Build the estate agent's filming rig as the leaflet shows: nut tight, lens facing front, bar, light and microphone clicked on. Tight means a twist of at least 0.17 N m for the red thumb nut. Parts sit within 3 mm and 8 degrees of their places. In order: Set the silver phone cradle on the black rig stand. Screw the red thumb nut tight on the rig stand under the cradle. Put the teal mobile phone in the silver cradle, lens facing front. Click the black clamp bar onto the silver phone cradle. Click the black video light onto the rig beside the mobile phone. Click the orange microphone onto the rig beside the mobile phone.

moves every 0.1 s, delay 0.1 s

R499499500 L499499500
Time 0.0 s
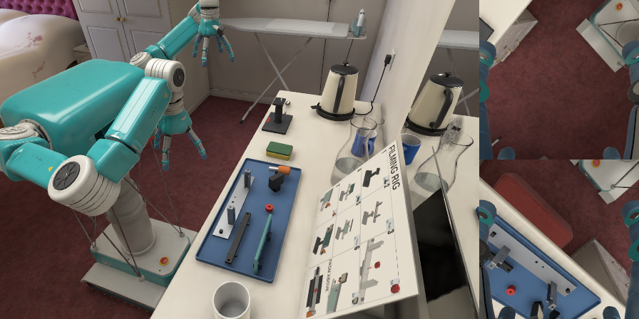C538 R455609405500600501535499594126t500427623i572500623m500572623r428500623e423587349 L475579501500600499465499406126t500573623i573500623m500427623r427500623e462560564

R499495500 L499495501
R499488501e500492502 L498488501e500492499
R498479501e499484503 L498479501e500484499
R498474501500500499500e498478502 L498474500e499478499
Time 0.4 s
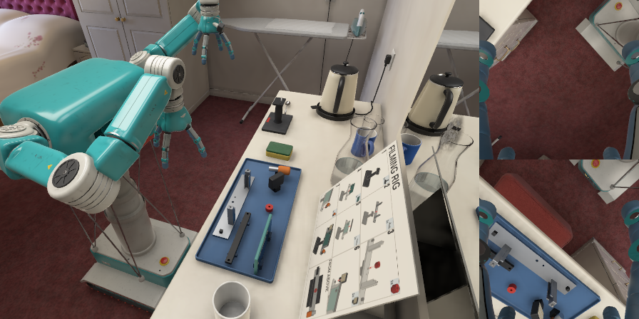C538 R455604405500600501535499594126t500427623i572500623m500572623r428500623e423584350 L475574501500600499465499406126t500573623i573500623m500427623r427500623e462557564

R499473500e497476502 L499473500e497476499
R500477500e498479502 L500477500e498478500
R500480500e498481501 L500480500e500481500
R500485500e498483500 L500485500e500484502
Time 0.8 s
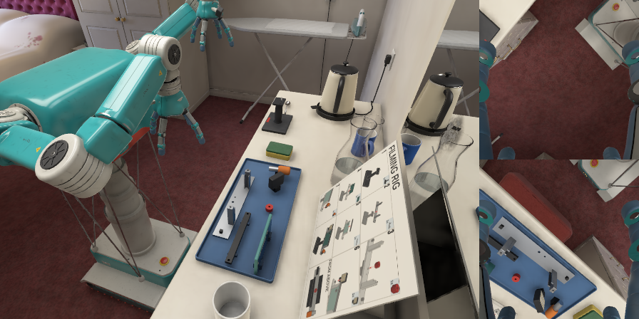C538 R455594405501600501535499594126t500427623i572500623m500572623r428500623e422574350 L475564501499600499465499406126t500573623i573500623m500427623r427500623e461547563

hold
hold
R499499500500500501500
hold
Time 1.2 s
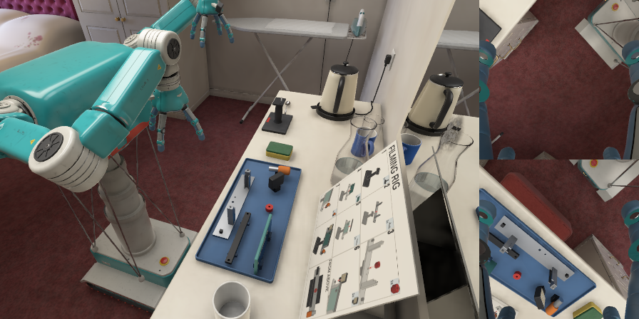C538 R455593405500600501535499594126t500427623i572500623m500572623r428500623e421572350 L475563501499600499465499406126t500573623i573500623m500427623r427500623e461545564

hold
B501500499
B505500491
B512500476
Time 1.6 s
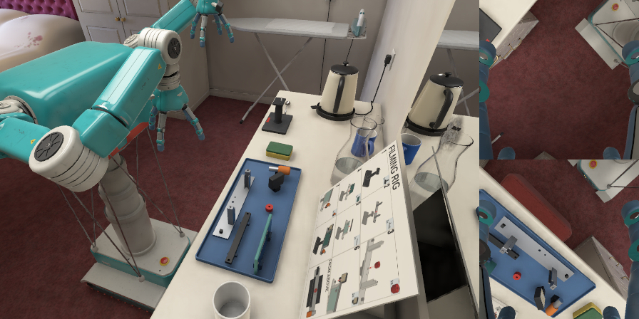C538 R455593405500600501535499594126t500427623i572500623m500572623r428500623e421572350 L476563500500600499465499406126t500573623i573500623m500427623r427500623e462545563

B520499459
R500499498 L501499498 B527498446
L502499497 B532496439
B534495438
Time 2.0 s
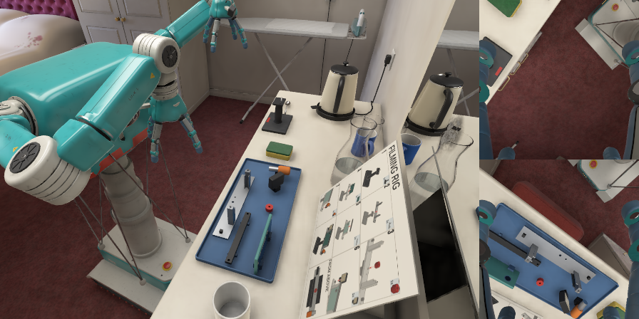C538 R455593388500600501550499586126t500427623i572500623m500572623r428500623e413572339 L492563478500600499450499414126t500573623i573500623m500427623r427500623e489545542

B534493445
B532491459
B527489473
B520487487
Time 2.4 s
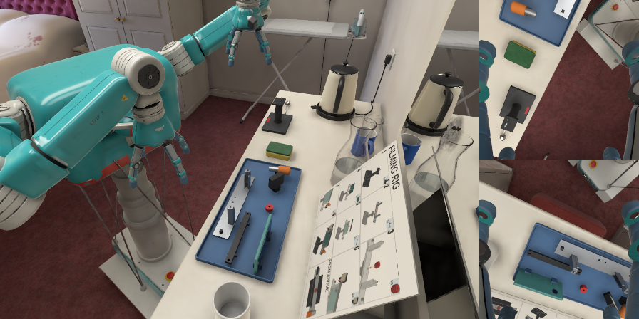C538 R453593368500600501566499575126t500427623i572500623m500572623r428500623e401572329 L506563449499600500434499425126t500573623i573500623m500427623r427500623e515545513

R499498502 L497498503 B512486503
hold
hold
R499498501
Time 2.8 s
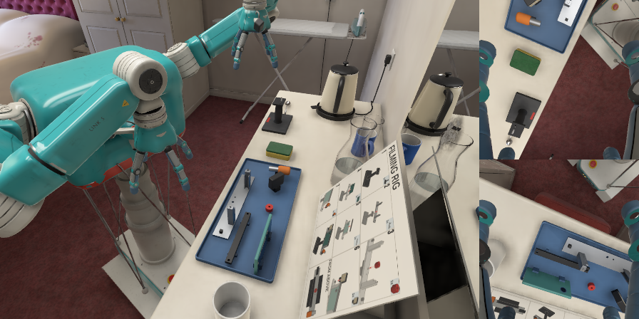C538 R455593368500600501566499575126t500427623i572500623m500572623r428500623e404572327 L507563450499600499434499425126t500573623i573500623m500427623r427500623e516544513

L500499498
hold
hold
hold
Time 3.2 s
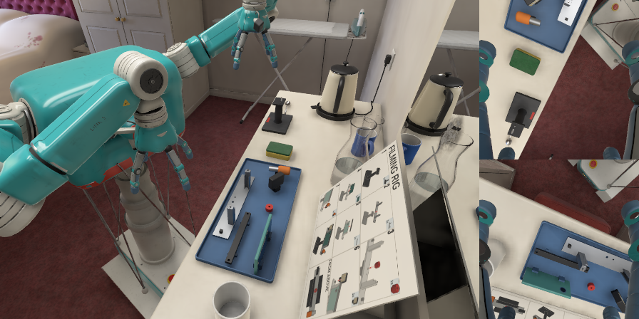C538 R455593367500600501566499575126t500427623i572500623m500572623r428500623e404572327 L507563450499600499434499425126t500573623i573500623m500427623r427500623e516545513

hold
hold
hold
B500500501
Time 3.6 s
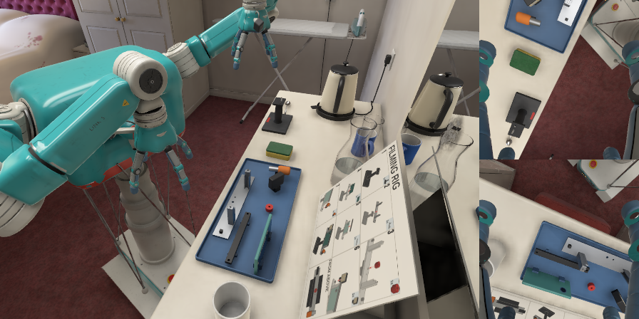C538 R455593367500600501566499575126t500427623i572500623m500572623r428500623e403572327 L507563449499600499434499425126t500573623i573500623m500427623r427500623e516544513

hold
hold
R501500500
L501500500
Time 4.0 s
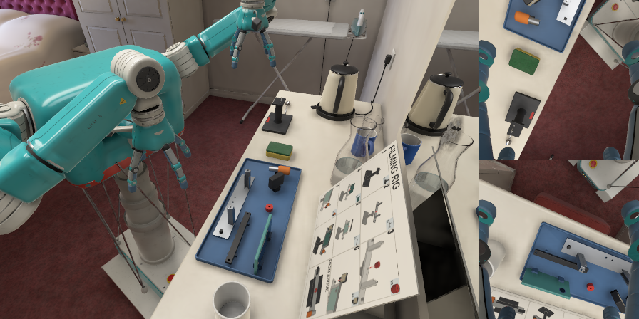C538 R455593367500600501566499575126t500427623i572500623m500572623r428500623e403572328 L507563449499600499434499425126t500573623i573500623m500427623r427500623e516545513

hold
hold
hold
hold
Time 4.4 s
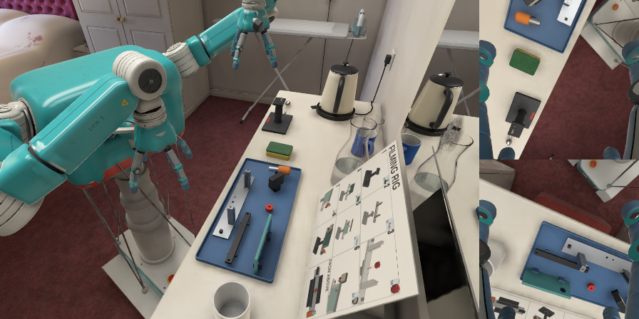C538 R455593367500600501566499575126t500427623i572500623m500572623r428500623e403572328 L507563449499600499434499425126t500573623i573500623m500427623r427500623e516545513

R491498493500503500500e488495493 L497499492500498500500t500492500i491500500m500509500r509500500e498493495
R482498486500505500500e476489486 L494502481500497500500t500488500i488500500m500512500r512500500e497489488
R477498481500507500500e469484484 L491513471500496500500t500489500i489500500m500511500r511500500e498490483
R477498481500507500500e466482486 L491526467500494500500t500491499i490500499m500510499r510500499e502496479
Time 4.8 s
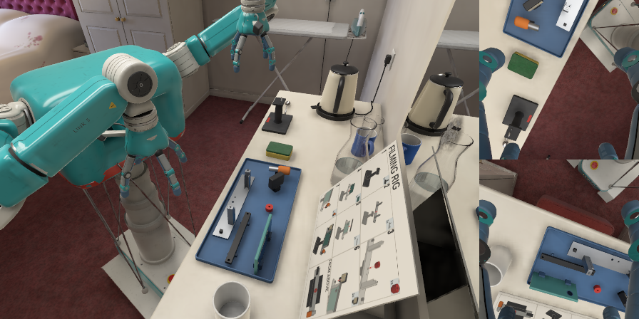C538 R449593362500600501571499571126t500427623i572500623m500572623r428500623e395568323 L505566442499600500437499422110t500562623i562500623m500438623r438500623e516541508

R478497482500507500500e465480488 L492533467500494500500t500494500i496500500m500504500r504500500
R477498482500507500500e463480490 L492536468500494499500t500495500i496500500m500504500r504500500
R477499481500507500500e463479493 L491537469499494499500t500500501i494500501m500506501r506500501
R477498481500507500500e465486494 L492537470499494500500t500489501i474500498m500526498r526500498
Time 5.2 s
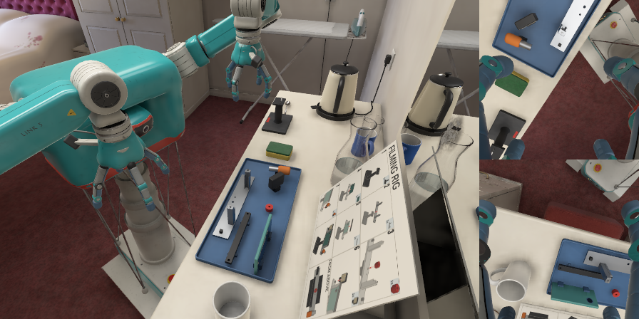C538 R439593354500600501578499563126t500427623i572500623m500572623r428500623e379559318 L502582428500600500445500416098t500556623i556500623m500444623r444500623e518543497

R478498482500507500500 L493539471499494500500t500499500i498500500m500502500r502500500
R478499482500507500500 L493539472500494500500t500497500i497500500m500503500r503500500
R478498481500507500500 L493540474500494500500t500503499i511500500m500489500r489500500
R477497481500507500500 L493541475499494500500e505521473
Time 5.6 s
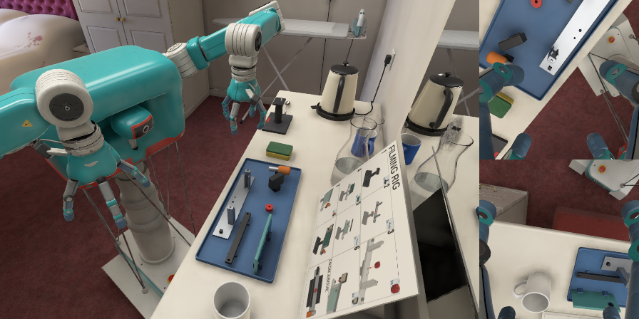C538 R430593345501600501584499554126t500427623i572500623m500572623r428500623e366558316 L499600415500600501453500412087t500553624i548500624m500452624r452500624e520549485

R477498482500507500500 L493541477499494500500e504523474
R478498482500507500500 L494542479500493500500
R478498482500507501500 L495543482500494499500
R477498482500507501500 L496542485499494499500
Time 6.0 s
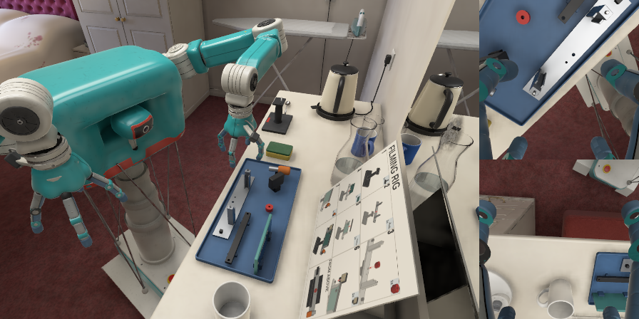C538 R421593337501600501590499545126t500427623i572500623m500572623r428500623e354559316 L497619406500600501462501408093t500554623i553500623m500447623r447500623e521559474

R477498482499507500500 L497534491499495500500
R478498482499508500500 L498523496500497500500
R478498482500508500500 L499511499
R478498482500507500500
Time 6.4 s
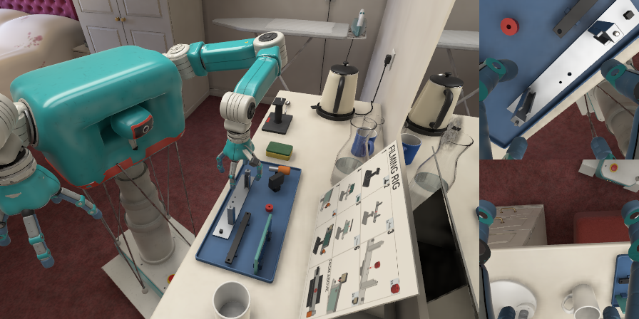C538 R411593329501600501594499534126t500427623i572500623m500572623r428500623e342559317 L496631403500600501466501406093t500554623i553500623m500447623r447500623e522565470

R479498483500506500500
R481498485500506500500
R488498491
hold
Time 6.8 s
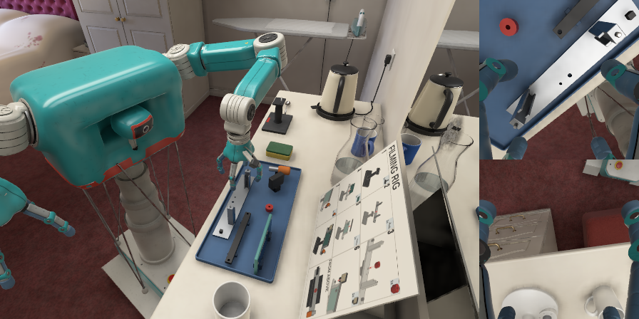C538 R404593323501600501596499527126t500427623i572500623m500572623r428500623e334559320 L496631403500600500466500406093t500554623i553500623m500447623r447500623e522566470

hold
hold
R499498500
hold
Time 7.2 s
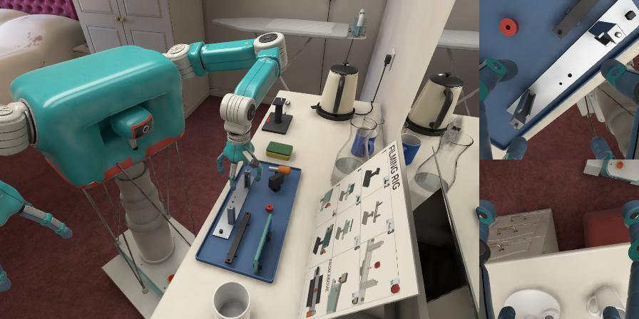C538 R404593322501600501596499527126t500427623i572500623m500572623r428500623e334559320 L496631403500600500466500406093t500554623i553500623m500447623r447500623e522565470

R499499501 L499497501
R499499501
L499497501
hold
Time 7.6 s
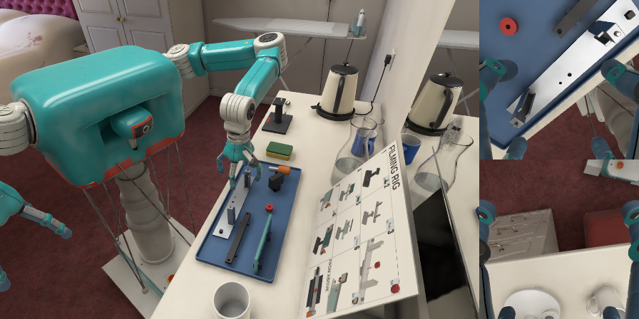C538 R404593322501600501596499527126t500427623i572500623m500572623r428500623e334559320 L496631403500600500466500406093t500554623i553500623m500447623r447500623e522565470

hold
L499509500
L500520500
L500525500499499500500
L499525500
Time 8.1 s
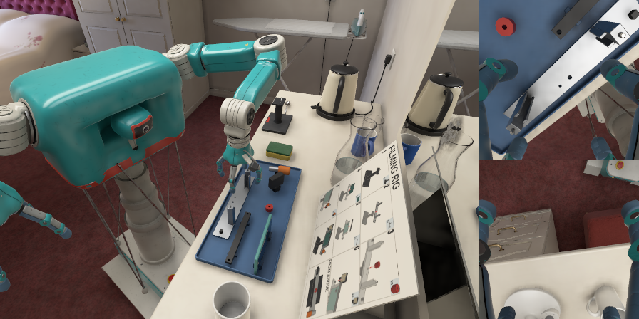C538 R404593322501600501596499527126t500427623i572500623m500572623r428500623e334559320 L496637403500600500467500406093t500554623i553500623m500447623r447500623e522569469

L499522501
L499518501
L499515500
L499513500
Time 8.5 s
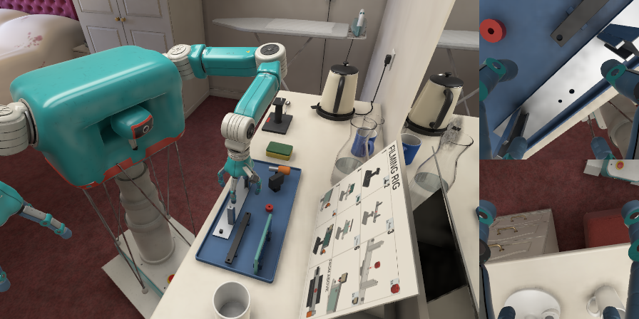C538 R404593322501600501596499527126t500427623i572500623m500572623r428500623e334559320 L496647403500600500467500406093t500554623i553500623m500447623r447500623e523575468

L499507500
L500501501
hold
hold
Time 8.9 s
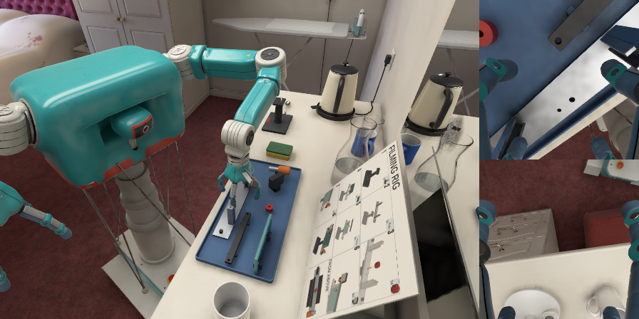C538 R404593322501600501596499527126t500427623i572500623m500572623r428500623e334559320 L496650403500600499467500406093t500554623i553500623m500447623r447500623e523576468

Lt500503500i503500500m500497500r497500500
R500498501 Lt500511500i512500500m500488500r488500500
Lt500514500i514500500m500486500r486500500
hold
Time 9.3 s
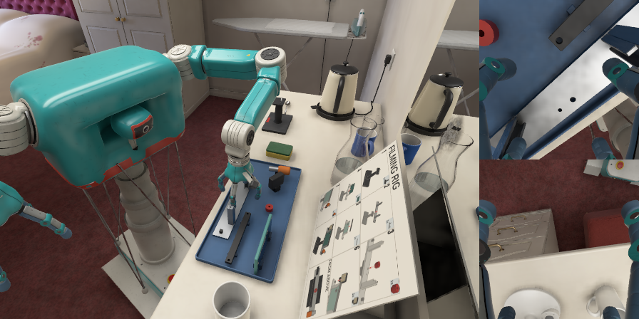C538 R404593323501600501596499527126t500427623i572500623m500572623r428500623e334559320 L496650403500600499467500406106t500560623i560500624m500440624r441500624e523576468

hold
Lt500505499m500494499
Lt500506498
Lm500493498
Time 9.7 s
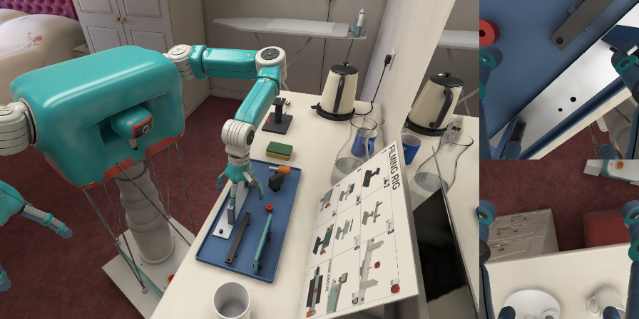C538 R404593323501600501596499527126t500427623i572500623m500572623r428500623e334559320 L496650403500600499467499406114t500564624i567500623m500436625r433500623e523576468

Lt500507498m500492498
Lt500508497m500492497
L499497500t500509497m500491497
L499490500t500510497m500490496e499492499
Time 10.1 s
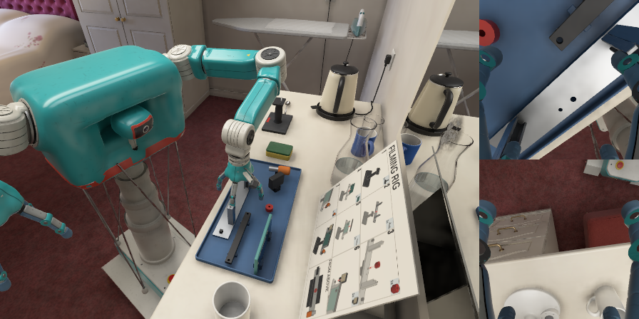C538 R404593323501600501596499527126t500427623i572500623m500572623r428500623e334559320 L496650403500600499467500406114t500564624i567500623m500436625r433500623e523576468

L499481500t500510497
L500475501t500511497m500488495
L500474501m500486495
L499483500t500511496m500485494
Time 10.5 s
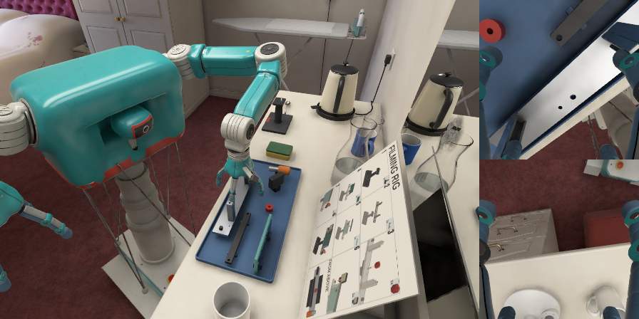C538 R404593323501600501596499527126t500427623i572500623m500572623r428500623e334559320 L496643403500600499467500406114t500565624i567500623m500438625r433500623e522570469

L499493500t500511496m500483494
Lm500482493
L500497501500500501500t500512496m500481493
Lm500480492
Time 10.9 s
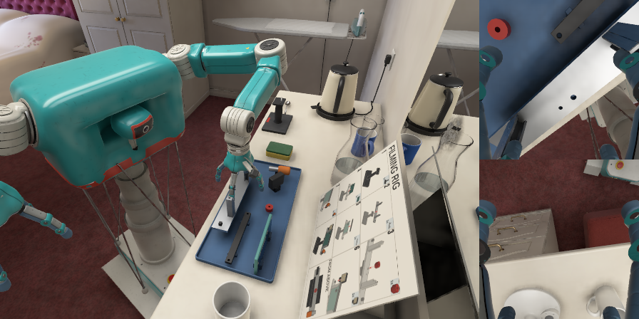C538 R404593323501600501596499527126t500427623i572500623m500572623r428500623e334559320 L496640403500600500467500406114t500565624i567500623m500438625r433500623e522570469

L499497500500500500500m500479492
Lm500479491
L500496502500498500500m500478491
L503487508500491500500t500513495m500478490
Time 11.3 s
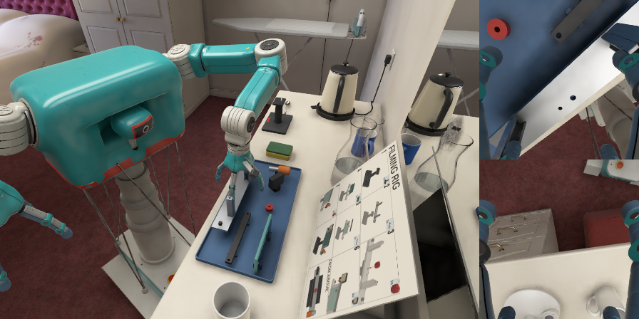C538 R404593323501600501596499527126t500427623i572500623m500572623r428500623e334559320 L496640403500600500467500405114t500564624i567500623m500437625r433500623e522570469

L506476517500482500500m500477490
L511472529500474500500t500514495m500477489
L515475539500469500500m500476489
L517478544500467500500
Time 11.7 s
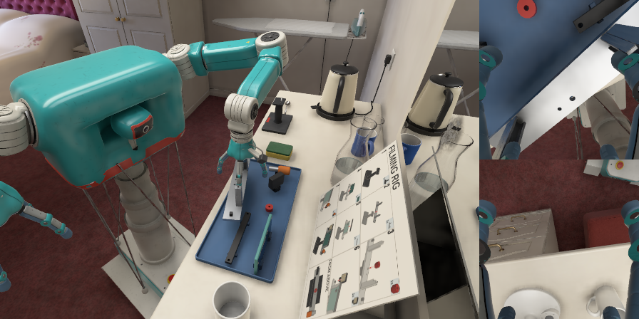C538 R404593322501600501596499527126t500427623i572500623m500572623r428500623e334559320 L500631412500600499498499400114t500563624i567500623m500436624r433500623e525563483

L517480546500467500500m500476489e499483549
L517482547501467500500t500516494m500475488
L517484547501467500500
L518485547500466500500m500474487
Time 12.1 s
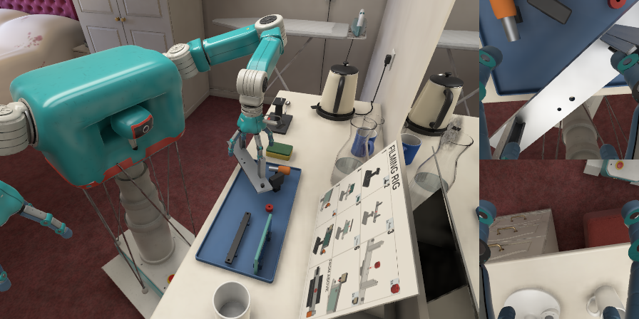C538 R404593323501600501596499527126t500427623i572500623m500572623r428500623e334559320 L508624432500600499547499412114t500563624i567500623m500435624r433500623e523558505

L519486547500467500500
L518487547500467500500t500517494
L518488547501467500500m500474487
L518488548501467500500m500473486
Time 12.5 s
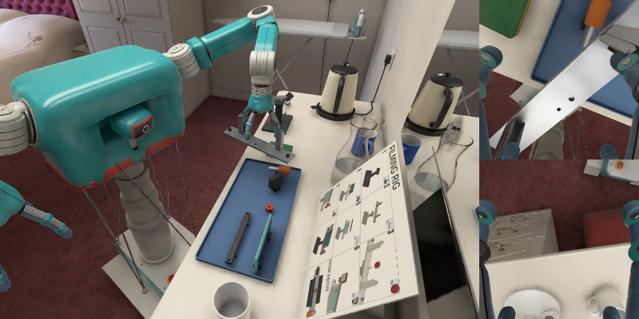C538 R404593323501600501596499527126t500427623i572500623m500572623r428500623e334559320 L516619452500600499584499446115t500563624i567500623m500435624r433500623e516556528

L518489548500467500500
L518489548500467500500t500518494
L518490548500467500500t500518493m500472485
L519490547500467500500
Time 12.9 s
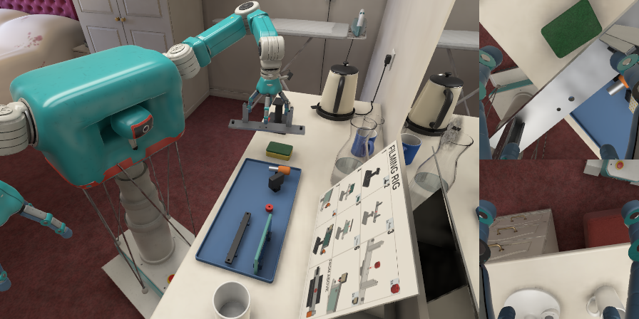C538 R404593323501600501596499527126t500427623i572500623m500572623r428500623e334559320 L525615473500600499600500494115t500563624i567500623m500434624r433500623e503557546

L518491547500467500500t500519493
L518491548500467500500m500472485
L518492548501467500500e476505520
L519493548501467500500
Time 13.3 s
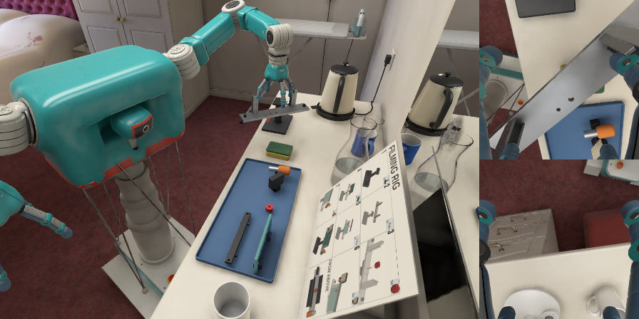C538 R404593323501600501596499527126t500427623i572500623m500572623r428500623e334559320 L533612494500600499590500543115t500562624i567500623m500434624r433500623e491558557

L519494547500467499500t500520492m500471484
L519495548500467499500
L517496546500468499500
L514500538500473500500m500470484
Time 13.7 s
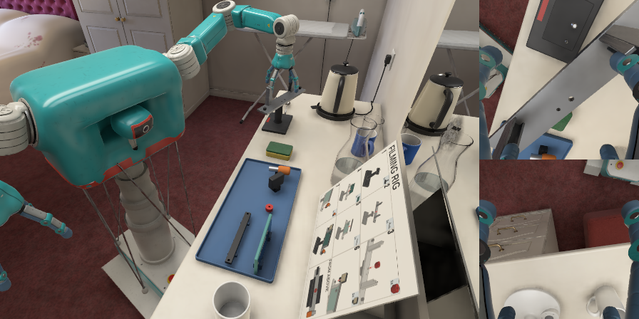C538 R404593323501600501596499527126t500427623i572500623m500572623r428500623e334559320 L542611515501600499558500582115t500562624i567500623m500434624r433500623e483559562

L511504528500480500500e496503503
L506502515501489500500
Lm500470483
L499498500500500499500
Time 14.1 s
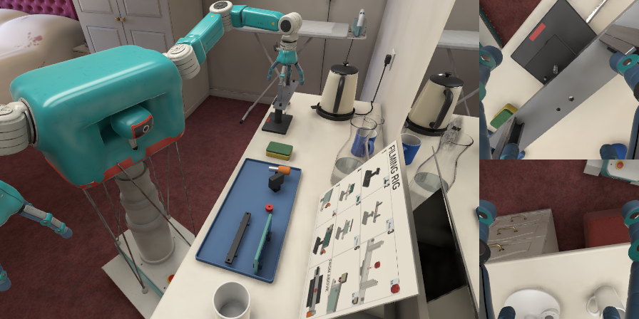C538 R404593323501600501596499527126t500427623i572500623m500572623r428500623e334559320 L546613525501600499535500594115t500562624i567500623m500434624r433500623e482559562

hold
L500498500500500500500
L500497500m500469482
hold
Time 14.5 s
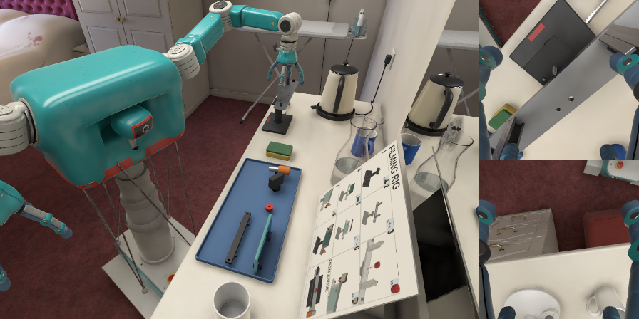C538 R404593323501600501596499527126t500427623i572500623m500572623r428500623e334559320 L546613525501600499535500594115t500562624i567500623m500434624r433500623e482559562

hold
L490499505500500499500
L481501509
L480504509500500499500m500468482
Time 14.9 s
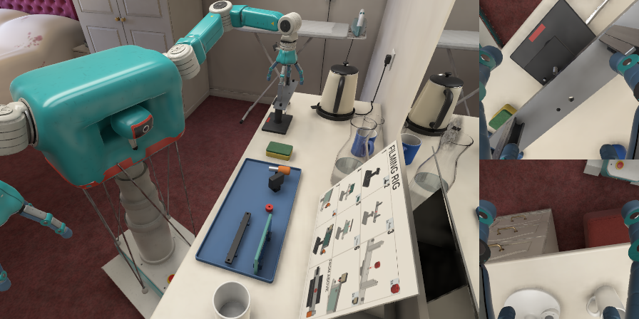C538 R404593323501600501596499527126t500427623i572500623m500572623r428500623e334559320 L543613526502600499535500594115t500562624i567500623m500434624r433500623e478560564

L486507506500500499500m500468481
L493505503
hold
hold
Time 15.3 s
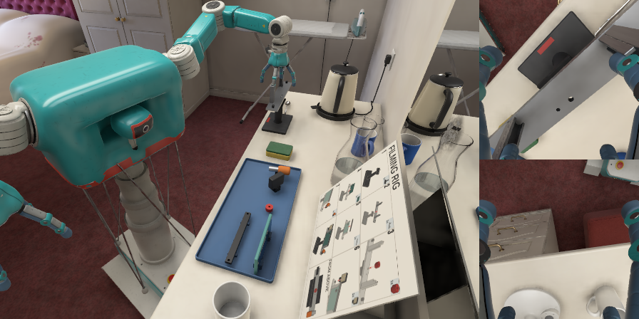C538 R404593323501600501596499527126t500427623i572500623m500572623r428500623e334559320 L538616529503600500535499594115t500561624i567500623m500433624r433500623e474560566

Lm500468481
L500498500
L500500500
L500502501m500468481
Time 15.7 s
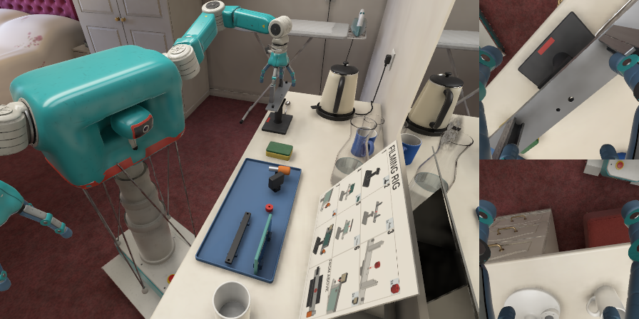C538 R404593323501600501596499527126t500427623i572500623m500572623r428500623e334559320 L538616529503600500535500594115t500561624i567500623m500433624r433500623e474560566

L499504501m500467480
L499505500
L499505500
L500504500
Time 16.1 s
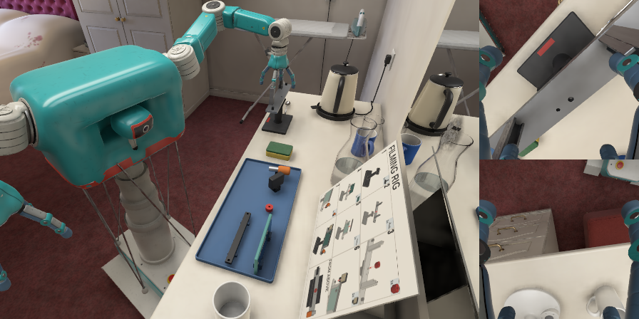C538 R404593323501600501596499527126t500427623i572500623m500572623r428500623e334559320 L538619529503600500535500594115t500561624i567500623m500433624r433500623e474560566

L500504501
L500504501
L499502500
hold
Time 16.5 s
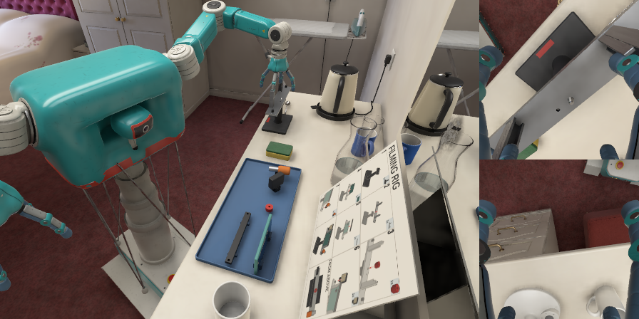C538 R404593323501600501596499527126t500427623i572500623m500572623r428500623e334559320 L538622529503600500535499594115t500561624i567500623m500433623r433500623e474559566

hold
Lm500467480
Lt500511497i496500500m500485492r504500500
L500498500t500496501i487500503m500508502r513500503
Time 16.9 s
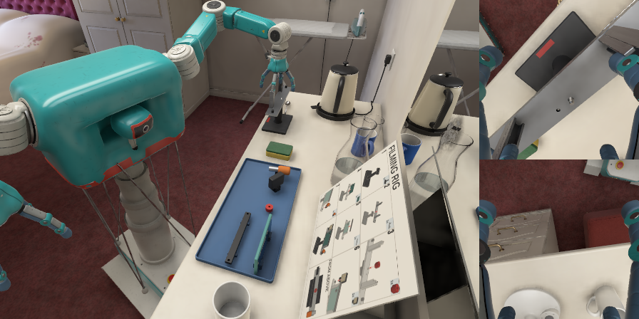C538 R404593323501600501596499527126t500427623i572500623m500572623r428500623e334559320 L538622529503600499535499594115t500561624i567500623m500433624r433500623e474559566

Lt500484501i472500503m500527503r528500503
L500497500t500474500i461500499m500541500r539500499
Lt500477499i467500497m500537498r533500497
L500497501t500482496i476500493m500527493r524500493
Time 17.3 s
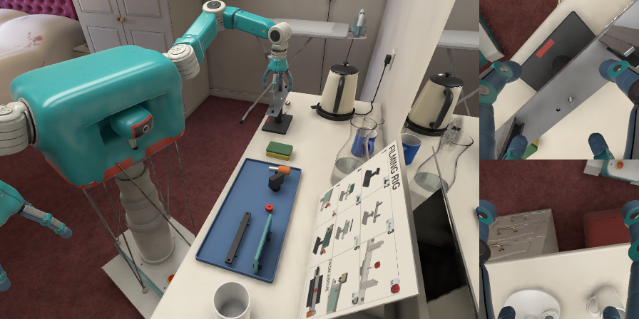C538 R404593323501600501596499527126t500427623i572500623m500572623r428500623e334559320 L538621529503600500535499594068t500543625i537500626m500461626r463500626e474559566

Lt500517499i524500498m500477498r476500498
Lt500521500i530500500r470500500
L499498500
hold
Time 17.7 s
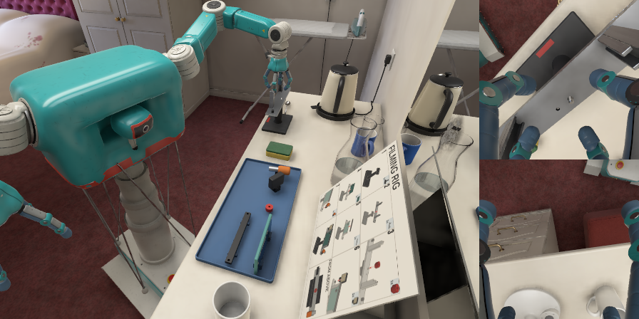C538 R404593323501600501596499527126t500427623i572500623m500572623r428500623e334559320 L538621529503600500535500594086t500552624i547500624m500452624r453500624e474559566

hold
hold
L500488501e499503501
L499477501t500492500i495500500m500505500r505500500e499503501
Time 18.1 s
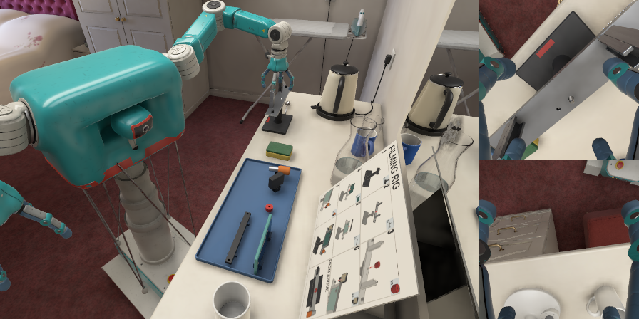C538 R404593323501600501596499527126t500427623i572500623m500572623r428500623e334559320 L538621529503600500535499594098t500555623i555500623m500445623r445500623e474560566

L498472500t500486500i487500500m500513500r513500500e499501501
L498473497500501500500t500488500e501500500
L497478483500504500500i488500500m500512500r512500500
L495485466500506500500t500497500i488500500m500512500r512500500
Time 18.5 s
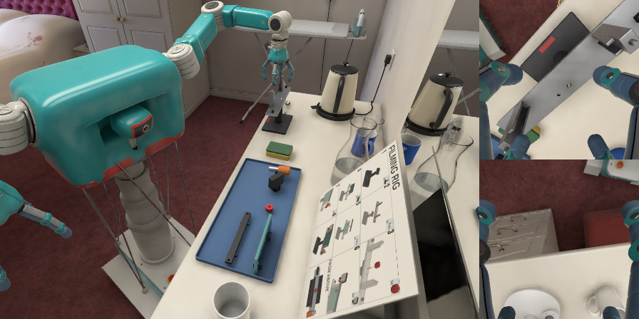C538 R404593323501600501596499527126t500427623i572500623m500572623r428500623e334559320 L538609528503600499536500593075t500543623i545500623m500455623r455500623e475560566

L493492455500508500500t500498500i488500500m500512500r512500500
L492498450500509501500t500492500i488500500m500512500r512500500
L492502448500509501500t500488500i488500500m500512500r512500500
L493504448500509500500t500488500i495500500m500505500r505500500
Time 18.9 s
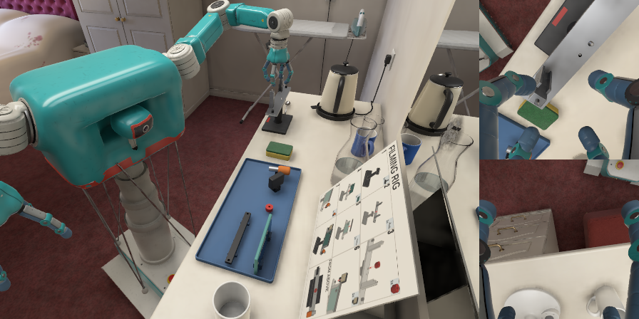C538 R404593323501600501596499527126t500427623i572500623m500572623r428500623e334559320 L535607507502600499547499588057t500538623i532500623m500468623r468500623e486558560

L493505449500509500500t500489500i495500500m500505500r505500500
L492506449500509501500t500494500m500503500
L492507449499509501500t500497499i496500499m500504499r504500499
L493507449499509500500t500491496i485500495m500514495r515500495
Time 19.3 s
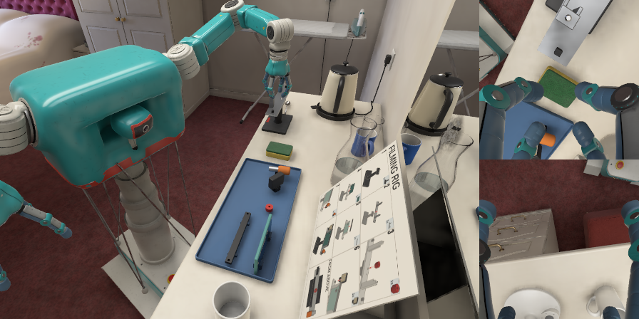C538 R404593323501600501596499527126t500427623i572500623m500572623r428500623e334559320 L531610485501600500559499581038t500526623i526500623m500474623r474500623e501557549

L492508449500509500500t500499500i499500500m500501500r501500500
L492508449500509500500m500498501e530499460
L493509449499509500500e527498457
L493509450499509500500i504500501r496500501
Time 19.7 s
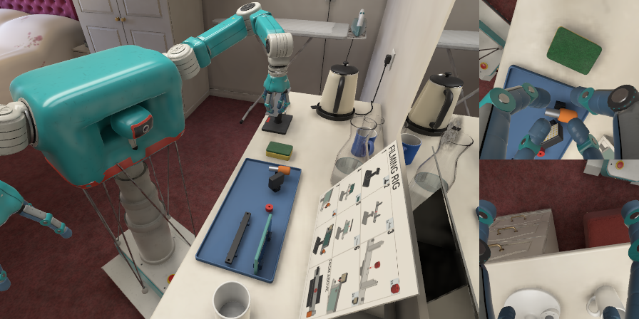C538 R404593323501600501596499527126t500427623i572500623m500572623r428500623e334559320 L528615462501600500570499572033t500524623i522500622m500477622r478500622e514557531

L492511451500509500500
L492512451500509500500
L493512450499509500500
L493513450499509500500
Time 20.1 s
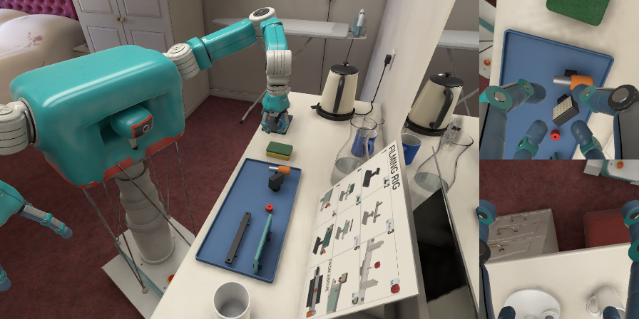C538 R404593323501600501596499527126t500427623i572500623m500572623r428500623e334559320 L525620440501600500579500562035t500525623i525500623m500476623r475500623e523559510

L492515451500509500500
L492516452500509500500
L492518452500509500500e501511451
L493520454500509500500e497511451
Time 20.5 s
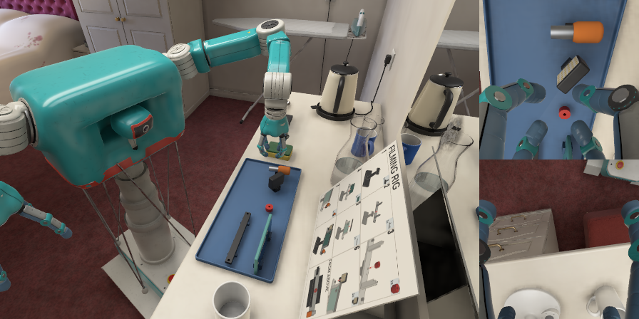C538 R404593323501600501596499527126t500427623i572500623m500572623r428500623e334559320 L522628418500600500587500550035t500525623i525500623m500476623r475500623e525564487

Re500498501 L493523456500509500500
L494526460499509500500
L496526473499507500500
L497522486500505500500
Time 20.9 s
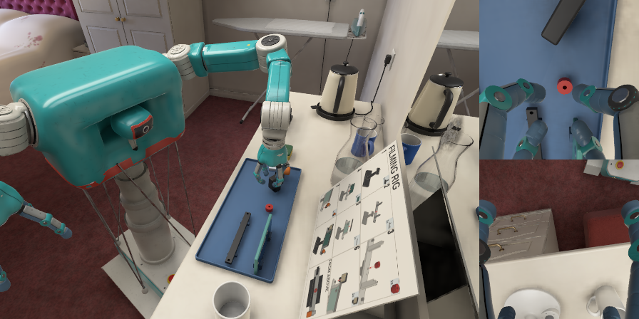C538 R404593323501600501596499527126t500427623i572500623m500572623r428500623e334558320 L519639400500600500592500538035t500525623i525500623m500476623r475500623e523571470

L498512495
L499502499499501500500
hold
hold
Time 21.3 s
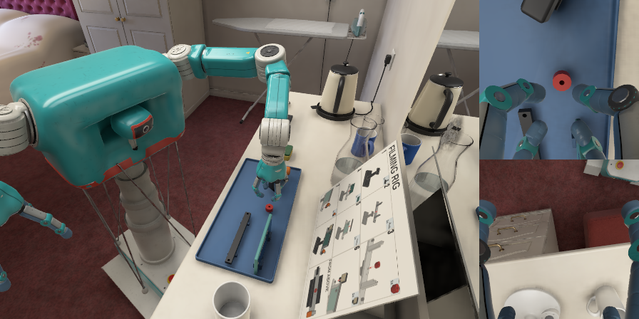C538 R404593323501600501596499527126t500427623i572500623m500572623r428500623e334558320 L519644397500600500594500535035t500525623i525500623m500476623r475500623e522574468

L500511500
L501524499
L501526500
L501522500
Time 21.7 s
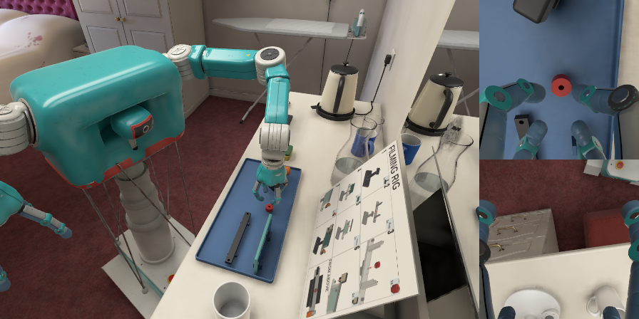C538 R404593323501600501596499527126t500427623i572500623m500572623r428500623e334558320 L519651397500600500594500535035t500525623i525500623m500476623r475500623e522578467

L500519500
L499516501
L499508501
hold
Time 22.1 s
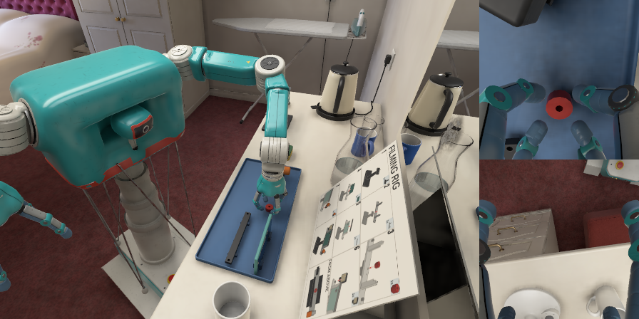C538 R404593323501600501596499527126t500427623i572500623m500572623r428500623e334558320 L519660397500600500594500535035t500525623i525500623m500476623r475500623e522583466

hold
L500498500
hold
Lt500496500i496500500m500504500r504500500
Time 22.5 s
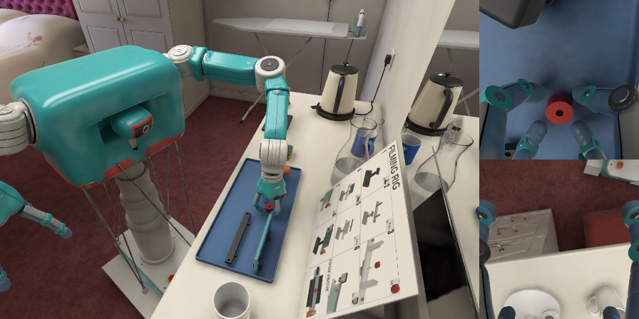C538 R404593323501600501596499527126t500427623i572500623m500572623r428500623e334558320 L519660397500600500594500535035t500525623i525500623m500476623r475500623e522583466

Lt500488500i488500500m500511500r512500500
Lm500512500
Lt500497499i496500499m500504499r504500499
Lt500494497i491500496m500510496r509500496
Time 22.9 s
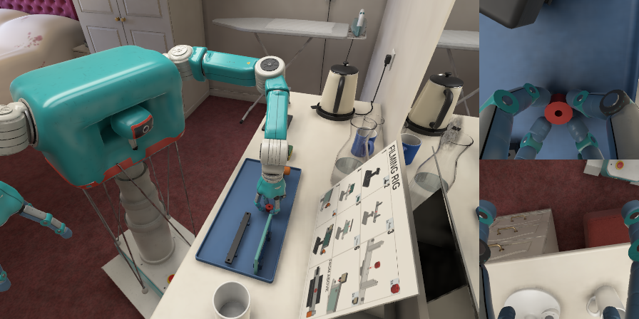C538 R404593323501600501596499527126t500427623i572500623m500572623r428500623e334558320 L519660397500600500594500535019t500516624i517500624m500483624r484500624e522583466

Lt500490494i485500492m500515492r514500492
Lt500488494i484500492m500516492r515500492
hold
L499497501t500490495
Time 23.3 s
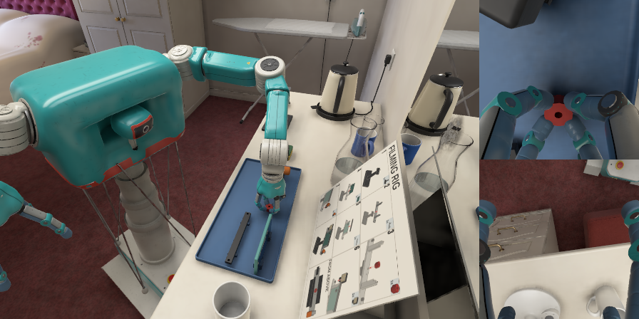C538 R404593323501600501596499527126t500427623i572500623m500572623r428500623e334558320 L519660397500600500594500535017t500515622i516500623m500484623r485500622e522583466

L499490501
L500481500
L500475500
L499475501
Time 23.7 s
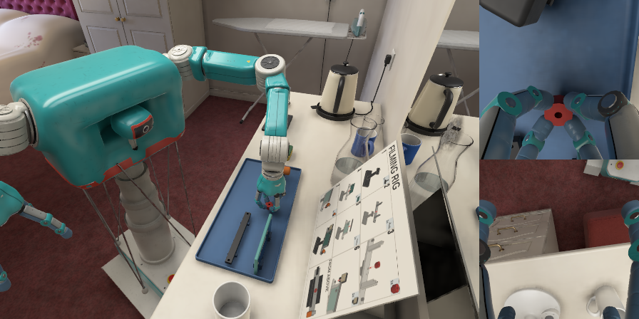C538 R404593323501600501596499527126t500427623i572500623m500572623r428500623e334558320 L519655397500600500594500535017t500515622i516500623m500484623r485500622e522579467

L499484501
hold
L500497500
hold
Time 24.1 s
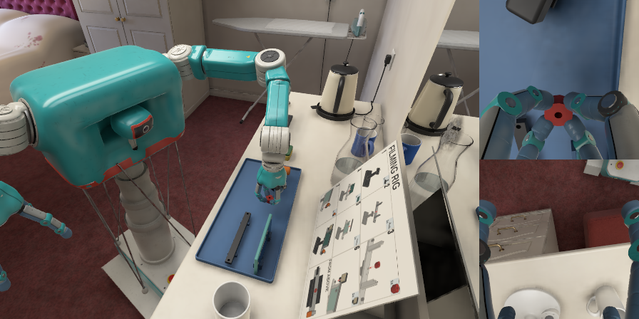C538 R404593323501600501596499527126t500427623i572500623m500572623r428500623e334558320 L519650397500600500594500535017t500515622i516500623m500484623r485500622e522577467

hold
hold
L500486504500497499500
L501472509500493499500
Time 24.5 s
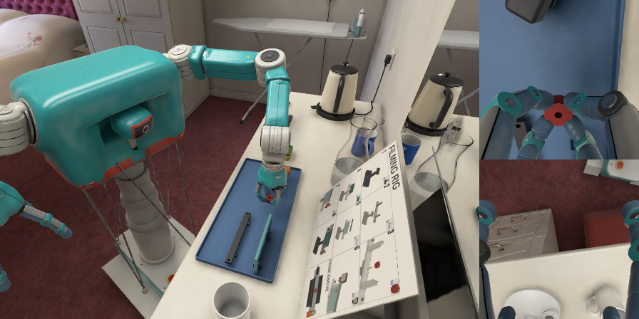C538 R404593323501600501596499527126t500427623i572500623m500572623r428500623e334558320 L519649397500600500594500535017t500515622i516500623m500484623r485500622e523576468

L503462519500491500500
L505459530500489500500
L507462538500489500500
L507467542500489500500m500516491r513501493
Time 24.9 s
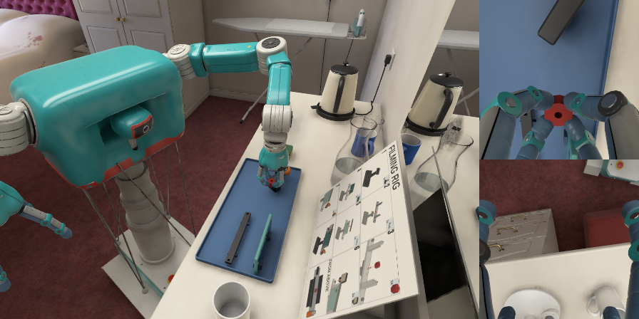C538 R404593323501600501596499527126t500427623i572500623m500572623r428500623e334558320 L521634407501600500587500549017t500515622i516500623m500484623r485500622e525566481

L507471545500488500500
L508474547500488500500
L509477549501489500500
L508478549501489501500
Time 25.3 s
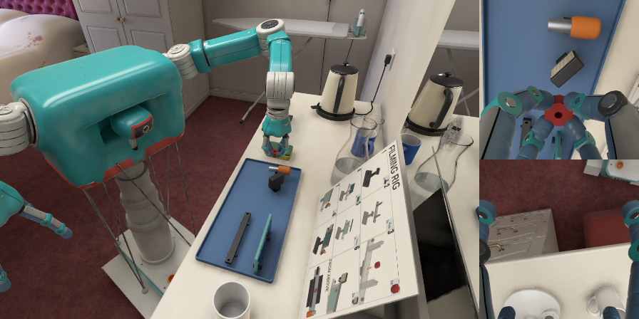C538 R404593323501600501596499527126t500427623i572500623m500572623r428500623e334558320 L525622427501600499577500563017t500515622i516500623m500484622r485500622e524560502

L508480549500489501500
L509482550500488500500
L509484552501488500500
L509485552501489500500
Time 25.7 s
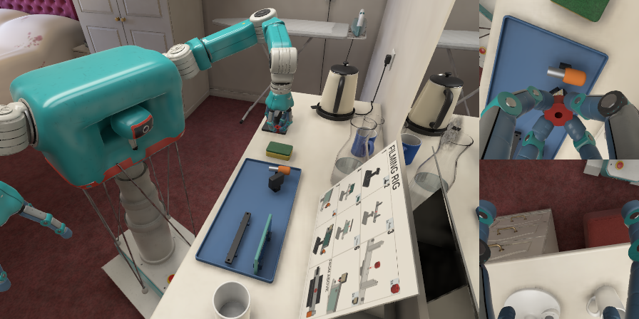C538 R404593323501600501596499527126t500427623i572500623m500572623r428500623e334558320 L529615448500600500565500576017t500515622i515500622m500485622r485500622e518557523

L509487551501489500500
L509489551500488500500i485501492r513501494
L509490552500488500500
L509491553501489500500
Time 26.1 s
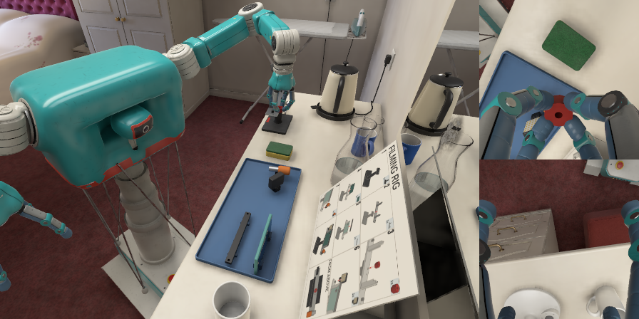C538 R404593323501600501596499527126t500427623i572500623m500572623r428500623e334558320 L533610471500600499551500586017t500515622i515500622m500485622r485500622e507557542

L509493552501489500500
L509495552500489500500
L509498553500488500500i486501493r513501494
L509500552500488500500i486501493r513501494e473505522
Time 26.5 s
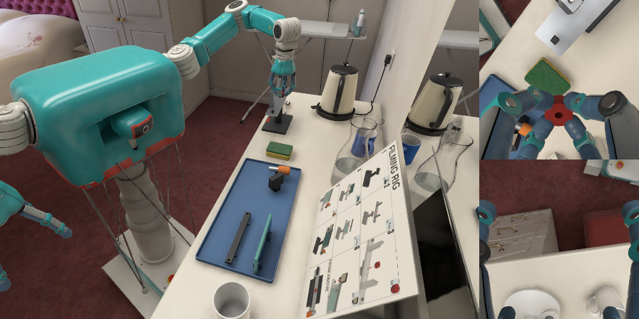C538 R404593323501600501596499527126t500427623i572500623m500572623r428500623e334558320 L537608494500600499535500593017t500515622i515500622m500485622r485500622e494557555

L509504552501489500500i486501492r513501493
L510508551501489500500i486501492r513501493
L509516548500488500500i486501492r513501493
L507522541500489500500i486502493r513502494
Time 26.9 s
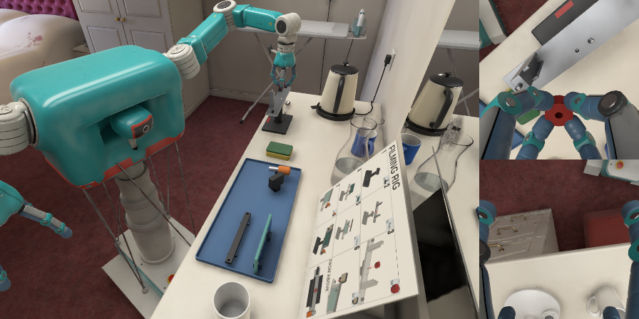C538 R404593323501600501596499527126t500427623i572500623m500572623r428500623e334558320 L542611516500600500519500598017t500515622i515500622m500485622r485500622e483559562

L504525528500491500500i486502493r513502494
L502522513500494500500i486502493r513502494
L501512505501497500500i486502493r514502493
L500503501i486502493r514502493
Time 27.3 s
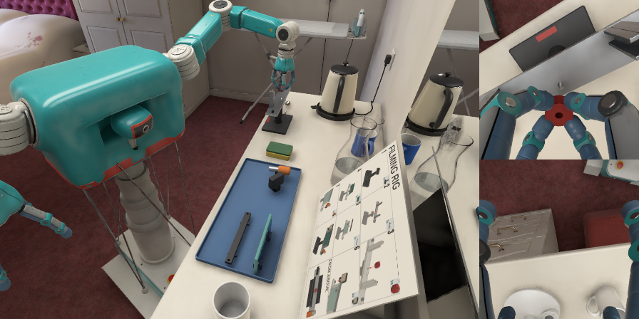C538 R404593323501600501596499527126t500427623i572500623m500572623r428500623e334558320 L544622526499600500507500600017t500515622i515500622m500485622r485500622e481558562

Li486502493r514502493
Li486502493r514502493
Li486502493r514502493
Li486502493r514502493
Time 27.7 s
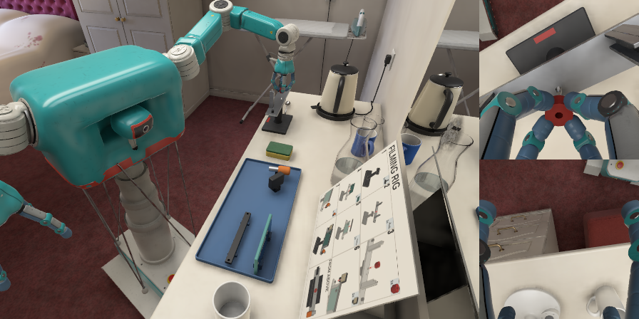C538 R404593323501600501596499527126t500427623i572500623m500572623r428500623e334558320 L544622526500600500507500600017t500515622i515500622m500485622r485500622e481558562

L500498500i486502493r514502493
L500498499i486502493r514502493
Li486502493r514502493
Li486502493r514502493
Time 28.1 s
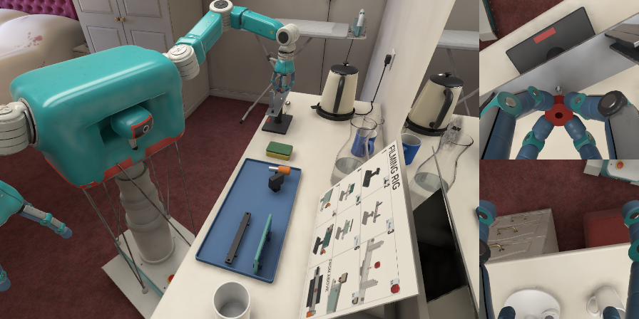C538 R404593323501600501596499527126t500427623i572500623m500572623r428500623e334558320 L544622526500600500507500600017t500515622i515500622m500485622r485500622e482558562

Li486502493r514502493
Li486502493r514502493
L500501501i486502493r514502493
L500506501i486502493r514502493e500503501
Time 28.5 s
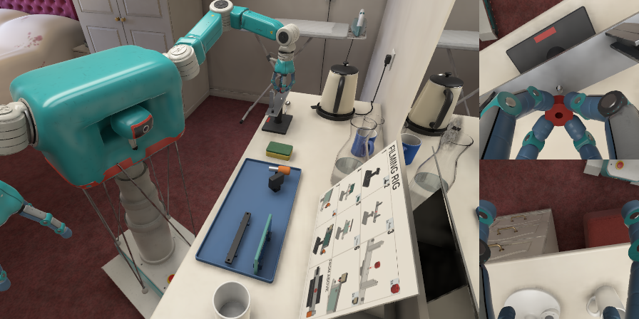C538 R404593323501600501596499527126t500427623i572500623m500572623r428500623e334558320 L544622526500600500507500600017t500515622i515500622m500485622r485500622e482558562

L500510500i486502493r514502493e501504501
L500509499i486502493r514502493
L500505500i486503493r514503493
L499502501i486503493r514503493
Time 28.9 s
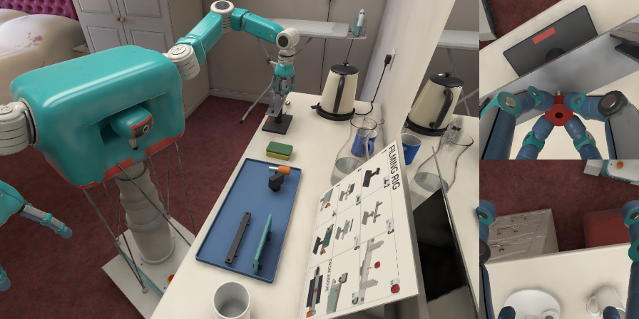C538 R404593323501600501596499527126t500427623i572500623m500572623r428500623e334558320 L544627526499600500507500600017t500515622i515500622m500485622r485500622e483559562

Li486503493r514503493
Li486503493r514503493
Li486503493r514503493
L500499500i486503494r514503493
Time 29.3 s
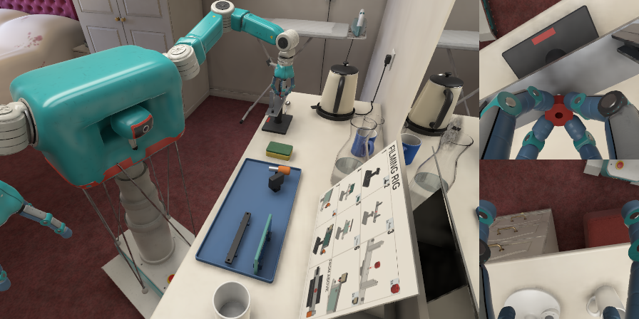C538 R404593323501600501596499527126t500427623i572500623m500572623r428500623e334558320 L544627526499600501507500600017t500515622i515500622m500485622r485500622e482559562

L499501500t500489495i487503494r514503493
L499503500i486503493r514503493
L499504500i486503493r514503493
L500504500t500489494i486503493r514503493
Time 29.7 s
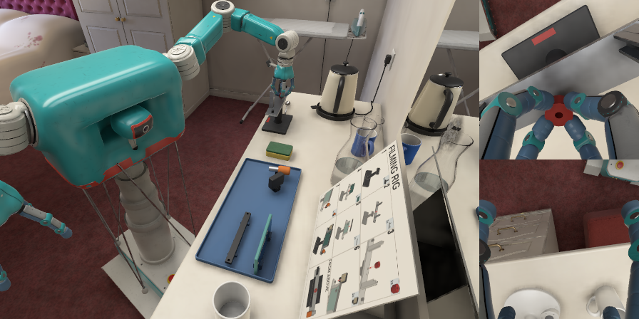C538 R404593323501600501596499527126t500427623i572500623m500572623r428500623e334558320 L544629526500600500506500600017t500515623i515500622m500485622r485500622e483559562

Li486503493m500515492r514503493
Lt500490495i488503494m500513494r512503494
Lt500489494i486503493m500514492r514503493
Li486503493r514503493
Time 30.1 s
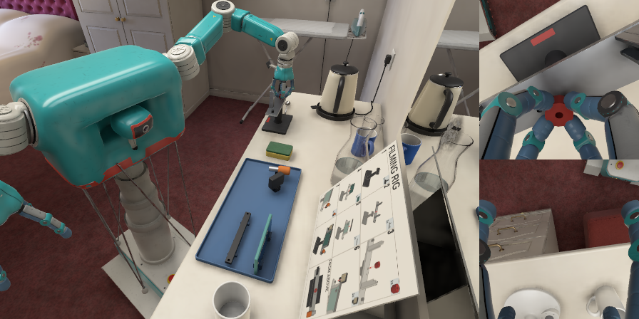C538 R404593323501600501596499527126t500427623i572500623m500572623r428500623e334558320 L544629526500600501506499600017t500515623i515500622m500485622r485500622e483559562

L499500499499511500500i486503493r514503493
L499500499499532500500i486503493m500514493r514503493
L499500499499547500500i486503493r514503493
L499500499500552501500i486503493r514503493e500503501
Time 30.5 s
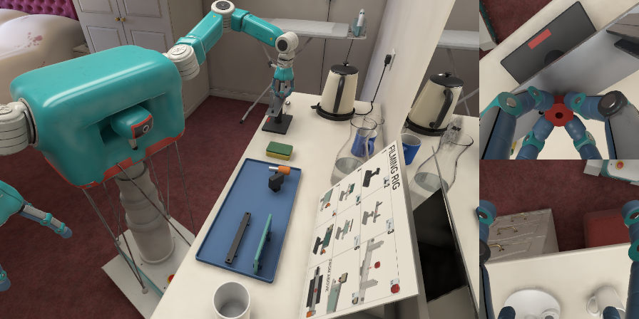C538 R404593323501600501596499527126t500427623i572500623m500572623r428500623e334558320 L544629526500600500536500593017t500515623i515500622m500485622r485500622e482559562

L499500499500552501500i486503493r514503493
L499500499500552501500i486503493r514503493
L499500499499553500500i486503492r514503493
L499500499499553501500i486503492r514503493e500504501
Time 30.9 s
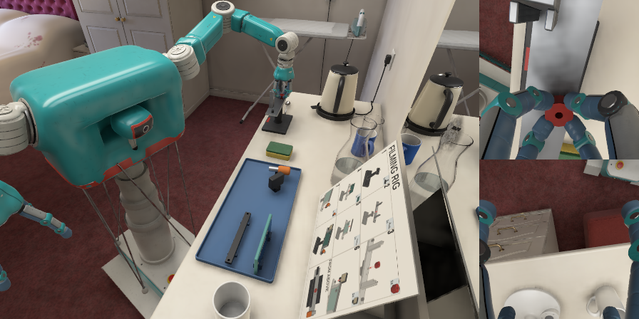C538 R404593323501600501596499527126t500427623i572500623m500572623r428500623e334558320 L544629526500600501591500541017t500515623i515500622m500485622r485500622e483560562

L499500499500553501500i486503492r513503493
L499500499500552500500i486503493r513503493
L499499500499552500500i486503493r513503493
L499499500500553501500i486503493r513503493e500503501
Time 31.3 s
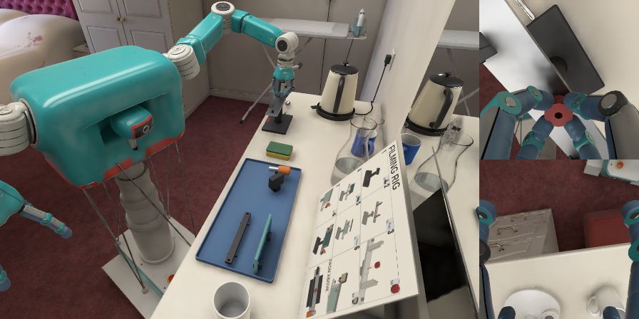C538 R404593323501600501596499527126t500427623i572500623m500572623r428500623e334558320 L544629526501600500594499466017t500515622i516500622m500485622r485500622e482560563

L499500500500553501500i486503493r513503493
L499500500500552501500i486503493r513503493
L499499500500551501500i486503493r513503494e500502501
L499500500500552501500i486503493r513503494
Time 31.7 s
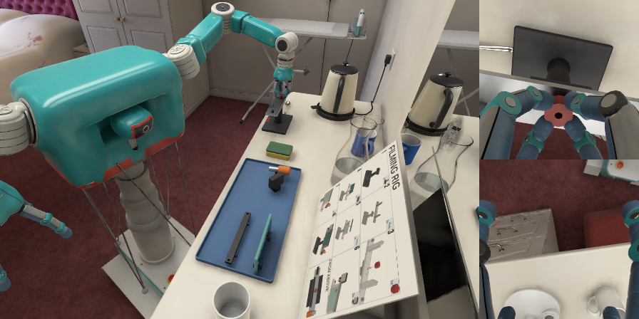C538 R404593323501600501596499527126t500427623i572500623m500572623r428500623e334558320 L544629526500600500542500409017t500515622i516500622m500484622r485500622e483561563

L499500500499552500500t500489494i486503493r513503494
L499499500499551500500i486503493r513504493e499503501
L500500500500552501500i486503493r513504493
L500500500500552501500i486504493r513504493
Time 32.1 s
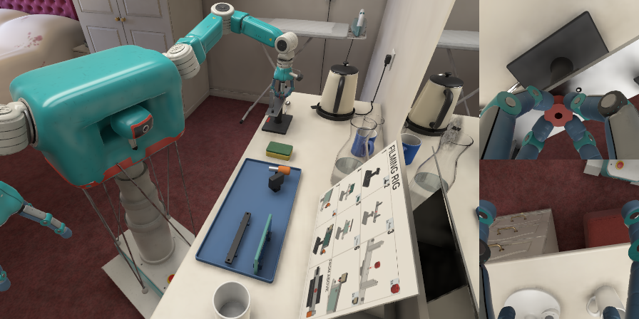C538 R404593323501600501596499527126t500427623i572500623m500572623r428500623e334558320 L544629526500600500467500406017t500515622i515500622m500484622r485500622e482562563

L499499500500552501500i486504493r514504493e501502500
L500500500499552501500i486504493r514504493
L500500500499552500500i486504493r514504493
L500499500500551500500i487504493r514504493e499502501
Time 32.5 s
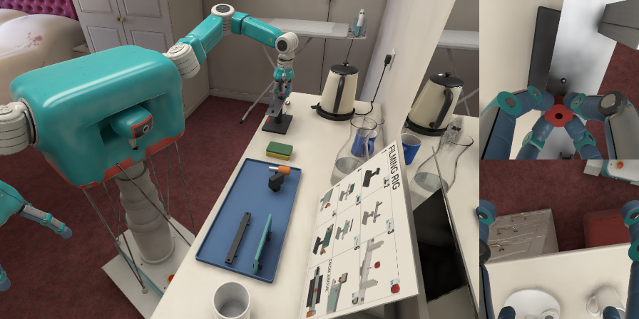C538 R404593323501600501596499527126t500427623i572500623m500572623r428500623e334558320 L544630526500600500410500457017t500515622i515500622m500484622r485500622e482562563

L500499500500551501500i486504493r514504493
L500500500500552501500i487504493r514504493
L500500499500541500500i487504493r514504493
L500499499500520500500i487504493r514504493
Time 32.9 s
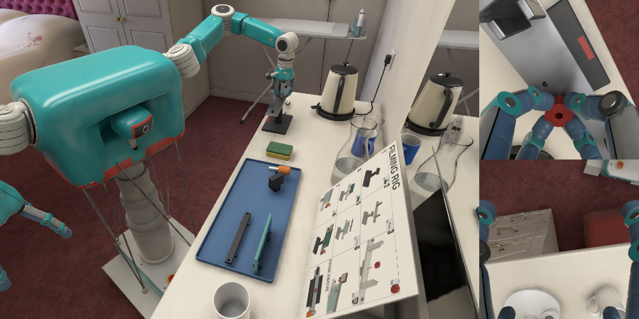C538 R404593323501600501596499527126t500427623i572500623m500572623r428500623e334558320 L544630526500600500405500530017t500515622i515500622m500484622r485500622e482563563

Li487504493m499514493r514504493
Li487504493m499514493r514504493
Li487504493m499514493r514504493
Lt500494497i493502497m500507497r507502497
Lt500501500i499500500m500501500r501500500
Lt500502500i501500500m500499500r499500500
Lt500503500i503500500m500497500r498500500
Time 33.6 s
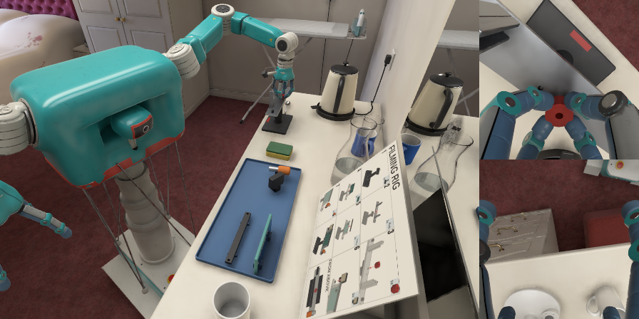C538 R404593323501600501596499527126t500427623i572500623m500572623r428500623e334558320 L544630526500600500408500540020t500517623i516500622m500483623r483500623e482563563

Lt500503500i504500500m500496500r497500500
Lt500505500i506500500m500494500r495500500
Lt500505500r494500500
Li504500501
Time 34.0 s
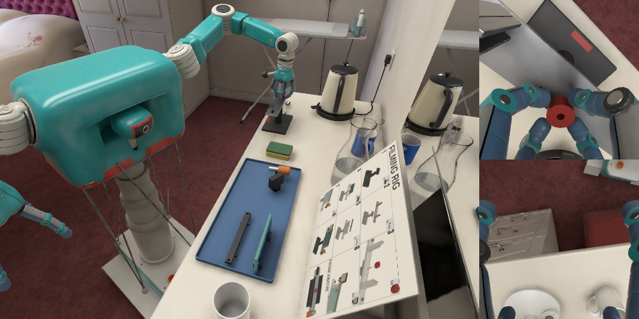C538 R404593323501600501596499527126t500427623i572500623m500572623r428500623e334558320 L544630526500600500408500539030t500521623i521500622m500479622r479500623e483563563

Lm500498501
hold
L499499501500488500500e500504501
L499499501500466500500i501500500
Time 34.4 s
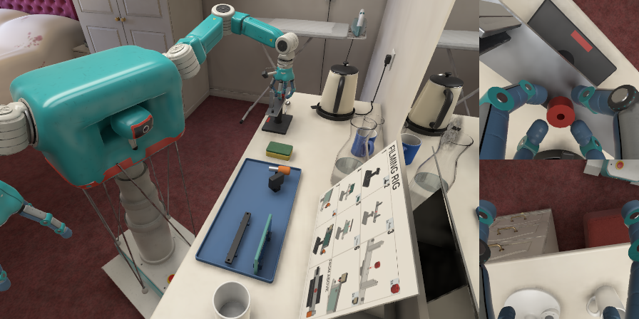C538 R404593323501600501596499527126t500427623i572500623m500572623r428500623e334558320 L544630526500600500405500533033t500523623i523500623m500476623r476500623e483563563

L500498501500450499500
L500498500500446499500
L499499500500445500500e500500500
L500499500500445500500
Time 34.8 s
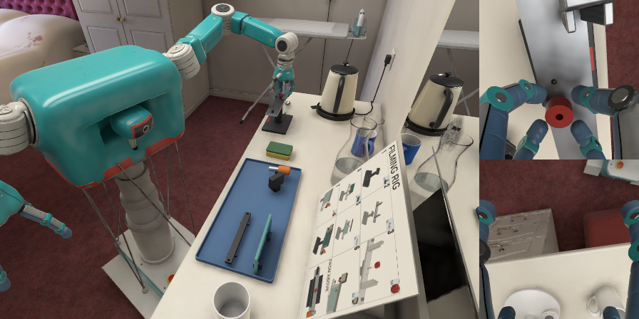C538 R404593323501600501596499527126t500427623i572500623m500572623r428500623e334558320 L544630526500600500410500457033t500523623i524500623m500476623r476500623e482562563

L500498501500445499500
L499498500500445499500e498500501
L499498500500445500500
L500498500500445500500
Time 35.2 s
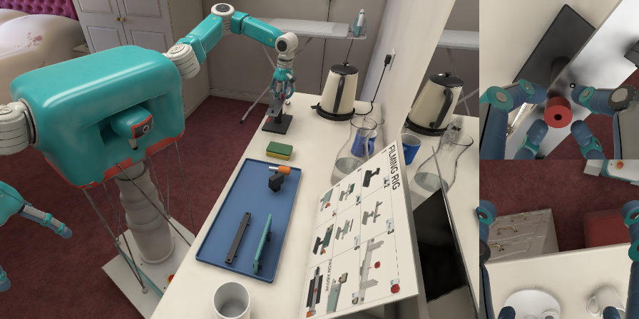C538 R404593323501600501596499527126t500427623i572500623m500572623r428500623e334558320 L544630526500600500471500404033t500523623i524500623m500476623r476500623e482562563

L500499500501445499500e500499500
L500499500501445499500
L500498501500445500500
L499498501500445500500e501499499
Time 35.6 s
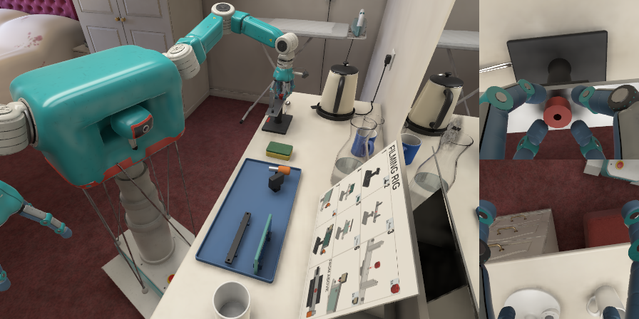C538 R404593323501600501596499527126t500427623i572500623m500572623r428500623e334558320 L544630526500600500551500414033t500523623i524500623m500476623r476500623e483561563

L499498500500445499500
L499499500500445499500
L500499501500445500500e500500500
L500498500500445500500
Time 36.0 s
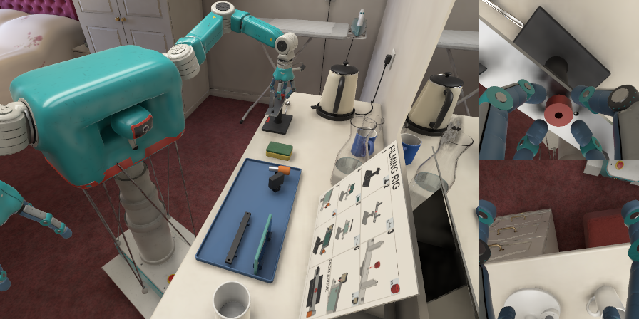C538 R404593323501600501596499527126t500427623i572500623m500572623r428500623e334558320 L544630526500600500598500479033t500523623i524500623m500476623r476500623e483561563

L500498500501445499500
L499498500501445499500
L500498500500445500500e500500500
L500499500500445500500
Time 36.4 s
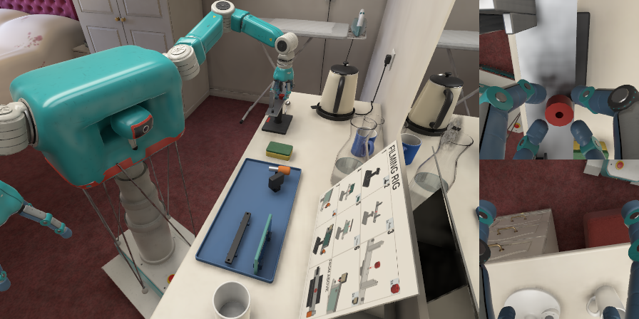C538 R404593323501600501596499527126t500427623i572500623m500572623r428500623e334558320 L544630526500600500582500558033t500523623i524500623m500476623r476500623e483560562

L500499500500445500500
L499498500500444499500e500499500
L499498501500445499500
L500499501500445500500
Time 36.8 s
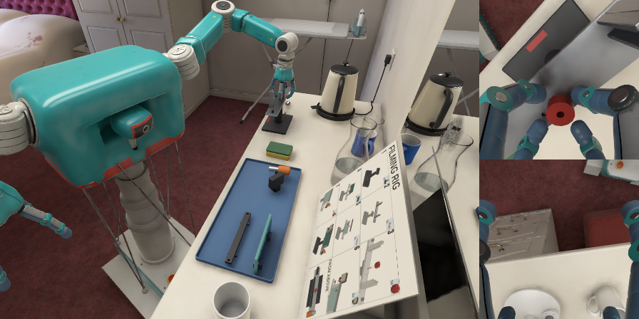C538 R404593323501600501596499527126t500427623i572500623m500572623r428500623e334558320 L544630526500600500513500599033t500523623i524500623m500476623r476500623e483559562

L500499501500445500500e501500499
L500498500501445500500
L499498500500458500500
L499498500500480500500
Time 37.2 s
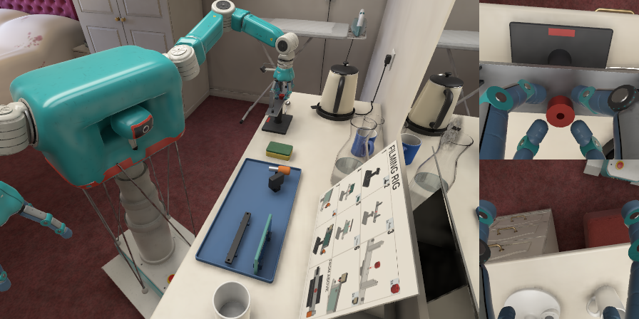C538 R404593323501600501596499527126t500427623i572500623m500572623r428500623e334558320 L544630526500600500441500581033t500523623i524500623m500476623r476500623e483558562

hold
hold
L500499501500500500500t500493501i492500500m500509500r507500501
Lt500489501i488500500m500511500r511500501
Lm500506500r511500500
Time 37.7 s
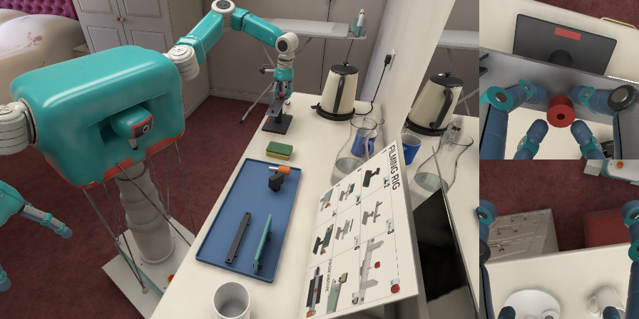C538 R404593323501600501596499527126t500427623i572500623m500572623r428500623e334558320 L544630526500600500437500578027t500520623i521500623m500479624r478500623e483558562

Lt500496499i494500499m500506499r507500499
Lt500496497m500506497r505500497
Lt500491495i490500494m500513494r511500494
Lt500487494i484500491m500518491r517500491
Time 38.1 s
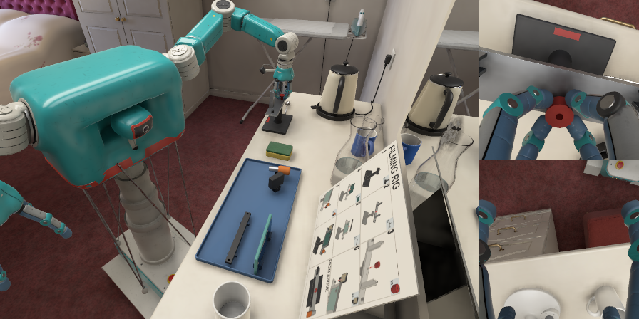C538 R404593323501600501596499527126t500427623i572500623m500572623r428500623e334558320 L544630526499600500437500578020t500517624i516500624m500483624r483500624e483558562

Lt500486493i483500490m500518490r518500490
L500498500500512500500i484500491r517500491
L500498500500534500500
L500497500499550500500m500517491e499504502
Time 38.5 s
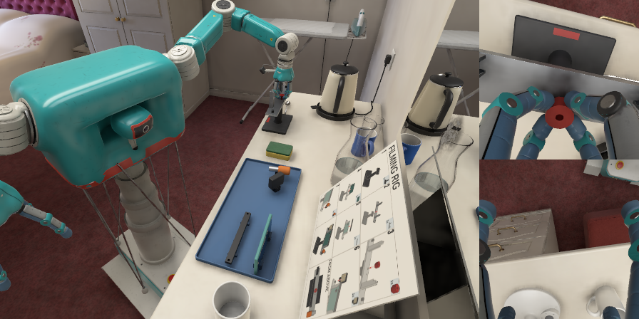C538 R404593323501600501596499527126t500427623i572500623m500572623r428500623e334558320 L544630526499600500449499586017t500515623i515500623m500485623r484500623e483558562

L500497500499555500500
L500498499500555500500
L500498499500555500500
L500497499500556500500e500503501
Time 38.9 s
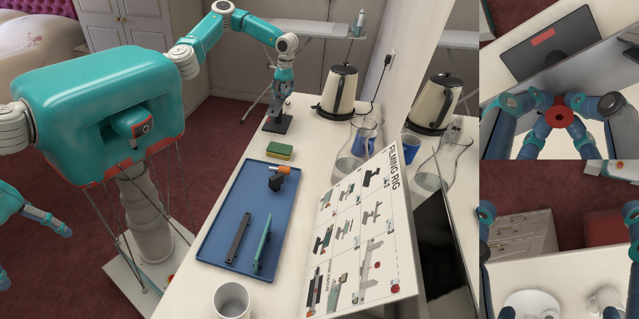C538 R404593323501600501596499527126t500427623i572500623m500572623r428500623e334558320 L544630526500600500527500596017t500516623i515500623m500485623r484500623e483559562

L500497499500556500500
L500498499499555501500
L500498499499555501500e500503501
L499497499500555500500
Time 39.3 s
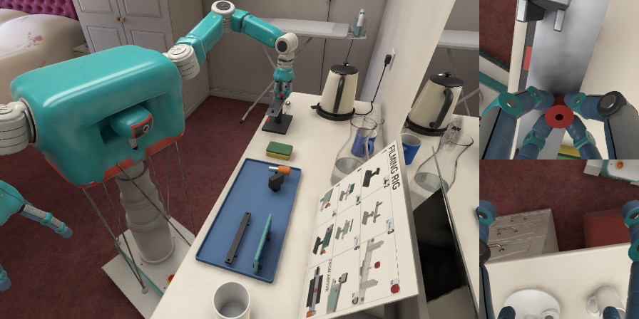C538 R404593323501600501596499527126t500427623i572500623m500572623r428500623e334558320 L544630526500600500589500545017t500515623i515500623m500485623r484500623e483560562

L499497499500555500500
L499498499500555501500e501502500
L499498499499555501500
L499497499499556501500
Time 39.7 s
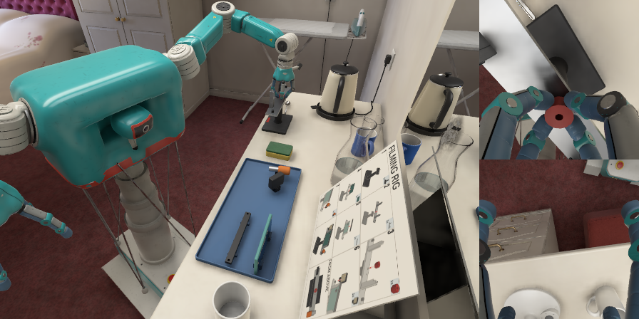C538 R404593323501600501596499527126t500427623i572500623m500572623r428500623e334558320 L544630526500600501594500465017t500515623i515500623m500485623r484500623e483561563

L499497499500556500500e499502501
L499498499500555500500
L499498500499555501500
L499498500500556501500e500503501
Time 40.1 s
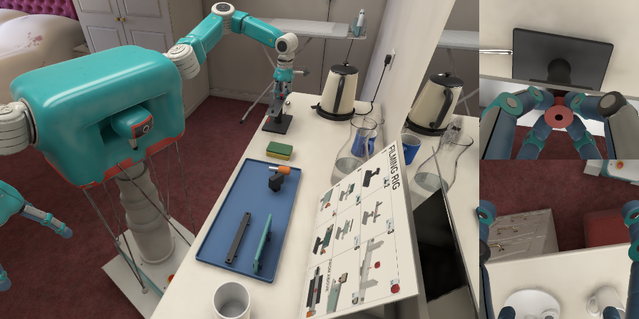C538 R404593323501600501596499527126t500427623i572500623m500572623r428500623e334558320 L544630526500600500537500407017t500515623i515500623m500484623r484500623e483561563

L499498499500555500500
L499498500499555501500
L499497500500556501500e501503500
L499498500500555500500
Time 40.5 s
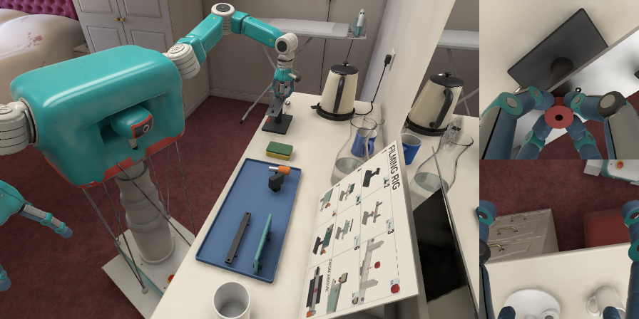C538 R404593323501600501596499527126t500427623i572500623m500572623r428500623e334558320 L544630526500600500456500410017t500515623i515500623m500484623r484500623e483562563

R499498500 L499498500499555500500
L499497500500555501500
L499498500500556501500e501503500
L499498500500555500500
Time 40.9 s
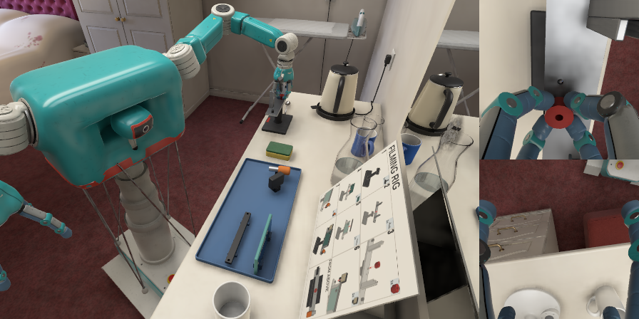C538 R404593323501600501596499527126t500427623i572500623m500572623r428500623e334558320 L544630526500600500404500472017t500515623i515500623m500484623r484500623e482563563

L500497500500555500500
L500498500500543501500
L500498500500521500500
Le499505502
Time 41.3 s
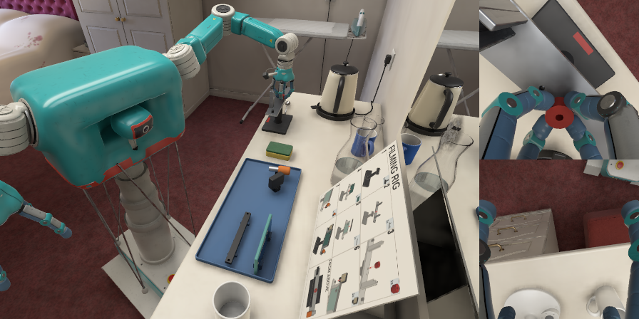C538 R404593323501600501596499527126t500427623i572500623m500572623r428500623e334558320 L544630526500600500408500539017t500515623i515500623m500485623r484500623e482563563

hold
Lt500488494m501518490r516500492
hold
Lt500494497i492500496m500509495r508500496
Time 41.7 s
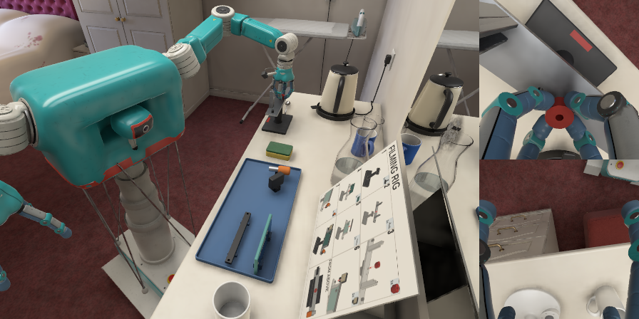C538 R404593323501600501596499527126t500427623i572500623m500572623r428500623e334558320 L544630526500600500409500540018t500516623i515500623m500484623r484500623e482564564

Lt500499500i500500501m500500501r501500500
Lt500501500i501500500m500498500r499500500
Lt500502500i503500500m500497500r498500500
Lt500503499i504500499m500497499r497500499
Lt500507499i507500499m500494499r493500499
L499498500i506500500m500494500r495500500
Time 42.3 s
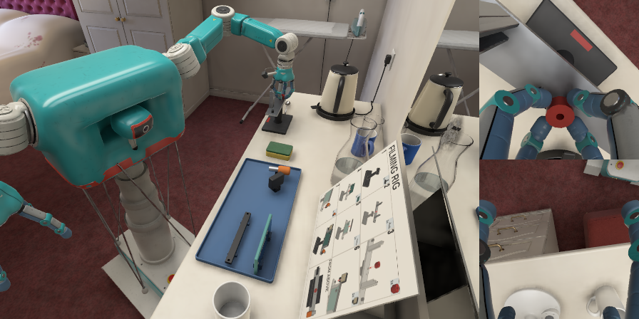C538 R404593323501600501596499527126t500427623i572500623m500572623r428500623e334558320 L544630526500600500409500540026t500520623i520500623m500481623r480500623e482564563

Lt500504500
hold
Lm500499500
L500499501500488500500
L500498501500466500500
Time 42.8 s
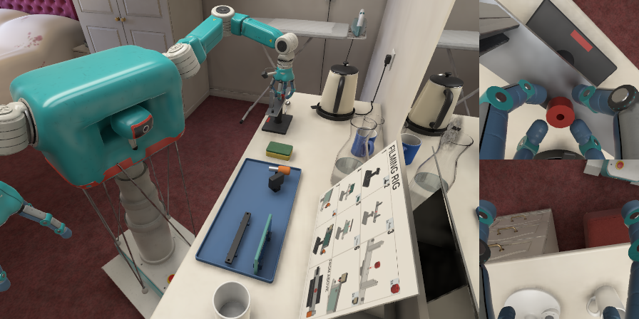C538 R404593323501600501596499527126t500427623i572500623m500572623r428500623e334558320 L544630526500600500408500538034t500524623i524500623m500476623r477500623e482564563

L500498500500450500500
L499498500500446500500
L499499500500445499500e500500500
L500498500500445499500
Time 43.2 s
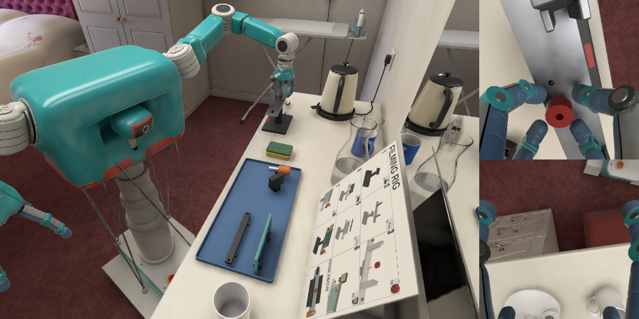C538 R404593323501600501596499527126t500427623i572500623m500572623r428500623e334558320 L544630526500600500405500468034t500524623i524500623m500476623r477500623e482562563

L500498500500445499500
L500499500500445500500e500500500
L499499500500445500500
L500498501500445499500
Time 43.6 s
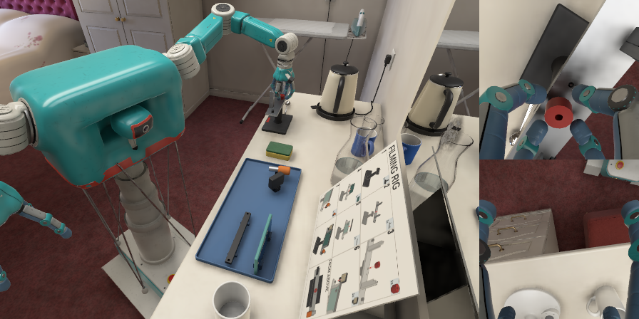C538 R404593323501600501596499527126t500427623i572500623m500572623r428500623e334558320 L544630526500600500460500408034t500524623i524500623m500476623r477500623e483562563

L499498500500445499500e501499499
L499498500500445500500
L500498501500445500500
L500499501501445500500e500500500
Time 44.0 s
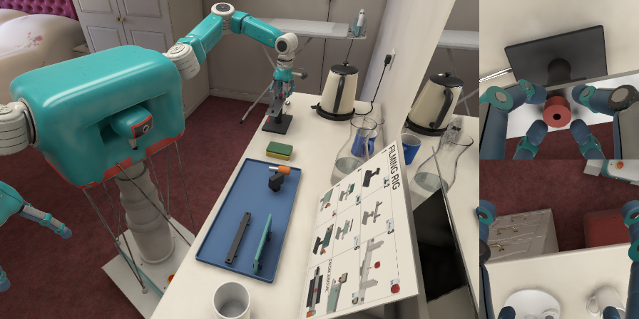C538 R404593323501600501596499527126t500427623i572500623m500572623r428500623e334558320 L544630526500600500541500409034t500524623i524500623m500476623r477500623e482561563

L499499500501445500500
L500498500500445499500
L500498500500445499500
L499498500500445499500e500500500
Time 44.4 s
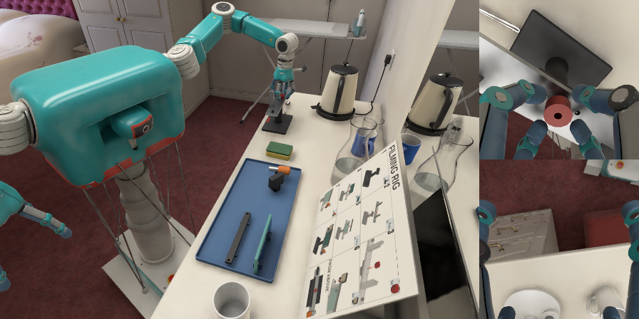C538 R404593323501600501596499527126t500427623i572500623m500572623r428500623e334558320 L544630526500600500595500468034t500524623i524500623m500476623r477500623e483560562

L499499500500445500500
L500499501500445500500
L500498500501444500500e502500499
L500498500501445500500
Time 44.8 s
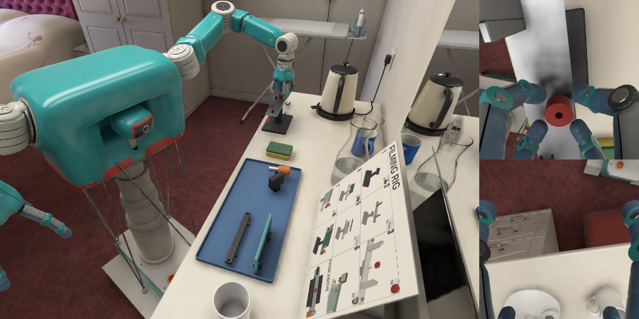C538 R404593323501600501596499527126t500427623i572500623m500572623r428500623e334558320 L544630526500600500588500548034t500524623i524500623m500476623r477500623e483560562

L500498500500445499500
L499499501500445499500
L499498501500445500500e500500500
L500498500500445500500
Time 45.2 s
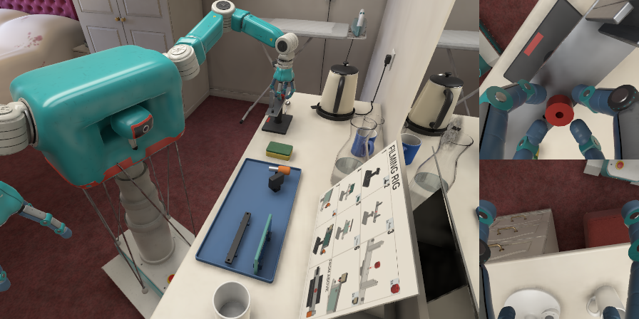C538 R404593323501600501596499527126t500427623i572500623m500572623r428500623e334558320 L544630526500600500524500597034t500524623i524500623m500476623r477500623e483559562

L500498500500445499500
L499499500501445499500e499499500
L500498501500457500500
L500498501500479500500
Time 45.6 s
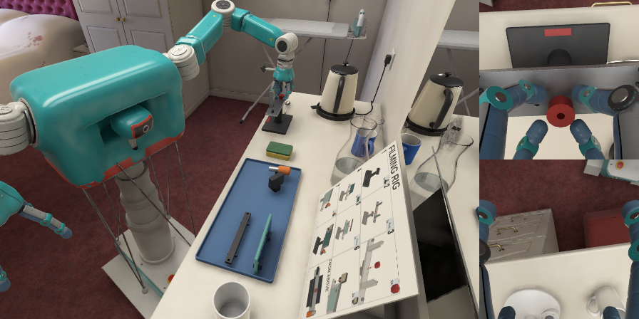C538 R403593323501600501596499527126t500427623i572500623m500572623r428500623e334558320 L544630526500600500446500584034t500524623i524500623m500476623r477500623e483559562

hold
hold
Lt500492500i492500500m500508500r509500500
Lt500488500i489500500m500512500r511500500
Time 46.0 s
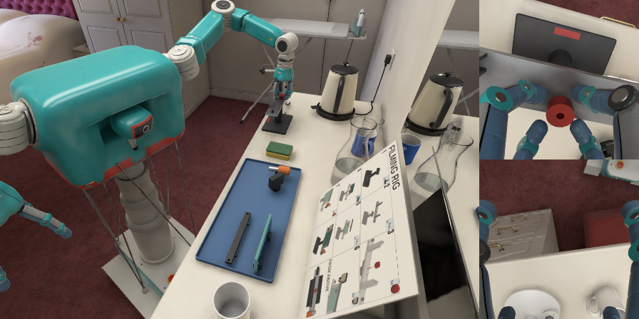C538 R404593323501600501596499527126t500427623i572500623m500572623r428500623e334558320 L544630526500600500438500578034t500524623i524500623m500476623r477500623e483558562

Lt500497499i498500499m500503499r503500499
Lt500495498i492500497m500508497r509500496
Lt500492495i488500494m500512493r514500492
Lt500493496i490500495m500511495r512500494
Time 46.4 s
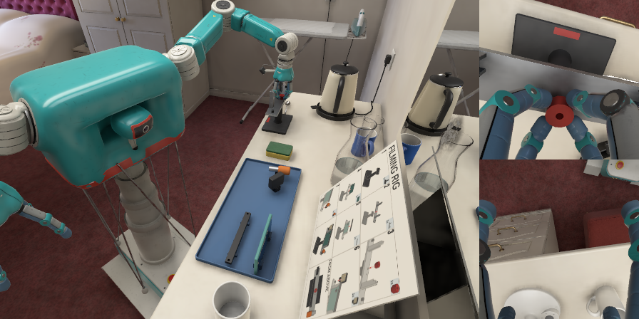C538 R404593323501600501596499527126t500427623i572500623m500572623r428500623e334558320 L544630526500600500438500578021t500517623i517500622m500483623r483500623e483558562

L500498500500512500500t500494497i491500496m500509496r511500495
L500498500500534500500
L499498500499550501500e500503501
L499498500499555501500
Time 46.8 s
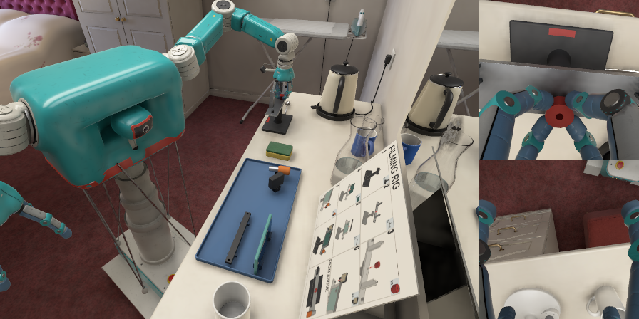C538 R404593323501600501596499527126t500427623i572500623m500572623r428500623e334558320 L544630526500600500467500594019t500516622i516500622m500484622r484500623e483559562

L500498500500556500500
L500498500500555500500
L500498499500555500500e500503501
L500498499500555500500
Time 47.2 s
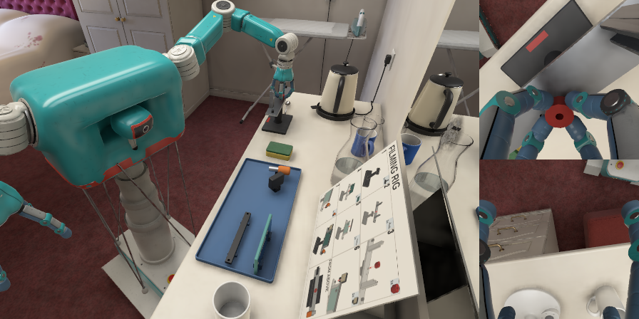C538 R404593323501600501596499527126t500427623i572500623m500572623r428500623e334558320 L544630526500600500547500588019t500516622i516500622m500484622r484500622e483559562

L499498500499555501500i490500495m500509496
L499498500500555501500t500492497i488500494m500511495r512501494e500503501
L500498499500556500500t500494497i491501495m500508496r510501495
L500498499499556500500i491501496r510501496
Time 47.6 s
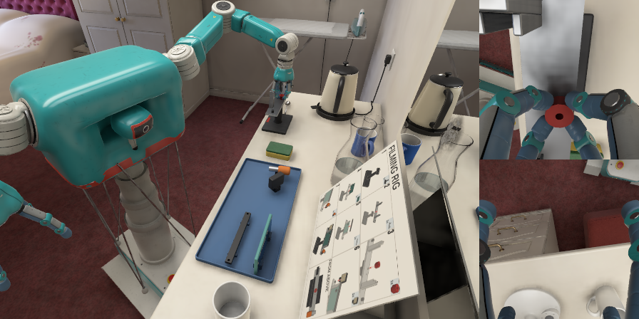C538 R404593323501600501596499527126t500427623i572500623m500572623r428500623e334558320 L544630526500600501597500525019t500516622i516500622m500484622r484500622e483560562

L499498499499555500500t500493497i489501495m500510496r511501495e499502501
L499498499500555500500i487501494m500512495r513501494
L500498500500556501500t500491496i485501493m500513494r514501493
L500498500500556501500i485501492m500513493e500503501
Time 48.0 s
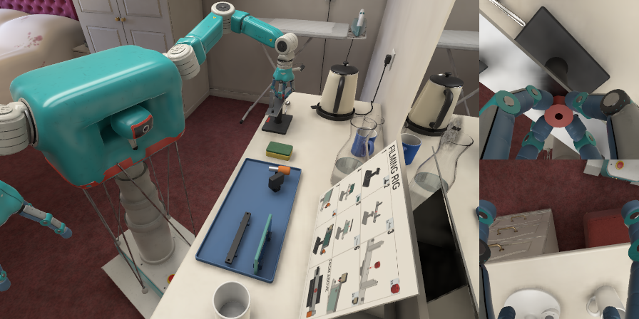C538 R404593323501600501596499527126t500427623i572500623m500572623r428500623e334558320 L544630526500600500584500445019t500516622i516500622m500484622r484500622e483560562

L499498499500555500500t500493497i488501494m500510495r512501495
L499498499499555500500t500494497i490501495m500509496r510501495
L499498500499555501500t500493497i488501494m500511495r512501494
L499498499500555501500t500492496i486501493m500513494r513501493e500503501
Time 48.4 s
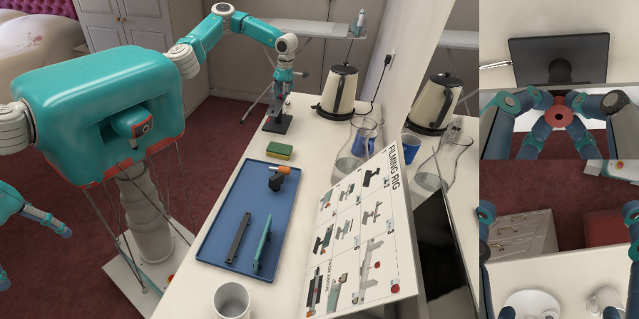C538 R404593323501600501596499527126t500427623i572500623m500572623r428500623e334558320 L544630526500600500516500401019t500516622i516500622m500484622r484500623e482561563

L499498499500556500500i485501492m500513493r514501493
L499498500500556500500i485501492r514501493
L499498500500555501500t500492496i486501492r514501493e501502500
L499498499500555501500i486501493r514501493
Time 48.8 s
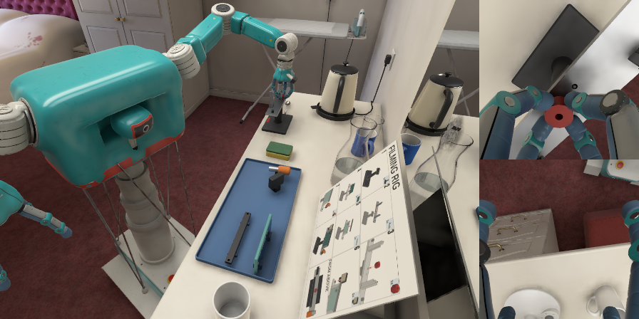C538 R404593323501600501596499527126t500427623i572500623m500572623r428500623e334558320 L544630526501600500438500422018t500516622i516500622m500484622r484500623e482562563

L499498500499555501500
L499498500499555500500e499503501
L499498500500555500500i486501493r514501493
L499498500500556500500t500493497i487501494m500511495r513501494
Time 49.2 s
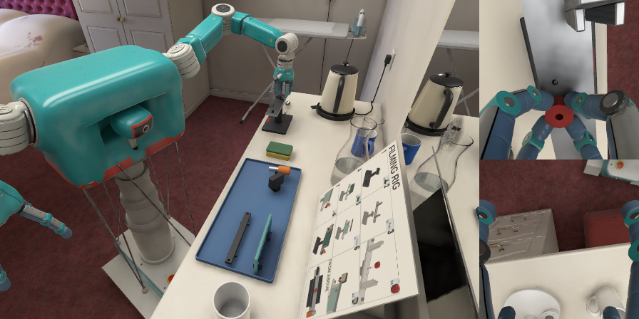C538 R404593323501600501596499527126t500427623i572500623m500572623r428500623e334558320 L544630526500600500400500492018t500516622i515500622m500484622r484500623e482563563

L500498500500543501500t500492496i486501493m500513494r514501493e501502500
L500498500500520501500t500495497i490501495m500508496r510501495
L499498500500505500500i491501495r510501495
Li491501495r510501495
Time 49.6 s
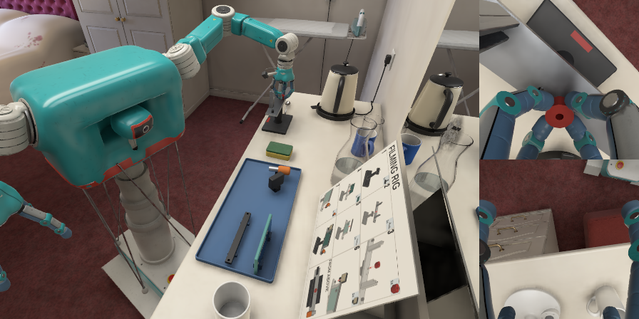C538 R404593323501600501596499527126t500427623i572500623m500572623r428500623e334558320 L544630526500600500409500541019t500516622i515500622m500484622r484500623e482564563

L499498500500500500500i491501495r510501495
Lt500497499i495501498m500504498r505501498
Lt500500501i500500501m500501500r500500501
Lt500502500i501500500m500499500r499500500
Lt500503500i503500500m500497500r497500500
Lt500504499i504500499m500496499r497500499
Li504500500m500496500r497500500
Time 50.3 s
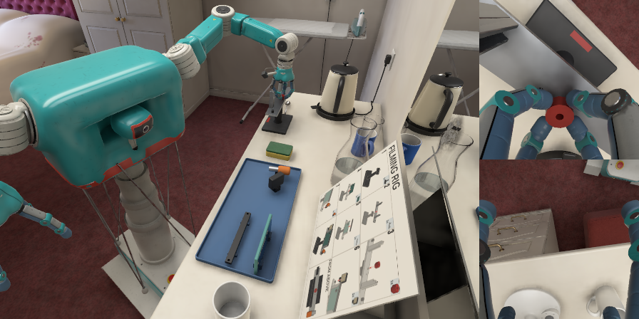C538 R404593323501600501596499527126t500427623i572500623m500572623r428500623e334558320 L544630526500600500409500541024t500519622i518500622m500482622r481500623e482564563

Lt500502500r496500500
Lt500502501i503500501m500497501
L500498500500488500500t500502501i503500501
L500498500500466500500t500502501
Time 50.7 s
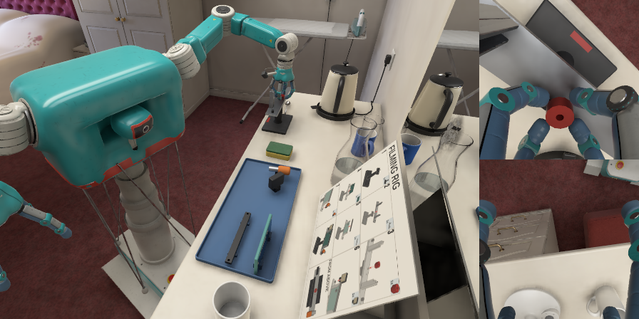C538 R404593323501600501596499527126t500427623i572500623m500572623r428500623e334558320 L544630526500600500408500539030t500522622i521500622m500478623r478500623e482563563

L500499500500450499500r499500500
L500499500500445499500m500499500e500500500
L500498500500445500500
L500498501500445500500
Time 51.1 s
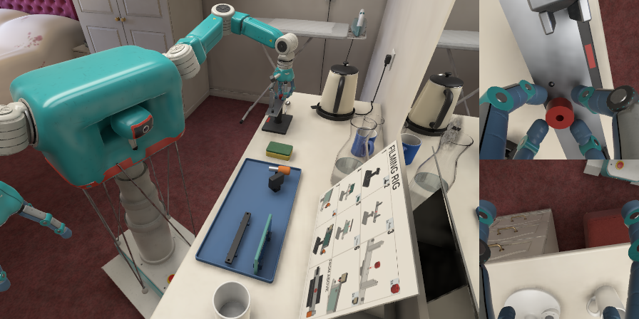C538 R404593323501600501596499527126t500427623i572500623m500572623r428500623e334558320 L544630526500600500405500468033t500523623i523500623m500477623r477500623e483563563

L499499501501445499500e500500500
L499498500501445499500
L500498500500445499500
L500498500500445500500e500499500
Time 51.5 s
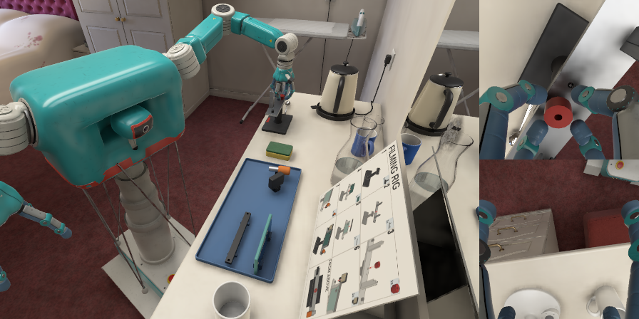C538 R404593323501600501596499527126t500427623i572500623m500572623r428500623e334558320 L544630526500600500460500408033t500523623i523500623m500476623r476500623e483562563

L499498500500445500500
L500499500500445499500
L500499500500445499500e501499499
L499498500500445500500
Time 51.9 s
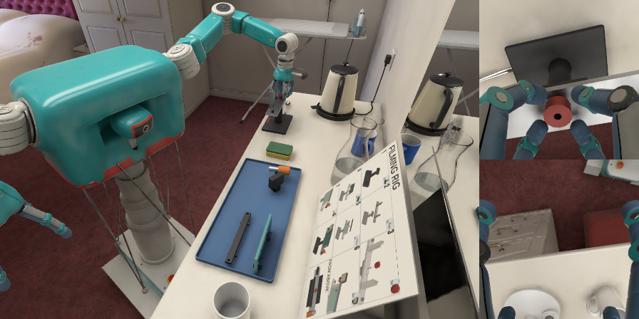C538 R404593323501600501596499527126t500427623i572500623m500572623r428500623e334558320 L544630526500600500541500409033t500523623i523500623m500476623r476500623e483561563

L499498501500445500500
L500498501501445499500e500500500
L500498500501445499500
L500499500500445499500
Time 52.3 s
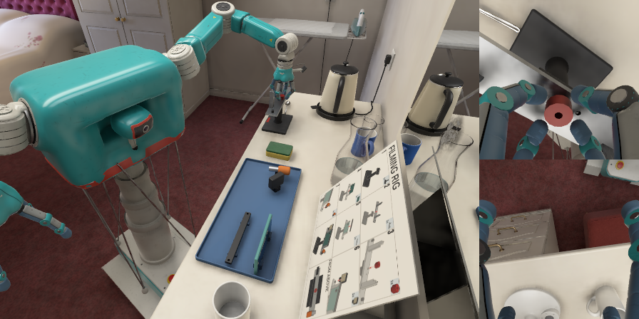C538 R404593323501600501596499527126t500427623i572500623m500572623r428500623e334558320 L544630526500600500595500468033t500523623i523500623m500476623r476500623e483561563

L499499501500445500500
L499498500500445500500e500500500
L500498500500445500500
L500498500500445499500
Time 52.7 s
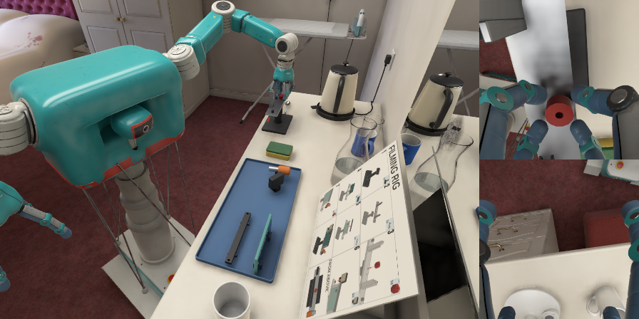C538 R404593323501600501596499527126t500427623i572500623m500572623r428500623e334558320 L544630526500600500588500548033t500523623i523500623m500476623r476500623e483560562

L500499500501445499500e500499500
L499498501500444500500
L500498501500445500500
L500499501500445500500e500500500
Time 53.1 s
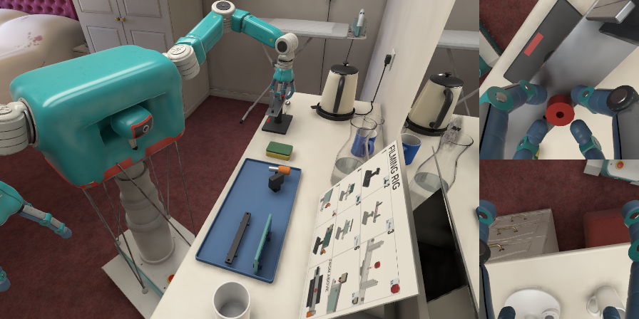C538 R404593323501600501596499527126t500427623i572500623m500572623r428500623e334558320 L544630526500600500523500597033t500523623i523500623m500476623r476500623e483559562

L500499500500445499500
L499498500500444499500
L499498500500457500500
L500498500500479500500
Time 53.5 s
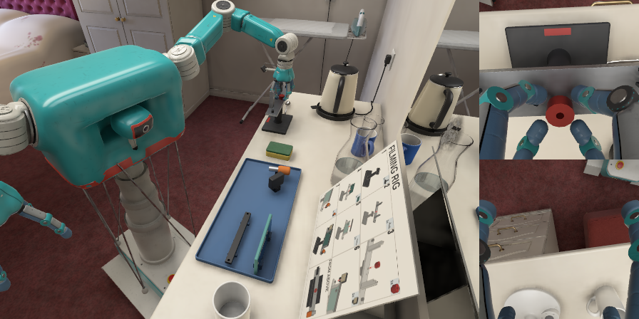C538 R404593323501600501596499527126t500427623i572500623m500572623r428500623e334558320 L544630526500600500446500584033t500523623i523500623m500476623r476500623e483558562

hold
hold
Lt500492500i493500500m500508500r508500500
Lt500495500i497500500m500504500r504500500
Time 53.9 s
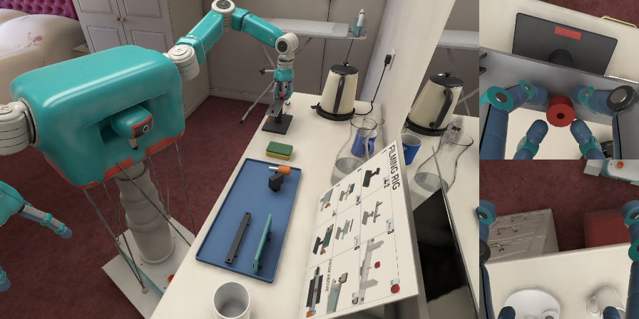C538 R404593323501600501596499527126t500427623i572500623m500572623r428500623e334558320 L544630526500600500437500578033t500523623i523500623m500476623r476500623e483558562

Lt500495498i493500497m500507497r508500497
Lt500495500i496500500m500505500r505500500
Lt500500501
Lt500501501r498500501
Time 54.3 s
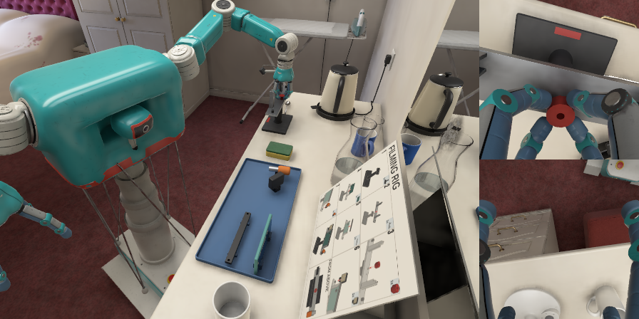C538 R404593323501600501596499527126t500427623i572500623m500572623r428500623e334558320 L544630526500600500438500578020t500517623i517500622m500483622r483500623e483558562

L499499500500512500500i497500501m500498501
L499499500500534501500t500497499i499500500m500501499r503500499e500504501
L500499501500550501500t500492497i493500497m500508496r510500496
L500499501500555500500t500488495i488500493m500515493r516500493
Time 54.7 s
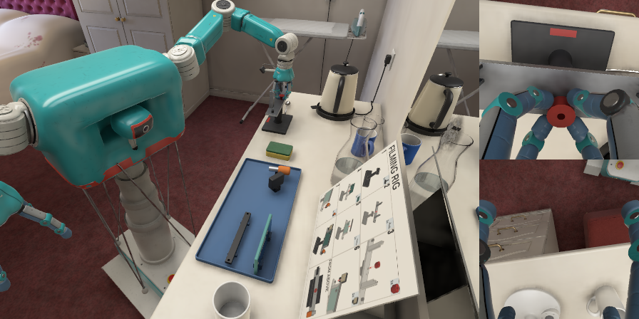C538 R404593323501600501596499527126t500427623i572500623m500572623r428500623e334558320 L544630526499600500467500594021t500518624i516500623m500483623r482500623e483559562

L500498500500555500500t500487494i484500491m500517491r518500491
L500498500500555500500t500491496i489500495m500512495r512500495e500503501
L500498500499555500500i490500495m500511495
L500498500499555501500
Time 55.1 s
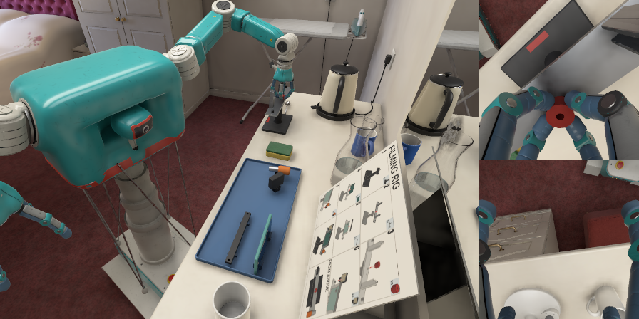C538 R404593323501600501596499527126t500427623i572500623m500572623r428500623e334558320 L544630526500600500547500588018t500516623i515500623m500485623r484500623e483560562

L500498499500556501500t500490495i488500493m500513493r514500493e501503501
L500498499500556500500t500492496i489500495m501511495r512500495
L500498499499555500500t500490495i488500493m501513493r513500493
L500498499500555500500t500489495i486500493m501515493r515500493
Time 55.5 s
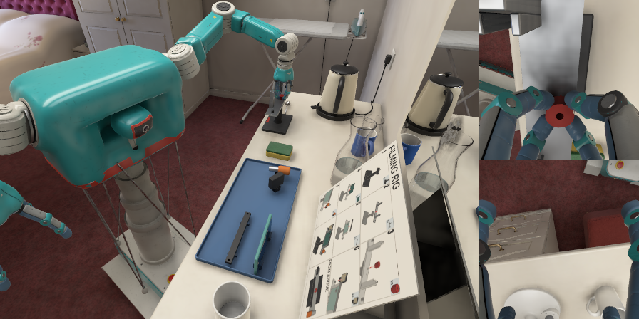C538 R404593323501600501596499527126t500427623i572500623m500572623r428500623e334558320 L544630526500600500597500525018t500516623i515500623m500485623r484500623e483560562

L500498499500555500500t500488494i485500492m501516492r517500492e499503501
L500498499499555501500m501516492r516500492
L500498499499556501500m501516492
L499498499500556500500m501516492e500503501
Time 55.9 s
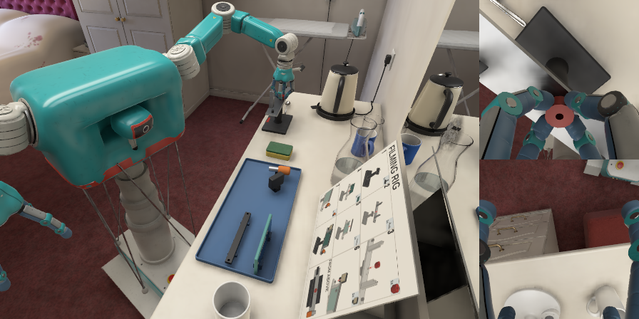C538 R404593323501600501596499527126t500427623i572500623m500572623r428500623e334558320 L544631526500600500584500446017t500516623i515500622m500485623r484500623e483561562

L499498499500555500500m501516491
L499498499499555500500m502516491
L499498499499555501500m502516491
L499498499500555501500m502516491e500503501
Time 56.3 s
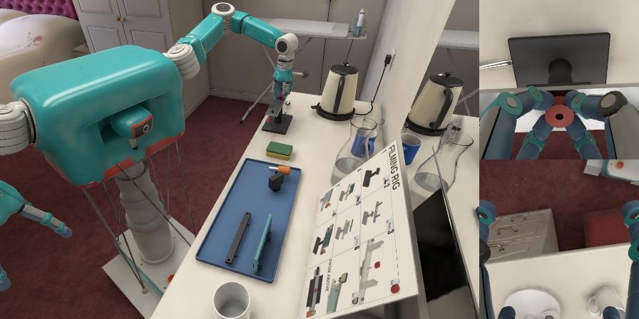C538 R404593323501600501596499527126t500427623i572500623m500572623r428500623e334558320 L544631526500600500516500401017t500516623i515500622m500485623r484500623e483561563

L499498499500555500500m502516491
L499498499500556500500m502516491
L499498499500556501500m502516491e500504501
L499498499500555501500m502516491
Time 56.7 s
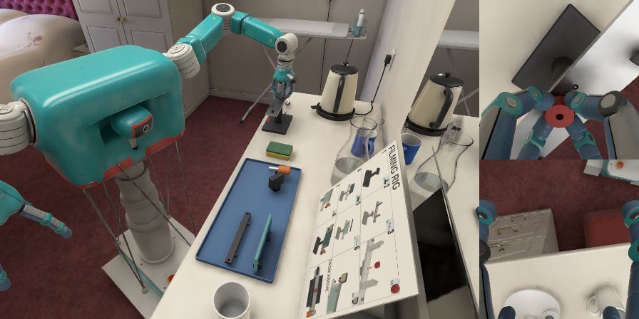C538 R404593323501600501596499527126t500427623i572500623m500572623r428500623e334558320 L544631526500600500438500421017t500515623i515500622m500485623r484500623e483562563

L499498500499555501500i485499492m502516491r517499491
L499498500499555501500m503516491r517499491
L499498500500555500500i485499492m503516491r517499491e499502501
L499498500500555500500t501492496i490499495m503511494r512499494
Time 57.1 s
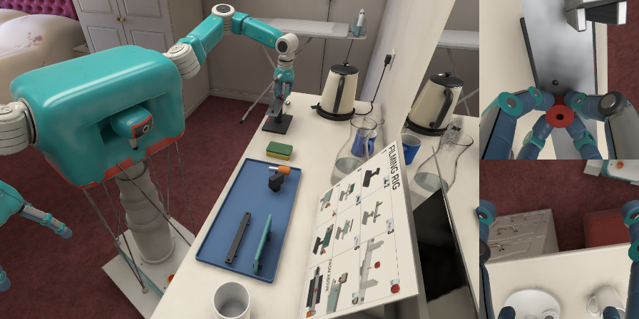C538 R404593323501600501596499527126t500427623i572500623m500572623r428500623e334558320 L544631526500600500400500492017t500516623i515500622m500485623r484500623e483563563

L499498500500543500500i490499495m503511494r512499494
L499498500500521500500i490499495m503512494r512499494
Li490499495m503512495r512499494
Li490499495m503512495r512499494
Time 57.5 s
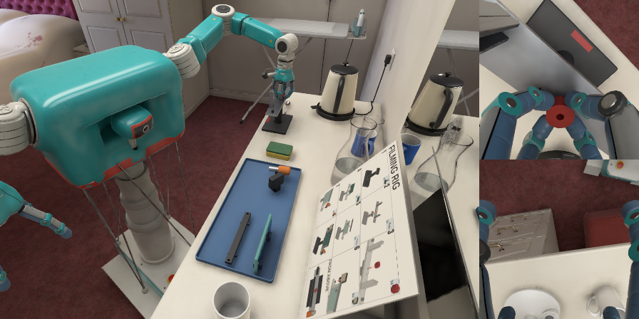C538 R404593323501600501596499527126t500427623i572500623m500572623r428500623e334558320 L544631526500600500409500541018t500516623i515500622m500485623r484500623e482563563

Li490499495m503512495r512499494
Li490499495m503512494r512499494
Lt500494497i492499496m502509496r509499496
Lt500498499i497500499m501503499r503500499
Lt500501500i501500500m500499500r499500500
Lt500502500i502500500m500498500r498500500
Lt500503500i503500500m500497500r497500500
Lt500504500i504500500m500496500r496500500
Lt500505500i506500500m500494500r495500500
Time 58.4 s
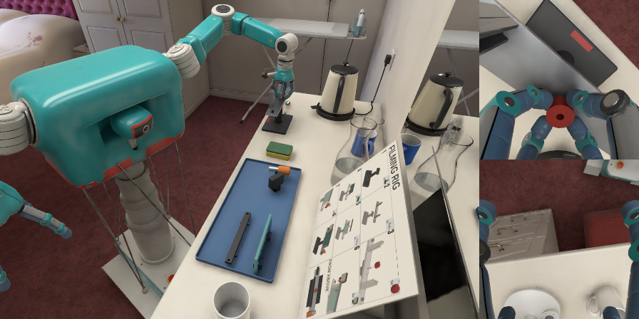C538 R404593323501600501596499527126t500427623i572500623m500572623r428500623e334558320 L544631526500600500409500541023t500519623i517500623m500482623r481500623e482563563

Lt500504500
hold
hold
L500498500500496500500i501500501
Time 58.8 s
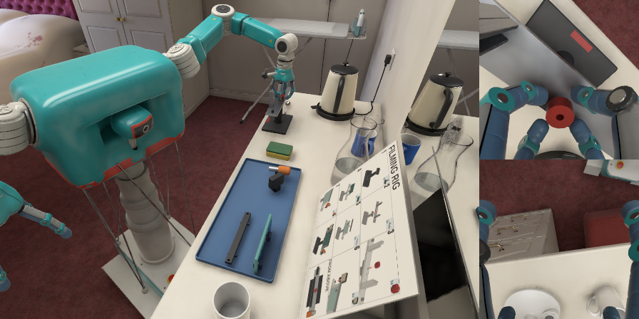C538 R404593323501600501596499527126t500427623i572500623m500572623r428500623e334558320 L544631526500600500409500541033t500523623i522500623m500477623r477500624e482563563

L500498500500477500500e501502500
L500499500500457500500
L500499501500447500500
L500498500500445499500e501499499
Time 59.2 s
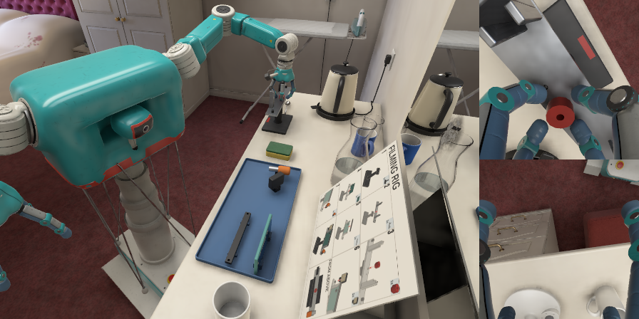C538 R404593323501600501596499527126t500427623i572500623m500572623r428500623e334558320 L544631526500600500400500498033t500523623i523500624m500476623r476500624e483562563

L499498500500445499500
L499498500500445500500
L499498501500445500500e500500500
L500498500501445499500
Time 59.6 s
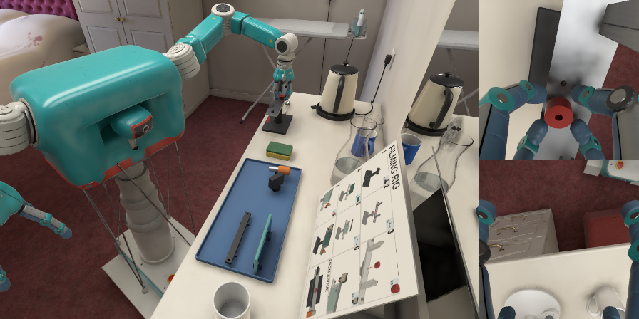C538 R404593323501600501596499527126t500427623i572500623m500572623r428500623e334558320 L544630526500600500434500425033t500523623i523500624m500476623r476500624e483562563

L500499500500445499500
L499499500500445500500e500500500
L499498501500444500500
L500498501500444499500
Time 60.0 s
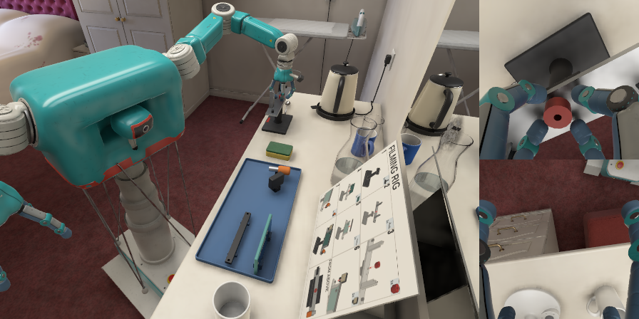C538 R404593323501600501596499527126t500427623i572500623m500572623r428500623e334558320 L544631526500600500510500401033t500523623i523500624m500476623r476500624e483562563

L500498500500445499500
L500498500500446500500e500500500
L500499500501445500500
L500499500501445500500
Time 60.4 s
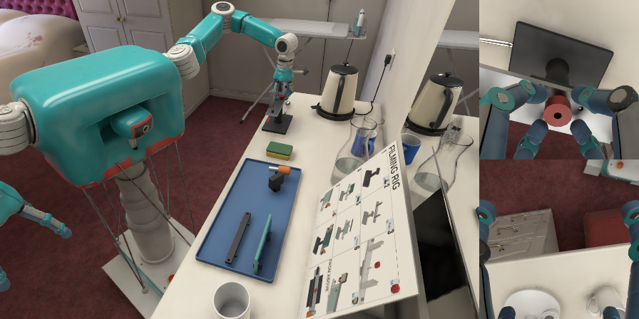C538 R404593323501600501596499527126t500427623i572500623m500572623r428500623e334558320 L544630526500600500580500441033t500523623i523500624m500476623r476500624e483561562

L499498500500445499500e500500500
L499498501500445499500
L499498501500445500500
L500499500500445500500e501499499
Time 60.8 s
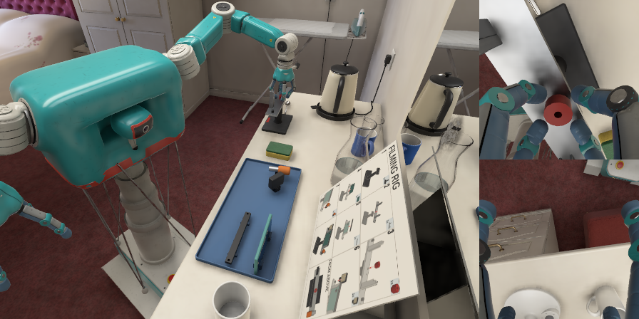C538 R404593323501600501596499527126t500427623i572500623m500572623r428500623e334558320 L544631526500600500598500519033t500523623i523500624m500476623r476500624e483560562

L500499500500444499500
L500498500501444499500
L499498500500445500500e500499500
L500498500500445500500
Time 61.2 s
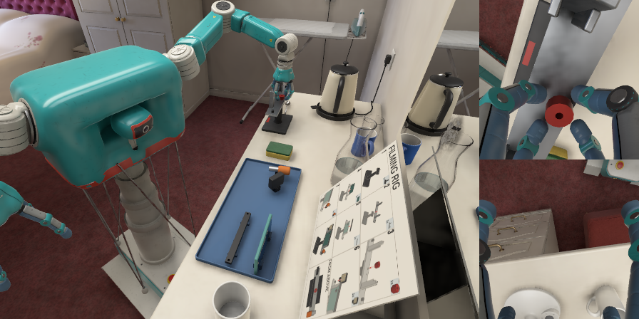C538 R404593323501600501596499527126t500427623i572500623m500572623r428500623e334558320 L544630526500600500552500585033t500523623i523500624m500476623r476500624e483559562

L500498501500445500500
L499499501500445500500e500500500
L499499500500445499500
L500498500501448499500
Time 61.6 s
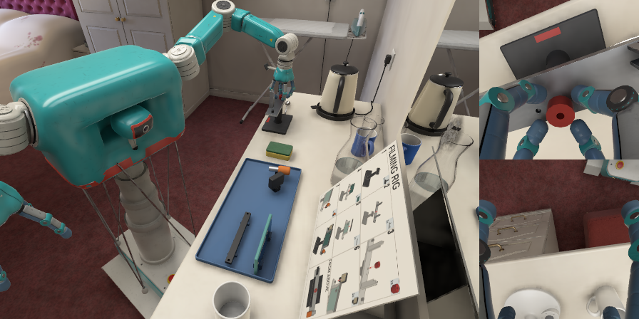C538 R404593323501600501596499527126t500427623i572500623m500572623r428500623e334558320 L544631526500600500472500596033t500523623i523500624m500476623r476500624e483559562

L500498501500468500500
L500498500500489500500
hold
Lt500495500i495500500m500505500r505500500
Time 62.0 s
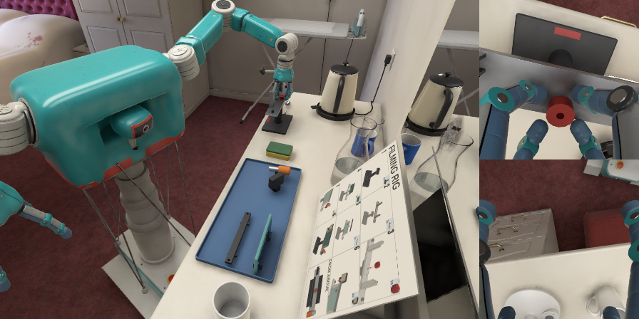C538 R404593323501600501596499527126t500427623i572500623m500572623r428500623e334558320 L544630526500600500438500578033t500523623i523500624m500476623r476500624e483558562

Lt500490500i491500500m500510500r510500500
Lt500495498i493500497m500506497r507500497
Lt500497499i496500499m500503499r504500499
Lt500497499i497500499m500502499r503500499
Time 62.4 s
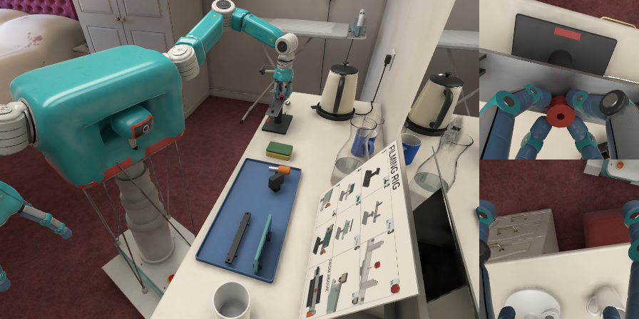C538 R404593323501600501596499527126t500427623i572500623m500572623r428500623e334558320 L544631526500600500438500578021t500518623i516500623m500483622r482500623e483558562

Lt500493498i492500498m500508498r509500497
Lt500490496i488500495m500512495r513500494
Lr513500494
hold
hold
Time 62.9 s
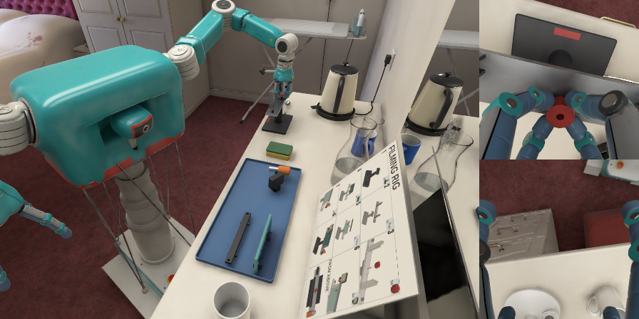C538 R404593323501600501596499527126t500427623i572500623m500572623r428500623e334558320 L544631526500600500438500578018t500516623i515500623m500485622r483500623e483558562

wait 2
L500498500500503500500
L500498500500523500500
L500498500499544500500e500504501
L500498500499553501500
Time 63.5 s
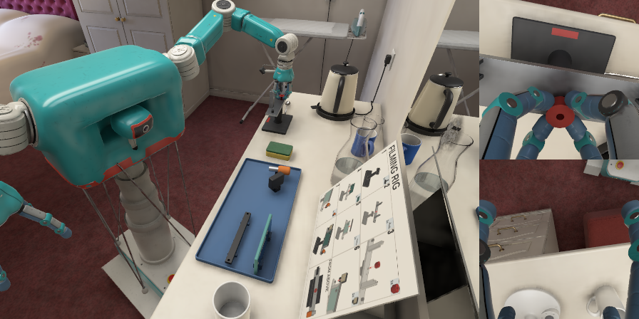C538 R404593323501600501596499527126t500427623i572500623m500572623r428500623e334558320 L544631526500600500458500591018t500516623i515500623m500485622r484500623e483559562

L500498500500554500500t500491496i488500494m500512494r513500494
L500498500500555500500t500489495i486500493m500514493r515500493e500502501
L500498500500556500500t500488494i485500491m500515492r516500492
L500498500500555500500
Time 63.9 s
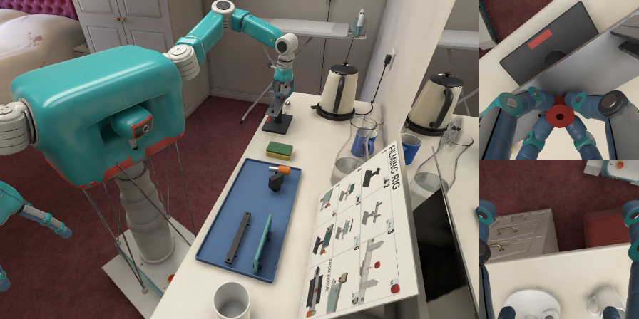C538 R404593323501600501596499527126t500427623i572500623m500572623r428500623e334558320 L544631526500600500538500593017t500516623i515500623m500485622r484500623e483559562

L500498499500555501500e500503501
L500498499500555501500t500491496i487501494m500513494r513501494
L500498499499556500500t500492496i489501495m500511495r511501495
L500498499499555500500t500490495i487501493m500513493r513501494
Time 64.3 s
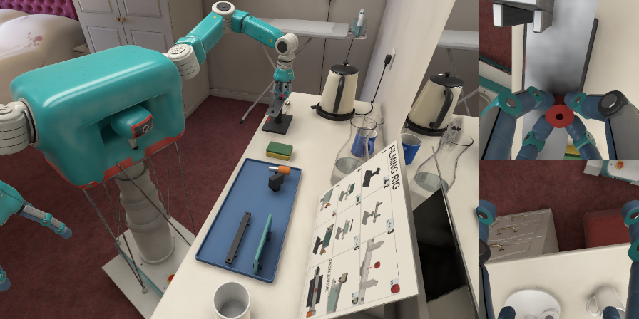C538 R404593323501600501596499527126t500427623i572500623m500572623r428500623e334558320 L544631526500600500594500535017t500516623i515500622m500485622r484500623e483560562

L500498499500555501500t500489495i485501492m500515492r514501493e500503501
L500498499500555501500i484501492m500516492r515501493
L499498499499556500500i484501492
L499498499499556500500i484501492
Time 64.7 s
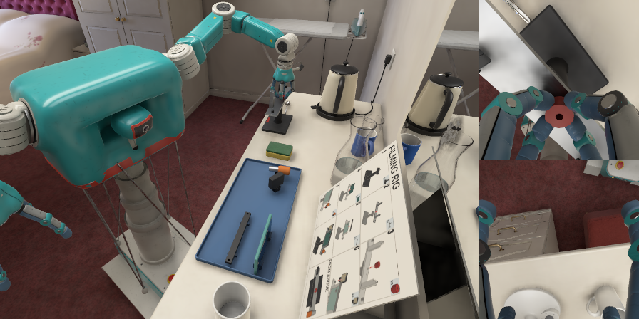C538 R404593323501600501596499527126t500427623i572500623m500572623r428500623e334558320 L544631526500600500589500455017t500515623i515500622m500485622r484500623e483561563

L499498499500555501500r515501492e500503501
L499498499500555501500
L499498499500556500500
L499498499500555500500e499502501
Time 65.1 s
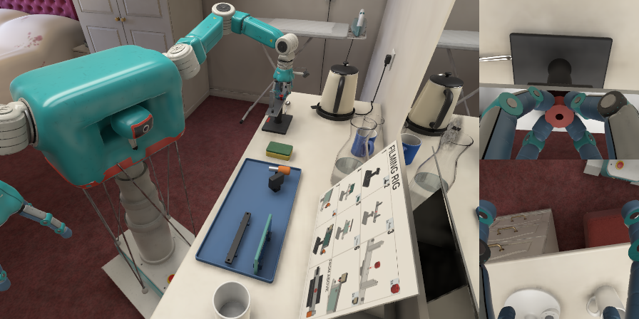C538 R404593323501600501596499527126t500427623i572500623m500572623r428500623e334558320 L544631526500600500526500404017t500515623i515500623m500485622r484500623e483561563

L499498499500555501500
L499498500500555501500
L499498500500556501500e500503501
L499498500499556501500
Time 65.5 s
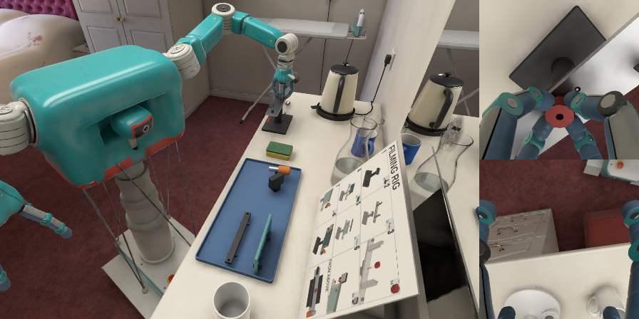C538 R404593323501600501596499527126t500427623i572500623m500572623r428500623e334558320 L544631526500600500447500415017t500515623i515500623m500485622r484500623e483562563

L499498500499556501500i485501492m500517491r515501493
L499498500500556500500
L499498500500556500500e499503501
L499499500500557501500
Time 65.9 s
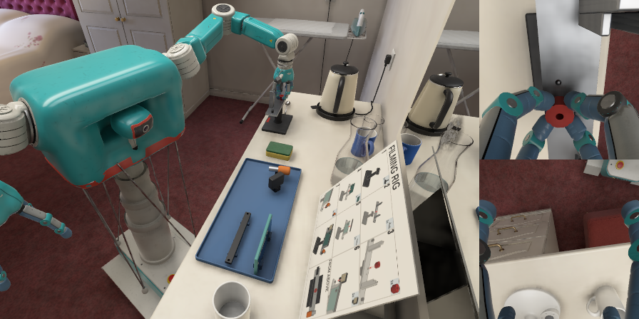C538 R404593323501600501596499527126t500427623i572500623m500572623r428500623e334558320 L544631526500600500402500481018t500516623i515500623m500484623r484500623e482563563

L499499501500553501500
L500499501500533500500i487501493m500517490r519501490
L500499501500513500500r517501491
hold
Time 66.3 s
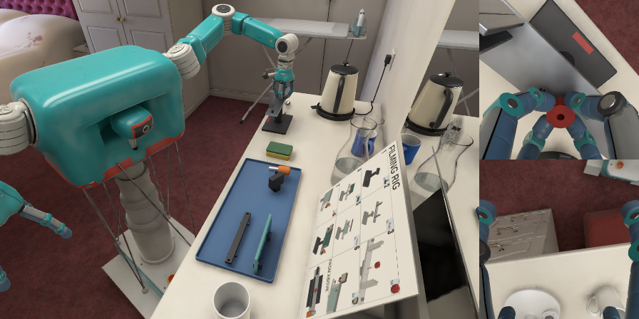C538 R404593323501600501596499527126t500427623i572500623m500572623r428500623e334558320 L544631526500600500408500540017t500515623i514500622m500485622r483500624e483563563

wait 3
Lt500495498i493500497m500509496r508500497
Lt500501500i499500500m500501500r501500500
Lt500501500i501500500m500499500r498500500
Lt500502500i502500500m500497500r497500500
Lt500503499i503500499m500496499r496500499
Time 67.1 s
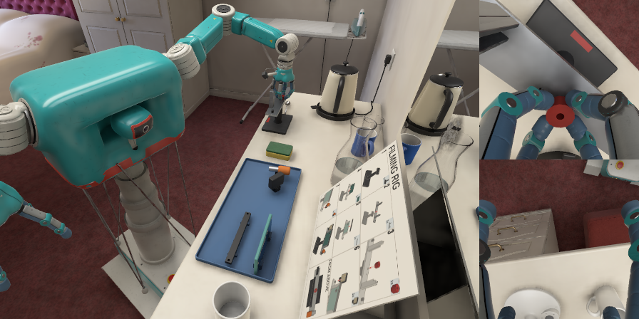C538 R404593323501600501596499527126t500427623i572500623m500572623r428500623e334558320 L544631526500600500409500541020t500517624i516500623m500483623r482500624e483563563

Lt500507500i507500500m500493500r494500500
L499498500t500506500r495500500
Lm500496501
Lt500501500
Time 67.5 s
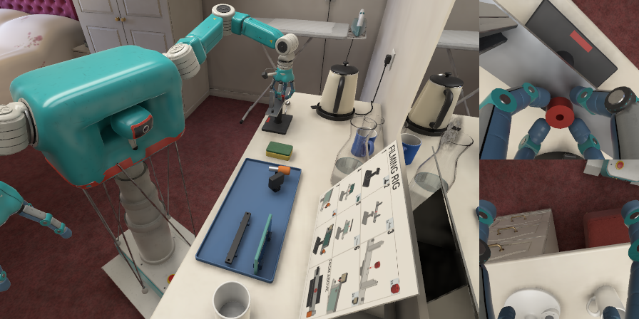C538 R404593323501600501596499527126t500427623i572500623m500572623r428500623e334558320 L544631526500600500409500541033t500523623i522500623m500477623r477500624e483563563

hold
hold
Li501500500
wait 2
L500498500500478499500e499502501
L500498500500456499500
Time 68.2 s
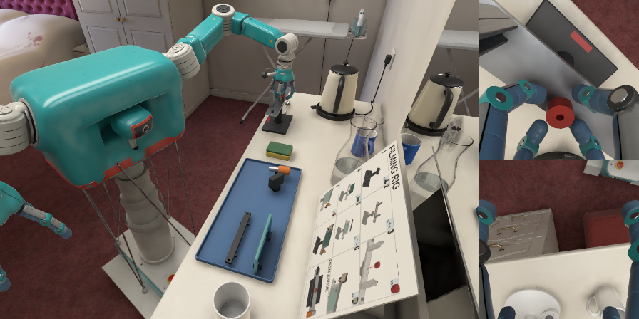C538 R404593323501600501596499527126t500427623i572500623m500572623r428500623e334558320 L544631526500600500404500529034t500524623i524500623m500477623r476500624e483563563

L500499501500449500500
L500499501500448500500e500500500
L499498500500447500500
L499498500500448499500
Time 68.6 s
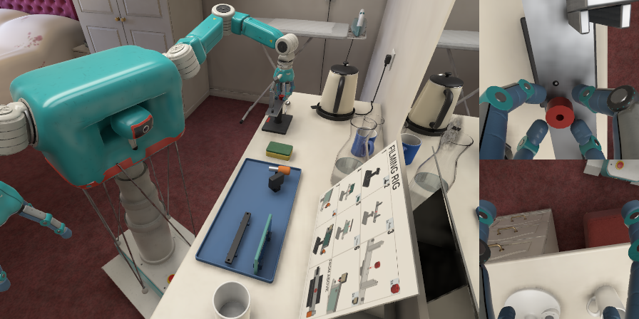C538 R404593323501600501596499527126t500427623i572500623m500572623r428500623e334558320 L544631526500600500412500453034t500524623i524500623m500477623r476500624e483562563

L500498500501448499500e500500500
L500498500500452500500
L500499500500470500500
L499499501500489500500
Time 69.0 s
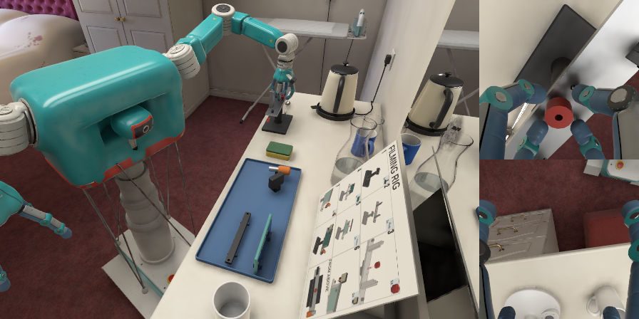C538 R404593323501600501596499527126t500427623i572500623m500572623r428500623e334558320 L544631526500600500458500409034t500524623i524500623m500477623r476500624e483562563

hold
Lt500495499i496500500m500504500r505500499
Lt500488499i489500500m500511500r512500499
Lt500491500i491500500m500509500r510500500
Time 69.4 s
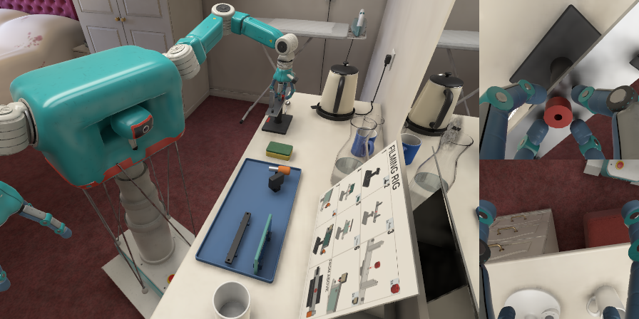C538 R404593323501600501596499527126t500427623i572500623m500572623r428500623e334558320 L544631526500600500459500409026t500519623i521500623m500480623r480500623e483562563

Lt500496499i495500498m500506498r506500498
Lt500494497i490500495m500511494r511500495
Lt500490494i485500492m500516491r516500491
Lr515500492
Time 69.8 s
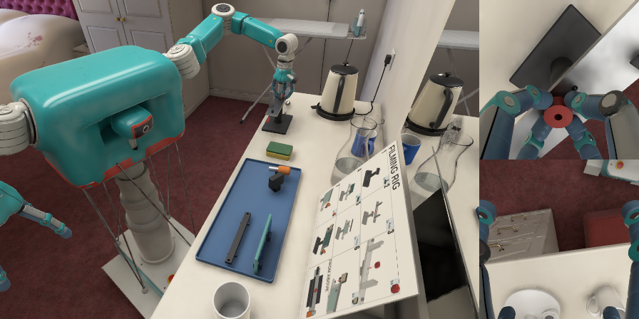C538 R404593323501600501596499527126t500427623i572500623m500572623r428500623e334558320 L544631526500600500459500409017t500515622i516500622m500484622r485500622e483562563

Li487500493
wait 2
L500497500500503500500
L500497500500522500500
L500497500500542500500
L500497500500551500500e500503501
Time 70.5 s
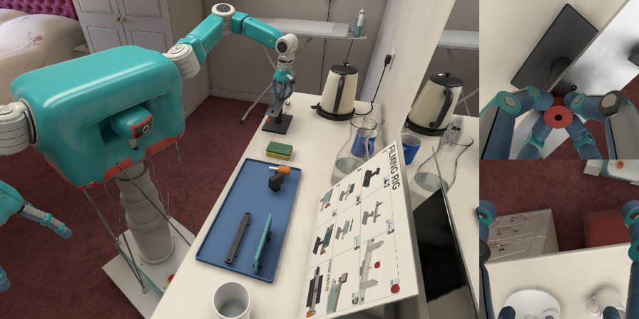C538 R404593323501600501596499527126t500427623i572500623m500572623r428500623e334558320 L544631526500600500440500420018t500515622i516500622m500483623r485500623e483562563

L501498500499552500500
L501498499499553500500
L500498500500553500500e499502501
L500498500500553500500
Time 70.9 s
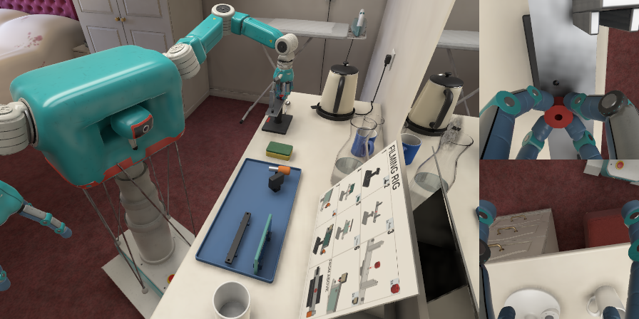C538 R404593323501600501596499527126t500427623i572500623m500572623r428500623e334558320 L544631526500600500401500484018t500515622i516500622m500484623r484500623e482563563

L501498499499550500500
L500498499500532501500
hold
hold
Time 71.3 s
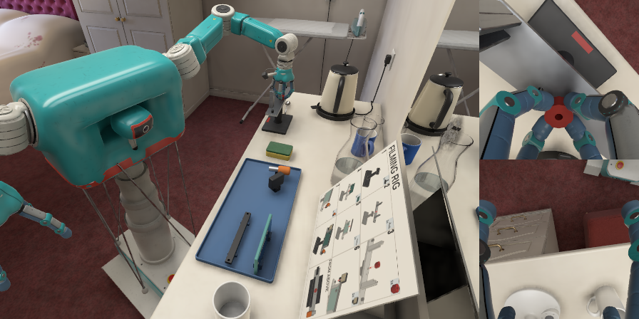C538 R404593323501600501596499527126t500427623i572500623m500572623r428500623e334558320 L544631526500600500408500540017t500515622i515500622m500484622r485500622e483563563

hold
Lt500495498i494500498m500507497r508500497
Lt500501500i499500500m500501500r501500500
Lt500502500i501500500m500499500r499500500
Lt500503500i503500500m500497500r497500500
Lt500503499i504500499m500496499r497500499
Lt500505500i506500500m500495500r495500499
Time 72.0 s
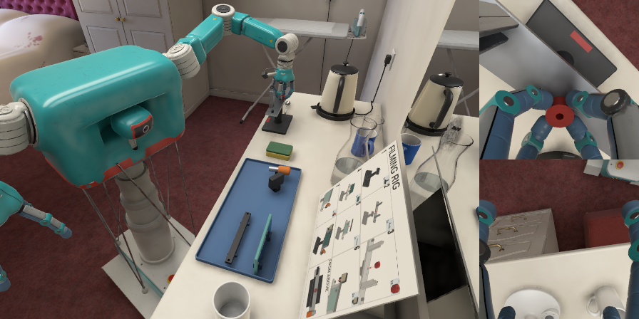C538 R404593323501600501596499527126t500427623i572500623m500572623r428500623e334558320 L544631526500600500408500540022t500518622i517500622m500482623r482500623e483563563

Lr495500500
Lt500504501i504500502m500497501
Li502500501m500498501
hold
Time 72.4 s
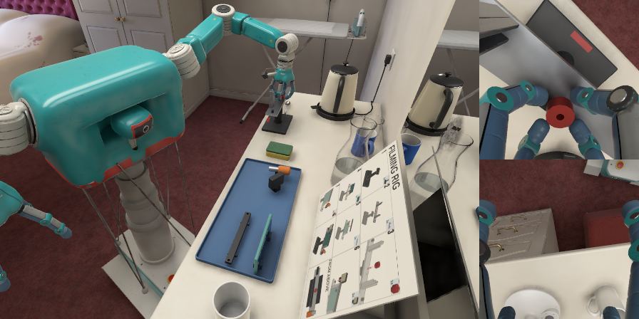C538 R404593323501600501596499527126t500427623i572500623m500572623r428500623e334558320 L544631526500600500409500540033t500523623i523500623m500477623r477500623e483563563

Lm500499500
Lm500499500
hold
L500493500t500506500i506500500m500494500r494500500
L500482500e498504502
L499470497500495499500
L498460492500488499500
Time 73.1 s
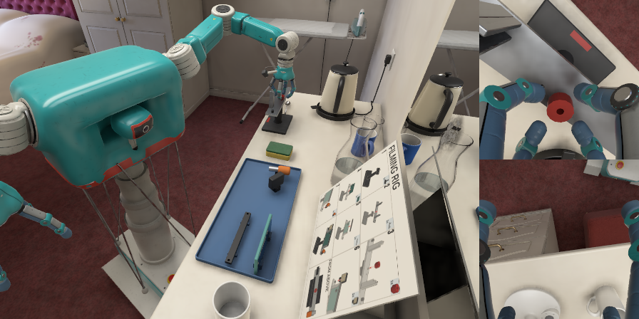C538 R404593323501600501596499527126t500427623i572500623m500572623r428500623e334558320 L544626526500600500408500540042t500528623i527500623m500472623r472500623e482564564

L495458482500483500500
L493461469500480500500
L492469459500479500500
L491476453500479500500
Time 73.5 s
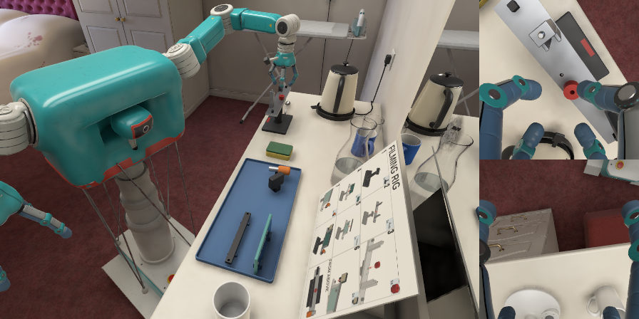C538 R404593323501600501596499527126t500427623i572500623m500572623r428500623e334558320 L542609516501600500401501514045t500529623i529500623m500471623r471500623e486561561

L490483450500479500500
L490489449500479500500
L490494448500479500500
L490496447500479500500
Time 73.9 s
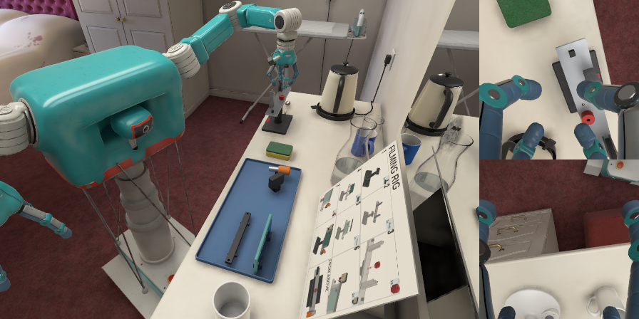C538 R404593323501600501596499527126t500427623i572500623m500572623r428500623e334558320 L537603493500600500401500483045t500529623i529500623m500471623r471500623e498557551

L490498447499479500500
L489500447499479500500e526490466
L489502448499479500500e524489463
L489503448499479499500e522489460
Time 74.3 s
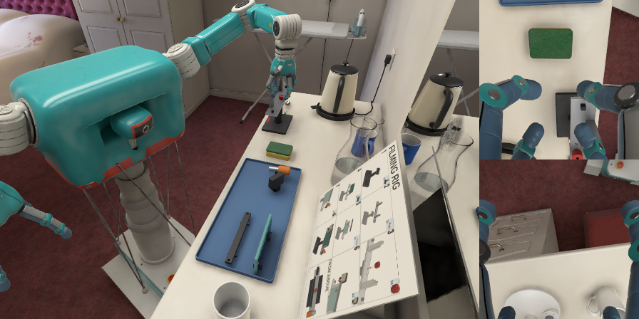C538 R404593323501600501596499527126t500427623i572500623m500572623r428500623e334558320 L533603470500600500411500453045t500529623i529500623m500471623r471500623e510553536

L489505448500479499500
L490505448500480500500
L490506448499480500500
L490507449499479500500
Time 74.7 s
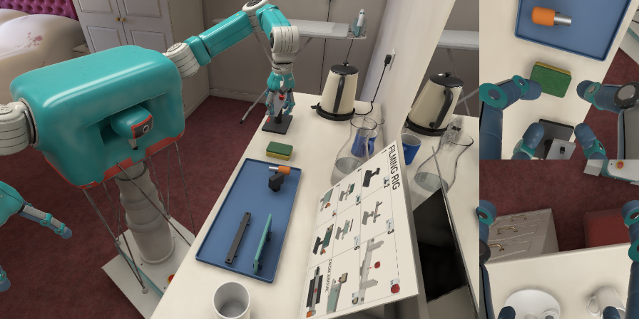C538 R404593323501600501596499527126t500427623i572500623m500572623r428500623e334558320 L528606447500600501430500429045t500529623i529500623m500471623r471500623e518550516

L489508449499479500500
L489509449499479499500e505496449
L489510449500479499500
L489510449500479500500
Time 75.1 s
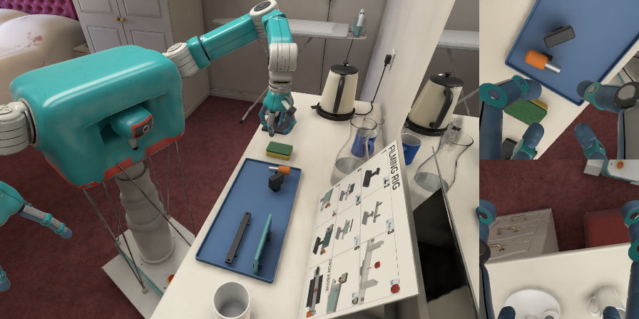C538 R404593323501600501596499527126t500427623i572500623m500572623r428500623e334558320 L524611424500600500456500410045t500529623i529500623m500471623r471500623e521549493

L490511449499480500500
L490512450499480499500
L489513450500479499500
L489513450500479500500
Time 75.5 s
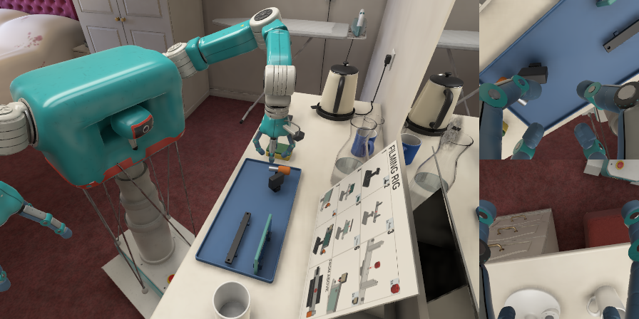C538 R404593323501600501596499527126t500427623i572500623m500572623r428500623e334558320 L519616401500600500486500401045t500529623i529500623m500471623r471500623e518553470

L489514450499480500500
L490515450499480500500
L490516451500480499500
L489518451500479499500
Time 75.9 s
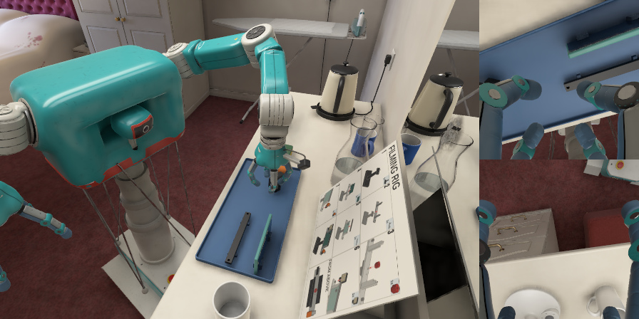C538 R404593323501600501596499527126t500427623i572500623m500572623r428500623e334558320 L515623379499600501517501401045t500529623i529500623m500471623r471500623e509561448

L491519458499481499500
L493518469499485500500
L496512482500491500500
L498504493500496499500
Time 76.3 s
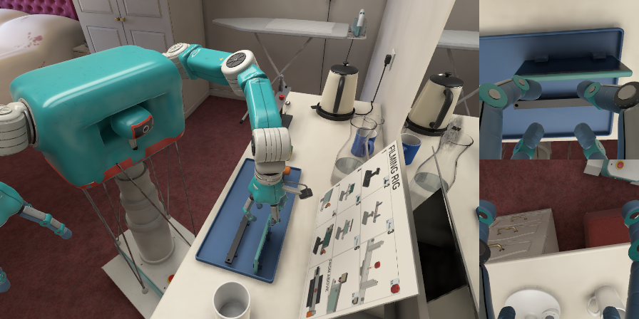C538 R404593322501600501596499527126t500427623i572500623m500572623r428500623e334558320 L511632363499600500541501409045t500529623i529500623m500471623r471500623e496572433

hold
hold
hold
hold
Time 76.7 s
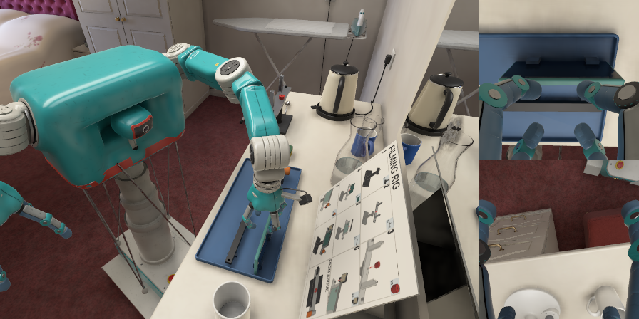C538 R404593323501600501596499527126t500427623i572500623m500572623r428500623e334558320 L511633362500600500543500410045t500529623i529500623m500471623r471500623e496572432

L501511499
L501523498499500500500
L500526498
L500521499
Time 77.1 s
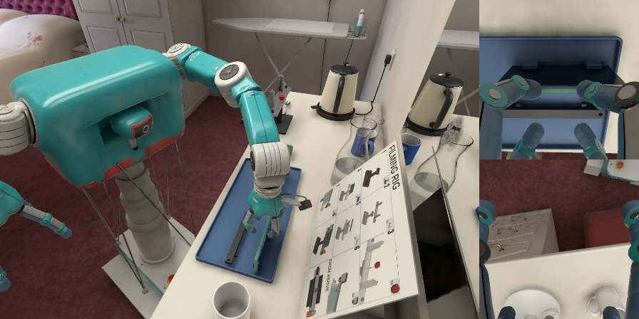C538 R404593322501600501596499527126t500427623i572500623m500572623r428500623e334558320 L512640361500600500543500410045t500529623i529500623m500471623r471500623e495577431

L500518500
L499516501
L499509500
hold
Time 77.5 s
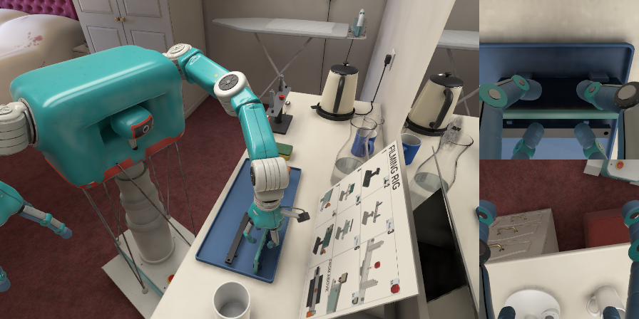C538 R404593322501600501596499527126t500427623i572500623m500572623r428500623e334558320 L512648361500600500543500410045t500529623i529500623m500471623r471500623e494582430

hold
hold
hold
hold
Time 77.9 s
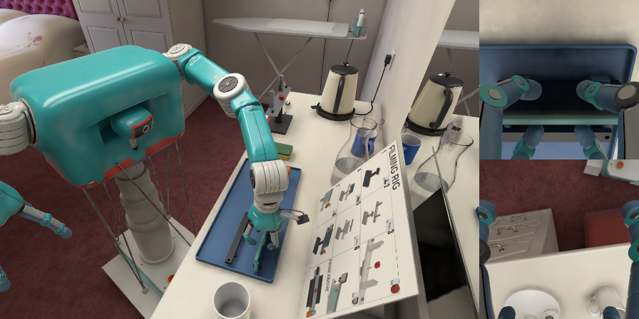C538 R404593322501600501596499527126t500427623i572500623m500572623r428500623e334558320 L512648361500600500543500410045t500529623i529500623m500471623r471500623e494582430

L499497501
hold
hold
hold
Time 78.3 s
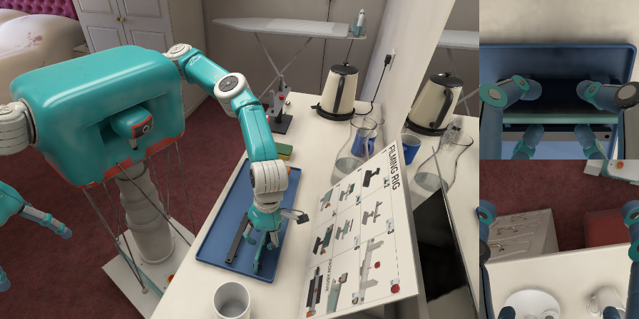C538 R404593322501600501596499527126t500427623i572500623m500572623r428500623e334558320 L512648361500600500543500410045t500529623i529500623m500471623r471500623e494581431

Lt500495500i496500500m500505500r505500500
hold
Li496500500m500505500
Lt500495500i495500500m500505500r505500500
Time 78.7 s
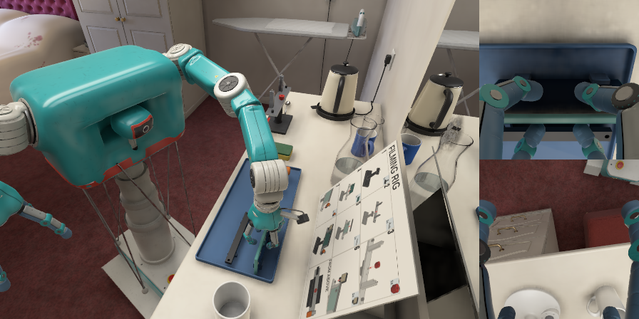C538 R404593322501600501596499527126t500427623i572500623m500572623r428500623e334558320 L512648361500600500543500410037t500525623i526500623m500475623r474500623e494581431

Lm500505500r505500500
L499498501t500496500i496500500m500505500
Lt500495500i495500500m500505500r505500500
Lm500505500r505500500
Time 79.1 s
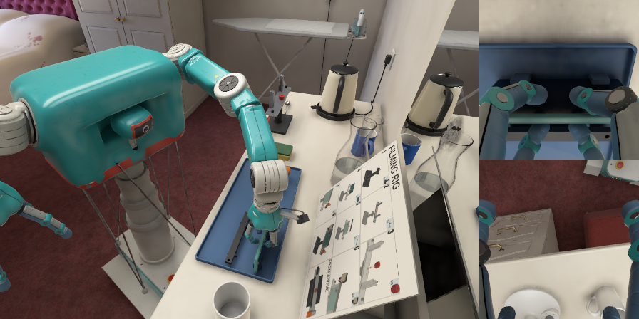C538 R404593322501600501596499527126t500427623i572500623m500572623r428500623e334558320 L512648361500600500543500410027t500521623i522500623m500480623r479500623e494581431

Lt500495500i495500500m500505500r505500500
Lt500495500i495500500m500506500r505500500
Lt500495500i495500500m500506500r505500500
Lt500495500i495500500m500506500r505500500
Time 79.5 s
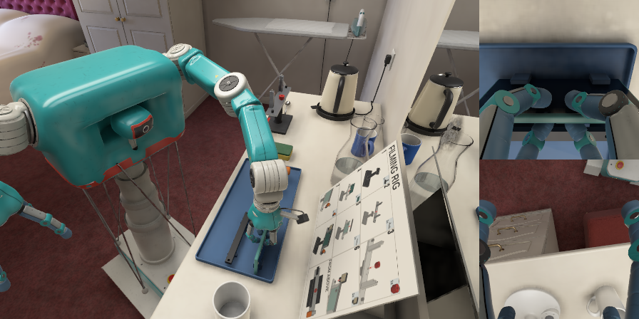C538 R404593322501600501596499527126t500427623i572500623m500572623r428500623e334558320 L512648361500600500543500410016t500515623i517500623m500485624r484500623e494581431

Lt500501500i495500500m500501499r505500500
Li497500500r500500499
Lt500492496i490500495m500512494r510500495
Lt500484492i482500489m500522488r519500488
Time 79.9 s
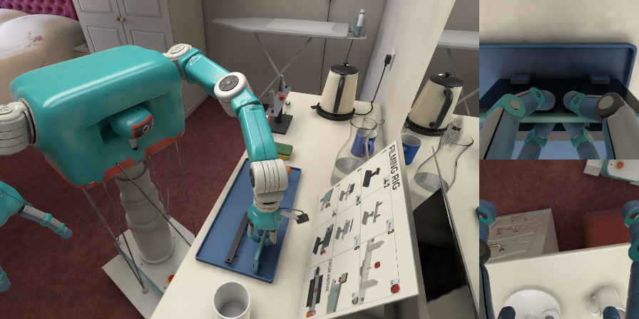C538 R404593323501600501596499527126t500427623i572500623m500572623r428500623e334558320 L512648361500600500543500410016t500515623i514500624m500486624r486500624e494581431

Lt500480489i475500483m500528483r526500483
Lm500526483
L500493501
L500484501t500483490
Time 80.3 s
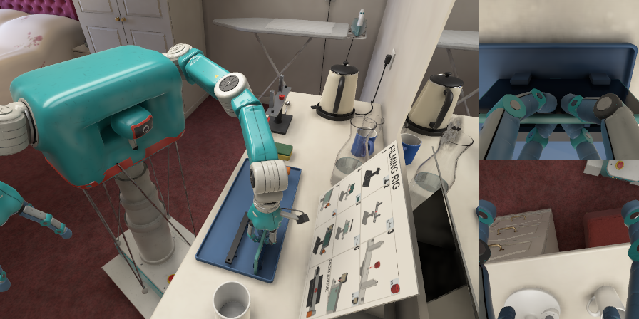C538 R404593322501600501596499527126t500427623i572500623m500572623r428500623e334558320 L512648361500600500543500410010t500512623i512500623m500489623r488500622e494581431

L499477500
L499473500
L499478500
L500488501
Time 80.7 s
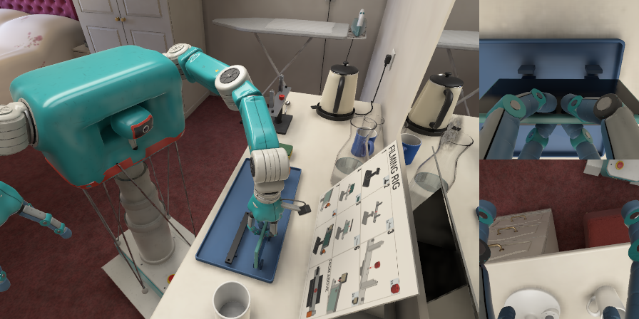C538 R404593322501600501596499527126t500427623i572500623m500572623r428500623e334558320 L512638361500600500543499410010t500512623i512500623m500489623r488500622e495575431

hold
hold
hold
L500486508
L502474517
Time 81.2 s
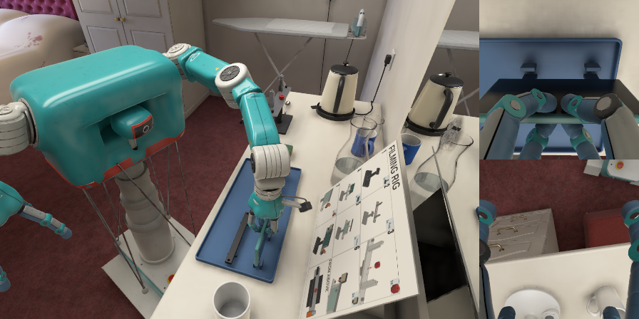C538 R404593322501600501596499527126t500427623i572500623m500572623r428500623e334558320 L512638361500600500543500410010t500512623i512500623m500489623r488500622e497573433

L505468530499500500500e529464534
L506470541e532463544
L506472548499501501500e530466548
L507475550
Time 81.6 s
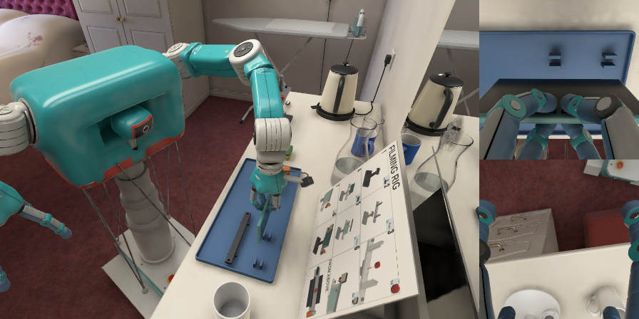C538 R404593322501600501596499527126t500427623i572500623m500572623r428500623e334558320 L514625375500600499543499410010t500512623i512500623m500489623r488500622e510558451

L507478551
L507480551
L508481552500500500500
L508481553
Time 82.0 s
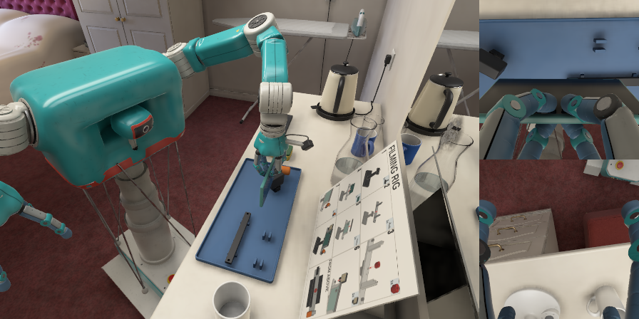C538 R404593322501600501596499527126t500427623i572500623m500572623r428500623e334558320 L517617397500600498542498409009t500512623i512500622m500489623r488500622e518549473

L508482553499500501500
L507483552
L507484552e498492552
L508484552
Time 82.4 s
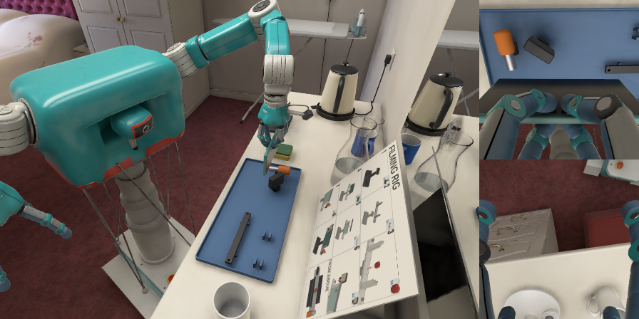C538 R404593323501600501596499527126t500427623i572500623m500572623r428500623e334558320 L521611420499600496542497409009t500512623i512500622m500489623r488500622e519545497

L508484552
L508485553500500500500
L507486553499500501500
L507487553
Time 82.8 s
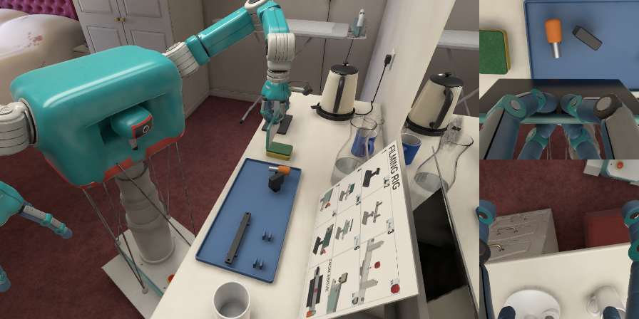C538 R404593323501600501596499527126t500427623i572500623m500572623r428500623e334558320 L525605443499600496542497409009t500512623i512500622m500489623r489500622e515547521

L508487553
L508486553
L507487553500500500500
L507488553
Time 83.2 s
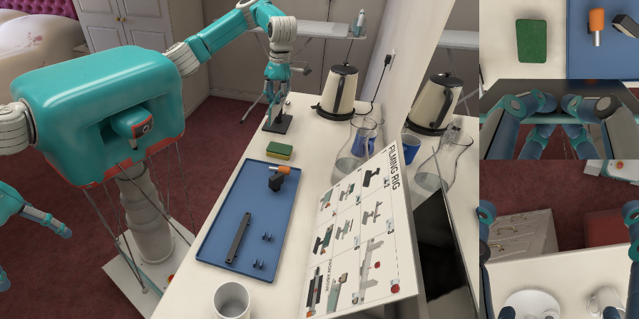C538 R404593323501600501596499527126t500427623i572500623m500572623r428500623e334558320 L528600466498600495542496409009t500512623i512500622m500489623r489500622e506553541

L508488553
L508489553500500501500
L508489553i476501484m500525484r523501485
L508489553499500500500e476518524
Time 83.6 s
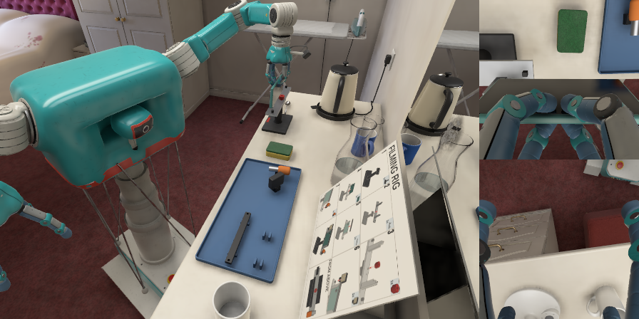C538 R404593323501600501596499527126t500427623i572500623m500572623r428500623e334558320 L532596490497600494542496409009t500512623i512500622m500489623r489500622e495559555

L507491554e477518521
L507492553e479515517
L508492553500500501500e479507514
L507494551e479499511
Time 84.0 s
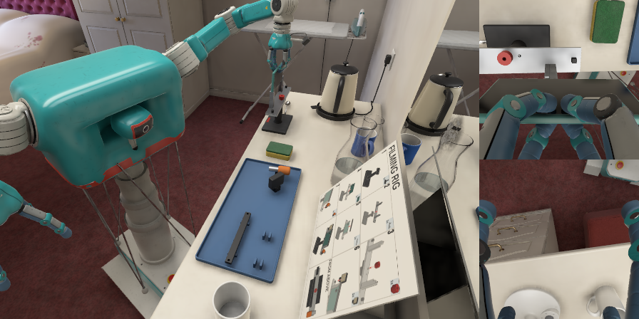C538 R404593323501600501596499527126t500427623i572500623m500572623r428500623e334558320 L536593513497600493542494409009t500512623i512500622m500489623r488500622e485565562

L506498543e481494508
L504501532e485492505
L502500516e492494502
L500498505500500500500
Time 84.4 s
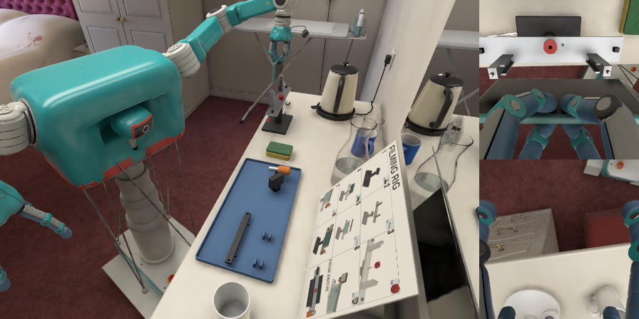C538 R404593323501600501596499527126t500427623i572500623m500572623r428500623e334558320 L538593530497600493542495409009t500512623i512500622m500489623r489500622e478563565

L500498500
hold
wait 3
L500498499
hold
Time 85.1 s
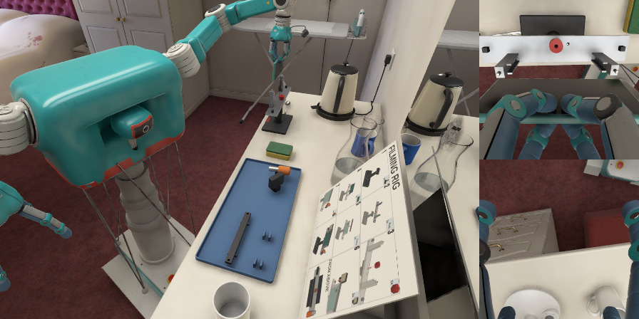C538 R404593323501600501596499527126t500427623i572500623m500572623r428500623e334558320 L538593530497600492542495409009t500512623i512500622m500489623r488500622e479563565

Li476501483r523501485
hold
hold
L499502499500501499500
L498507497
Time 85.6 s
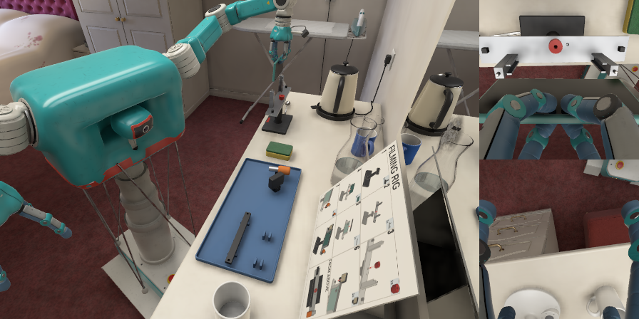C538 R404593323501600501596499527126t500427623i572500623m500572623r428500623e334558320 L538593530497600492542494409009t500512623i512500622m500489623r488500622e478563565

L498508498501501499500e495496501
L499507499e494494501
L499503500
hold
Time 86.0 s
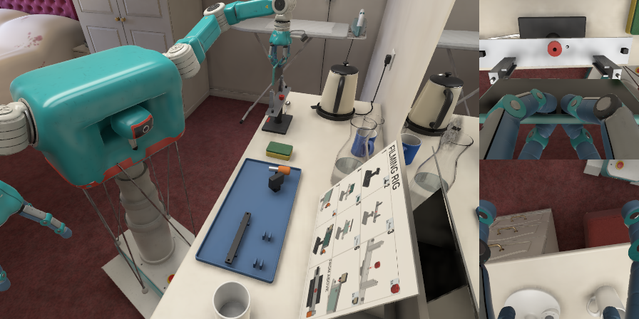C538 R404593323501600501596499527126t500427623i572500623m500572623r428500623e334558320 L538598529498600494540495409009t500512623i512500622m500489623r488500622e477561565

hold
hold
L500500500
L500503500
L500504501
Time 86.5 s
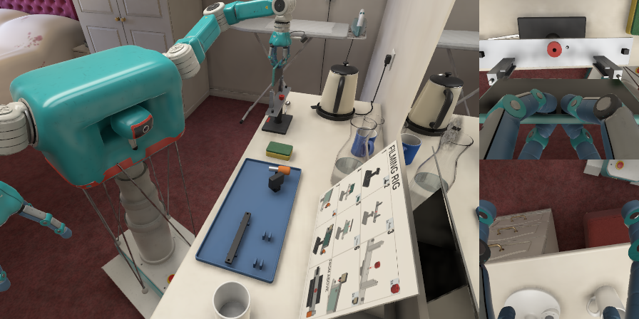C538 R404593323501600501596499527126t500427623i572500623m500572623r428500623e334558320 L538598529498600493540495409009t500512623i512500622m500489623r488500622e477561565

L500505502
L500505502
L500505502
L499505499502500499500
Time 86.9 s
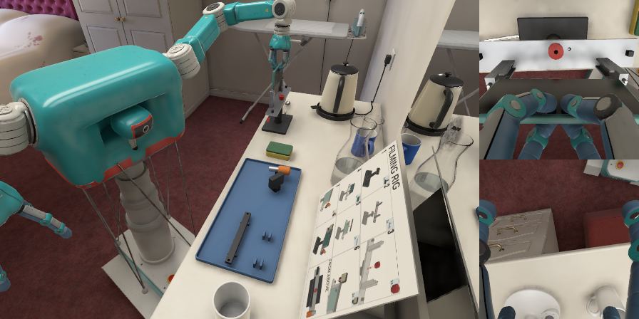C538 R404593323501600501596499527126t500427623i572500623m500572623r428500623e334558320 L538601529498600493540495409009t500512623i512500622m500489623r488500622e476561566

L499504497504500498500
L499504496505500498500
L498503496505500498500
L498501497
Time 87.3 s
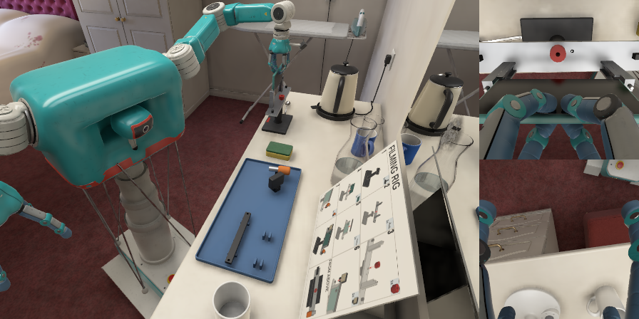C538 R404593323501600501596499527126t500427623i572500623m500572623r428500623e334558320 L538604528500600499541499409009t500512623i512500622m500489623r489500622e476561565

L499499499501500499500
hold
hold
L500507500
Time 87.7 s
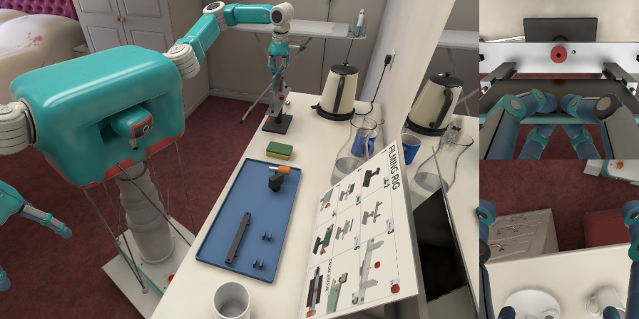C538 R404593323501600501596499527126t500427623i572500623m500572623r428500623e334558320 L538605528501600501541501409009t500512623i512500622m500489623r489500622e476561565

L500516500
L499520500
L499520500
L499516500i476501483r522501486
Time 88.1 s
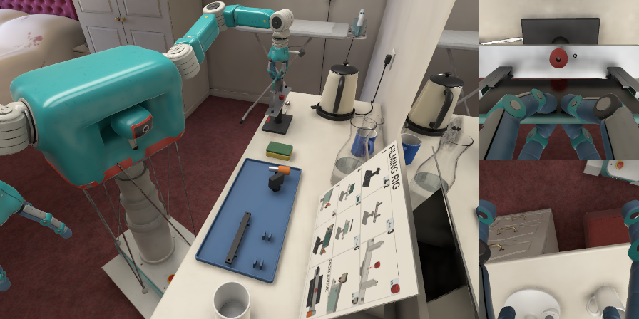C538 R404593323501600501596499527126t500427623i572500623m500572623r428500623e334558320 L538612528501600501541501409009t500511623i512500622m500489623r489500622e475561566

L499512499e501502500
L500508499e502503500
L500505499e502503500
L499502499
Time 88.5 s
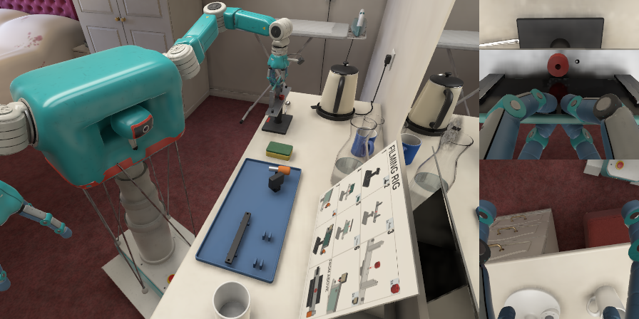C538 R404593323501600501596499527126t500427623i572500623m500572623r428500623e334558320 L538618528501600501541501409009t500511623i512500622m500489623r489500622e476561566

hold
hold
Lt500491495i487501492m500513493r512501494
Lt500501500i499500500m500501500r501500500
Lt500502500i502500500m500499500r499500500
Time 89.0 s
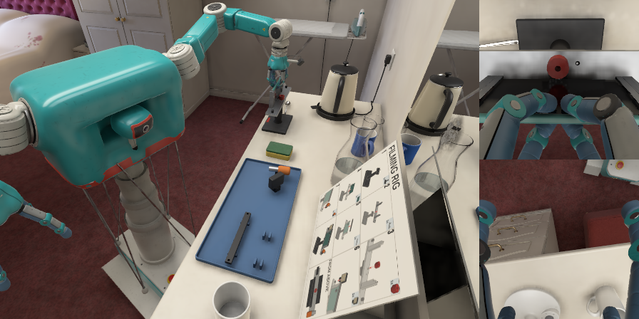C538 R404593323501600501596499527126t500427623i572500623m500572623r428500623e334558320 L538619528501600501541501409011t500512623i513500623m500488624r488500623e476562566

Lt500503500i503500500m500497500r497500500
Lt500503500i503500500m500497500r496500500
Lt500507500i508500500m500491500r492500500
Lt500512500i512500500m500487499r487500500
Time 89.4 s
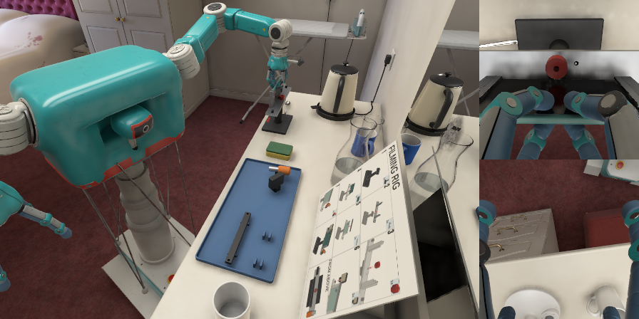C538 R404593323501600501596499527126t500427623i572500623m500572623r428500623e334558320 L538619527501600501541501409019t500517623i517500623m500484624r484500623e476562566

L500499501t500509500i509500500m500490499r491500500
Lt500504500i505500500m500495500
hold
hold
hold
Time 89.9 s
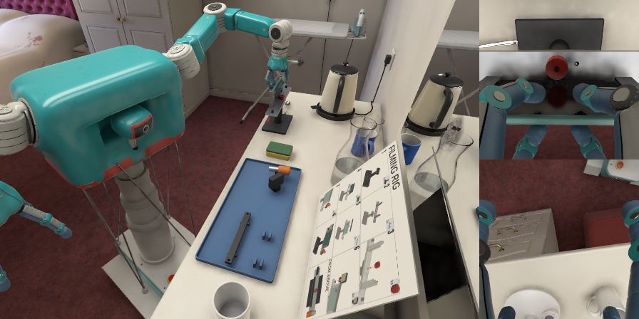C538 R404593323501600501596499527126t500427623i572500623m500572623r428500623e334558320 L538619528501600501541501409036t500525623i525500623m500475623r475500623e476562566

L499487500
L499477498t500505500i504500500m500496500r496500500
L497473489t500508500i508500500m500492500r492500500
L494475477
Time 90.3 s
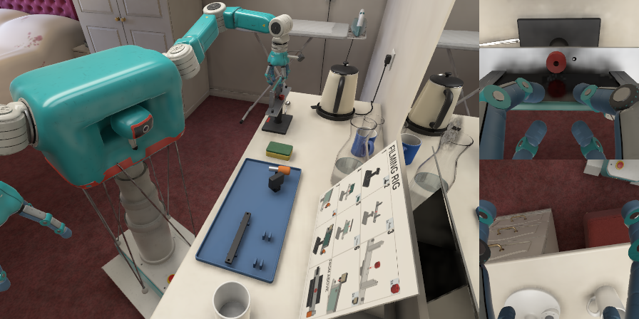C538 R403593323501600501596499527126t500427623i572500623m500572623r428500623e334558320 L537612526501600501541500409043t500529623i528500623m500472623r472500623e476561565

L490482463
L487491453
L486498449
L486501448
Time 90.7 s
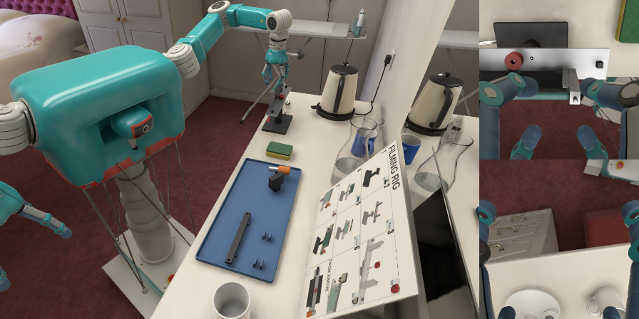C538 R404593323501600501596499527126t500427623i572500623m500572623r428500623e334558320 L532607507501600501540501409052t500533623i533500623m500467623r467500623e484559561

L486503449
L486504449
L486505449
L486506449499499500500
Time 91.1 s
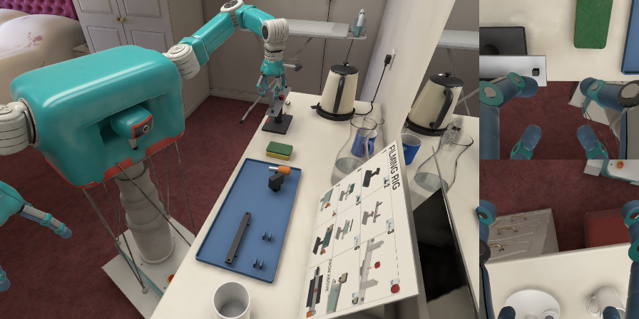C538 R404593323501600501596499527126t500427623i572500623m500572623r428500623e334558320 L526609484501600501540501409052t500533623i533500623m500467623r467500623e498557551

L486507449
L487507449e531495460
L487508449
L486508449499500500500
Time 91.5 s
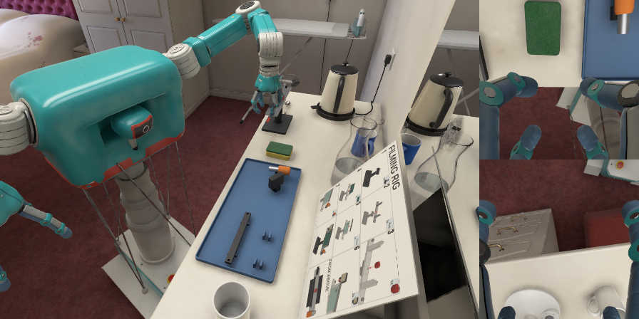C538 R404593323501600501596499527126t500427623i572500623m500572623r428500623e334558320 L520613461501600501541501409052t500533623i533500623m500467623r467500623e512555533

L485510450
L486510451
L486510450
L486510450
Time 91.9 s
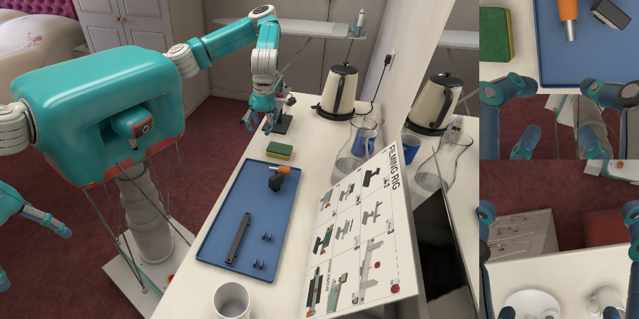C538 R404593323501600501596499527126t500427623i572500623m500572623r428500623e334558320 L514619439500600501541501409052t500533623i533500623m500467623r467500623e522556510

L486511450499499500500
L487512450e504505447
L486512450e500506447
L486512451e496507448
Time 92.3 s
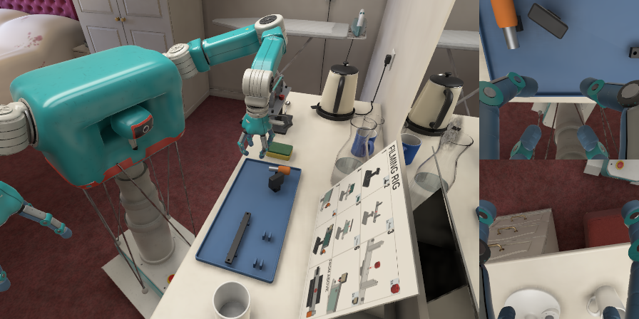C538 R404593323501600501596499527126t500427623i572500623m500572623r428500623e334558320 L508624417500600501542501409052t500533623i533500623m500467623r467500623e524559486

L486514451
L487514451499500500500
L486516452
L486517453
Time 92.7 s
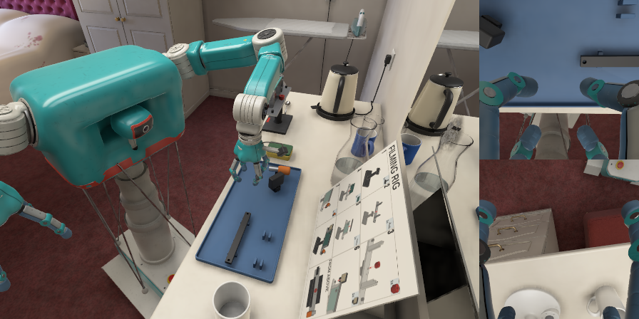C538 R404593322501600501596499527126t500427623i572500623m500572623r428500623e334558320 L502632395500600501542501409052t500533623i533500623m500467623r467500623e519564464

L487520454
L488522456
L490522467499500500500
L493518480
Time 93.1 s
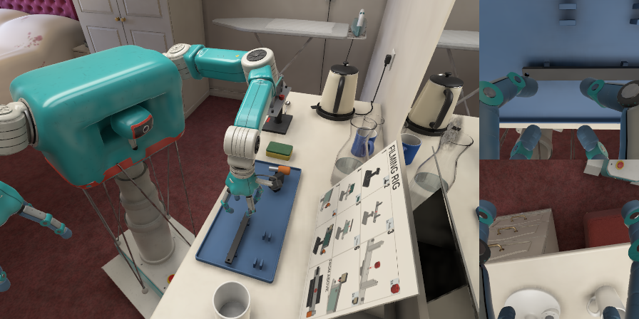C538 R404593322501600501596499527126t500427623i572500623m500572623r428500623e334558320 L497642377500600501542501409052t500533623i533500623m500467623r467500623e510573447

L497510492
L499502498
hold
hold
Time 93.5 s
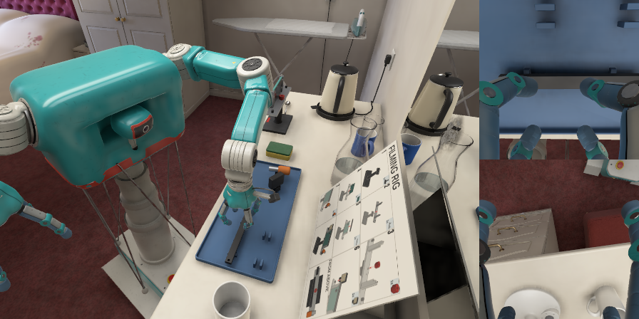C538 R404593323501600501596499527126t500427623i572500623m500572623r428500623e334558320 L496645374500600500542500409052t500533623i533500623m500467623r467500623e509575444

hold
hold
hold
L499497501
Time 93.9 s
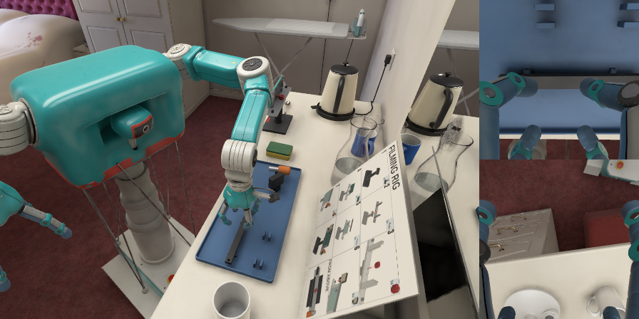C538 R404593322501600501596499527126t500427623i572500623m500572623r428500623e334558320 L496645374500600500542500409052t500533623i533500623m500467623r467500623e509575444

hold
hold
hold
L500511501500499500500
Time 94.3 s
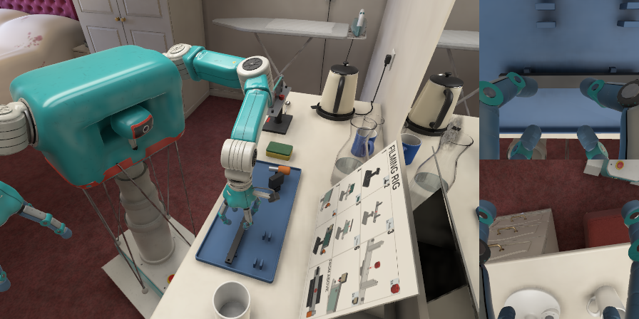C538 R404593322501600501596499527126t500427623i572500623m500572623r428500623e334558320 L496644375500600500542500409052t500533623i533500623m500467623r467500623e509575445

L500524502
L499527502500499500500
L499523501
L499519501
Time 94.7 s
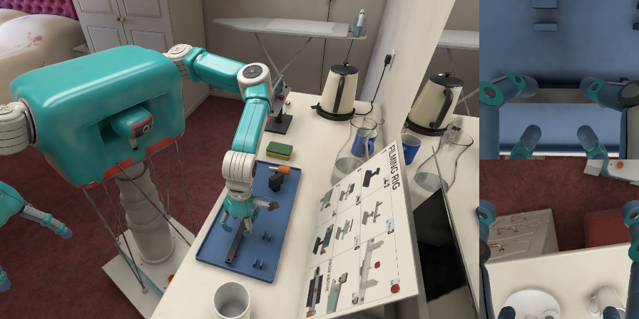C538 R404593322501600501596499527126t500427623i572500623m500572623r428500623e334558320 L496655375500600500544500410052t500533623i533500623m500467623r467500623e509581444

L499516500
L500509500
hold
L500498501
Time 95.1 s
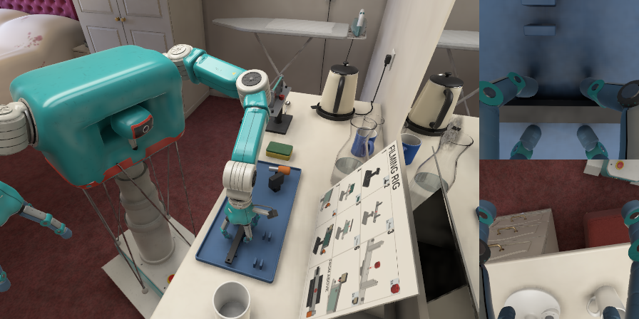C538 R404593322501600501596499527126t500427623i572500623m500572623r428500623e334558320 L497660375500600500543500410052t500533623i533500623m500467623r467500623e508584443

L499498501
Lt500496500i496500500m500505500r504500500
Lt500488500i489500500m500513500r511500500
Lt500488500i489500500r511500500
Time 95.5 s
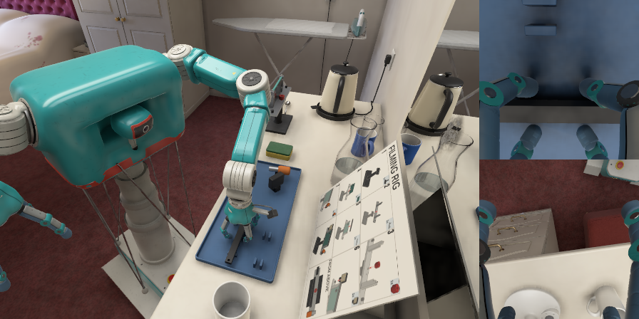C538 R404593322501600501596499527126t500427623i572500623m500572623r428500623e334558320 L496660375500600500544500410044t500529623i530500623m500471624r470500623e508584443

Lt500488500i488500500m500513499r512500500
Lt500495500i489500500m500507499r511500500
Lt500497500i495500500m500506500r505500500
Lt500496498i496500498m500506498r505500498
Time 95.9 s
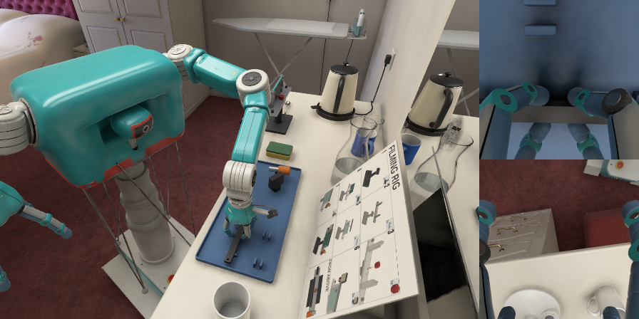C538 R404593323501600501596499527126t500427623i572500623m500572623r428500623e334558320 L496660375500600500543500410026t500520624i520500624m500480624r479500624e508584443

Lt500489495i487500493m500515493r514500493
Lt500483491i478500487m500523486r522500487
Lt500483490i477500486m500524485r523500486
Lt500484491i478500488m500523486
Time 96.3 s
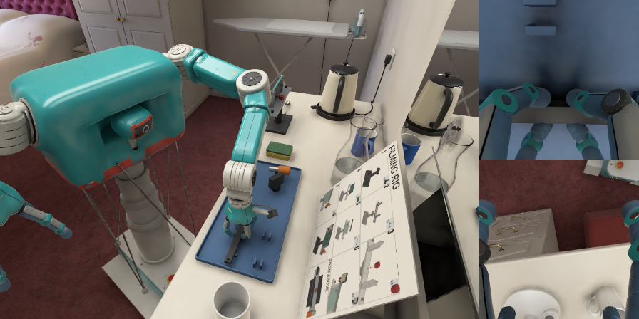C538 R404593322501600501596499527126t500427623i572500623m500572623r428500623e334558320 L496660375500600500544500410022t500518622i519500622m500483622r482500622e508584443

Lr522500488
L500496500
L500489500
L499481501
L499476501
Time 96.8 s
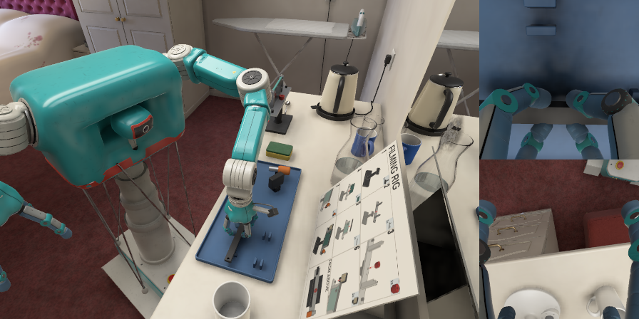C538 R404593322501600501596499527126t500427623i572500623m500572623r428500623e334558320 L496657375500600500544500410021t500518622i519500622m500483622r482500622e509582444

L499475501
L500483500
L500493500
hold
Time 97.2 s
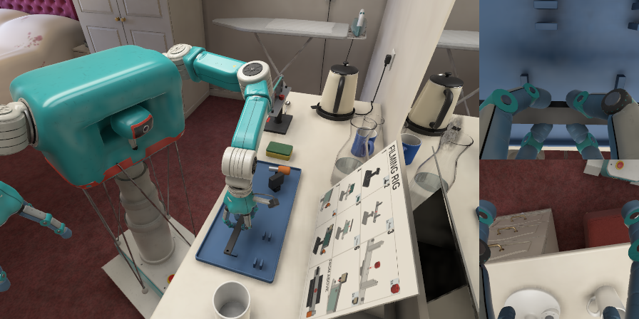C538 R404593322501600501596499527126t500427623i572500623m500572623r428500623e334558320 L497650375500600500544500410021t500518622i519500622m500483622r482500622e509578444

hold
L501487507
L503475515
L507469527
L509469538
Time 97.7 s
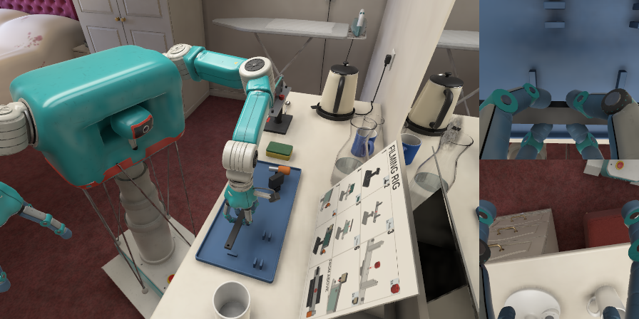C538 R404593322501600501596499527126t500427623i572500623m500572623r428500623e334558320 L498644379500600500543500410021t500517622i518500622m500483622r482500622e513573451

L511471544
L512474546e517478543
L512477547
L512478547
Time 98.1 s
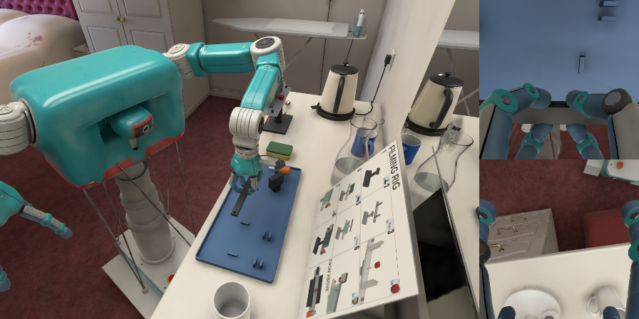C538 R404593323501600501596499527126t500427623i572500623m500572623r428500623e334558320 L503633398500600500544500410021t500517622i518500622m500483622r482500622e521563470

L513479548
L513480549
L512482549
L512483549
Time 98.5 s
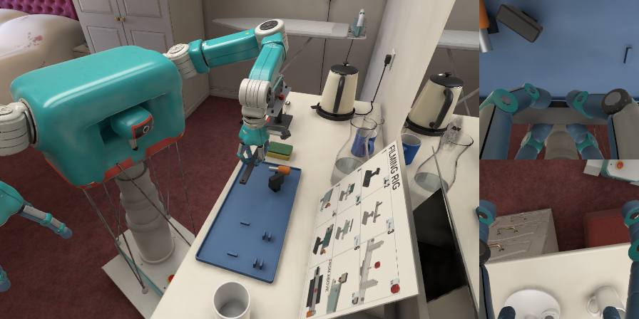C538 R404593323501600501596499527126t500427623i572500623m500572623r428500623e334558320 L509625419500600500544500410021t500517622i518500622m500483622r482500622e524558492

L513483549
L513484549e490491552
L512484549
L512484549
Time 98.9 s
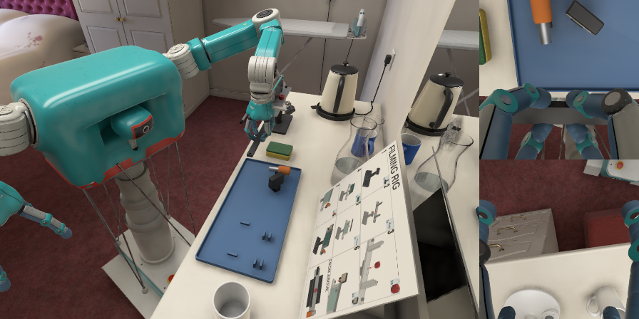C538 R404593323501600501596499527126t500427623i572500623m500572623r428500623e334558320 L514618440500600499544500410021t500517622i518500622m500483622r482500622e520555516

L513485550
L513486550
L512487549
L512487549
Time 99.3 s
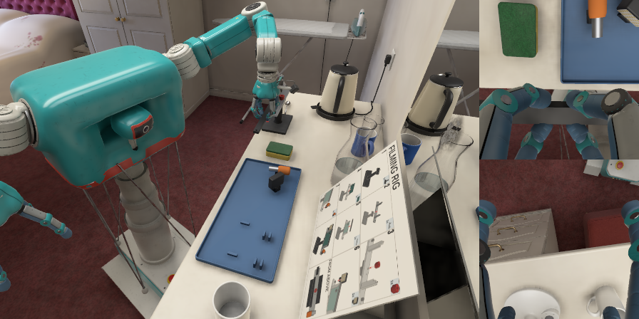C538 R404593323501600501596499527126t500427623i572500623m500572623r428500623e334558320 L520612462500600499544500410021t500517622i518500622m500483622r482500622e510556537

L513487550
L513487550
L513488550
L513489550
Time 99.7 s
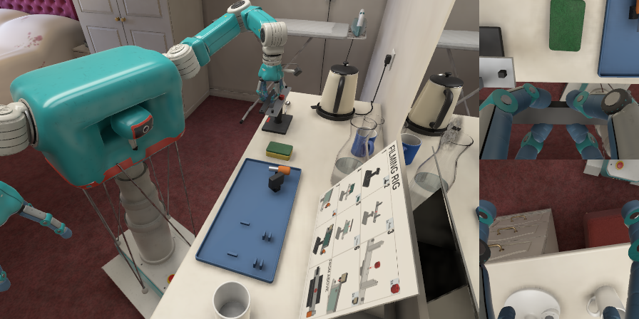C538 R404593323501600501596499527126t500427623i572500623m500572623r428500623e334558320 L526608484500600499544499410021t500517622i518500622m500483622r482500622e496557553

L513490550
L513490551e473507520
L513491550i479501489r522501488e476508517
L513493550e478506513
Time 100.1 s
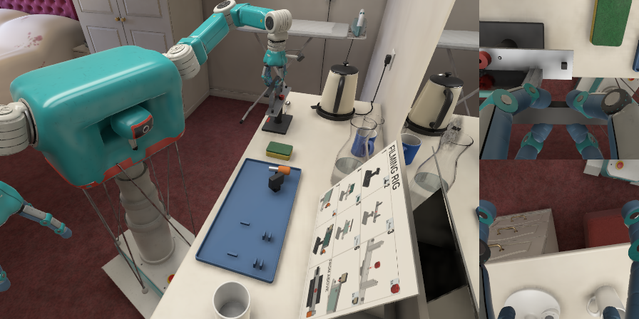C538 R404593323501600501596499527126t500427623i572500623m500572623r428500623e334558320 L532604506500600499544499410021t500517622i518500622m500483622r482500622e484560562

L513496551e480504510
L512498548e485503507
L510504538500500500500
L507508526
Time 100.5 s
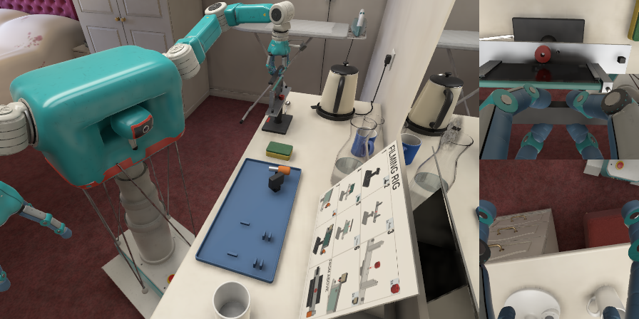C538 R404593323501600501596499527126t500427623i572500623m500572623r428500623e334558320 L538603527500600499544499410021t500517622i518500622m500483622r482500622e476561566

L503505513
hold
Li479501489r522501487
Li479501489r522501487
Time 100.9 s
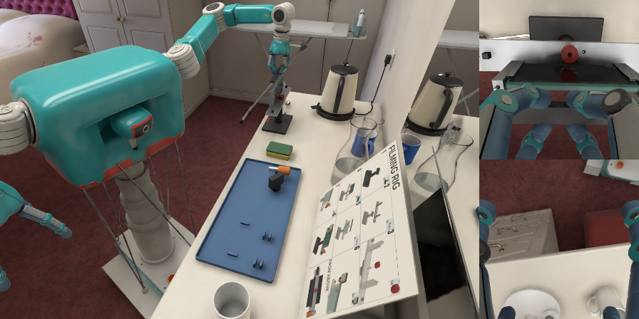C538 R404593323501600501596499527126t500427623i572500623m500572623r428500623e334558320 L539606532500600499543499410021t500517622i518500622m500483622r482500622e475561566

L500499500i479501489r522501488
Li479501489r522501488
L500502500500500501500i479501489m500522487r522501488
L500509499i479501489r522501488
L501514499500501501500i479501489r522501488
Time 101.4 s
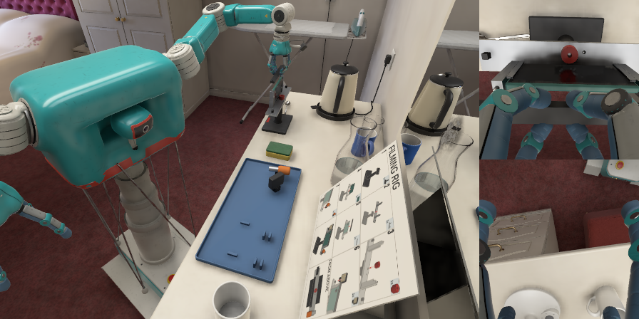C538 R404593323501600501596499527126t500427623i572500623m500572623r428500623e334558320 L539607532499600499544500410021t500517622i518500622m500483622r482500622e476561566

L501514500500501501500i480501489r522501488
L500510500500500501500i480501489r522501488
Li480501489r522501488
Li479501489r522501488
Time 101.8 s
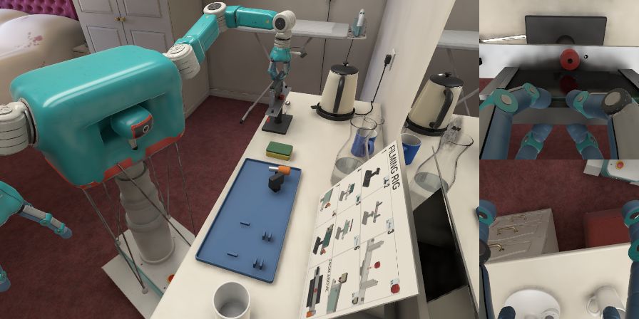C538 R404593323501600501596499527126t500427623i572500623m500572623r428500623e334558320 L540613531498600499543500410021t500517622i518500622m500483622r482500622e476561565

Li480501489r522501488
Li480502489r522501488
L500499501i480502489r522502488
L499500502i480502489r522502488
L499502502i480502489r522502488
L500503501i480502489r522502487
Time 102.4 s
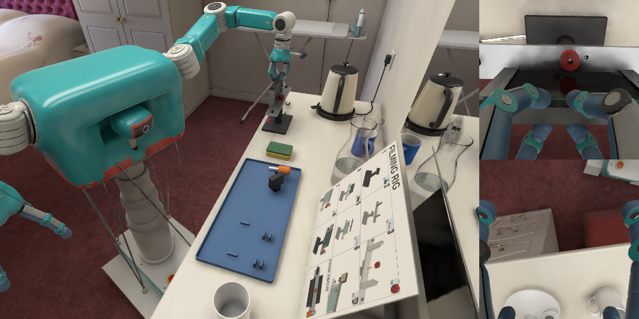C538 R404593323501600501596499527126t500427623i572500623m500572623r428500623e334558320 L539613532498600499543500410021t500517622i518500622m500483622r482500622e476561566

L500504500i480502489r522502488
L500505500i480502489r522502488
L499504500i480502489r522502487
Li480502489r522502487
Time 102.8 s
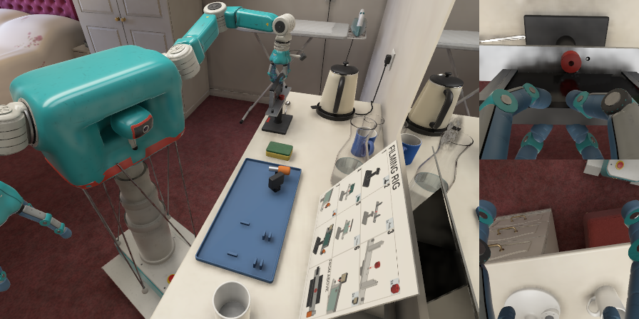C538 R403593323501600501596499527126t500427623i572500623m500572623r428500623e334558320 L539615532498600499543500410021t500517622i518500622m500483622r482500622e476561566

Li480502490r522502488
Li480502490r522502488
Li480502490r522502488
L500501501i480502490r522502488
L500497501i480502490r522502488
L500496501i480502490r522502488
Li480502489r522502487
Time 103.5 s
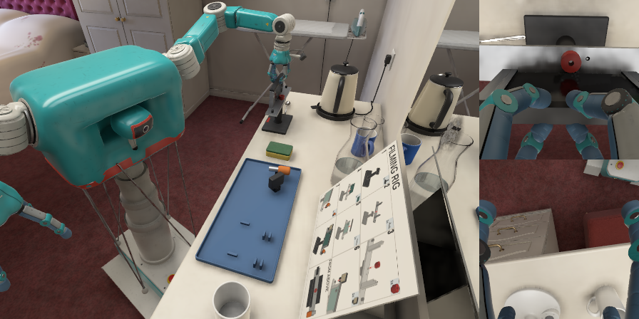C538 R404593323501600501596499527126t500427623i572500623m500572623r428500623e334558320 L539615532498600499543500410021t500517622i518500622m500483622r482500622e476561566

Li480502489r522502487
Li480502489r522502487
Li480502489r522502487
Lt500492497i489501496m500512495r512501495
Lt500501500i499500500m500501500r501500500
Lt500501500i501500500m500499500r499500500
Lt500502499i502500499m500498499r498500499
Lt500503499i503500499m500497499r497500499
Lt500508500i508500500m500491500r492500500
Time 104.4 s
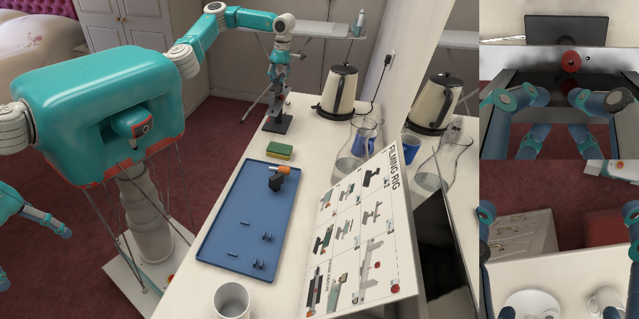C538 R404593323501600501596499527126t500427623i572500623m500572623r428500623e334558320 L540614532498600499543500410027t500520623i521500622m500480623r479500623e476561566

L499497500t500510500i510500500m500490500r491500500
Lt500507501i508500501r493500501
Li503500500m500496500r497500500
Li500500501m500499500
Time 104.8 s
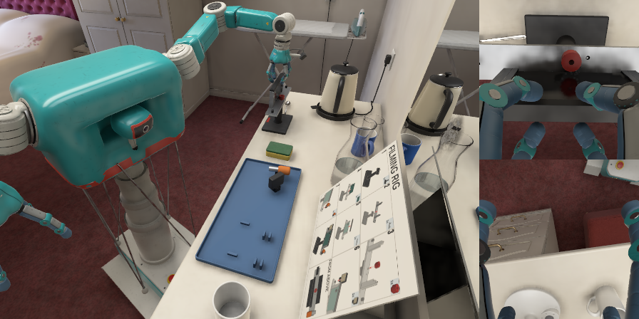C538 R404593323501600501596499527126t500427623i572500623m500572623r428500623e334558320 L539614532498600499543500410045t500529623i530500622m500471623r471500623e476561566

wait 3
L500499500
hold
L500499500
hold
hold
L500488500t500505500i506500500m500495500r495500500e501504501
L500478498500501500500
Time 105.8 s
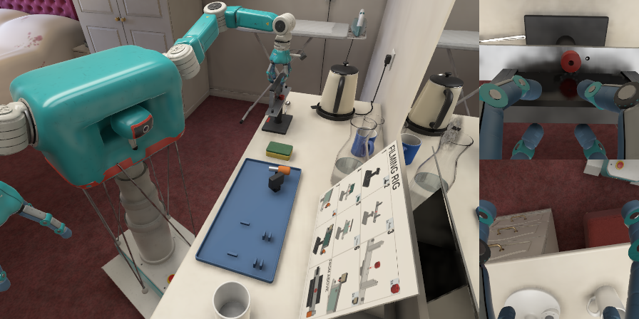C538 R404593323501600501596499527126t500427623i572500623m500572623r428500623e334558320 L539614532498600500543501410046t500530623i529500623m500470623r471500623e476561566

L499475485499503500500
L497478469498506501500
L497486457498507501500
L497495451499507500500
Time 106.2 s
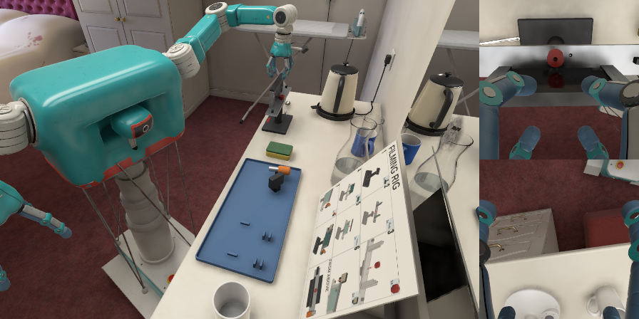C538 R404593323501600501596499527126t500427623i572500623m500572623r428500623e334558320 L539604522497600498537499407055t500535623i535500623m500466623r466500623e482560563

L496501449499508499500
L495504449500508499500
L495506450501507499500
L496507450501507498500
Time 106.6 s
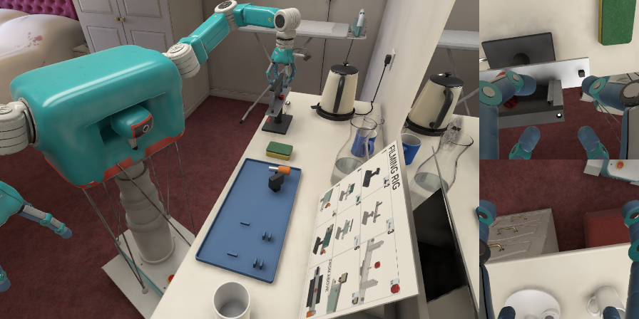C538 R404593323501600501596499527126t500427623i572500623m500572623r428500623e333558320 L537606500498600498526499404056t500535623i535500623m500466623r466500623e493558555

L496508450501508498500
L496510450501508499500
L496511450500507500500
L496512451499507500500
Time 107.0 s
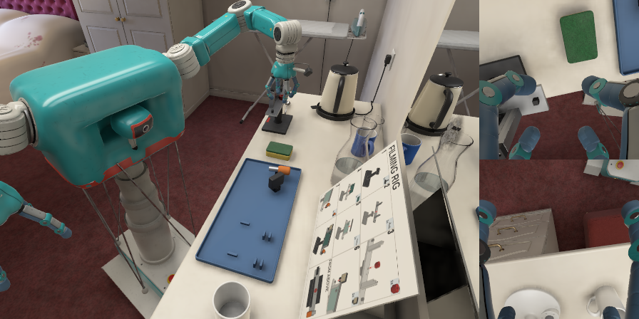C538 R404593323501600501596499527126t500427623i572500623m500572623r428500623e333558320 L536610478500600501515501401056t500535623i535500623m500466623r466500623e507557542

L496513451497508501500e524498464
L496513452496508503500
L496514452495507504500
L496516453494507506500
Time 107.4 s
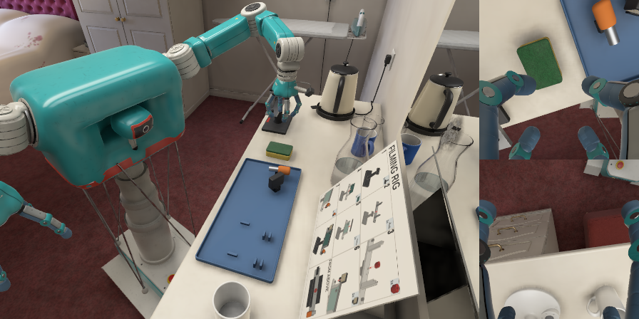C538 R404593323501600501596499527126t500427623i572500623m500572623r428500623e334558320 L534617456496600497504497400056t500535623i535500623m500466623r466500623e517557525

L496517454493508506500
L496519454493508507500
L496521456493507507500
L496523459494507506500
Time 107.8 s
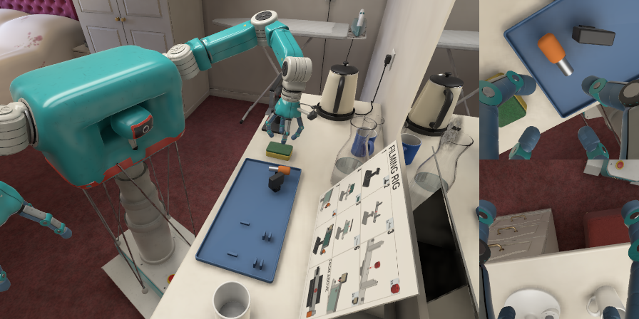C538 R404593323501600501596499527126t500427623i572500623m500572623r428500623e334558320 L532625435485598489493488401056t500535623i535500623m500466623r466500623e524563509

L497522470496506504500
L498519482497504502500
L499511492
hold
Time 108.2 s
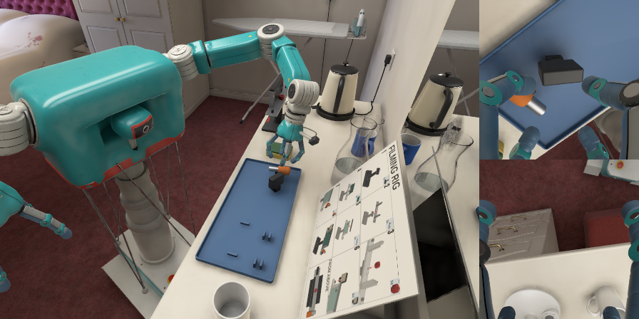C538 R404593322501600501596499527126t500427623i572500623m500572623r428500623e334558320 L531635423479597485486482403056t500535623i535500623m500466623r466500623e526568501

hold
hold
hold
hold
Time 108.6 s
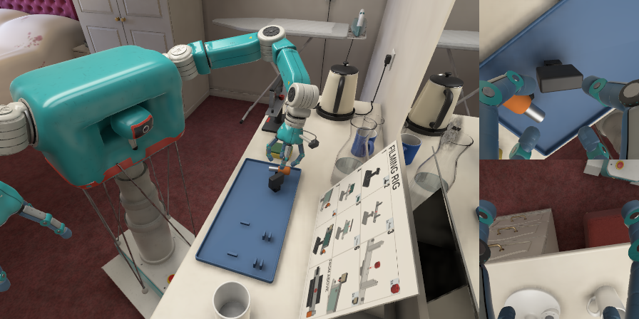C538 R404593323501600501596499527126t500427623i572500623m500572623r428500623e334558320 L531635423479597485486482403056t500535623i535500623m500466623r466500623e526568501

L499497501
hold
hold
hold
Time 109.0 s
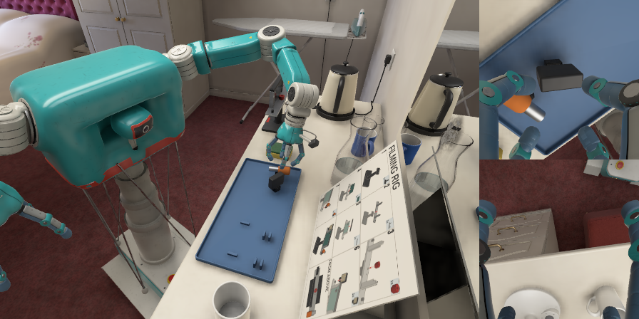C538 R404593323501600501596499527126t500427623i572500623m500572623r428500623e334558320 L531635423479597485487482403056t500535623i535500623m500466623r466500623e526568501

L498511499e501503495
L496523497500501500500e502509493
L495525497e502511494
L495522497e502511493
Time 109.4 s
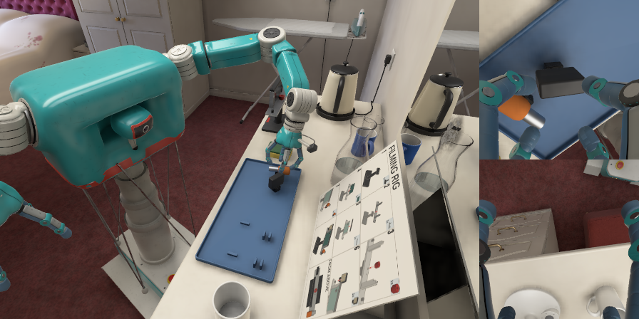C538 R404593322501600501596499527126t500427623i572500623m500572623r428500623e334558320 L530642422479597485486482403056t500535623i535500623m500466623r466500623e527571499

L495519498e501508495
L496515497
L497508499
L499501500
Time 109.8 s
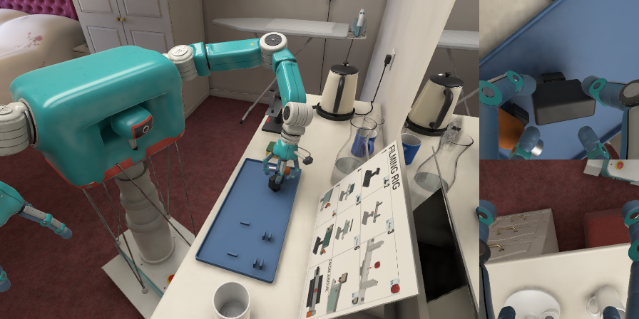C538 R404593322501600501596499527126t500427623i572500623m500572623r428500623e334558320 L528650421479597485486482403056t500535623i535500623m500466623r466500623e527574497

hold
hold
Lt500496500i495500500m500504500r504500500
Lt500488500i488500500m500511500r511500500
Lt500488500i488500500m500511500r511500500
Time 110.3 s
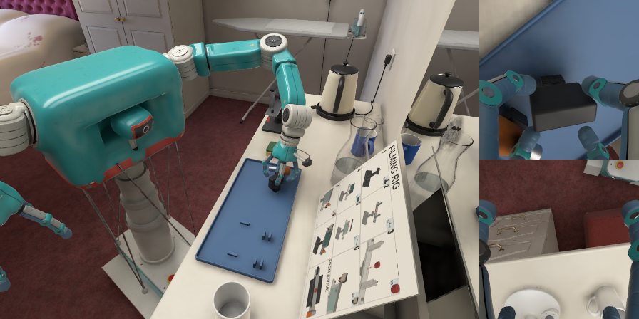C538 R404593322501600501596499527126t500427623i572500623m500572623r428500623e334558320 L528651421479597485486482403052t500533623i533500623m500467623r467500623e527574497

Lt500488500i487500500m500511500r511500500
Lt500494500i489500500m500511500r511500500
Lt500495500i494500500m500505500r505500500
Lt500496498i495500497m500504498r504500498
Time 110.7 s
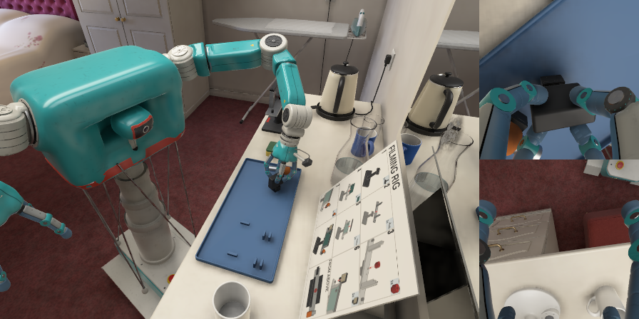C538 R404593323501600501596499527126t500427623i572500623m500572623r428500623e334558320 L528651421479597485486482403030t500521624i521500624m500478624r478500624e527574497

Lt500489494i486500492m500512493r513500493
L499498501t500484491i477500487m500521488r522500488
L499490501t500483491i476500486m500523487r524500487
L500481500i477500488m500522489r523500488
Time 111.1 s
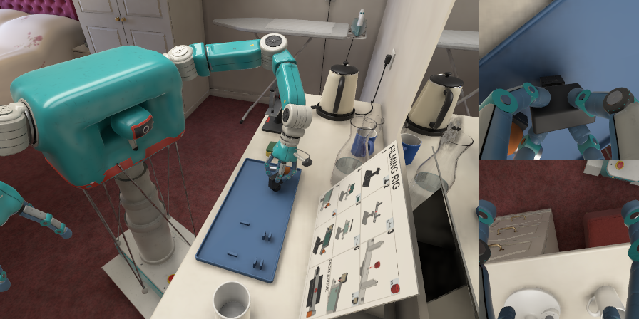C538 R404593322501600501596499527126t500427623i572500623m500572623r428500623e334558320 L528650421479597485486482403026t500519622i519500622m500479622r480500622e527574497

L500475500r522500488
L499475500
L499483501
hold
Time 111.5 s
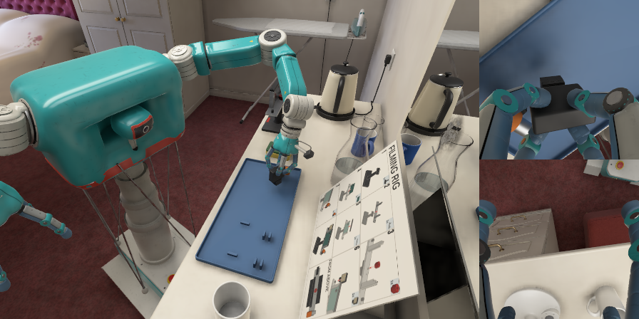C538 R404593323501600501596499527126t500427623i572500623m500572623r428500623e334558320 L528641421479597485486482403026t500519622i519500623m500480622r480500622e527570499

L500498500500500501500
L500498500
hold
L499496501
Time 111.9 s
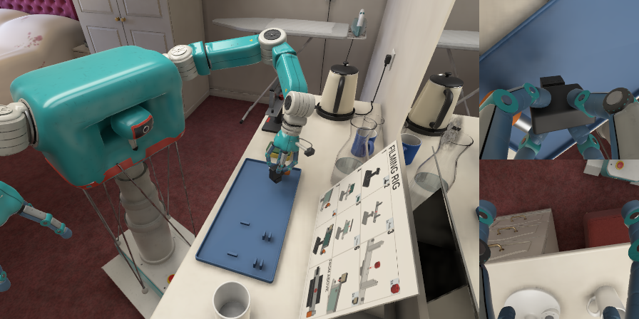C538 R404593322501600501596499527126t500427623i572500623m500572623r428500623e334558320 L528641421478596485486482403026t500519622i519500623m500480622r480500622e527570499

L499485501500499499500
L500472502500498499500
L500458505500497500500
L501449508500496500500
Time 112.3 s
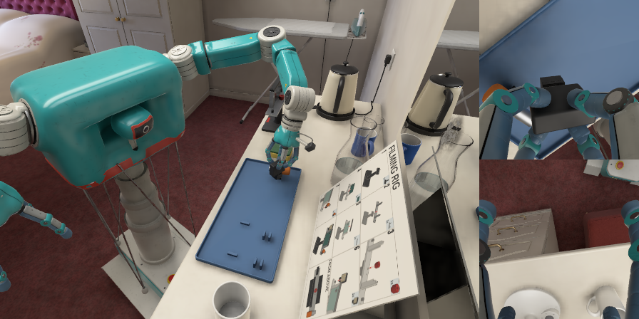C538 R404593322501600501596499527126t500427623i572500623m500572623r428500623e334558320 L528633422479597485488482402026t500519622i519500623m500480622r480500622e526565501

L501446513500495500500
L502446517500495500500e491477519
L503449522500495500500e490479522
L503451527500496500500e490483523
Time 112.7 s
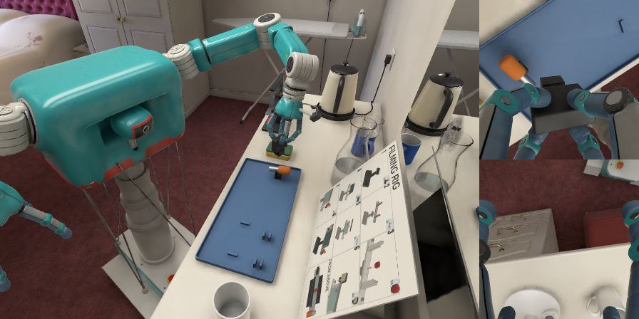C538 R404593323501600501596499527126t500427623i572500623m500572623r428500623e334558320 L529610428481597483495481402026t500519622i519500623m500480622r480500622e522556509

L504454532500496500500e489487526
L505457535500495500500e488489527
L505461539500495501500
L506464542501496500500
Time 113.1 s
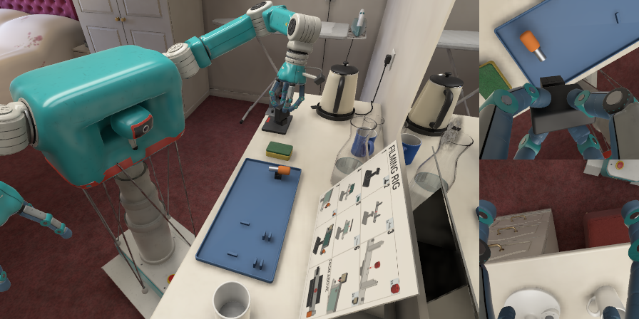C538 R404593323501600501596499527126t500427623i572500623m500572623r428500623e334558320 L531591442482596481502481402026t500519622i519500623m500480622r480500622e517551522

L507468545501496500500
L507471546500496500500
L507475549500495500500
L507479550500495500500
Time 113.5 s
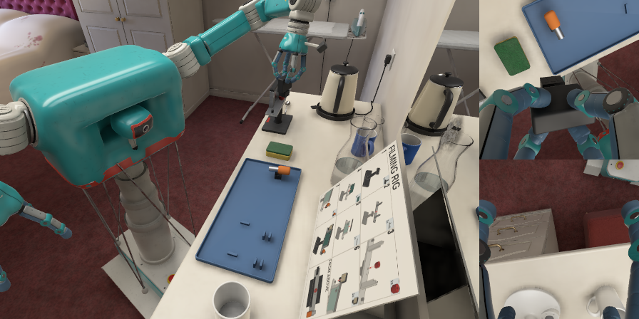C538 R404593323501600501596499527126t500427623i572500623m500572623r428500623e334558320 L535579461483596480508481402025t500519622i519500623m500480622r480500622e510551534

L507483551500496500500
L507486552501496500500
L507488554501495500500
L507492551500496500500
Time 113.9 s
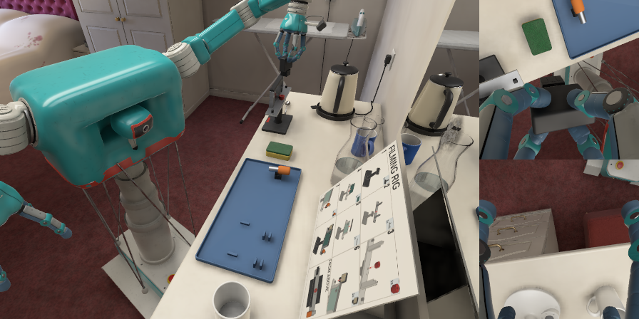C538 R404593323501600501596499527126t500427623i572500623m500572623r428500623e334558320 L538572484485597479515481403025t500519622i519500623m500480622r480500622e502553545

L505495537500497500500
L503497522
L502498515501499500500
L502499515500498500500
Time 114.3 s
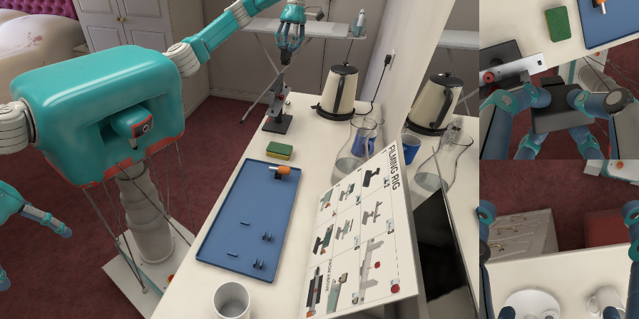C538 R404593323501600501596499527126t500427623i572500623m500572623r428500623e334558320 L540571498485596478519481404025t500519622i519500623m500480622r480500622e498555550

L502499516
L502498515501499500500
L502498515501499500500
L503500527500498500500
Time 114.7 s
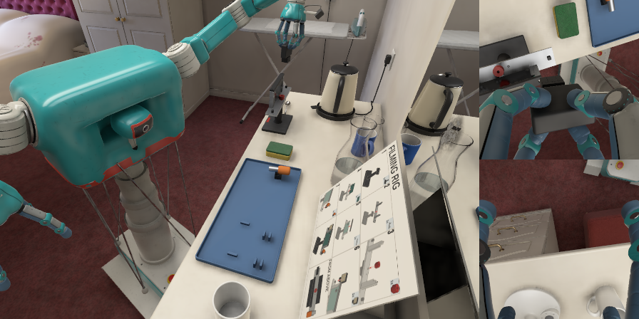C538 R404593323501600501596499527126t500427623i572500623m500572623r428500623e333558320 L542571505486597478521482404025t500519622i519500623m500480622r480500622e496555552

L505503544500496500500e479494512
L507507552500495500500e478492511
L507510552500495500500
L507514550500496500500
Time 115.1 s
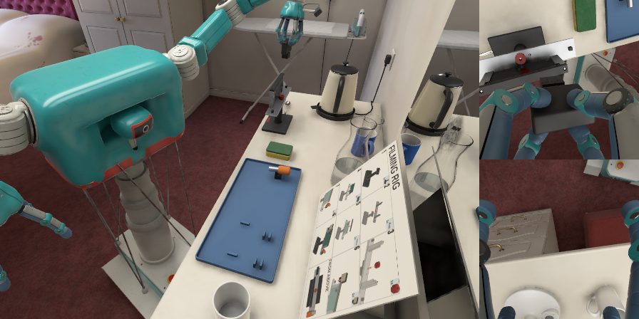C538 R403593323501600501596499527126t500427623i572500623m500572623r428500623e334558320 L544574524487596477527481406025t500519622i519500623m500480622r480500622e488553557

L507519550500496500500
L507524548500496500500
L507528545500495500500
L506533541501495500500
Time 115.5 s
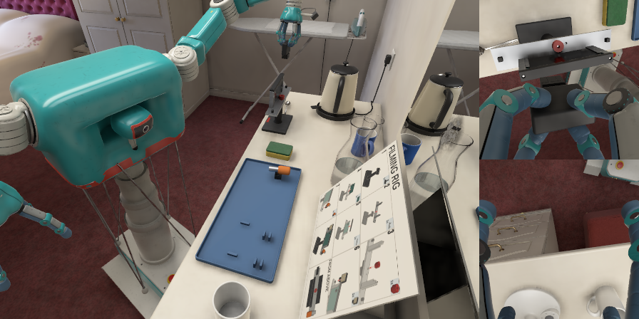C538 R404593323501600501596499527126t500427623i572500623m500572623r428500623e334558320 L548584545488596476533481407025t500519622i519500623m500480622r480500622e484552559

L505538536501496500500
L504542528500496499500
L503545521500495499500
L501539513500496500500
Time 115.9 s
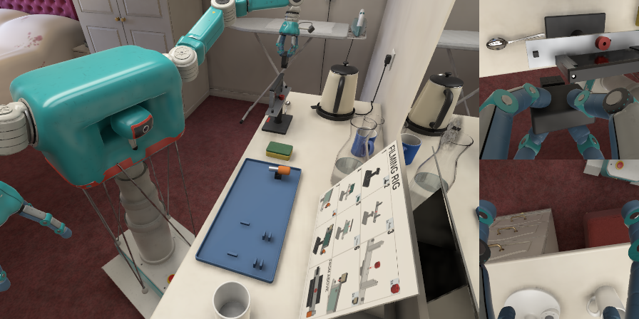C538 R404593323501600501596499527126t500427623i572500623m500572623r428500623e334558320 L550602559490596475539481410025t500519622i519500623m500480622r480500622e484554559

L500530506500497500500
L500516501
L500504500
L499499500t500485493m499522489
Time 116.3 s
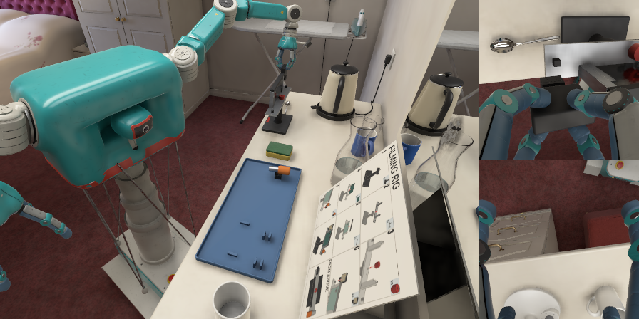C538 R404593323501600501596499527126t500427623i572500623m500572623r428500623e334558320 L550613562491596475542481411025t500519622i519500622m500480622r480500622e484555559

Li478500488m499522489
L500498500m499522489
L504499495m499522488r523500487
L508501488m499522488
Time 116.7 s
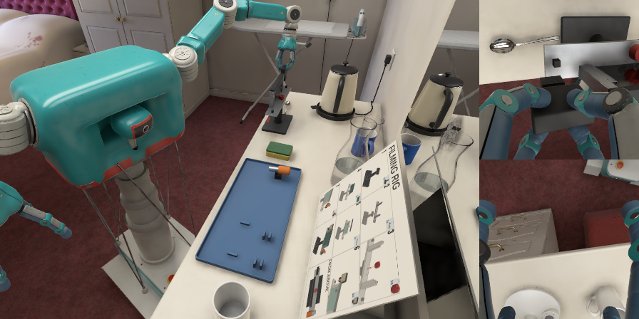C538 R404593323501600501596499527126t500427623i572500623m500572623r428500623e334558320 L551614561491597475542481411025t500518623i519500623m500480622r480500622e485555559

L507506488m499522488
L505510491500501499500m499522488
L502507496m499522488
L500502499m499522488
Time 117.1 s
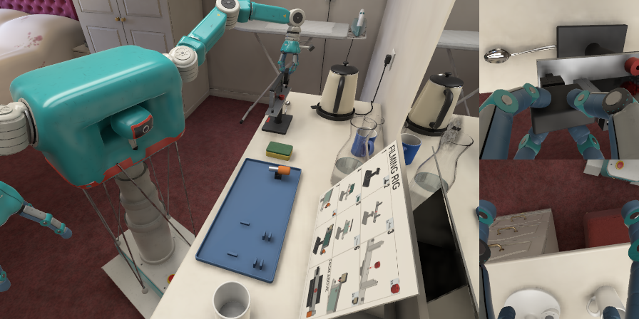C538 R404593323501600501596499527126t500427623i572500623m500572623r428500623e334558320 L553617557492597475541481411025t500519623i519500623m500480622r480500622e487555558

Lm499522488
Lm499522488
Lm499522488
L500500501m499522488
L500502501m499522488e500504502
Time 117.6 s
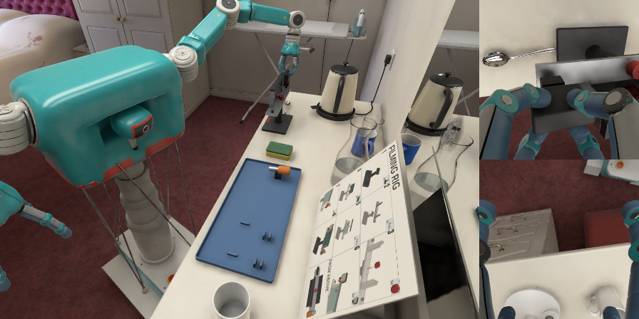C538 R404593323501600501596499527126t500427623i572500623m500572623r428500623e334558320 L553618557492597475541481411025t500519623i519500623m500480622r480500622e487555558

L500504500m499522488
L500505500m498522488
L499506500m498522488
L499506500m498522488
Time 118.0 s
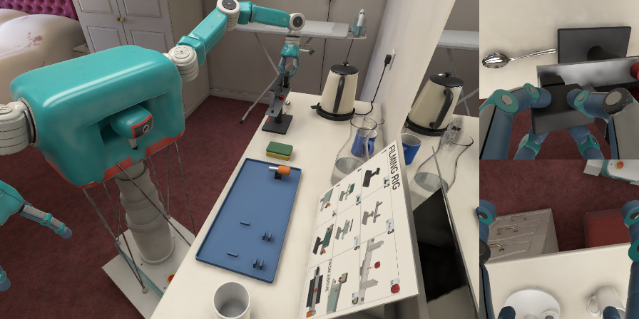C538 R404593323501600501596499527126t500427623i572500623m500572623r428500623e334558320 L554620557492597475541481411025t500519623i519500623m500480622r480500622e487556559

Lm498522488
Lm498522488
Lm498522488
Lm498522488
Lm498522488
L500499501m498522488
L500496501m498522488
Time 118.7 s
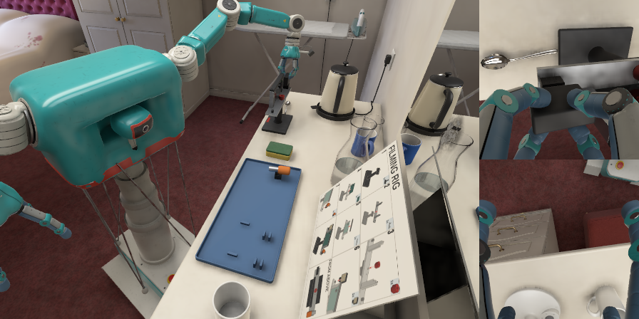C538 R403593322501600501596499527126t500427623i572500623m500572623r428500623e334558320 L554621557492597475541481411025t500519623i519500623m500480622r480500622e487557559

L499495501t500485492m498522488
Lm498522488
Lm498522488
Lm498522488
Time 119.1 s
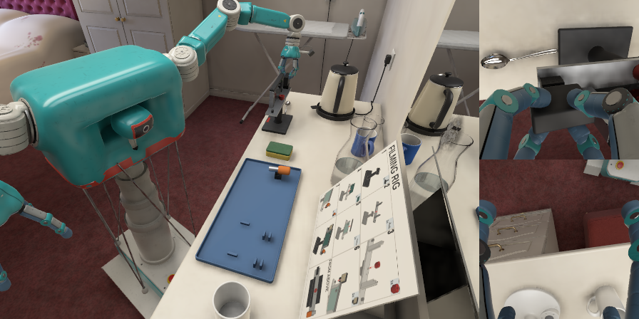C538 R404593323501600501596499527126t500427623i572500623m500572623r428500623e334558320 L554621557492597475541481411025t500519623i519500623m500480622r480500622e487556559

Lm498522488
Lm498522488
L500499499m498522488
L500499499m498522488
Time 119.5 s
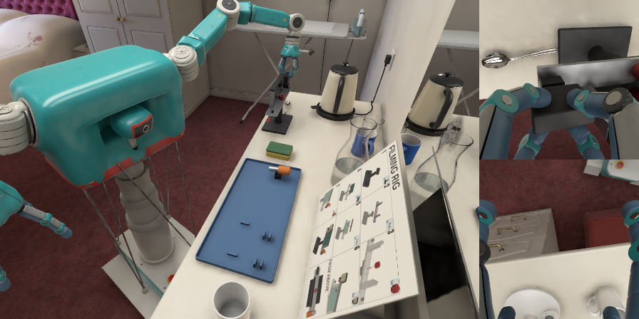C538 R404593323501600501596499527126t500427623i572500623m500572623r428500623e334558320 L553620557492597475541481411025t500519623i519500623m500480622r480500622e487556559

Lm498522488
L500499500m498522488
Lm498522488
Lm498522488
Lm498522488
L500496500m498522488
L500492500m498522488
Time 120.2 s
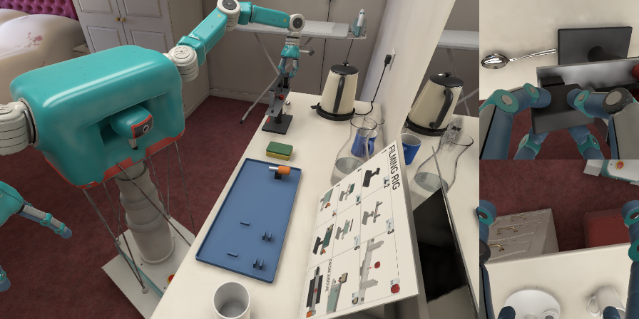C538 R404593323501600501596499527126t500427623i572500623m500572623r428500623e334558320 L554620557492597475541481411025t500519623i519500623m500480622r480500622e487556559

L499488501m498522488
L499486501m498522488
L500489501m498522488
L500493500m498522488
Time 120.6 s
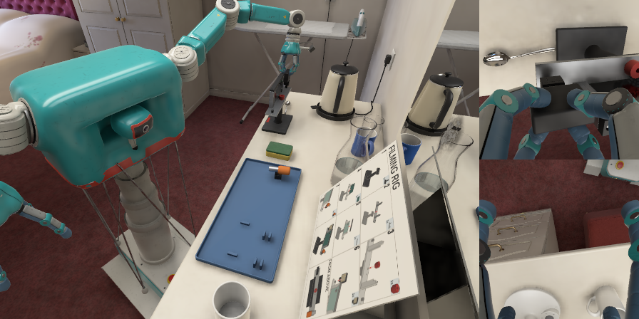C538 R404593323501600501596499527126t500427623i572500623m500572623r428500623e334558320 L554616557492597475541481411025t500519623i519500623m500480622r480500622e486556559

Lm498522488
Lm498522488
Lm498522488
L498498502m498522488
L496495507500499500500m498522488
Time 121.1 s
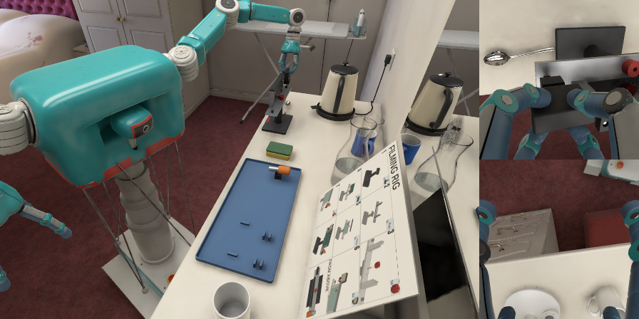C538 R404593323501600501596499527126t500427623i572500623m500572623r428500623e334558320 L553615557492597475541481411025t500519623i519500623m500480622r480500622e486556559

L493494511m498522488
L492496513m498522488
L493498511m498522488
L496498506m498522488
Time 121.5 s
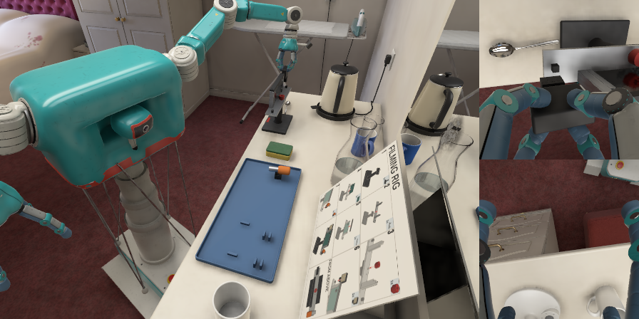C538 R404593323501600501596499527126t500427623i572500623m500572623r428500623e334558320 L551614562492597475542481411025t500519623i519500623m500480622r480500622e484555560

Lm498522488
Lm498522488
Lm498522488
L501499498m498522488
L505500491m498522488
L508503487m498522488
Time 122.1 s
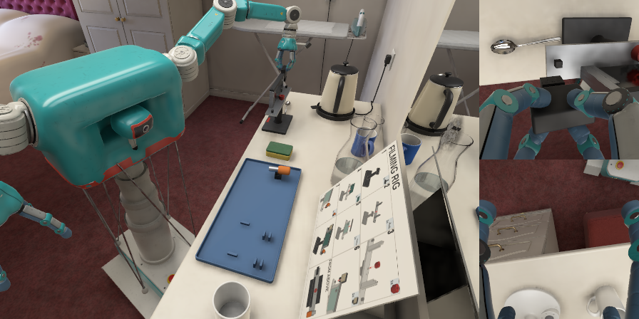C538 R404593323501600501596499527126t500427623i572500623m500572623r428500623e334558320 L551614561492597475542481411025t500519623i519500623m500480622r480500622e485555560

L507507489m498522488
L504507493m498522488
L502503497m498522488
L500500499m498522488
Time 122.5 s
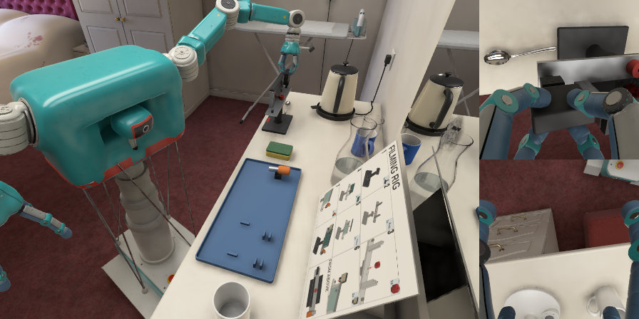C538 R404593323501600501596499527126t500427623i572500623m500572623r428500623e334558320 L554617557492597475542481411025t500519623i519500623m500480622r480500622e487556559

Lm498522488
Lm498522488
Lm498522488
Lm498522488
L500500500m498522488
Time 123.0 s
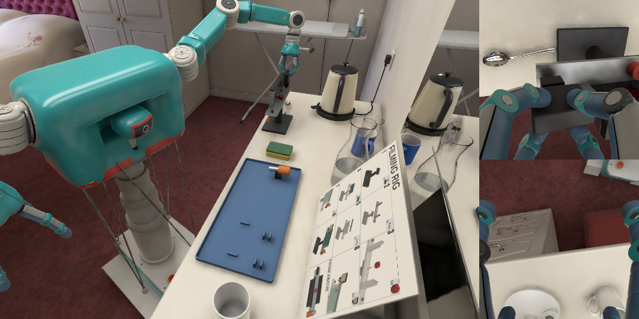C538 R404593323501600501596499527126t500427623i572500623m500572623r428500623e334558320 L554618557492597475542481411025t500519623i519500623m500480622r480500622e487556559

L499502500m498522488
L499504500m498522488
L499505501m498522488
L500506500m498522488
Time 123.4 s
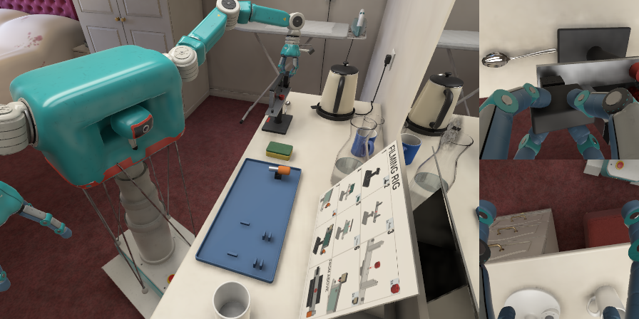C538 R404593323501600501596499527126t500427623i572500623m500572623r428500623e334558320 L553620557492597475542481411025t500519623i519500623m500480622r480500622e487556559

L500505500m498522488
L500503501m498522488
Lm498522488
Lm498522488
Lm498522488
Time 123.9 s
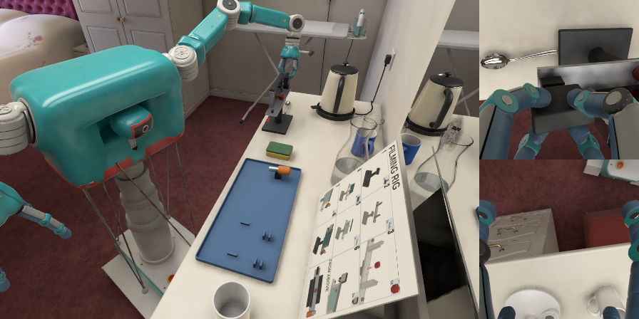C538 R403593322501600501596499527126t500427623i572500623m500572623r428500623e334558320 L554621557492597475542481411025t500519623i519500623m500480622r480500622e487556558

Lm498522488
L499499501m498522488
L499496501m497522488
L499495501m497522488
Lm497522488
Lm497522488
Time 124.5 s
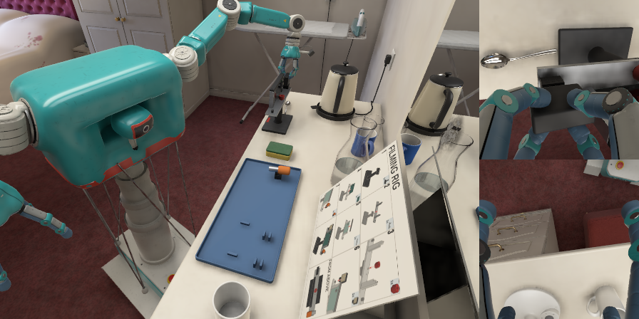C538 R404593323501600501596499527126t500427623i572500623m500572623r428500623e334558320 L554621557492597475542481411025t500519623i519500623m500480622r480500622e487556559

Lm497522488r523501487
L500498500m497522488r523501487
L500494500m497522488r523501487
L499490500m497522488r523501487
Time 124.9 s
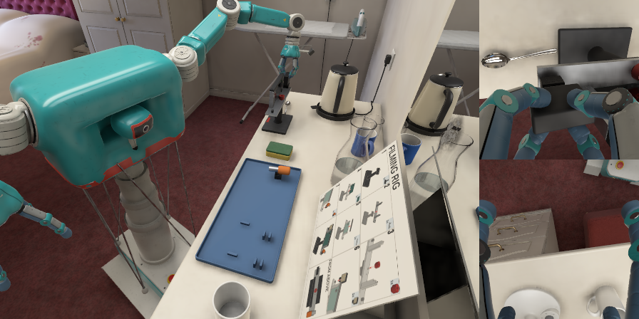C538 R404593323501600501596499527126t500427623i572500623m500572623r428500623e334558320 L554619557492597475542481411025t500519623i519500623m500480622r480500622e487556559

L499488500m497522488r523501487
L500488500m497522488r523501487
L500491501m497522488r523501487
Lm497522488r523501487
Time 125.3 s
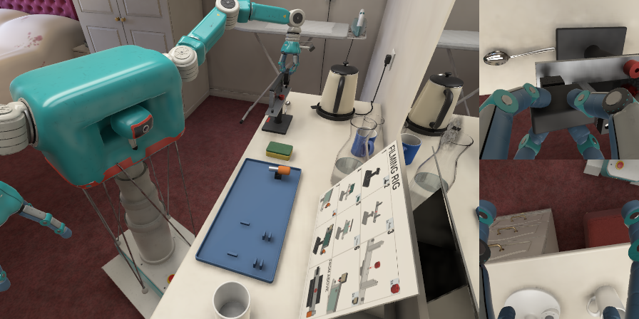C538 R404593323501600501596499527126t500427623i572500623m500572623r428500623e334558320 L553615557492597475542481411025t500519623i519500623m500480622r480500622e486555559

Lm497522488r523501487
Lm497522488r523501487
Lm497522488r523501487
L497496504m497522488r523501487
L494494509m497522488r523501487
L493494512m497522488r523501487
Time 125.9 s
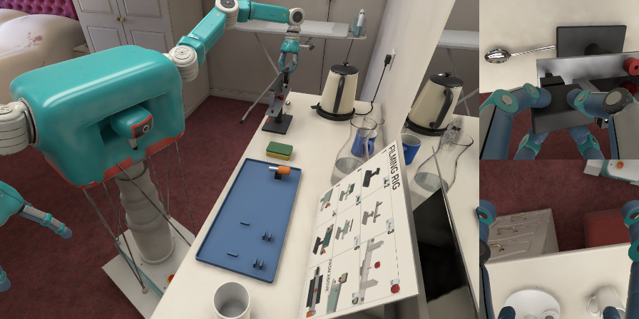C538 R404593323501600501596499527126t500427623i572500623m500572623r428500623e334558320 L552614559492597475542481411025t500519623i519500623m500480622r480500622e485555559

L493497512m497522488r523501487
L495499508m497522488r523501487
Lm497522488r523501487
L499498500m497522488r523501487
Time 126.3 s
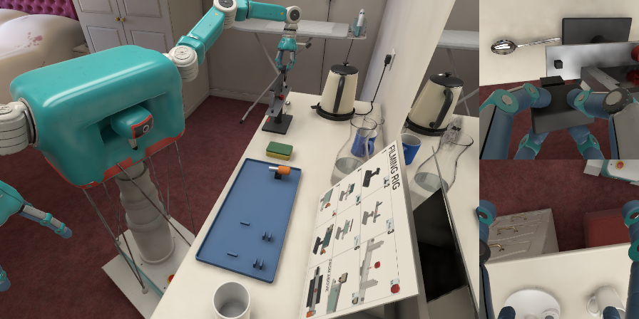C538 R404593323501600501596499527126t500427623i572500623m500572623r428500623e334558320 L550614562492597475542481411025t500519623i519500623m500480622r480500622e484555560

Lm497522488r523501487
Lm497522488r523501487
Lm497522488r523501487
L501499498m497522488r523501487
L505500492m497522488r523501487
L508502487m497522488r523501487
L507506488i479501488m497522488r523501487
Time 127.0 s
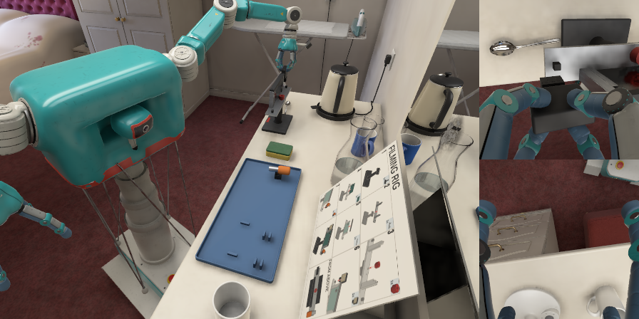C538 R404593323501600501596499527126t500427623i572500623m500572623r428500623e334558320 L552615560492597475542481411025t500519623i519500623m500480622r480500622e485555559

L504507493i479501488m497522488r523501487
L502504497m497522488r523501487
Lm497522488r523501487
Li479501489m497522489
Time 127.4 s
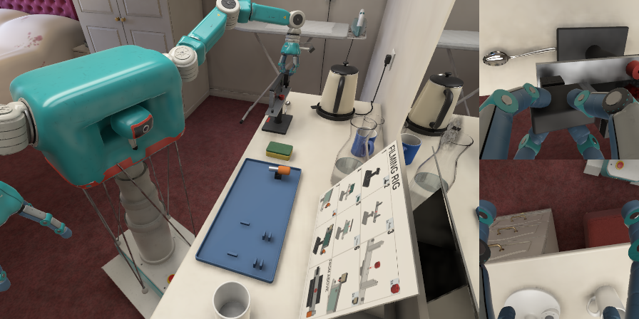C538 R404593323501600501596499527126t500427623i572500623m500572623r428500623e334558320 L554618557492597475542481411025t500519623i519500623m500480622r480500622e487555558

Li479501489m497522489
Lm497522488r523501487
Li479501489m497522488r523501487
L499497501i479501489m497522488r523501487
Li479501489m497522488r523501487
Li479501489m497522488r523501487
Li479501489m497522488r523501487
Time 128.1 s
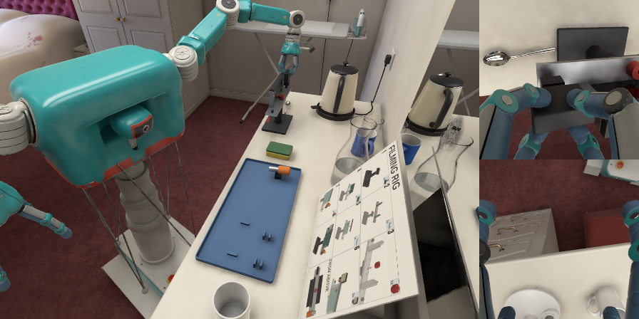C538 R404593323501600501596499527126t500427623i572500623m500572623r428500623e334558320 L554617557492597475542481411025t500519623i519500623m500480622r480500622e487555559

Li479501489m497522488r523501487
Li479501489m497522488r523501487
L500501500i479501489m497522488r523501487
L500503500i479501489m497522488r523501487
L500505500i479501489m497522488r523501487
L499506500i479501489m497522488r523501487
L499507500i479501489m497522488r523501487
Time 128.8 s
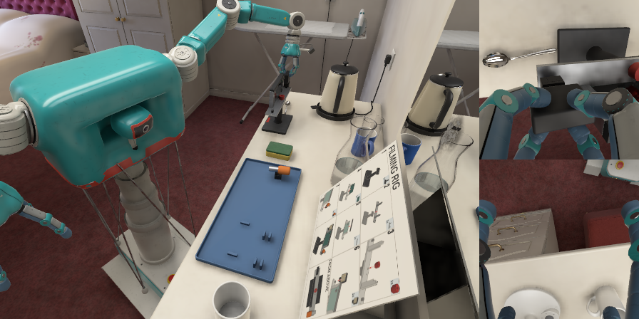C538 R404593323501600501596499527126t500427623i572500623m500572623r428500623e334558320 L554620557492597475542481411025t500519623i519500623m500480622r480500622e487556558

L500506500i479501489m497522488r523501487e500504501
L500504500i479501489m497522488r523501487
Li479501489m497522489r522501488
Li479501489m497522489r522501488
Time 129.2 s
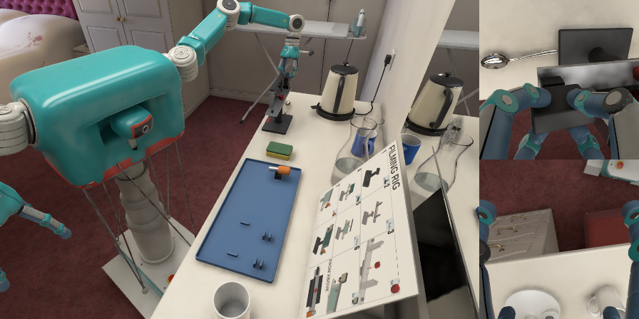C538 R403593322501600501596499527126t500427623i572500623m500572623r428500623e334558320 L554621557492597475542481411025t500519623i519500623m500480622r480500622e487556559

Li479501489m497522489r522501488
Li479501489m497522489r523501488
L500500501i479501489m497522489r522501488
L500497501i479501489m497522489r522501488
L499496501i479501489m497522489r522501488
Li479501489m497522488r523501487
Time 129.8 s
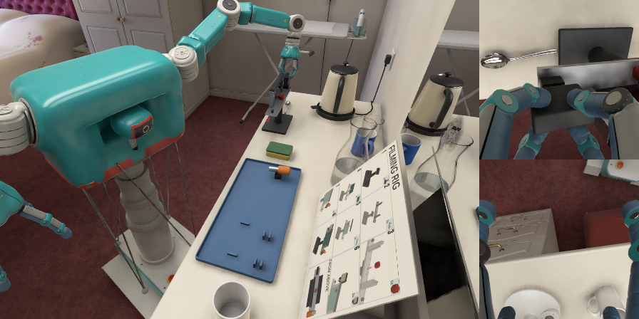C538 R404593323501600501596499527126t500427623i572500623m500572623r428500623e334558320 L554621557492597476542481411025t500519623i519500623m500480622r480500622e487556559

Li479501489m497522488r523501487
Li479501489m497522488r522501487
Lt500487494i482501491m498519491r519501490
Lt500494498i492500497m499508497r509500497
Lt500501500i501500500m500499500r499500500
Lt500502500i502500500m500498500r498500500
Lt500503500i503500500m500497500r497500500
Lt500503500i503500500m500496500r496500500
Lt500507500i507500500m500493500r493500500
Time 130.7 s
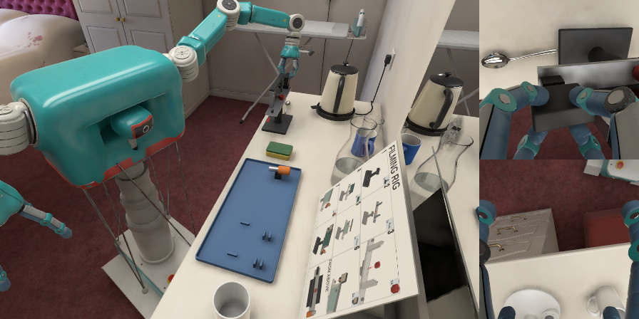C538 R404593323501600501596499527126t500427623i572500623m500572623r428500623e334558320 L554620557492597475542481411032t500522623i522500623m500477623r477500623e487556559

Lt500507499i508500499
Lm500497500r497500500
Lt500502500i502500500
hold
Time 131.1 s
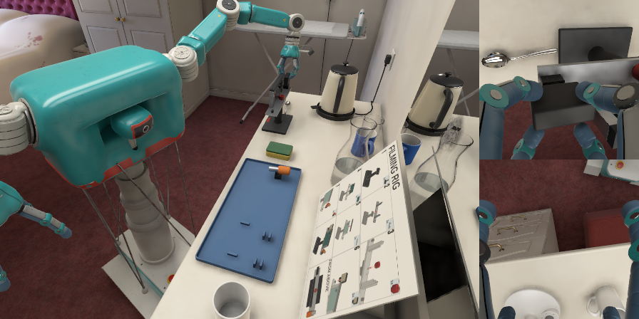C538 R404593323501600501596499527126t500427623i572500623m500572623r428500623e334558320 L553620557492597475542481411044t500529623i530500623m500471623r472500623e487556559

hold
L501489502t500499500
L502478504t500504500i505500500m500495500r495500500
L500471499501496501500t500510500i510500500m500490500r490500500
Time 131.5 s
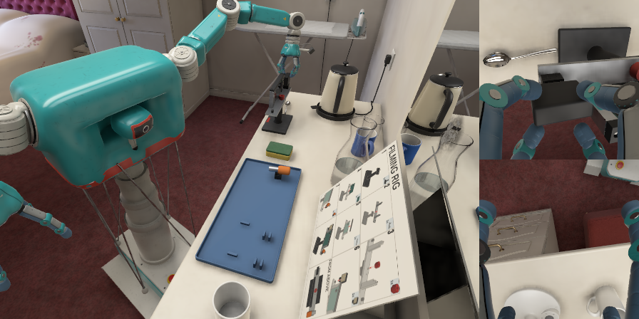C538 R404593323501600501596499527126t500427623i572500623m500572623r428500623e334558320 L554616558492597475542481411045t500530623i529500623m500471623r471500623e487556559

L498470490503491501500t500509500
L495475473505487501500
L493481458507484502500
L491487451508482502500e492495502
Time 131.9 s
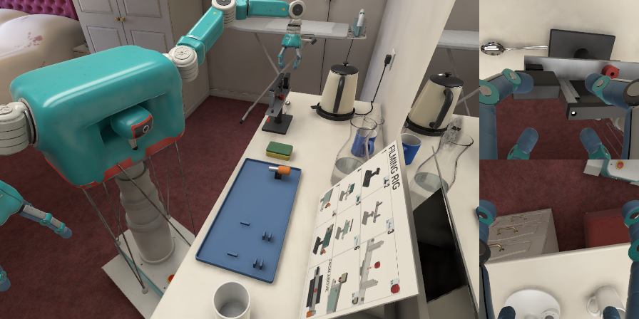C538 R403593323501600501596499527126t500427623i572500623m500572623r428500623e334558320 L552606547494598481558488419063t500538623i538500623m500462623r462500623e483553559

L491492449509481501500e496498501
L491495449509481500500
L490497448508481499500
L490500448507481499500
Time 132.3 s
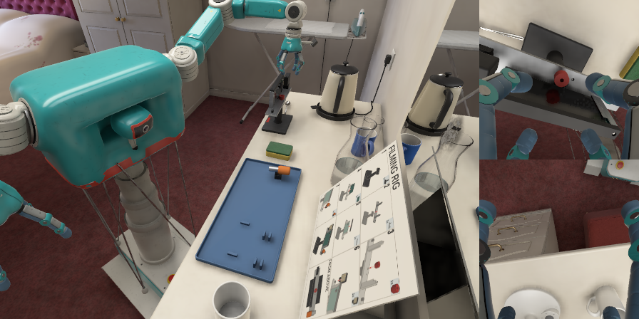C538 R404593323501600501596499527126t500427623i572500623m500572623r428500623e334558320 L548604524497600493578497438063t500538623i539500623m500462623r462500623e483552559

L491502449506481499500
L491503450504481499500
L490504450503481499500
L490505450501481499500
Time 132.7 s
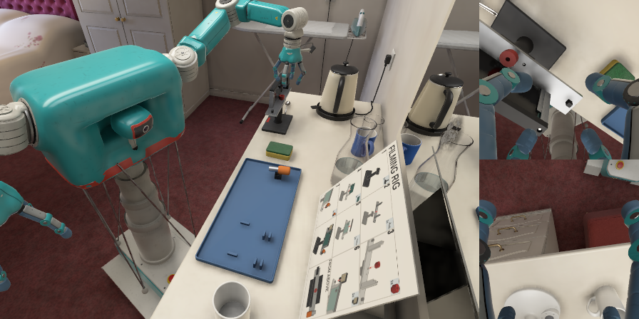C538 R404593323501600501596499527126t500427623i572500623m500572623r428500623e334558320 L544606502500600499592500462063t500538623i539500623m500462623r462500623e493554554

L491507450500481500500
L491509451498481501500
L491510451496481502500
L491512451494481503500
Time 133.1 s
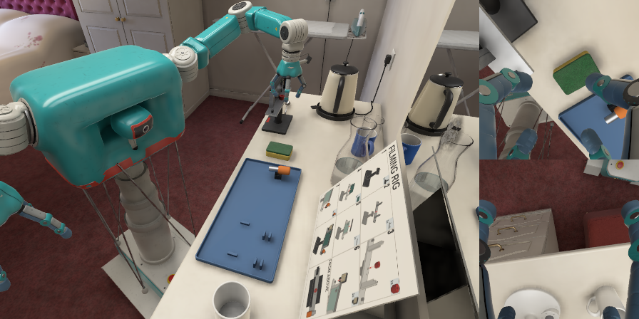C538 R404593323501600501596499527126t500427623i572500623m500572623r428500623e334558320 L540610480498600497599501489063t500538623i539500623m500462623r462500623e505559545

L491514452493481505500
L491517454491481506500e519510478
L491520455490481506500
L491523457489482506500
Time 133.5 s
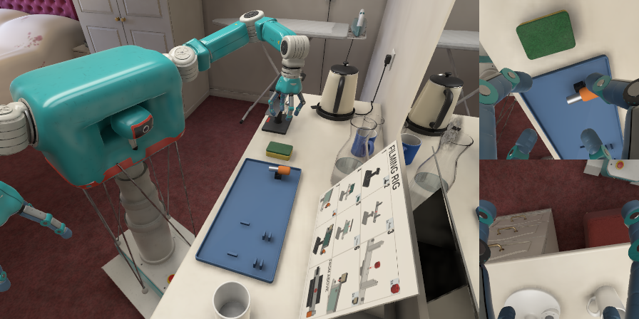C538 R404593323501600501596499527126t500427623i572500623m500572623r428500623e334558320 L536618459493598484598510517063t500538623i539500623m500462623r462500623e514565536

L492528460489482507500
L494533466490482506500
L495536473492483505500
L496532484494486504500
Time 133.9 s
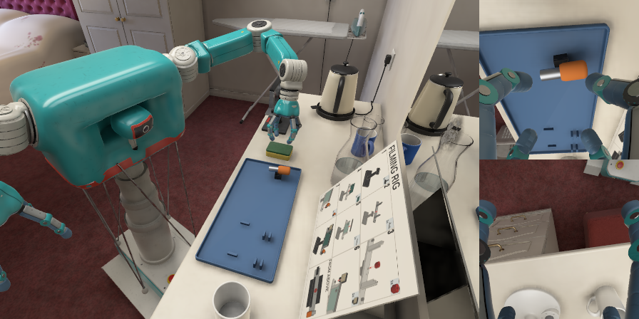C538 R404593322501600501596499527126t500427623i572500623m500572623r428500623e334558320 L533633443490594468589523539063t500538623i539500623m500462623r462500623e519572530

L497524493496490502500
L498512499498495501500
hold
hold
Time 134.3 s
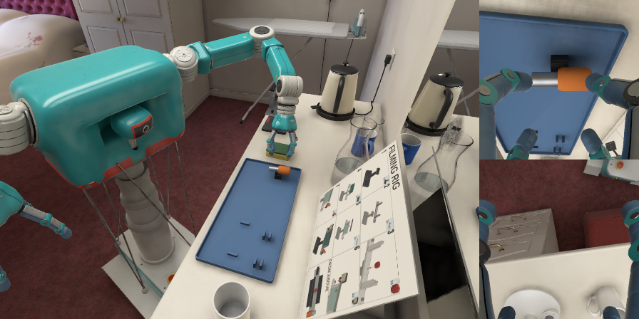C538 R404593323501600501596499527126t500427623i572500623m500572623r428500623e334558320 L532640441490593464584527547063t500538623i539500623m500462623r462500623e519575529

hold
L500510496500499499500
L500522491
L500524490
L499520492
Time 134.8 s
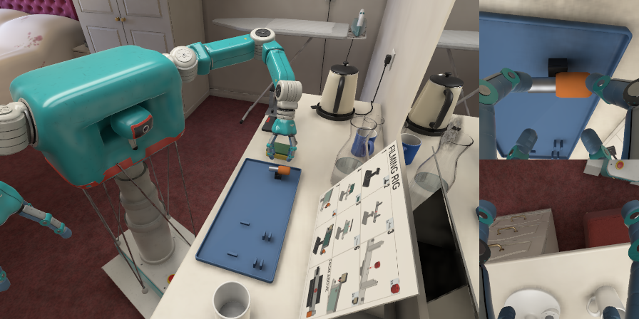C538 R404593323501600501596499527126t500427623i572500623m500572623r428500623e334558320 L533646439491593464584526548063t500538623i539500623m500462623r462500623e521579526

L498517493
L498515494
L499508497
L499501499
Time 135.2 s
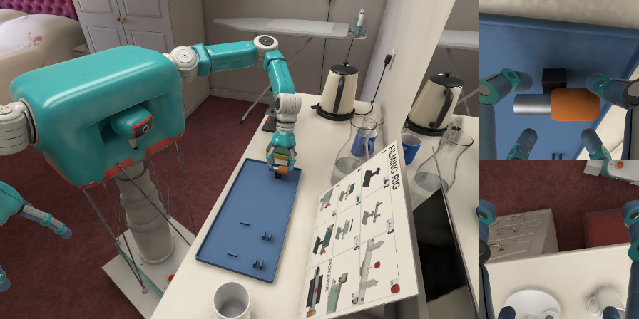C538 R404593323501600501596499527126t500427623i572500623m500572623r428500623e334558320 L532654435491593464584526547063t500538623i539500623m500462623r462500623e522583523

hold
hold
Lt500496500i496500500m500504500r504500500
Lt500488500i488500500m500512500r511500500
Lt500488500i488500500r511500500
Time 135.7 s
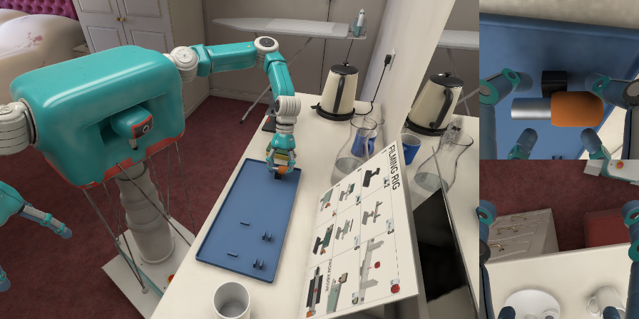C538 R404593323501600501596499527126t500427623i572500623m500572623r428500623e334558320 L532654435492593464584526548056t500534623i535500623m500465623r465500623e523583523

Lt500488500i488500500m500512500r511500500
Lt500489500i488500500m500512500r511500500
Lt500497499i496500499m500503499r504500499
Lt500492496i489500495m500510495r514500494
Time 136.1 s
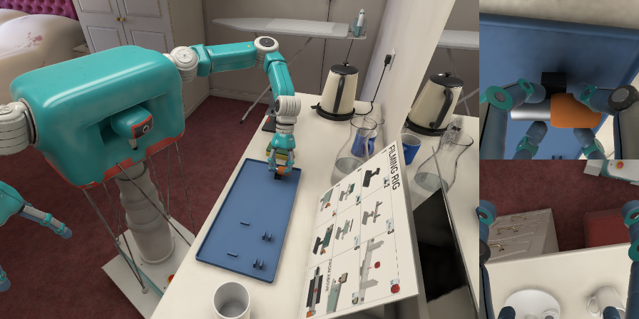C538 R404593323501600501596499527126t500427623i572500623m500572623r428500623e334558320 L532654435492593464584526548034t500525624i522500623m500478623r472500624e522583523

Lt500486492i483500490m500516490r523500488
Lt500484492i483500490m500517491r524500488
Li486500492m500514493r523500489
L499497501
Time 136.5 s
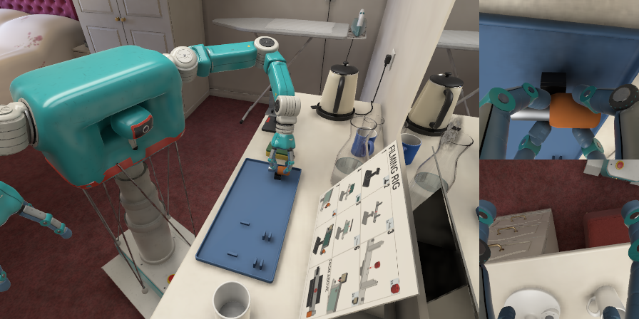C538 R404593323501600501596499527126t500427623i572500623m500572623r428500623e334558320 L532654435492593464584526548030t500524622i519500621m500481620r474500622e523583523

L500490501r522500490
L500481500i486500493
L499476500
Re499500500 L499475500e498486503
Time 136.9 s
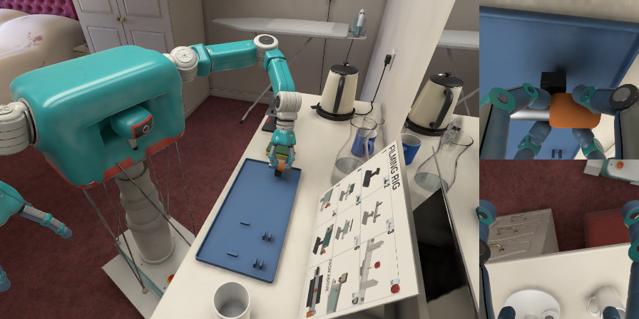C538 R404593323501600501596499527126t500427623i572500623m500572623r428500623e334558320 L532648435492593464584526547030t500524622i519500621m500481620r474500622e522581524

L500483501
hold
hold
hold
L499491502500509500500
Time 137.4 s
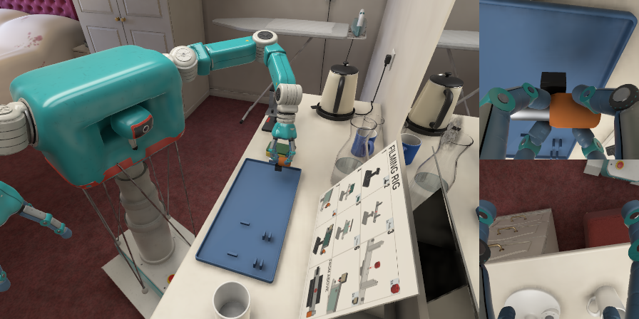C538 R404593323501600501596499527126t500427623i572500623m500572623r428500623e334558320 L532644436492593464584526548030t500524622i519500621m500481620r474500622e522578524

L499484504501520499500
L500479509503527498500
L499479513505531498500
L498480515507532496500
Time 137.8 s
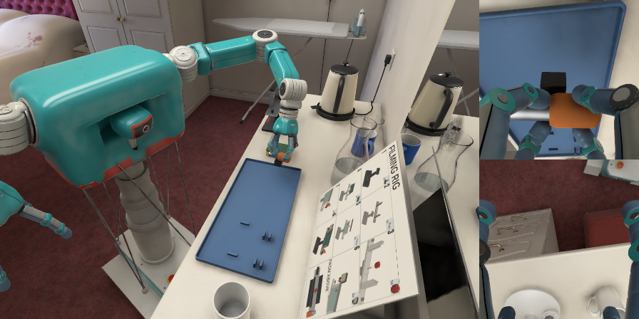C538 R404593323501600501596499527126t500427623i572500623m500572623r428500623e334558320 L532638438483594471595523520030t500524622i519500621m500481620r474500622e522576523

L498482517507532494500
L497484518507531492500
L497485519506531491500
L497485520505531491500
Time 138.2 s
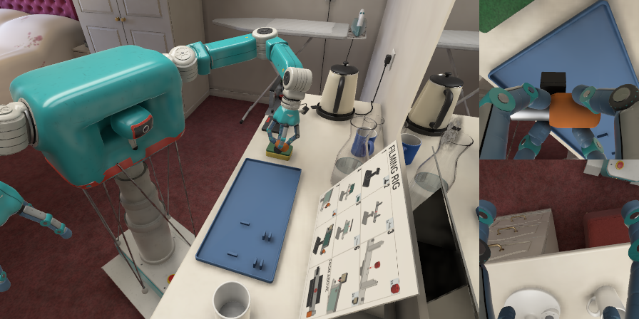C538 R404593323501600501596499527126t500427623i572500623m500572623r428500623e334558320 L531631446483598489596514475030t500524622i519500621m500481620r474500622e522573523

L497486521504531491500
L497487521503531491500
L497488522501532492500i487500493m499514493r522500489
L496488523500533495500m499514493
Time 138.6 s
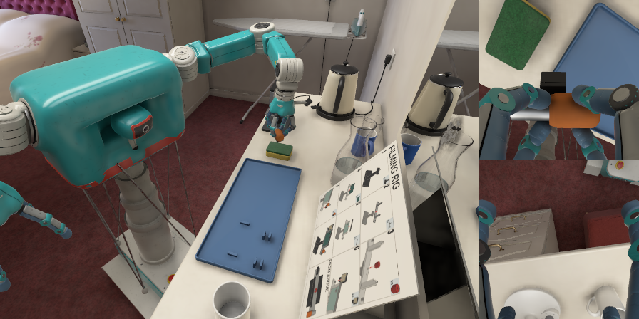C538 R404593323501600501596499527126t500427623i572500623m500572623r428500623e334558320 L530626455495600500575504434030t500524622i519500621m500481620r474500622e519569528

L496489523500533497500i487500494m499514493
L497489523501532500500m498514493
L497489523501532503500m498514493
L498490523502533505500m498514493
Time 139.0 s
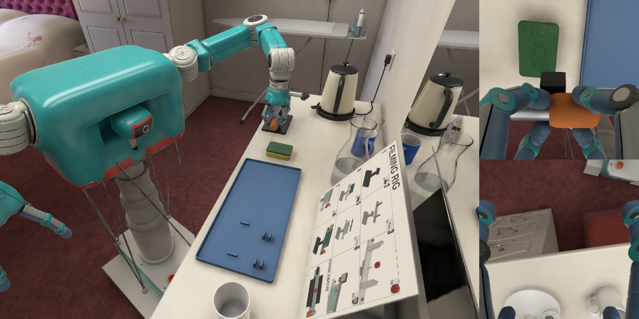C538 R404593323501600501596499527126t500427623i572500623m500572623r428500623e334558320 L529622465498600501536502407030t500524622i519500621m500481620r474500622e513565537

L498491524504533505500m498514493
L497491523506532506500m498514493
L497492522508531507500m498514493
L498492522509531506500m498514493
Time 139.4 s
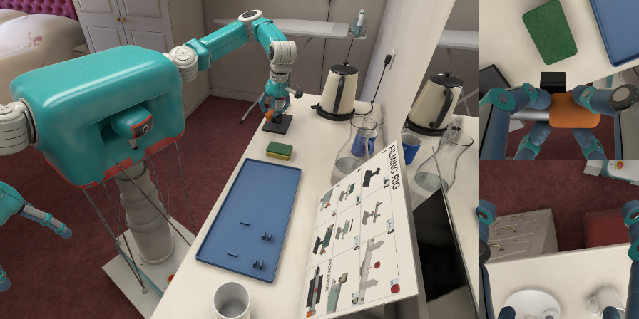C538 R404593323501600501596499527126t500427623i572500623m500572623r428500623e334558320 L528619476493599510487509401030t500524622i519500621m500481620r474500622e511563540

L497493522510531505500m498514493r523500489
L497493523510532503500m498514493
L497494523509532502500m498514493
L496495523508532501500m498514493
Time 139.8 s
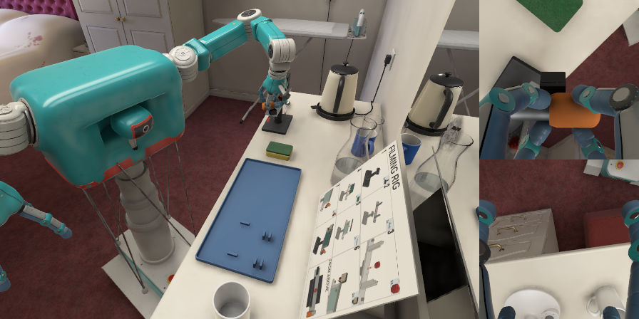C538 R404593323501600501596499527126t500427623i572500623m500572623r428500623e334558320 L527616486496596527443520421030t500524622i519500621m500481620r474500622e509562542

L496497523506531500500m498514493
L496500520504528500500m498514493
L497502515502522500500m498514493
L498502508501513500500m498514493
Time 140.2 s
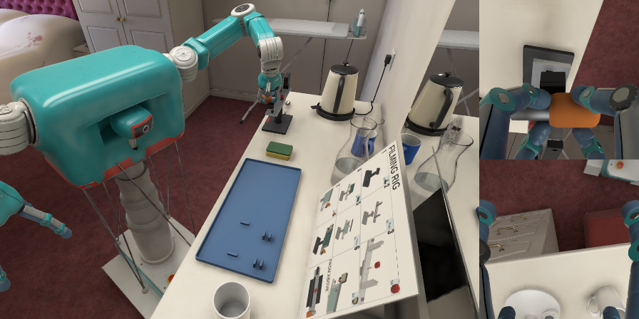C538 R404593323501600501596499527126t500427623i572500623m500572623r428500623e334558320 L526616495510594534415525455030t500524622i519500621m500481620r474500622e502558548

L499500503m498514493
Lm498514493
Lm498514493
L501498501m497514493
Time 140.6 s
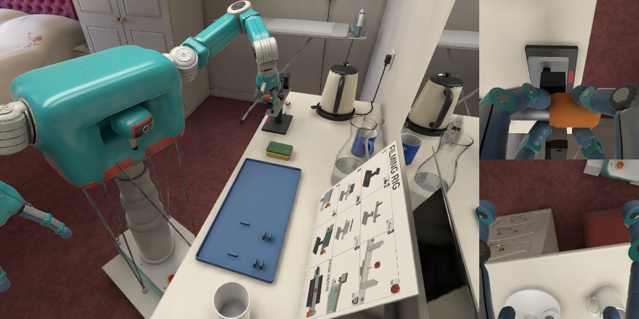C538 R404593323501600501596499527126t500427623i572500623m500572623r428500623e334558320 L526617496512593533411526461030t500524622i519500621m500481620r474500622e501557548

L505500503m497514493
L508503505501500500500m497514493
L507506505i488500494m497514493
L503508502m497514493
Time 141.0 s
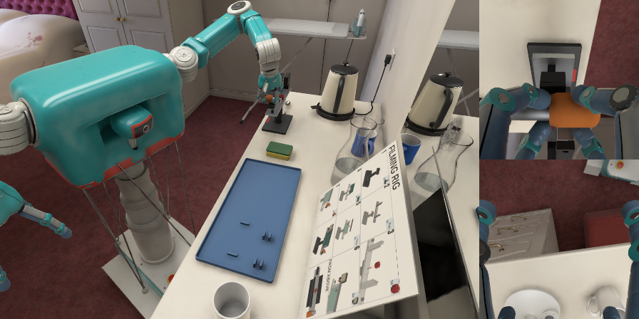C538 R404593323501600501596499527126t500427623i572500623m500572623r428500623e334558320 L529619498512593534411526461030t500524622i519500621m500481620r474500622e501558549

L501504501m497514493
Lm497514493
Lm497514493
Lm497514493
L500499500m497514493
L499501500m497514493r523500488
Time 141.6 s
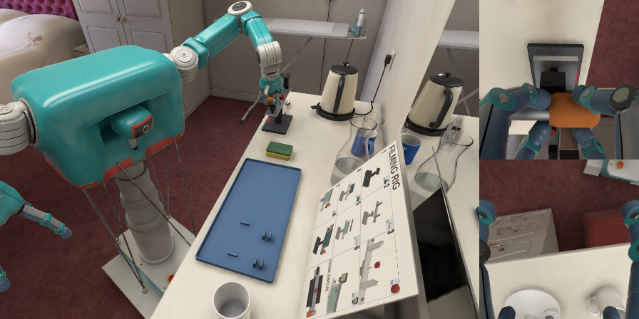C538 R404593323501600501596499527126t500427623i572500623m500572623r428500623e334558320 L529621498512593534411526461030t500524622i519500621m500481620r474500622e501558548

L499504500m497514493
L499505500m497514493
L500506500m497514493
L500506501m497514493
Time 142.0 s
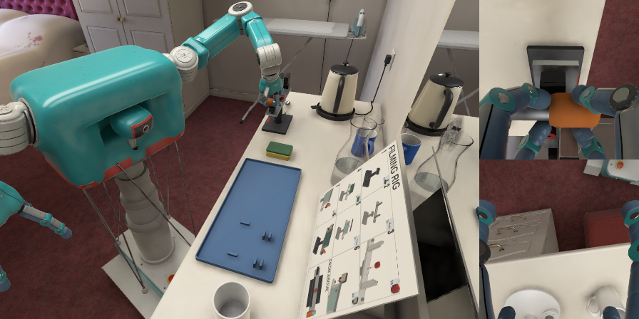C538 R404593323501600501596499527126t500427623i572500623m500572623r428500623e334558320 L529623498512593534412526461030t500524622i519500621m500481620r474500622e502559548

L499505501m497514493
L499504500m497514493
Lm497514493
Li488501495m496514494
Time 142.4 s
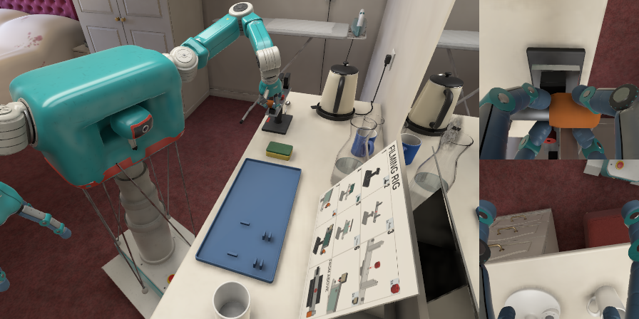C538 R403593323501600501596499527126t500427623i572500623m500572623r428500623e334558320 L529624498513593535412527462030t500524622i519500621m500481620r474500622e502559548

Lm496514494
L500503501m496514493
L500500501m496514493
L500497501m496514493
L500496501m496514493
L499496501500500500500m496514493
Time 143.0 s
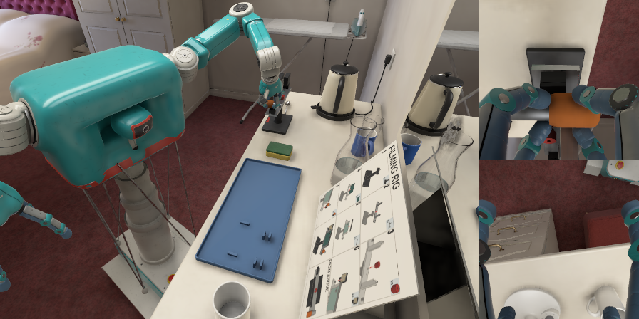C538 R404593323501600501596499527126t500427623i572500623m500572623r428500623e334558320 L529624498512593534411526462030t500524622i519500621m500481620r474500622e502559548

Lm496514493
Lm496514493
Lt500489495i491500496m497510495r518500492
Lt500496499i497500499m499504499r506500498
Lt500501500i501500500m500499500r499500500
Lt500502500i502500500m500498500r498500500
Lt500503500i504500500m500496500r496500500
Lt500503499i505500500m500495500r495500500
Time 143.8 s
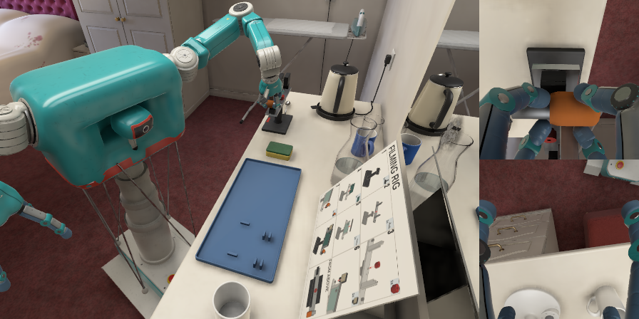C538 R404593322501600501596499527126t500427623i572500623m500572623r428500623e334558320 L529624498513593534411526462033t500527623i520500621m500480620r472500622e502559548

Lt500507500i511500501m500490502r494500501
L500499500t500508500i511500501m500490502
Lt500505501i509500502m500491503
Li505500501m500494501
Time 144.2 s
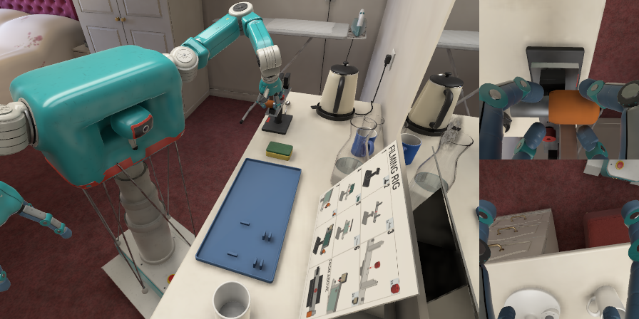C538 R404593323501600501596499527126t500427623i572500623m500572623r428500623e334558320 L529624498512593534411526462050t500534623i530500622m500471622r467500623e502559548

Lt500499500
Lt500499500m500498500
Li501500500
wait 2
L498489497
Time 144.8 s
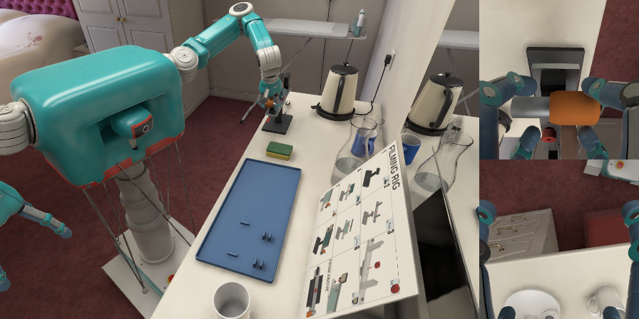C538 R404593323501600501596499527126t500427623i572500623m500572623r428500623e334558320 L529624498512593534411526462054t500534623i534500623m500466623r466500623e502559548

L497479494
L495473493
L492469495
L486463501
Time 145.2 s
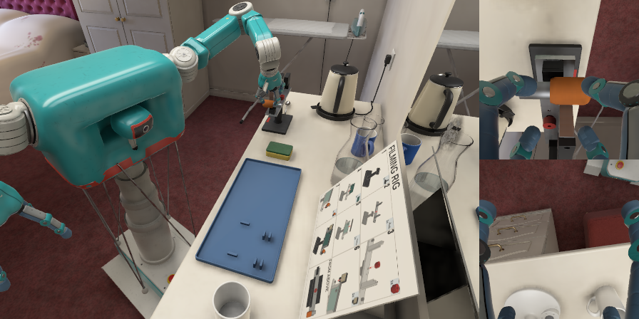C538 R404593323501600501596499527126t500427623i572500623m500572623r428500623e334558320 L527613495513593534411526462054t500534623i534500623m500466623r466500623e502558547

L481460507
L481467510
L484478510
L491489506
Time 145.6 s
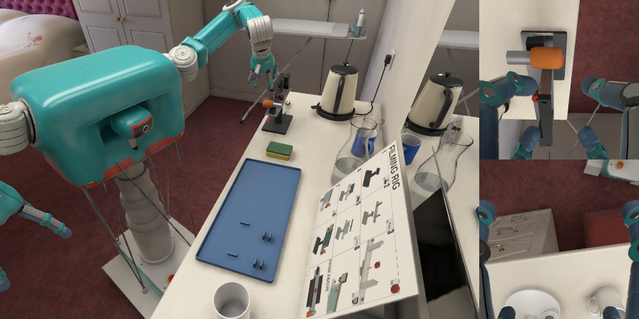C538 R404593323501600501596499527126t500427623i572500623m500572623r428500623e334558320 L519600499513593534411526462054t500534623i534500623m500466623r466500623e496554551

L497495502
hold
hold
hold
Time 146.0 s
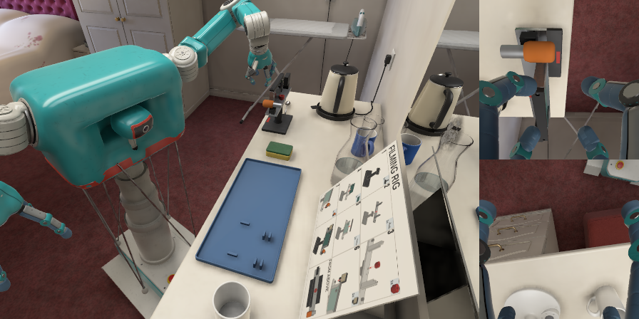C538 R404593323501600501596499527126t500427623i572500623m500572623r428500623e334558320 L519599499512593534411526462054t500534623i534500623m500466623r466500623e495553551

hold
hold
hold
hold
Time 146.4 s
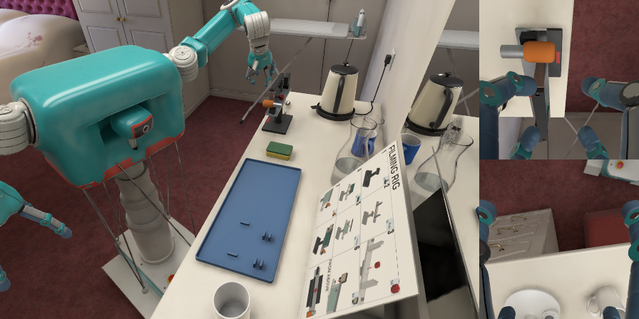C538 R404593323501600501596499527126t500427623i572500623m500572623r428500623e334558320 L519599499512593534411526462054t500534623i534500623m500466623r466500623e495553551

hold
hold
hold
hold
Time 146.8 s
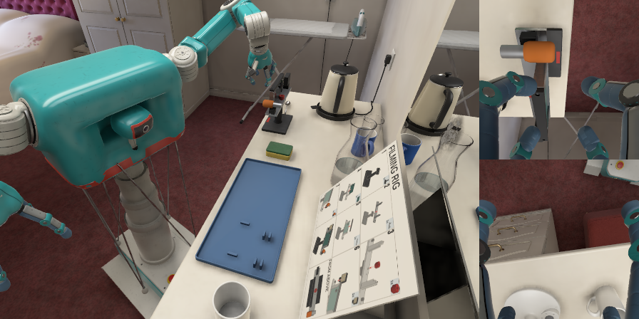C538 R404593323501600501596499527126t500427623i572500623m500572623r428500623e334558320 L519599499512593534411526462054t500534623i534500623m500466623r466500623e495553551

done
